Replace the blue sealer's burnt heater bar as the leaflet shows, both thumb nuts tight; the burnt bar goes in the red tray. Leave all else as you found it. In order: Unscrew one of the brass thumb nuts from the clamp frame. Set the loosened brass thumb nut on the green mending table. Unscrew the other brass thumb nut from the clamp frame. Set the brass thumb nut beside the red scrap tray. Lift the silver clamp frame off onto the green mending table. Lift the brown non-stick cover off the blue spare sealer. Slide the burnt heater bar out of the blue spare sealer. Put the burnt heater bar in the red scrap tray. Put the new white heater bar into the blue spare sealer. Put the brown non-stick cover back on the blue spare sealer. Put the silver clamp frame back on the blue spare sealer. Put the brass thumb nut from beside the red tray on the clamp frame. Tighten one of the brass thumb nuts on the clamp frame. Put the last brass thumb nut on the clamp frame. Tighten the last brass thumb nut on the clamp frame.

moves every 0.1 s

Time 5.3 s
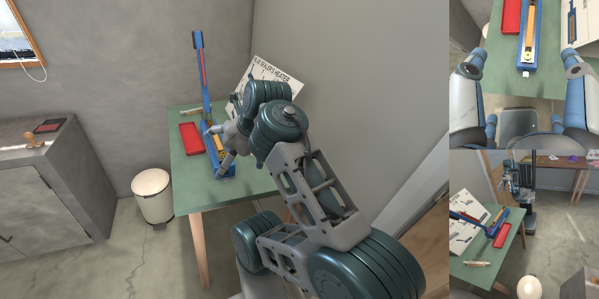C538 R506593367481583552587539469161t500407658i593500658m500593658r407500658e542572275 E478538

hold
R500497500
R500491500e500491500
R500482500e500482500
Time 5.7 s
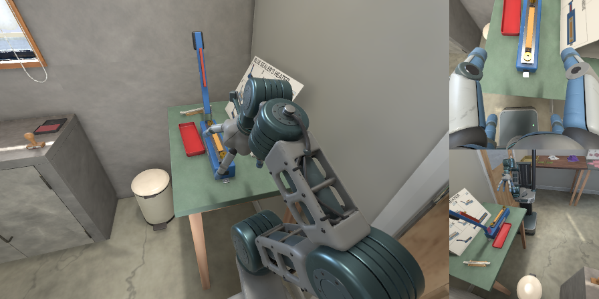C538 R506593367481583552587539469161t500407658i593500658m500593658r407500658e542573275 E478538

R500476500e499477500
R500474500e498477501
R500477500e499478500
R500478500e499478500
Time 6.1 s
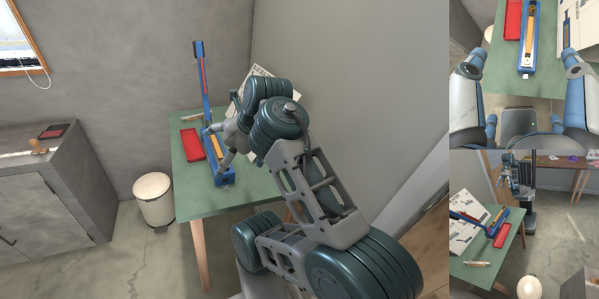C538 R506591367481583552587539469161t500407658i593500658m500593658r407500658e541572275 E478538

R500479500e500479500
R500483500e503480500
R500491500e504487499
hold
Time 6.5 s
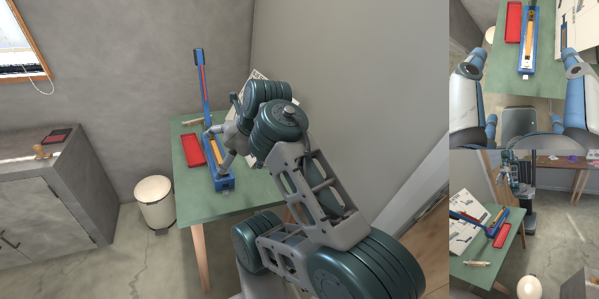C538 R506593367481583552587539469161t500407658i593500658m500593658r407500658e542572275 E478538

hold
hold
hold
Rt500503500i497500500m500497500r503500500
Rt500512500i488500500m500488500r512500500
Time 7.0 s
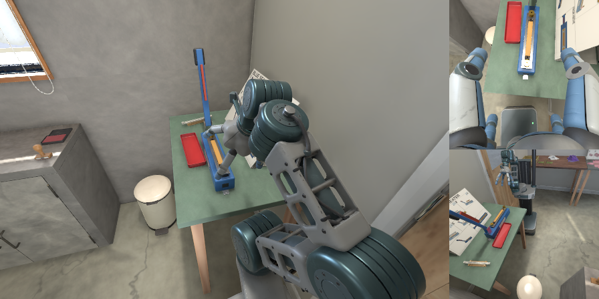C538 R506593367481583552587539469161t500409658i591500658m500591658r409500658e542572275 E478538

hold
Rt500511499i489500499m500489499r511500499
R500500500t500511499i490500499m500490499r510500499
Rt500512500i489500500m500489500r511500500
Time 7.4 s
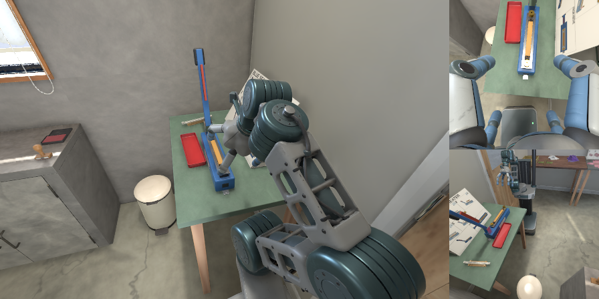C538 R506593367481583552587539469133t500425657i577500657m500577657r423500657e542572275 E478538

Rt500513500i488500500m500488500r512500500
Rt500513500i488500500m500488500r512500500
Rt500512500i488500500m500488500r512500500
Rt500512500i488500500m500488500r512500500
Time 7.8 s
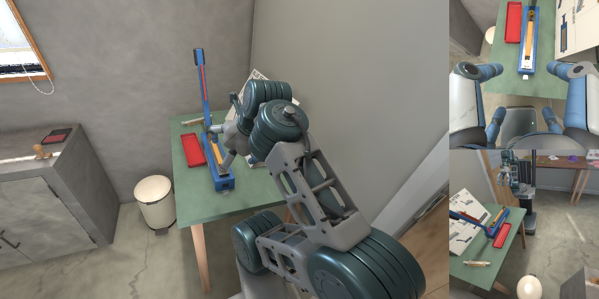C538 R506593367481583552587539469107t500439657i565500657m500565657r435500657e542572275 E478538

Rt500512500i488500500m500488500r512500500
Rt500512500i488500500m500488500r512500500
Rt500512500i488500500m500488500r512500500
Rt500512500i488500500m500488500r512500500
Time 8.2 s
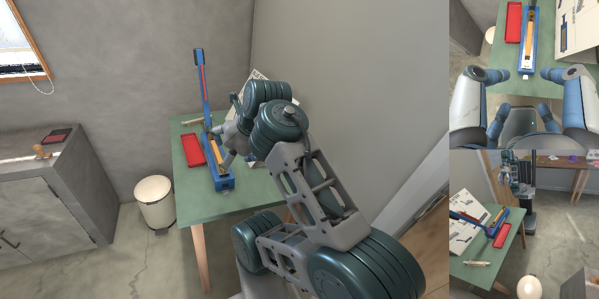C538 R506593367481583552587539469074t500456657i549500658m500549658r451500658e542572275 E478538

Rt500512500i488500500m500488500r512500500
Rt500512500i488500500m500488500r512500500
Rt500505500i488500500m500488500r512500500
Rt500505500i489500500m500489500r511500500
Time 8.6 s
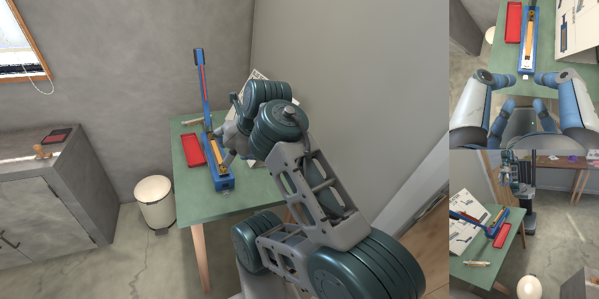C538 R506593367481583552587539469050t500468657i537500658m500537658r463500658e542572275 E478538

Rt500503500i494500500m500494500r506500500
Rt500502499i497500499m500497499r503500499
Rt500510497i486500495m500486495r514500495
Rt500501500i499500500m500499500r501500500
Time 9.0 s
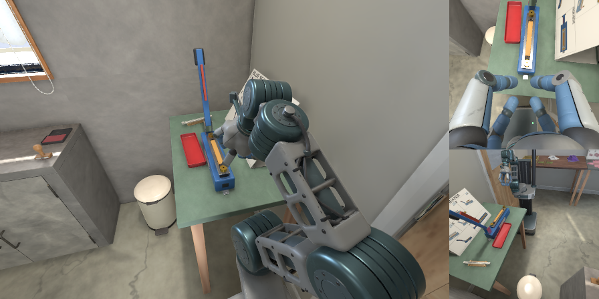C538 R506593367481583552587539469032t500474656i525500656m500525656r475500656e542572275 E478538

Rt500499501
hold
hold
hold
B500500503
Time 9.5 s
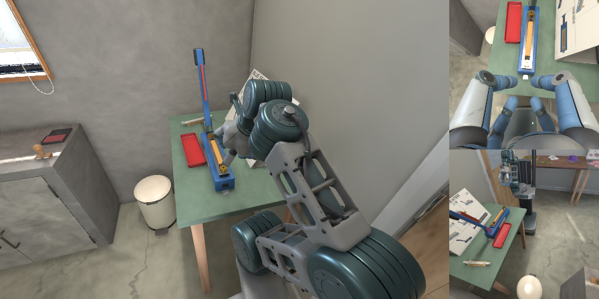C538 R506593367481583552587539469039t500471657i529500657m500529657r471500657e542572275 E478538

B501500510
B503500520
B504500529
R499500500 B505500536
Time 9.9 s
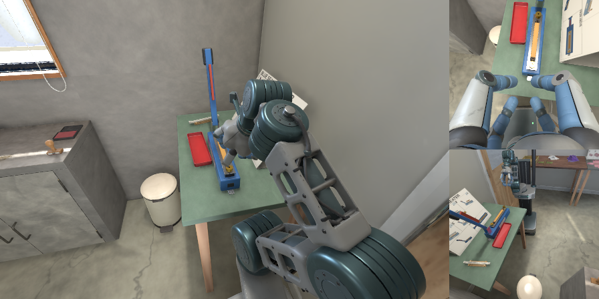C538 R506593367481583552587539469039t500471657i529500657m500529657r471500657e542572275 E478538

B506500543
B507500550
B507500556
B508501562
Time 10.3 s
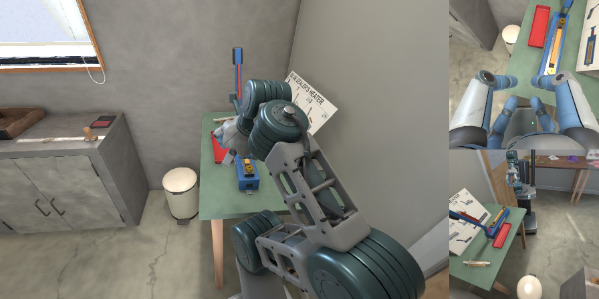C538 R506593367481583552587539469039t500471657i529500657m500529657r471500657e541572275 E478538

R499500500 B509501567
B510501571
B510501575
B511501578
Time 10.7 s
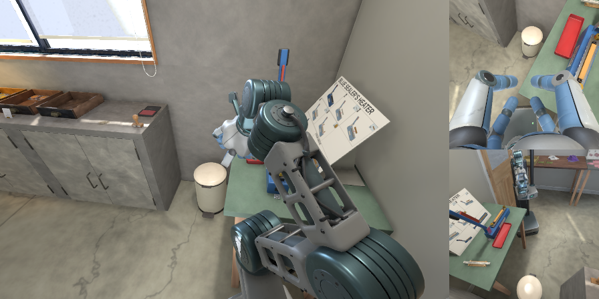C538 R505593367481583552587539469039t500471657i529500657m500529657r471500657e541572275 E478538

B511501580
B511501580
B511501581
B511501580
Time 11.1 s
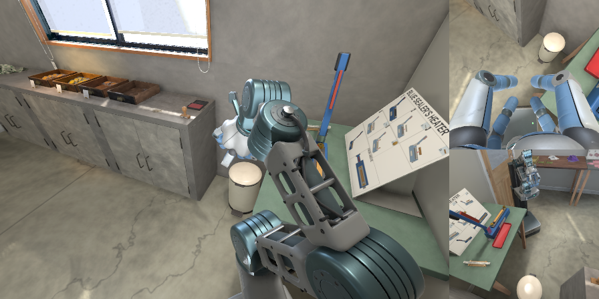C538 R505593367481583552587539469039t500471657i529500657m500529657r471500657e541572276 E478538

B510501578
B510501575
B510501571
B509501567
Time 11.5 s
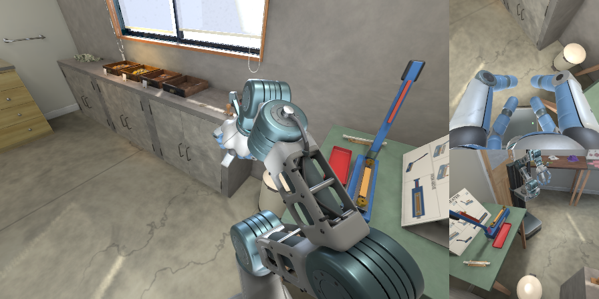C538 R505593367482583552587539469039t500471657i529500657m500529657r471500657e541572275 E478538

B508501562
B508501557
B507501550
B506501543
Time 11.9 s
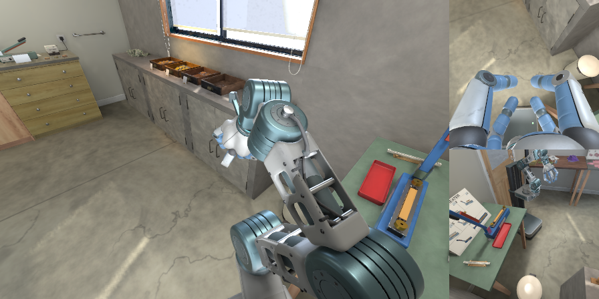C538 R505593367482583552587539469039t500471657i529500657m500529657r471500657e541572275 E478538

B505500535
R501500500 B504500528
R501500500 B502500520
B501500512
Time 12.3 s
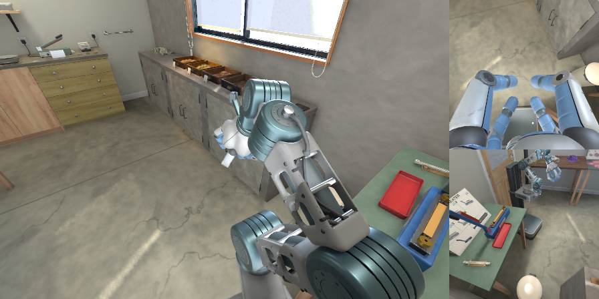C538 R506593367482583552587539469039t500471657i529500657m500529657r471500657e542572275 E478538

R501499499 B501500504
B506500499
B513500497
B522500495
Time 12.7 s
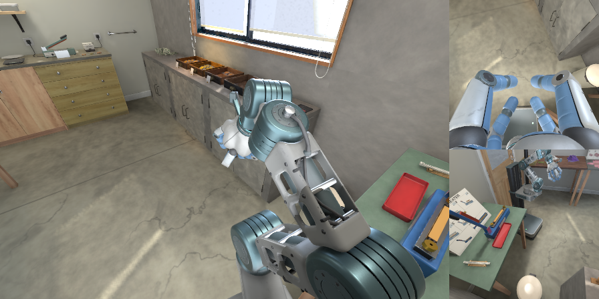C538 R506593367481583552587539469039t500471657i529500657m500529657r471500657e541572275 E478538

B530500493
B538500491
B545500490
B551500489
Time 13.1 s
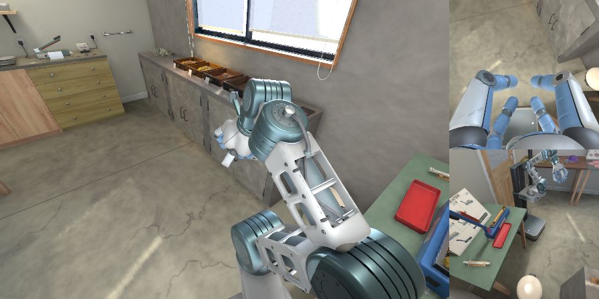C538 R506593367481583552587539469039t500471657i529500657m500529657r471500657e541572278 E478538

B556499488
B560499488
B564499489
B566499489
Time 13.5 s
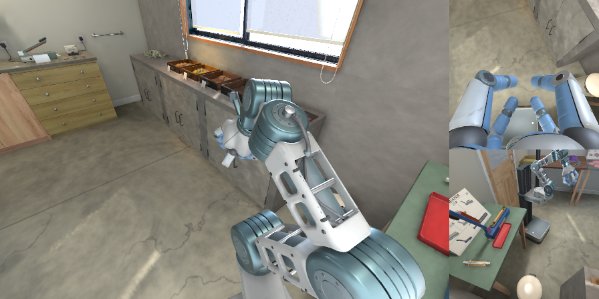C538 R506593367481583552587539469039t500471657i529500657m500529657r471500657e542572275 E478538

B568499488
B569499488
B568499489
B566499489
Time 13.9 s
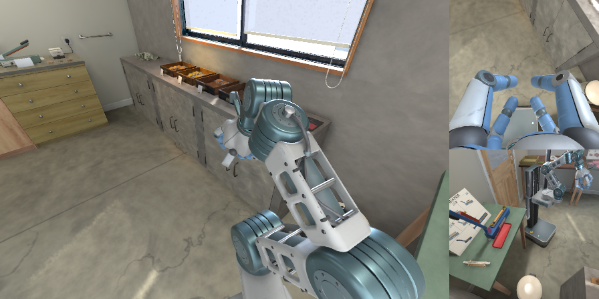C538 R506593367481583552587539469039t500471657i529500657m500529657r471500657e540572278 E478538

B563499490
B560499490
B555499491
B550500493
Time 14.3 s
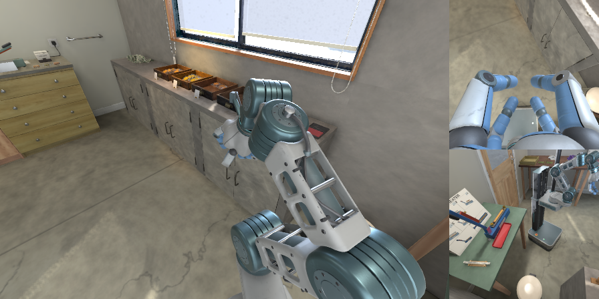C538 R506593367481583552587539469039t500471657i529500657m500529657r471500657e541572277 E478538

B543500494
B536500494
B529500494
B521500496
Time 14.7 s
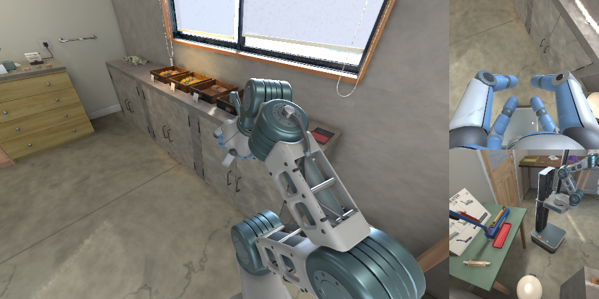C538 R506593367481583552587539469039t500471657i529500657m500529657r471500657e542572275 E478538

B512500497
B505500499
B502500498
R500500500 B502500494
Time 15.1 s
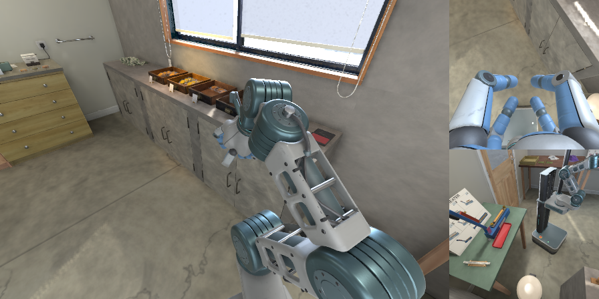C538 R506593367481583552587539469039t500471657i529500657m500529657r471500657e542572275 E478538

B503500489
B505500484
B507500480
B508500475
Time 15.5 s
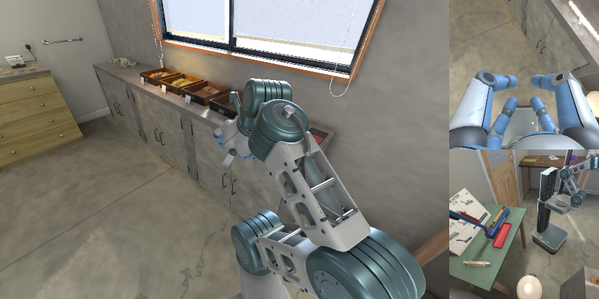C538 R506593367481583552587539469039t500471657i529500657m500529657r471500657e542572275 E478538

R501500501 B510500471
R501500500 B511499467
B512499463
B514499460
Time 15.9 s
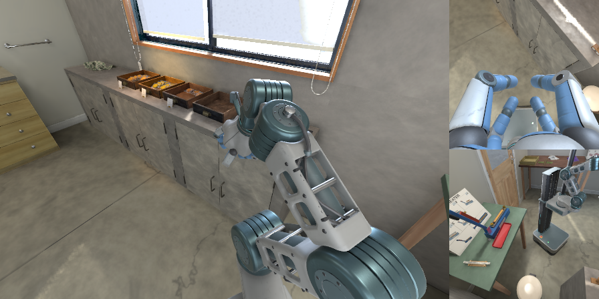C538 R506593367481583552587539469039t500471657i529500657m500529657r471500657e542572275 E478538

B516499457
B517499453
B517499448
R501500500 B519499445
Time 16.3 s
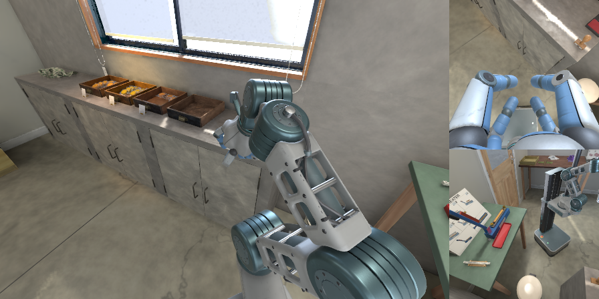C538 R506593367481583552587539469039t500471657i529500657m500529657r471500657e542572275 E478538

B520499442
B521499439
B522498436
B523498433
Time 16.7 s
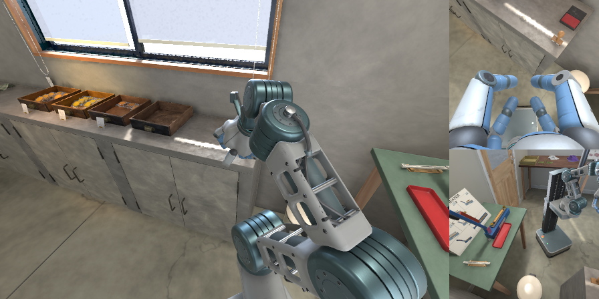C538 R506593368481583552587539469039t500471657i529500657m500529657r471500657e542572275 E478538

B524498431
B525498430
B526498427
B526498425
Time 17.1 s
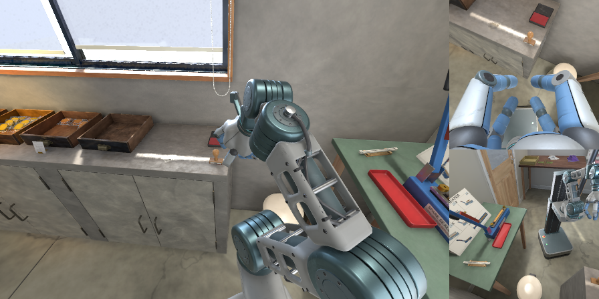C538 R506593368481583552587539469039t500471657i529500657m500529657r471500657e542572276 E478538

B526498422
B527497421
B528497419
R501500501 B528497420
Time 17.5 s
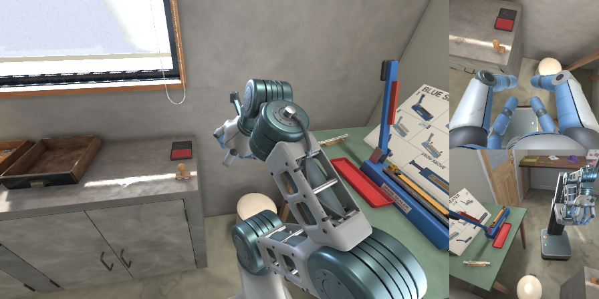C538 R506593367481583552587539469039t500471657i529500657m500529657r471500657e542572275 E478538

B529497420
B529497418
B529497417
B528497417
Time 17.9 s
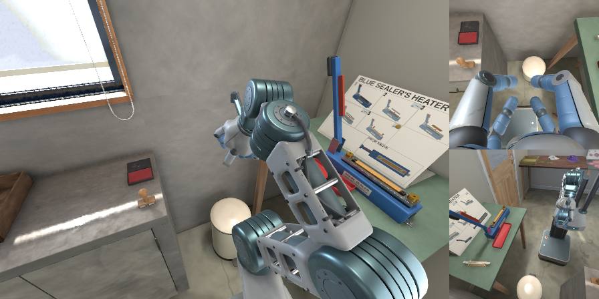C538 R506593368482583552587539469039t500471657i529500657m500529657r471500657e543572275 E478538

B528497417
B529497417
B529497418
B528497418
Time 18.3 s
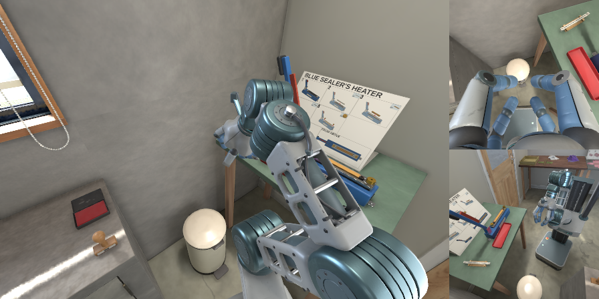C538 R506593368481583552587539469039t500471657i529500657m500529657r471500657e543572276 E478538

B528497419
B528497421
B527497423
B526497424
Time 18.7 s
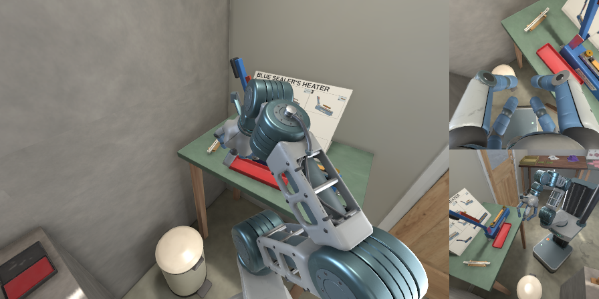C538 R506593368481583552587539469039t500471657i529500657m500529657r471500657e543572275 E478538

B526497426
B525497429
B524497433
B523497436
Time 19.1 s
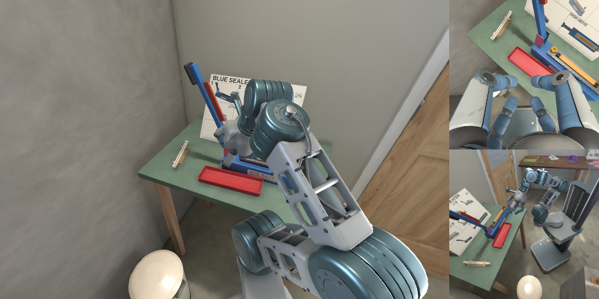C538 R506593368481583552587539469039t500471657i529500657m500529657r471500657e543572276 E478538

B523498438
R499500500 B522498441
B521498443
B519498446
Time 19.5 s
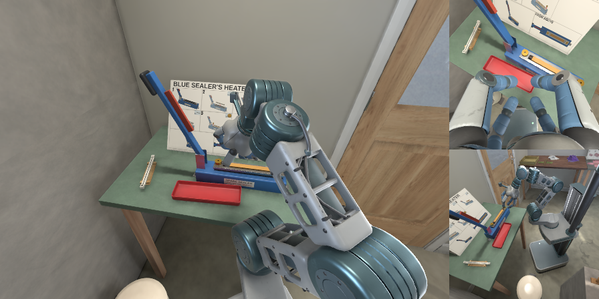C538 R506593367481583552587539469039t500471657i529500657m500529657r471500657e542572276 E478538

B518498450
B517498453
B516498456
B515498459
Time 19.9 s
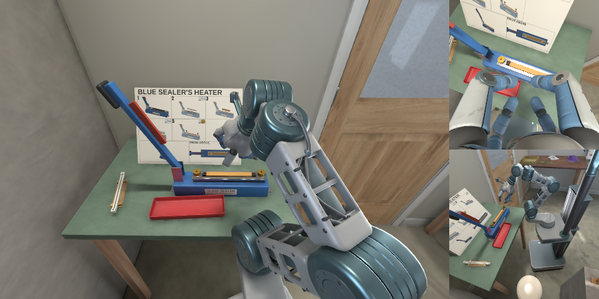C538 R506593367481583552587539469039t500471657i529500657m500529657r471500657e542572275 E478538

B514498463
B512498467
B511499471
B509499473
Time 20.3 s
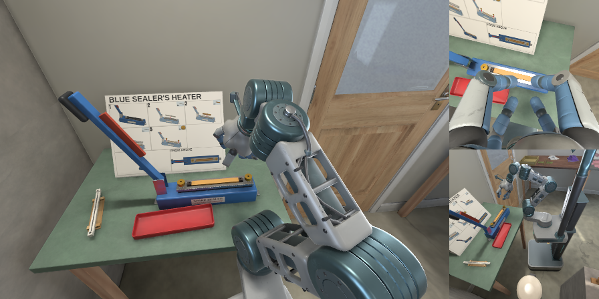C538 R506593367481583552587539469039t500471657i529500657m500529657r471500657e542572275 E478538

B508499476
B507499479
B505499484
R499500500 B503499488
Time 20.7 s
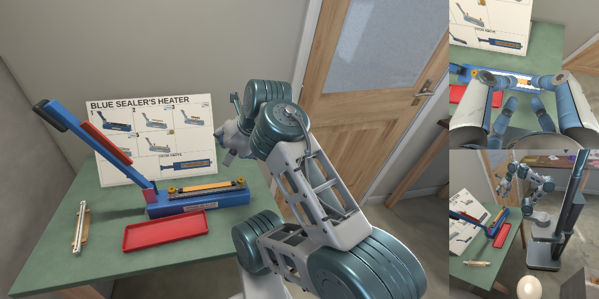C538 R506593367481583552587539469039t500471657i529500657m500529657r471500657e542572275 E478538

B502499490
hold
R500500500
hold
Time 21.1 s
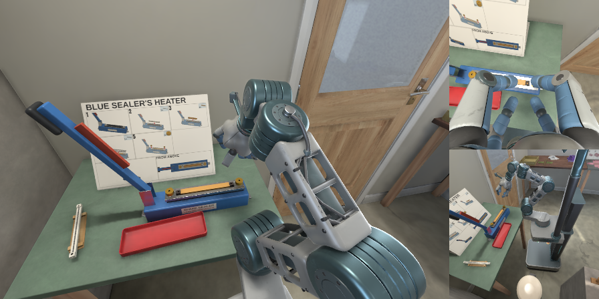C538 R506593367481583552587539469039t500471657i529500657m500529657r471500657e542572275 E478538

hold
hold
B500500500 E504501
E524507
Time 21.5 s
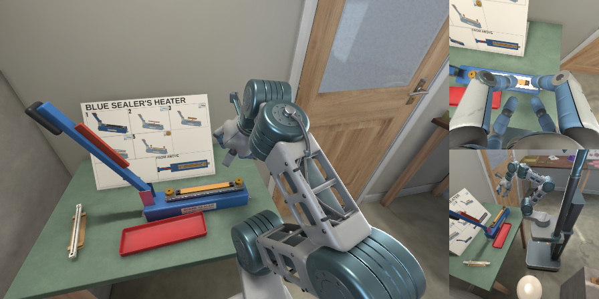C538 R506593367481583552587539469039t500471657i529500657m500529657r471500657e542572275 E478538

E554515
E581522
E592525
E582522
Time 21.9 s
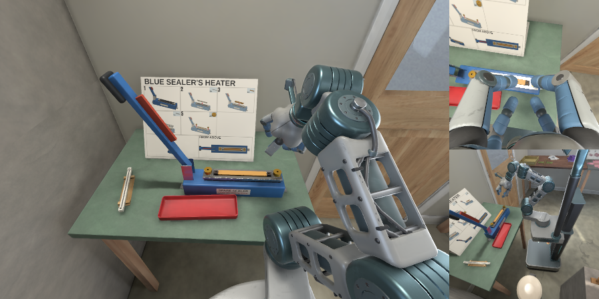C543 R546591360497583555574539445039t500471657i529500657m500529657r471500657e553570261 E495542

E553514
hold
hold
hold
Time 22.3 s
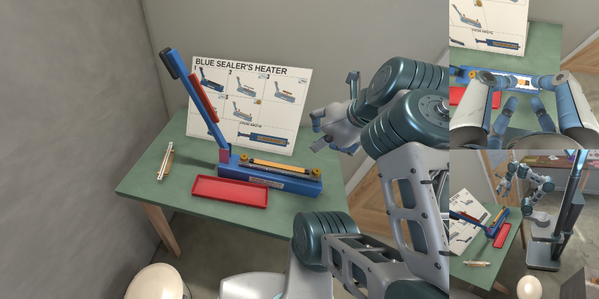C545 R568590350507583555563539433039t500471657i529500657m500529657r471500657e558569251 E505545

hold
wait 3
R502501500
R506502501501500499500
R511504502502499498500
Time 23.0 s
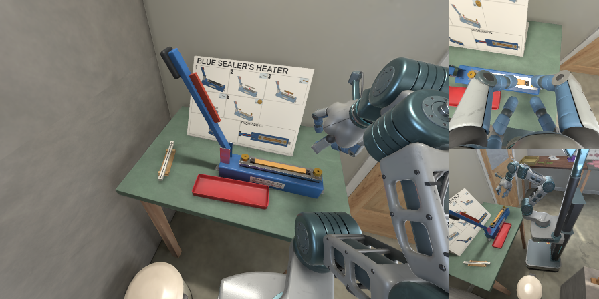C545 R570591350508583555563539433039t500471657i529500657m500529657r471500657e559569251 E505545

R515506502502498498500e513500492
R519509501503498498500e516499488
R520511499504498499500e519499484
R517512496504497500500e521499480
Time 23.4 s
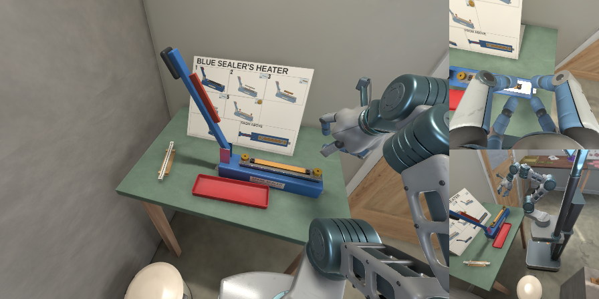C545 R577594351509580559566540436039t500471657i529500657m500529657r471500657e566569246 E505545

R514513492504496501500e520499477
R509514489504495502500
R503514487504495503500
R499513485504496503500
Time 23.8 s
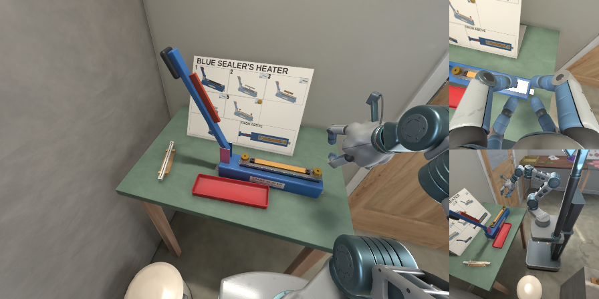C545 R581600347503577564569545443040t500471657i529500657m500529657r471500657e573568236 E505545

R496511485503496504500
R495509487502497504500e507498481
R496507490502498503500e506499487
R497504495501498502500
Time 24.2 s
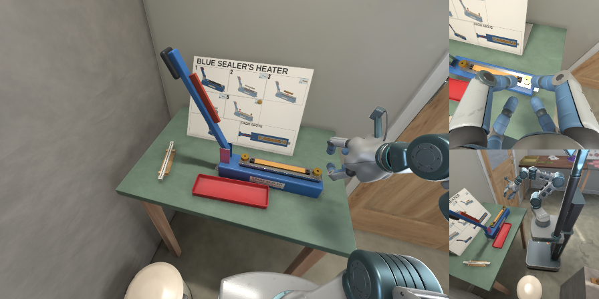C545 R579604342497574567569550448040t500471657i529500657m500529657r471500657e576569228 E505545

hold
hold
hold
R500503504496502501500t500499500i501500500m500501500r499500500
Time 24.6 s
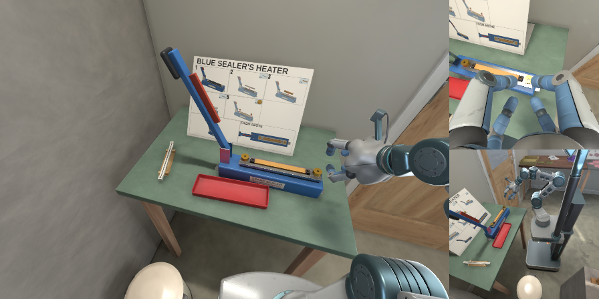C545 R579604341496574567569551448040t500471657i529500657m500529657r471500657e576568227 E505545

R501507508491505503500
R501512513485507504500
R501515516482508504500
R502517518480510504500
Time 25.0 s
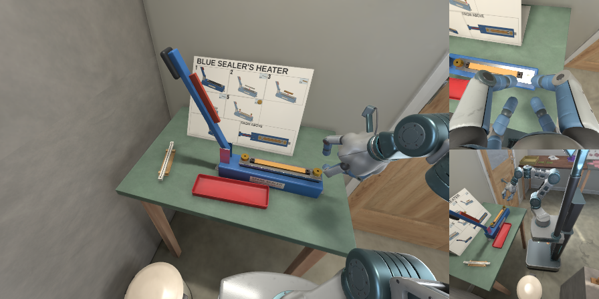C545 R580609345497586552561543433041t500470657i530500657m500530657r470500657e577561241 E505545

R502518519479511504500
R503518519478512503500
R502518519479512502500
R502517518480511501500
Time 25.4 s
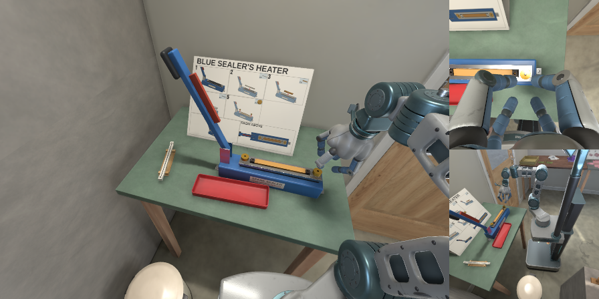C545 R581617352498597523546521414041t500470657i530500657m500530657r470500657e577554266 E505545

R502516516482510500500
R501513513486509499500
R500509509491506499500
R500504504495503500500
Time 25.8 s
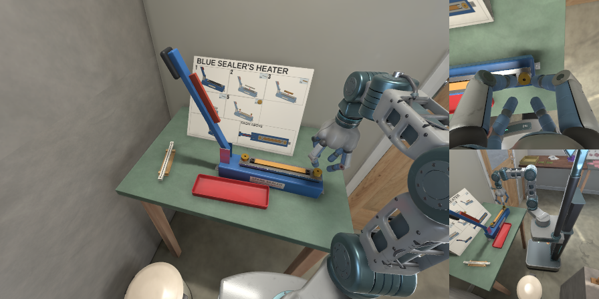C545 R581623357500600501535501406041t500470657i530500657m500530657r470500657e576553285 E505545

hold
hold
hold
R500507500501503499500t500506500i494500500m500494500r506500500
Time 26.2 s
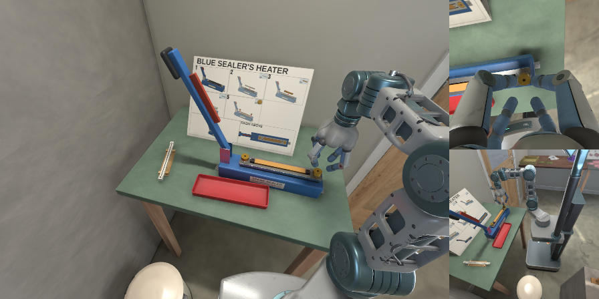C545 R581623358500600500534500406041t500470657i530500657m500530657r470500657e576553286 E505545

R501514500501507499500t500502500i498500500m500498500r502500500
R500517500501508500500t500504499i493500498m500493498r507500498
R500517499500508500500t500505500i495500500m500495500r505500500
R500514499500505500500t500504500
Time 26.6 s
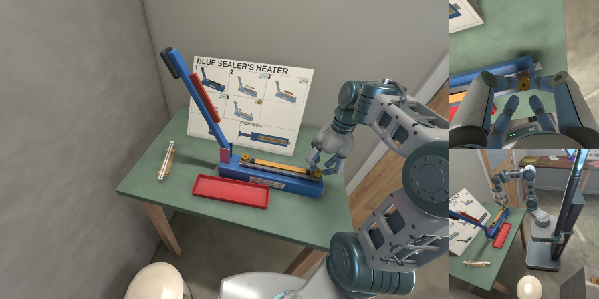C545 R581630358500600500524500403030t500475657i524500657m500524657r476500657e576553287 E505545

R500511500t500504501i497500501m500497501r503500501
R500508500t500502500
R500507500t500503499i495500498m500495498r505500498
R500504500t500502500i497500500m500497500r503500500
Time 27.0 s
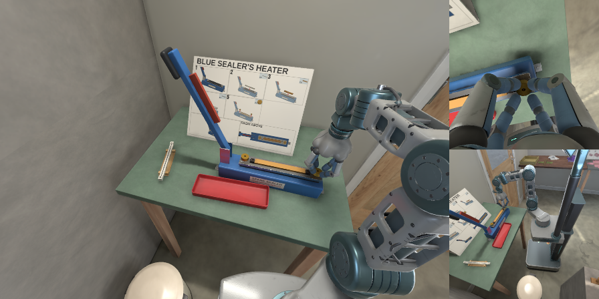C545 R581634358500600500523500403023t500479657i521500657m500521657r479500657e576553287 E505545

R500501500500501500500t500503499i496500498m500496498r504500498
Rt500504498i494500497m500494497r507500497
Rm500494497
Rt500504498i494500497m500494497r507500497
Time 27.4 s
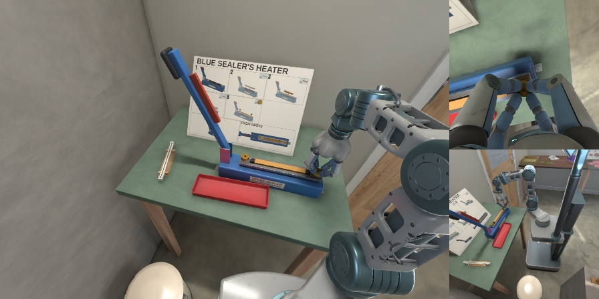C545 R581634358500600500522500402018t500481656i518500656m500518656r481500656e576553287 E505545

R500501500t500504499i494500498m500494498r507500497
R501503500t500504499i495500498m500495498r506500497
Rt500504499i494500498m500494498r506500498
Rt500504498i493500497m500493497r507500497
R500504500
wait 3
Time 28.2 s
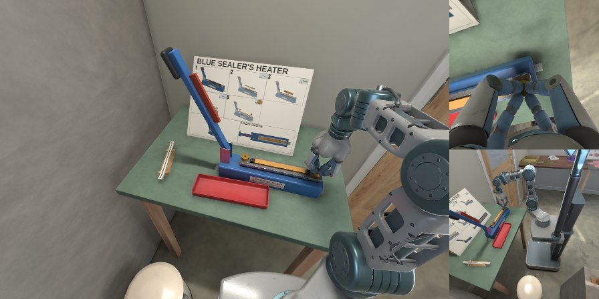C545 R581634358500600501522501402012t500484655i515500655m500515655r485500655e576553287 E505545

R500505500500496500500
R499505500500478499500
R499505500499458499500
R500505500499448500500e507502501
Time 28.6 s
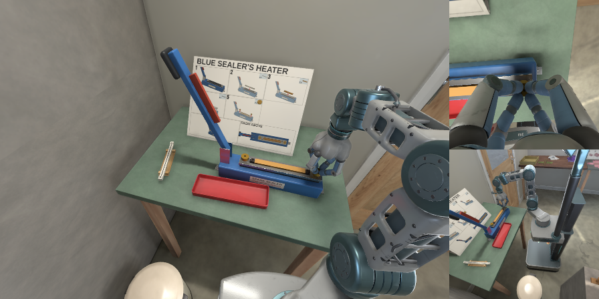C545 R581634358501600501541501409012t500484655i515500655m500515655r485500655e576553287 E505545

R500504500499446500500e508502500
R500504500500445500500
R499503500499445500500
R499503500499446500500
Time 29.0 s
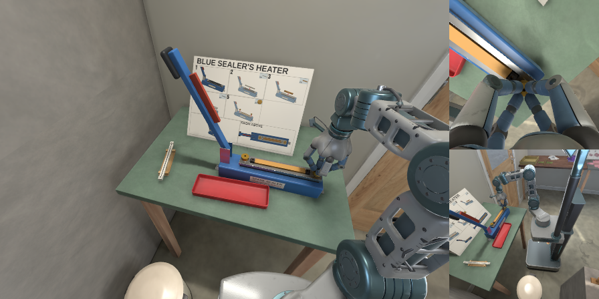C545 R581634358501600501593500465012t500484655i515500655m500515655r485500655e578553287 E505545

R499503499499446500500
R499503499500445500500
R499503499500445500500
R500503499499446500500
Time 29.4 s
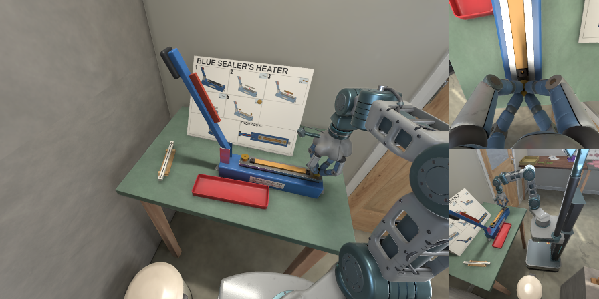C545 R581633358501600501587499550012t500484655i515500655m500515655r485500655e579554287 E505545

R500503499499446500500
R499503499499445500500
R499503499499445499500
R499503499499446499500
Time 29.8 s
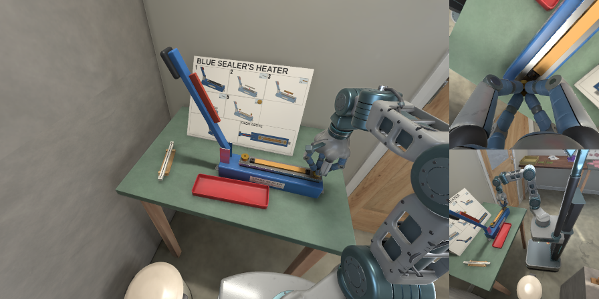C545 R581633358500600501535499594012t500484655i515500655m500515655r485500655e580554287 E505545

R500503499499450500500
R500503499499467500500
hold
hold
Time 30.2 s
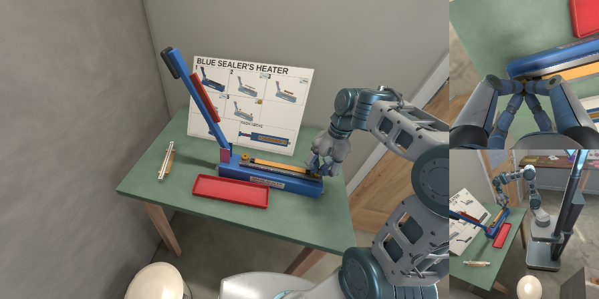C545 R581633358501600501479499598012t500484655i515500655m500515655r485500655e580554287 E505545

hold
R500503499500479500500
R500503499500458500500
R500503499499449500500
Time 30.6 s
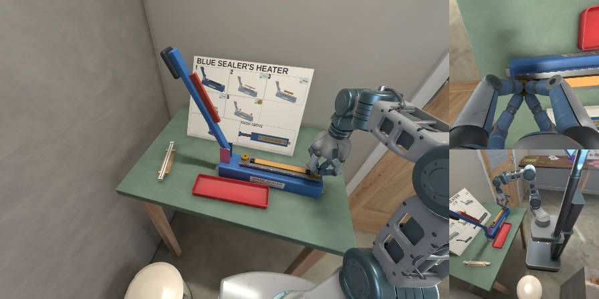C545 R581633358500600501451499587012t500484655i515500655m500515655r485500655e580554286 E505545

R500503499499448499500
R500503499499448499500
R500503499499448500500e504503500
R500503499499448500500
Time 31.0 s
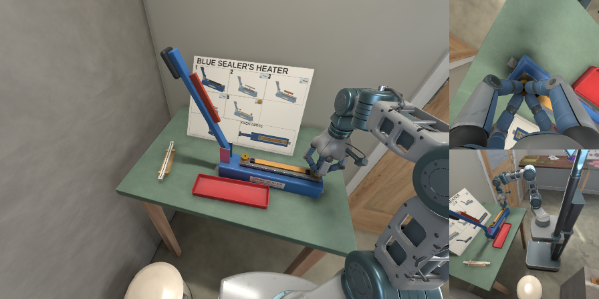C545 R581633358500600500405500531012t500484655i515500655m500515655r485500655e581555287 E505545

R500503499500448500500
R500503499500448499500
R500503500500448499500
R500503500499449499500
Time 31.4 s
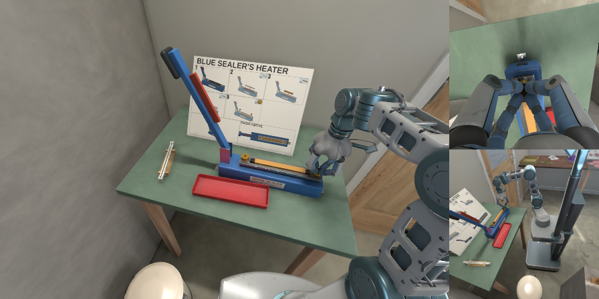C545 R581633358500600501409501458012t500484655i515500655m500515655r485500655e582555287 E505545

R500503500499449500500
R500503500500448500500
R500503500500451500500
R500503500500469499500
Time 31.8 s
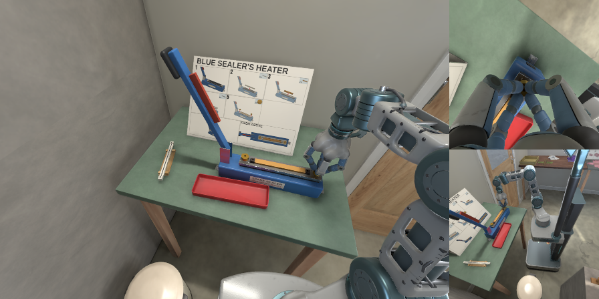C545 R581633358500600501461501408012t500484655i515500655m500515655r485500655e582555287 E505545

R500503500500488500500
R500503500500497500500
hold
hold
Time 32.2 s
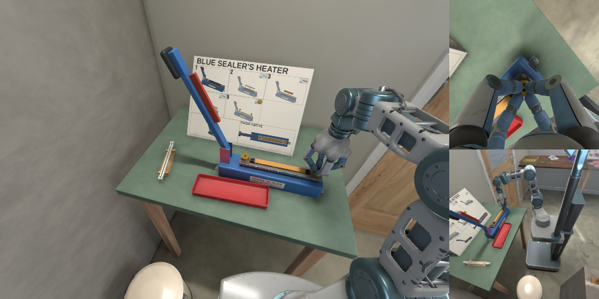C545 R581633358500600501471501404012t500484655i515500655m500515655r485500655e582555287 E505545

R500499500
R500496500500504500500
R500495500500522500500t500502500i495500498m500495498r505500498
R500495500501541500500t500503499i494500497m500494497r506500497
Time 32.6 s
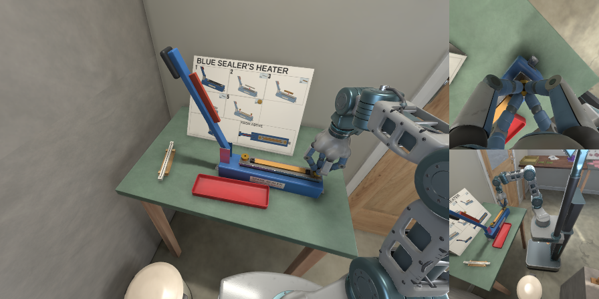C545 R581632358500600500459500409009t500485655i513500654m500513654r486500655e582555286 E505545

R500498500500551500500t500503499r505500498
R500500500500553500500t500495503i507500504m500507504r493500504
R499501500500554500500t500494503e502501500
R499500500500554500500
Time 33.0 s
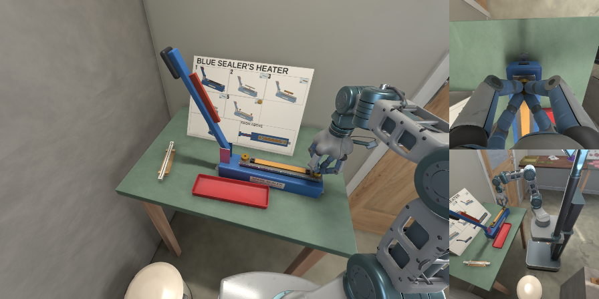C545 R581632358501600501407501463014t500483657i516500656m500516656r484500656e582555286 E505545

R501500499500553500500r497500501
R500500500500553500500
R499500500500553501500i501500500m500501500
R500500500501554501500
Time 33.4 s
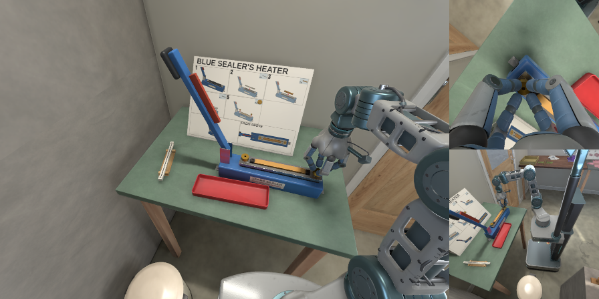C545 R581632358501600500408500539019t500481657i519500658m500519658r481500657e581555286 E505545

R501501500500554500500
R500500500500553500500
R500500500500553500500
R500500500500553500500
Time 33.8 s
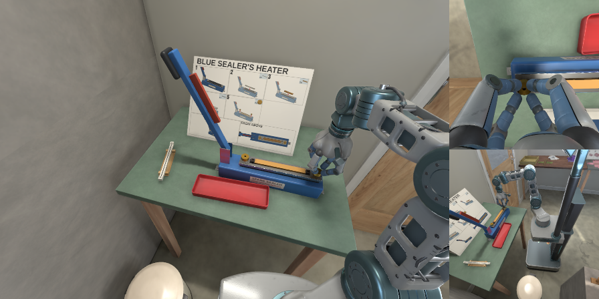C545 R581632358501600501454500589019t500481657i519500658m500519658r481500657e581554286 E505545

R500500500500553500500
R499500500501553500500
R500500500501554500500e501501499
R500500500500554501500
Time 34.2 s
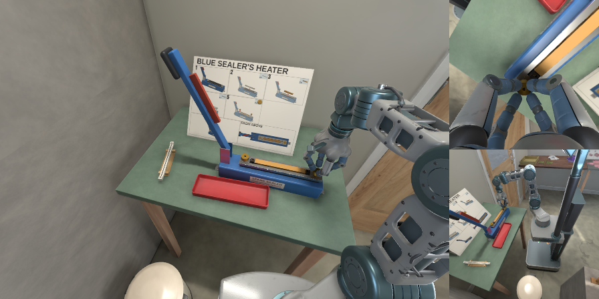C545 R581632358501600501539499592019t500481657i519500658m500519658r481500657e580554286 E505545

R501500500500553501500
R500500500500553500500
R499500500500553500500
R500500500501553500500
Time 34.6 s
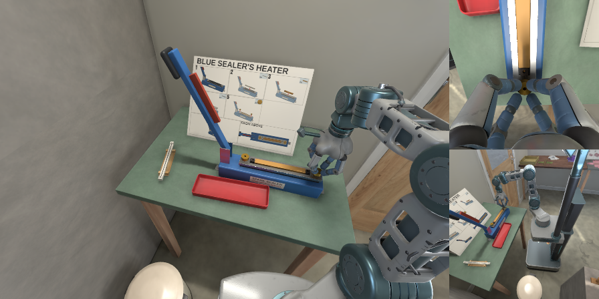C545 R581632358501600500588499547019t500481657i519500658m500519658r481500657e579554287 E505545

R501500500501554500500
R500500500500554500500
R500500500500553500500
R500500500500553500500e499500499
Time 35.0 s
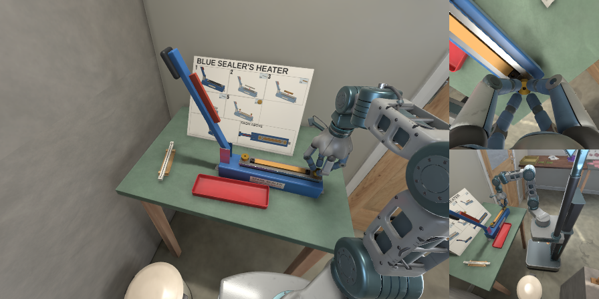C545 R581632358501600500592500461019t500481657i519500658m500519658r481500657e577553287 E505545

R500500500501553500500
R500500500501550500500
R499503500500532500500
R499507500500508500500
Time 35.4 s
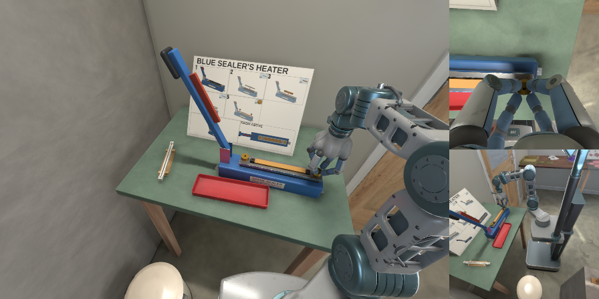C545 R581633358501600500549500413019t500481657i519500658m500519658r481500657e577553287 E505545

R501506500500480500500
R501503500500458500500
R500502500499448500500
R500502500499446500500
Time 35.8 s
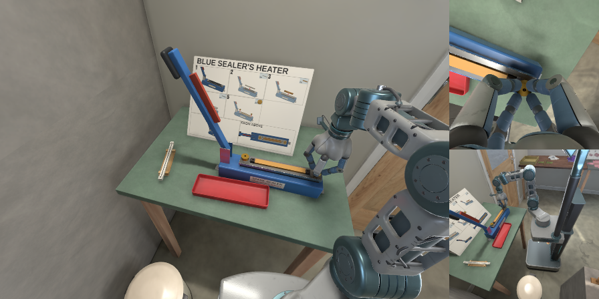C545 R581633358501600501583500445019t500481657i519500657m500519657r481500657e577553287 E505545

R500503500499445500500
R500502500500445500500i501500501
R500502500500445500500
R500502500499445500500
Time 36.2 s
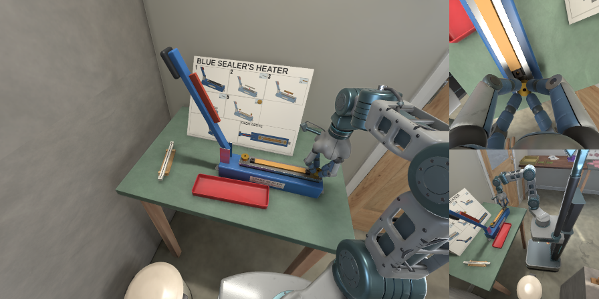C545 R581633358500600501598499520019t500481657i519500657m500519657r481500657e578553287 E505545

R499502500499445500500e506502501
R500503500499445500500
R500502500500445500500i502500501
R499503500500446500500
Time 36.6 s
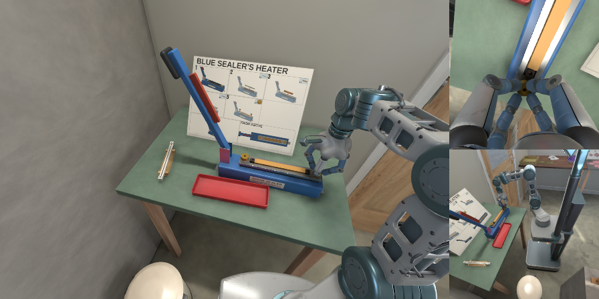C545 R581633358500600501563499578019t500481657i519500657m500519657r481500657e580554287 E505545

R499502500499446499500
R499502500499445499500i502500501
R499502500499445500500
R500502499499445500500
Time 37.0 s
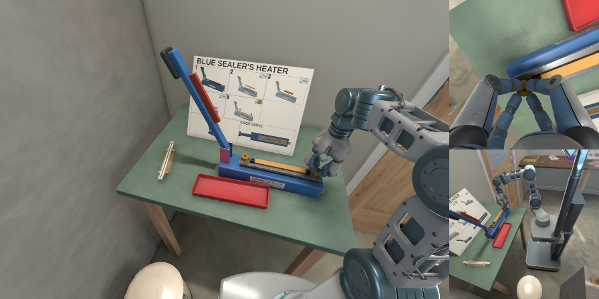C545 R581633358501600501490499600020t500481657i518500657m500519657r481500658e581554287 E505545

R499502499500445500500i503500501
R499502499500445499500
R500502499499445499500
R499502500499446499500
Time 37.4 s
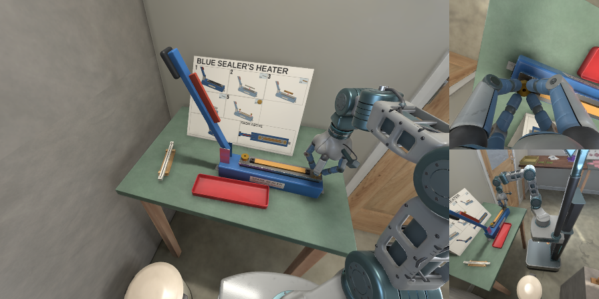C545 R581633358501600501422500563020t500481657i519500657m500519658r480500658e581554287 E505545

R500502499499446500500
R500502499500445500500
R500502499500445500500
R500502499499445499500
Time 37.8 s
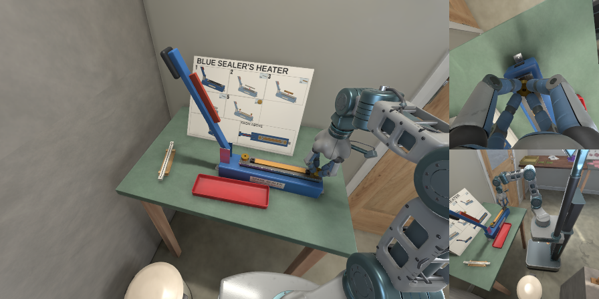C545 R581633358500600501400500490020t500481657i519500657m500519657r481500658e581554286 E505545

R500502499499445499500r501500500
R500502499499446500500
R500502499500446500500
R500502499500449500500
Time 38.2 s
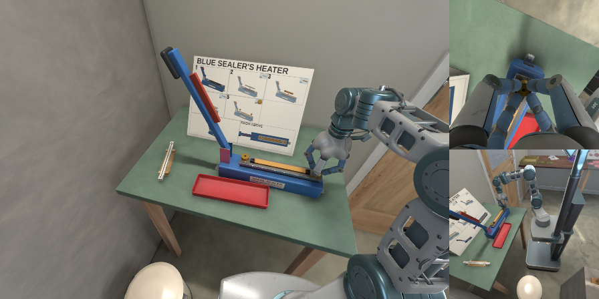C545 R581633358500600501444501417020t500481657i519500657m500519657r481500658e581555286 E505545

R500502499500467500500
R500502500499487500500
Rt500501500
R500502500500499500500m500501500
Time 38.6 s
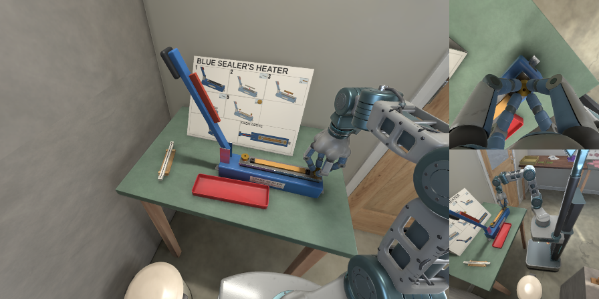C545 R581633358500600500470500405020t500481658i519500657m500519657r481500658e581555287 E505545

hold
hold
R500498499
R500495499500503500500i503500502
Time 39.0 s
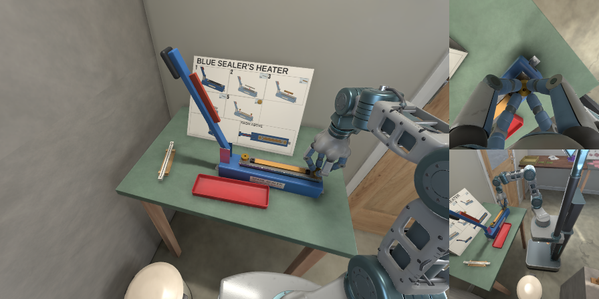C545 R581633358500600501470501405020t500481658i520500658m500520657r481500658e582555286 E505545

R500496500500521500500i501500501e502502499
R500498500500541500500i499500500m500499500
R501500500500551500500i498500499
R500500500500553500500i498500499
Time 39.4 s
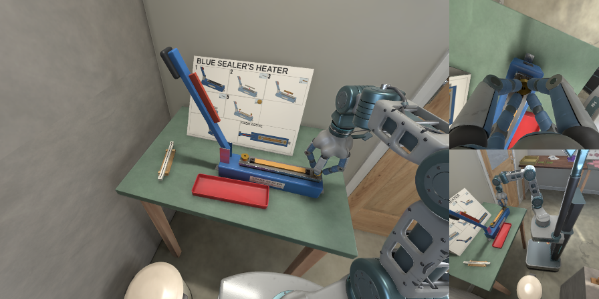C545 R581631358501600501436501424019t500481658i521500659m500519657r481500658e582555286 E505545

R500500500500553500500
R500500500500554500500
R500500500500554501500t500499500
R500500500500553501500
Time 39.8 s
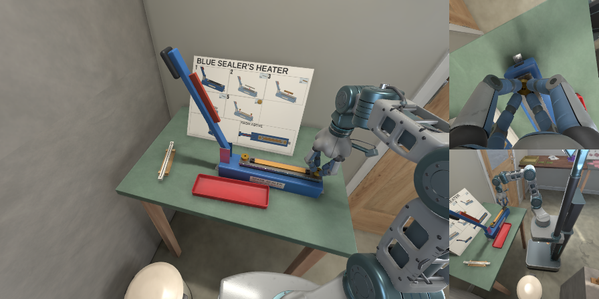C545 R581632358500600500400500501019t500481658i520500658m500519657r481500658e581554286 E505545

R500500500500553500500
R500500500500553500500e501501500
R499500500500553500500
R500500500500554500500
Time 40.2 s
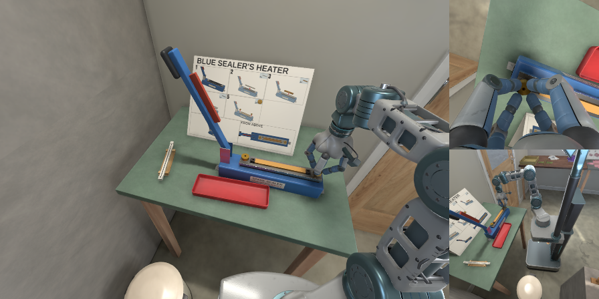C545 R581632358501600500430500571020t500480658i520500658m500519657r481500658e581554286 E505545

R500500501501554500500
R500500501501553500500
R501500499500553501500
R500500500500553501500
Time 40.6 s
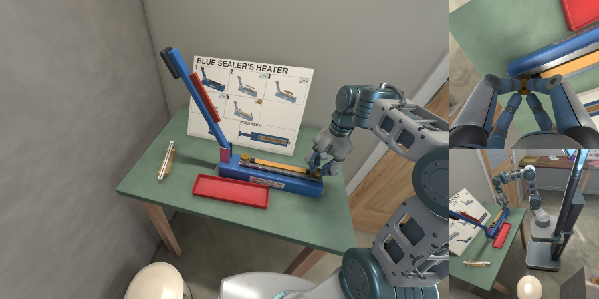C545 R581631358501600501501499600020t500480658i520500658m500519657r481500658e580554286 E505545

R500500500500553500500
R500500500500554500500e501500500
R500500500501554500500
R500500500501553500500
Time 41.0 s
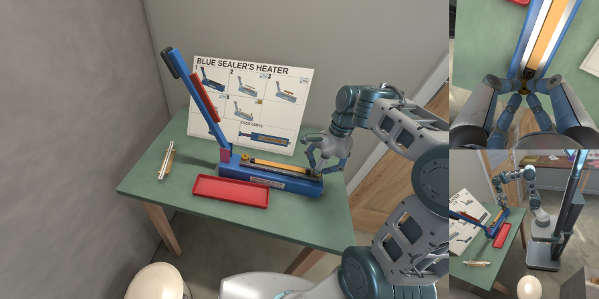C545 R581632358501600501571499570020t500480658i520500658m500519657r481500658e580554286 E505545

R499500500500553501500
R500500500500553501500
R501500499500553500500
R500500500500554500500
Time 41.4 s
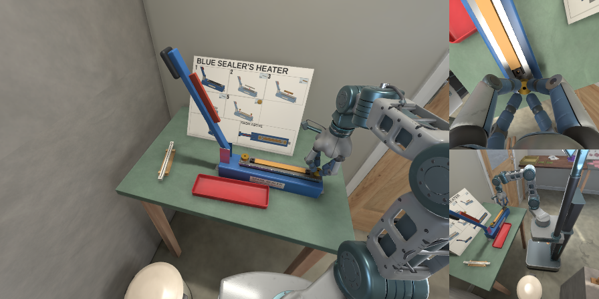C545 R581632358500600500600500500020t500480658i520500658m500519657r481500658e578553287 E505545

R499500501500554500500
R500500500501553500500e499499499
R500499499501553500500
R500500499500550500500
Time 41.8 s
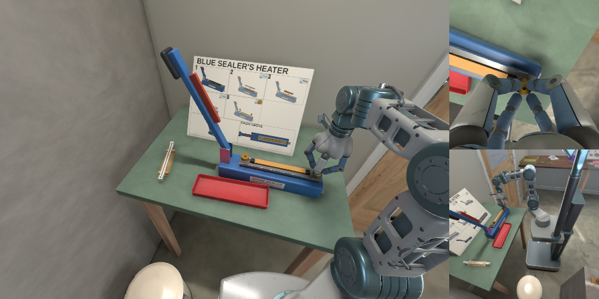C545 R581632358500600501570500429020t500480658i520500658m500519657r481500658e577553286 E505545

R500504501500532500500
R500507501500508500500
R500505499500480500500
R500502499500458500500r499500500
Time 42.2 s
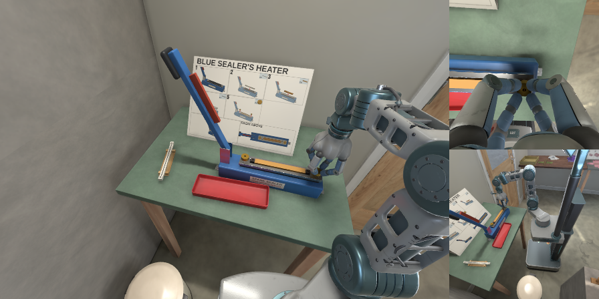C545 R581633358500600501558500418019t500480658i519500658m500518657r482500657e577553287 E505545

R500502500499448500500t500501500m500501501
R500502500499446500500
R500502500500445500500
R500502500500445500500
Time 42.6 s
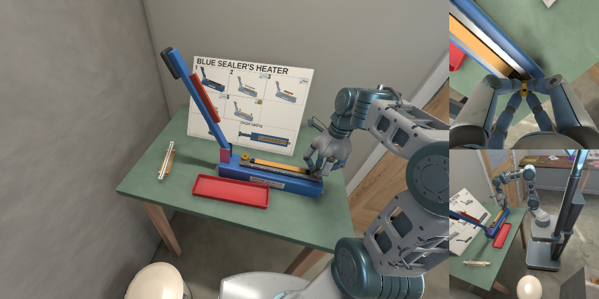C545 R581633358500600501598500481019t500481658i519500658m500519657r481500657e578553287 E505545

R500502500500445500500m500501500
R500502500499445500500
R500502500499445500500e506502500
R500502500500445500500
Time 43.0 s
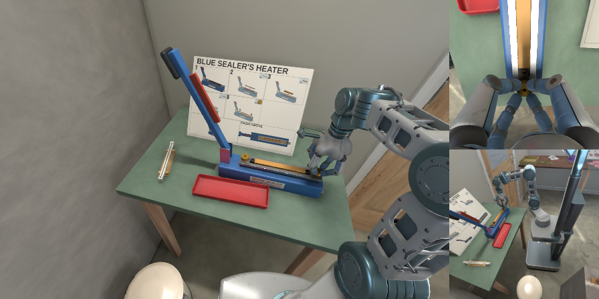C545 R581633358500600500583500556019t500481658i519500658m500519657r481500657e580554287 E505545

R500502500500445500500m500501501
R500502500499446499500
R500502500499446499500
R500502500500445500500m500502501
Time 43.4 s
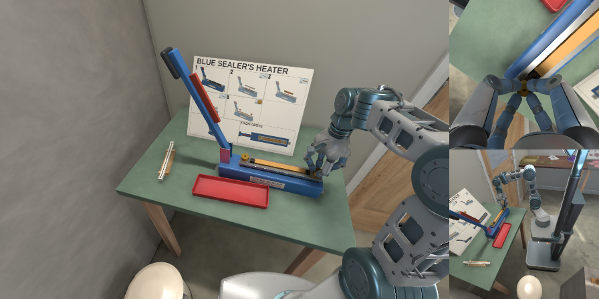C545 R581633358501600501529499596019t500481658i519500658m500519657r481500657e580554287 E505545

R500502500500445500500t500500499i500500499
R499502500499445500500
R499502500499445500500r499500501
R500502500499445500500
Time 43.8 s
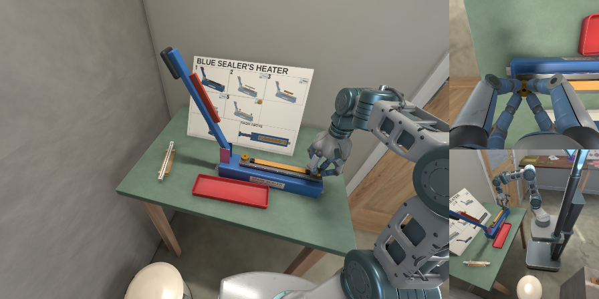C545 R581633358500600501444499583020t500481657i519500657m500519657r481500657e581554287 E505545

R500502500500446499500
R499502500500446499500
R499502499499445499500t500500501i499500501
R499502499499445500500
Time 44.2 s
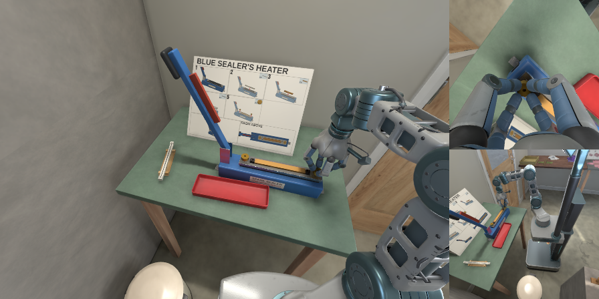C545 R581633358501600501402500520020t500481657i519500657m500519657r481500658e581554287 E505545

R499502499499445500500r499500500
R500502499499445500500t500501500
R500502500500445499500
R499502500500445499500
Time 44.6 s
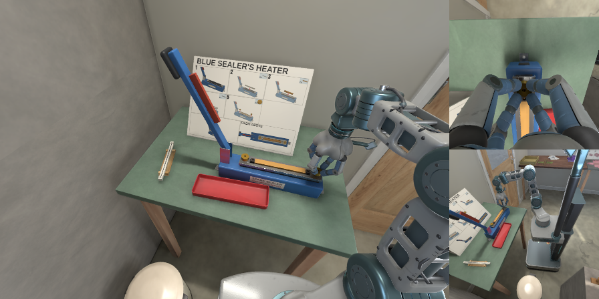C545 R581633358500600501417501444020t500481658i519500658m500519658r480500658e581555286 E505545

R499502499499445500500e503504500
R500502500499449500500
R500502499500467500500
hold
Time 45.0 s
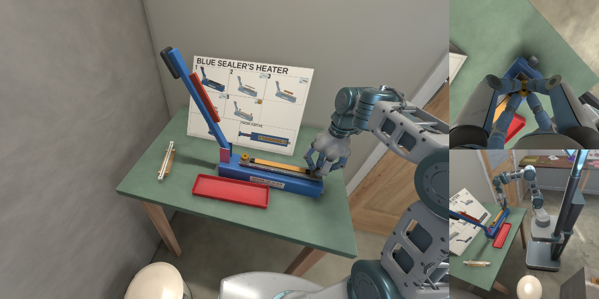C545 R581633358500600501468501405020t500481658i519500658m500519658r480500658e582555286 E505545

Rr501500500
Rt500501499i501500500m500501500
hold
R500500500
R500496500
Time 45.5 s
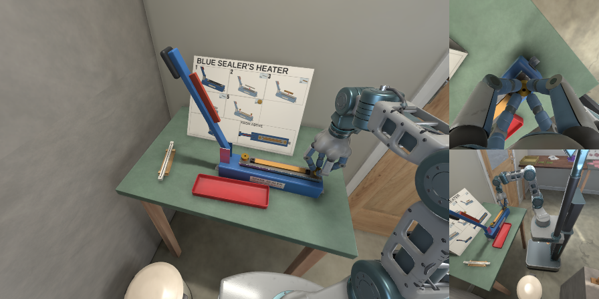C545 R581632358500600501470501405020t500481657i519500658m500520657r480500658e582555286 E505545

R500495500500511500500
R499496500500532500500m500499500
R499499500500547500500t500499501
R500500500500552500500
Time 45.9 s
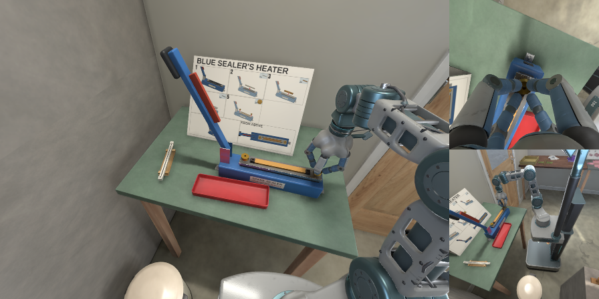C545 R581631358501600501428501430020t500481657i519500658m500519657r481500658e582555286 E505545

R500500499500553500500
R500500500500554500500
R500500500500554500500
R500500500500553500500
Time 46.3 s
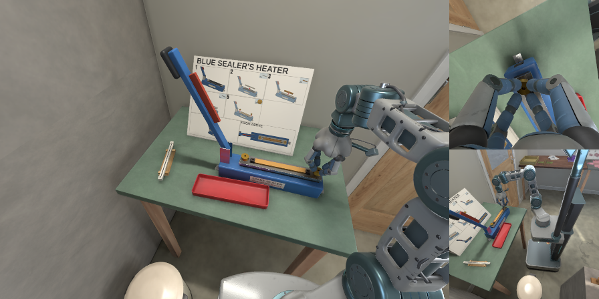C545 R581631358501600500400501501020t500480658i519500658m500519657r481500658e581554286 E505545

R500500500501553500500
R500500500501553501500e502501500
R500500500500553501500
R501500500500553500500
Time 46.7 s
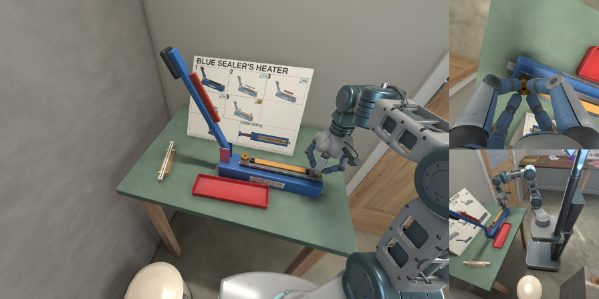C545 R581631358500600501430500571020t500480658i519500658m500519657r481500658e581554286 E505545

R500500501500554500500
R499500500500554500500
R500500499500553501500
R500500500501553501500
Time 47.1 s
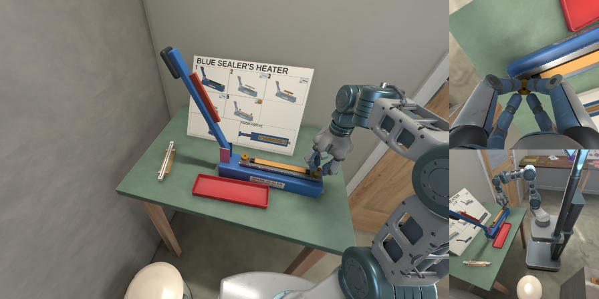C545 R581631358500600500501500600020t500480658i519500658m500519657r481500658e580554286 E505545

R500500500501553500500
R500500500500554500500e501500500
R500500500500553500500
R501500500500553500500
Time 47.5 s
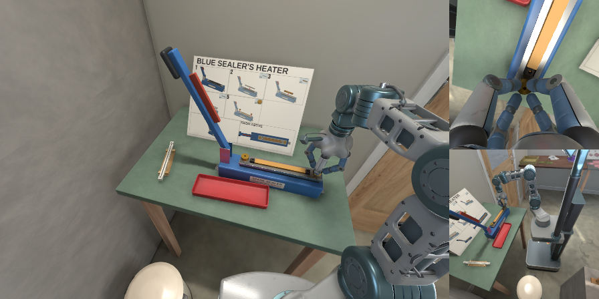C545 R581631358501600500571499570020t500480658i519500658m500519657r481500658e580554286 E505545

R500500500500553500500
R499500500501554501500
R500500500501554500500
R500500500500553500500
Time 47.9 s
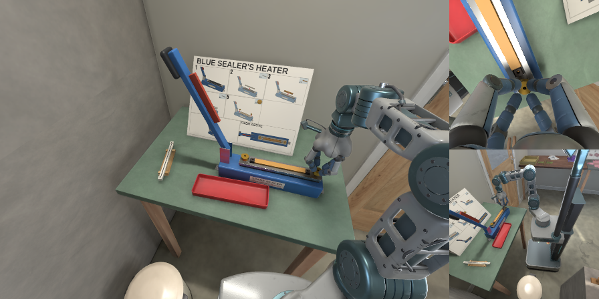C545 R581631358501600500600499499020t500480658i519500658m500519657r481500658e578553287 E505545

R500500501500553500500
R500500500501553500500e500499499
R500500499501553500500
R500499499500554500500
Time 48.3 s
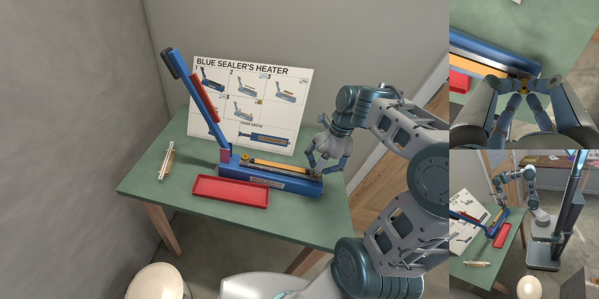C545 R581632358501600501570500429020t500480658i519500658m500519657r481500658e577553287 E505545

R500502500500542501500
R500506501500521500500
R500506500500494500500
R500503500500467500500
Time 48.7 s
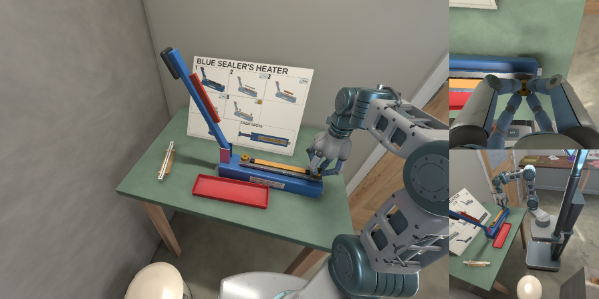C545 R581633358500600500558500418020t500481658i519500658m500519657r481500658e577553287 E505545

R500502500500451500500
R500502500500446500500
R500502500500445500500
R500502500499445499500t500500499
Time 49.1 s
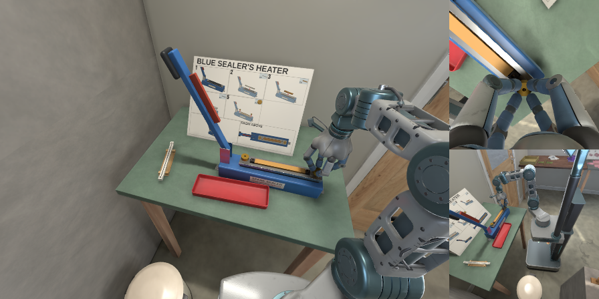C545 R581633358500600501598500482020t500481658i519500658m500519657r481500658e578553287 E505545

R500502500499445499500i499500500
R500502500499445500500
R500502500500445500500r499500500
R500502500500445500500e506502499
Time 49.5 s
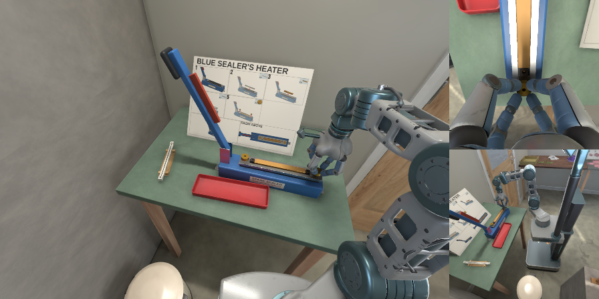C545 R581633358501600501588499548020t500481657i519500658m500519657r481500657e579553287 E505545

R500502499499445500500m500501500
R500502499499445500500t500501501
R499502500499445500500
R499502500500445500500
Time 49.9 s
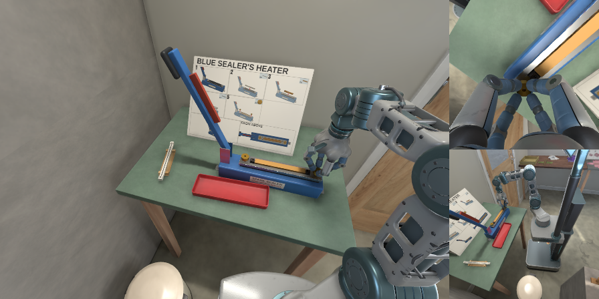C545 R581633358500600501518499598020t500481658i519500657m500520657r480500657e580554287 E505545

R500502499500445500500
R500502499499445499500
R500502500499445499500
R500502500499445500500i501500500m500499500
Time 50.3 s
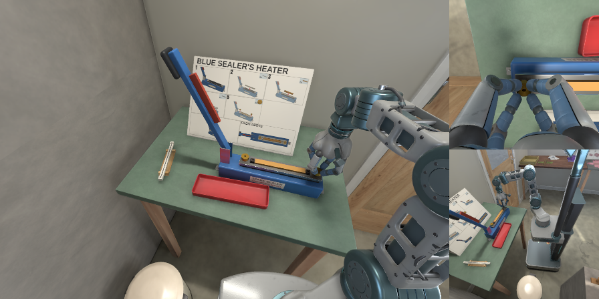C545 R581633358500600500443500582020t500481658i519500657m500520657r480500657e581554287 E505545

R500502500500445500500r501500500
R500502500500445500500
R500502499500446499500t500499500
R500502499500445499500
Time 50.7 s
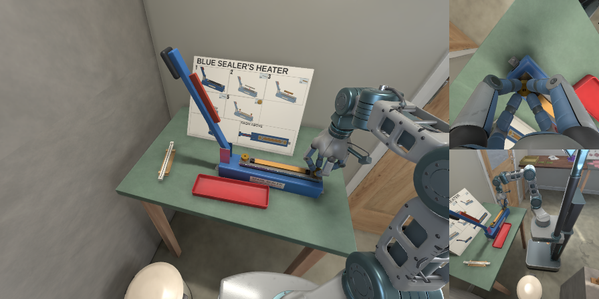C545 R581633358501600501402500518020t500481658i519500657m500519657r481500657e581554286 E505545

R500502500499445500500
R500502500499445500500
R500502500500457500500
R500502499500478500500
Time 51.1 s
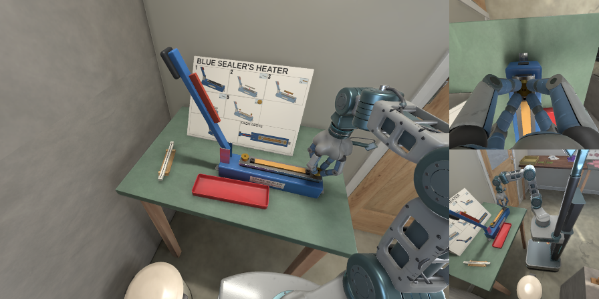C545 R581633358500600501412501453020t500481658i519500657m500519657r481500657e581555287 E505545

hold
R500502500
Rt500500499
Rt500494499i506500500m500506500r494500500
R500499500t500488499i512500500m500512500r488500500
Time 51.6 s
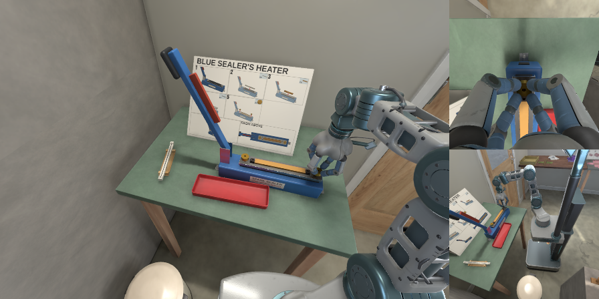C545 R581633358500600500413500452025t500478657i521500657m500521657r479500657e581555287 E505545

R500497500t500488500i514500500m500514500r486500500
Rt500495500i507500500m500507500r492500500
Rt500500501i501500500m500501500r499500500
R500502500
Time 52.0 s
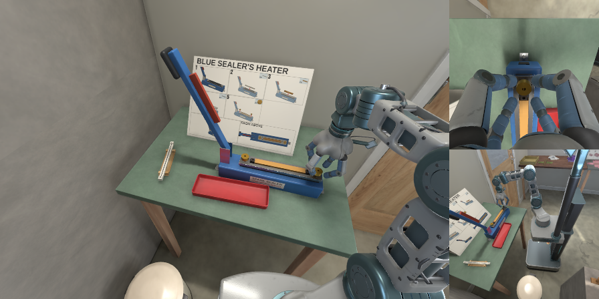C545 R581632358500600500413500451042t500470657i531500657m500530657r469500657e581555286 E505545

R500503500i498500500
R500504500
R500504500
R500504500
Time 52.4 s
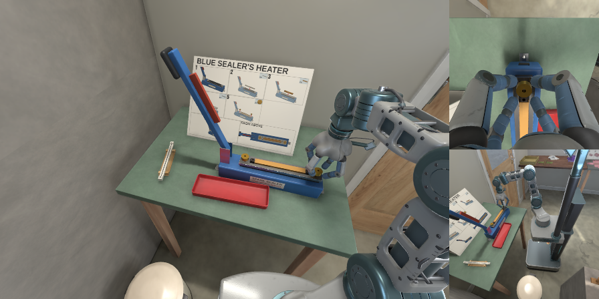C545 R581634358500600500413500451040t500470658i529500657m500529657r471500657e581555287 E505545

R500504500
hold
hold
hold
Rt500505500i496500500m500495500r505500500
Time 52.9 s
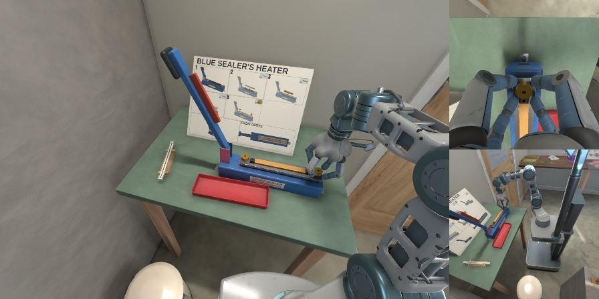C545 R581635358500600500413500451040t500470658i529500657m500529657r471500657e581555287 E505545

hold
Rt500505500i496500500r505500500
Rt500505500i496500500m500495500r505500500
Rt500505500i496500500m500495500r505500500
Rt500501500i496500500m500495500r505500500
Rt500502499i499500499m500498499r502500499
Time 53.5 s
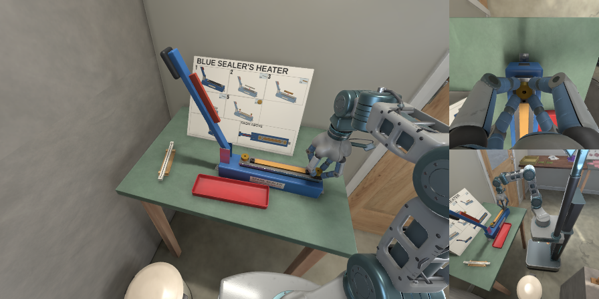C545 R581635358500600500413500451027t500477658i524500658m500523658r477500658e581555287 E505545

Rt500506497i493500497m500493496r507500496
Rt500510495i488500494m500487493r513500493
Rt500512495i485500493m500484492r516500492
Rt500511495m500485493r515500493
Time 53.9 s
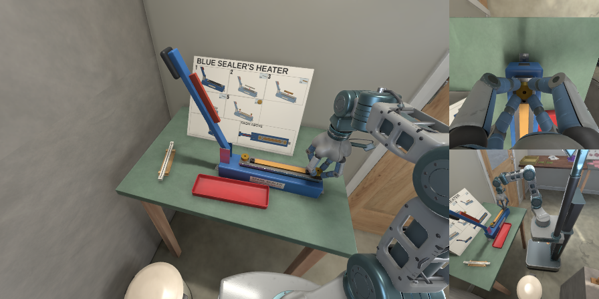C545 R581635358500600500413500451025t500478657i522500657m500522657r478500657e581555287 E505545

hold
hold
R500496499
R500493499
R500491499
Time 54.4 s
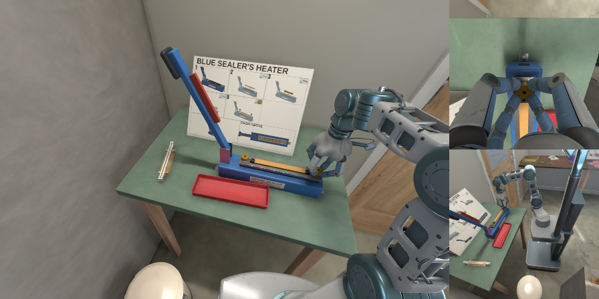C545 R581634358500600500413500451025t500478657i522500657m500522657r478500657e581555286 E505545

R500492500
R500494500
hold
hold
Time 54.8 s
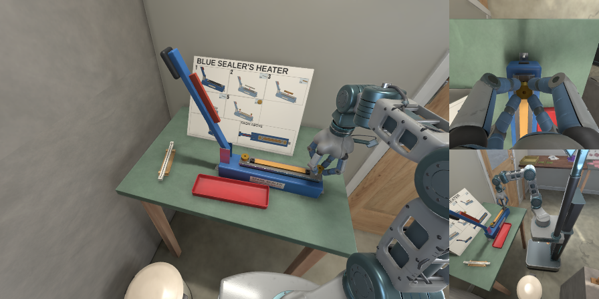C545 R581631358500600500413500451025t500478657i522500657m500522657r479500657e581554286 E505545

hold
R502493496500503500500
R505487489500508500500
R512496475500519500500
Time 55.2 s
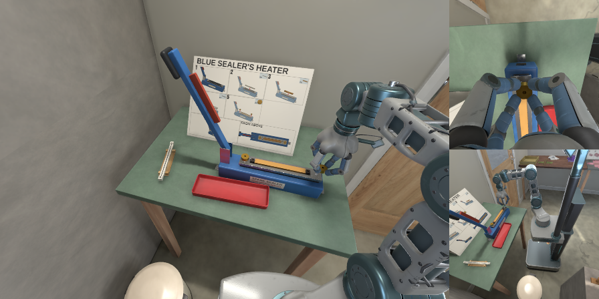C545 R583628354500600501409501459025t500478657i522500657m500522657r479500657e582554284 E505545

R518511462500529500500e508498465
R522518455500534500500e509499460
R523519453500536500500
R522521454500536500500
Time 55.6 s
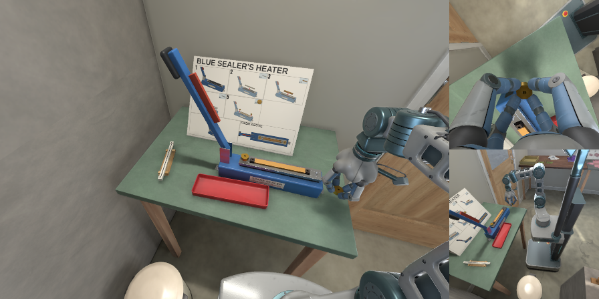C545 R591634338501600501400501502025t500478657i522500657m500522657r479500657e584553268 E505545

R521524456500534500500
R517531465500527501500
R511538476500518501500
R506536489499509500500
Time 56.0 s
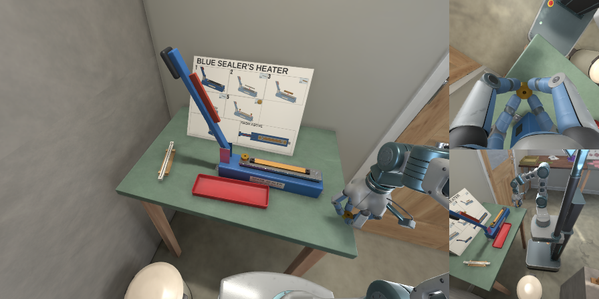C545 R598650322500600501409500542025t500478657i522500657m500522657r479500657e585553258 E505545

R502528496
R500519500
R500513500
R500506500
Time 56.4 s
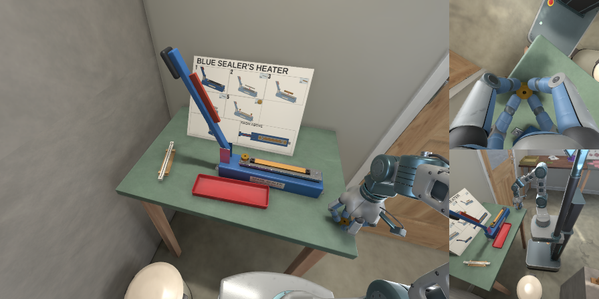C545 R598658322500600500410500543025t500478657i522500657m500522657r479500657e586553263 E505545

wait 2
R500500500
hold
R500500500500501500500t500505498i493500497m500492497r507500497
Rt500501500i500500499m500501500r501500500
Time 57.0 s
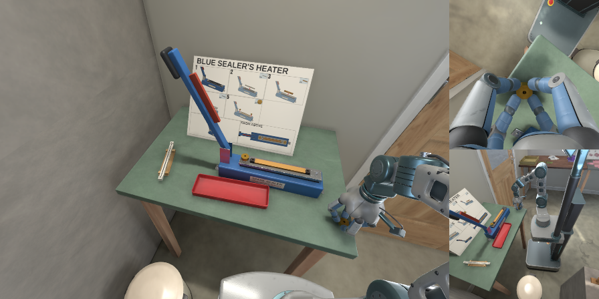C545 R598658322500600500410500543025t500478657i523500657m500522657r478500657e586553263 E505545

Rt500498500i502500500m500502500r498500500
Rt500496500i504500500m500504500r496500500
Rt500493499i506500500m500506499r493500499
Rt500493500i506500500m500506500r493500500
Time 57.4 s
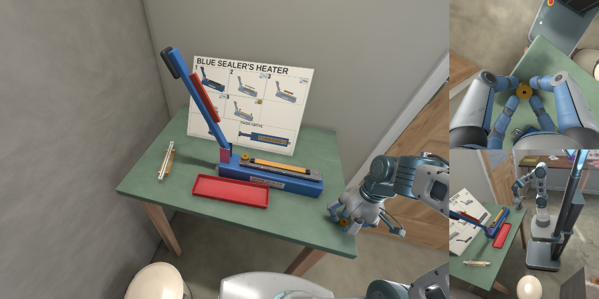C545 R598658322500600500410500543033t500474657i527500657m500526657r474500657e586553263 E505545

Rt500496500i503500500m500504500r496500500
hold
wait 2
R500494500
R500484500
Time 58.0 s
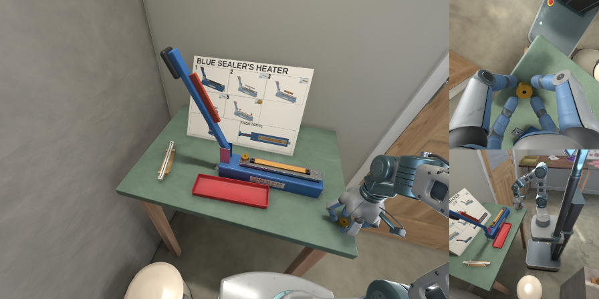C545 R598657322500600500410500543041t500470657i530500657m500530657r470500657e585553262 E505545

R497472502500501500500
R493461505500504500500
R483462511500510500500
R470472520500518500500
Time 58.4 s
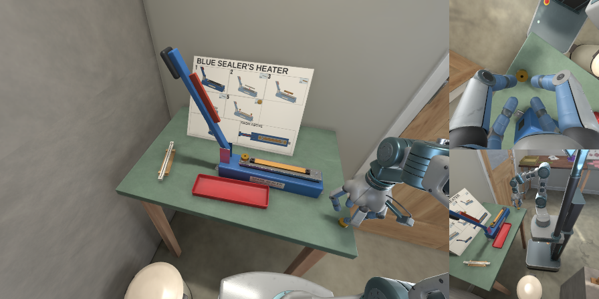C545 R596644324501600501412500548041t500470657i530500657m500530657r470500657e584553257 E505545

R460483527500524500500
R456490530500526500500
R456492530500526501500
R456492530500527501500
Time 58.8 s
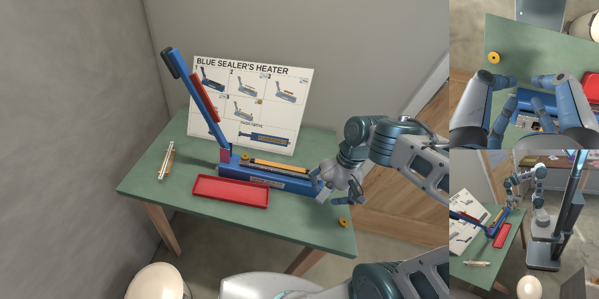C545 R577637336501600501437500577041t500470657i530500657m500530657r470500657e583553266 E505545

R456492530500527501500
R455493529500527501500
R456493529500527501500
R456492530501527500500
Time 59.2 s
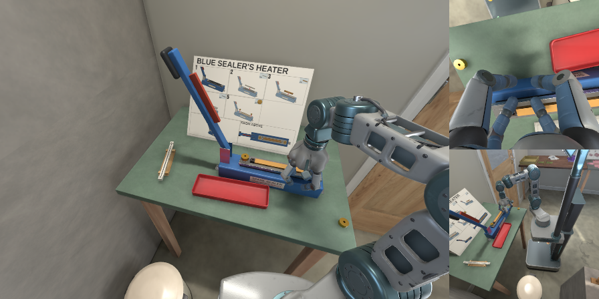C545 R558634349501600500472500596041t500470657i530500657m500530657r470500657e577553281 E505545

R456492530501527500500
R456492529501527501500
R456493529501527501500e479506535
R456493530500527500500
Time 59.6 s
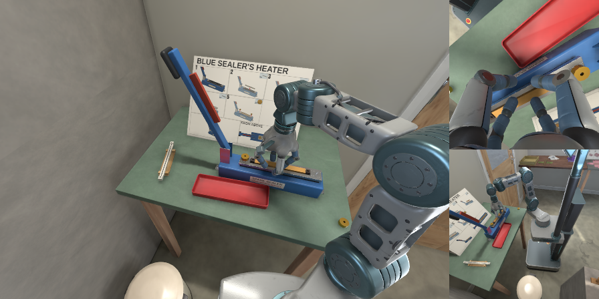C545 R540630361501600500511500599041t500470657i530500657m500530657r470500657e568554296 E505545

R458493528500526500500
R459493528501524501500
R466494523501521501500
R475495517501516500500
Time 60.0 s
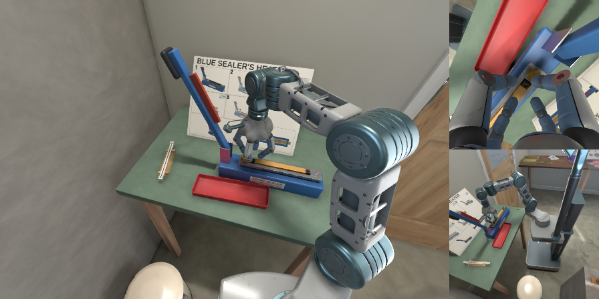C545 R524628372501600500542500591041t500470657i530500657m500530657r470500657e557558310 E505545

R485497510501509500500
R494499504
hold
R500500499500500500500
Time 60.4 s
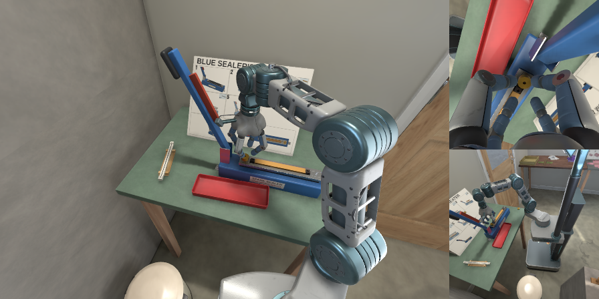C545 R519627375501600500552499585041t500470657i530500657m500530657r470500657e554559312 E505545

hold
R500501500500501500500t500505500i495500500m500495500r505500500
R501507501500504501500t500502500i499500500m500499500r501500500
R501514501500507501500t500504499i495500498m500494498r506500498
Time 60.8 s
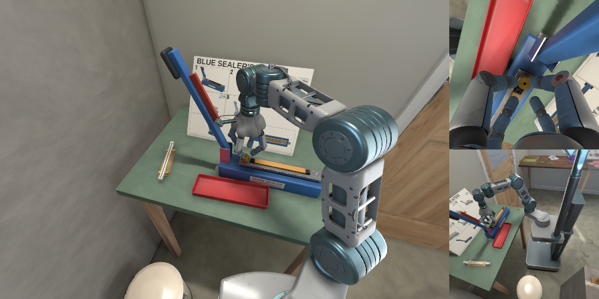C545 R519628375500600500554500584036t500473657i527500657m500528657r473500657e554559313 E505545

R500515501500506501500t500504500i496500500m500496500r504500500
R500512500500503500500i497500501
R500509500t500503500m500498501r502500501
R500507500t500504501i497500501m500497501r503500501
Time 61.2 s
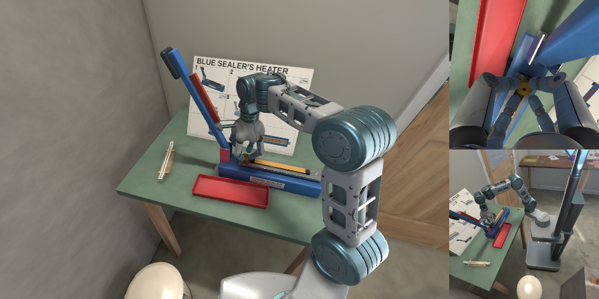C545 R519633376500600500559500581028t500477657i524500657m500524657r477500657e554559313 E505545

R500504500t500504500i495500500m500496500r504500500
R500502500t500499500i499500500m500499500r501500500
Rt500502499i495500498m500495498r505500498
Rt500504498i493500497m500493497r507500497
hold
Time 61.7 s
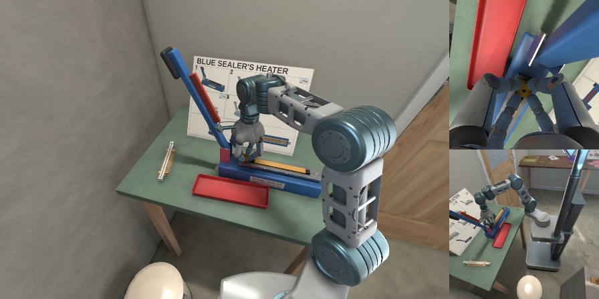C545 R519634376500600500559500581022t500480657i520500657m500521657r480500657e554559313 E505545

R500501500t500504498
R500502500
R500503500
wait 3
R500503500500497500500
R500503500500478500500
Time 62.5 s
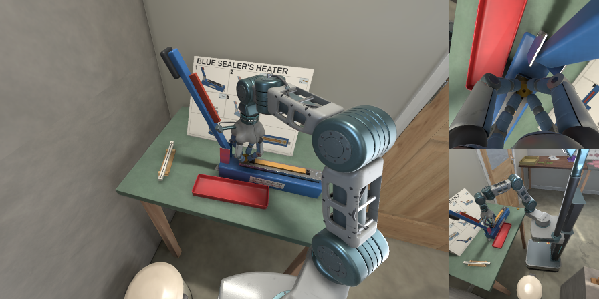C545 R519634376500600501558500581022t500480656i520500657m500520657r480500657e554559313 E505545

R500503500499457500500
R500503500499447500500
R500503500500445500500
R500502500500444500500
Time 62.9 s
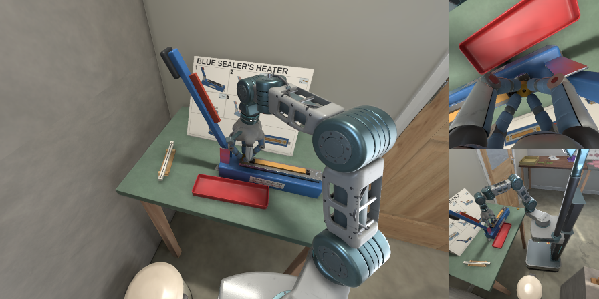C545 R519634376499600500483499599022t500480656i520500657m500520657r480500657e554559314 E505545

R500502500500444499500
R500502500500445499500e501505501
R500501500500445500500
R500502500500444500500
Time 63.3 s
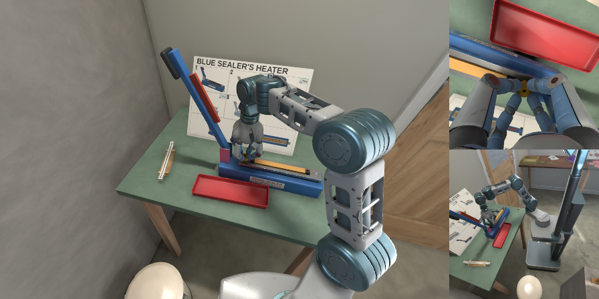C545 R518634376500600500417499556021t500480656i520500657m500520657r480500657e555561314 E505545

R500502500500444500500t500503499i493499497r506499497
R500501500500445500500i493499497r506499497
R500502500500445500500i494499497r506499497
R500502500500445499500i494499497
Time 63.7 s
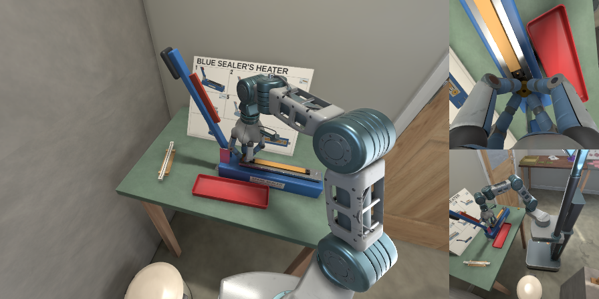C545 R519634376499600500401499489021t500480656i520500657m500520657r480500656e555561314 E505545

R500501500500445499500i494499497
R500501500500445500500
R500501500500445500500
R500501500500445500500
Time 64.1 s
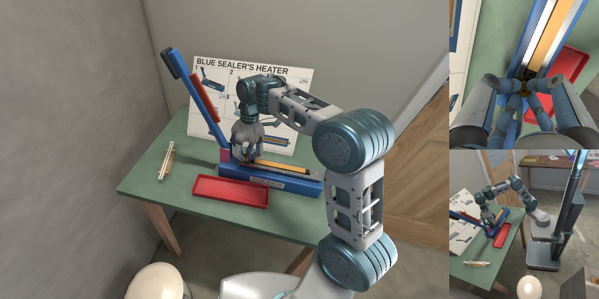C545 R519634376500600500447500415021t500480656i520500656m500520657r480500656e555561314 E505545

R500502500500445500500e502504499
R500501500500445500500
R500501500500448500500
R500502500500467500500
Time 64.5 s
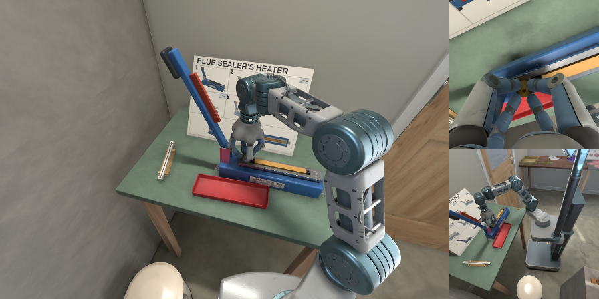C545 R519634376500600500512500401021t500480656i520500656m500520657r480500656e555562314 E505545

hold
R500501500500498500500
hold
hold
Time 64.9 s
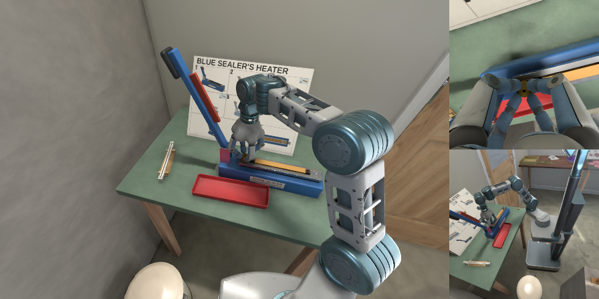C545 R519634376500600500523500403021t500480656i520500656m500520657r480500656e555562314 E505545

R500498500
R500495500500504500500
R500495500500521500500i495499498r505499498
R500497500500540500500t500502499i497500499m500496498r503500499
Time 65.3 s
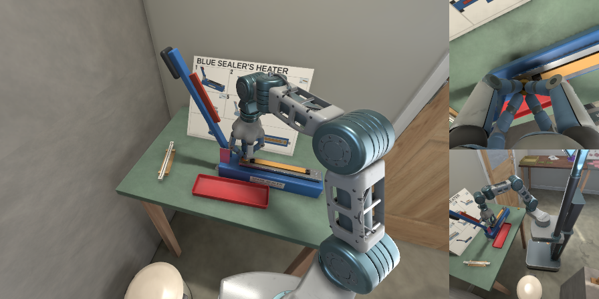C545 R519632376500600500511500401014t500483655i515500654m500516655r485500654e555561314 E505545

R500499500500549500500t500502499i497500499m500496498r503500499
R500500500500551500500t500497501i504500502m500503501r496500502
R500500500500551500500t500500501i501500501m500500501r499500501
R501500500500551500500t500503499i496500498m500496498r504500498e501502500
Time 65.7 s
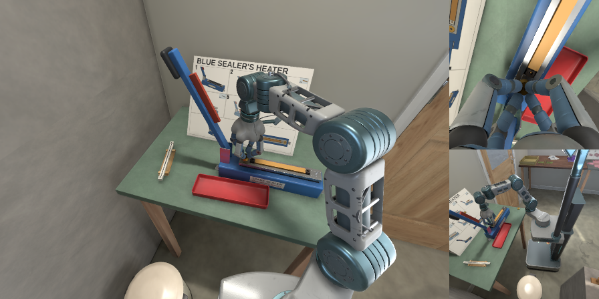C545 R519632376500600500434500425014t500483656i515500655m500515655r485500655e555561313 E505545

R500500500500551500500t500505498i493500497m500493497r507500497
R500500500500551500500t500496502i506500503m500506503r494500503
R499500500500551500500t500497501i504500502m500503502r496500502
R500500500500551500500t500501500i498500500m500498500r502500500
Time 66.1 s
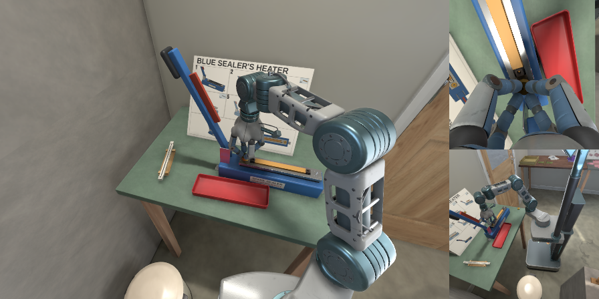C545 R519632376500600500402500480015t500482656i516500656m500516656r484500656e555560313 E505545

R501500500500549500500t500499501i503500502m500503502r497500502
R500500500500532500500m500504502
Rt500497502
hold
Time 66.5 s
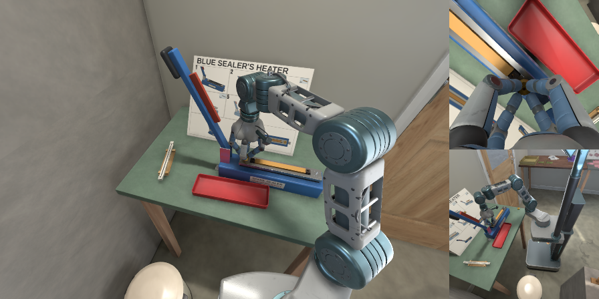C545 R519632376500600501404500527018t500481657i518500657m500518657r482500657e555560313 E505545

R500500500500500500500
R500500500500511500500
R500500500500525500500
R501500500500534500500
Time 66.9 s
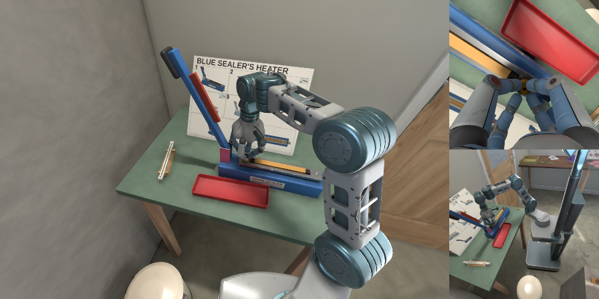C545 R519632376500600500413500549019t500481658i519500657m500519657r481500657e554560313 E505545

R501500500500537500500
R500500500500541500500
R500500500500547500500
R500500500500550501500
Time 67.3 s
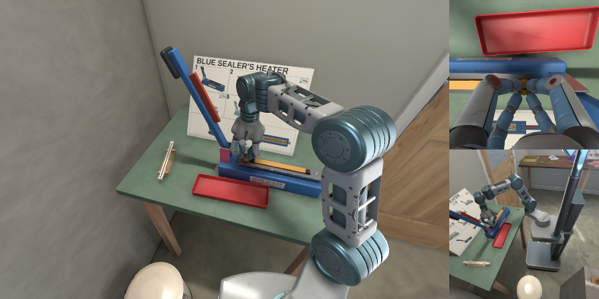C545 R519632376500600500459500591019t500481658i519500657m500519657r481500657e554559313 E505545

R500500500500551501500
R501500500500551500500
R500500500500550500500
R499503500500536500500
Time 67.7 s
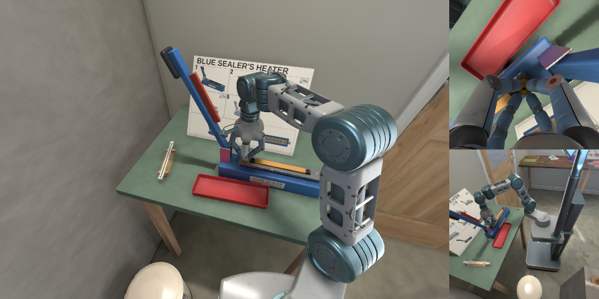C545 R519632376500600500530500596019t500481658i519500657m500519657r481500657e554558313 E505545

R500506500
R500506500500489500500
R501504500500465500500e503504501
R501504500500452500500
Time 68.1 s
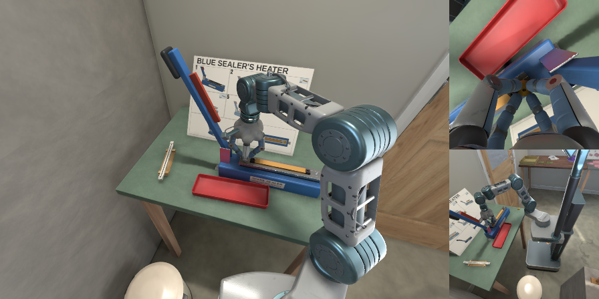C545 R519633376500600501505499600019t500481657i518500657m500519657r481500657e554559313 E505545

R501504500499448500500i501500501
R500504500499447499500r499500500
R500504500500447499500i501500501m500501501
R501504500500448500500i502500501
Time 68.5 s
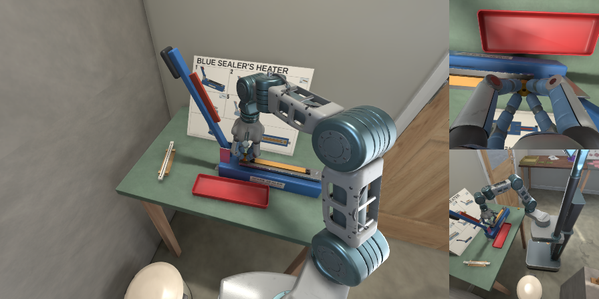C545 R519633376500600500443500582019t500481657i518500657m500519657r481500657e554559314 E505545

R501504500500448500500
R501504500500448499500t500499500
R501504500500447499500
R501504500499447499500r499500501
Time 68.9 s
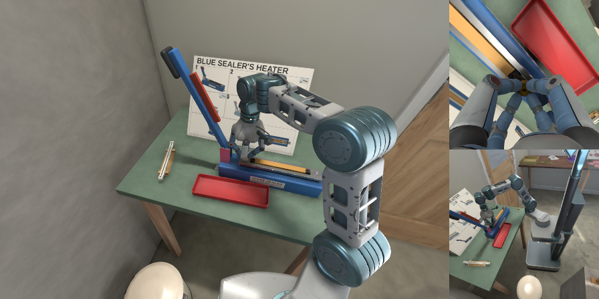C545 R519633376500600501401500512019t500481657i519500657m500519658r481500657e555559313 E505545

R501504500499448500500
R501504500500448500500i502500501m500501500
R501504500500448500500e502504501
R501504500500448499500e501505501
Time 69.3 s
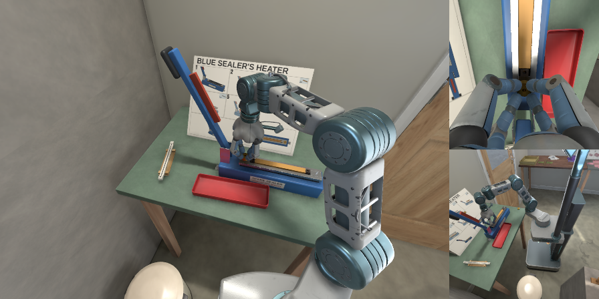C545 R519633376500600500419500442019t500481657i519500657m500519657r481500658e555560314 E505545

R501503500500447499500i503500501
R501503500500447500500
R501504500500448500500
R501503500500448500500
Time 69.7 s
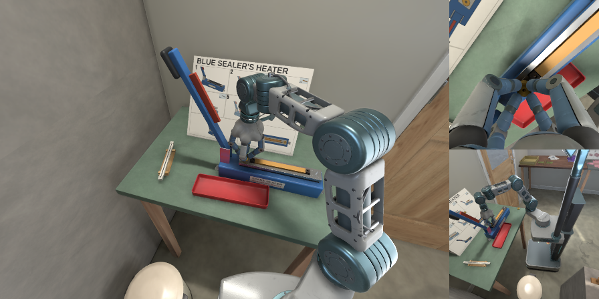C545 R518633376500600500480500402019t500481657i519500657m500519657r481500658e555561314 E505545

R501503500500448500500t500499501m500501501
R501504501500462500500
hold
hold
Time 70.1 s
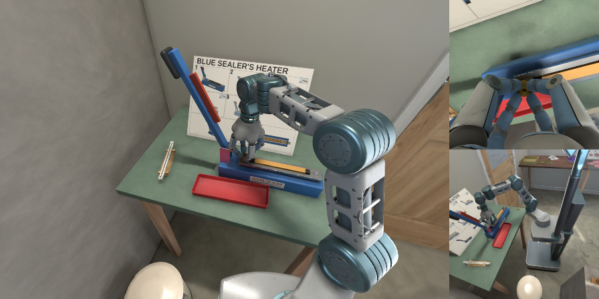C545 R519633376500600500522501403020t500481658i519500657m500519658r481500658e555561314 E505545

hold
R501500500
R501496500500502499500
R501497500500519500500
R500498500500539500500t500501500i499500500
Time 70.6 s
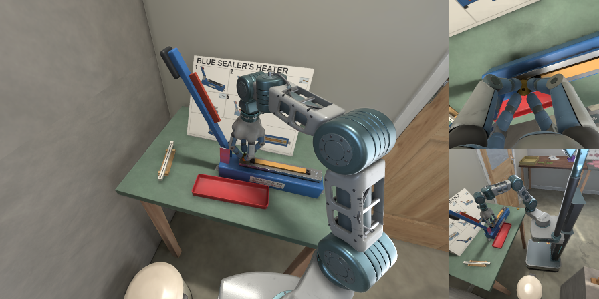C545 R519632376500600500518500402021t500480658i521500658m500520658r480500658e555561313 E505545

R500500500500549500500m500499499r501500499
R500500501500551500500
R500500500500551500500e500502501
R500500500499551500500
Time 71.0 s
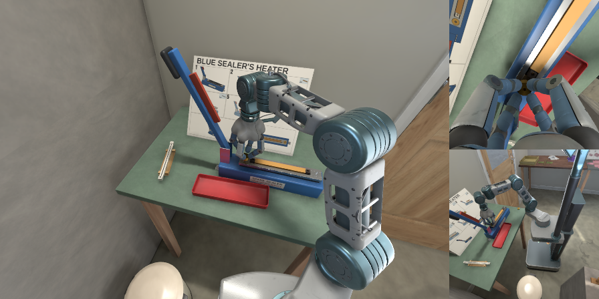C545 R519632376500600500442500419019t500481658i520500658m500519657r481500657e555560313 E505545

R500500500500551500500
R500500500500551500500
R500500499500551500500
R501500500500551500500
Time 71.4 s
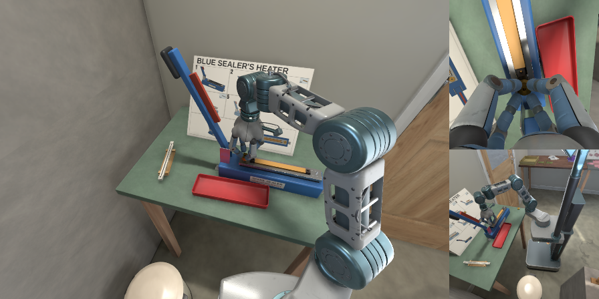C545 R519632376500600500402500480019t500481658i520500658m500519657r481500657e555560313 E505545

R500500500500551500500
R499500500500551500500
R500500500500551500500
R500500500500551500500
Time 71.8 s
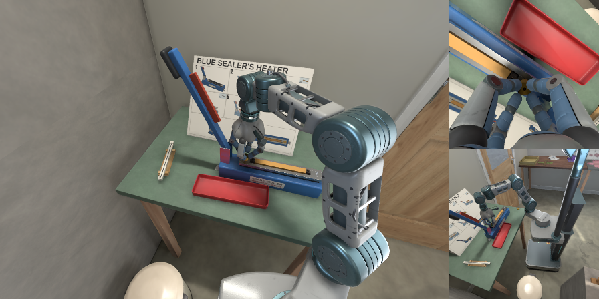C545 R519632376500600500410500544019t500481658i520500658m500519657r481500657e554559313 E505545

R500500500500551500500e501501500
R500500500500551500500
R501500500500551501500
R500500500500551501500
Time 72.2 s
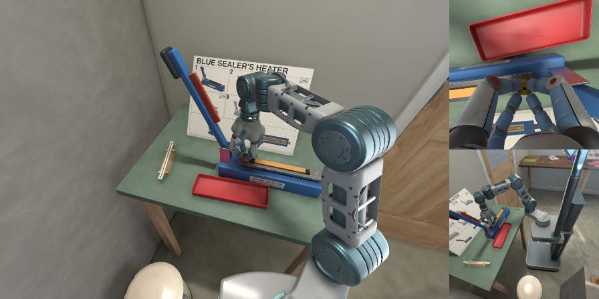C545 R519632376500600500473500596019t500481658i520500658m500519657r481500657e554559313 E505545

R500500500500551500500
R500500500500548500500
R500504500500530500500
R500507500500508500500
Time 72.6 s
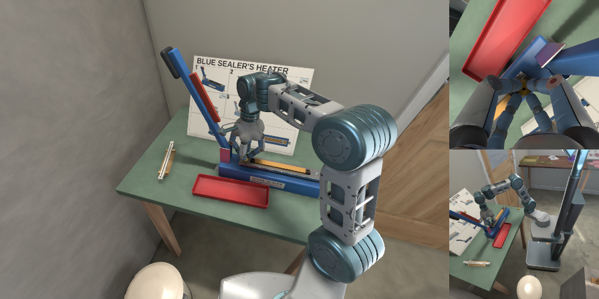C545 R519633376500600500535500594019t500481658i520500658m500519657r481500657e554558313 E505545

R501505500500481500500
R501504500500460500500t500499500
R501504500500450500500i499500500r499500501
R501503500500448500500t500499500m500501501
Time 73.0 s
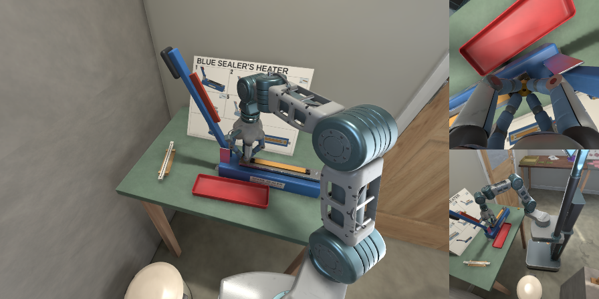C545 R519633376499600501491499600019t500481657i520500658m500519657r481500657e554558313 E505545

R500503500499447499500t500499500
R500504500500447499500e501505502
R500504500500448499500i499500499
R501503500500448500500
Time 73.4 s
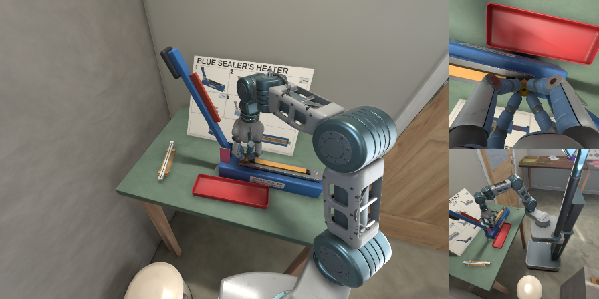C545 R518633376500600501425499566019t500481657i519500658m500519658r481500657e554560314 E505545

R501504500499448500500
R501503500500447500500
R501503500500447499500
R501503500500448499500
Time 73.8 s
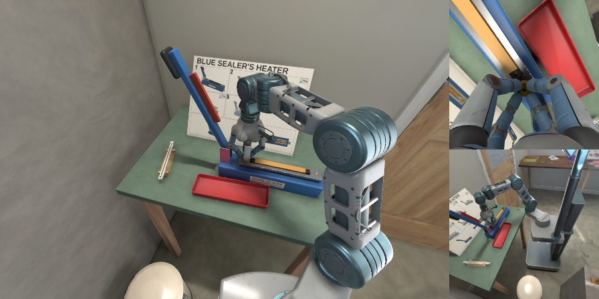C545 R519633376500600500400500497019t500481657i519500657m500519658r481500657e555560314 E505545

R501503500500448499500i499500500
R501503500500448500500
R501503500499448500500
R501503500500448500500
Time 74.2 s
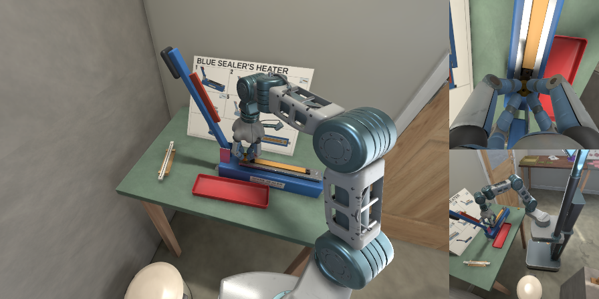C545 R519633376500600500428500430019t500481657i519500657m500519658r481500658e555560314 E505545

R501503500500447500500t500499501
R501503500500447499500e500505501
R501503501500448499500
R501503500500451500500
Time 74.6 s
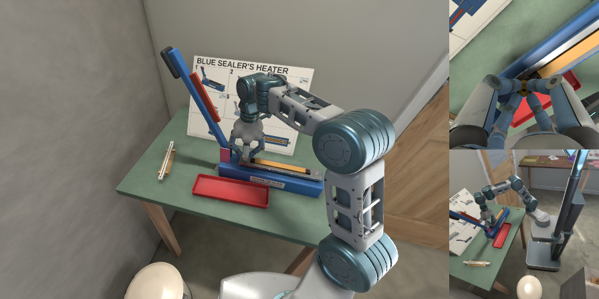C545 R519633376500600500495500400020t500481658i519500657m500519658r481500658e555561314 E505545

R501503500500468500500
hold
hold
hold
R501500500i500500501
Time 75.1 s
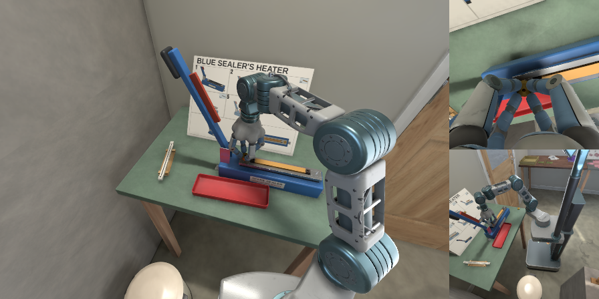C545 R519633376500600501523501403020t500481658i519500657m500519658r481500658e555561314 E505545

R501496500499503500500
R500496501500520500500
R500498500500539500500
R500500500500549500500t500501500
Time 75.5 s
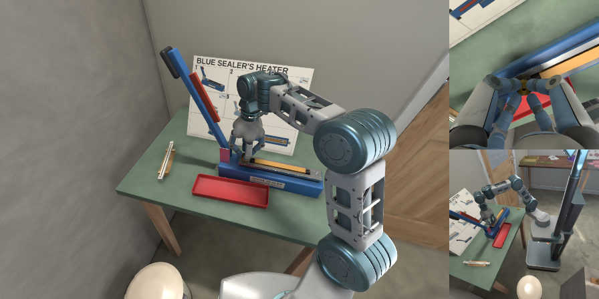C545 R519632376500600500494500400021t500480658i519500658m500520658r480500658e555561313 E505545

R500500500500551500500i500500499
R500500500500551500500
R500500500500551500500
R500500500499551500500e501502501
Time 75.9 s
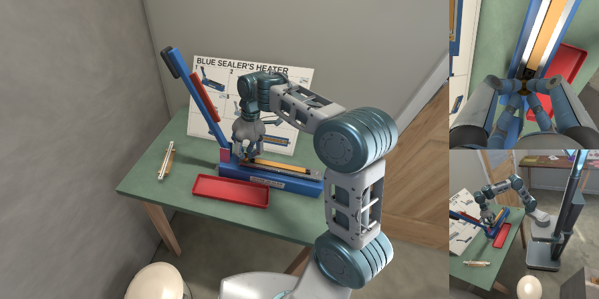C545 R519632376500600501428500431020t500481658i519500657m500520658r480500658e555560313 E505545

R500500500499551500500
R500500500500551500500
R500500500500551500500
R500500500500551500500
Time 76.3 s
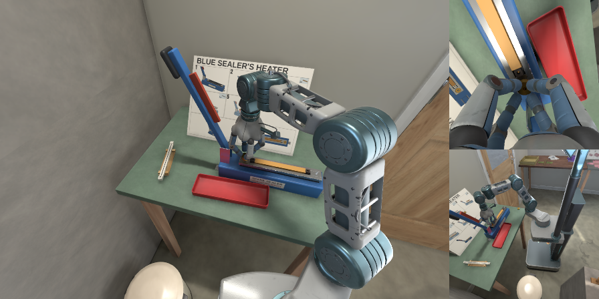C545 R519632376500600500401500489020t500481658i519500657m500520658r480500658e555560313 E505545

R500500500500551500500
R500500500500551500500
R500500500500551500500
R500500500500551500500
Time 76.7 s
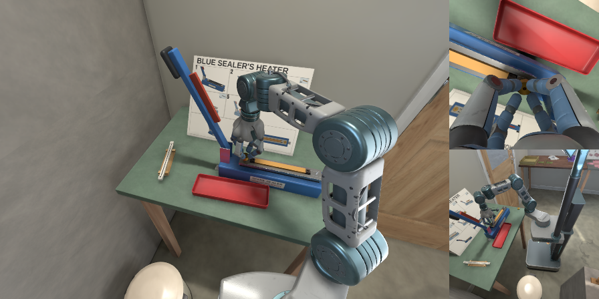C545 R519632376500600501426500567020t500481658i519500657m500520658r480500658e554559313 E505545

R500500500499551500500e501501501
R500500500500551500500
R501500500500551500500
R500500500500551500500
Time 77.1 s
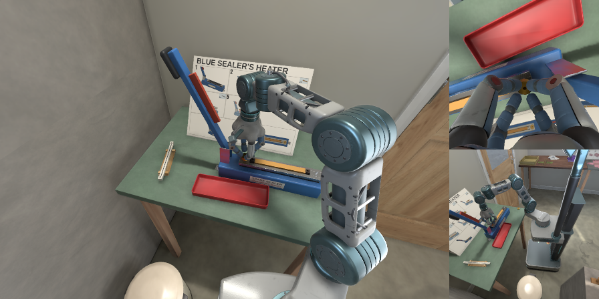C545 R519632376500600500492500600020t500481658i519500657m500520658r480500658e554559313 E505545

R500501500500547500500
R500504500500530500500
R500506500500508501500
R500505500500481500500
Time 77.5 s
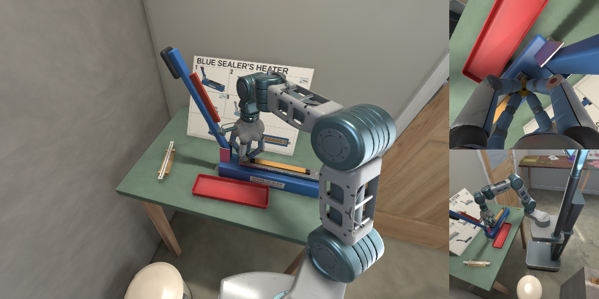C545 R519633376500600500535500594019t500482658i519500657m500520658r480500658e554558313 E505545

R500504500500460500500t500499500m500499500
R500504500500450500500i501500501
R501503500500448500500t500499500m500499499r501500499
R500503500500447499500
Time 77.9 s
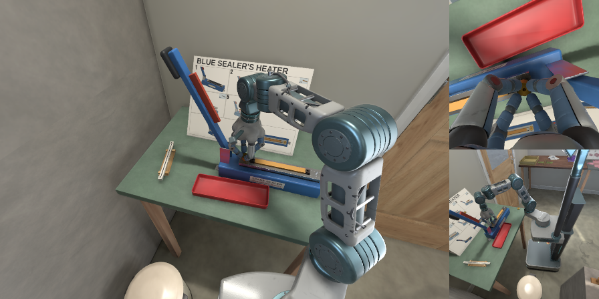C545 R519633376499600500472499596019t500481657i519500657m500519658r480500658e554559313 E505545

R500503499500447499500t500499500e502505501
R501503499500448500500
R501503499499448500500i502500501
R501503500499448499500
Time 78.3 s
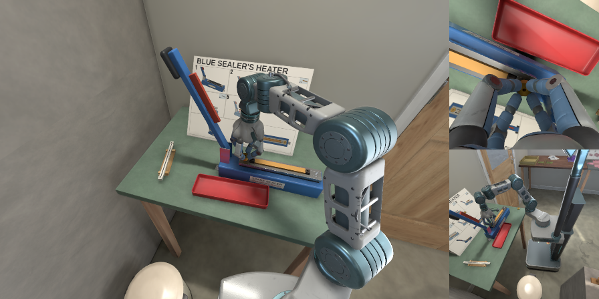C545 R519633376499600500414499551019t500481657i518500657m500519657r481500657e555560314 E505545

R501503500500447499500r501500500
R501503499500447500500
R501503500500448500500i502500502
R501503500500448500500t500499501i503500502
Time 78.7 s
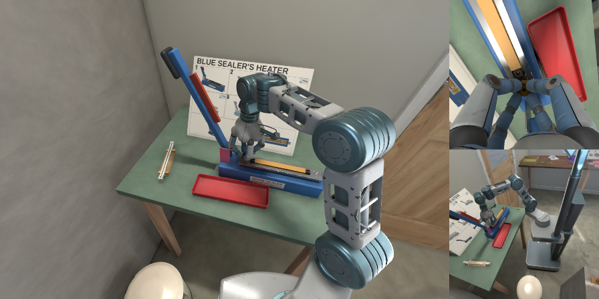C545 R519633376500600500402500479019t500481657i518500657m500519657r481500657e555560314 E505545

R501503500500448500500
R502503500500448500500
R501503500500448500500
R501503500500448500500
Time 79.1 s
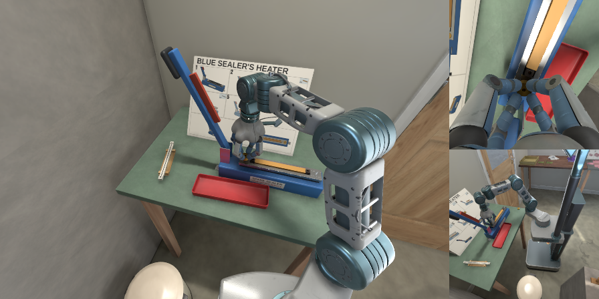C545 R519633376500600500443500418019t500481657i518500657m500519657r481500657e555560314 E505545

R501503500500447500500m500500501
R501503500500447500500
R501503501500451500500
R501503501500469500500i504500501
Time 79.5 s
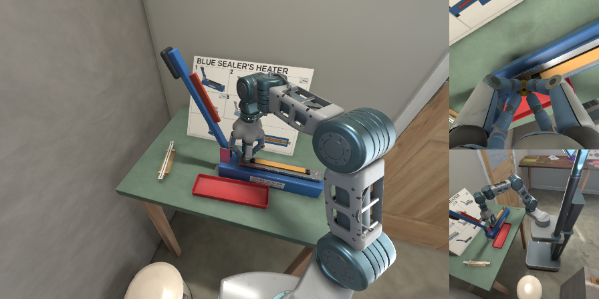C545 R519633376500600500513500401020t500481657i518500658m500519658r481500658e555561314 E505545

R501503501500487500500
hold
hold
R501499500t500498501m500499499
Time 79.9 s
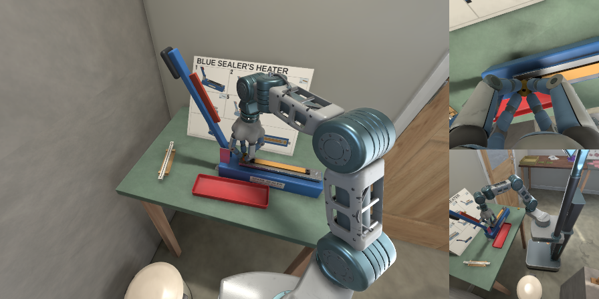C545 R519633376500600500523500403019t500481657i521500658m500519658r481500658e555561314 E505545

R501496500500503500500
R501496500500521500500i499500500e502504500
R500498500500539500500t500501500i498500500e500502501
R500500500500549500500t500501499i497500499m500501500
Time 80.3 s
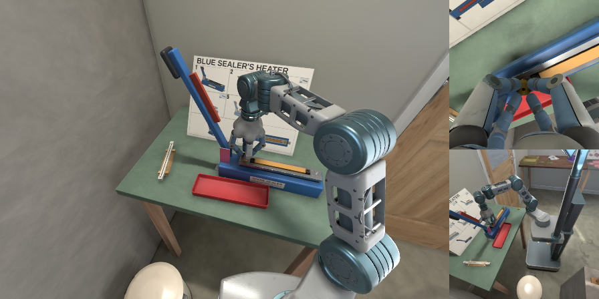C545 R519631376500600500494500400020t500480658i521500658m500518657r481500657e555561314 E505545

R499500501500551500500
R500500500500551499500r499500500
R501500500500551500500
R500500500500551500500
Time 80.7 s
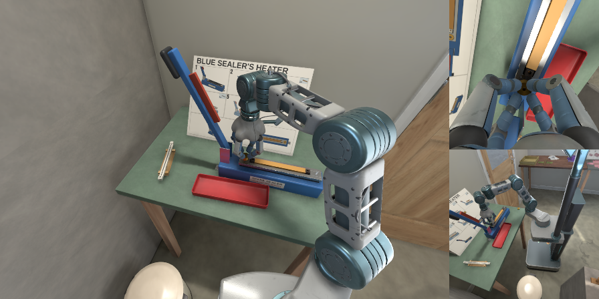C545 R519631376500600500428500431020t500481657i519500657m500519657r481500657e555560313 E505545

R500500500500551500500
R500500500500551500500
R500500500500551500500e501502501
R500500499499551500500
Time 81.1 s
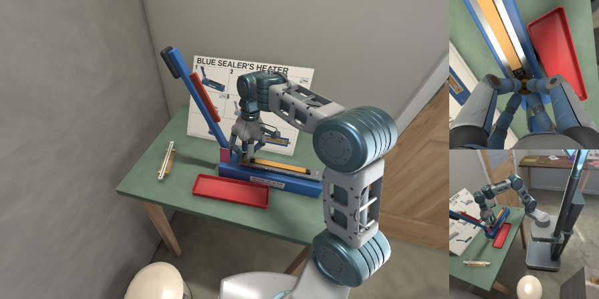C545 R519632376500600501400500498020t500481657i519500657m500519657r480500657e555560313 E505545

R501500499500551500500
R500500501500551500500
R499500500500551500500
R500500500500551500500
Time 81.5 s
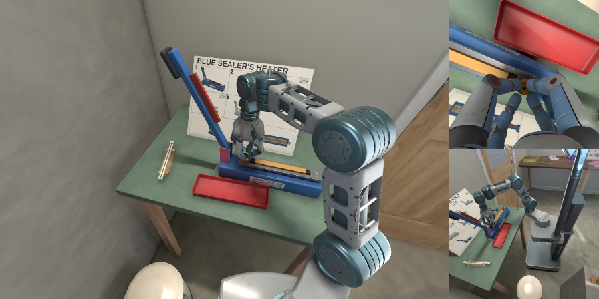C545 R519632376500600500420500560020t500481657i519500657m500519657r480500657e554559313 E505545

R500500500500551500500
R500500500500551500500
R500500500500551500500
R500500500500551500500
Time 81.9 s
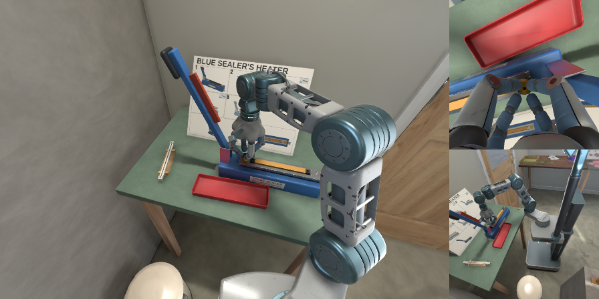C545 R519632376500600500482500598020t500481657i519500657m500519657r480500657e554559313 E505545

R500500500500548500500
R500503500500530500500
R500507500500508501500
R501506500500481501500
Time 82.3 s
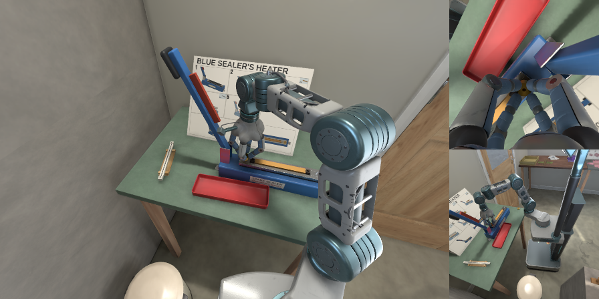C545 R519633376500600500535500594020t500481657i519500657m500519657r480500657e553558313 E505545

R501503500500460500500
R501503500500450500500
R501502500500448500500r501500500e504505500
R501502500500448500500m500500501
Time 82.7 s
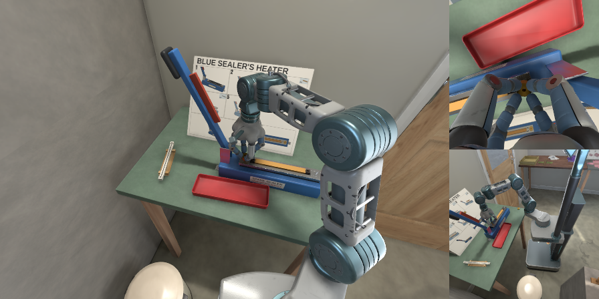C545 R519633376499600500472500596020t500481657i519500657m500519657r481500657e554559313 E505545

R501503500500448499500
R500503500500447499500t500501501
R500502500500447500500r500500501
R501503500500448500500
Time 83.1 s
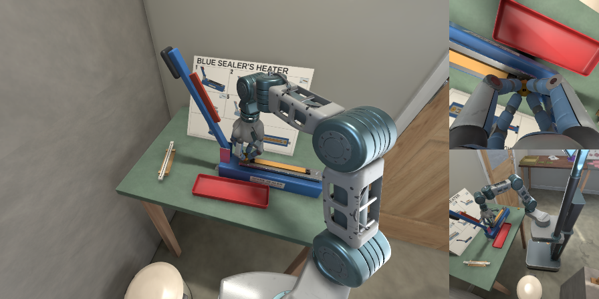C545 R519633376500600500419500559019t500481658i519500657m500519658r481500657e555559313 E505545

R501503500500448499500
R500503500500448499500i500500501
R500503500499448500500
R501503500499448500500t500500499
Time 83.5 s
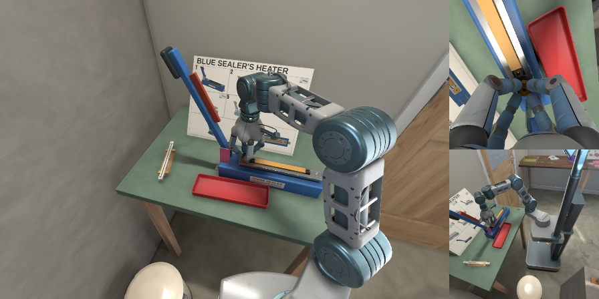C545 R519633376500600500401500488019t500481658i519500658m500519658r481500658e555560314 E505545

R501503500500448500500
R500503500500448500500r500500499
R501503500500447500500
R501503500500447499500i501500500
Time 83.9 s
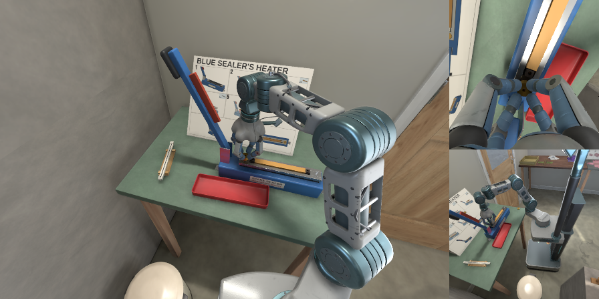C545 R519633376499600500443500418020t500481657i519500658m500519658r481500658e555560314 E505545

R501502500500448499500
R500502500500448500500m500500499e502505500
R501503500500451500500
R501502500500469500500
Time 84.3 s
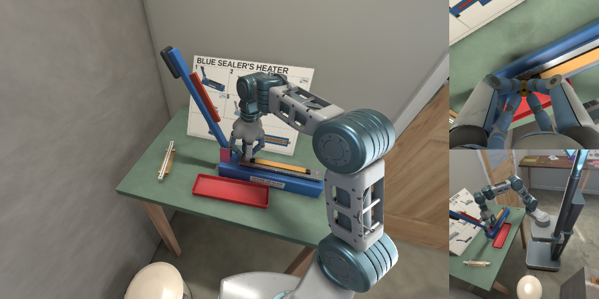C545 R519632376500600500505500400019t500481657i519500658m500519657r481500657e555561314 E505545

R500502500500488500500i501500500r501500500
hold
hold
hold
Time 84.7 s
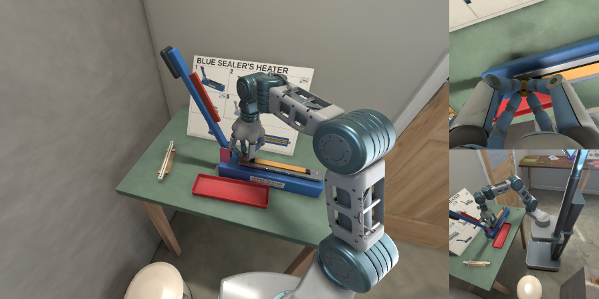C545 R519632376500600500523500403020t500481657i519500657m500519657r481500657e555561314 E505545

R501498500
R501495500500503500500
R500495500500520500500m500500501
R500498500500539500500i499500500
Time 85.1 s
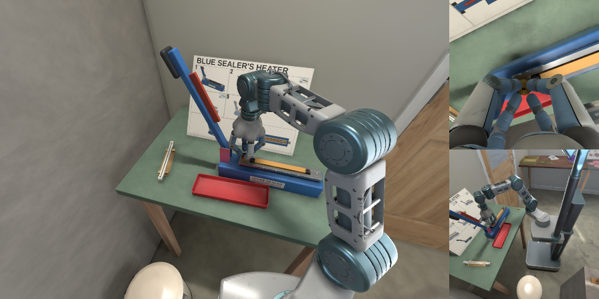C545 R519631376500600500503500400020t500481657i520500657m500519657r481500657e555561313 E505545

R500500500500549500500
R500500500500551500500
R500500500500551500500
R500500501500551500500
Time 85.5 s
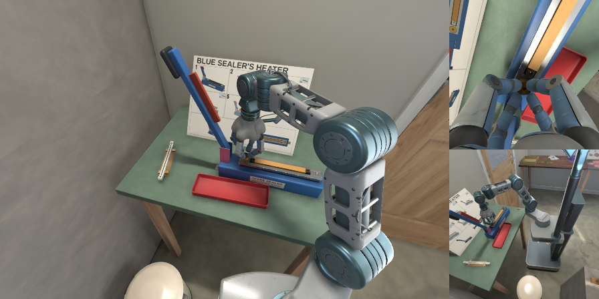C545 R519631376500600500435500424020t500481657i519500657m500519658r481500657e555560313 E505545

R500500500500551500500
R500500500500551500500
R500500500500551500500
R500500500499551500500e501502502
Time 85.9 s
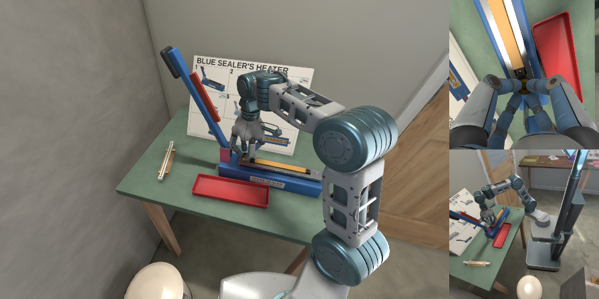C545 R519631376500600501402500480020t500481657i519500657m500519658r481500657e554559313 E505545

R500500500499551500500
R500500500500551500500
R500500500500551500500
R500500500500551500500
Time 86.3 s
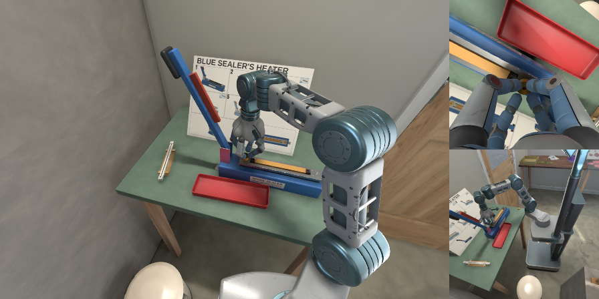C545 R519631376500600500420500560020t500481657i519500657m500519658r481500657e554559313 E505545

R500500500500551500500
R500500500500551500500
R500500500500551500500
R500500500500551500500
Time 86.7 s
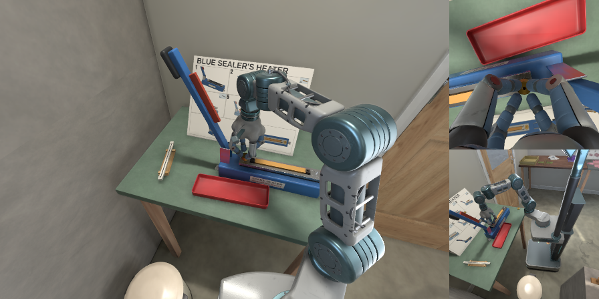C545 R519631376500600500482500598020t500481657i519500657m500519658r481500657e554558313 E505545

R500500500500551500500e501501500
R500500500500548500500
R501503500500530500500
R500507500500507500500
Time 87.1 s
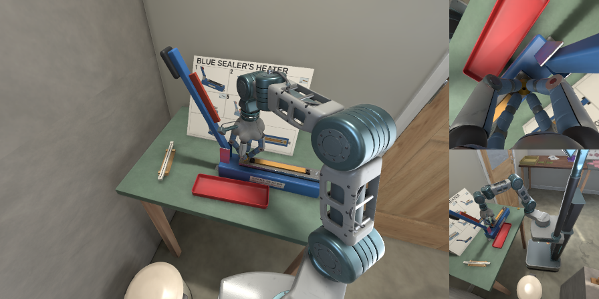C545 R519632376500600500535500594020t500481657i519500657m500519658r481500657e553558313 E505545

R500506500500479500500
R500503500500457500500i501500500
R500503500500446500500
R501503500500443500500m500500499
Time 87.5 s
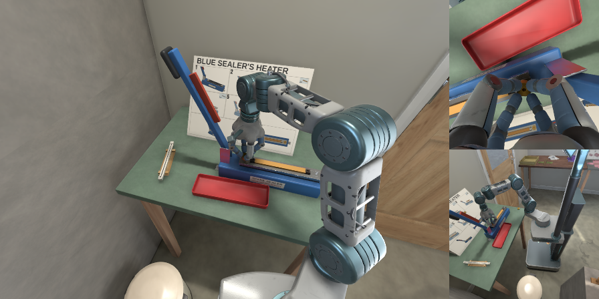C545 R519633376500600500476500597019t500481657i519500657m500519658r481500657e554559313 E505545

R501502500500443500500t500499501i501500501r499500500
R500502500500443500500i501500501
R500503500500443500500
R501503500500443499500
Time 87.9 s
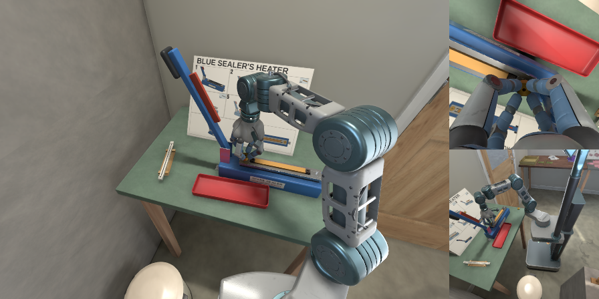C545 R519633376499600500413499549020t500481657i519500657m500520657r481500657e554559313 E505545

R501502500500443499500
R501502500500443500500m500499500r499500501
R501503500500444500500i502500501e503505501
R501503500500447500500
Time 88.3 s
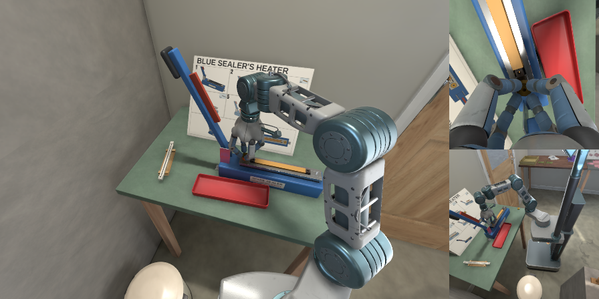C545 R519633376500600500404500471019t500481657i519500657m500520657r481500657e555560314 E505545

R501503500500466500500
R500503500500486499500m500499500
hold
hold
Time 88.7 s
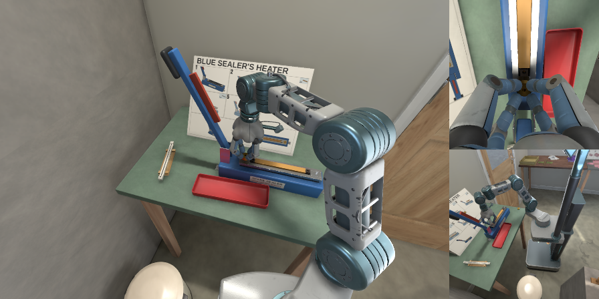C545 R519633376500600501413500452019t500481657i519500657m500519657r481500658e555560314 E505545

Rt500498500
R501501500t500487500i513500501m500510500r489500500
R501498500t500485500i516500501m500512500r487500500
Rt500489500m500512500r487500500
R500498500t500499500i503500500m500504500r496500500
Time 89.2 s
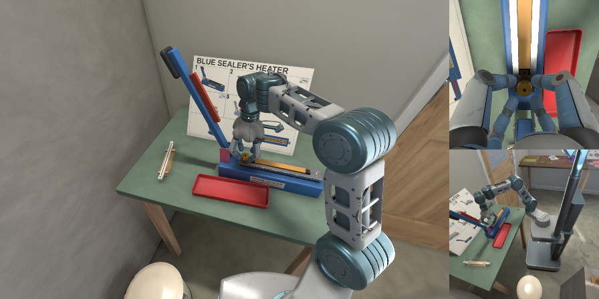C545 R519632376500600500413500451043t500468657i532500658m500529657r470500658e555560313 E505545

R500500500i498500499r501500500
R500503500t500503500i496500499
R500504500m500499500
R500504500
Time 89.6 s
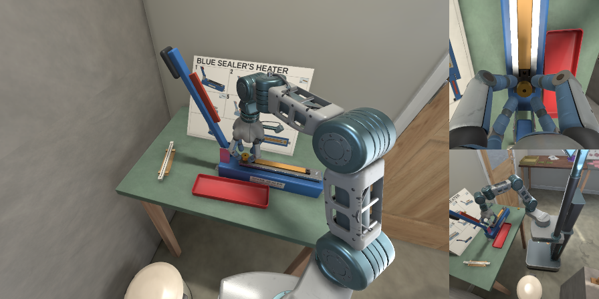C545 R519633376500600500413500451040t500471657i530500657m500530657r470500658e555560313 E505545

R500504500
R500504500
R500503500
hold
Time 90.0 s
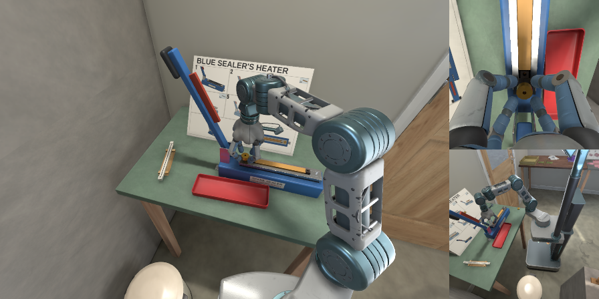C545 R519634376500600500413500451040t500471657i530500657m500530657r471500658e555560314 E505545

hold
hold
Rt500505500i495500500m500495500r505500500
hold
Rt500505500i495500500m500495500r505500500
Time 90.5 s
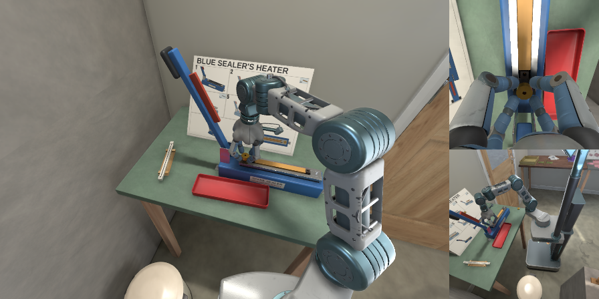C545 R519635376500600500413500451032t500475657i526500657m500526657r474500658e555561314 E505545

Rt500505500i495500500m500495500r505500500
Rt500505500i495500500m500495500r505500500
Rt500505500i495500500m500499500r503500500
Rt500502499i497500499m500496498r504500498
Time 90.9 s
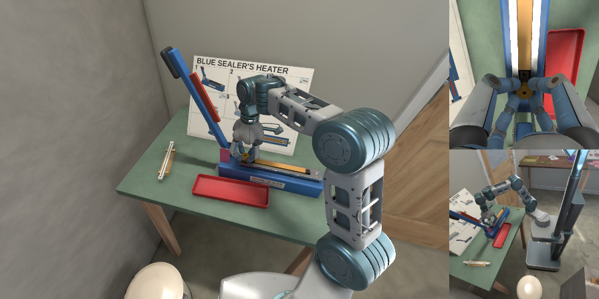C545 R519634376500600500413500451027t500479658i522500658m500524658r477500658e555560314 E505545

Rt500505497i492500496m500490495r510500495
Rt500509495i486500493m500484493r515500493
Rt500510495i485500492m500484492r516500492
R500500500m500484493
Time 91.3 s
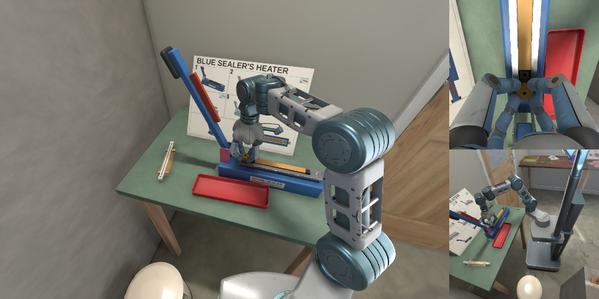C545 R519635376500600500413500451024t500479657i521500657m500523657r478500657e555561314 E505545

hold
Rr515500493
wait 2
R500496500
R500492500
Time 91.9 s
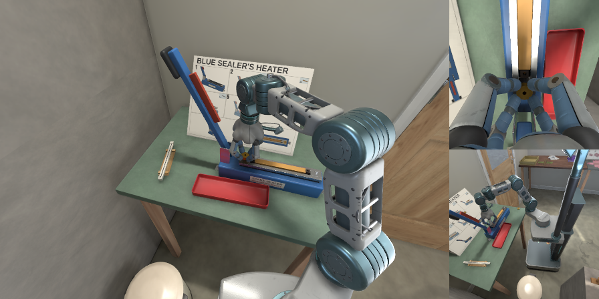C545 R519634376500600500413500451024t500479657i521500657m500523657r478500657e555560313 E505545

R500491500
R500492500
R500495500
hold
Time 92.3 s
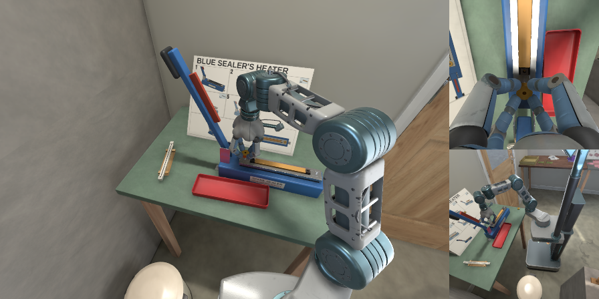C545 R519631376500600500413500451024t500480657i521500657m500522657r478500657e555560313 E505545

hold
R502491497500502500500
R504485491500505500500
R509492477500512500500
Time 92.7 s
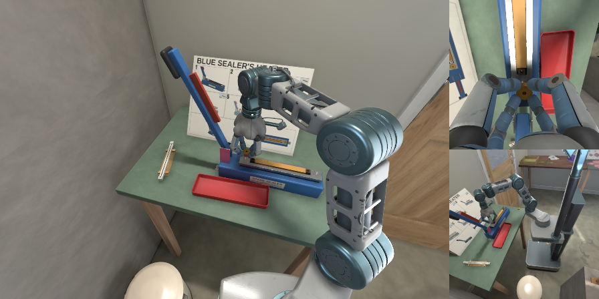C545 R520628374500600500411500454024t500480657i521500657m500522657r478500657e556559311 E505545

R514505464500519500500
R517511456500523500500
R518512453499524501500
R518513453499524501500
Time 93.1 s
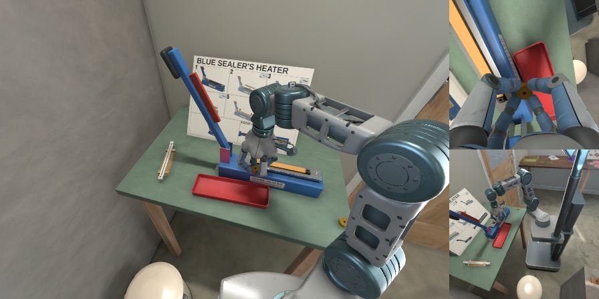C545 R527632354500600501401500488024t500480657i521500657m500522657r478500657e565555297 E505545

R518513453499524500500
R518513453499524500500
R517514453499524500500
R517516454499524500500
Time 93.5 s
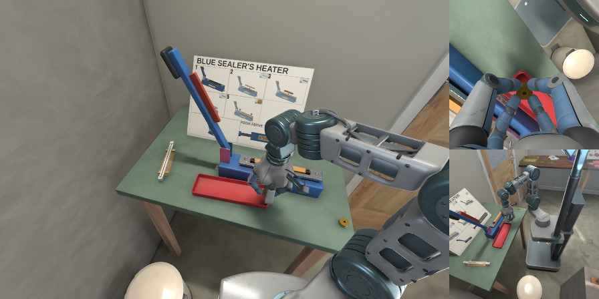C545 R534638335500600501403500524024t500480657i521500657m500522657r478500657e576553281 E505545

R516520458499522500500
R512528469499516500500
R508534481499510500500
R503532492
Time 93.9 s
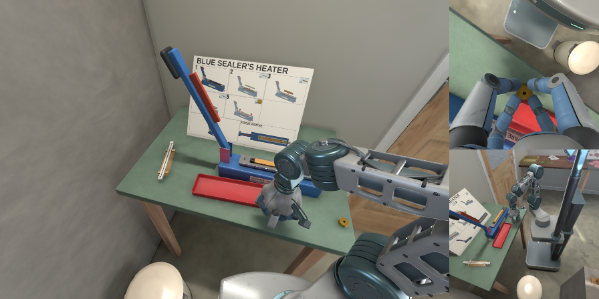C545 R539651323500600500410500544024t500480657i521500657m500522657r478500657e581553274 E505545

R501524497
R500516500
R500511500
R500506500
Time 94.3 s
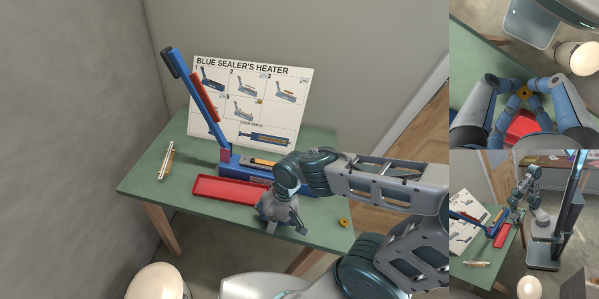C545 R539657323500600500410500543024t500480657i521500657m500522657r478500657e579553277 E505545

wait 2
Rt500506497i490501495m500488495r511501495
Rt500502499i496500498m500496498r504500498
Rt500499500i501500500m500501500r499500500
Rt500497500i503500500m500503500r497500500
Rt500495500i505500500m500505500r495500500
Rt500482500i518500500m500517500r483500500
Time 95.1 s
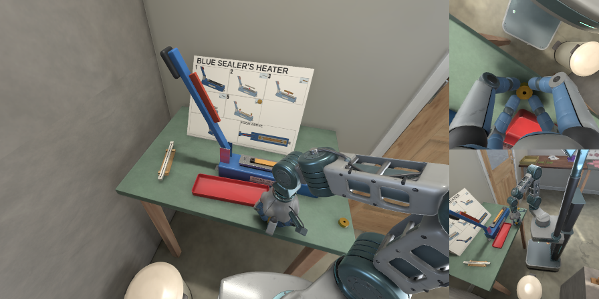C545 R539658323500600500410500543029t500477657i524500657m500525658r476500657e579553277 E505545

Rt500473500i527500500m500527500r473500500
Rt500477500m500523500
hold
Rt500495500i506500500
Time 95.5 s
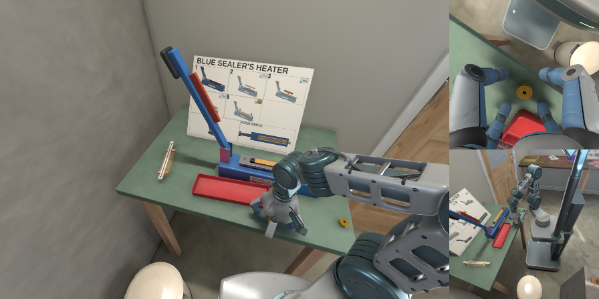C545 R539657323500600500410500543082t500450657i549500657m500550658r450500658e579553277 E505545

hold
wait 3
R500499500
R500490500
R500480501
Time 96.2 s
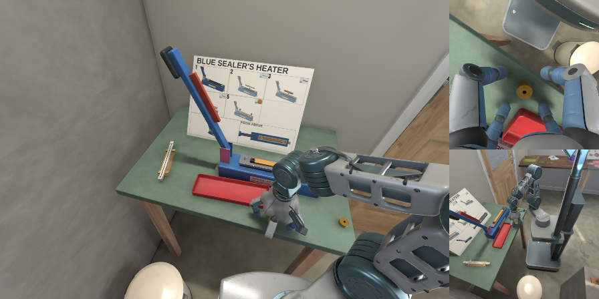C545 R539656323500600500410500543085t500448657i551500657m500552658r448500657e579553276 E505545

R501469504500502500500
R502462509500504500500
R505464521500508500500
R508471534500513500500
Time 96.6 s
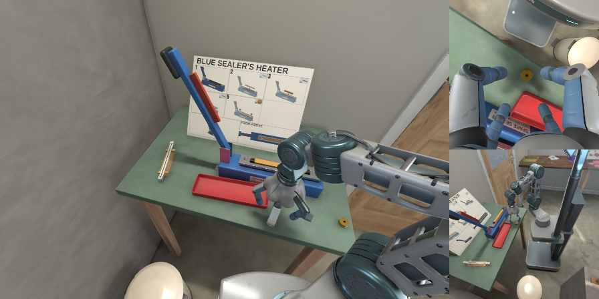C545 R540643326500600500412500547085t500448657i551500657m500552658r448500657e582553273 E505545

R510479543500517500500
R511484546500519500500
R512486547500519499500
R512487548500519499500
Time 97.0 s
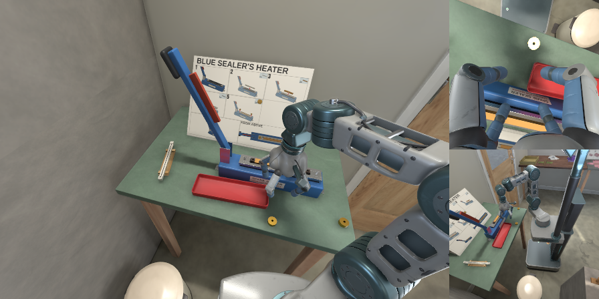C545 R545633346500600500429500570085t500448657i551500657m500552658r448500657e576553283 E505545

R511487548500519500500
R511490545501518500500e492507533
R509504535501513499500e495508527
R506518522501509499500
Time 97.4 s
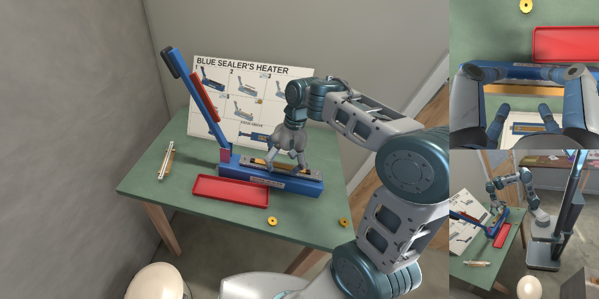C545 R550631364500600499448501585085t500448657i551500657m500552658r448500657e572555297 E505545

R502521511
R500518503501501500500
R500514499
R500511499
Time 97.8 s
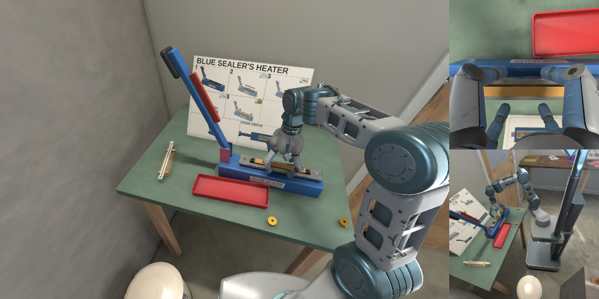C545 R550638367500600500451500587085t500448657i551500657m500552658r448500657e571557300 E505545

hold
R500502500
hold
hold
hold
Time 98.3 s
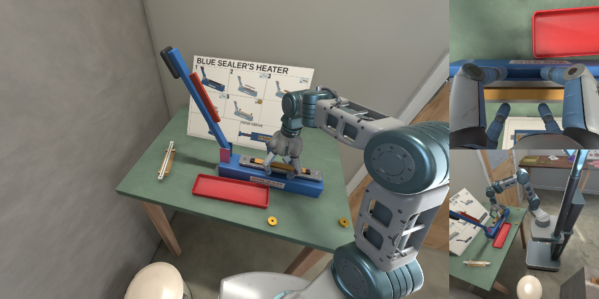C545 R550640367500600500451500587085t500448657i551500657m500552658r448500657e571557300 E505545

Rt500505500i495500500m500495500r505500500
hold
Rt500505500i495500500m500495500r505500500
Rt500505500i495500500m500495500r505500500
Rt500505500i495500500m500495500r505500500
Rt500505500i495500500m500494500r505500500
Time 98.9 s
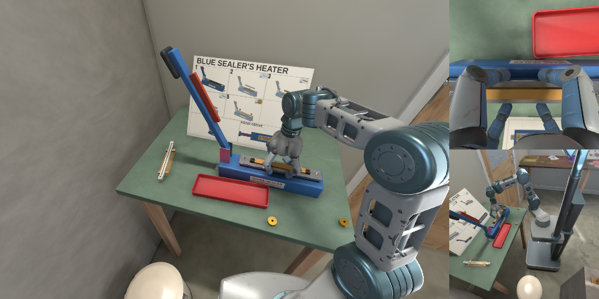C545 R550640367500600500451500587071t500455658i545500658m500546658r454500658e571557300 E505545

Rt500502499i497500499m500496499r504500499
Rt500505499i491500498m500490498r510500498
Rt500509498i485500496m500484496r516500496
Rt500510498i484500496m500484496r516500496
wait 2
R500494500
R500488500
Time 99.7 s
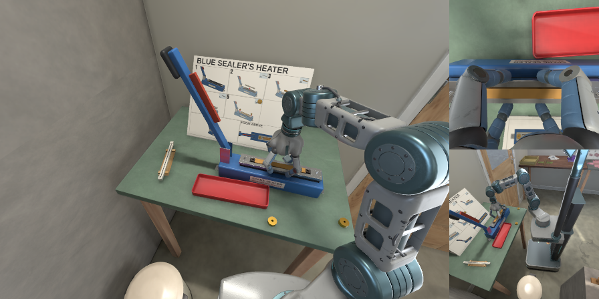C545 R550639367500600500451500587069t500456657i543500657m500544658r456500657e571557300 E505545

R500484500
R500481499
R503476492500499500500
R507475482500497500500
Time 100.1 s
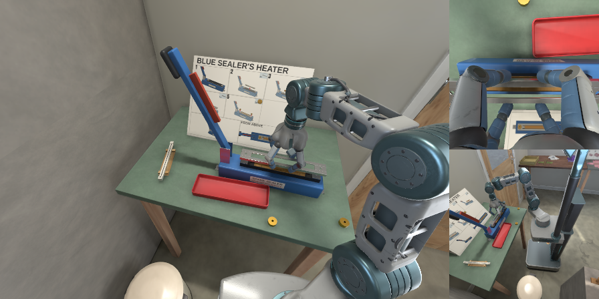C545 R551630364500600500450500587069t500456657i543500657m500544658r456500657e572555297 E505545

R514487469500495500500
R518504459500493500500
R520513454500492500500
R520515453499492500500
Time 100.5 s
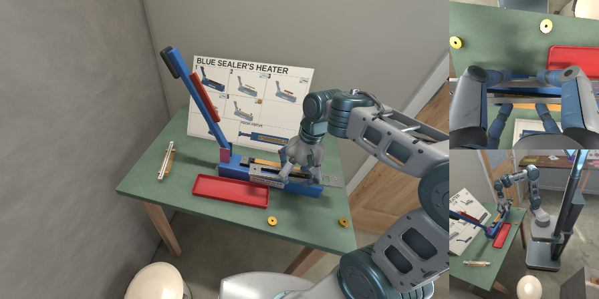C545 R557631350500600501443499582069t500456657i543500657m500544658r456500657e578553281 E505545

R519516454499492500500
R519518454499492500500
R519521456499493500500
R517526461499493500500
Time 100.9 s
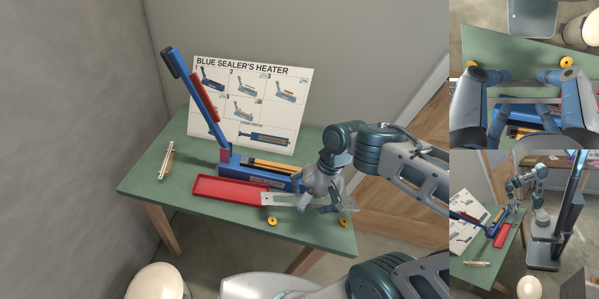C545 R567640328500600500433500574069t500456657i543500657m500544658r456500657e584553263 E505545

R512532473
R506535486499498500500
R502529495
R500521499
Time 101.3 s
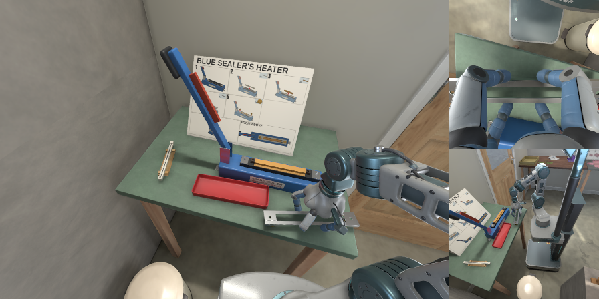C545 R569652323500600500430500572069t500456657i543500657m500544658r456500657e584553261 E505545

R500514500
R500511500
R500506500
hold
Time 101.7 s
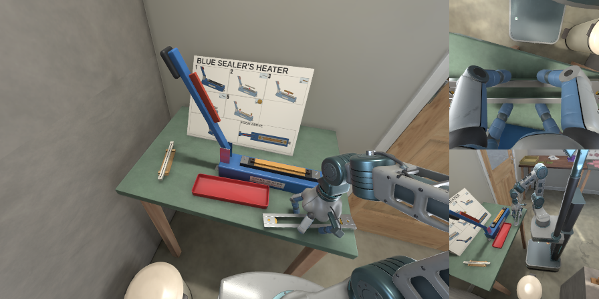C545 R569657323500600500430500572069t500456657i543500657m500544658r456500657e584553264 E505545

hold
Rt500505499i493500498m500492498r508500498
Rt500501500i500500499m500499500r500500499
Rt500498500i502500500m500502500r498500500
Rt500496500i504500500m500504500r496500500
Rt500494500i506500500m500506500r494500500
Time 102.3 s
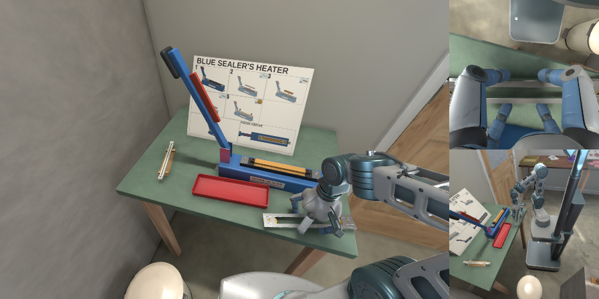C545 R569657323500600500430500572075t500453657i546500657m500547658r453500657e584553264 E505545

Rt500493500i506500500m500506500r494500500
Rt500496500m500504500r496500500
Rt500499500i502500500m500501500r499500500
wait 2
R500494500
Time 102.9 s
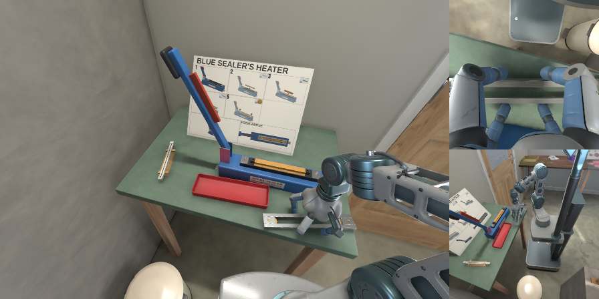C545 R569657323500600500430500572084t500449657i551500657m500551658r449500657e584553264 E505545

R500483500
R499471503
R497460509500501500500
R492460520500503500500
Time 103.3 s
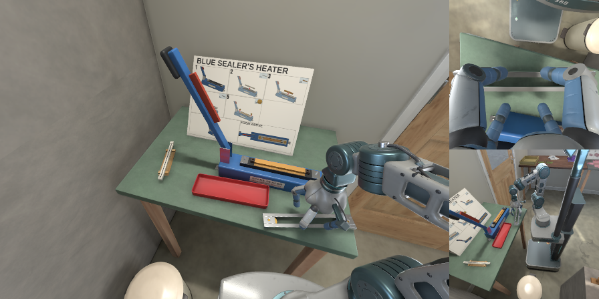C545 R569648323500600500430500572084t500449657i551500657m500551658r449500657e585553259 E505545

R485468534500506500500
R480478545500508500500
R478483549500508500500
R479485550500508500500
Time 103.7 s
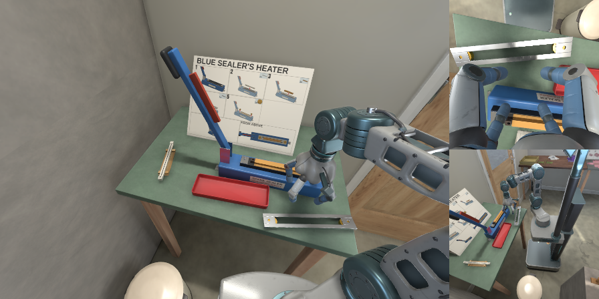C545 R561634341500600500438500579084t500449657i551500657m500551658r449500657e580553273 E505545

R479486550500509500500
R479487549500509500500
R479488546501508500500
R484496535501506500500
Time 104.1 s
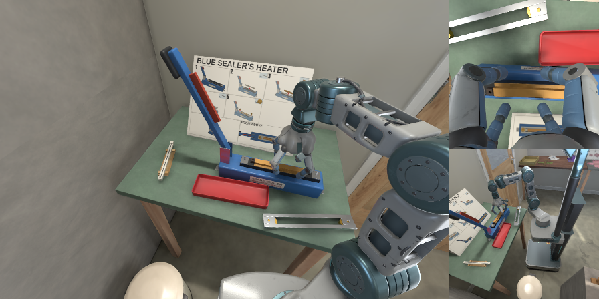C545 R552629361500600499449501586084t500449657i551500657m500551658r449500657e573554293 E505545

R491508520
R497512508501501500500
R500507502
R500502500
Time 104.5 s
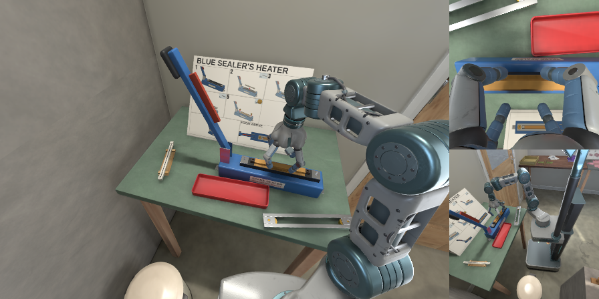C545 R550632367500600499451500587084t500449657i551500657m500551658r449500657e570555299 E505545

hold
hold
R500508499t500505500i495500500m500495499r505500500
R500515499m500495499
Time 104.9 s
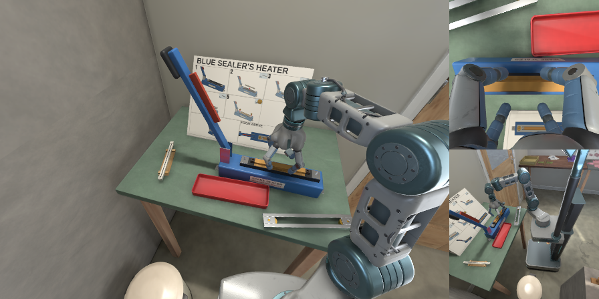C545 R550634367500600500451500587079t500451657i549500657m500549657r451500657e570555299 E505545

R500517500t500505500m500495500r505500500
R500515500t500504500i496500500m500496500r505500500e502504503
R500512500i496500500m500496500r505500500
R500509500t500513497i480500495m500481495r520500495
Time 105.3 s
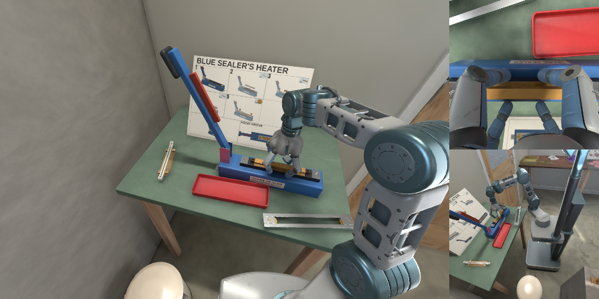C545 R550640367500600500451500587069t500456657i544500657m500544657r457500657e570556300 E505545

R500505500t500505499i493500499m500492499r508500499
Rt500498501i502500501m500502501r497500501
Ri506500502m500507502r492500502
R500501500500500499500t500495501i506500502m500507502r492500501
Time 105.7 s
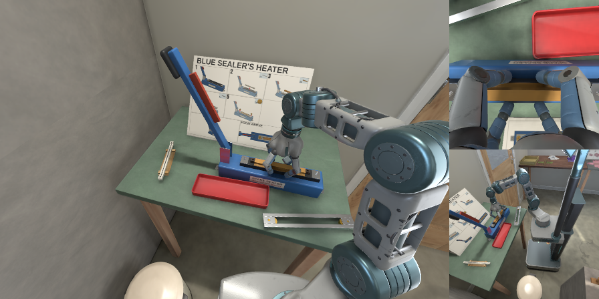C545 R550641367500600500451500587064t500458657i541500657m500541657r459500657e571556300 E505545

Rt500499500i503500501m500504501r496500501
Ri501500500m500501500r499500500
Rr501500500
Rt500511500i489500500m500489500r512500500
Rt500501499i497500499m500498499r502500499
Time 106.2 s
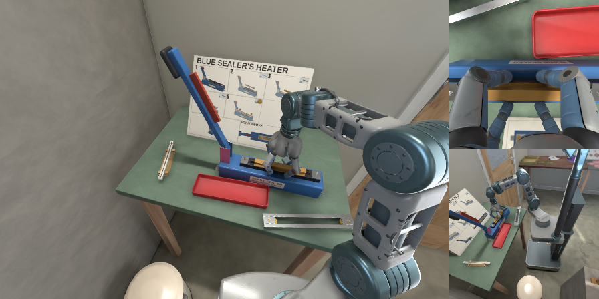C545 R550641367501600500451500587060t500461658i540500658m500540658r460500658e570556300 E505545

Rt500504500i496500500m500496500r504500500
Ri498500499m500498499r503500499
hold
Ri497500499
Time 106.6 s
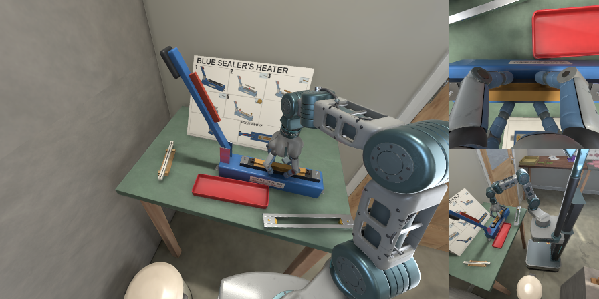C545 R550641367501600500451500587060t500461658i540500658m500539657r461500658e570556300 E505545

hold
Rm500497500
hold
R500499500
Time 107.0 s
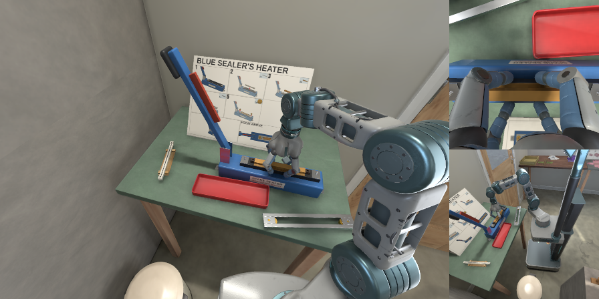C545 R550641367501600500451500587059t500461658i539500657m500539658r461500658e570556300 E505545

R500496500
R500493500
R500490500
R500490500t500502499i498500500
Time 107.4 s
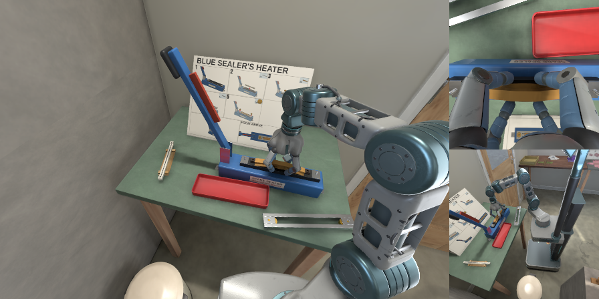C545 R550638367501600500451500587057t500462658i538500657m500538658r462500657e570556300 E505545

R500490500
R500488500
R500482500
R500477500
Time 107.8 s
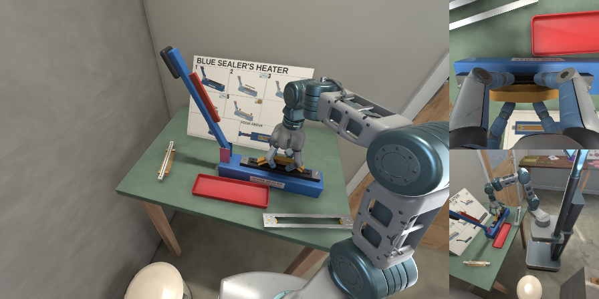C545 R550631367501600500451500587054t500464657i537500657m500537658r463500657e571555298 E505545

R500477500t500503501i496500501m500496500r504500501
R500480500t500500501i499500500m500498499r501500500
R500488500i499500500m500498500r501500500
Rt500502500i498500500m500498500r502500500
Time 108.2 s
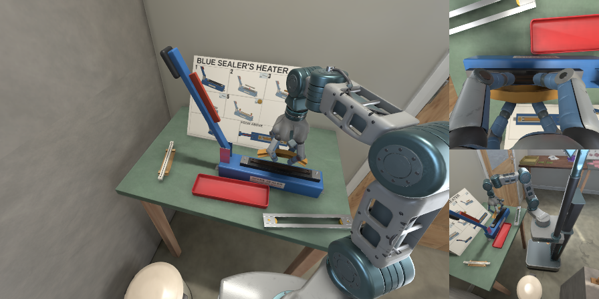C545 R550624367501600500451500587052t500464658i535500657m500534657r465500657e570555298 E505545

Rt500502499i498500500
Rm500499500r501500500
Rt500502500m500499500r501500500
R501496501t500501500i499500500r501500500
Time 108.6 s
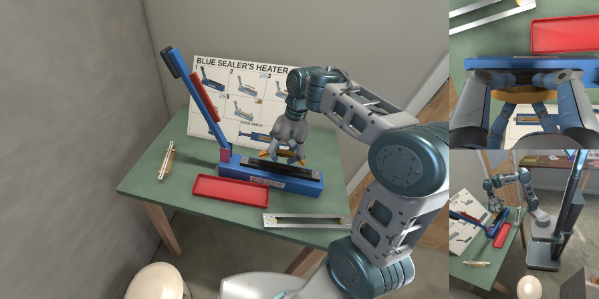C545 R550624367501600500451500587047t500467657i533500657m500533657r467500657e570555298 E505545

R505488502
R514489506i498500500m500498500r502500500
R526500512
R535509517
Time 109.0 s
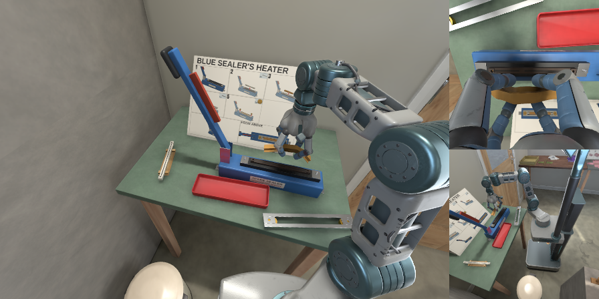C545 R558622370501600500451500587046t500467657i532500657m500532657r468500657e571555299 E505545

R539513518t500501500
R538513517
R538513517
R538513517
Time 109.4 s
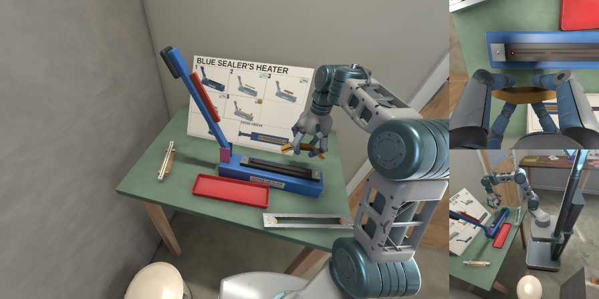C545 R574628378500600500451500587044t500468657i531500657m500531657r469500657e575558305 E505545

R537513517
R535516516
R532522515e514513516
R526529512
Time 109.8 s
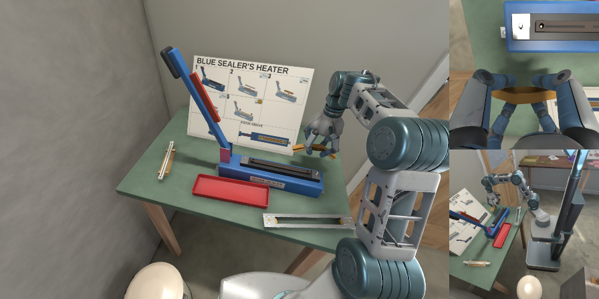C545 R587634384500600500451501587044t500468657i531500657m500531657r469500657e581562312 E505545

R516536507
R507537504
R502532501
R500526500
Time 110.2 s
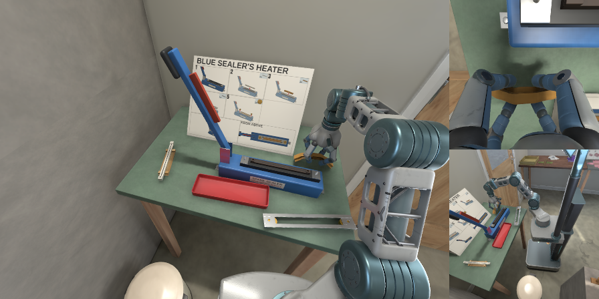C545 R592651386501600500451500587044t500468657i531500657m500531657r469500657e583566317 E505545

R499521499
R499517500
R500516500
R500512500
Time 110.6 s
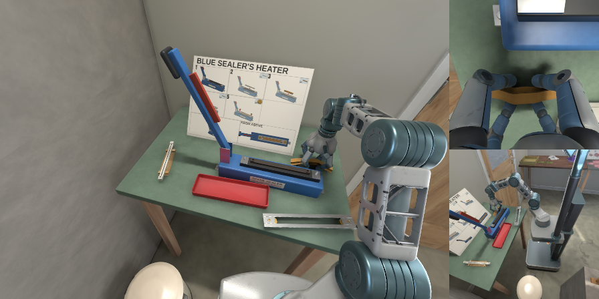C545 R592658386501600500451500587044t500468657i531500657m500531657r469500657e584568318 E505545

R500506500
hold
hold
hold
Rt500499500i501500500m500501500r499500500
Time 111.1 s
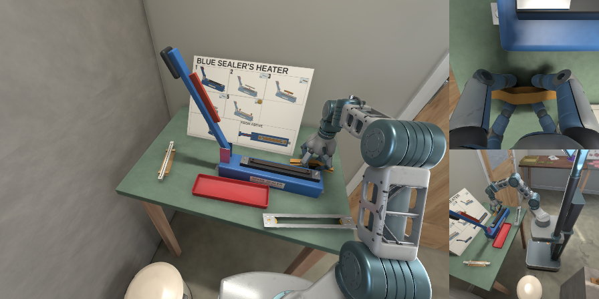C545 R592659386501600500451500587044t500468657i531500657m500531657r469500657e584568319 E505545

Rt500496500i505500500m500505500r495500500
Rt500492500i508500500m500508500r492500500
Rt500492500i508500500m500508500r492500500
hold
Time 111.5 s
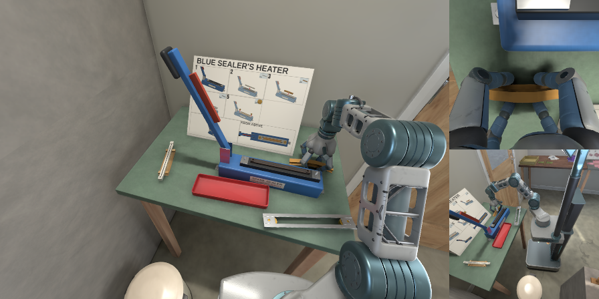C545 R592659386501600500451500587055t500463657i537500657m500537657r463500657e584568319 E505545

hold
hold
hold
R500489500
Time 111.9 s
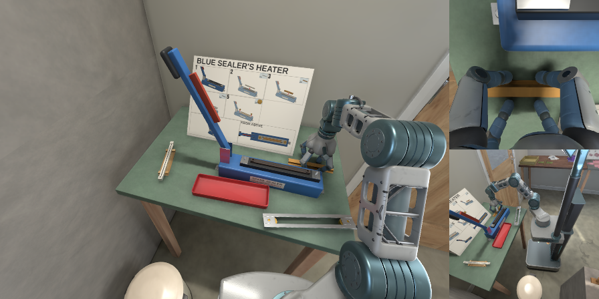C545 R592659386501600500451500587063t500459657i540500657m500540657r460500658e584568319 E505545

R499477500500499500500
R495465500500496500500
R488460500500491500500
R474464502500480500500
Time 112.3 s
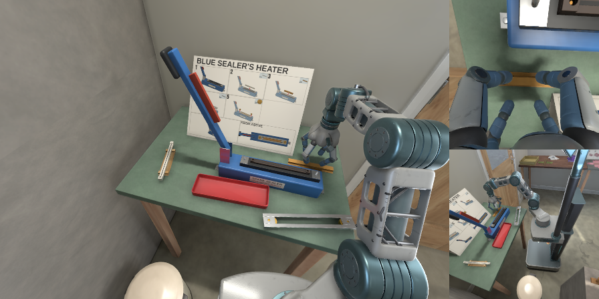C545 R589646386501600501446500584063t500459657i540500657m500540657r460500658e582565315 E505545

R459473502499469500500
R450482501499461500500
R448486498499459500500
R450487491500458500500e485498493
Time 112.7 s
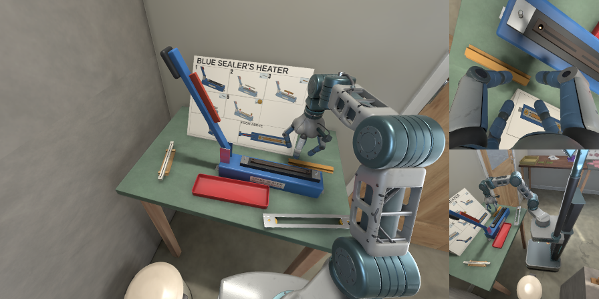C545 R573637386501600500415500552063t500459657i540500657m500540657r460500658e574562314 E505545

R451487485500457500500e487496488
R455487478500458500500
R457488473499459500500
R460490471499461500500
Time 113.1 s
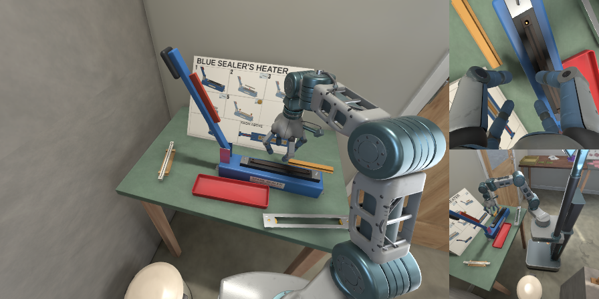C545 R551631377501600501401501485063t500459657i540500657m500540657r460500658e569560308 E505545

R465492473499466501500
R478503483499478501500
R490513492499490500500
R498511498500497500500
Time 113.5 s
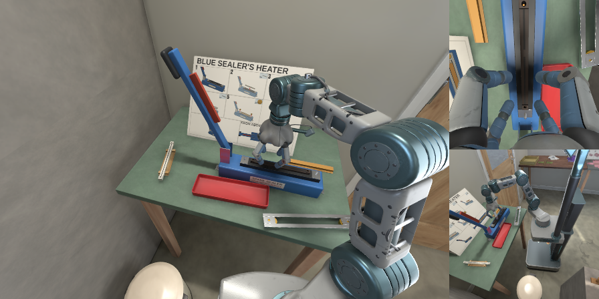C545 R541631370501600500412501453063t500459657i540500657m500540657r460500657e567558303 E505545

R500504500
hold
hold
R500506501499500501500t500505500i494500500m500494500r506500500
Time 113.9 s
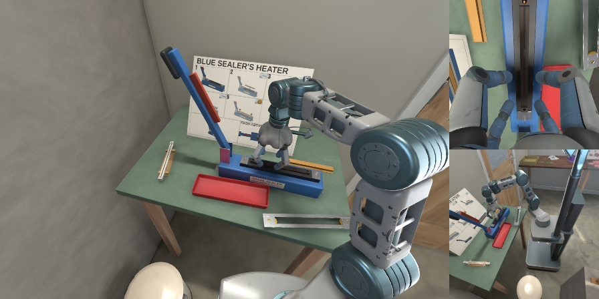C545 R540633369501600500413501451063t500459657i540500657m500540657r460500657e567558303 E505545

R500512501t500511500i488500500m500488500r512500500
R500514501t500511500i488500500m500488500r512500500
R500511500t500502500i498500500m500498500r502500500
Rt500508497i487500495m500487495r513500495
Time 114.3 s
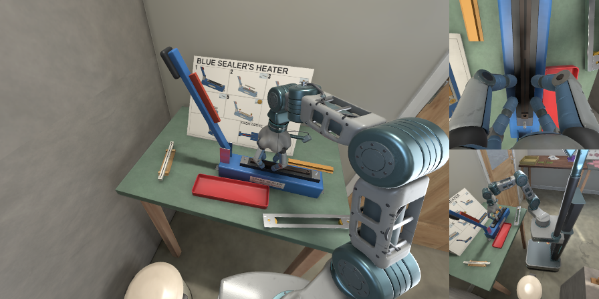C545 R540638370500600500413500451042t500469657i530500657m500530658r470500658e567559305 E505545

Rt500504500i497500500m500497500r503500500
Rt500505499i492500498m500492498r508500498
Rt500502500i495500499m500495499r505500499
Rt500500501i502500501m500502501r498500501
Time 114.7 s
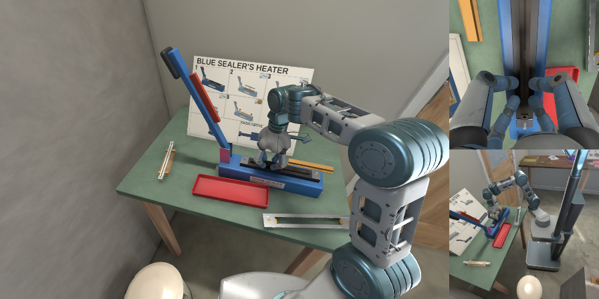C545 R540638370500600500413500451030t500474656i523500656m500523656r477500656e567559304 E505545

R500500500t500501500i499500500m500498500r501500500
Rt500502499i497500499m500497499r503500499
Rt500504499i493500498m500494498r507500498
Rt500504499i493500498m500494498r506500498
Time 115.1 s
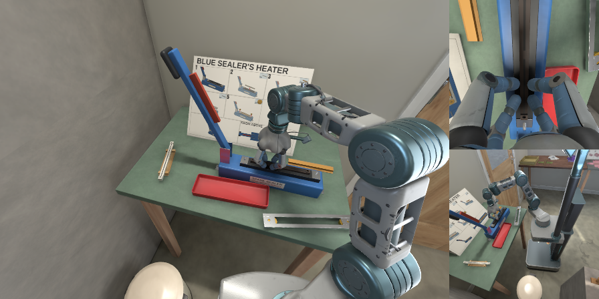C545 R540639370500600500413500451027t500476656i522500655m500522656r479500655e567559304 E505545

Ri495500498
Rt500501500i497500499m500497499r503500499
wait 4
R500497500
R500495500
R500493500t500501500i496500499m500496499r504500499
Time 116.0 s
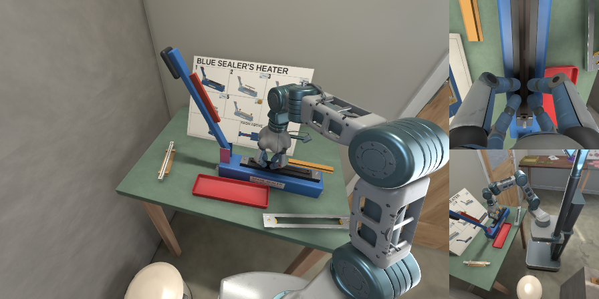C545 R540637370500600500413500451024t500478656i521500656m500521656r479500655e567558304 E505545

R500493500
R500495500t500501500
Rt500501500i497500499m500496499r504500499
Rt500501500i497500499
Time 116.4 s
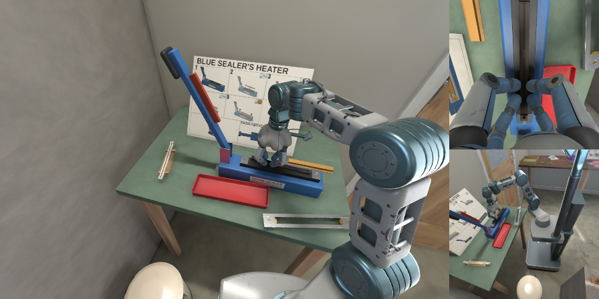C545 R540636370500600500413500451022t500479656i519500655m500520656r480500656e567558304 E505545

Rt500501500m500495498r505500498
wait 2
R499500495500496500500
R498500489500491500500
R497501482500486500500
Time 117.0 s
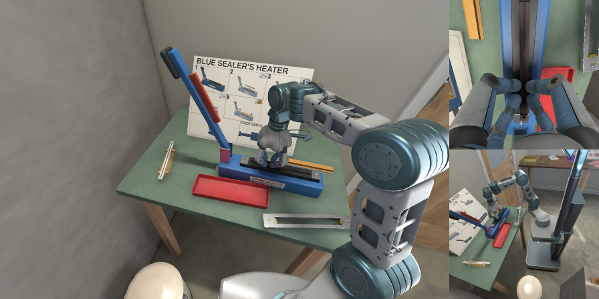C545 R540636367500600500416500446021t500480656i517500655m500520656r480500656e568558302 E505545

R498502479500483500500
R499504478500481500500
R500504478500481500500
R502504478500482500500t500501499i498500499r505500498
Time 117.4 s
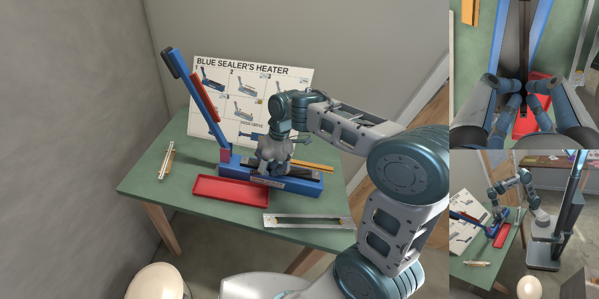C545 R539637359500600500433500426018t500480656i516500655m500517655r483500655e570556295 E505545

R503504478500483500500t500502499i497500499m500497499r504500499
R503504480503485499500t500501500i499500500r502500500
R502506484507488498500t500501500i498500500m500498499r503500499
R501508489512493496500t500502500i498500500m500497499r504500498
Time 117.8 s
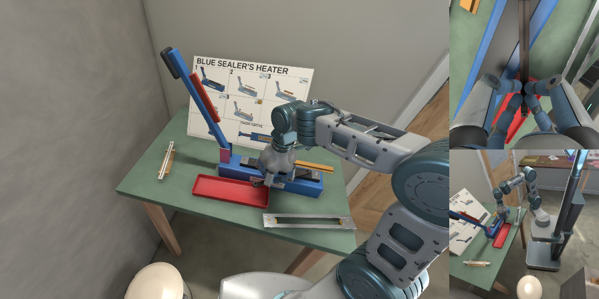C545 R540638351501600504449504414014t500481655i514500653m500515654r484500655e573554286 E505545

R499510494515497495500t500502499i497500499m500497499r505500498
R499510498516500495500t500503499i497500499m500496499r506500497
R500509499515500496500i496500498m500496498r506500497
R500507499512500497500t500503499i496500498m500495498r506500497
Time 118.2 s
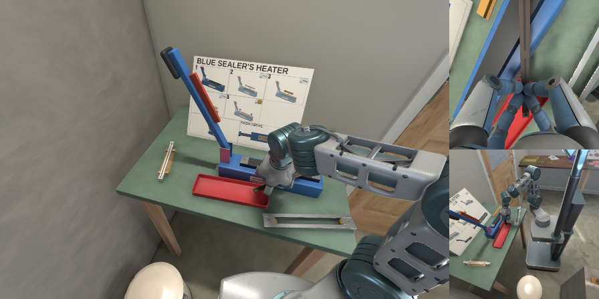C545 R540642349508596527454528416008t500484654i511500652m500512653r487500653e576553279 E505545

R500504500508500498500t500502499i495500498m500495497r506500497
R500503501505500498500t500503498i495500497m500494496r507500496
R500502500503500499500t500497504i505500506m500504505r496500505
Ri505500505
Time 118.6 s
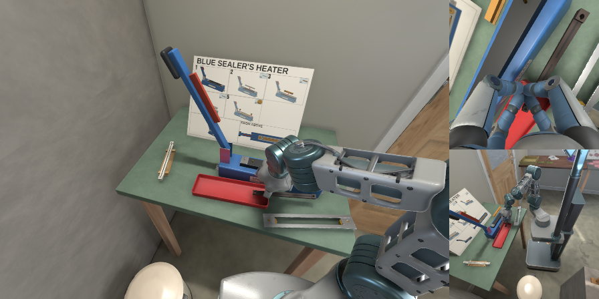C545 R540644349510593536455536418008t500486654i511500653m500512653r489500653e576553278 E505545

Rt500498503i504500504m500503504r497500504
Rt500503500i498500501m500498501r502500501
Rt500505500m500496500r505500500
Ri496500500m500495500
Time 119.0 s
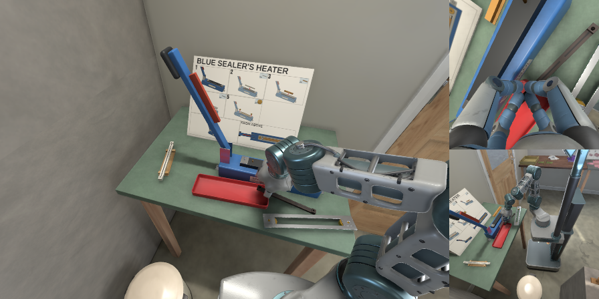C545 R540644349510593536455536419009t500486657i513500657m500513657r487500657e576553278 E505545

Rt500504500i496500500m500495500r505500500
Rt500505500i495500500m500495500r505500500
Rt500505500i495500500m500494499r506500499
R502501499500503502500t500490500i510500500m500510499r489500499
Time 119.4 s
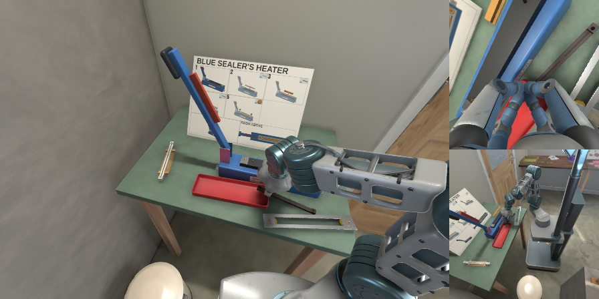C545 R540644349510593536455536418005t500488658i512500658m500512659r489500659e576553278 E505545

R507502496499508506500t500486498i517500498m500517498r483500498
R512504493498514509500t500484499
R515505491497518511500i510500499
R516505491496519512500t500496500
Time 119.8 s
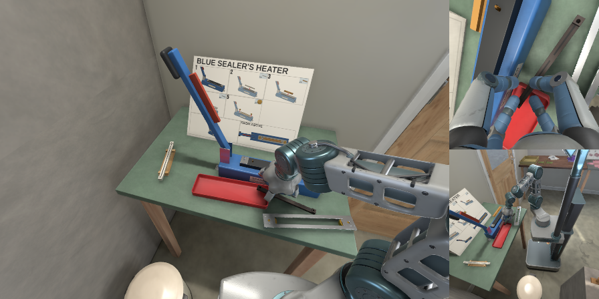C545 R544645347505595532437528428036t500473658i527500657m500527657r474500657e579553274 E505545

R516505490496520512500r498500500
R516505490495520511500
R516505491495520511500
R515505492495518510500
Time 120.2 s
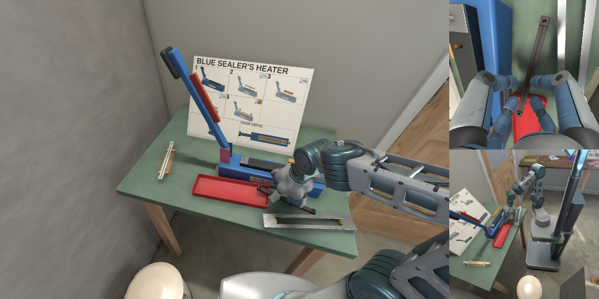C545 R551648343498597526415512449038t500472657i528500657m500528657r472500657e582553269 E505545

R513504492496515509500
R509503494497511506500
R504502498498506503500
R501501500
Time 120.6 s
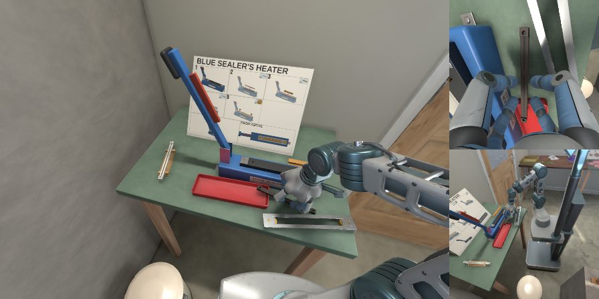C545 R555649340493597522407501463038t500472657i528500657m500528657r472500657e583553266 E505545

hold
hold
R499506501
R498512503500499500500
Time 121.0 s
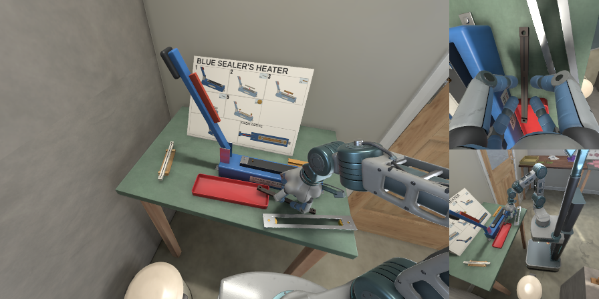C545 R555650340493597522407501463038t500472657i528500657m500528657r472500657e583553267 E505545

R499515504
R499513503
R499510502
R499508502
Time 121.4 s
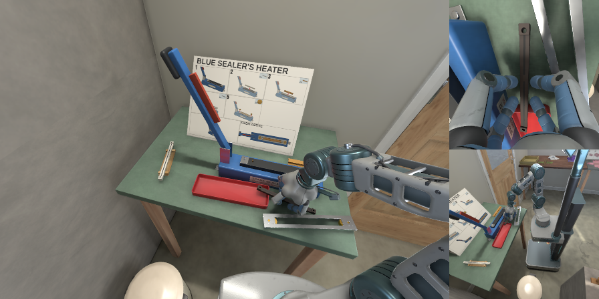C545 R554655342492597522407501463038t500472657i528500657m500528657r472500657e581553271 E505545

R500505501
hold
hold
hold
Rt500505500i496500500m500496500r505500500
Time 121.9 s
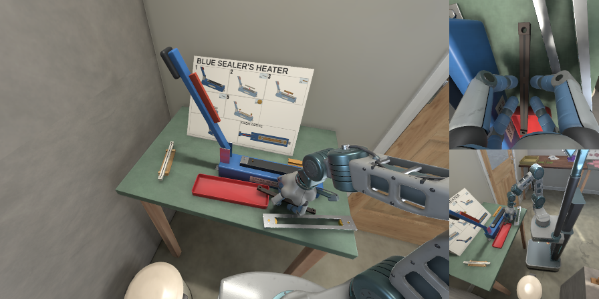C545 R554657342492597522407501463038t500472657i528500657m500528657r472500657e581553272 E505545

hold
Ri496500500m500496500
Rt500505500i496500500m500496500r505500500
Ri496500500m500496500r505500500
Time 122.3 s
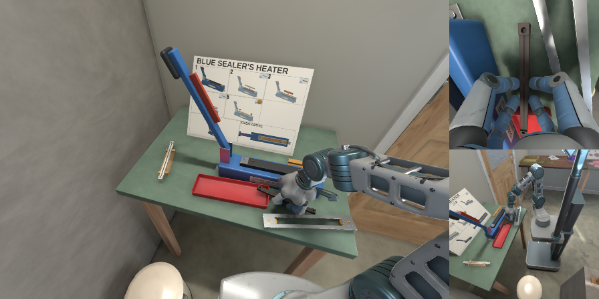C545 R554657342492597522407501463028t500477657i524500657m500524657r477500657e581553272 E505545

Rt500500501i500500501m500495500r505500500
Rt500502499i497500499m500497499r503500499
Rt500505497i492500496m500493496r507500496
Rt500509496i487500494m500489494r511500494
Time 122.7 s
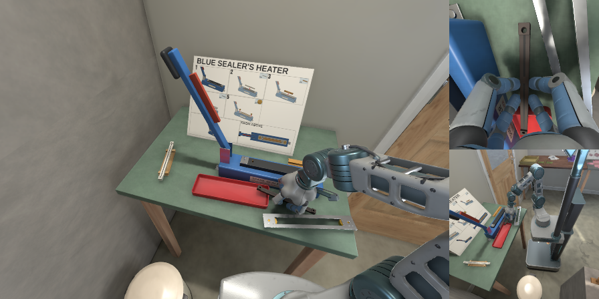C545 R554657342492597522407501463025t500479657i523500658m500523658r479500658e581553272 E505545

Rm500488494r511500494
Rm500489495
Rt500506497
hold
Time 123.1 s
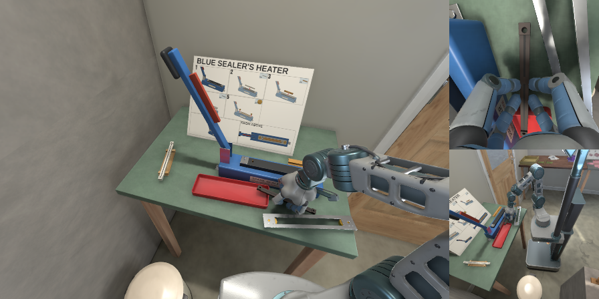C545 R554657342492597522407501463023t500480657i522500657m500522657r480500656e581553272 E505545

hold
R500494500
R499487500
R492482501500499499500
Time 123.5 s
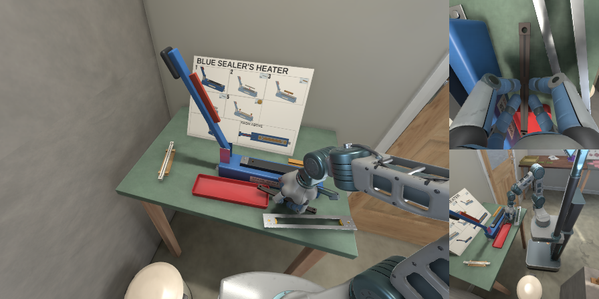C545 R554654342492597522407501463023t500480656i522500657m500522657r480500656e581553270 E505545

R484483503499498499500
R472490506497498498500
R464497507496498497500
R459501508496497497500
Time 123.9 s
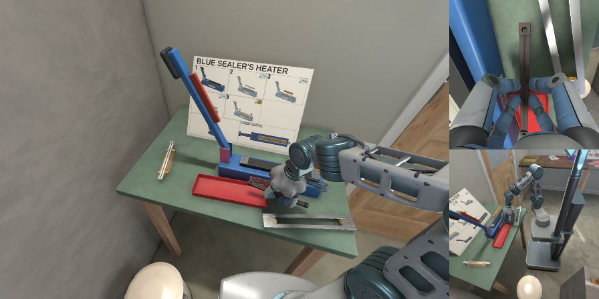C545 R543650344495598518408502460023t500480656i522500657m500522657r480500656e579553276 E505545

R459502508496497497500
R459502507496497497500
R459501508496497498500
R459501508496496498500
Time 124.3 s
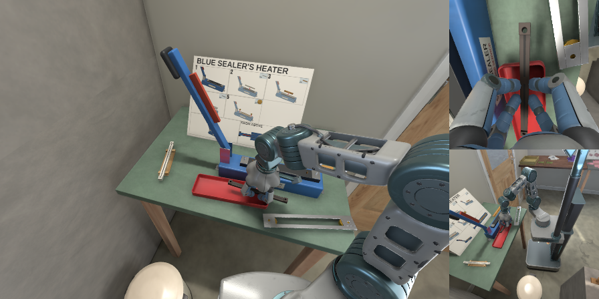C545 R528650346498599513410504456023t500480656i522500657m500522657r480500656e569554289 E505545

R460501508496496498500
R462502507496497498500
R466502506497498498500e473509521
R474501505498498498500e479508515
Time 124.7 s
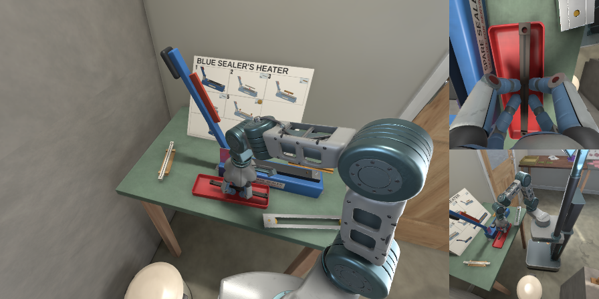C545 R510651350501600506413504452023t500480656i522500657m500522657r480500656e557557299 E505545

R481500503498498499500e485506511
R490500502i488500494m501489495r509500496e492504506
R497500501
hold
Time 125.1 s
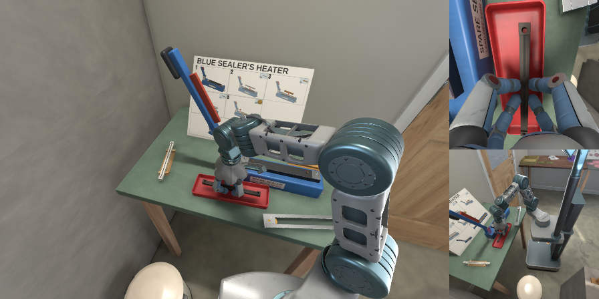C545 R505651351503600504413504450023t500480656i522500657m500522657r480500656e552559302 E505545

Rm501489495
Rm501489495
R501503500m501489495
R501510501500501500500m501489495
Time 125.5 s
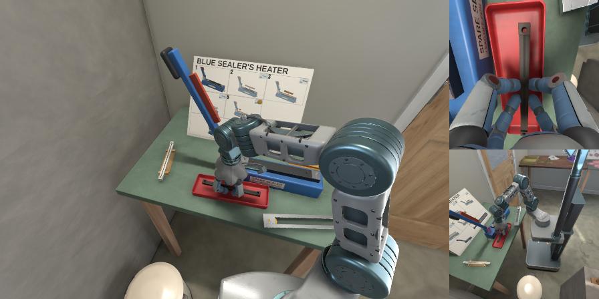C545 R505651351502600504413504450023t500480656i522500657m500522657r480500656e552559302 E505545

R501514501m501489495
R500513501m501489495
R500511500m501489495
R500509500m502489495
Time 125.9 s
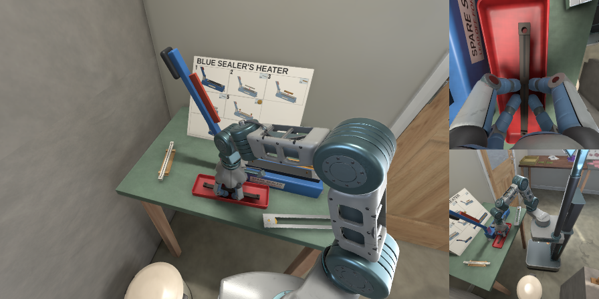C545 R505657351502600504413504451023t500480656i522500657m500522657r480500656e551560304 E505545

R500506500m502489495
Rm502489495
Rm502489495
Rm502489495
Rm502489495
Rt500504498i491500496m501492496r507500497
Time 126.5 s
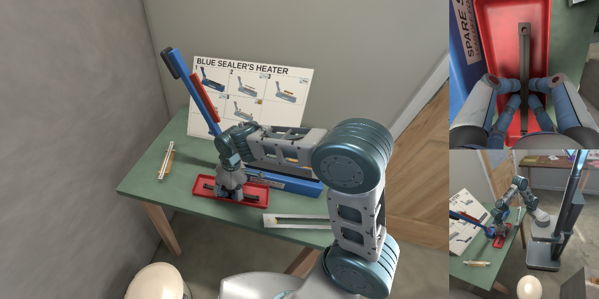C545 R505658351502600504413504451023t500480656i522500657m500522656r480500656e550560304 E505545

Rt500501499i497500499m500497499r502500499
Rt500499500i501500500m500501500r499500500
hold
hold
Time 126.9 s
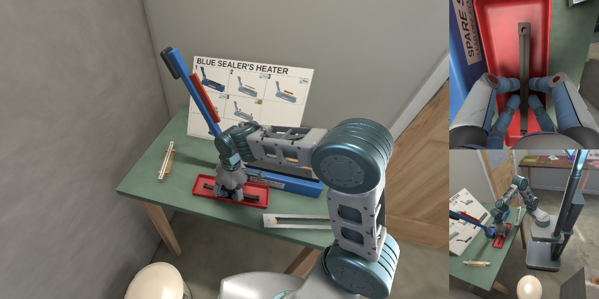C545 R505658351502600504413504451026t500478657i523500657m500523657r478500657e550560304 E505545

hold
R500490500t500494500i506500500m500506500r495500500
R498479500500501500500t500492500i508500500m500508500r493500500
R488473503500506501500t500491501i508500501m500508501r491500501
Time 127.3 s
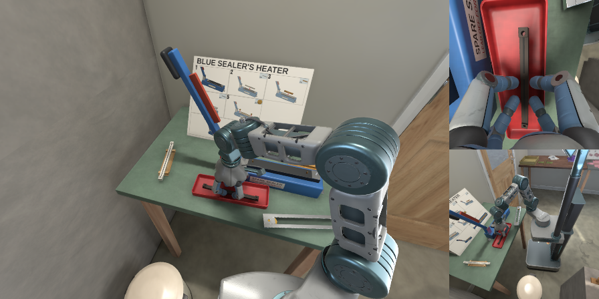C545 R504653351502600504412504452037t500472657i528500657m500528657r473500657e551559303 E505545

R476475507500512501500t500497501i503500501m500503501r496500501
R463485512500519501500i500500501m500500501
R453495515499523501500
R448500517499526501500
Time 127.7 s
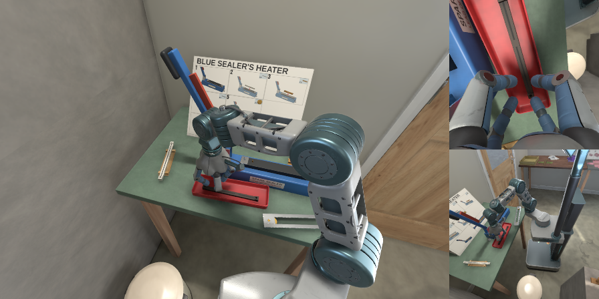C545 R488647356501600503402502479040t500471658i530500658m500530658r470500658e543561309 E505545

R447500518500527501500
R449500520500527501500
R452500524500526501500
R454500529500526502500e459525526
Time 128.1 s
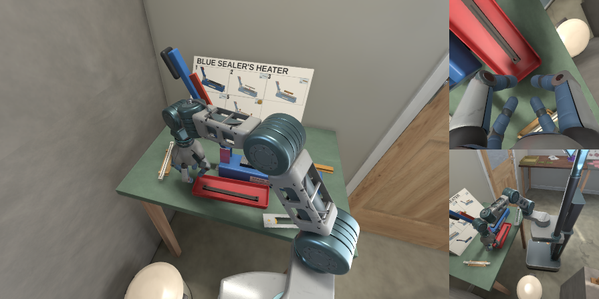C545 R466647366502600501402501518040t500471658i530500658m500529658r471500658e524569320 E505545

R456500531500527502500
R458500534500527501500
R460500537500526501500
R462500537500525501500
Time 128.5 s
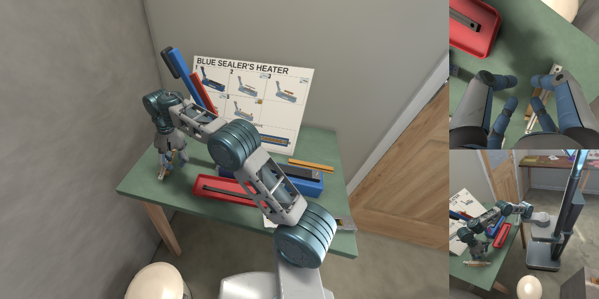C545 R449647380501600500416501555040t500471658i530500658m500529658r471500658e505580331 E505545

R467500535500523501500
R474500527501518501500
R481500519501512501500e467513504
R491499509501506501500e480502498
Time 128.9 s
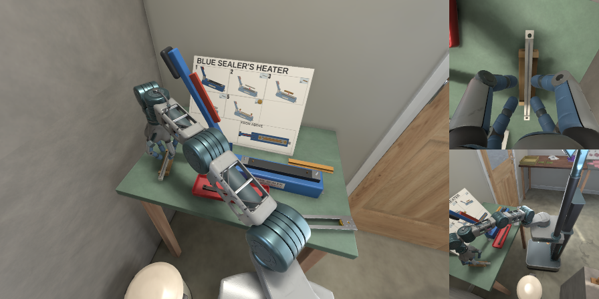C545 R439646390500600499431501573040t500471658i530500658m500529658r471500658e488592338 E505545

Re493495496
R502500501
hold
hold
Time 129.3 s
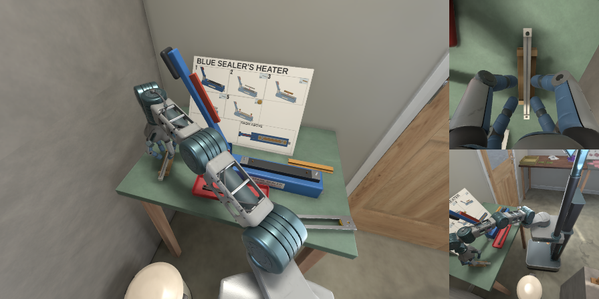C545 R439647391500600500432500573040t500471658i530500658m500529658r471500658e486592338 E505545

R497508502
R496515504e497504504
R496519503e500503504
R498516501500500500500e502501502
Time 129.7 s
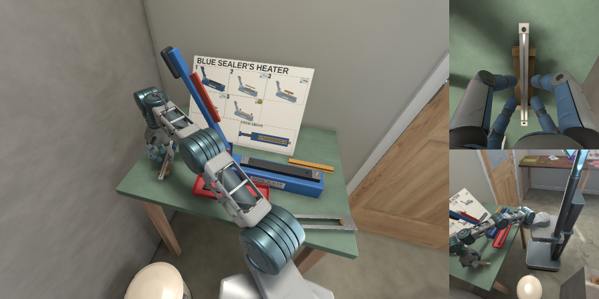C545 R437652392500600500432500573040t500471658i530500658m500529658r471500658e486592338 E505545

R501513500e502499501
R501510500e502497500
R500506500e501498500
hold
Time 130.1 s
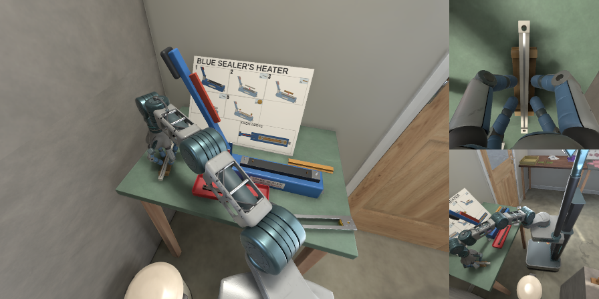C545 R437657392500600500432500573040t500471658i530500658m500529658r471500658e486592338 E505545

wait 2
Rt500505500i494500500m500495500r506500500
hold
Rt500505500i494500500m500494500r506500500
Rt500505500i494500500m500494500r506500500
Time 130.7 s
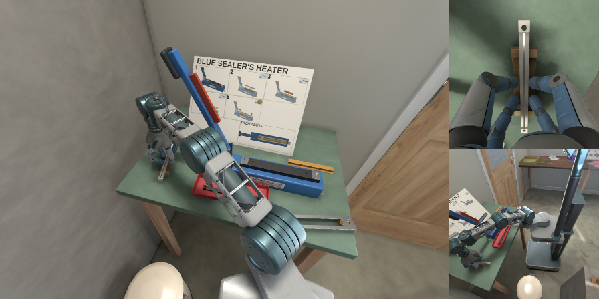C545 R437657392500600500432500573032t500475658i525500658m500526658r475500658e486592339 E505545

Rt500505500i494500500m500494500r506500500
Rt500506500i494500500m500494500r503500500
Rt500503498i495500497m500495497r505500497
Rt500505497i490500495m500491495r510500495
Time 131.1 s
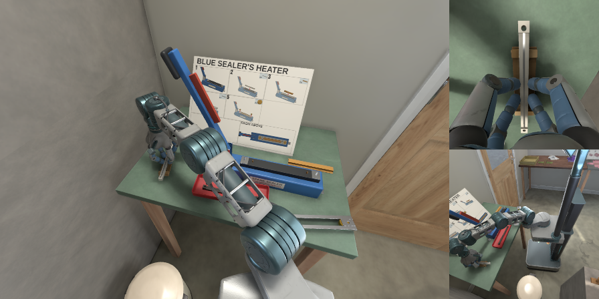C545 R437657392500600500432500573025t500478658i522500659m500522659r478500658e486592339 E505545

Rt500508495i486500492m500487493r514500493
Ri487500493r513500494
Ri488500494r512500494
Rt500506497
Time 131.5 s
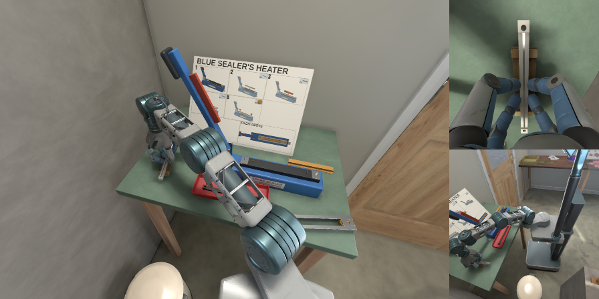C545 R437657392500600500432500573023t500479657i520500657m500521657r479500657e486592339 E505545

hold
hold
R500490500
R503481498500498500500
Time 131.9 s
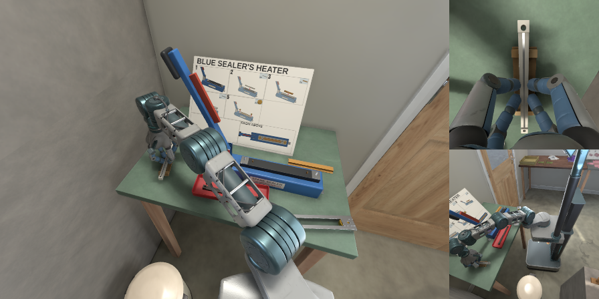C545 R437655392500600500432500573023t500479657i520500657m500521657r480500657e486592338 E505545

R514480487500490500500
R527484475500482500500
R538487467500476500500
R541490463500472500500
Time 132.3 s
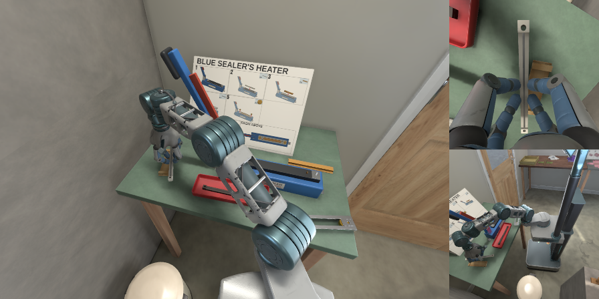C545 R447648383500600501417499555023t500479657i520500657m500521657r480500657e498577332 E505545

R541492462499471500500
R542492462499471499500
R543492463499472499500
R543492464499472499500
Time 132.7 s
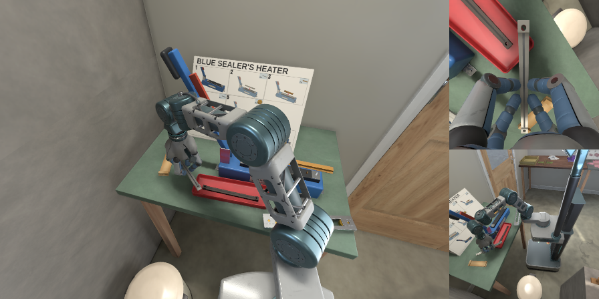C545 R465645367500600502401500516023t500479657i520500657m500521657r480500657e518564320 E505545

R545491468499473499500
R548491473499475499500
R551491479498478499500
R553491485498481499500
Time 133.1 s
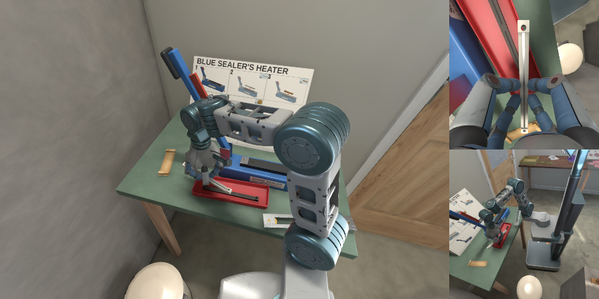C545 R485641355500600501402500479023t500479657i520500657m500521657r480500657e538556310 E505545

R554491493499484499500
R555491499499487499500
R555491505499491499500
R554491510499494500500
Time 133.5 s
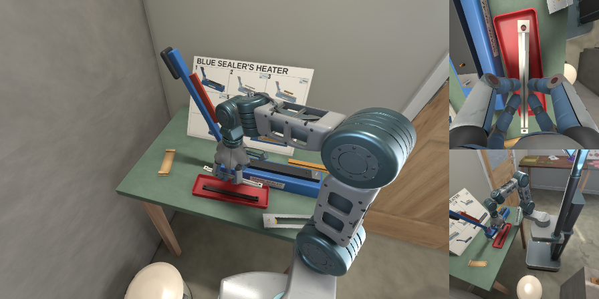C545 R508638354500600501408500461023t500479657i520500657m500521657r480500657e554554301 E505545

R554491514500496500500
R554492516500497499500
R553492516500497499500
R552492516500497499500
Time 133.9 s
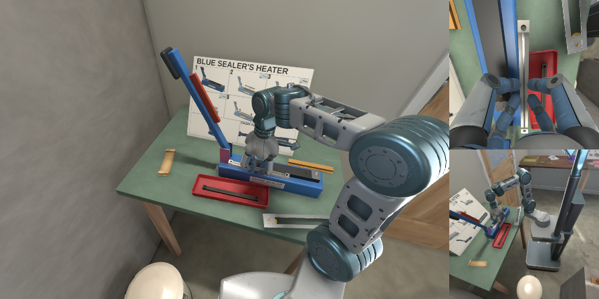C545 R531634361500600500411500455023t500479657i520500657m500521657r480500657e563553297 E505545

R550493515500497499500
R545497514500498500500
R529506509500499500500
R513513504
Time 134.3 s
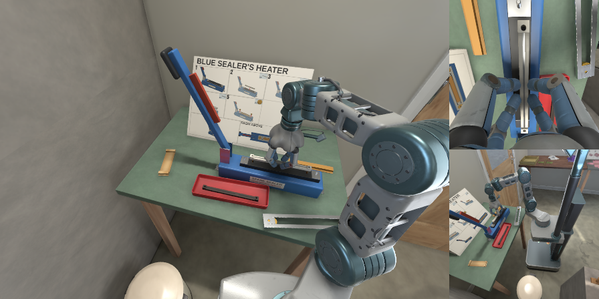C545 R548633366500600500412500453023t500479657i520500657m500521657r480500657e567554298 E505545

R503511501
hold
hold
hold
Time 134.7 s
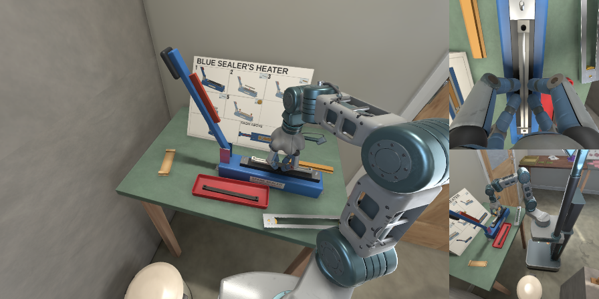C545 R550636366500600500412500452023t500479657i520500657m500521657r480500657e567554298 E505545

hold
hold
R499502501
R498504502
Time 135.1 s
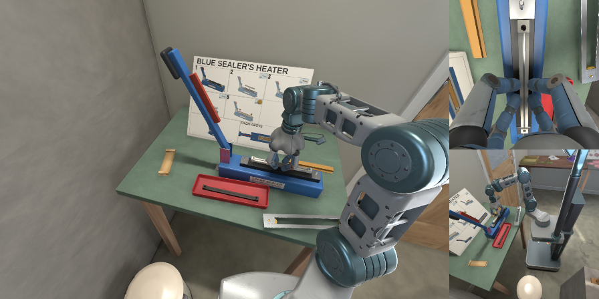C545 R550636366500600500412500452023t500479657i520500657m500521657r480500657e567554299 E505545

R498506501
R500506500
hold
R500501500
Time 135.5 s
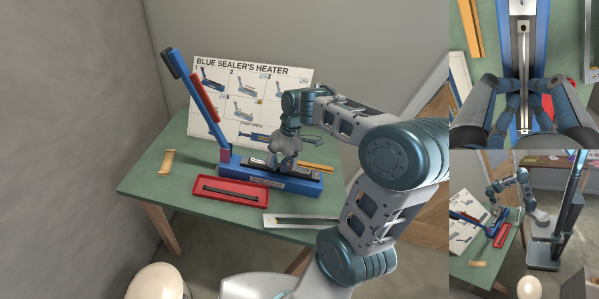C545 R549639367500600500412500452024t500479657i521500657m500522657r479500657e567554299 E505545

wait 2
Rt500503499i494500497m500494497r506500497
Rt500501500i500500499m500501500r499500500
Rt500498500i502500500m500502500r498500500
Rm500502500
Ri501500500
hold
R501498500
R501495500500499500500t500499500
R502492500
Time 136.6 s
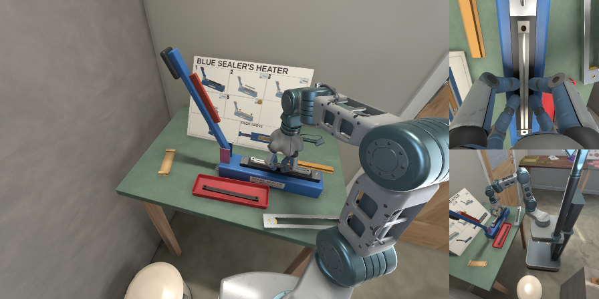C545 R549638367500600500412500452027t500477657i523500657m500523657r477500657e567554299 E505545

R502491500
R501493500t500501500
hold
R500499500
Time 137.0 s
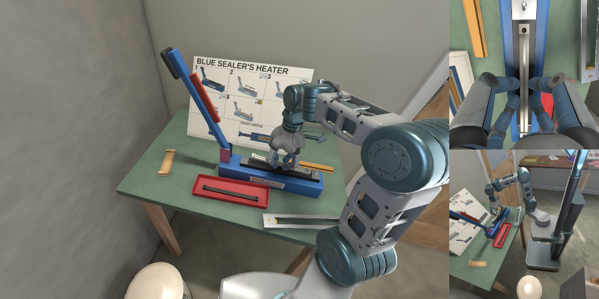C545 R550635367500600500413500451028t500477657i523500657m500524657r477500657e567554298 E505545

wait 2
Rt500503501i495500500m500496500r499500500
hold
Rt500504500m500498500
Rt500502498i497500498m500497498r504500498
Rt500504497i493500496m500492496r509500497
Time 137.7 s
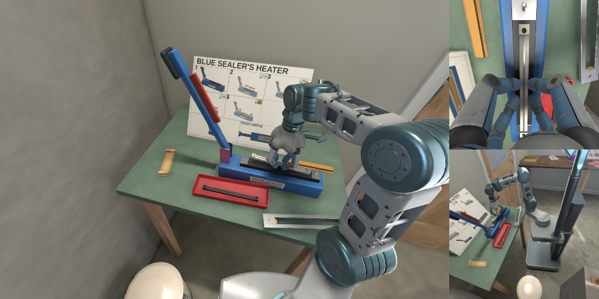C545 R550635367500600500413500451024t500479658i521500658m500522658r476500657e567554298 E505545

Rt500507496i488500494m500487494r513500495
Rm500489495
Rr510500496
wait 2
R500502500
R501504500499499500500
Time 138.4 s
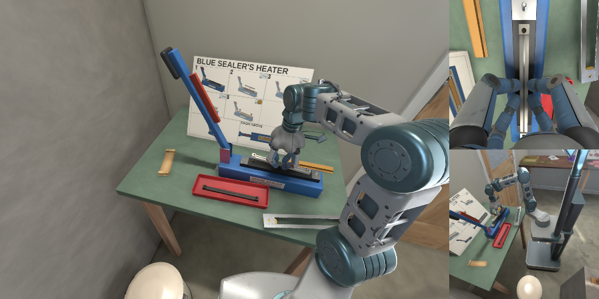C545 R550635367500600500413500452021t500480656i520500657m500520657r479500657e567554298 E505545

R501505500
R501504500
R501503500
hold
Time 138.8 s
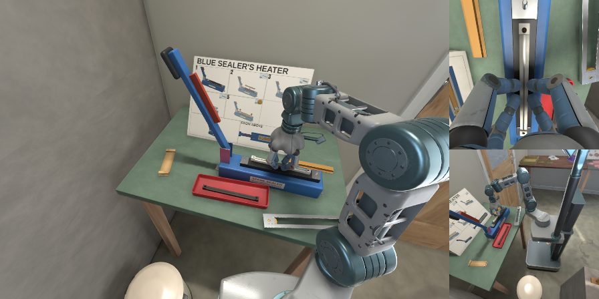C545 R550637367500600499413500451021t500480656i519500657m500520657r478500657e567554299 E505545

hold
hold
R501500499502500499500
R500501499504500499500
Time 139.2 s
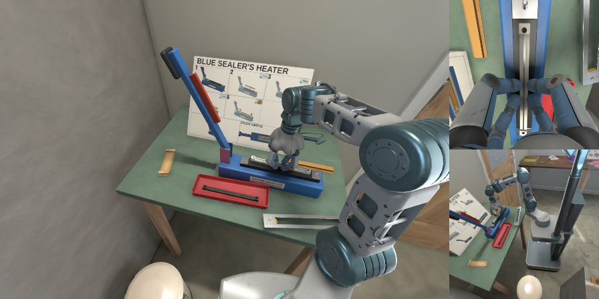C545 R550637367501600501413502451021t500480656i519500657m500520657r478500657e567554299 E505545

R500501498504500499500
R500502499504500498500
R500503499502500497500
R500504500500500496500
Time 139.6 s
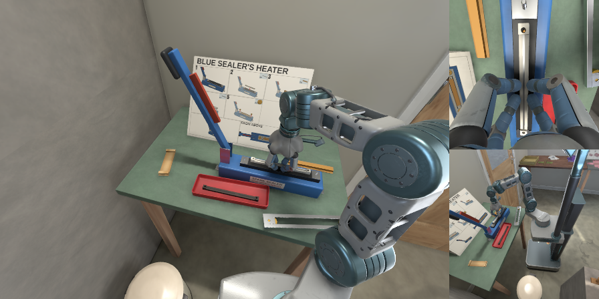C545 R550638367505600505413507451021t500480656i519500656m500520657r478500657e567553297 E505545

Rt500505498i491500496r511500495
hold
hold
hold
Rt500504499i493500497m500492497r509500496
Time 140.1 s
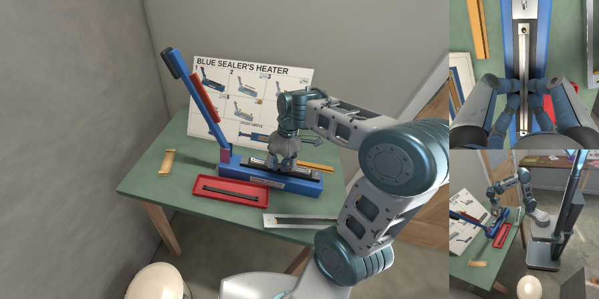C545 R550638367507600505413508451023t500479657i520500657m500521657r477500657e566554297 E505545

Rt500501500i498500499m500497499r503500499
Rt500499500i501500500m500501500r499500500
Rt500497500i503500500m500503500r497500500
R501501499t500495500i505500500m500505500r495500500
Rt500493500i508500500m500507500r494500499
Rt500493501i508500501m500508501r496500500
Rt500497501i504500501m500508501
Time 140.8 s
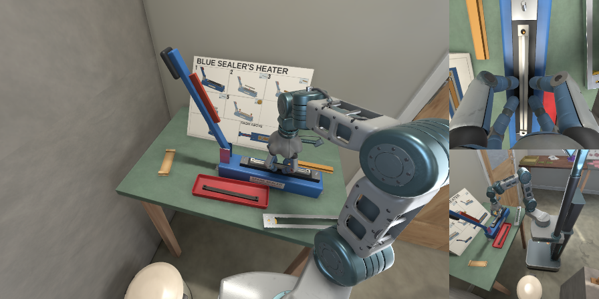C545 R550638366506600505413508451032t500474657i526500657m500525656r472500657e566554297 E505545

hold
Rm500506501
Rm500505502
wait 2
R500497501499501502500m500504502
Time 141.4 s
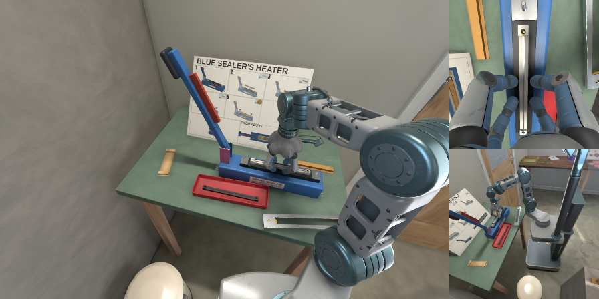C545 R550638366506600505413508451038t500472658i528500658m500529657r471500657e566554297 E505545

R501494501497501504500
R502492501497500504500m500500501
R502492501498500504500m500497500e507502503
R501495501
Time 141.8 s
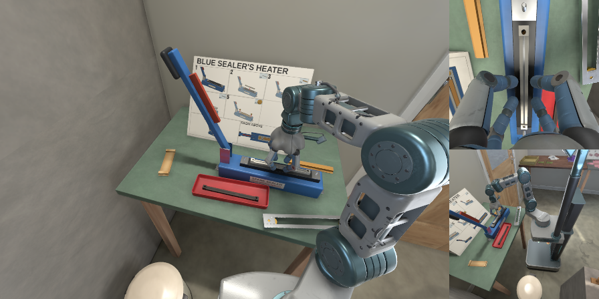C545 R550635367501600501413501452041t500472658i528500658m500531658r471500657e568554298 E505545

R501499500499500501500m500497499
hold
hold
hold
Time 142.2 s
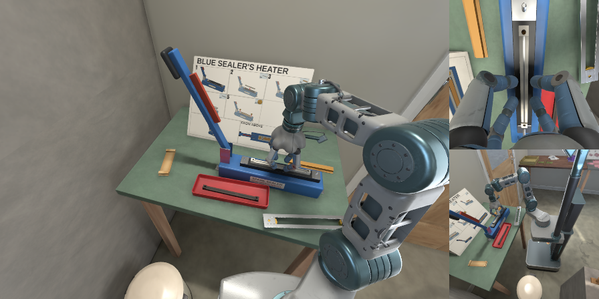C545 R550635367500600500413500452038t500472658i528500658m500529658r471500657e568554298 E505545

Rt500505500i495500500m500495500r505500500
hold
Rt500505500i495500500m500495500r505500500
Rt500505500i495500500m500495500r505500500
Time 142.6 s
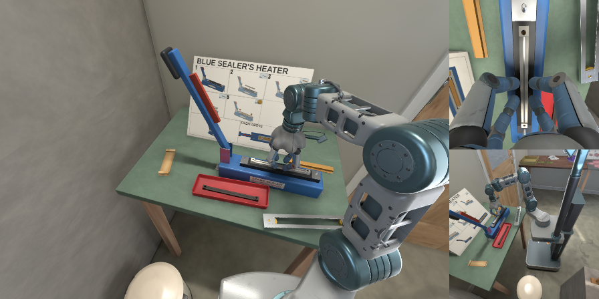C545 R550635367500600500413500452029t500477658i524500658m500524658r475500657e568554299 E505545

Rt500505500i495500500m500495500r505500500
Rt500506500i495500500m500495500r505500500
Rt500506500i495500500m500495500r505500500
Rt500506500i495500500m500495500r505500500
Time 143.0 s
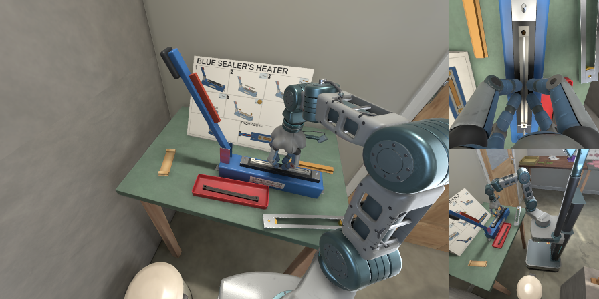C545 R550635367500600500413500452016t500483658i519500658m500519658r481500657e568554299 E505545

Rt500506500i495500500m500495500r505500500
Rt500506500i494500500m500495500r505500500
Rt500506500i494500500m500495500r505500500
Rt500506500i494500500m500494500r505500500
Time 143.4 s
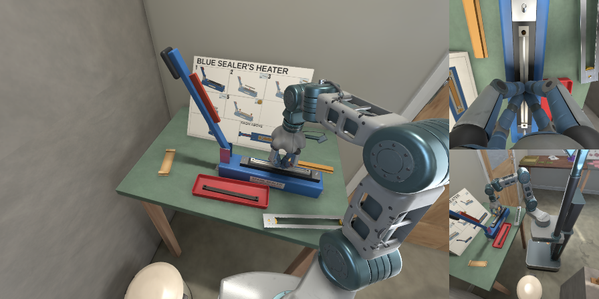C545 R550635367500600500413500452005t500489658i514500658m500514658r486500658e568554299 E505545

Ri493500499m500494500r506500500
Rm500494499r507500499
Rt500504497i495500497m500497498r504500498
Rt500507496i491500496m500493496r507500496
Rm500492496r508500495
Ri490500496r508500496
Rt500506497i491500496
hold
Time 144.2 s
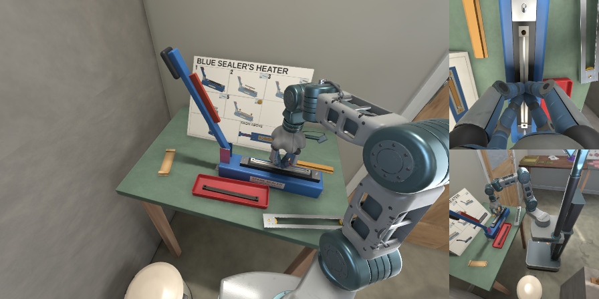C545 R550635367500600500413500452000t500491659i512500659m500510659r488500659e568554299 E505545

R500501500
R500503500i492500496r507500497
R500505500t500505497
R500505500
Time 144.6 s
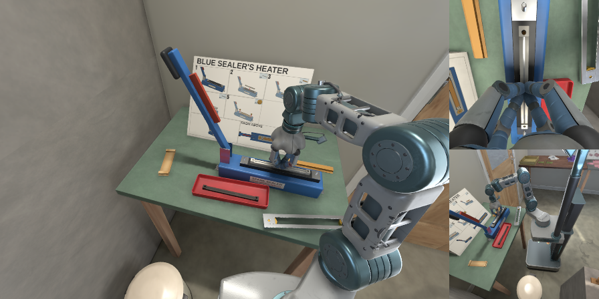C545 R550636367500600500412500452000t500491659i511500659m500510659r488500659e568554299 E505545

Ri493500496
hold
Rt500505497m500493496r506500496
Rt500506496i491500495m500491495r508500495
Rt500510495i486500493m500487493r513500493
R499497500t500506496i490500494m500491494r510500494
R499486501t500491499i505500498m500507498r495500498
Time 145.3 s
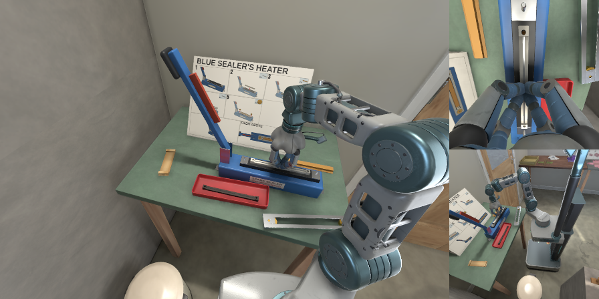C545 R550636367500600500412500452000t500491658i511500658m500509658r488500658e568554299 E505545

R503474504500505501500t500473502i522500500m500524500r478500500
R510467511500513501500t500470501i528500500m500529500r473500500
R519479520500524500500t500479500i522500500
R526504529500535500500
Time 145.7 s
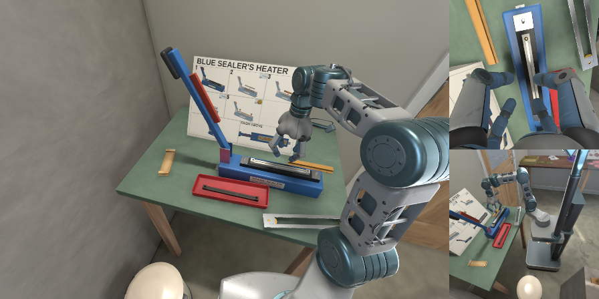C545 R554625371499600500405500469053t500463658i535500658m500535658r465500658e568554301 E505545

R533523533500542500500
R538530530500545500500i502500500
R541531523500546500500
R543531516500546499500
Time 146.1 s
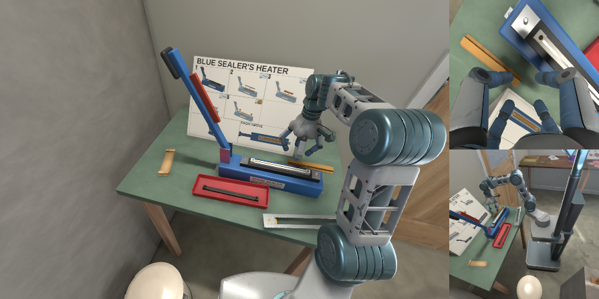C545 R569636383499600499405499532060t500461658i539500657m500539657r461500657e570558312 E505545

R545529510500544499500
R544528504501541499500
R539523500501534500500
R529517500501526500500
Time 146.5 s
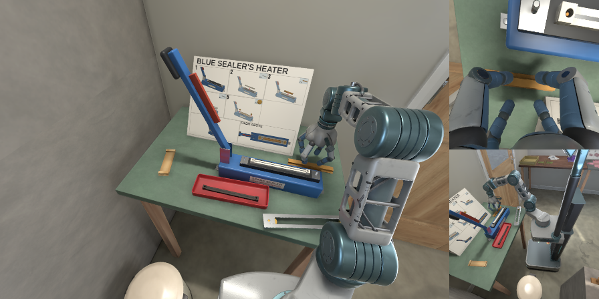C545 R589649386499600500443500582060t500461658i539500657m500539657r461500657e576561318 E505545

R517511500500516499500
R507505500500507499500
hold
hold
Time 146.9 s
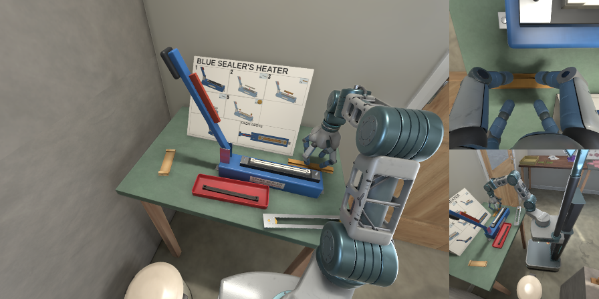C545 R592651386500600500452500588060t500461658i539500657m500539657r461500657e578562319 E505545

R498507501500499500500
R497515502500498500500
R497518501
R499516500
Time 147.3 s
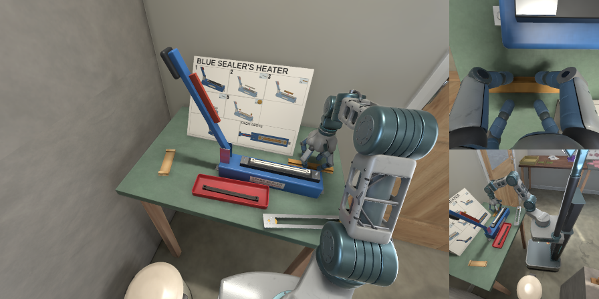C545 R591656386500600500450500587060t500461658i539500657m500539657r461500657e578563321 E505545

R500512500
R500509500
R500506500
hold
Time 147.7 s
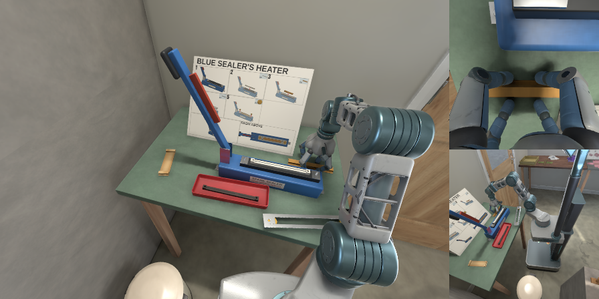C545 R591660386500600500450500587059t500461658i539500657m500539657r461500657e578564322 E505545

hold
Rt500505500i495500500m500496500r505500500
hold
Rt500505500i495500500m500496500
Rt500505500i495500500m500496500r505500500
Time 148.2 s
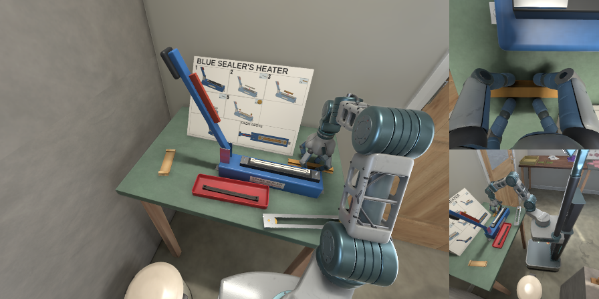C545 R591660386500600500450500587051t500466658i535500657m500536657r465500657e578564323 E505545

Rt500505500i495500500m500496500
Rt500505500i495500500m500496500r505500500
Rt500505500i495500500m500496500r505500500
Rt500505500i495500500m500496500
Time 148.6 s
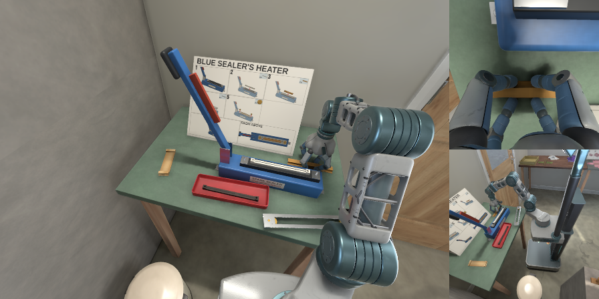C545 R591659386500600500450500587041t500471658i529500657m500531657r471500657e578564323 E505545

Rt500505500i495500500m500496500r505500500
Rt500505500i495500500m500496500r505500500
Rt500505500i495500500m500496500
Rt500499500i495500500m500495500r499500500
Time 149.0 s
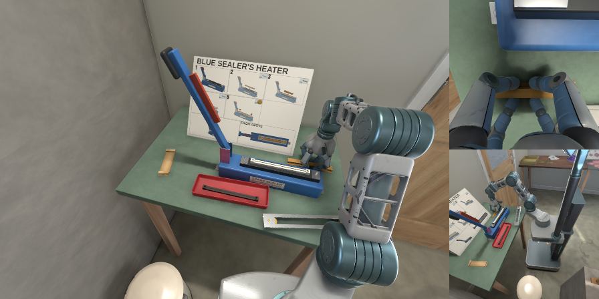C545 R591659386500600500450500587033t500476658i525500658m500528658r474500658e578564322 E505545

Rt500501499i499500499m500499499r501500499
Rm500500499
hold
hold
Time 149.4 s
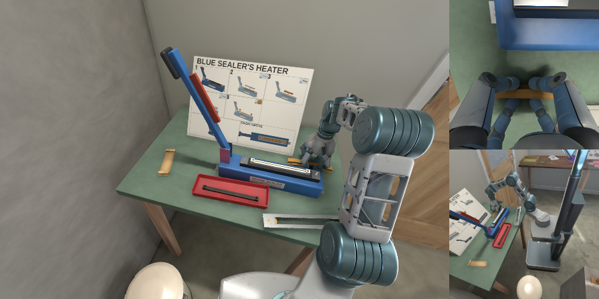C545 R591660386500600500450500587033t500476657i524500657m500528657r474500657e578564322 E505545

Ri499500500m500499500
hold
hold
R500494500
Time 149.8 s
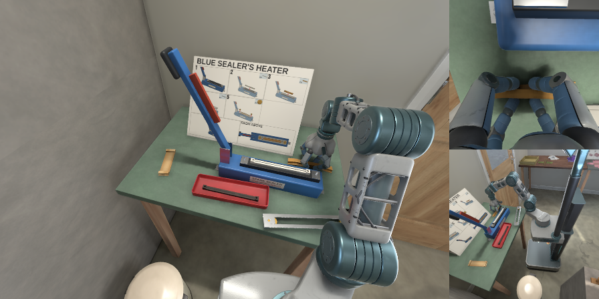C545 R591659386500600500450500587033t500476657i524500657m500527657r474500657e578564322 E505545

R500487500
R500479500
R499473499
R497465499
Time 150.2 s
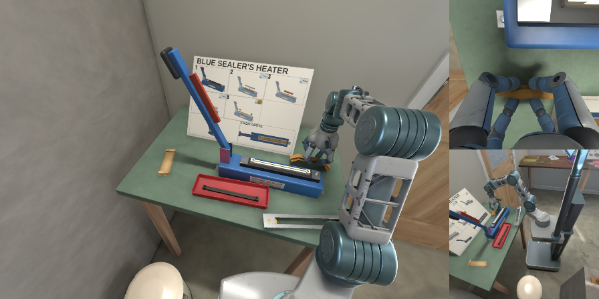C545 R591650386500600500450500587032t500476657i524500657m500527657r474500657e577562319 E505545

R493459497
R485460493e494492484
R477465488
R470472485
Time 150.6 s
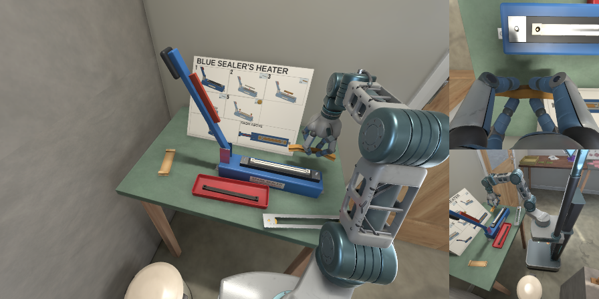C545 R584634383500600501450499587032t500476657i524500657m500527657r474500657e574558313 E505545

R464477483i499501499r501501500
R462480482i499501499r501501500
R462481482r501501500
R462481482
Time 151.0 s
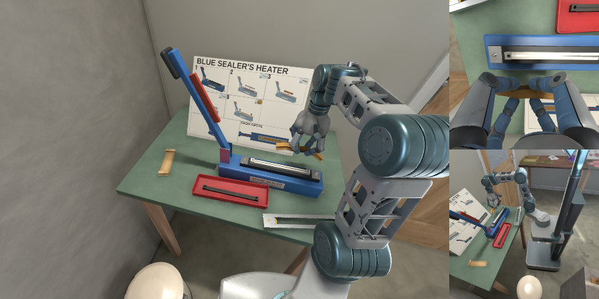C545 R570626376500600501450499587032t500476657i524500657m500527657r474500657e568554304 E505545

R462482482
R462487481
R464495483
R474512488
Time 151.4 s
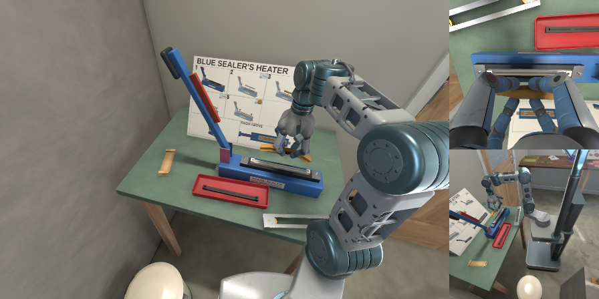C545 R554621368500600501450500587032t500476657i524500657m500527657r474500657e564553296 E505545

R486526494
R496527498
R499519499
R500514500
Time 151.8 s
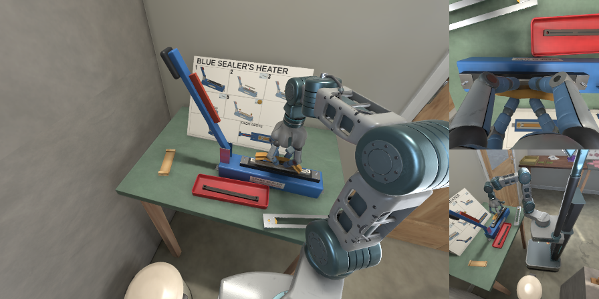C545 R550631366500600500450500587032t500476657i524500657m500527657r474500657e564553297 E505545

R501512500500501500500
R501511500
R500510500
R500506500
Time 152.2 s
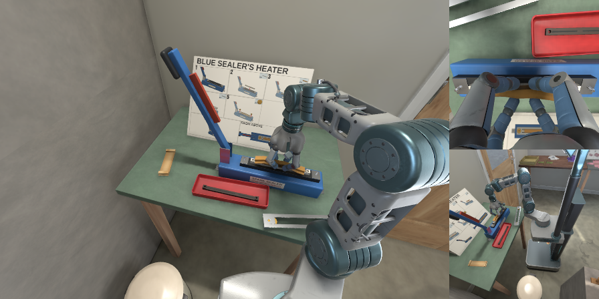C545 R550636366500600500451500587032t500476657i524500657m500527657r474500657e564553298 E505545

R500502500
hold
hold
Rt500499500i501500500m500501500r499500500
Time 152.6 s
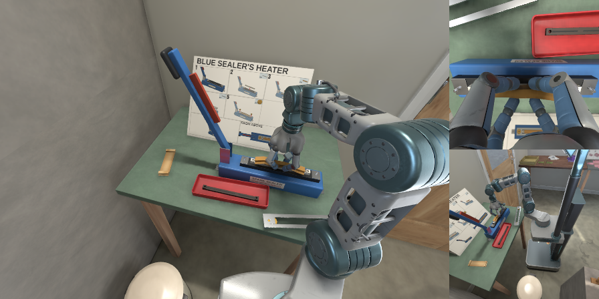C545 R550636366500600500451500587032t500476657i524500657m500527657r474500657e564553298 E505545

Rt500493501i507500501m500505500r494500500
Rt500487501i513500501m500510501r489500501
Rt500487500i513500500m500511500r488500500
hold
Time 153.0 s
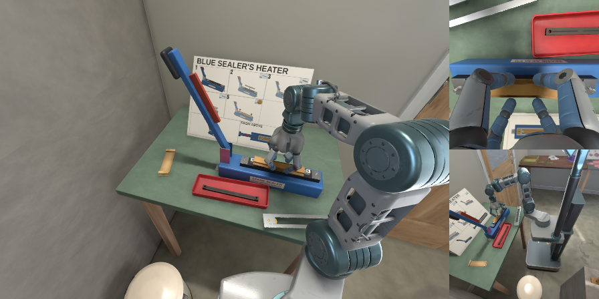C545 R550636366500600500451500587055t500463658i536500657m500537658r464500658e564553298 E505545

Ri505500500
hold
Rt500499500
hold
hold
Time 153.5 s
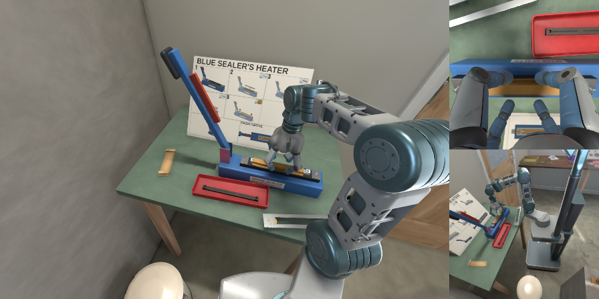C545 R550636366500600500451500587060t500461657i539500657m500539657r461500657e564553298 E505545

R499505501t500498500i502500500m500501500r498500500
R497509502
R496511502t500499500m500501500r499500500
R496510502
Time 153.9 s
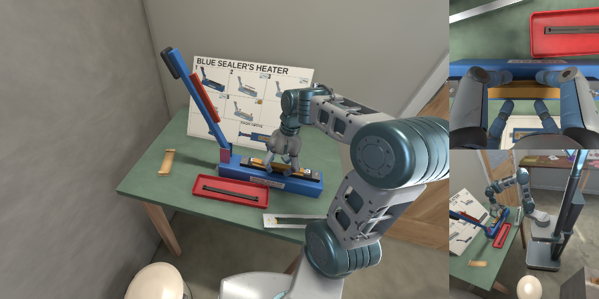C545 R549639367500600500451500587062t500459657i541500657m500540657r459500657e563553299 E505545

R498506501
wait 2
R500500500
hold
Rt500505500i495500500m500495500r505500500
hold
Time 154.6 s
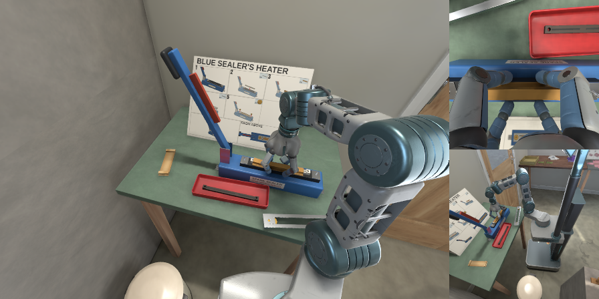C545 R548640367500600500451500587061t500460657i540500657m500540657r460500657e563553300 E505545

Rt500499500i495500500r505500500
Rt500501500i498500500m500499500r501500500
Ri498500499
hold
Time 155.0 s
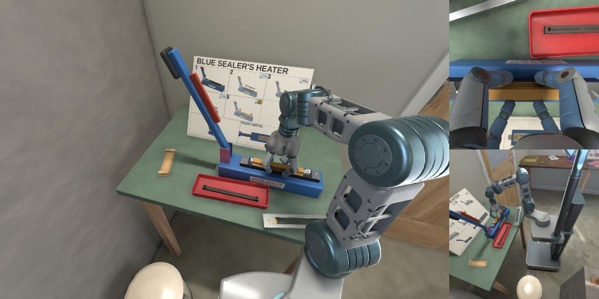C545 R548640367500600500451500587058t500461658i539500658m500538658r462500658e563553300 E505545

hold
R502500500
R503499499
R504499499
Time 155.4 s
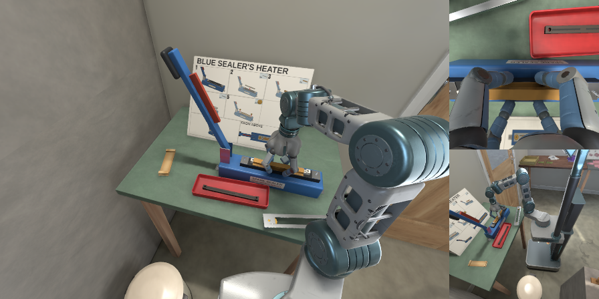C545 R549640367500600500451500587058t500461658i539500658m500538658r462500658e563553300 E505545

R505499499m500498499
Ri499500500
hold
hold
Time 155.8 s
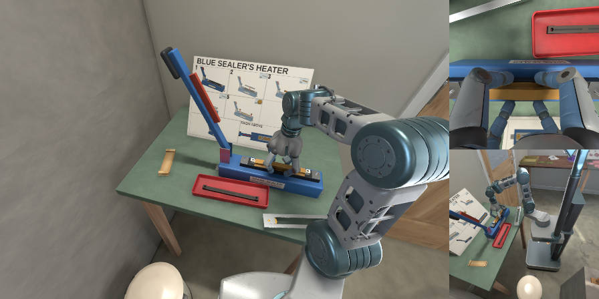C545 R550640367500600500451500587056t500462658i538500657m500537657r462500658e563553299 E505545

Rm500500501
Rm500500501
Rt500499500i501500500m500501500r499500500
Rt500497500i503500500m500503499r497500500
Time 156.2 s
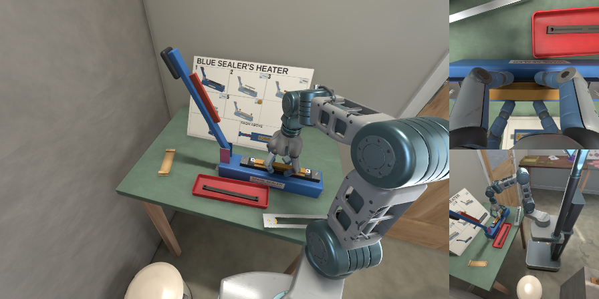C545 R550640367500600500451500587057t500462658i538500657m500538658r462500658e563553299 E505545

hold
Rm500502500
hold
hold
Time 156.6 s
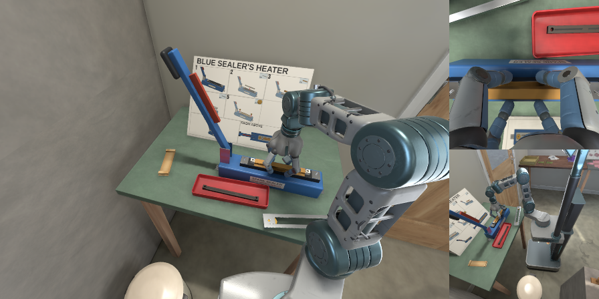C545 R550640367500600500451500587062t500459658i541500657m500540657r460500658e563553299 E505545

R500489500t500489500i511500500m500512500r488500500
R500478500
R500470499m500510500
R500468500r496500500
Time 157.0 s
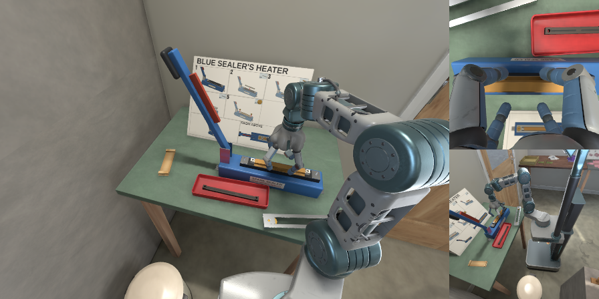C545 R550634367500600500451500587081t500450658i549500658m500550657r450500658e563553297 E505545

R500471500
R500478500
R500488500
hold
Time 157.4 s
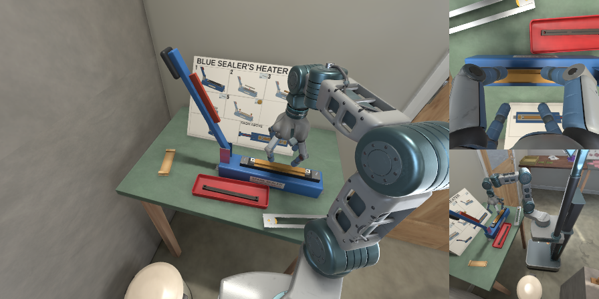C545 R550623367500600500451500587085t500448658i552500657m500552657r448500658e563553296 E505545

R500500500
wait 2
R501500499
R503502494500499500500e507500495
R508506486500497500500e513500487
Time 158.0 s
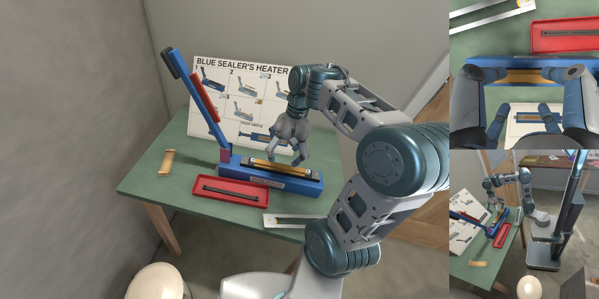C545 R551623366500600500451500587085t500448658i552500657m500552657r448500658e564553295 E505545

R515509475500495500500e518500477
R520513465500494500500e522500467
R522516457500492500500e525500460
R523519451500491501500e526501455
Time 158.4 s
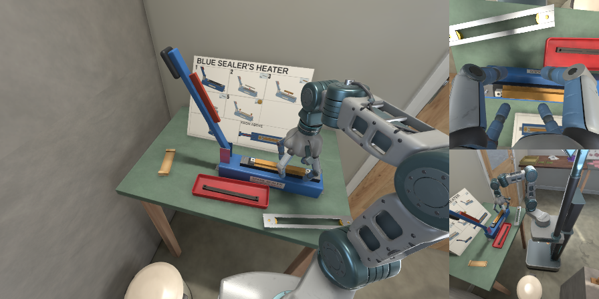C545 R557627355501600500444500583085t500448658i552500657m500552657r448500658e573553282 E505545

R522520448500491501500e525502452
R520520448499492500500e522503453
R516518452499493500500e518503458
R512516460499494500500e514503465
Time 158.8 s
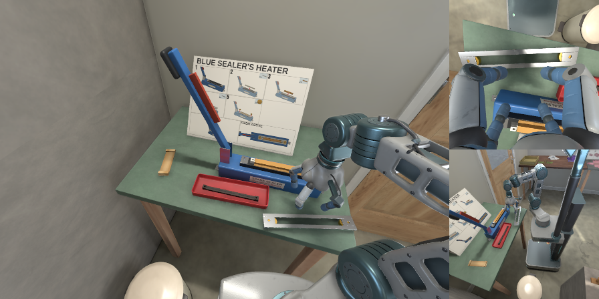C545 R566637331500600501433500575085t500448658i552500657m500552657r448500658e583554262 E505545

R508511471499495500500e509502476
R504506485
R501502495
hold
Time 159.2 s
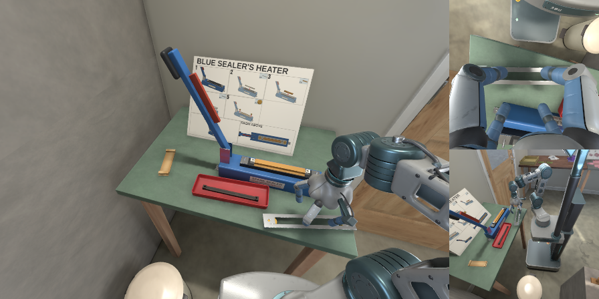C545 R569640323500600500430500572085t500448658i552500657m500552657r448500658e585555255 E505545

hold
hold
R500508501
R500516501
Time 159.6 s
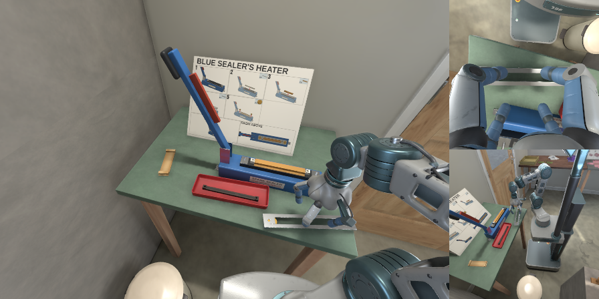C545 R569642323500600500430500572085t500448658i552500657m500552657r448500658e585555256 E505545

R500518501
R500515500
R500509500
hold
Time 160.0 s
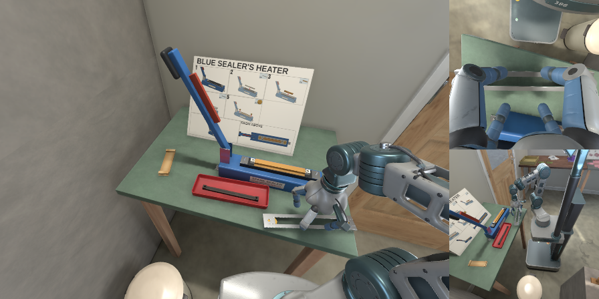C545 R569648323500600500430500572085t500448658i552500657m500552657r448500658e584554259 E505545

hold
hold
R500508499500501501500
R500516499
R500519499500501500500e500496510
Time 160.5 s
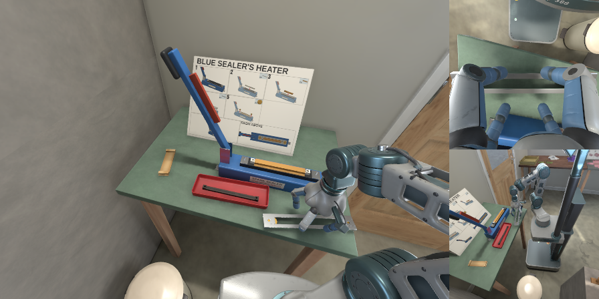C545 R569650323499600500431500572085t500448658i552500657m500552657r448500658e584554260 E505545

R500517500
R500513499
R500510500
R500506500
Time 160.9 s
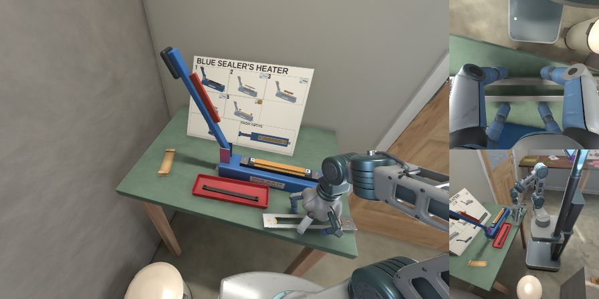C545 R569657322500600500431500573085t500448658i552500657m500552657r448500658e584553263 E505545

hold
hold
hold
Rt500505500i495500500m500495500r505500500
hold
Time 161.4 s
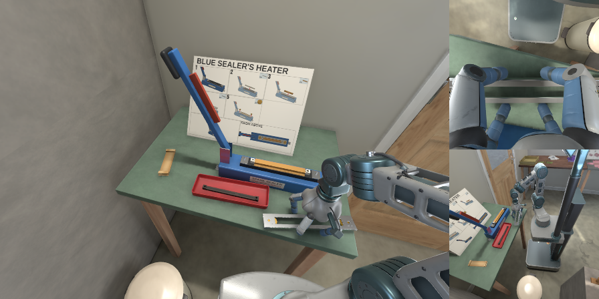C545 R569657322500600500431500573081t500451658i550500657m500550657r450500658e584553264 E505545

Rt500505500i495500500m500495500r505500500
Rt500506500i495500500m500495500r506500500
Rt500506500i495500500m500495500r506500500
Rt500502500i495500500m500495500r501500500
Rt500503499i496500499m500496499r505500499
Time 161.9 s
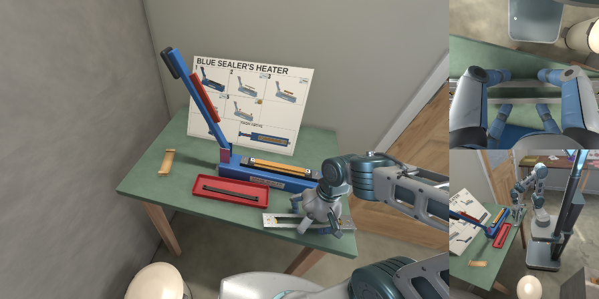C545 R569657322500600500431500573071t500456658i545500658m500545658r454500658e584553264 E505545

Rt500507498i490500498m500490498r511500497
Rt500511497i485500496m500485496r518500495
Rt500511497i484500496m500484496
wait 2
R500493500
R500485500
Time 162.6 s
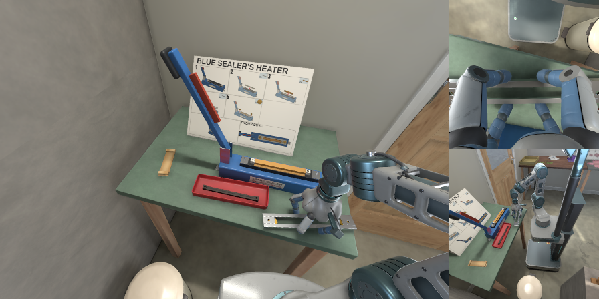C545 R569657322500600500431500573068t500457657i544500657m500544657r456500657e584553263 E505545

R499475501
R496469503
R487467513500502500500
R477470523500505500500
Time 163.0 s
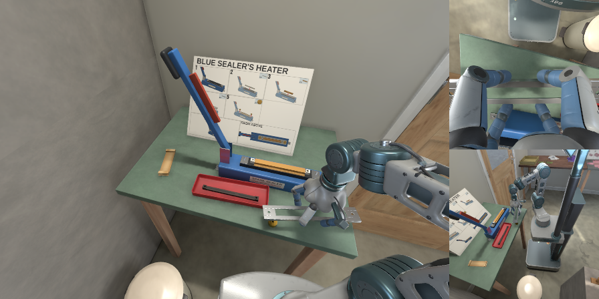C545 R566644325500600501432499573068t500457657i544500657m500544657r456500657e585553260 E505545

R470478532500506500500
R468484537500507500500
R473487541500507500500
R479488544500507501500
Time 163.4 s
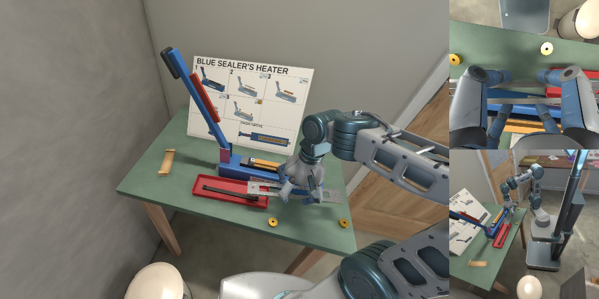C545 R555637337500600500439500579068t500457657i544500657m500544657r456500657e580553275 E505545

R487488547500507501500
R493488548500507500500
R498491546501507500500
R499495541501506500500
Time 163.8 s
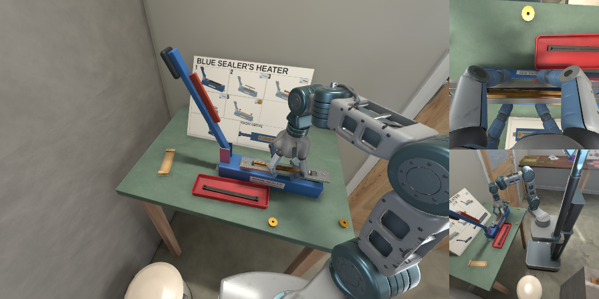C545 R550632359499600499448500586068t500457657i544500657m500544657r456500657e573554292 E505545

R500504526
R500512511501501500500
R500510502
hold
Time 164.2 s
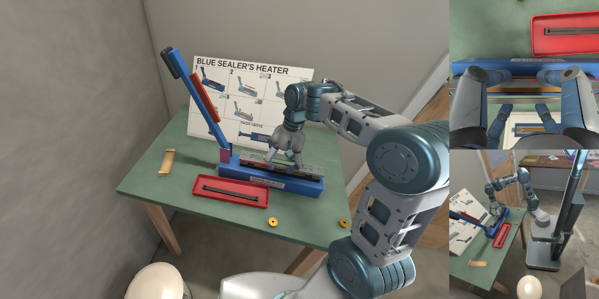C545 R550635367499600500451500587068t500457657i544500657m500544657r456500657e571555299 E505545

hold
hold
R500503498500501500500
R500506498
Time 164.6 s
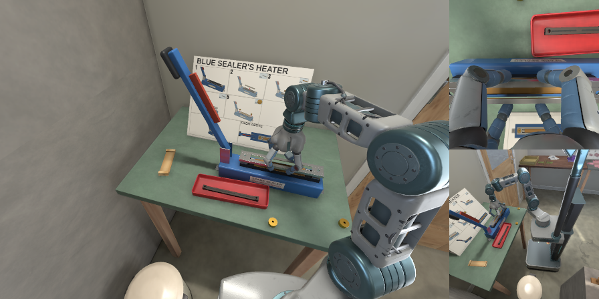C545 R550636366499600500452499588068t500457657i544500657m500544657r456500657e571555299 E505545

R500507499
R500507499
R500505499
hold
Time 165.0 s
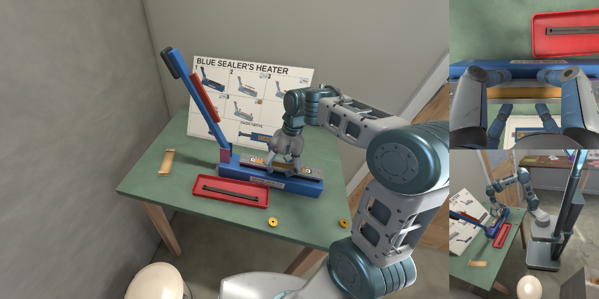C545 R550638366499600500452499588068t500457657i544500657m500544657r456500657e571555299 E505545

hold
hold
R500502500m499485496
R500504500e502503501
R500506500
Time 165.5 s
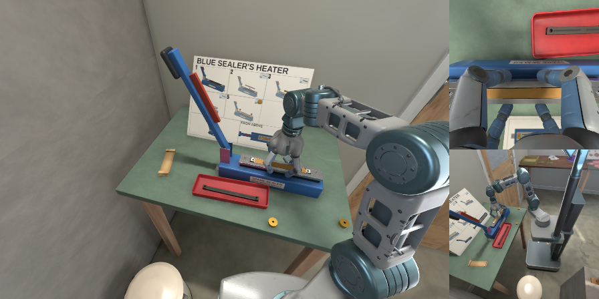C545 R550639366499600500452500588068t500457657i544500657m500544657r456500657e571556299 E505545

R500505499
R500503500t500509498i485500496m499485496
Rm499485496
Rm499485496
Rm499485496
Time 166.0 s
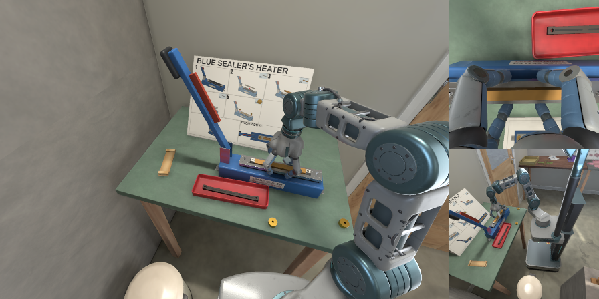C545 R550640366499600500452500588068t500457657i543500657m500544657r456500657e571556300 E505545

Rm499485496
Rt500505499i492500498m499492498r508500498
Rt500499500i499500500m500501500r501500500
Rt500498500i502500500m500502500r498500500
Rt500496500i504500500m500504500r496500500
Rt500494500i506500500m500506500r494500500
Rt500493500i507500500m500506500r494500500
Rt500496500i504500500m500504500r496500500
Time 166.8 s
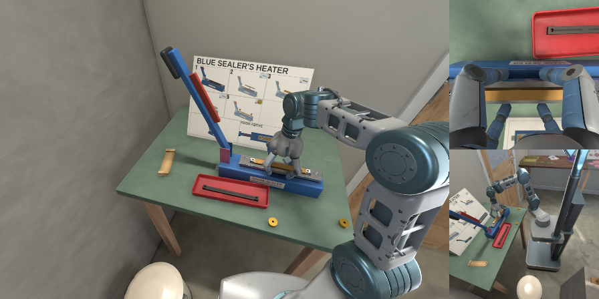C545 R550640366499600500452499588081t500450657i550500658m500550657r450500658e571556300 E505545

Rt500499500m500501500r499500500
hold
hold
R500495500
R500486500
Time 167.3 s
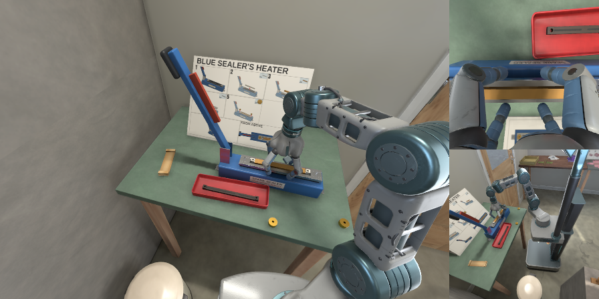C545 R550639366499600500452499588083t500449657i551500657m500551657r449500657e571556299 E505545

R499474497500498500500
R498465494500493500500
R497471486500481500500
R494488476500466499500
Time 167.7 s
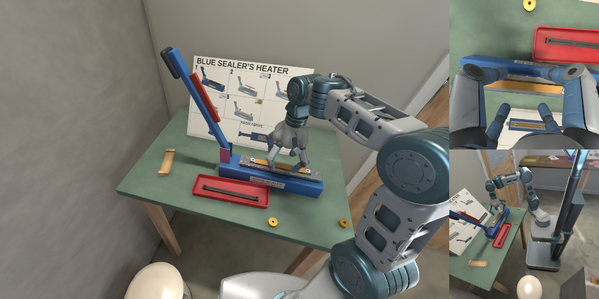C545 R549627362499600500436499576083t500449657i551500657m500551657r449500657e572555295 E505545

R492504469500457499500
R491512467500454500500
R492515467500454500500
R492516467500454500500
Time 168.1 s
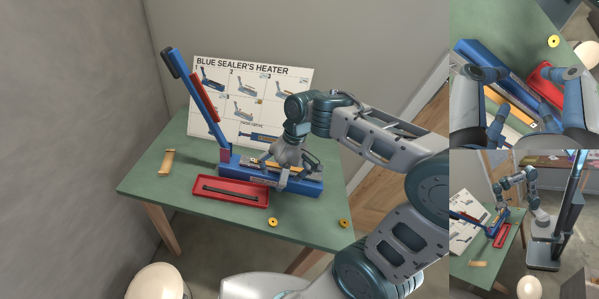C545 R546631350499600501404499528083t500449657i551500657m500551657r449500657e575553284 E505545

R491516467499454499500
R491516467499454499500
R491515468500454500500
R492515467500454500500
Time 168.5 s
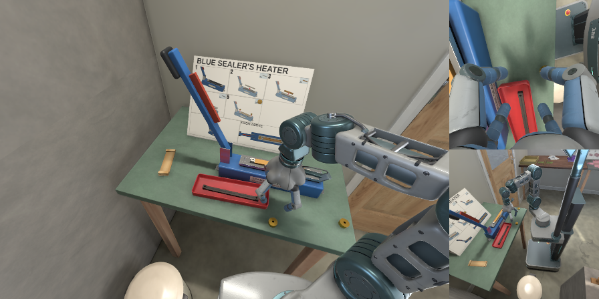C545 R542639334500600501412500453083t500449657i551500657m500551657r449500657e579553277 E505545

R492516468499456500500
R492517471499459500500
R494518478500469500500
R498518488500484500500
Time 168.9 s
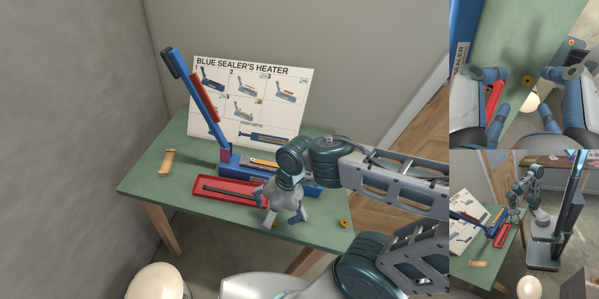C545 R539646324500600501444501417083t500449657i551500657m500551657r449500657e582553273 E505545

R499514496499495500500
R500507500
hold
hold
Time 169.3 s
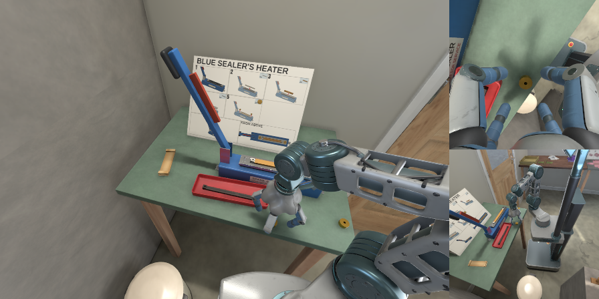C545 R539649323500600500448500414083t500449657i551500657m500551657r449500657e581553274 E505545

R500500500
R500501500t500506500i494500500m500494500r506500500
R500508499t500512500i488500500m500488500r512500500
R501514498500499500500t500512500i488500500m500488500r512500500
R500516498t500512500i488500500m500488500r512500500
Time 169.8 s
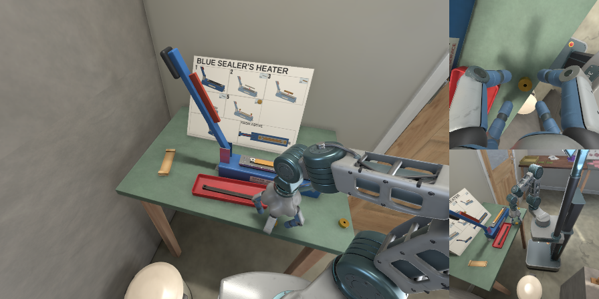C545 R539652323500600500449500414064t500459657i542500658m500542657r458500658e581553275 E505545

R500515499t500511500i488500500m500488500r512500500
R500512500t500507498i489500497m500489497r511500497
R501510500t500503500i496500500m500496500r504500500
Rt500507498i489500496m500489496r511500496
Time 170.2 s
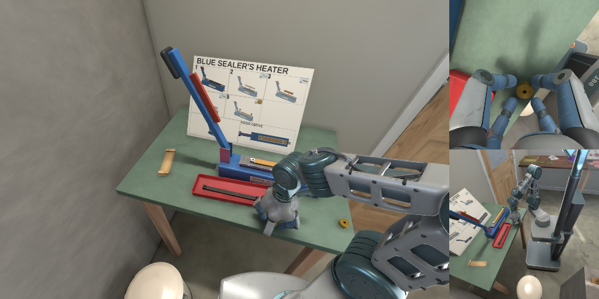C545 R539657322500600500449500414043t500469656i531500656m500531656r469500656e579553277 E505545

Rt500517493i475500488m500475488r525500488
R500500500t500503499i494500498m500494498r506500498
Rt500494503i508500504m500508504r492500504
Rt500491504i510500505m500511505r489500505
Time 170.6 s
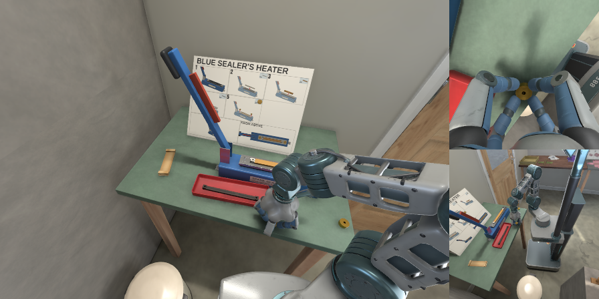C545 R539658322500600500449500414031t500474655i524500655m500523654r476500654e579553277 E505545

Rt500495503i509500504m500509504
Rt500503500i498500501m500499501r502500501
Rt500505500i494500500m500495500
Rt500506500r506500500
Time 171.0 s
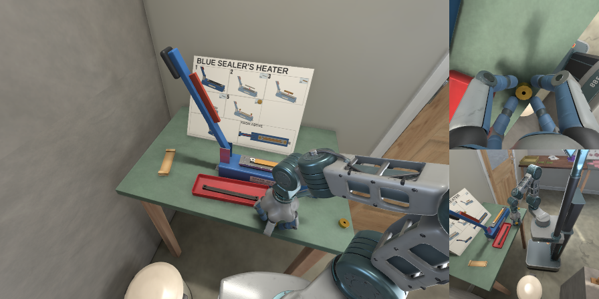C545 R539658322500600500449500414039t500471658i530500658m500529658r471500658e579553277 E505545

Rt500505500i494500500m500495500r506500500
Rt500505500i494500500m500495500r505500500
Rt500506500i494500500m500495500r506500500
Rt500501500i499500500m500495500r501500500
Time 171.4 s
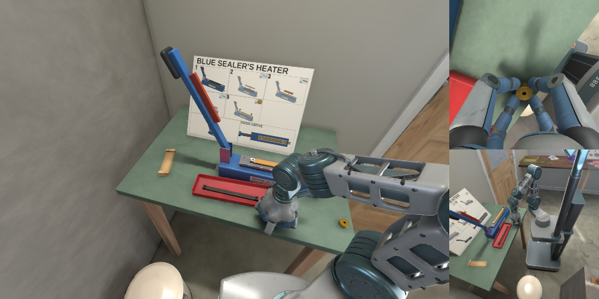C545 R539658322500600500449500414027t500478658i522500658m500523658r477500658e579553277 E505545

Rt500503498i494500497m500495498r506500497
Rt500507496i488500494m500489495r512500494
Rt500511495i483500492m500485492r517500492
Ri484500492m500485492
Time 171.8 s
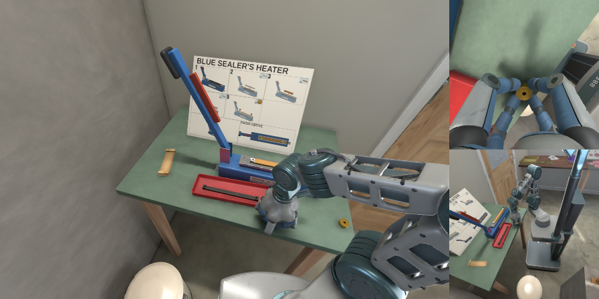C545 R539658322500600500449500414024t500479657i521500658m500522658r478500657e579553277 E505545

hold
hold
R500491500
R499480501
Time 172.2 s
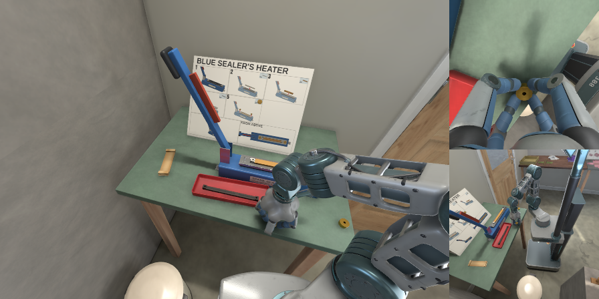C545 R539657322500600500449500414024t500479657i521500657m500522657r478500657e579553277 E505545

R498468505500502500500
R496462512500504500500
R490466526500507500500
R484473539500510500500
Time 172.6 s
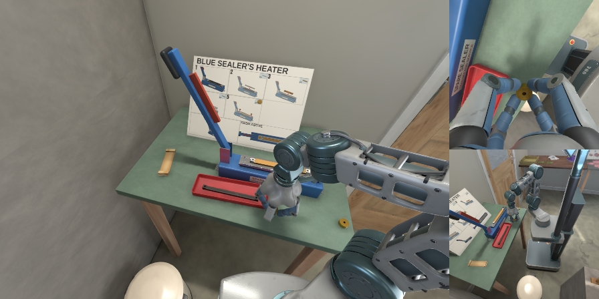C545 R538644326500600501445500416024t500479657i521500657m500522657r478500657e580553275 E505545

R481480547500513500500
R481483549500514500500
R482484549500514500500
R481485549500514500500
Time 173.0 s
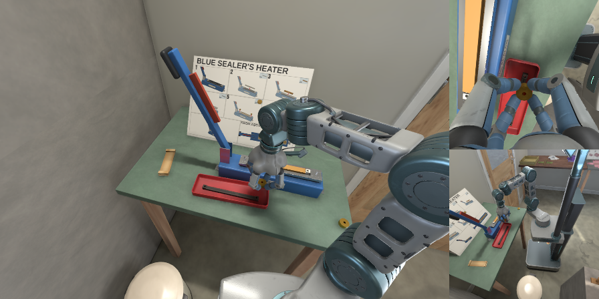C545 R529635348500600500429500430024t500479657i521500657m500522657r478500657e569553290 E505545

R480485549501513500500
R481485548501513500500
R482486546501513500500
R484490541501512500500
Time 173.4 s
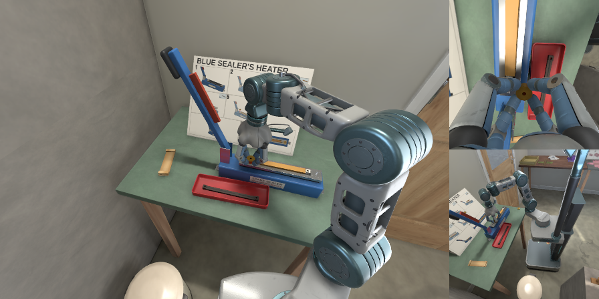C545 R522629366500600500418499443024t500479657i521500657m500522657r478500657e558556307 E505545

R490502527501508500500e487510523
R495512512
R500510502
R500504500500500500500
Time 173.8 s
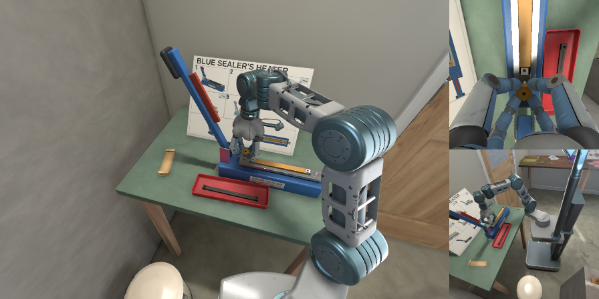C545 R519631376500600500413500451024t500479657i521500657m500522657r478500657e554559313 E505545

hold
hold
R500499499501500500500
hold
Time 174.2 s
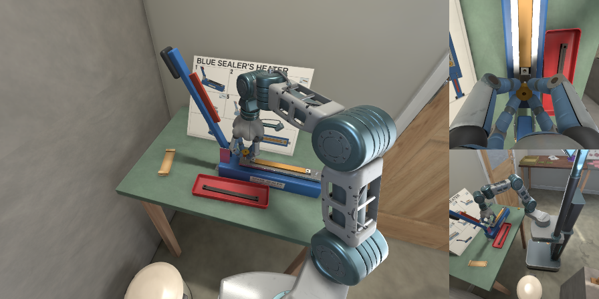C545 R519631376500600500413500451024t500479657i521500657m500522657r478500657e554559313 E505545

hold
hold
R501503500499500500500
R502505500
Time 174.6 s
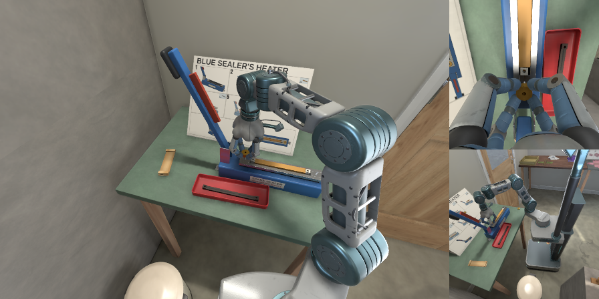C545 R519632376500600500413500451024t500479657i521500657m500522657r478500657e554559313 E505545

R502506500
R501506499
R500504499
hold
hold
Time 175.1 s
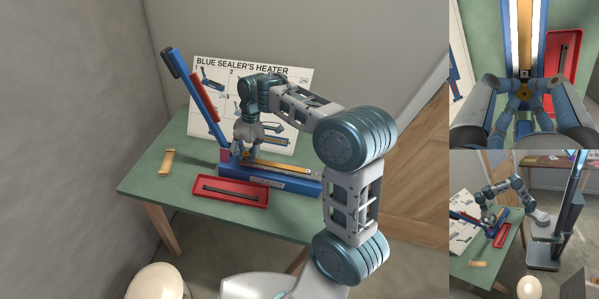C545 R519633376500600500413500451024t500479657i521500657m500522657r478500657e554559313 E505545

R499502500
R498502500
hold
R500502499
R501500498
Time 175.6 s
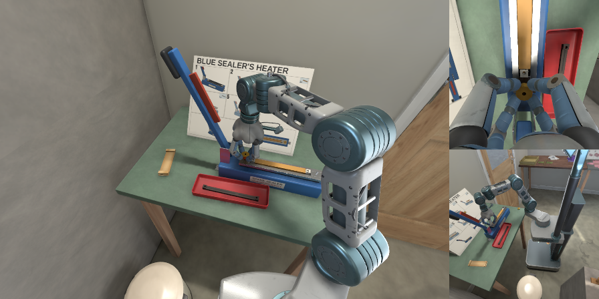C545 R519634375500600500413500451024t500479657i521500657m500522657r478500657e554559313 E505545

R502499499
R503499500
hold
R502500501
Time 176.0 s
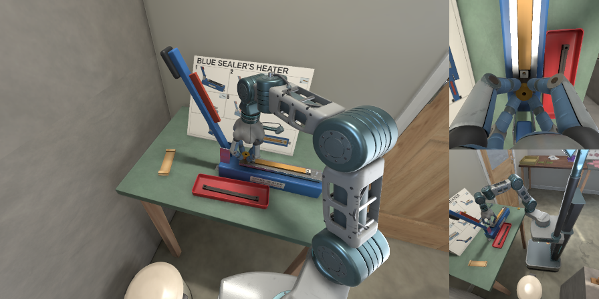C545 R519634375500600500413500451024t500479657i521500657m500522657r478500657e555559313 E505545

R501500502
hold
R500500501
R499500500
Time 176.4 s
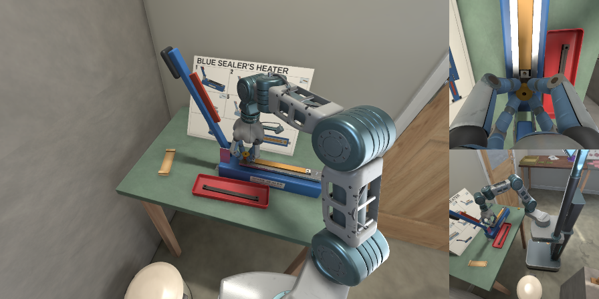C545 R519634376500600500413500451024t500479657i521500657m500522657r478500657e554559314 E505545

hold
R500499499
R501499499
hold
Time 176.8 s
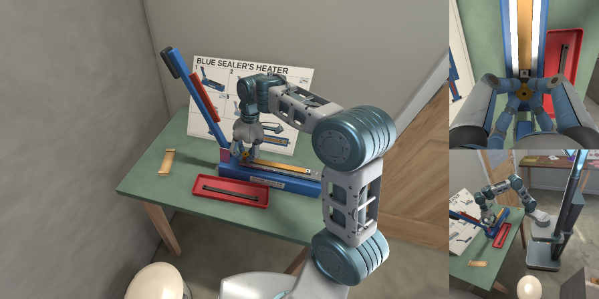C545 R519634376500600500413500451024t500479657i521500657m500522657r478500657e554559313 E505545

hold
R501503500
R501506500
R501505500
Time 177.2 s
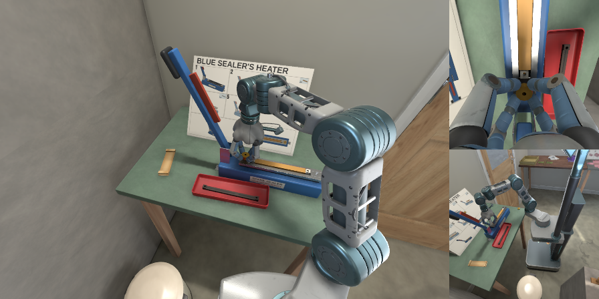C545 R519635376500600500413500451024t500479657i521500657m500522657r478500657e554559314 E505545

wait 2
R501500500t500507497i488499495m500489495r512499494
Rt500502499i496500498m500496498r504500498
Rt500499500i501500500m500501500r499500500
Rt500497500i503500500m500503500r497500500
Rt500496500i504500500m500504500r496500500
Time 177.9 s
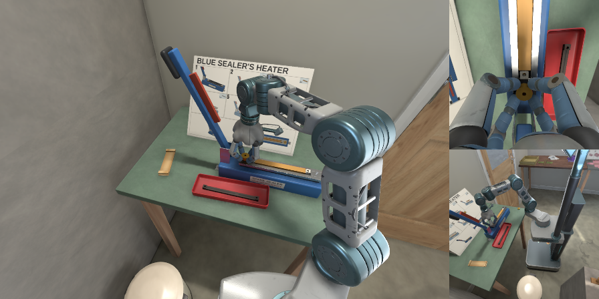C545 R519635376500600500413500451027t500478657i522500658m500524657r477500658e554559314 E505545

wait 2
Rt500499500i502500500
Rt500499500
R499499500t500499500
R499498501
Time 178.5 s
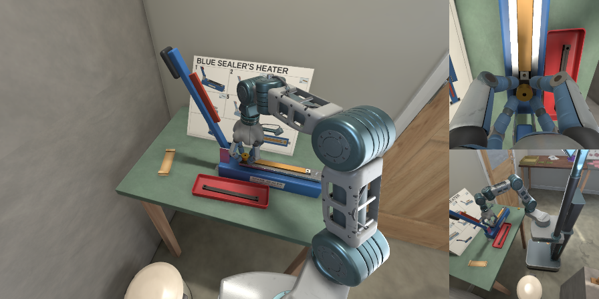C545 R519635376500600500413500451035t500474657i527500658m500527657r473500658e554559314 E505545

R499495501
R500492500
R500491499
R500492500
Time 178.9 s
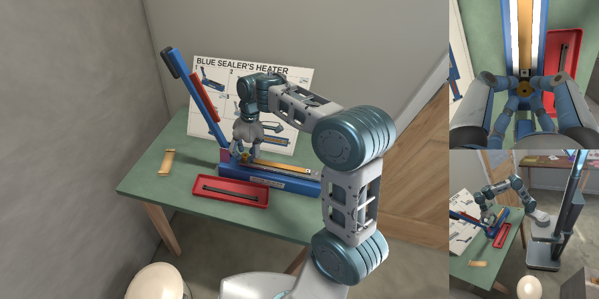C545 R519633376500600500413500451035t500473657i527500658m500527657r473500658e554559313 E505545

hold
hold
hold
Rt500505500i495500500m500495500r506500500
hold
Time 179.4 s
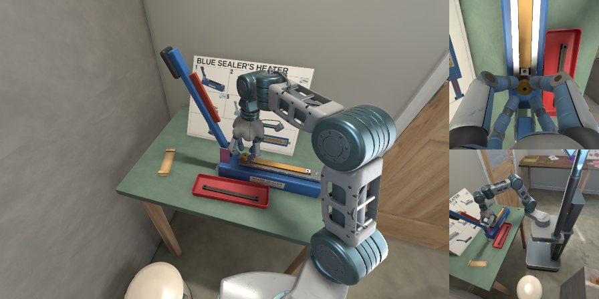C545 R519631376500600500413500451035t500473657i527500658m500527657r473500658e554559314 E505545

Rt500505500i495500500
Rt500504500i495500500m500495500r504500500
Rt500502499i496500498m500497499r504500498
Rt500505498i491500496m500492497r509500496
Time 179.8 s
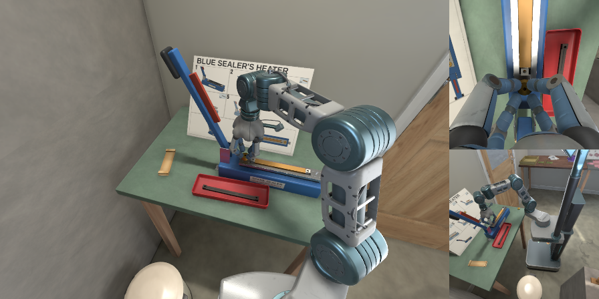C545 R519632376500600500413500451021t500480657i519500657m500520657r481500657e554559314 E505545

Rt500501499i498500499m500498499r502500499
Rt500503499i495500498m500495498r505500498
Rt500505498i493500497m500493497r507500497
Rt500506498i491500496m500492496r508500496
Ri494500497
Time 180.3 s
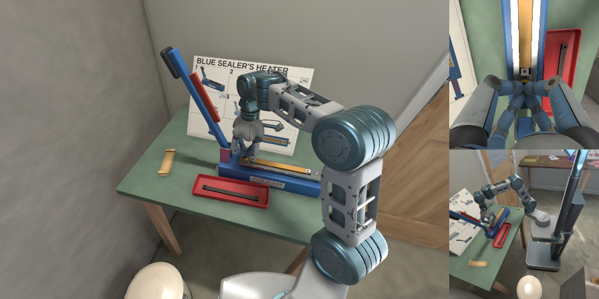C545 R519632376500600500413500451010t500485655i512500654m500513654r488500654e554559314 E505545

Rt500495503i508500504m500506504r492500504
R500504500m500507504
R500507500500504500500
R500506500500522500500
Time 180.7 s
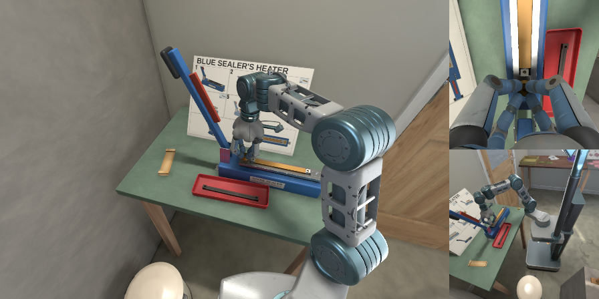C545 R519632376500600500412500453016t500482657i517500656m500517656r483500656e554559314 E505545

R500504500500541500500r497500501
R500504500500551499500t500499500i504500502m500504502
R500504500499554499500
R500504501499555500500i505500502m500505502r497500501
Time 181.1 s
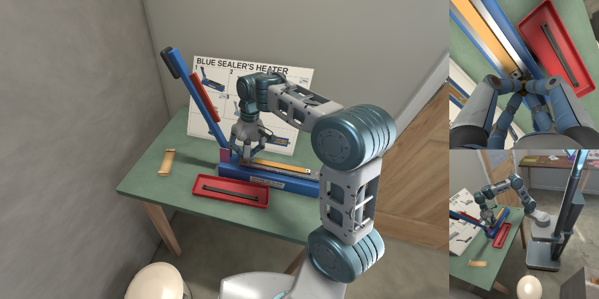C545 R519633376500600500400500508016t500481657i517500656m500517656r482500657e553558314 E505545

R500504501500554500500r497500501
R500504500500554499500m500506503r498500501
R500504500500554499500i505500502m500506503r500500501e500501501
R500504501500554500500i506500503r501500500
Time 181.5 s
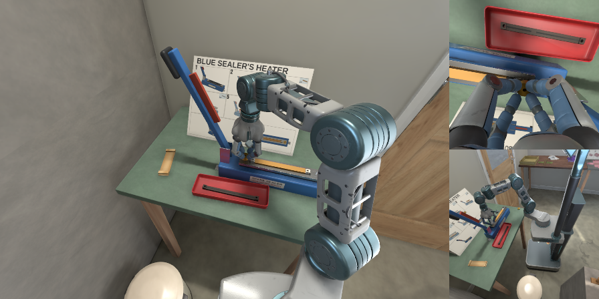C545 R519633376500600500435500576017t500481657i517500656m500517656r479500658e553558313 E505545

R500504501500554500500m500507504
R500504501499555500500i506500503m500507504
R500505501499555500500
R500505501499554499500m500508504
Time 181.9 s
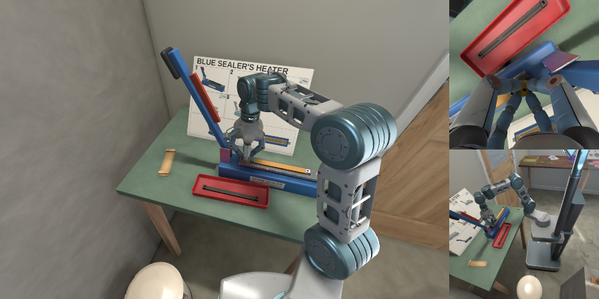C545 R519633376500600500518500598017t500481657i520500658m500517657r480500658e553557313 E505545

R500504501499550499500i504500502m500509504
R500504501500533500500
R501504500500513500500i499500500m500510504
Ri497500498
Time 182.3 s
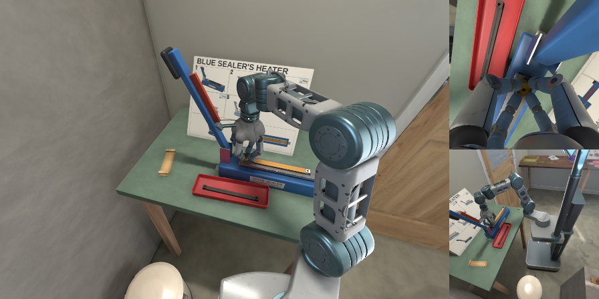C545 R519633376500600500562500579017t500481657i523500660m500517657r480500658e552557313 E505545

Ri496500498m500511504
Rr501500499
R501502501m500512504
R501498501i497500499
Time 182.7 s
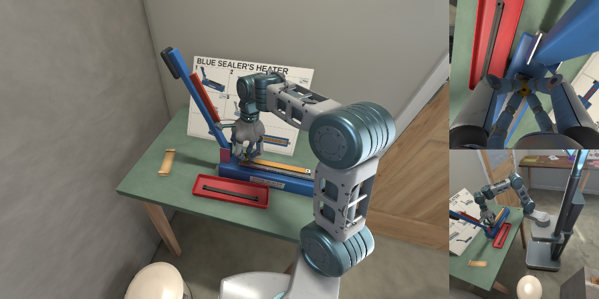C545 R519633376500600500562500579024t500481657i521500658m500523659r481500657e552557313 E505545

R500497501500489500500r501500500
R500497500500468500500m500497499
R500499500500453500500m500492497
R500500500500448500500i500500499
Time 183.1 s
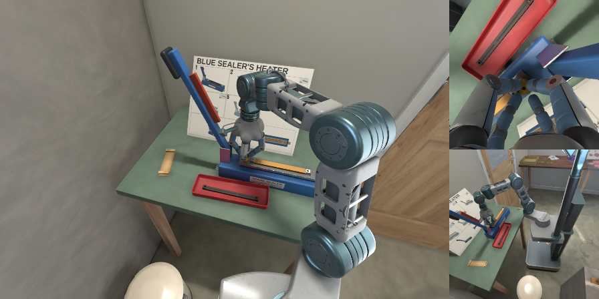C545 R519632376500600500517500599023t500481657i519500658m500523659r481500657e552557313 E505545

R500500500500447500500i501500500m500495498
R500500500499447500500i501500500
R500500500499447500500
R500500500500447501500e504504501
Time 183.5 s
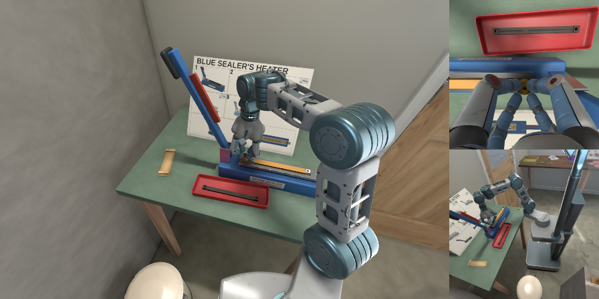C545 R519632376500600499443501582020t500481657i519500657m500520658r481500657e553558313 E505545

R500500499500448501500
R501500500500448500500
R500500501500447500500
R499500500500447500500
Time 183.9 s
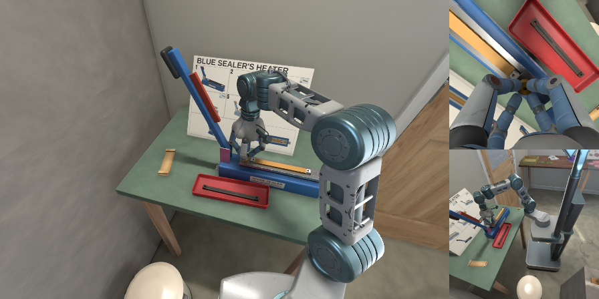C545 R519632376500600499402500519020t500481657i519500657m500520658r481500657e554558313 E505545

R500500499500447500500
R500500500500447500500
R500500500500448500500
R500500500500448501500
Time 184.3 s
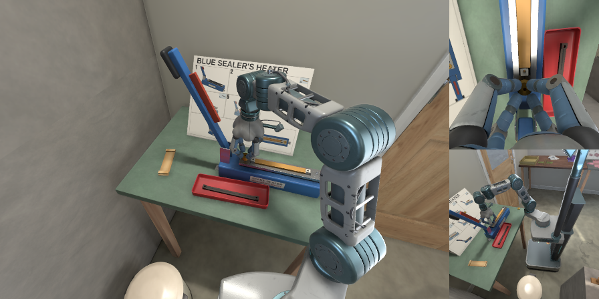C545 R519632376500600499416500445020t500481657i519500657m500520658r481500657e554559314 E505545

R500500500500447501500
R500500500500447500500
R500502500500459500500
R500505500500479500500
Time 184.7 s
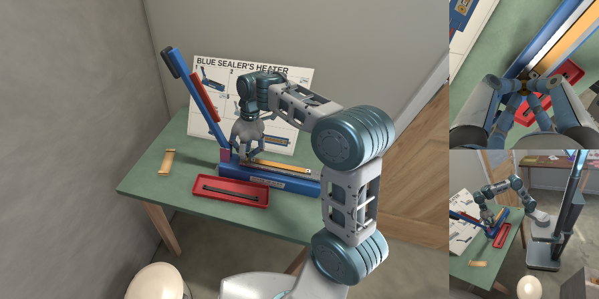C545 R519632376500600499464499407020t500481657i519500657m500520658r481500657e554559314 E505545

R501506500501506500500
R500504499501532500500r499500500
R500504500500548500500e501502501
R500504500499553500500
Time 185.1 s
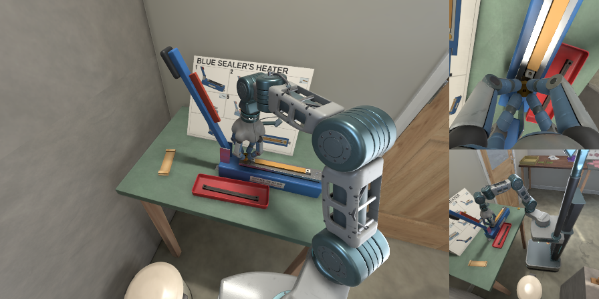C545 R519633376500600500435500424020t500481657i519500657m500519657r481500657e554559314 E505545

R500503500500554500500r499500501
R500504501500554499500
R500503501499554499500
R500503501499555500500i500500501
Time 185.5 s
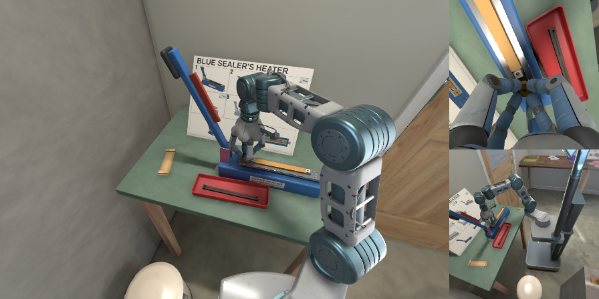C545 R519633376500600500400500501020t500481657i519500657m500519657r482500657e554559314 E505545

R500504501500555500500m500500501
R500504500500554500500
R500504501500554499500r498500501
R500504501499554499500
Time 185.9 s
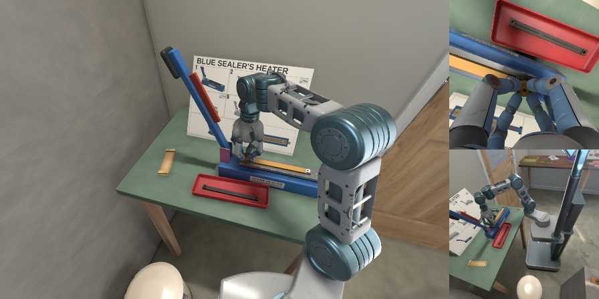C545 R519633376500600500429500570019t500480657i519500658m500519658r481500657e553558313 E505545

R500504501499554500500e501501502
R501504501500554500500t500501500r498500501e502501501
R501504501500554500500
R501504501500555500500
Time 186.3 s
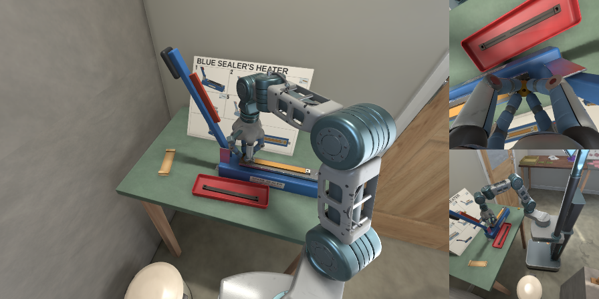C545 R519633376500600500489500599019t500481658i519500658m500519658r481500657e553558314 E505545

R501504501499555500500t500501500
R501504501499554500500
R501504501500542499500i500500499m500501500
R501504500500522499500
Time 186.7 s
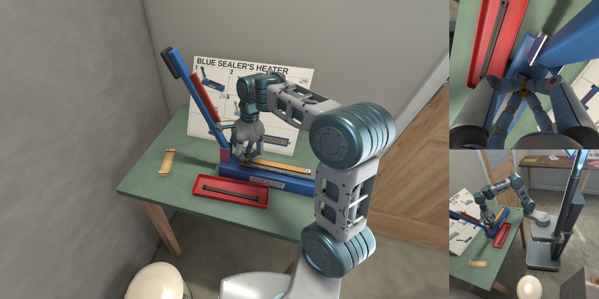C545 R519633376500600500559500581019t500481658i519500657m500519657r481500657e552557313 E505545

hold
Rt500501500
Rm500501501
R501503501
R501500501i500500501
R501497501500498500500
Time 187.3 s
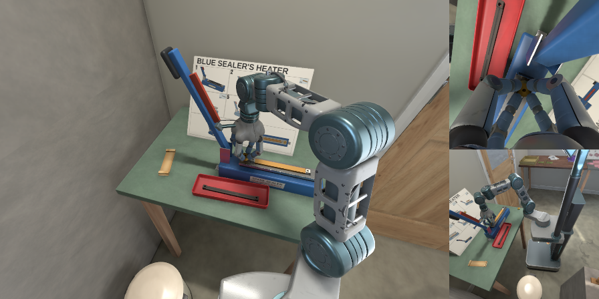C545 R519633376500600500561500579020t500481658i519500657m500519658r481500657e552557313 E505545

R501497501500480500500r498500501
R501498500500460500500t500501499r499500500
R500499500500450500500r501500500
R500500500500447500500t500499500
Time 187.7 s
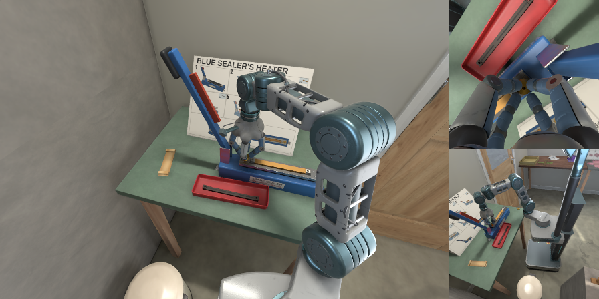C545 R519632376500600500527500596019t500482657i519500658m500520658r479500658e552557313 E505545

R500500500499447500500m500499499
R500500500499447500500
R500500500500447501500
R500500500500447501500e504504501
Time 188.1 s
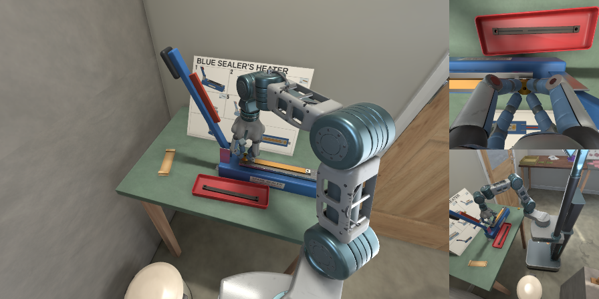C545 R519632376500600499443500582019t500481658i519500658m500519657r481500658e553558313 E505545

R500500500500448500500
R500500500500448500500
R499500500500447500500
R500500500500447500500
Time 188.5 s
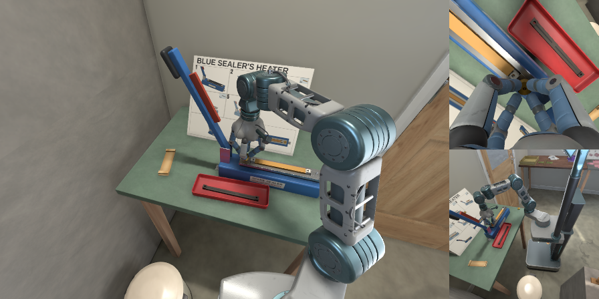C545 R519632376500600499404500529019t500481658i519500658m500519657r481500658e554559313 E505545

R501500500500447500500
R500500500500447500500
R500500499500447501500
R500500500500448501500
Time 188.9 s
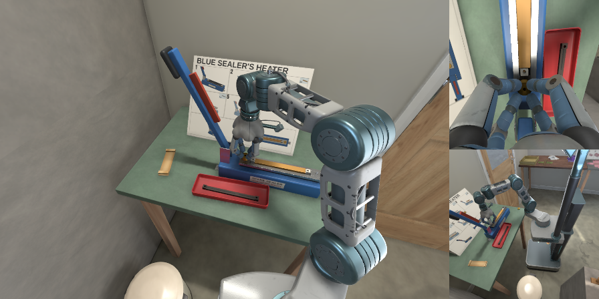C545 R519632376500600499417500445019t500481658i519500658m500519657r481500658e554559314 E505545

R500500500500448500500
R500501500500451500500
R500504500500468500500
R500507500500491500500
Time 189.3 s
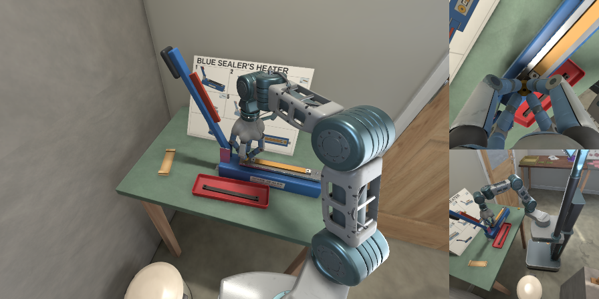C545 R519632376500600499467499406019t500481658i519500658m500519657r481500658e554559314 E505545

R500506499500520500500
R500504500500542500500m500501501e502502500
R500504500500552500500i500500499m500502501r500500499
R500504500500554499500
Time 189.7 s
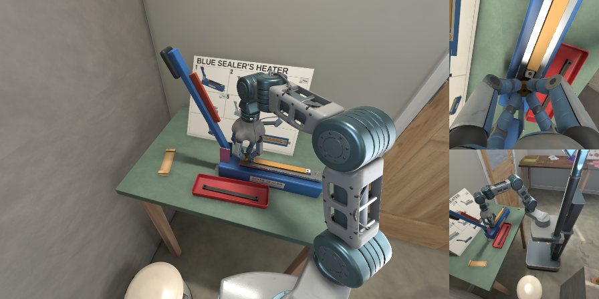C545 R519633376499600500428499431019t500481658i519500658m500518657r481500658e554560314 E505545

R500504501500554499500
R500504501500554499500m500502502
R500504501500554500500i499500500
R500504501500554500500m500503502
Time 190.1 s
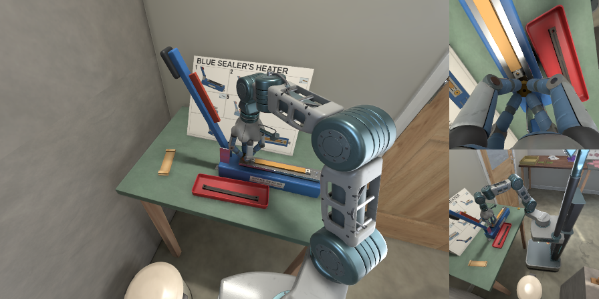C545 R519633376500600500400500501018t500481658i520500657m500518657r481500657e554559314 E505545

R500504501499554500500
R500504501499555500500r500500501
R500504501499555499500m500504502
R501504501500554499500t500501499e499501501
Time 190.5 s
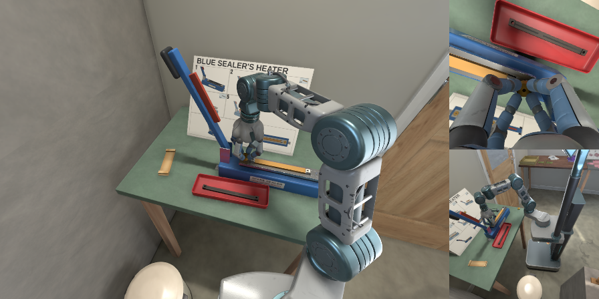C545 R519633376499600500423500563018t500480658i519500657m500518657r481500657e553558313 E505545

R501504501500554499500
R501504501500554500500i499500500m500505502
R501504501499555500500m500505503
R501504501499555500500t500501500
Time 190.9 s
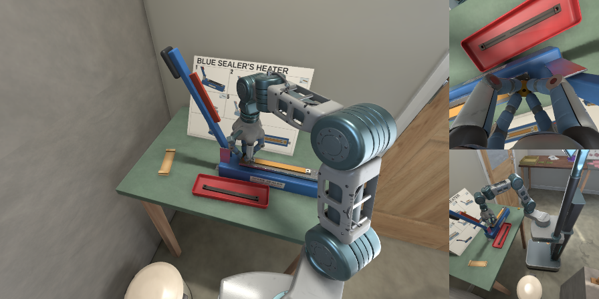C545 R519633376500600500499500600018t500481657i519500658m500518657r481500658e553558313 E505545

R501504501500554500500
R501504501500550500500m500506503
R501505501499533500500
R501505501499514500500
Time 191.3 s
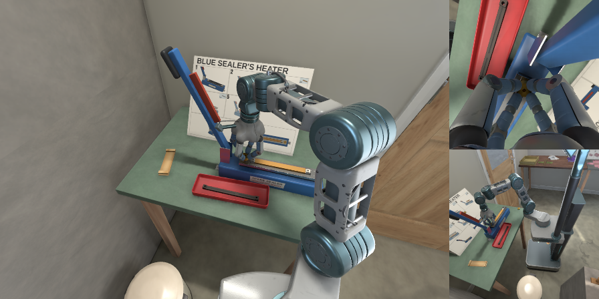C545 R519633376500600500557500582018t500481657i519500658m500518657r481500658e552557313 E505545

Ri499500500
hold
Rm500507502
R501502501
R501499501
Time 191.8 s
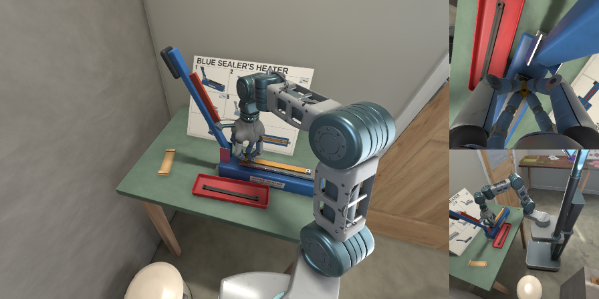C545 R519633376500600500561500579021t500481657i519500658m500521658r481500658e552557313 E505545

R501497501500489500500
R501497501500469500500m500500501
R501499500500454500500t500500501m500496499
R500500500500448500500
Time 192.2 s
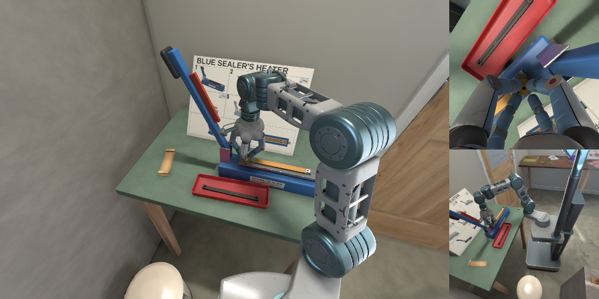C545 R519632376500600500517500598022t500481658i519500658m500522659r481500658e552557313 E505545

R500500500500447500500t500499500i501500500m500496498
R500500500500447500500e504504502
R500500500500447500500
R500500499500447500500
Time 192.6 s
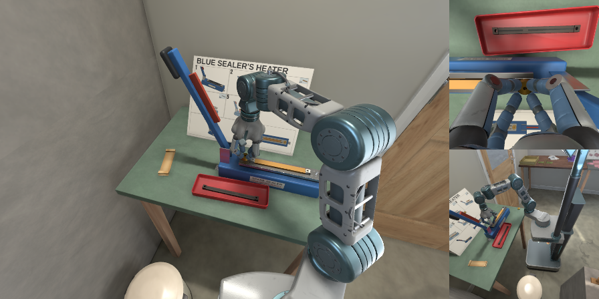C545 R519632376500600500443500582020t500481657i519500658m500519657r481500658e553558313 E505545

R499500500500447500500
R500500500500447500500
R501500500500448500500
R500500500500448500500
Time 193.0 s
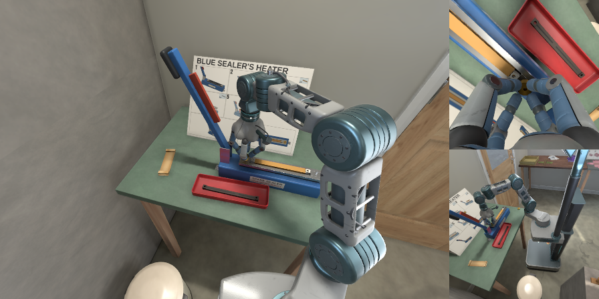C545 R519632376500600500402500519020t500481657i520500658m500519657r481500658e554559313 E505545

R499500500500447500500
R500500500499447500500
R501500500500447500500
R500500500500447501500
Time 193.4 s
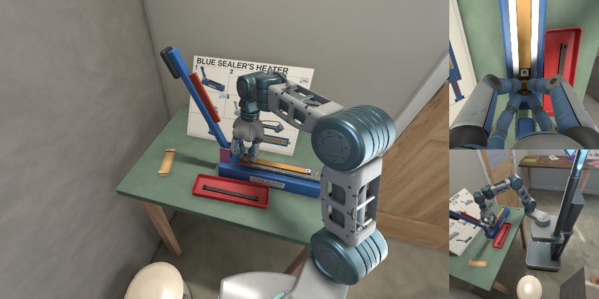C545 R519632376500600500417500445020t500481657i520500658m500519657r481500658e554559313 E505545

R500500500500447500500
R500500500500448500500
R500502500500459500500
R500506499500479500500
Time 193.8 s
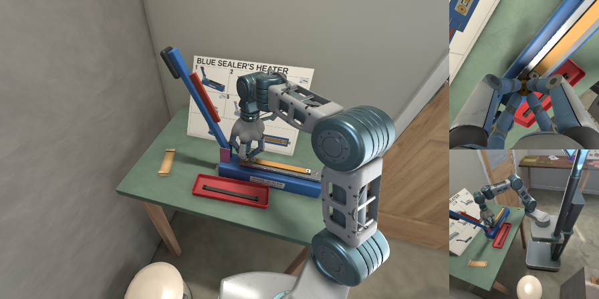C545 R519632376500600500464500407020t500481657i520500658m500519657r481500658e554559314 E505545

R500507500500506500500e502504501
R500505500500532500500
R500504500500548500500
R500505500500554500500m500501501
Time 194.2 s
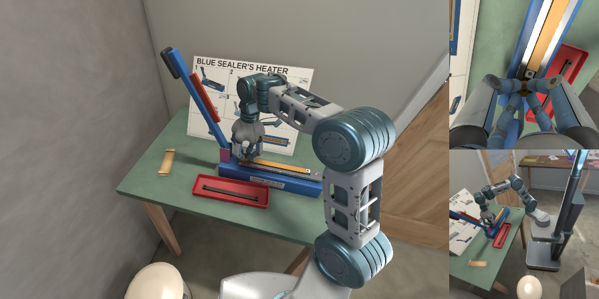C545 R519633376500600500435500424019t500481657i520500658m500519657r481500658e555560314 E505545

R500504500500554499500i499500500
R500504501499554499500
R500505501499554500500t500501500
R500505501500554500500
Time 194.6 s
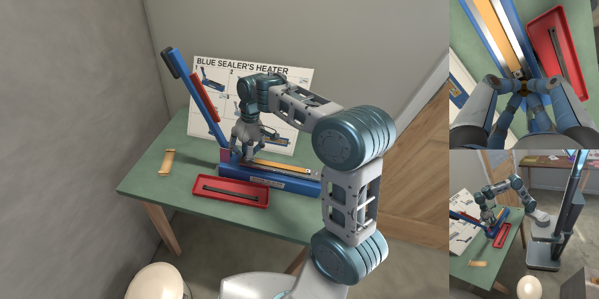C545 R519633376499600500400499501019t500481657i520500658m500519657r481500657e554559314 E505545

R500504501500554499500
R500505501499555499500
R500505501499555500500
R501504501500554500500i499500499m500502502r499500500e501501501
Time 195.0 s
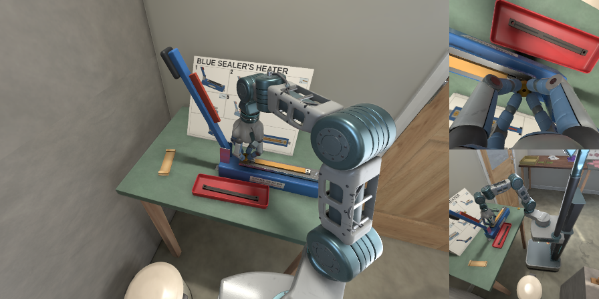C545 R519633376500600500429500571019t500481658i519500658m500518657r481500657e553558314 E505545

R501505501500554499500
R501505501500554500500
R501505501499554500500
R501504501499554500500
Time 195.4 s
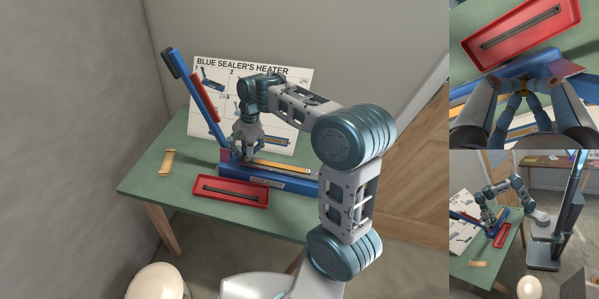C545 R519633376500600500498500600019t500481658i520500657m500518657r481500657e553558313 E505545

R501505501499555499500m500503501
R501505501500555499500i498500500
R501505501500543500500
R501504501500522500500m500504502
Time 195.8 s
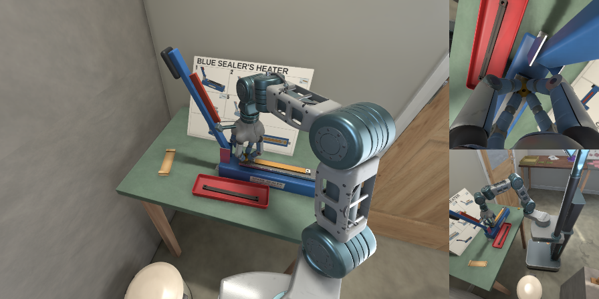C545 R519634376500600500560500580019t500481658i519500657m500518657r481500657e552557313 E505545

R501504501499507500500
hold
hold
R501501500
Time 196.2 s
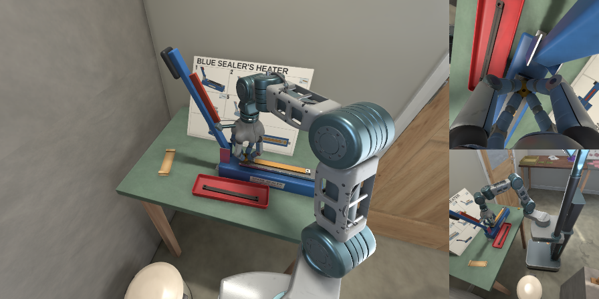C545 R519633376500600500561500579019t500481658i519500658m500519657r481500657e552557313 E505545

R501497500500497500500
R501497501500479500500r500500501
R501499501500460500500i500500499m500501501
R500500500500450500500i501500500m500498499r501500500
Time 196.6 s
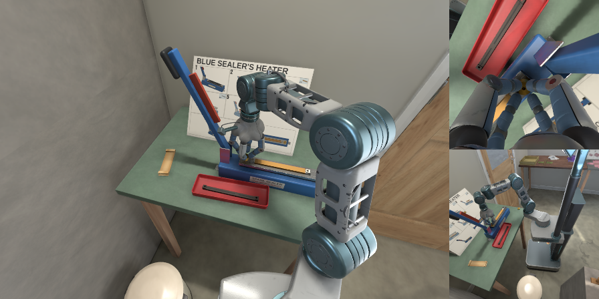C545 R519633376500600500535500593022t500481657i518500657m500522659r480500658e552557313 E505545

R500500500500448500500e504504501
R500500500500447500500
R501500499500447500500m500499499
R500500500500447500500
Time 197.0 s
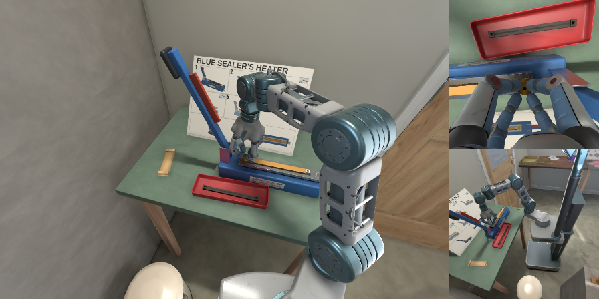C545 R519633376500600500460500592019t500481657i519500657m500520658r481500658e553558313 E505545

R499500500500447500500
R500500500499447500500
R500500500499447500500
R500500500500448500500
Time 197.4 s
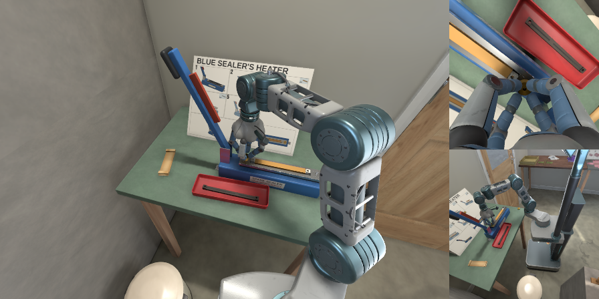C545 R519632376500600499404500528019t500481657i519500657m500519657r481500658e554559314 E505545

R500500500500448501500
R500500500500447501500
R500500500500447500500
R500500500500447500500
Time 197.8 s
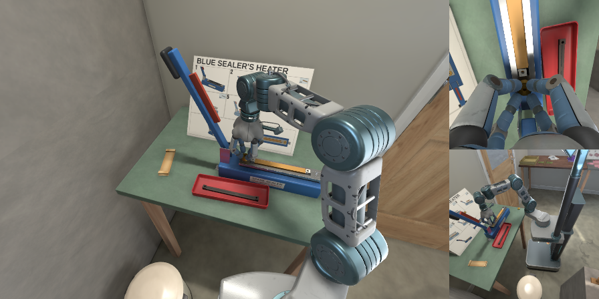C545 R519633376500600499408500462019t500481657i519500657m500519657r481500658e554559314 E505545

R500500500500447500500
R500500500500447500500
R500501500500451500500e503505499
R500504500500469500500
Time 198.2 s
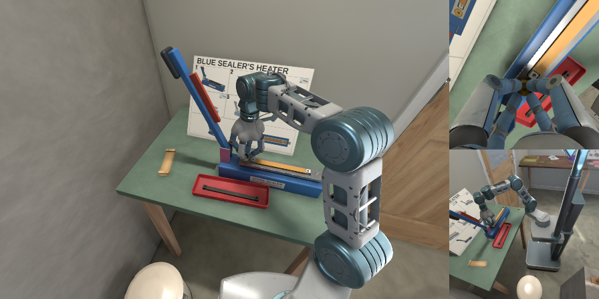C545 R519633376501600499464499407019t500481657i519500657m500519657r481500658e554560314 E505545

R501506500500492501500
R500505500500520500500t500499500
R500505500500541500500
R500505500500552500500r499500500
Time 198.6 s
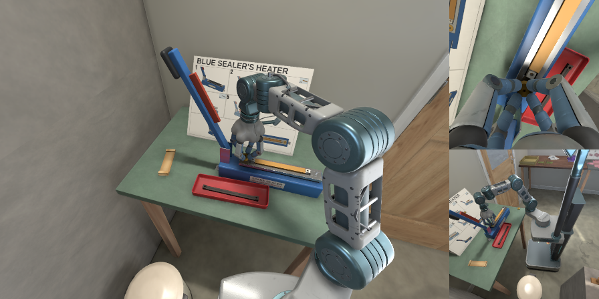C545 R519633376500600500435500424019t500481657i519500657m500519657r481500657e555560314 E505545

R500504500500554499500
R500504500500554499500
R500504500500554500500
R500504501500554500500m500501501
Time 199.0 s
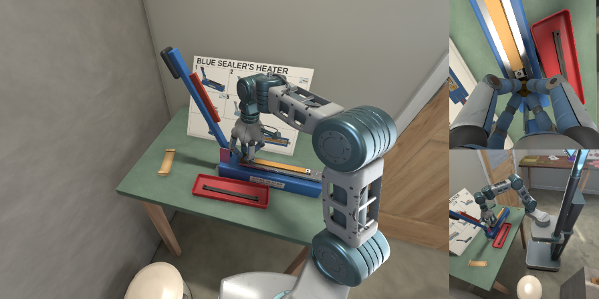C545 R519633376500600500402500481019t500481657i519500657m500519657r481500657e554559314 E505545

R500504501499554500500
R500504501499555500500r499500501
R500504501499555500500
R500504501500554499500t500500501m500501501
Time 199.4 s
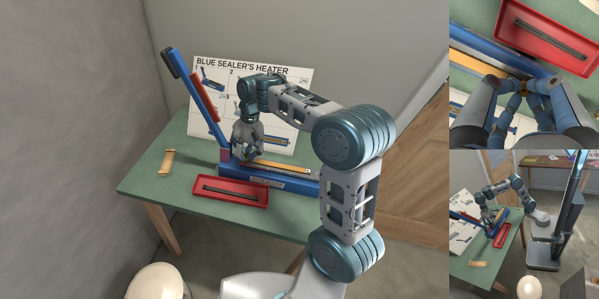C545 R519633376500600500423500564019t500481657i519500657m500519657r481500657e554559314 E505545

R501504501500554499500e500501501
R501504501500554500500
R501505501500554500500
R500505501499554500500
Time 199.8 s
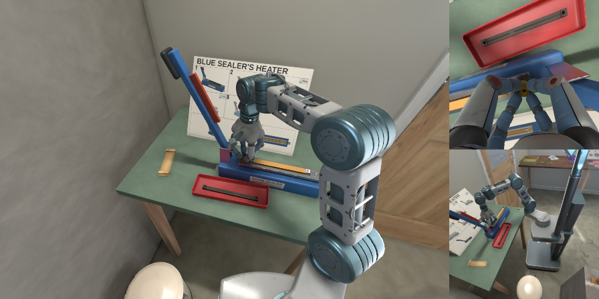C545 R519634376500600500489500599019t500481658i519500657m500519657r481500657e553559314 E505545

R501505501499555500500
R501505501500555500500
R501505501500551500500
R501505501500532500500m500502501
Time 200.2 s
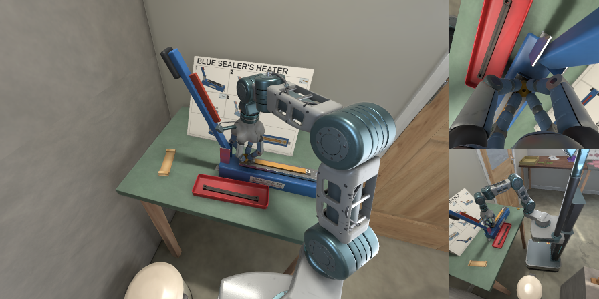C545 R519634376500600500557500582019t500481658i519500657m500519657r481500657e553558313 E505545

R501505501499513500500
Rt500500499
hold
hold
R501501501i500500501
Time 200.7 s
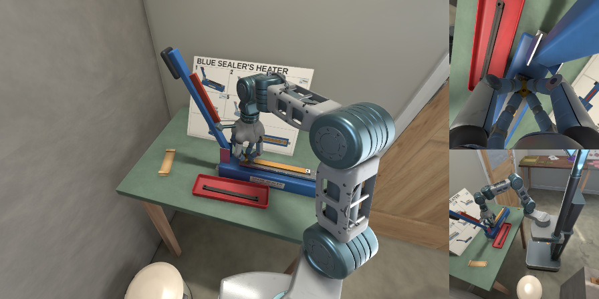C545 R519634376500600499561501579019t500481657i519500657m500519657r481500657e553558314 E505545

R501497501500497500500m500503502
R501497500500479500500r499500501
R501498500500460500500m500501501
R500500500500450500500i500500499m500499499r501500500
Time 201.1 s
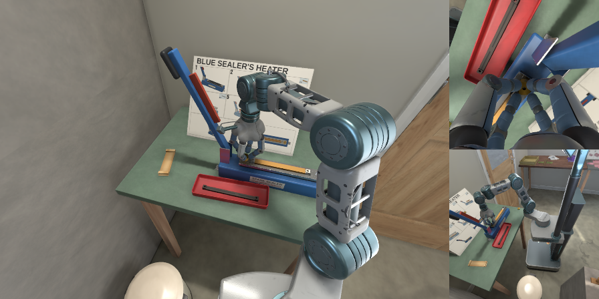C545 R519633376500600499535501594022t500481657i519500658m500521659r480500658e553558313 E505545

R499500500500448500500r501500499
R500500500500447500500
R500500500500447500500
R500501500500447500500e503504501
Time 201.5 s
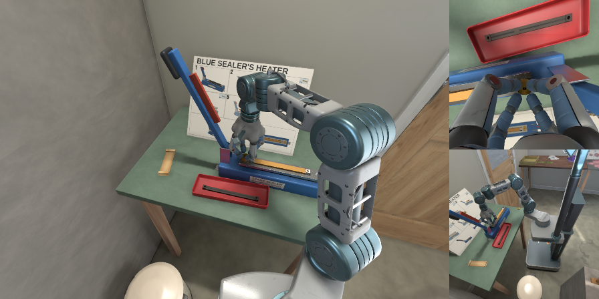C545 R519633376500600500469500595020t500481657i519500657m500520658r481500657e553558313 E505545

R500500500500447501500
R501500500500447501500
R500500500500448500500
R499500500500448500500
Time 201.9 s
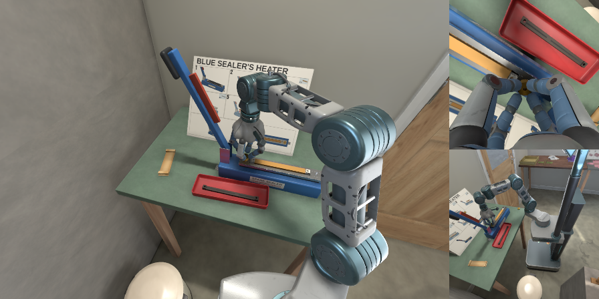C545 R519633376500600500407500538020t500481657i519500657m500520658r481500657e554559314 E505545

R500500500500447500500
R500500500500447500500
R500500500500447500500
R500500500500447500500
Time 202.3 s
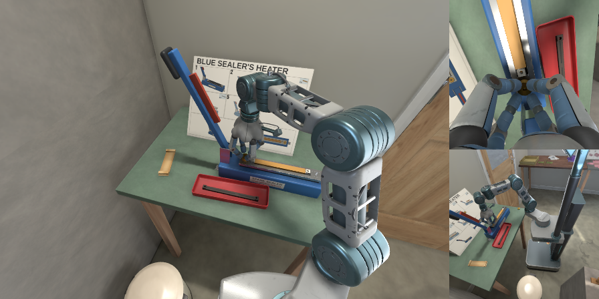C545 R519633376500600499408500462020t500481657i519500657m500520658r481500657e554560314 E505545

R500500500500447500500
R500500500500448501500
R500501499500451501500
R501504499500469500500
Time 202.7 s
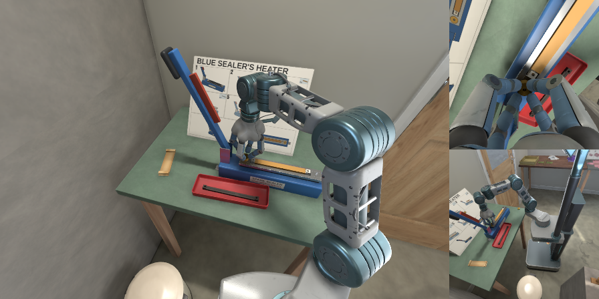C545 R519633376500600499459499409020t500481657i519500657m500520658r481500657e555560314 E505545

R500507500500492500500e501504501
R500506500500519500500e501504501
R500505500500541500500r499500501
R500505500500552499500
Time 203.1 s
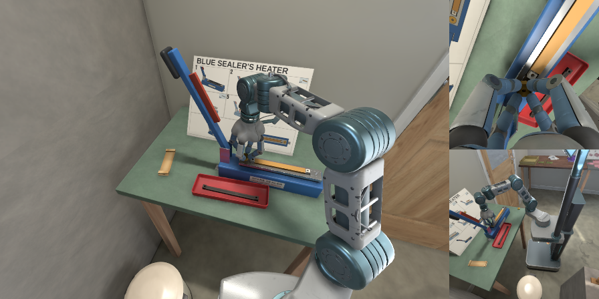C545 R519633376499600500443500418020t500481657i519500657m500519657r482500657e555560314 E505545

R500505501500554499500r499500501
R500505501499554499500t500500501
R500505501499555500500
R500505501500555500500i499500501r498500502
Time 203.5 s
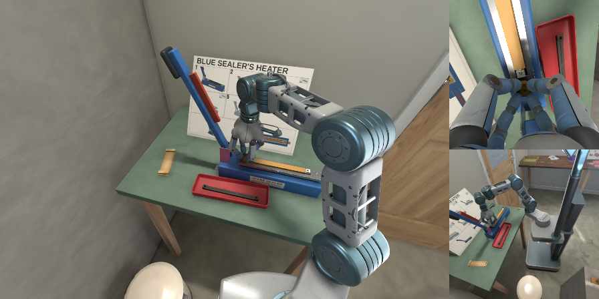C545 R519633376500600500402500481020t500481658i520500657m500519657r482500657e554559314 E505545

R501504501500554499500
R501504501499554499500
R500505501499555500500t500501500i499500500r498500501
R500505500500555500500r498500501e500501502
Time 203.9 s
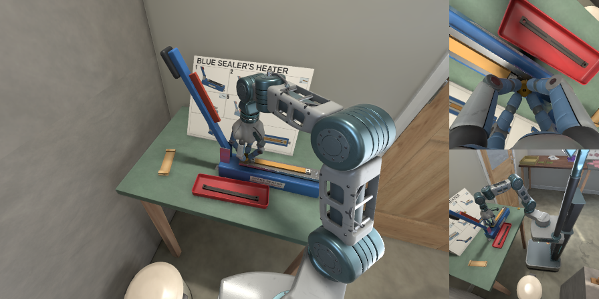C545 R519633376500600500417500555020t500480658i520500658m500520658r481500658e553558314 E505545

R500504501500555500500i498500499m500499500e501502501
R501505501499555500500t500501499
R500504501499555500500
R501504501500555499500i498500499r500500499
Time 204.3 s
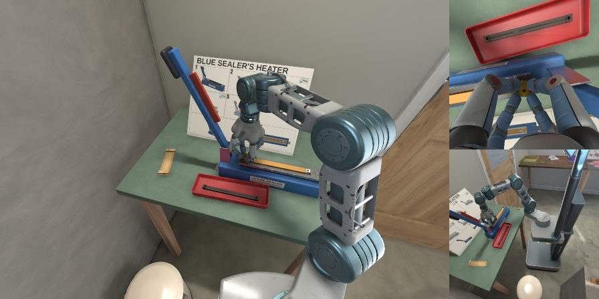C545 R519633376500600500479500598021t500480658i520500658m500520658r478500659e553558314 E505545

R501504501500555499500r501500499
R501504501500555500500r502500499
R501504501500552500500i498500499r503500499
R502504500500534500500t500502499m500498499r504500498
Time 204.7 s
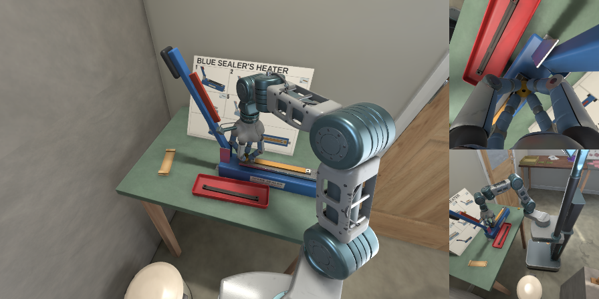C545 R518634376500600500552500586021t500480658i520500658m500520658r478500659e552557313 E505545

Rr504500498
Rm500497499r505500498
hold
Ri497500499r505500498
R501502501t500491500i508500499m500508499r494500498
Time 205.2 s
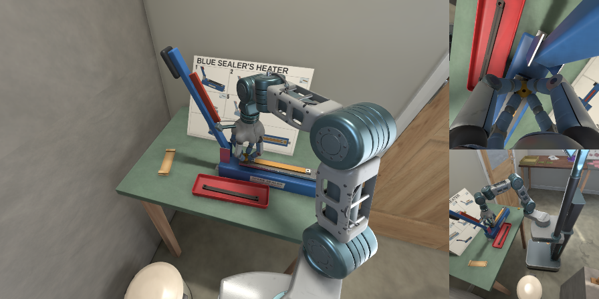C545 R519634376500600500560500580022t500480657i520500658m500521658r479500658e552557313 E505545

R501499501t500489500i510500499m500509499r492500498
R501497501t500489500i511500499m500510499r491500499
R500496500t500496500i510500500m500505500r495500500
R499497500500491500500i507500500m500501500r498500501
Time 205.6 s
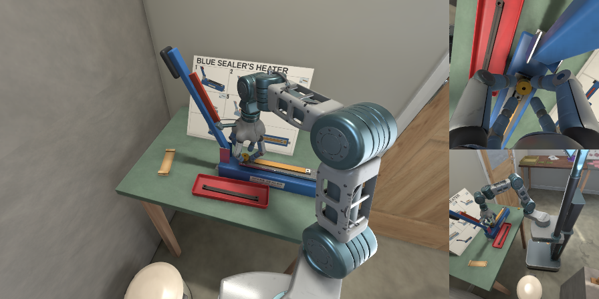C545 R519632376500600500560500580042t500469657i529500656m500530657r471500656e553557313 E505545

R499499500500473500500t500502500i505500501r500500501
R499500500499460500500m500499501
R498501500499455499500i504500502
R500500500500455500500i498500501
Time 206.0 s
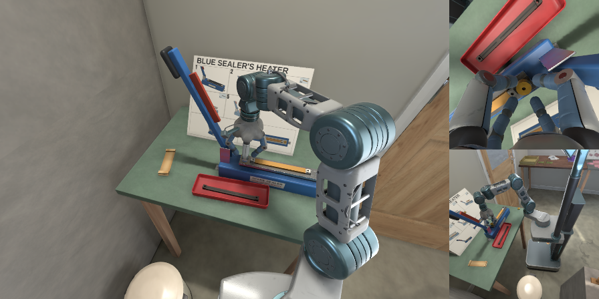C545 R519632376500600499516501599039t500471657i533500657m500529658r470500657e553558313 E505545

R501500500500455500500i496500501
R499501498500454500500
R499500499500454500500
R500501500500464500500i499500500e503503501
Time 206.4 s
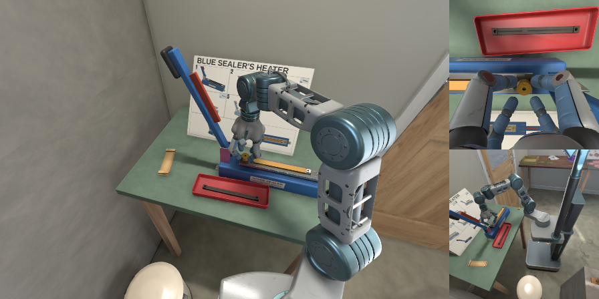C545 R519632376500600499445501584039t500471657i529500658m500529658r471500657e553558313 E505545

R501503500500482500500
R500504500
R499504500
R500504500
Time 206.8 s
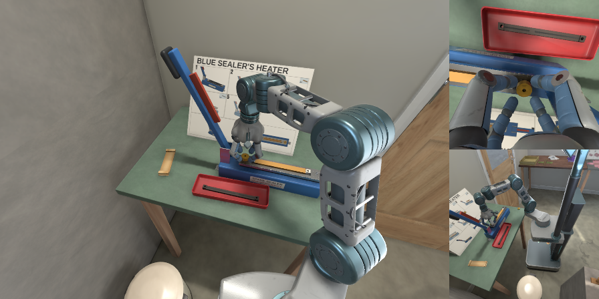C545 R519634376500600499438501578039t500471657i529500658m500529658r471500657e554559314 E505545

R501504500
R500504500
R499504500
R500503500
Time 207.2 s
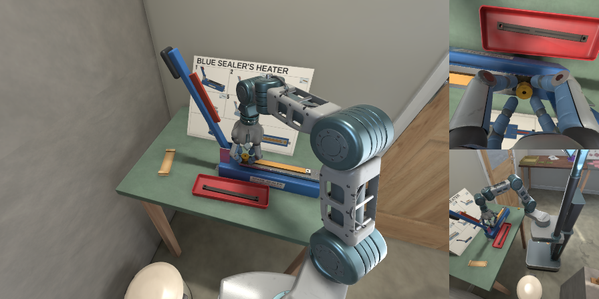C545 R519636376500600499438501579039t500471657i529500658m500529658r471500657e554559314 E505545

hold
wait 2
Rt500504500i494500500m500494500r505500500
hold
Rt500504500i494500500m500494500r505500500
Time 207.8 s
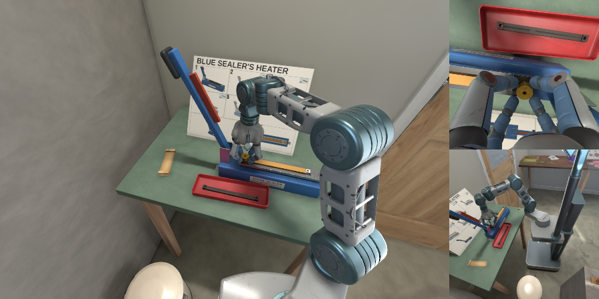C545 R519636376500600499438501579035t500473657i527500658m500527658r473500657e554559314 E505545

Rt500504500i494500499m500494499r505500500
Rt500504500i499500499m500494499r505500500
Rt500504500m500499499r505500500
Rt500501500i498500499m500498499r501500500
Rt500511495i480500491m500482491r516500492
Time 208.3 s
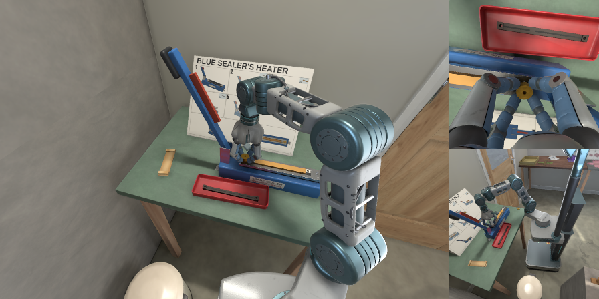C545 R519636376500600499438501579027t500477658i524500658m500523658r478500658e554559314 E505545

Rt500521488i465500480m500466479r531500480
Rt500529482i456500469m500457468r541500469
R500500500
Rt500527483i458500469
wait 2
R500499500500505500500
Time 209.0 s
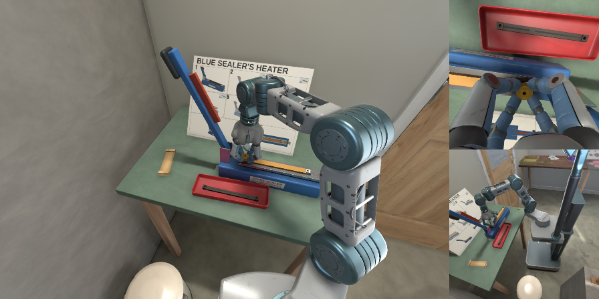C545 R519636376500600499439500579022t500479656i521500657m500521657r480500657e554559314 E505545

R500499500500511500500
R500500500500514500500
R500499500500515500500
R500499500500515499500
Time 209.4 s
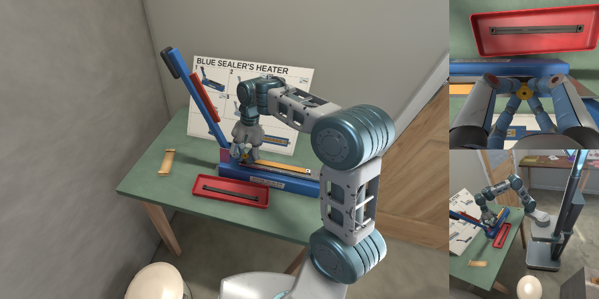C545 R519636376499600499454500589022t500479656i521500657m500520657r480500657e554559314 E505545

R500500500500514499500
R500499500500509500500
hold
R500500500500502500500
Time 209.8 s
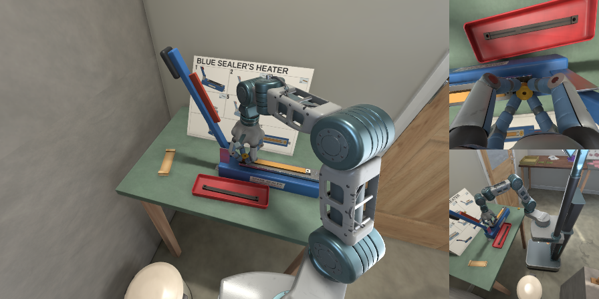C545 R519636376500600500464500593022t500479656i521500657m500520657r480500657e553559314 E505545

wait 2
Rt500514493i477500488m500477487r522500488
Rt500499500i499500500m500499500r499500500
Rt500498500i502500500m500502500r498500500
R500500500t500496500i504500500m500504500r496500500
Ri504500499m500504499
hold
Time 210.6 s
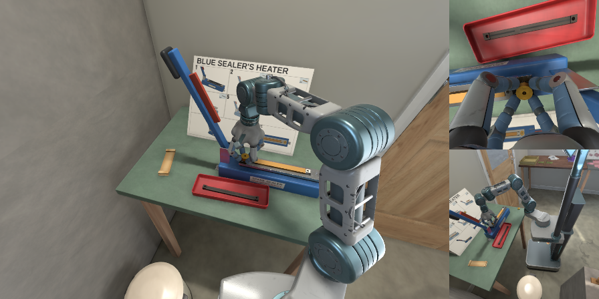C545 R519636376500600500466500594030t500475656i525500657m500524657r476500657e553559314 E505545

Rt500499500i502500500m500503500r497500500
Rt500498500r497500500
Rt500498501
Rt500498501r498500501
R500500500500497500500i501500500m500501500
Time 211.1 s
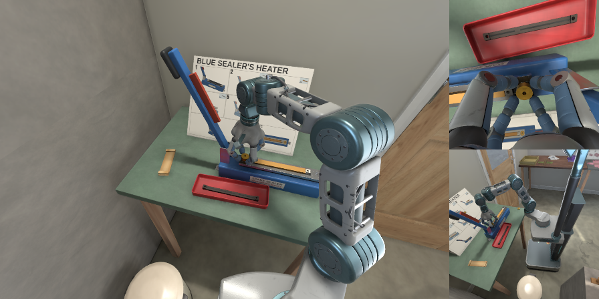C545 R519636376500600500465500594036t500472657i527500657m500527657r473500657e553559314 E505545

R500500500500491500500
R500500500500487500500
R500499500500486500500
R500499500500486500500
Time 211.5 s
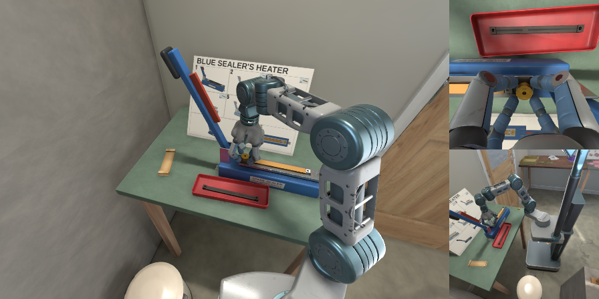C545 R519636376500600500451500587037t500472657i528500657m500528657r472500658e553559314 E505545

R500500500500486500500
R500500500500489500500
hold
hold
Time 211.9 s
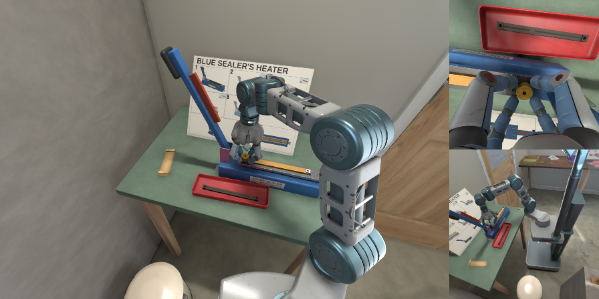C545 R519636376500600499438500579037t500472657i528500657m500528657r472500658e553559314 E505545

hold
Rt500505500i496500500m500496500r506500499
hold
Rt500505500i496500500r506500500
Rt500505500i496500500m500496500r504500500
Rt500500499i495500500m500496500r499500500
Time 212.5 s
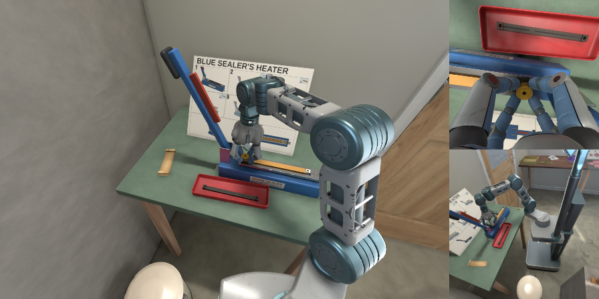C545 R519636376500600499439500579028t500477658i524500658m500524657r477500658e553559314 E505545

Rt500499500i501500500m500499500r499500500
Rt500512494i484500492m500485492r518500491
Rt500522489i471500483m500472484r531500483
Rt500520490i473500484m500474485r528500484
Rt500521489i469500482m500471483r530500482
Rt500523487i466500478m500467479r533500478
Rt500526484i462500474m500464475r537500474
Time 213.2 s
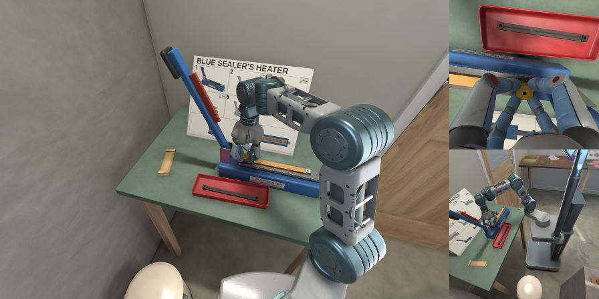C545 R519636376500600499438500579023t500479656i522500657m500521656r480500656e553559314 E505545

Rt500528482i459500470m500461471r540500470
R500499500500501500500t500528483r540500471
R500499500500506500500
R500499500500511500500
R500499500500514500500
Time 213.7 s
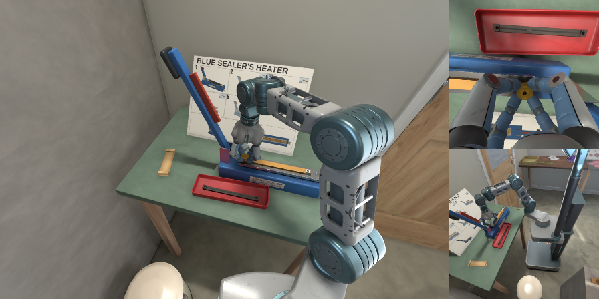C545 R519636376500600499446500584023t500479656i522500657m500521656r481500656e553559314 E505545

R499499500500515500500
R500499500500515500500
R500499500500514500500
R500499500500510500500
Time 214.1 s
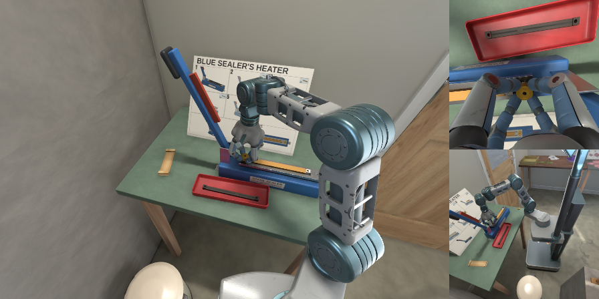C545 R519636376500600499462500592023t500479656i522500657m500521656r480500656e553559314 E505545

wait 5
R500498501
hold
hold
Rt500515493i477500488m500478488r522500488
Rt500501500i501500500m500500501r501500500
Rt500498500i502500500m500502500r498500500
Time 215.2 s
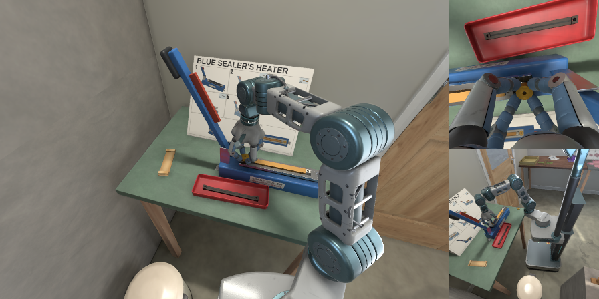C545 R519636376500600499464501593024t500478657i523500657m500522657r479500657e553559314 E505545

Rt500496500i504500500m500504500r496500500
Rm500503499r497500499
Rt500499499
hold
Rt500499500m500501500r497500500
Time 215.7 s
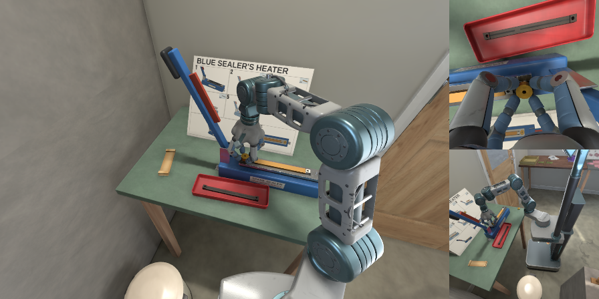C545 R519636376500600500466500594033t500474656i527500657m500526656r475500656e553559314 E505545

hold
Rm500501501
R500500499500497500500t500498501i501500500m500502501r498500501
R500500499500491500500
R500500500500487500500
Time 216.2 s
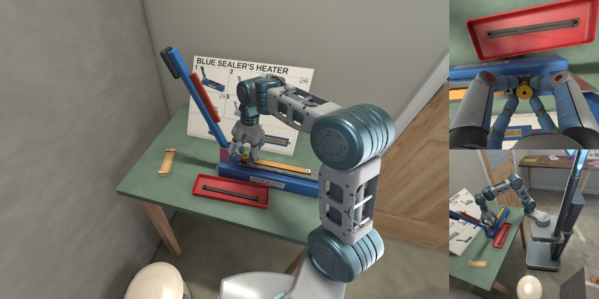C545 R519636376500600500458500591036t500473657i527500657m500527657r472500657e553559314 E505545

R500500500500486500500
R500500500500486500500
R500500500500486500500
R500500500500489500500i501500500
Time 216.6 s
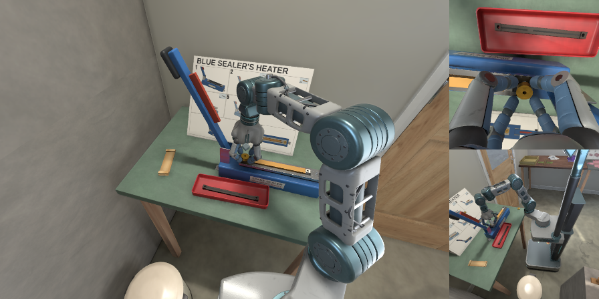C545 R519636376500600500440500580036t500472658i527500657m500527657r472500657e553559314 E505545

hold
hold
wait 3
R500501500
hold
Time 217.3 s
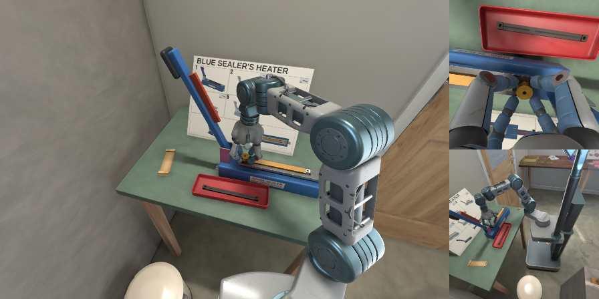C545 R519636376500600500438500579036t500472658i528500657m500527657r472500657e553559314 E505545

hold
hold
R500489500t500497500i502500500m500503500r498500500
R502479498500499500500
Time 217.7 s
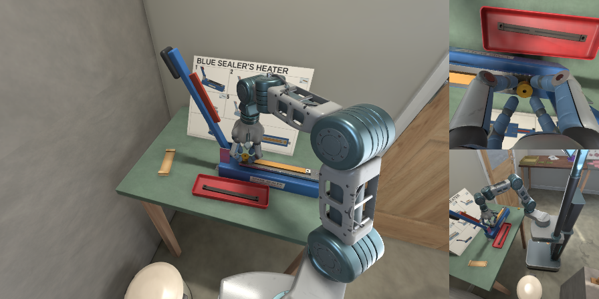C545 R519633376500600500438500579039t500471658i529500657m500529657r471500657e553559314 E505545

R509475491500495500500t500498500r498500500
R518479482500491500500
R528492472500487500500
R534505466500484500500
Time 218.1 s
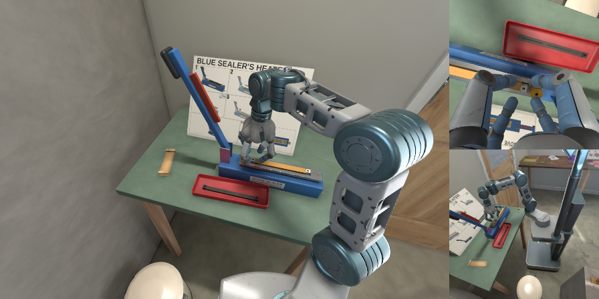C545 R528628367500600500427500569042t500470658i530500657m500530657r470500658e560556305 E505545

R536512463500483500500
R536513463499483500500
R537513464499483500500
R538513466499483500500
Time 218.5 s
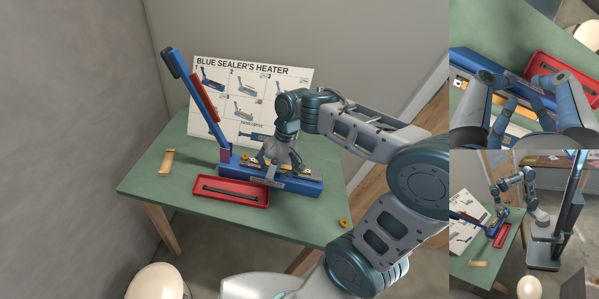C545 R543633351500600500412500548042t500470658i530500657m500530657r470500658e571553289 E505545

R540513468500482500500
R541513470500482500500
R543513472499483500500
R544513474499483499500
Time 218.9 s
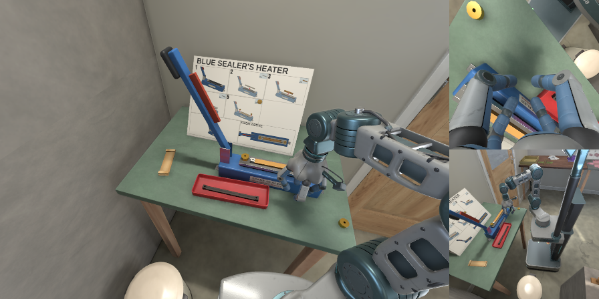C545 R559638340499600500404499527042t500470658i530500657m500530657r470500658e579553274 E505545

R545513476500482499500
R546513477500482500500
R547513479500483500500
R547513481500483499500
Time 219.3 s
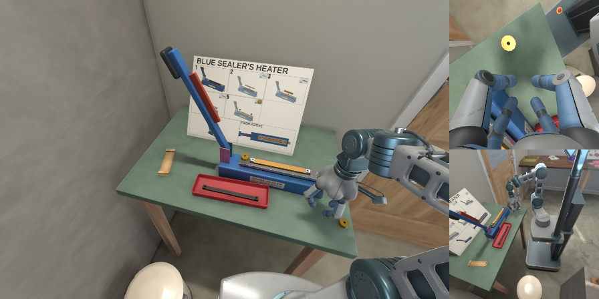C545 R581645330499600500400499498042t500470658i530500657m500530657r470500658e582553263 E505545

R544512482500483499500
R540511483500485499500
R532508487500488499500
R523506491500492499500
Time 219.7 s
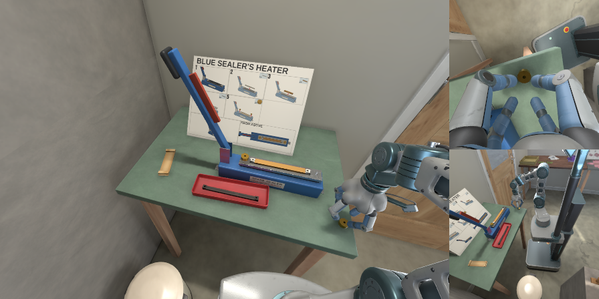C545 R596649323500600500402500478042t500470658i530500657m500530657r470500658e583553260 E505545

R512503496500496500500
hold
hold
R499500500500500499500
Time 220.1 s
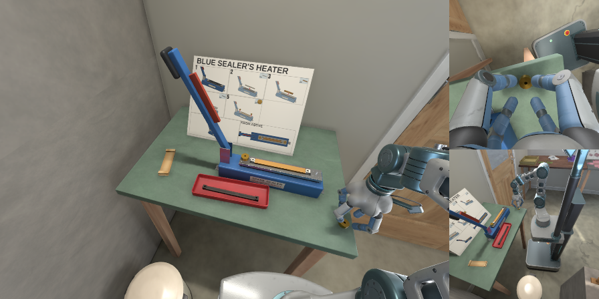C545 R598649322500600500403500476042t500470658i530500657m500530657r470500658e583553259 E505545

hold
hold
R499507499
R499514497e505500504
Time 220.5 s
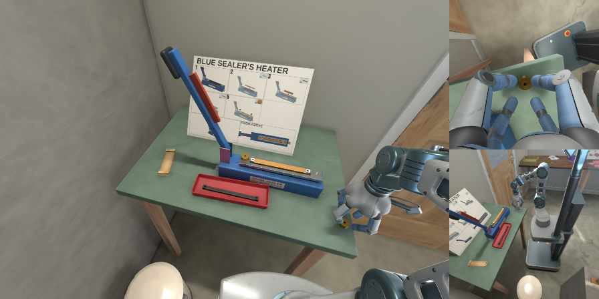C545 R598652322500600500403500476042t500470658i530500657m500530657r470500658e584553260 E505545

R499517498
R500515498
R500512500
R500509500
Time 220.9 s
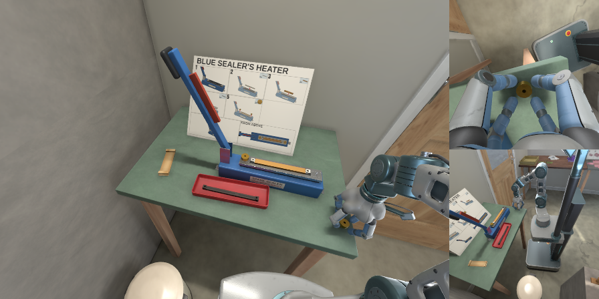C545 R598658321500600500403500476042t500470658i530500657m500530657r470500658e585553262 E505545

R500505500
hold
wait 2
Rt500505500i496500500m500496500r505500500
hold
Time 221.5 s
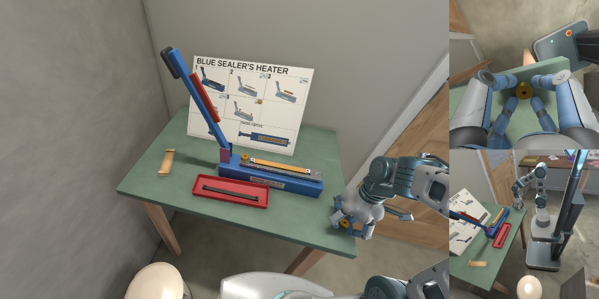C545 R598658322500600500403500476040t500471658i530500657m500530657r471500658e585553263 E505545

Rt500505500i496500500m500496500r505500500
Rt500505500i496500500m500496500r505500500
Rt500505500i496500500m500496500r505500500
Rt500505500i496500500m500496500r505500500
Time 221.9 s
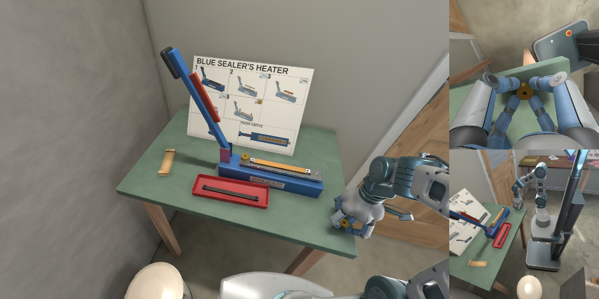C545 R598658322500600500403500476029t500477658i525500657m500525657r477500658e585553263 E505545

Ri496500500m500496500r505500500
Rt500503499i497500499m500496499r504500498
Rt500506497i491500496m500491496r510500495
Rt500510495i486500493m500485493r515500492
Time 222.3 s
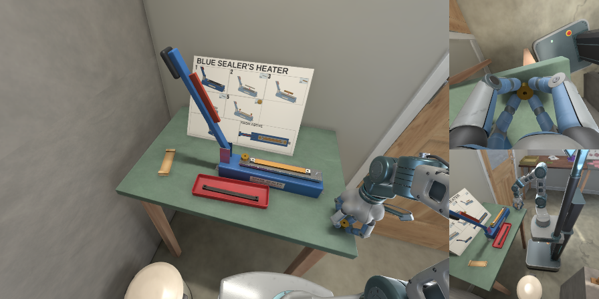C545 R598658322500600500403500476026t500479658i523500657m500524658r479500658e585553263 E505545

Ri485500492m500485492r515500492
Rt500509495i486500493
Rm500486493
Rr514500493
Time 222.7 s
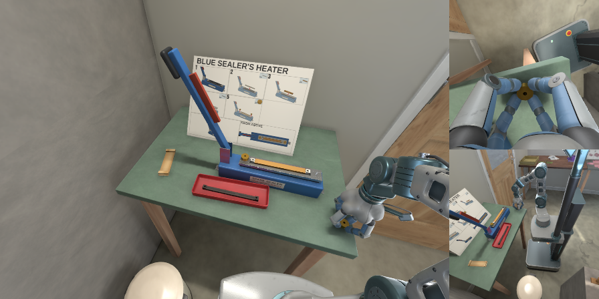C545 R598658322500600500403500476024t500480657i522500657m500523657r479500657e585553263 E505545

hold
R500498500
R500491500
R500482501
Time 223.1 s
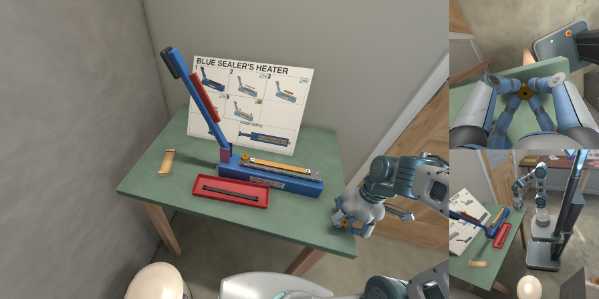C545 R598657321500600500403500476024t500480657i522500657m500523657r479500657e585553262 E505545

R499471503500499500500
R496464508500498500500
R491464520500496500500
R485469532499494500500
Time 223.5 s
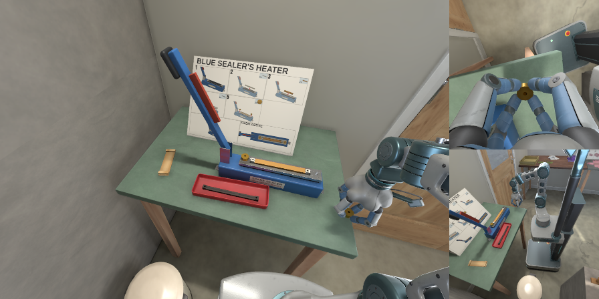C545 R596643326500600501404500473024t500480657i522500657m500523657r479500657e584553259 E505545

R481475540499492500500
R480478543500491500500
R480479543500491500500
R480481543500491500500
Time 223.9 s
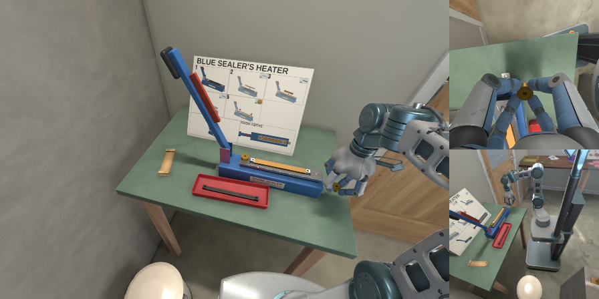C545 R588633343500600500408500461024t500480657i522500657m500523657r479500657e583553273 E505545

R480484541500491500500
R483488536500493500500
R489499523501496500500
R495510510501498500500
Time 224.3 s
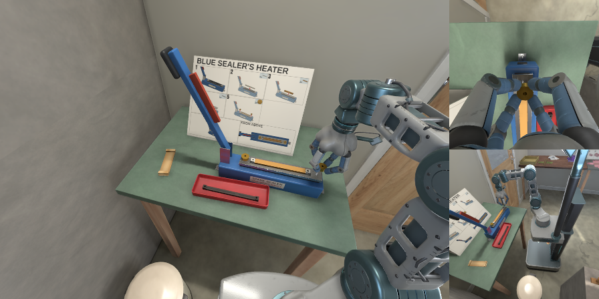C545 R581629357500600499412500452024t500480657i522500657m500523657r479500657e581554286 E505545

R499510501
R500504500
hold
hold
hold
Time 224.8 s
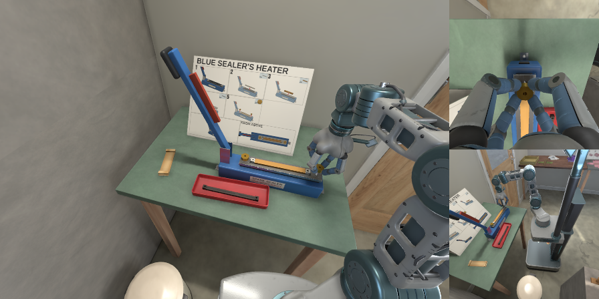C545 R581631358500600500413500452024t500480657i522500657m500523657r479500657e581554287 E505545

R501502500500500501500
R502505500
R502506500
R501506500
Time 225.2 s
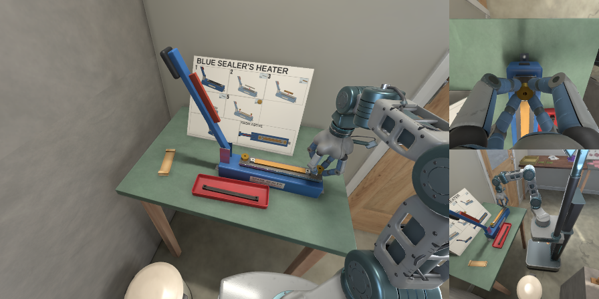C545 R581633358500600500413500452024t500480657i522500657m500523657r479500657e581554287 E505545

hold
hold
hold
R500503499
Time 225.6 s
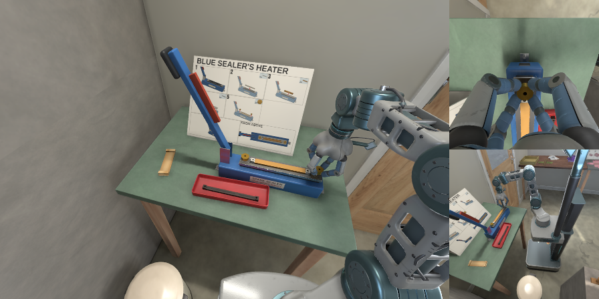C545 R582634358500600500413500452024t500480657i522500657m500523657r479500657e581554287 E505545

R500506499
R500505500
hold
hold
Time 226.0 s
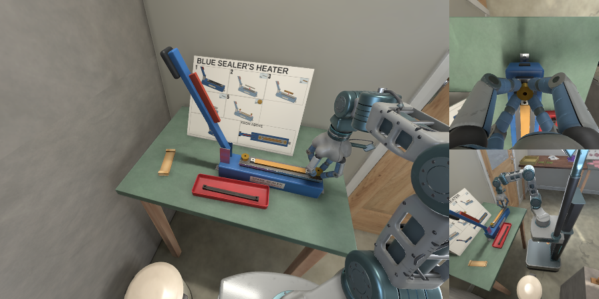C545 R581635358500600500413500452026t500479657i523500657m500523657r478500657e581555288 E505545

hold
Rt500504498i493500497m500493497r507500497
Rt500499500i501500500m500499500r501500500
Rt500498500i502500500m500502500r498500500
Rt500497500i504500500m500504500r496500500
hold
Rt500498500i501500500
R500500500t500498500m500499500r498500500
Rt500498500m500499500
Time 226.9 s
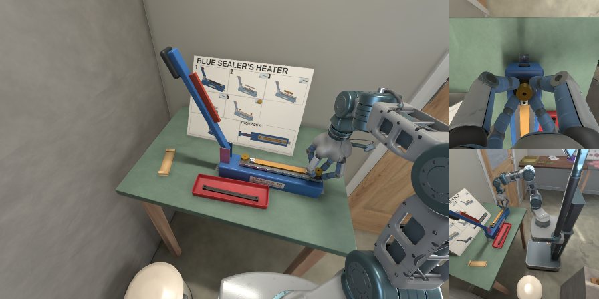C545 R582635358500600500412500452033t500476657i526500657m500527657r475500657e581554288 E505545

Rt500498500i501500500m500500501
R499499500m500501500r499500500
R499496500i501500501
R499493500
R500491500
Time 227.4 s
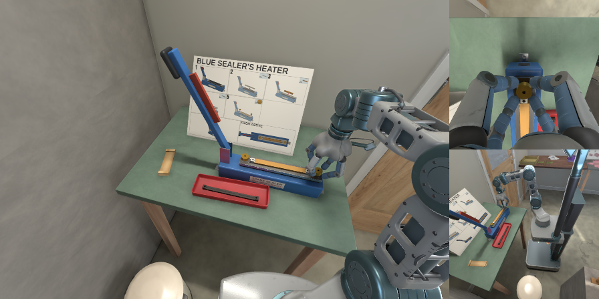C545 R581634358500600500413500452035t500473657i527500657m500527657r473500657e581554287 E505545

R500491500
R500494500
hold
hold
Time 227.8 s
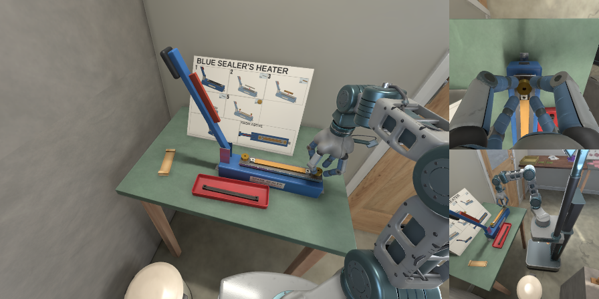C545 R581631358500600500413500452035t500473657i527500658m500527657r473500657e581554287 E505545

hold
Rt500504501i494500500m500496501r505500500
hold
Rt500504500i494500500m500495500r505500500
Rt500505500i496500500m500494500r505500500
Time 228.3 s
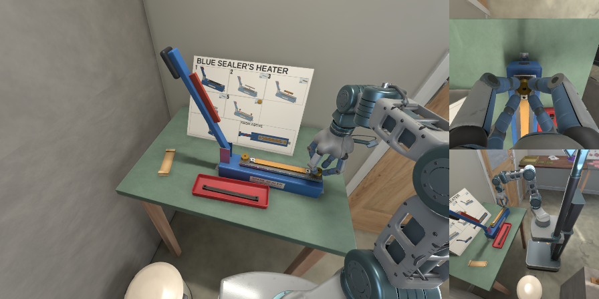C545 R581631358500600500413500452029t500477658i522500658m500524658r477500657e581554287 E505545

Rt500504498i495500498m500494498r505500498
Rt500503500i499500500m500497500r502500500
Rt500501500r501500500
hold
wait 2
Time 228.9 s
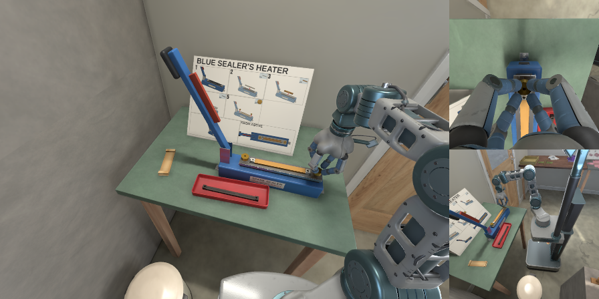C545 R581631358500600500413500452019t500481657i520500658m500519658r481500657e581554287 E505545

R500504500
R500507500500504500500
R500506500500523500500
R500503500500543500500
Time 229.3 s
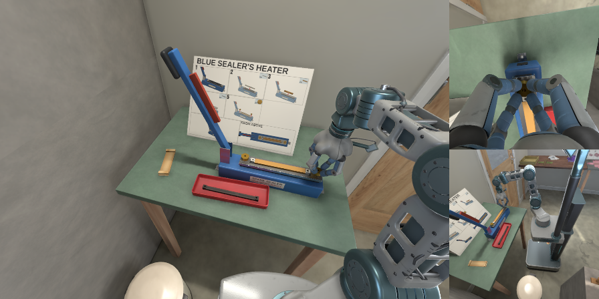C545 R581633358500600500404500472019t500481657i519500658m500519657r481500657e581554287 E505545

R500503500499554500500
R500503500499556500500e501501501
R500503500500557500500i499500500
R500503500500557500500r499500501
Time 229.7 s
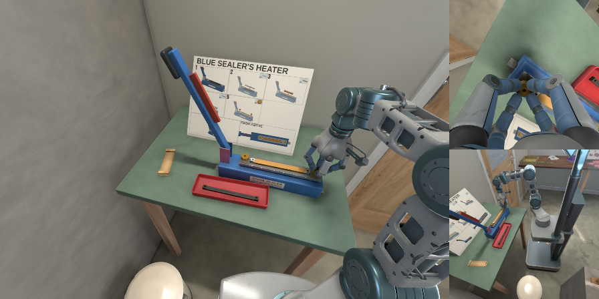C545 R581633358500600501414499550019t500481657i519500658m500519657r481500657e580554287 E505545

R500503500499557500500
R500503500499557500500t500499501
R500503500499557500500
R500503500499557500500
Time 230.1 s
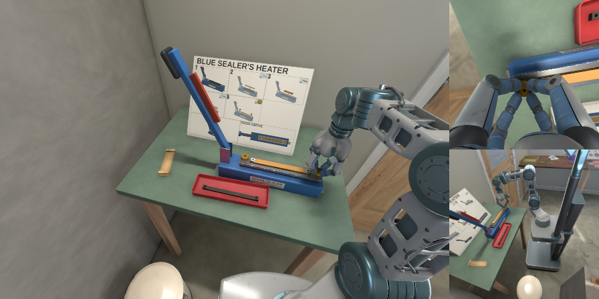C545 R581633358500600500478500598019t500481658i519500658m500519657r481500657e579554287 E505545

R501503500500557500500m500501500
R501503500500557500500i500500499
R500503500499557500500e499500501
R500503500499557500500
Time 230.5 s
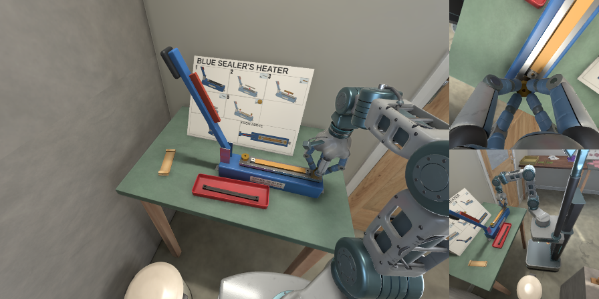C545 R581633358500600500557500582020t500481658i519500657m500519657r481500657e578553287 E505545

R501503500500556500500
R500503500500557500500t500500499i499500500
R501503500500557500500
R501503500500557500500
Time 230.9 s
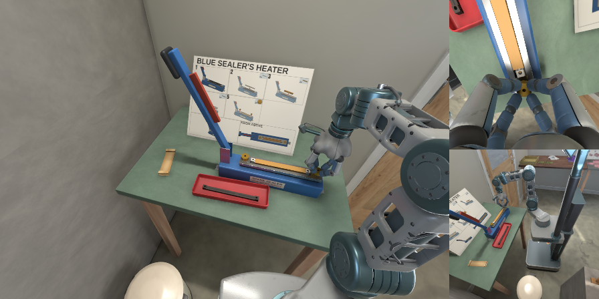C545 R581633358500600500599500515020t500481657i519500657m500519657r481500657e576553288 E505545

R500503500500557500500
R500503500500557500500m500500501e497500501
R500503500500557500500t500501500i497500499m500497499r503500499
R501503500500557500500t500504499i493500497m500493497r508500497
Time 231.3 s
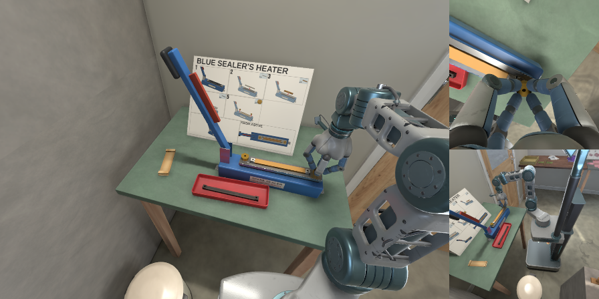C545 R581633358500600500578500437019t500481657i519500657m500518657r482500657e574553288 E505545

R500503500499557500500t500504498
R500503500499553500500t500504498i493500497
R500503500500534500500t500504498i492500497m500493497r508500496
Rt500505498i491500496m500491496r509500496
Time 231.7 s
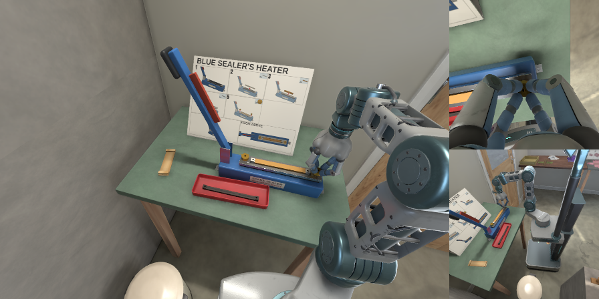C545 R581633358500600500530500405016t500483656i518500657m500518656r483500657e571553288 E505545

Rt500505498i490500495m500490495r510500495
hold
Rt500502499i494500497m500494497
R500501500i495500498m500495498r506500497
R500498500t500501500m500496498r506500498
R500496500500488500500i496500498
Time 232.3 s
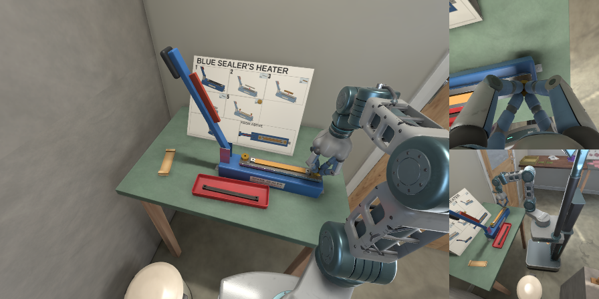C545 R581633358500600500528500404012t500485655i515500655m500515655r485500656e570553288 E505545

R500496500500467500500r505500498
R500497500500451500500t500499500i498500499m500498499r503500498e510500499
R501500500500446500500t500496502i506500503m500507503r493500502
R501500500500445500500
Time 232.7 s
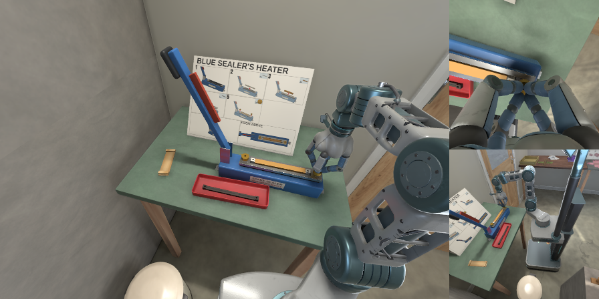C545 R581632358500600500572500430009t500485655i513500654m500513654r488500655e574553287 E505545

R500500500500445500500
R499500500500445500500
R500500500500445501500m500501501r499500501
R500500500500445501500
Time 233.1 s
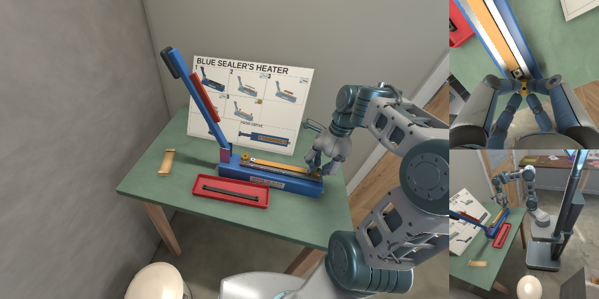C545 R581632358500600500600500504019t500481657i518500657m500519657r481500657e575553287 E505545

R500500500500445500500
R500500500501445500500
R500500500500445500500
R501500500500445500500
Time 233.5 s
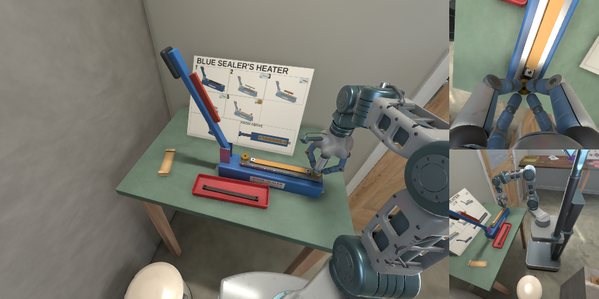C545 R581632358500600500559500581019t500481657i518500657m500520658r481500658e577553287 E505545

R500500500500445500500
R500500500500445500500
R500500500500445500500e507501500
R500500500500445500500
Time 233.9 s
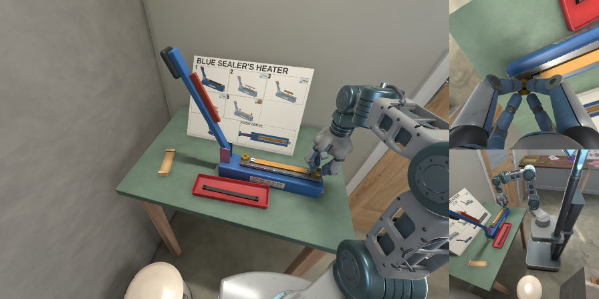C545 R581632358500600500492500600019t500481657i518500657m500520658r481500658e579553287 E505545

R500500499500445500500
R499500501500445500500
R500501501500445500500
R501500500500445500500
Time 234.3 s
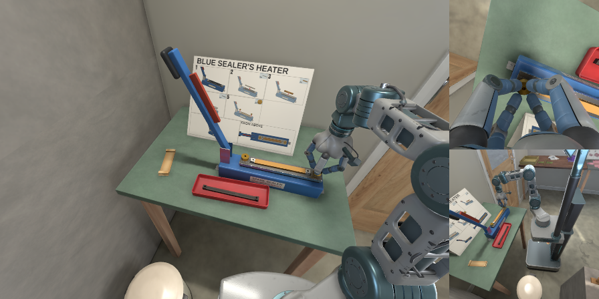C545 R581632358500600500416500555019t500481657i518500657m500520658r481500658e580554287 E505545

R500500500500445500500
R499502500500457500500
R500506500500479500500
R500506499500506500500
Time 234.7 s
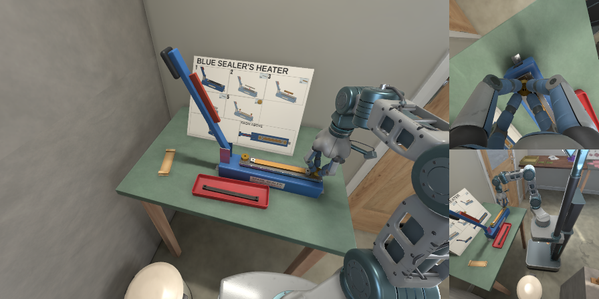C545 R581633358500600500400500499019t500482657i518500657m500520658r481500658e581554287 E505545

R500504500500533500500t500499500
R500504500500550500500
R500503500500556500500i501500501
R500503500499557500500e500501501
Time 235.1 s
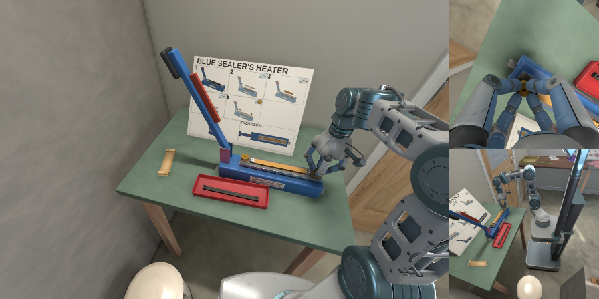C545 R581633358500600501417500556019t500481657i518500657m500519658r481500657e580554287 E505545

R500504500499557500500t500499501i502500501r499500500
R500503500500556500500
R500503500500556500500
R500504500499556500500
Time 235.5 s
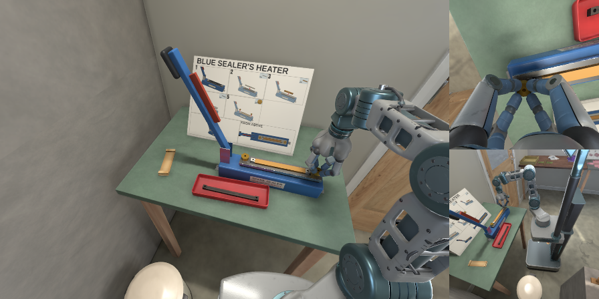C545 R581633358500600500473500596020t500481657i519500657m500519658r481500657e579554287 E505545

R500503500499557500500
R500503500500557500500
R500504500500556500500i502500501
R500503500500556500500e499500501
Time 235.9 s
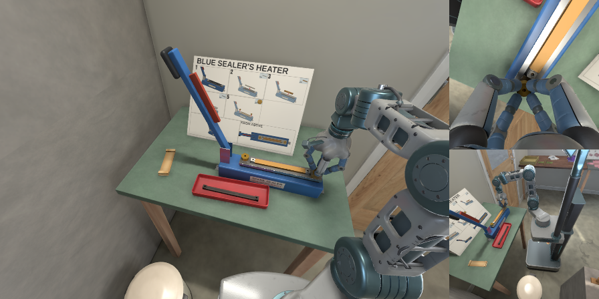C545 R581633358500600500551500586020t500481658i519500657m500519658r481500657e577553288 E505545

R500503500500557500500m500499500
R501504500500557500500
R500504500499556500500i503500501
R500503500499556500500r500500501
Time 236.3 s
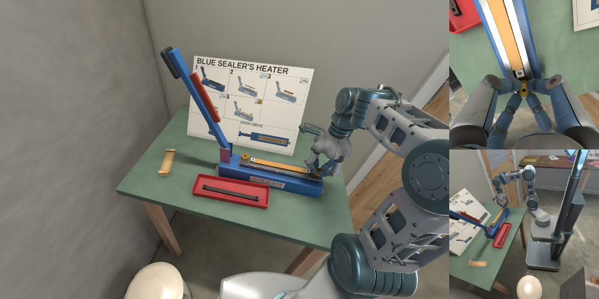C545 R581633358500600500599500513019t500481658i519500657m500519658r481500657e576553288 E505545

R500503500500557500500
R500504500500557500500
R500504500500556500500e497500501
R500504500499556500500
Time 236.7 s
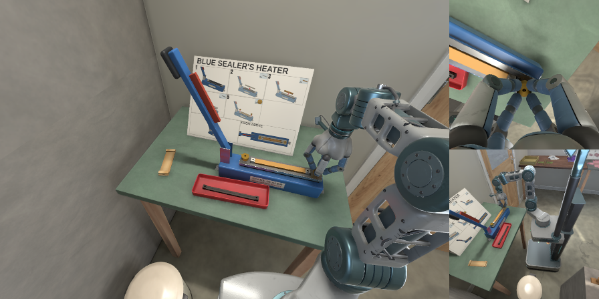C545 R581633358500600500578500437019t500481658i519500657m500519658r481500658e574553288 E505545

R500504500499556500500
R500504500500545500500
R500503500500523500500m500500499
hold
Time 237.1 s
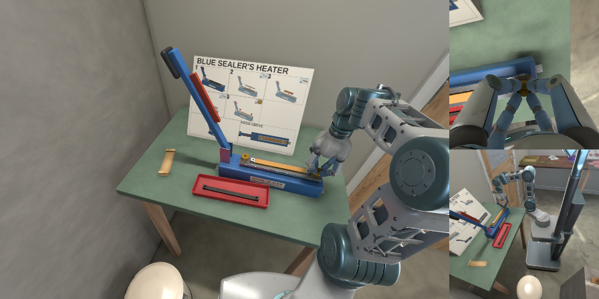C545 R581633358500600501529501404019t500481658i519500657m500519657r481500658e572553288 E505545

hold
hold
R500500500r499500500
R500496500500497500500m500500501
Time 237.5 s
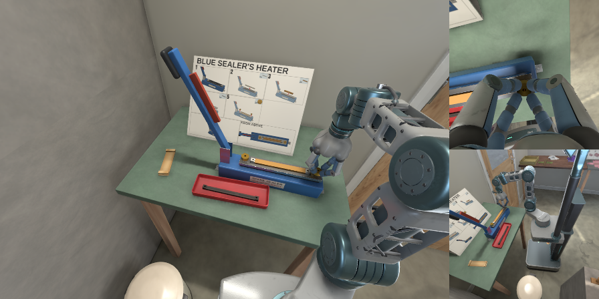C545 R581633358499600500529500404020t500481658i520500658m500519657r481500658e571553288 E505545

R500497500500479500500
R500498500500458500500i499500500
R500499500500447500500r501500500
R500500500500445500500
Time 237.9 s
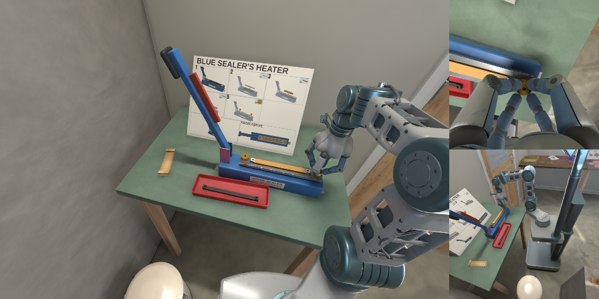C545 R581632358500600500572500430020t500480658i520500658m500520658r480500658e573553288 E505545

R500500499500445500500
R500500500500445500500e509500499
R500500500500445500500
R501500500500445500500
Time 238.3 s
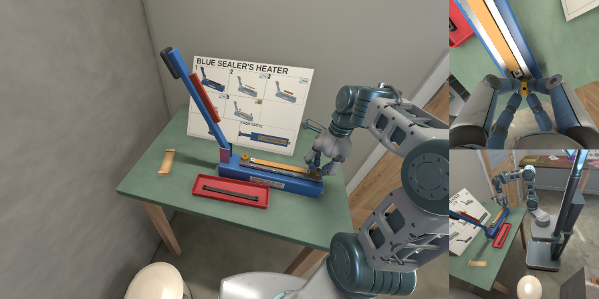C545 R581632358500600500599500514020t500480658i520500658m500519658r481500658e576553287 E505545

R500500500500445501500t500501500
R500500500500445501500
R501500500500445500500
R500500500501445500500
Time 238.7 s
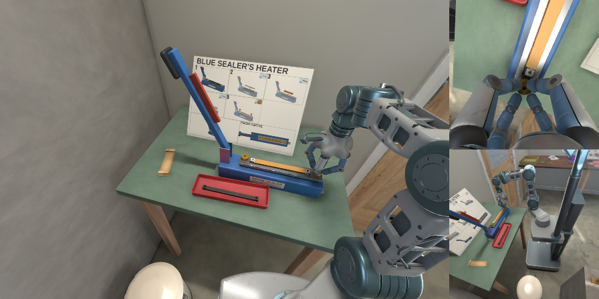C545 R581632358500600500566500575020t500481658i520500658m500519658r481500658e577553287 E505545

R499500500500445500500
R500500500500445500500
R500500500500445500500
R500500500500445500500
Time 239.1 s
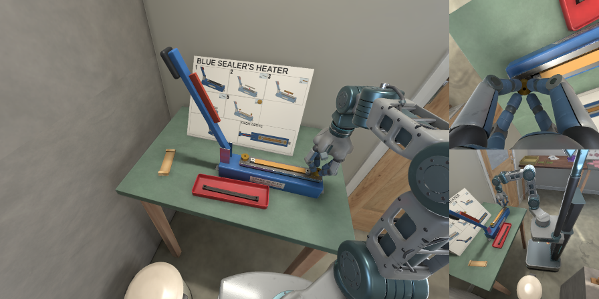C545 R581632358500600500482500598019t500481658i520500658m500519658r481500658e579553287 E505545

R500500500500445500500
R500501500500445500500
R500500500500445500500
R500500500500445500500
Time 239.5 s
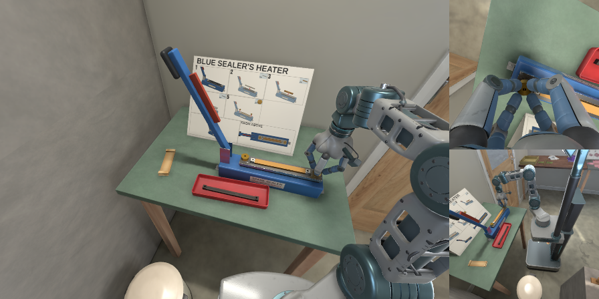C545 R581632358500600500416500555019t500481658i520500658m500519658r481500658e580554287 E505545

R500500500500445500500
R500501500500449500500e505503499
R500504500500468500500
R500506500500491500500
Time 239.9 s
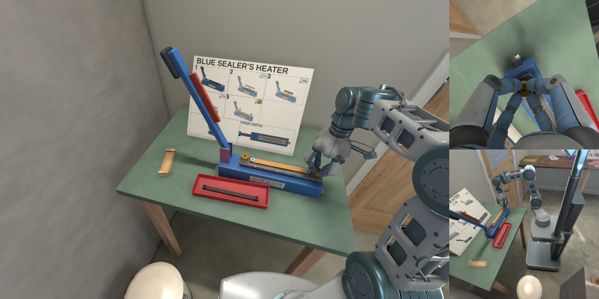C545 R581633358500600500400500499019t500481658i520500658m500519658r481500658e581555287 E505545

R499505501500520500500
R500504500500543500500r499500500
R500504500500554500500i499500500
R500504500500557500500t500499499i499500499
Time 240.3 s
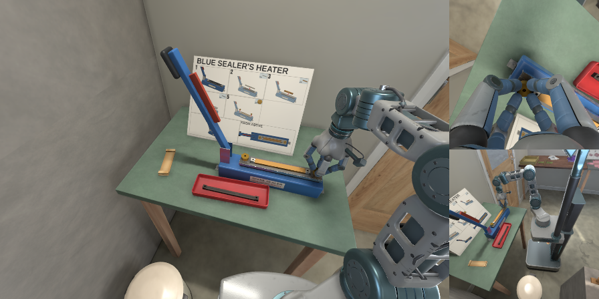C545 R581633358500600500417500556019t500481658i520500658m500519658r482500657e581554287 E505545

R500504500499557500500
R500504500499556500500
R500504500499556500500r498500501
R500504500500557500500i499500500
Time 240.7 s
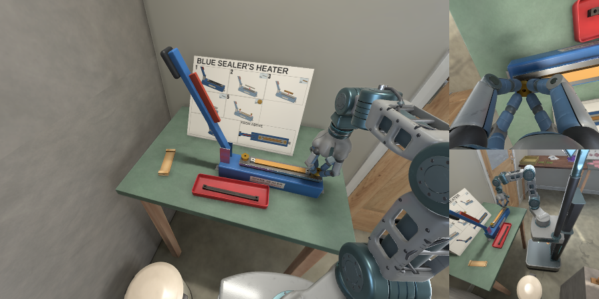C545 R581633358500600500483500598020t500480657i520500657m500519657r481500657e579554287 E505545

R501504500500557500500
R501504500499557501500t500500501e500500502
R501504500499556501500e501500502
R501504500499556500500
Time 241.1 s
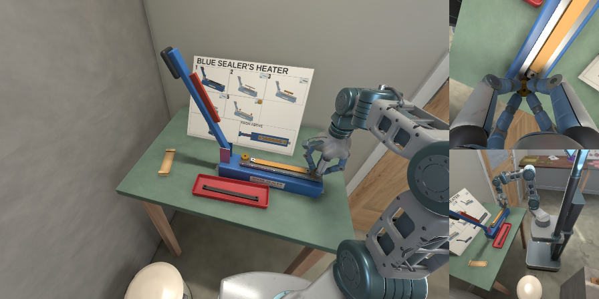C545 R581633358500600500559500581020t500480658i520500658m500519657r481500657e579553288 E505545

R500504500499557500500i498500500
R501504500500557500500
R501504499500556500500
R500504499500557500500
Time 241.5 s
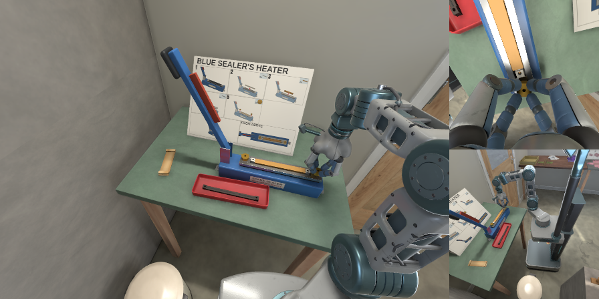C545 R581633358500600500599500513020t500481658i519500658m500519657r481500657e577553288 E505545

R501504500499557500500m500501500
R501504499499556500500i499500499r498500502e497500502
R500504499499556500500t500501500e498500501
R500504499500557500500
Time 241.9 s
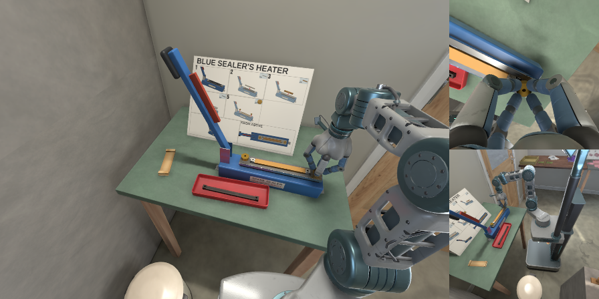C545 R581633358500600500578500437020t500481658i519500657m500519657r481500658e575553288 E505545

R500504499500557500500
R500504499500553500500
R500504499499534500500
R500504499499514500500
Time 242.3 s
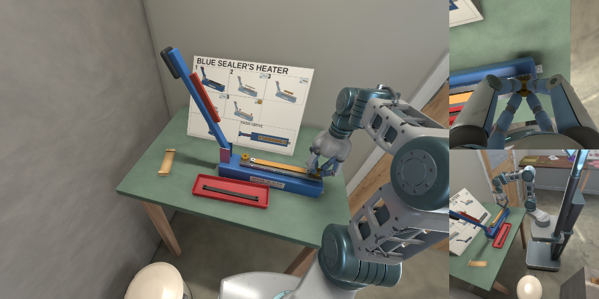C545 R581633358500600500530501405020t500481658i519500657m500519657r481500658e572553288 E505545

hold
hold
R500500499m500500501r497500501
R500497499500497500500t500500499
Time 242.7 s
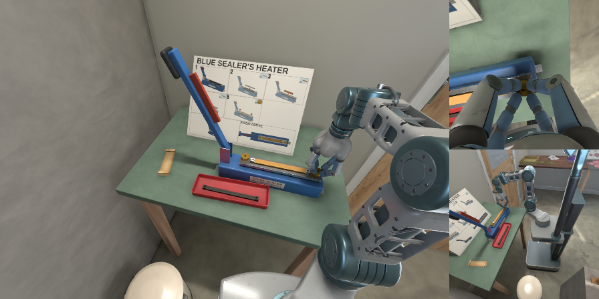C545 R581633358499600500529500404020t500481658i519500657m500519658r480500658e572553288 E505545

R500497500500478500500r498500500
R500498500500458500500
R500500500500447500500i501500500r501500499
R500500500500445500500m500500499r502500499
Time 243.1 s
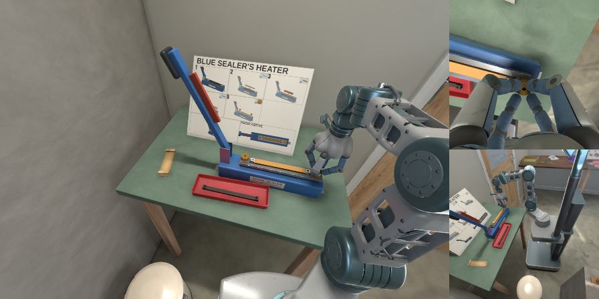C545 R581632358500600500572500430020t500481657i519500657m500519658r479500658e573553288 E505545

R500500500500445500500t500500501e509500499
R500500500500445500500
R500500499500445500500
R500500500500445501500
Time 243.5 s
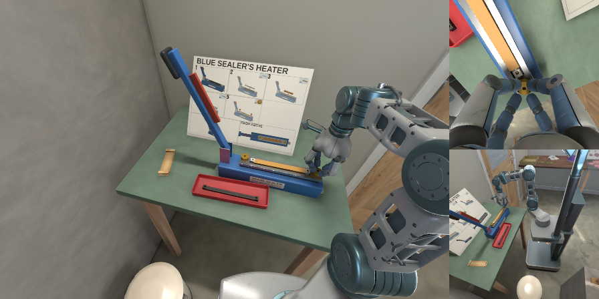C545 R581632358500600500600500504020t500481658i519500657m500519657r481500657e576553287 E505545

R500500501500445501500
R501500500501445500500
R499500500501445500500
R499500500500445500500
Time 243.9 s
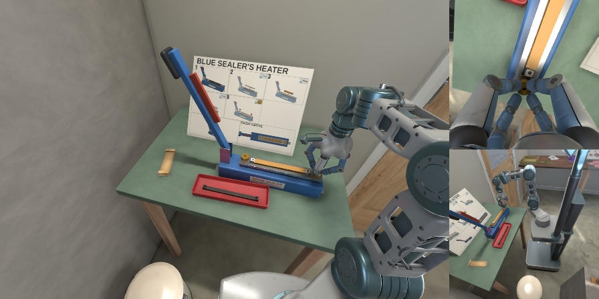C545 R581632358500600500559500581020t500481658i519500657m500519657r481500657e578553287 E505545

R500500500500445500500
R501500500500445500500
R500500499500445500500
R499501500500445500500
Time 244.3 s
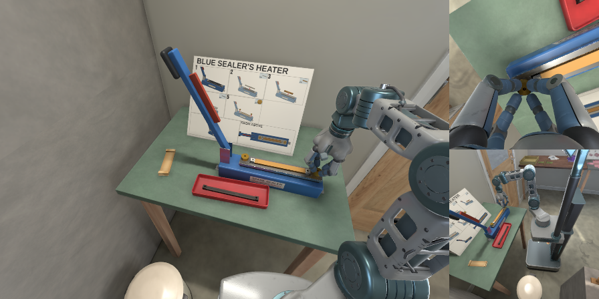C545 R581632358500600500482500598020t500481658i519500657m500519657r481500657e579553287 E505545

R500500500500445500500
R500500500500445500500
R500500500500445500500
R500500500500445500500e505503500
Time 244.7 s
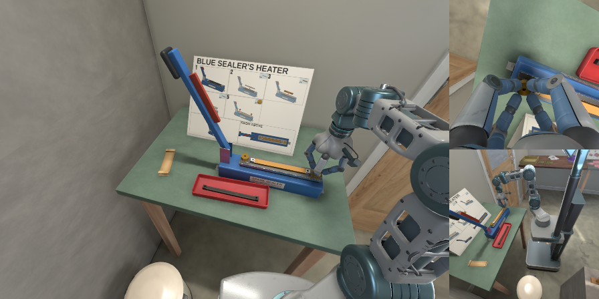C545 R581632358500600500416500555020t500481658i519500657m500519657r481500657e580554287 E505545

R500500500500445500500
R500501500501449500500
R500504501501467500500
R500507500500491500500
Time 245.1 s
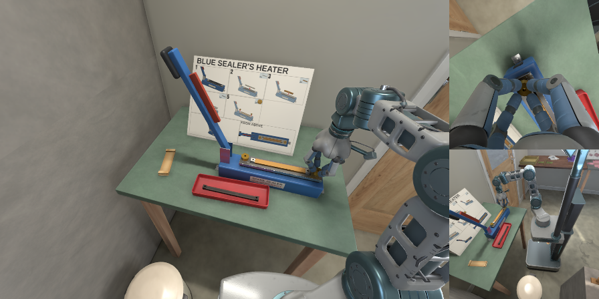C545 R581633358500600500400500499019t500481658i519500657m500519657r481500657e581554287 E505545

R500505499500521500500
R500504500499543500500
R500504500499554500500i500500501m500500501
R500504500499556500500
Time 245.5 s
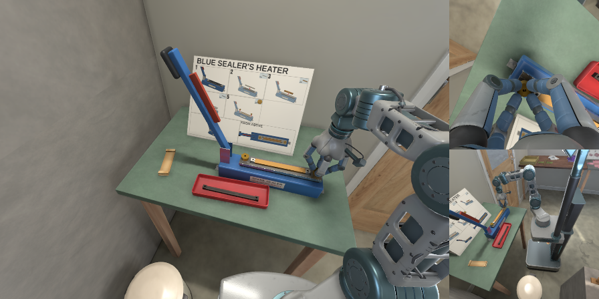C545 R581633358500600500412500547019t500481658i519500657m500519657r481500657e581554287 E505545

R500504500500557500500t500499500
R500504500500557500500
R500504500499557500500
R500504500499556500500r500500501e501500502
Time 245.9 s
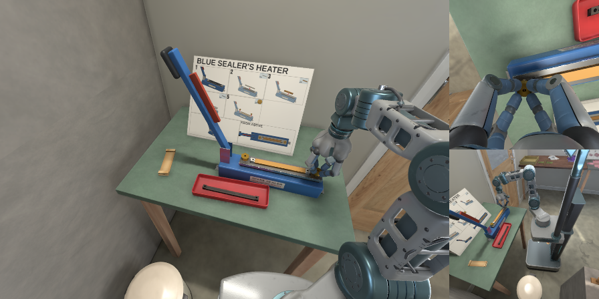C545 R581633358500600500483500599019t500481657i519500657m500519657r481500657e579554287 E505545

R500504500499556500500
R500504499500557500500
R500504500500557500500
R500504500500556500500
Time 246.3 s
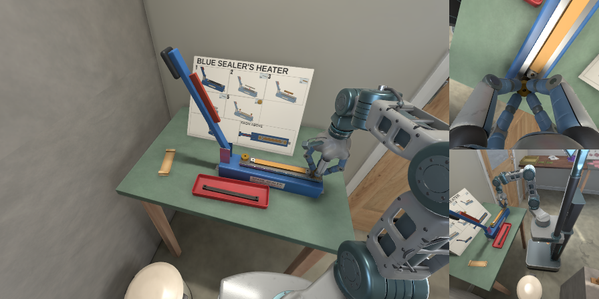C545 R581634358500600500551500586020t500481657i519500657m500519658r481500658e579553287 E505545

R500504500499556500500r501500500
R500504500499557500500
R500504500500557500500
R500504500500556500500r501500499
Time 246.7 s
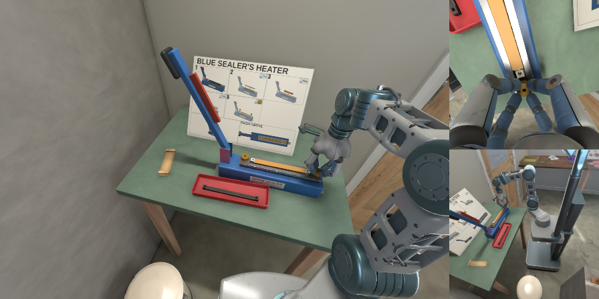C545 R581634358500600501599500513020t500481657i519500658m500519658r481500658e577553288 E505545

R500504500499556500500e498500502
R500504500499557500500t500501500
R501504500500557500500
R500504500500557500500
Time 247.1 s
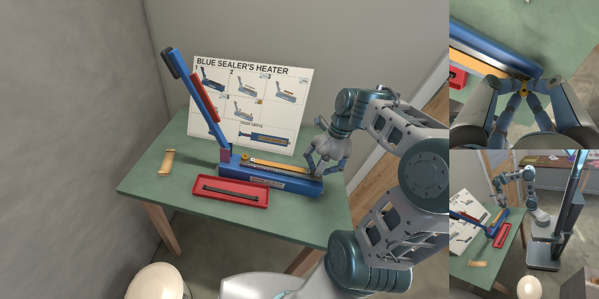C545 R581634358500600500584500445019t500481657i519500657m500519658r481500657e575553288 E505545

R500504500500557500500i501500501
R500504500499553500500
R500504500499534500500
R500504499499514500500i501500500
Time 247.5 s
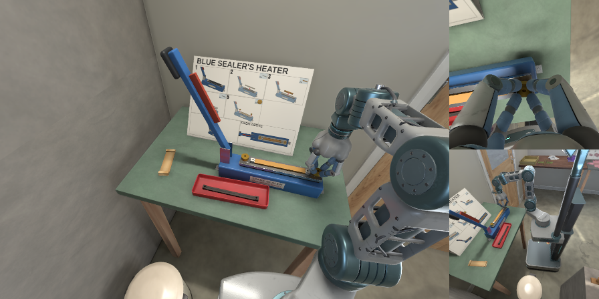C545 R581634358500600500530500405020t500481657i519500658m500520658r480500657e572553288 E505545

R500504499500504500500
hold
hold
R500500500
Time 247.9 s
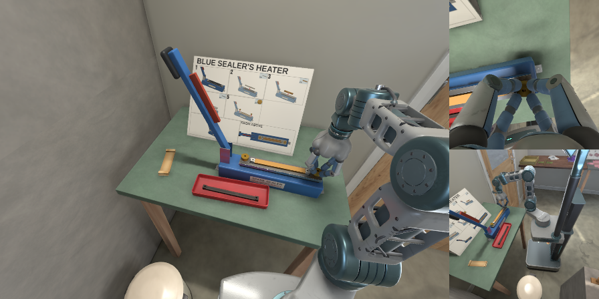C545 R581634358500600500529500404020t500481658i520500658m500519658r480500657e572553288 E505545

R500497500499498500500r502500500
R500497500500479500500
R500498500500458500500i499500500r501500500e509500498
R500499499500447500500r499500500
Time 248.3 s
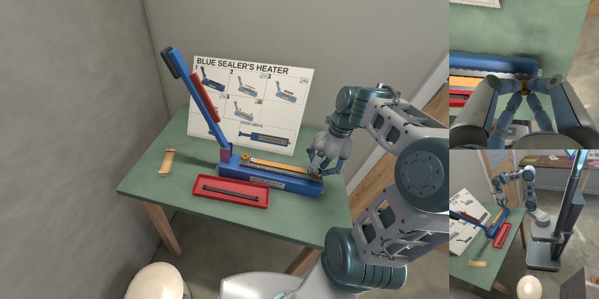C545 R581633358500600500556500417019t500481658i520500658m500519658r482500657e574553288 E505545

R500500499500445501500
R500500501500445501500
R500500500500445500500
R500501500500445500500
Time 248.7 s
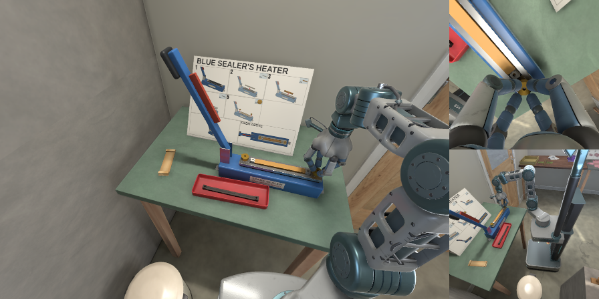C545 R581633358500600500600500494019t500481658i519500658m500519658r481500657e576553287 E505545

R500500500501445500500
R500500500500445501500
R501500500500445500500
R500500500500445500500
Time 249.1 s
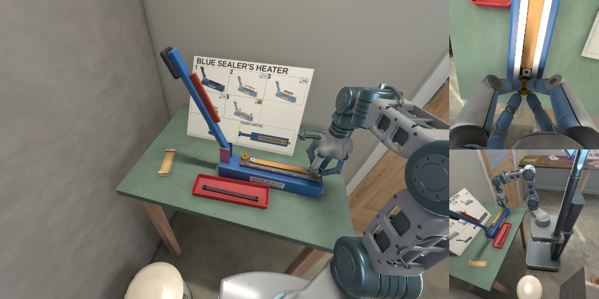C545 R581633358500600500573500568019t500481657i519500658m500519658r481500657e577553287 E505545

R500500500500445500500
R500500500500445500500
R500500500500445500500
R500500500500445500500
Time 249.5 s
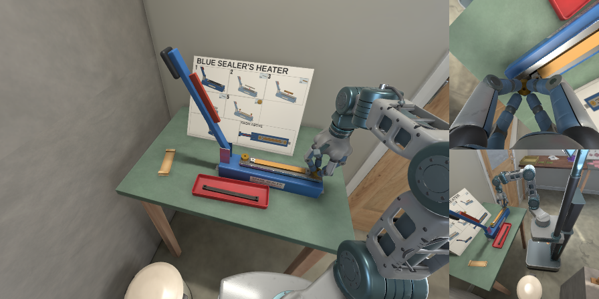C545 R581633358500600500502500600019t500481658i519500658m500519658r481500657e579553287 E505545

R500500500500445500500e506502500
R500500500500445500500
R500500499500445500500
R499500500500445500500
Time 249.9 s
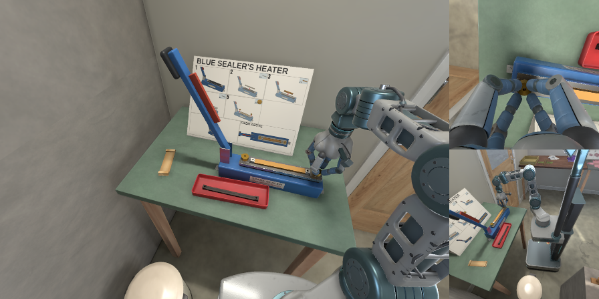C545 R581633358500600500436500577019t500481657i519500658m500519658r481500657e580554287 E505545

R500500500500445500500
R501500500500445500500
R500501500500449500500
R499504500500468500500
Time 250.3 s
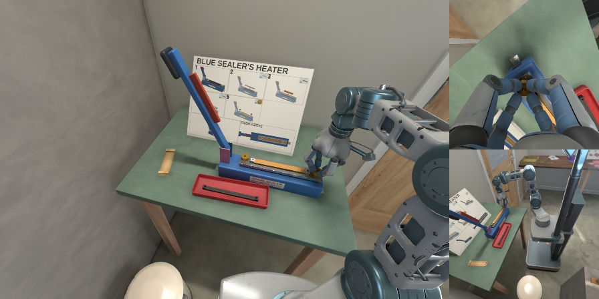C545 R581633358500600500400500509019t500481657i519500658m500519658r481500657e581554287 E505545

R500507500500492500500
R500505500500520500500t500499500
R500504500500543500500
R500505500500554500500
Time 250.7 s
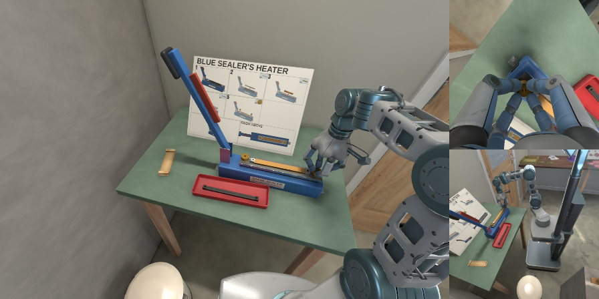C545 R581634358500600500407500538020t500481657i519500658m500519658r481500657e581554287 E505545

R500504500499557500500
R501504500499558500500m500500499e501501501
R501504500499558500500
R501504499500557500500t500501500m500499499
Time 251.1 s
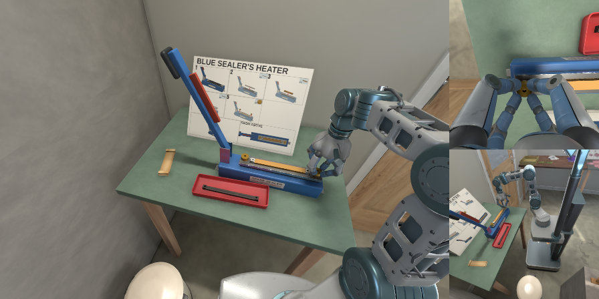C545 R581634358500600500463500593022t500480658i520500658m500521658r480500657e580554288 E505545

R500504501500557500500
R500504500500558500500i499500499m500497499
R500504500500558500500r502500500
R500504500499557500500t500502500i498500499
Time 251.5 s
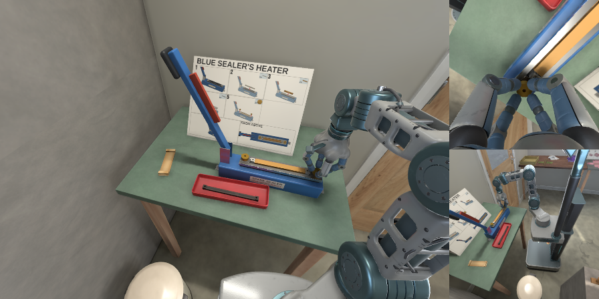C545 R581634358500600500543500591023t500479658i521500658m500521657r479500658e579554287 E505545

R500505500499557501500i497500499
R500504500500558501500t500503499m500496499r503500499
R500504500500558500500i496500499r504500499e499500501
R500504500499557500500
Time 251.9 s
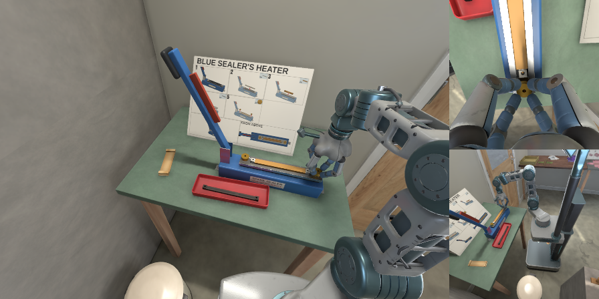C545 R581634358500600500595500532022t500479658i521500658m500521658r479500658e578553288 E505545

R501504500499557500500t500504499i496500499
R500504500500558500500t500504498m500495499r505500498
R500504500500558500500i495500498
R500504500499558500500t500505498m500494499r506500498
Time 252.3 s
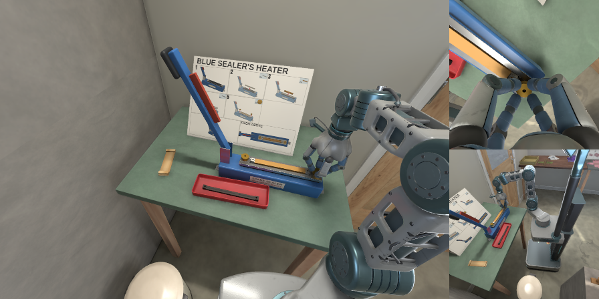C545 R581634358500600501589501453022t500480658i521500658m500521658r479500658e576553288 E505545

R500504500499554500500i494500498
R500504499499536500500m500493498r507500497
hold
Rt500504498i494500498m500492497r507500497
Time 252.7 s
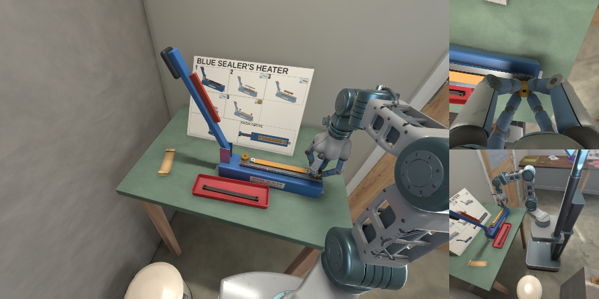C545 R581634358500600500564500423022t500481657i520500658m500521659r479500658e574553288 E505545

Rr507500497
Rm500492496r508500497
R500503500t500493498i505500498m500502496r497500497
R500499499t500491499i506500498m500504496r495500497
R500497500t500490499i508500498m500505497r494500497e503500498
R500498500500502500500t500494501i506500500m500506500r494500500
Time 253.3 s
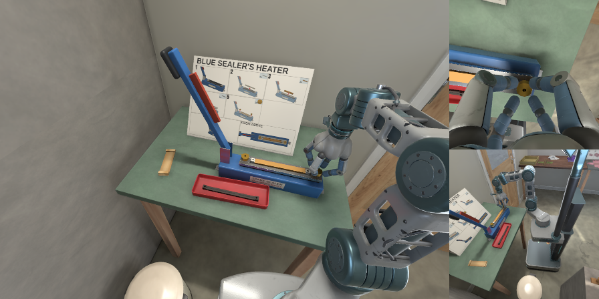C545 R581633358500600500563500422035t500471656i526500656m500525655r475500655e574553288 E505545

Rt500498501i504500501m500505502r495500502
R500503500r497500502
R500504500t500501501
R500504500i500500501m500501501
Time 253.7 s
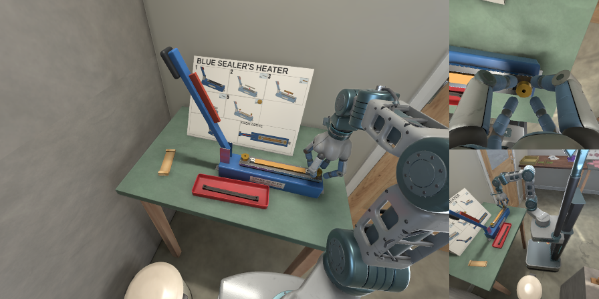C545 R581635358500600500562500421039t500471657i529500657m500529657r471500657e574553288 E505545

R500504500
R500505500
hold
hold
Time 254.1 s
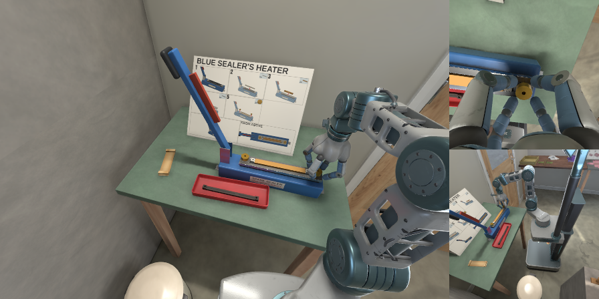C545 R581636358500600500562500421040t500471658i529500658m500529658r471500657e575553288 E505545

hold
Rt500505500i495500500m500495500r505500500
hold
Rt500505500i495500500m500495500
Rt500505500i495500500m500495500r505500500
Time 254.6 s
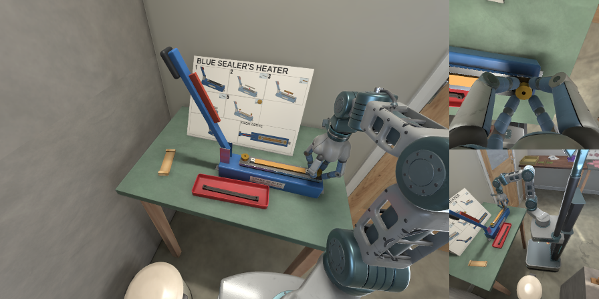C545 R581636358500600500562500421030t500476658i524500658m500525658r475500657e575553288 E505545

Rt500505500i495500500m500495500r505500500
Rt500500499i495500500m500495500
Rt500506497i492500496m500492497r507500497
R500501500t500518491i475500486m500476487r524500487
Rt500528484i462500473m500463474r538500474
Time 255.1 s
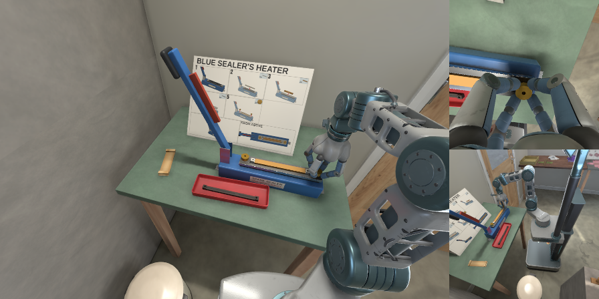C545 R581636358500600500562500421024t500478657i521500658m500521658r478500657e575553288 E505545

Rt500530482i458500469m500459469r541500470
Ri459500469
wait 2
R500500500500506500500
R500500500500512500500
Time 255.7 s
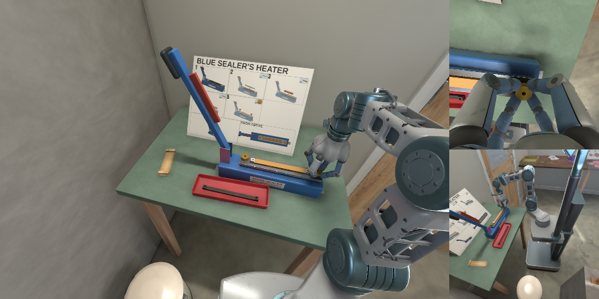C545 R581636358500600500560500420022t500479657i520500657m500520657r479500657e574553289 E505545

R500500500500514500500
R500500500500515500500
R500500500500516500500
R500500500500515500500
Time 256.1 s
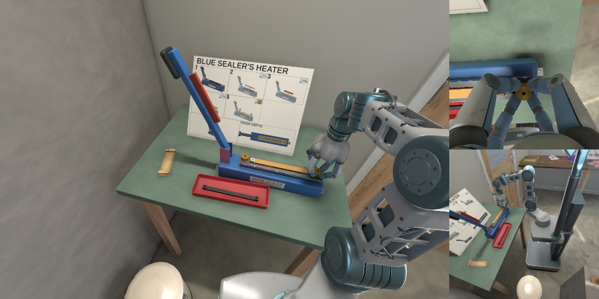C545 R581636358500600500540500408022t500479657i520500657m500520657r479500657e574553289 E505545

R500500500500510500500
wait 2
Rt500522488i468500479m500468479r532500479
Rt500508496i488500494m500488494r512500494
Rt500499500i501500500m500501500r499500500
Rt500497500i503500500m500503500r497500500
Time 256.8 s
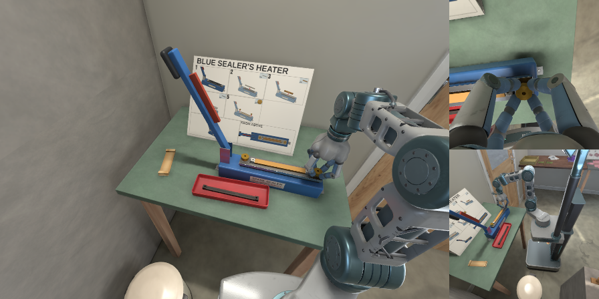C545 R581636358500600500536500407025t500478657i522500657m500522657r478500657e573553289 E505545

R500500500t500495500i505500500m500505500r495500500
Rt500495500i506500500m500506500r495500500
Rt500496500r495500500
Rr498500500
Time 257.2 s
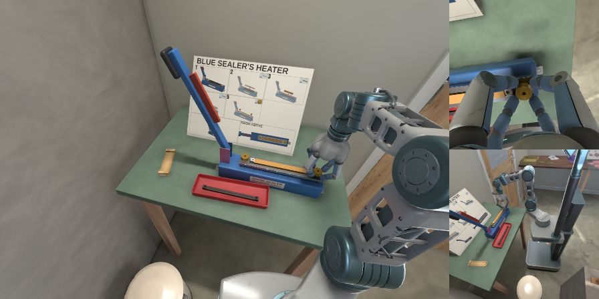C545 R581636358500600500535500406036t500472657i527500657m500528658r472500657e573553289 E505545

Ri501500500m500501500
hold
R500500500500499500500
R500500500500494500500
R500500500500489500500
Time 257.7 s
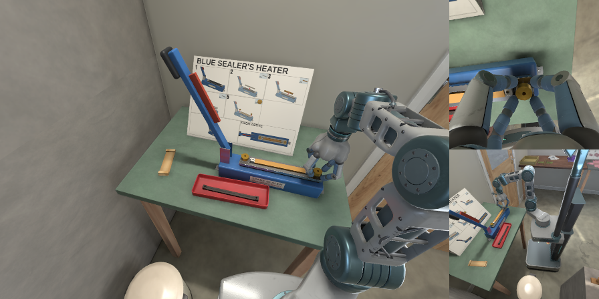C545 R581636358500600500538500407038t500472657i528500658m500529658r472500657e573553289 E505545

R500500500500486500500
R500500500500486500500
R500500500500486500500
R500500500500487500500
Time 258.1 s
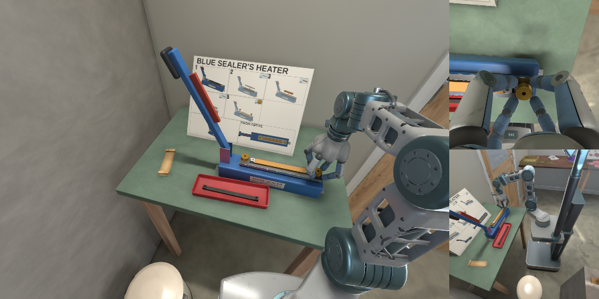C545 R581636358500600500554500416038t500472657i528500658m500529658r472500657e574553289 E505545

R500500500500492500500
R500500500500497500500
hold
hold
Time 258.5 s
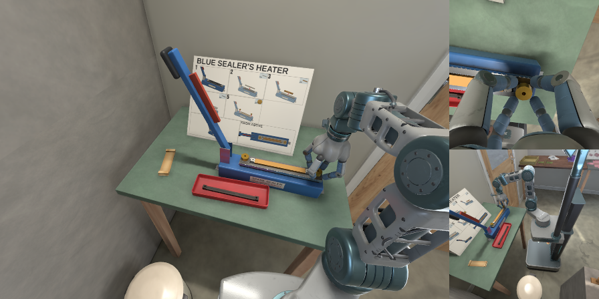C545 R581636358500600500562500422038t500472657i528500658m500529658r472500657e574553289 E505545

Re506501498
Re511501498
Re512501498
Re511502498
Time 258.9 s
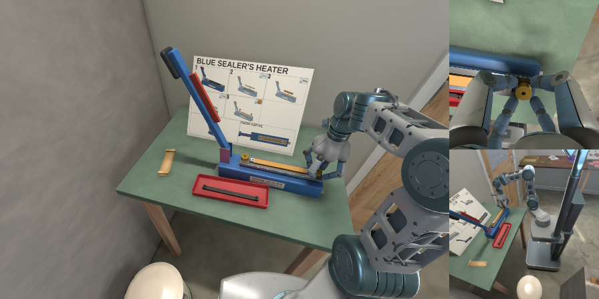C545 R581636358500600500562500421038t500472657i528500658m500529658r472500657e577553288 E505545

Re510503498
hold
Re508504498
hold
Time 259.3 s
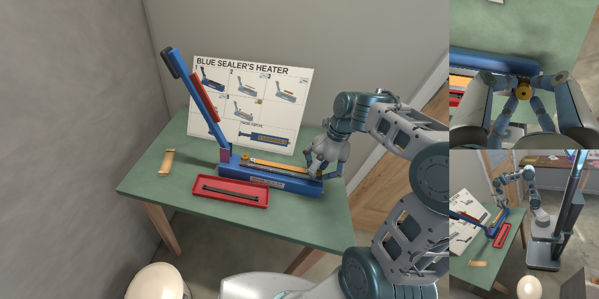C545 R581636358500600500562500421038t500472657i528500658m500529658r472500657e581555288 E505545

Re507506497
R499495500t500489500i511500500m500511500r489500500
R500486499t500477500i523500500m500523500r477500500
R500475499501499500500t500476500i524500500m500524500r476500500
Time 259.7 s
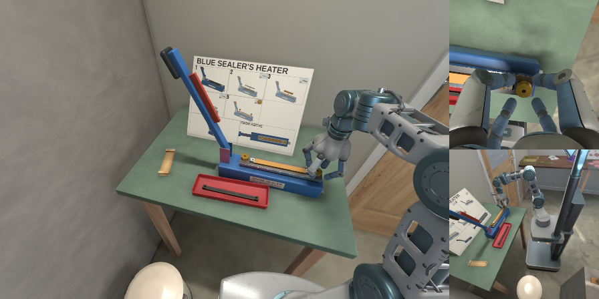C545 R581635358500600500562500421049t500466657i533500658m500533658r467500657e582556287 E505545

R500465496503498500500r483500500
R500462489507497500500
R500469481512495500500
R500479476516492500500
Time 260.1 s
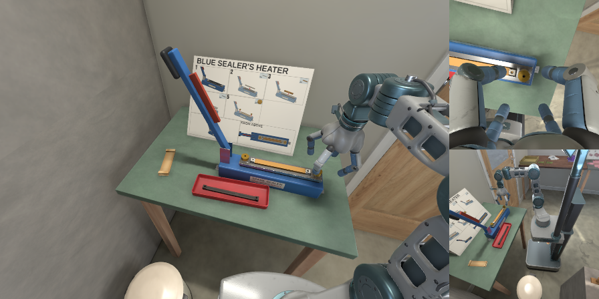C545 R581620354500599510565508425089t500446657i554500658m500554658r446500658e583553275 E505545

R500486474517491500500i501500500
R500490474517492499500
R500492474517492499500
R500493474516492498500
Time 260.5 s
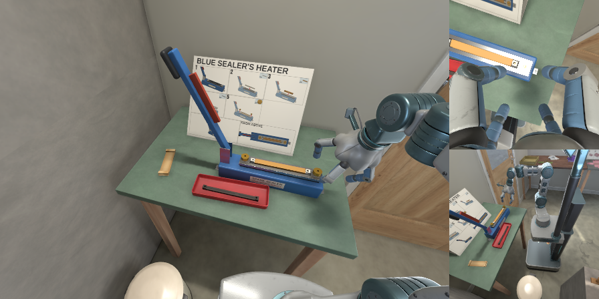C545 R581615345499595532573523436090t500446657i554500658m500554658r446500658e584554248 E505545

R499493474516492498500e500507442
R499493476516493498500e498509444
R499493476516494497500e497511448
R500495480513494497500e494512457
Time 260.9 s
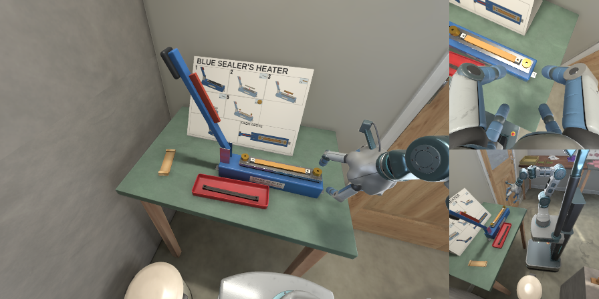C545 R581611334497583556581534453090t500446657i554500658m500554658r446500658e584558225 E505545

R500496485509496498500
R500498492506498499500
R499499497
hold
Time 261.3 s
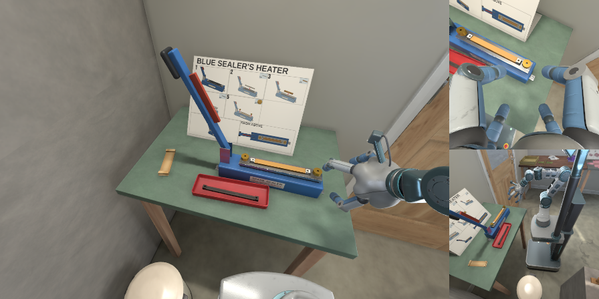C545 R581610329497576564584537460090t500446657i554500658m500554658r446500658e583561215 E505545

R500500500
hold
hold
hold
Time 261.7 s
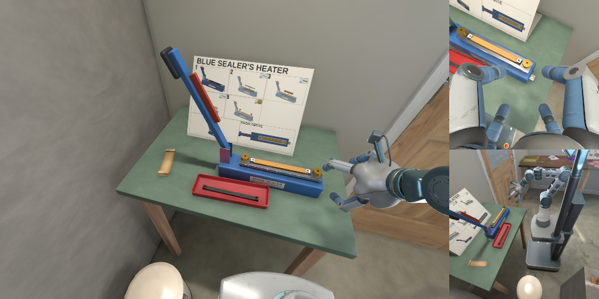C545 R581610329497577564584537460090t500446657i554500658m500554658r446500658e583561215 E505545

hold
hold
hold
hold
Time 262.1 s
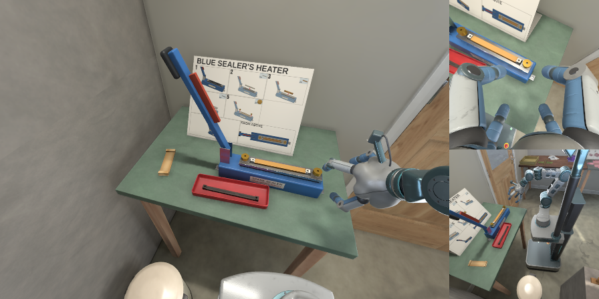C545 R581610329497577564584537460090t500446657i554500658m500554658r446500658e583561215 E505545

done
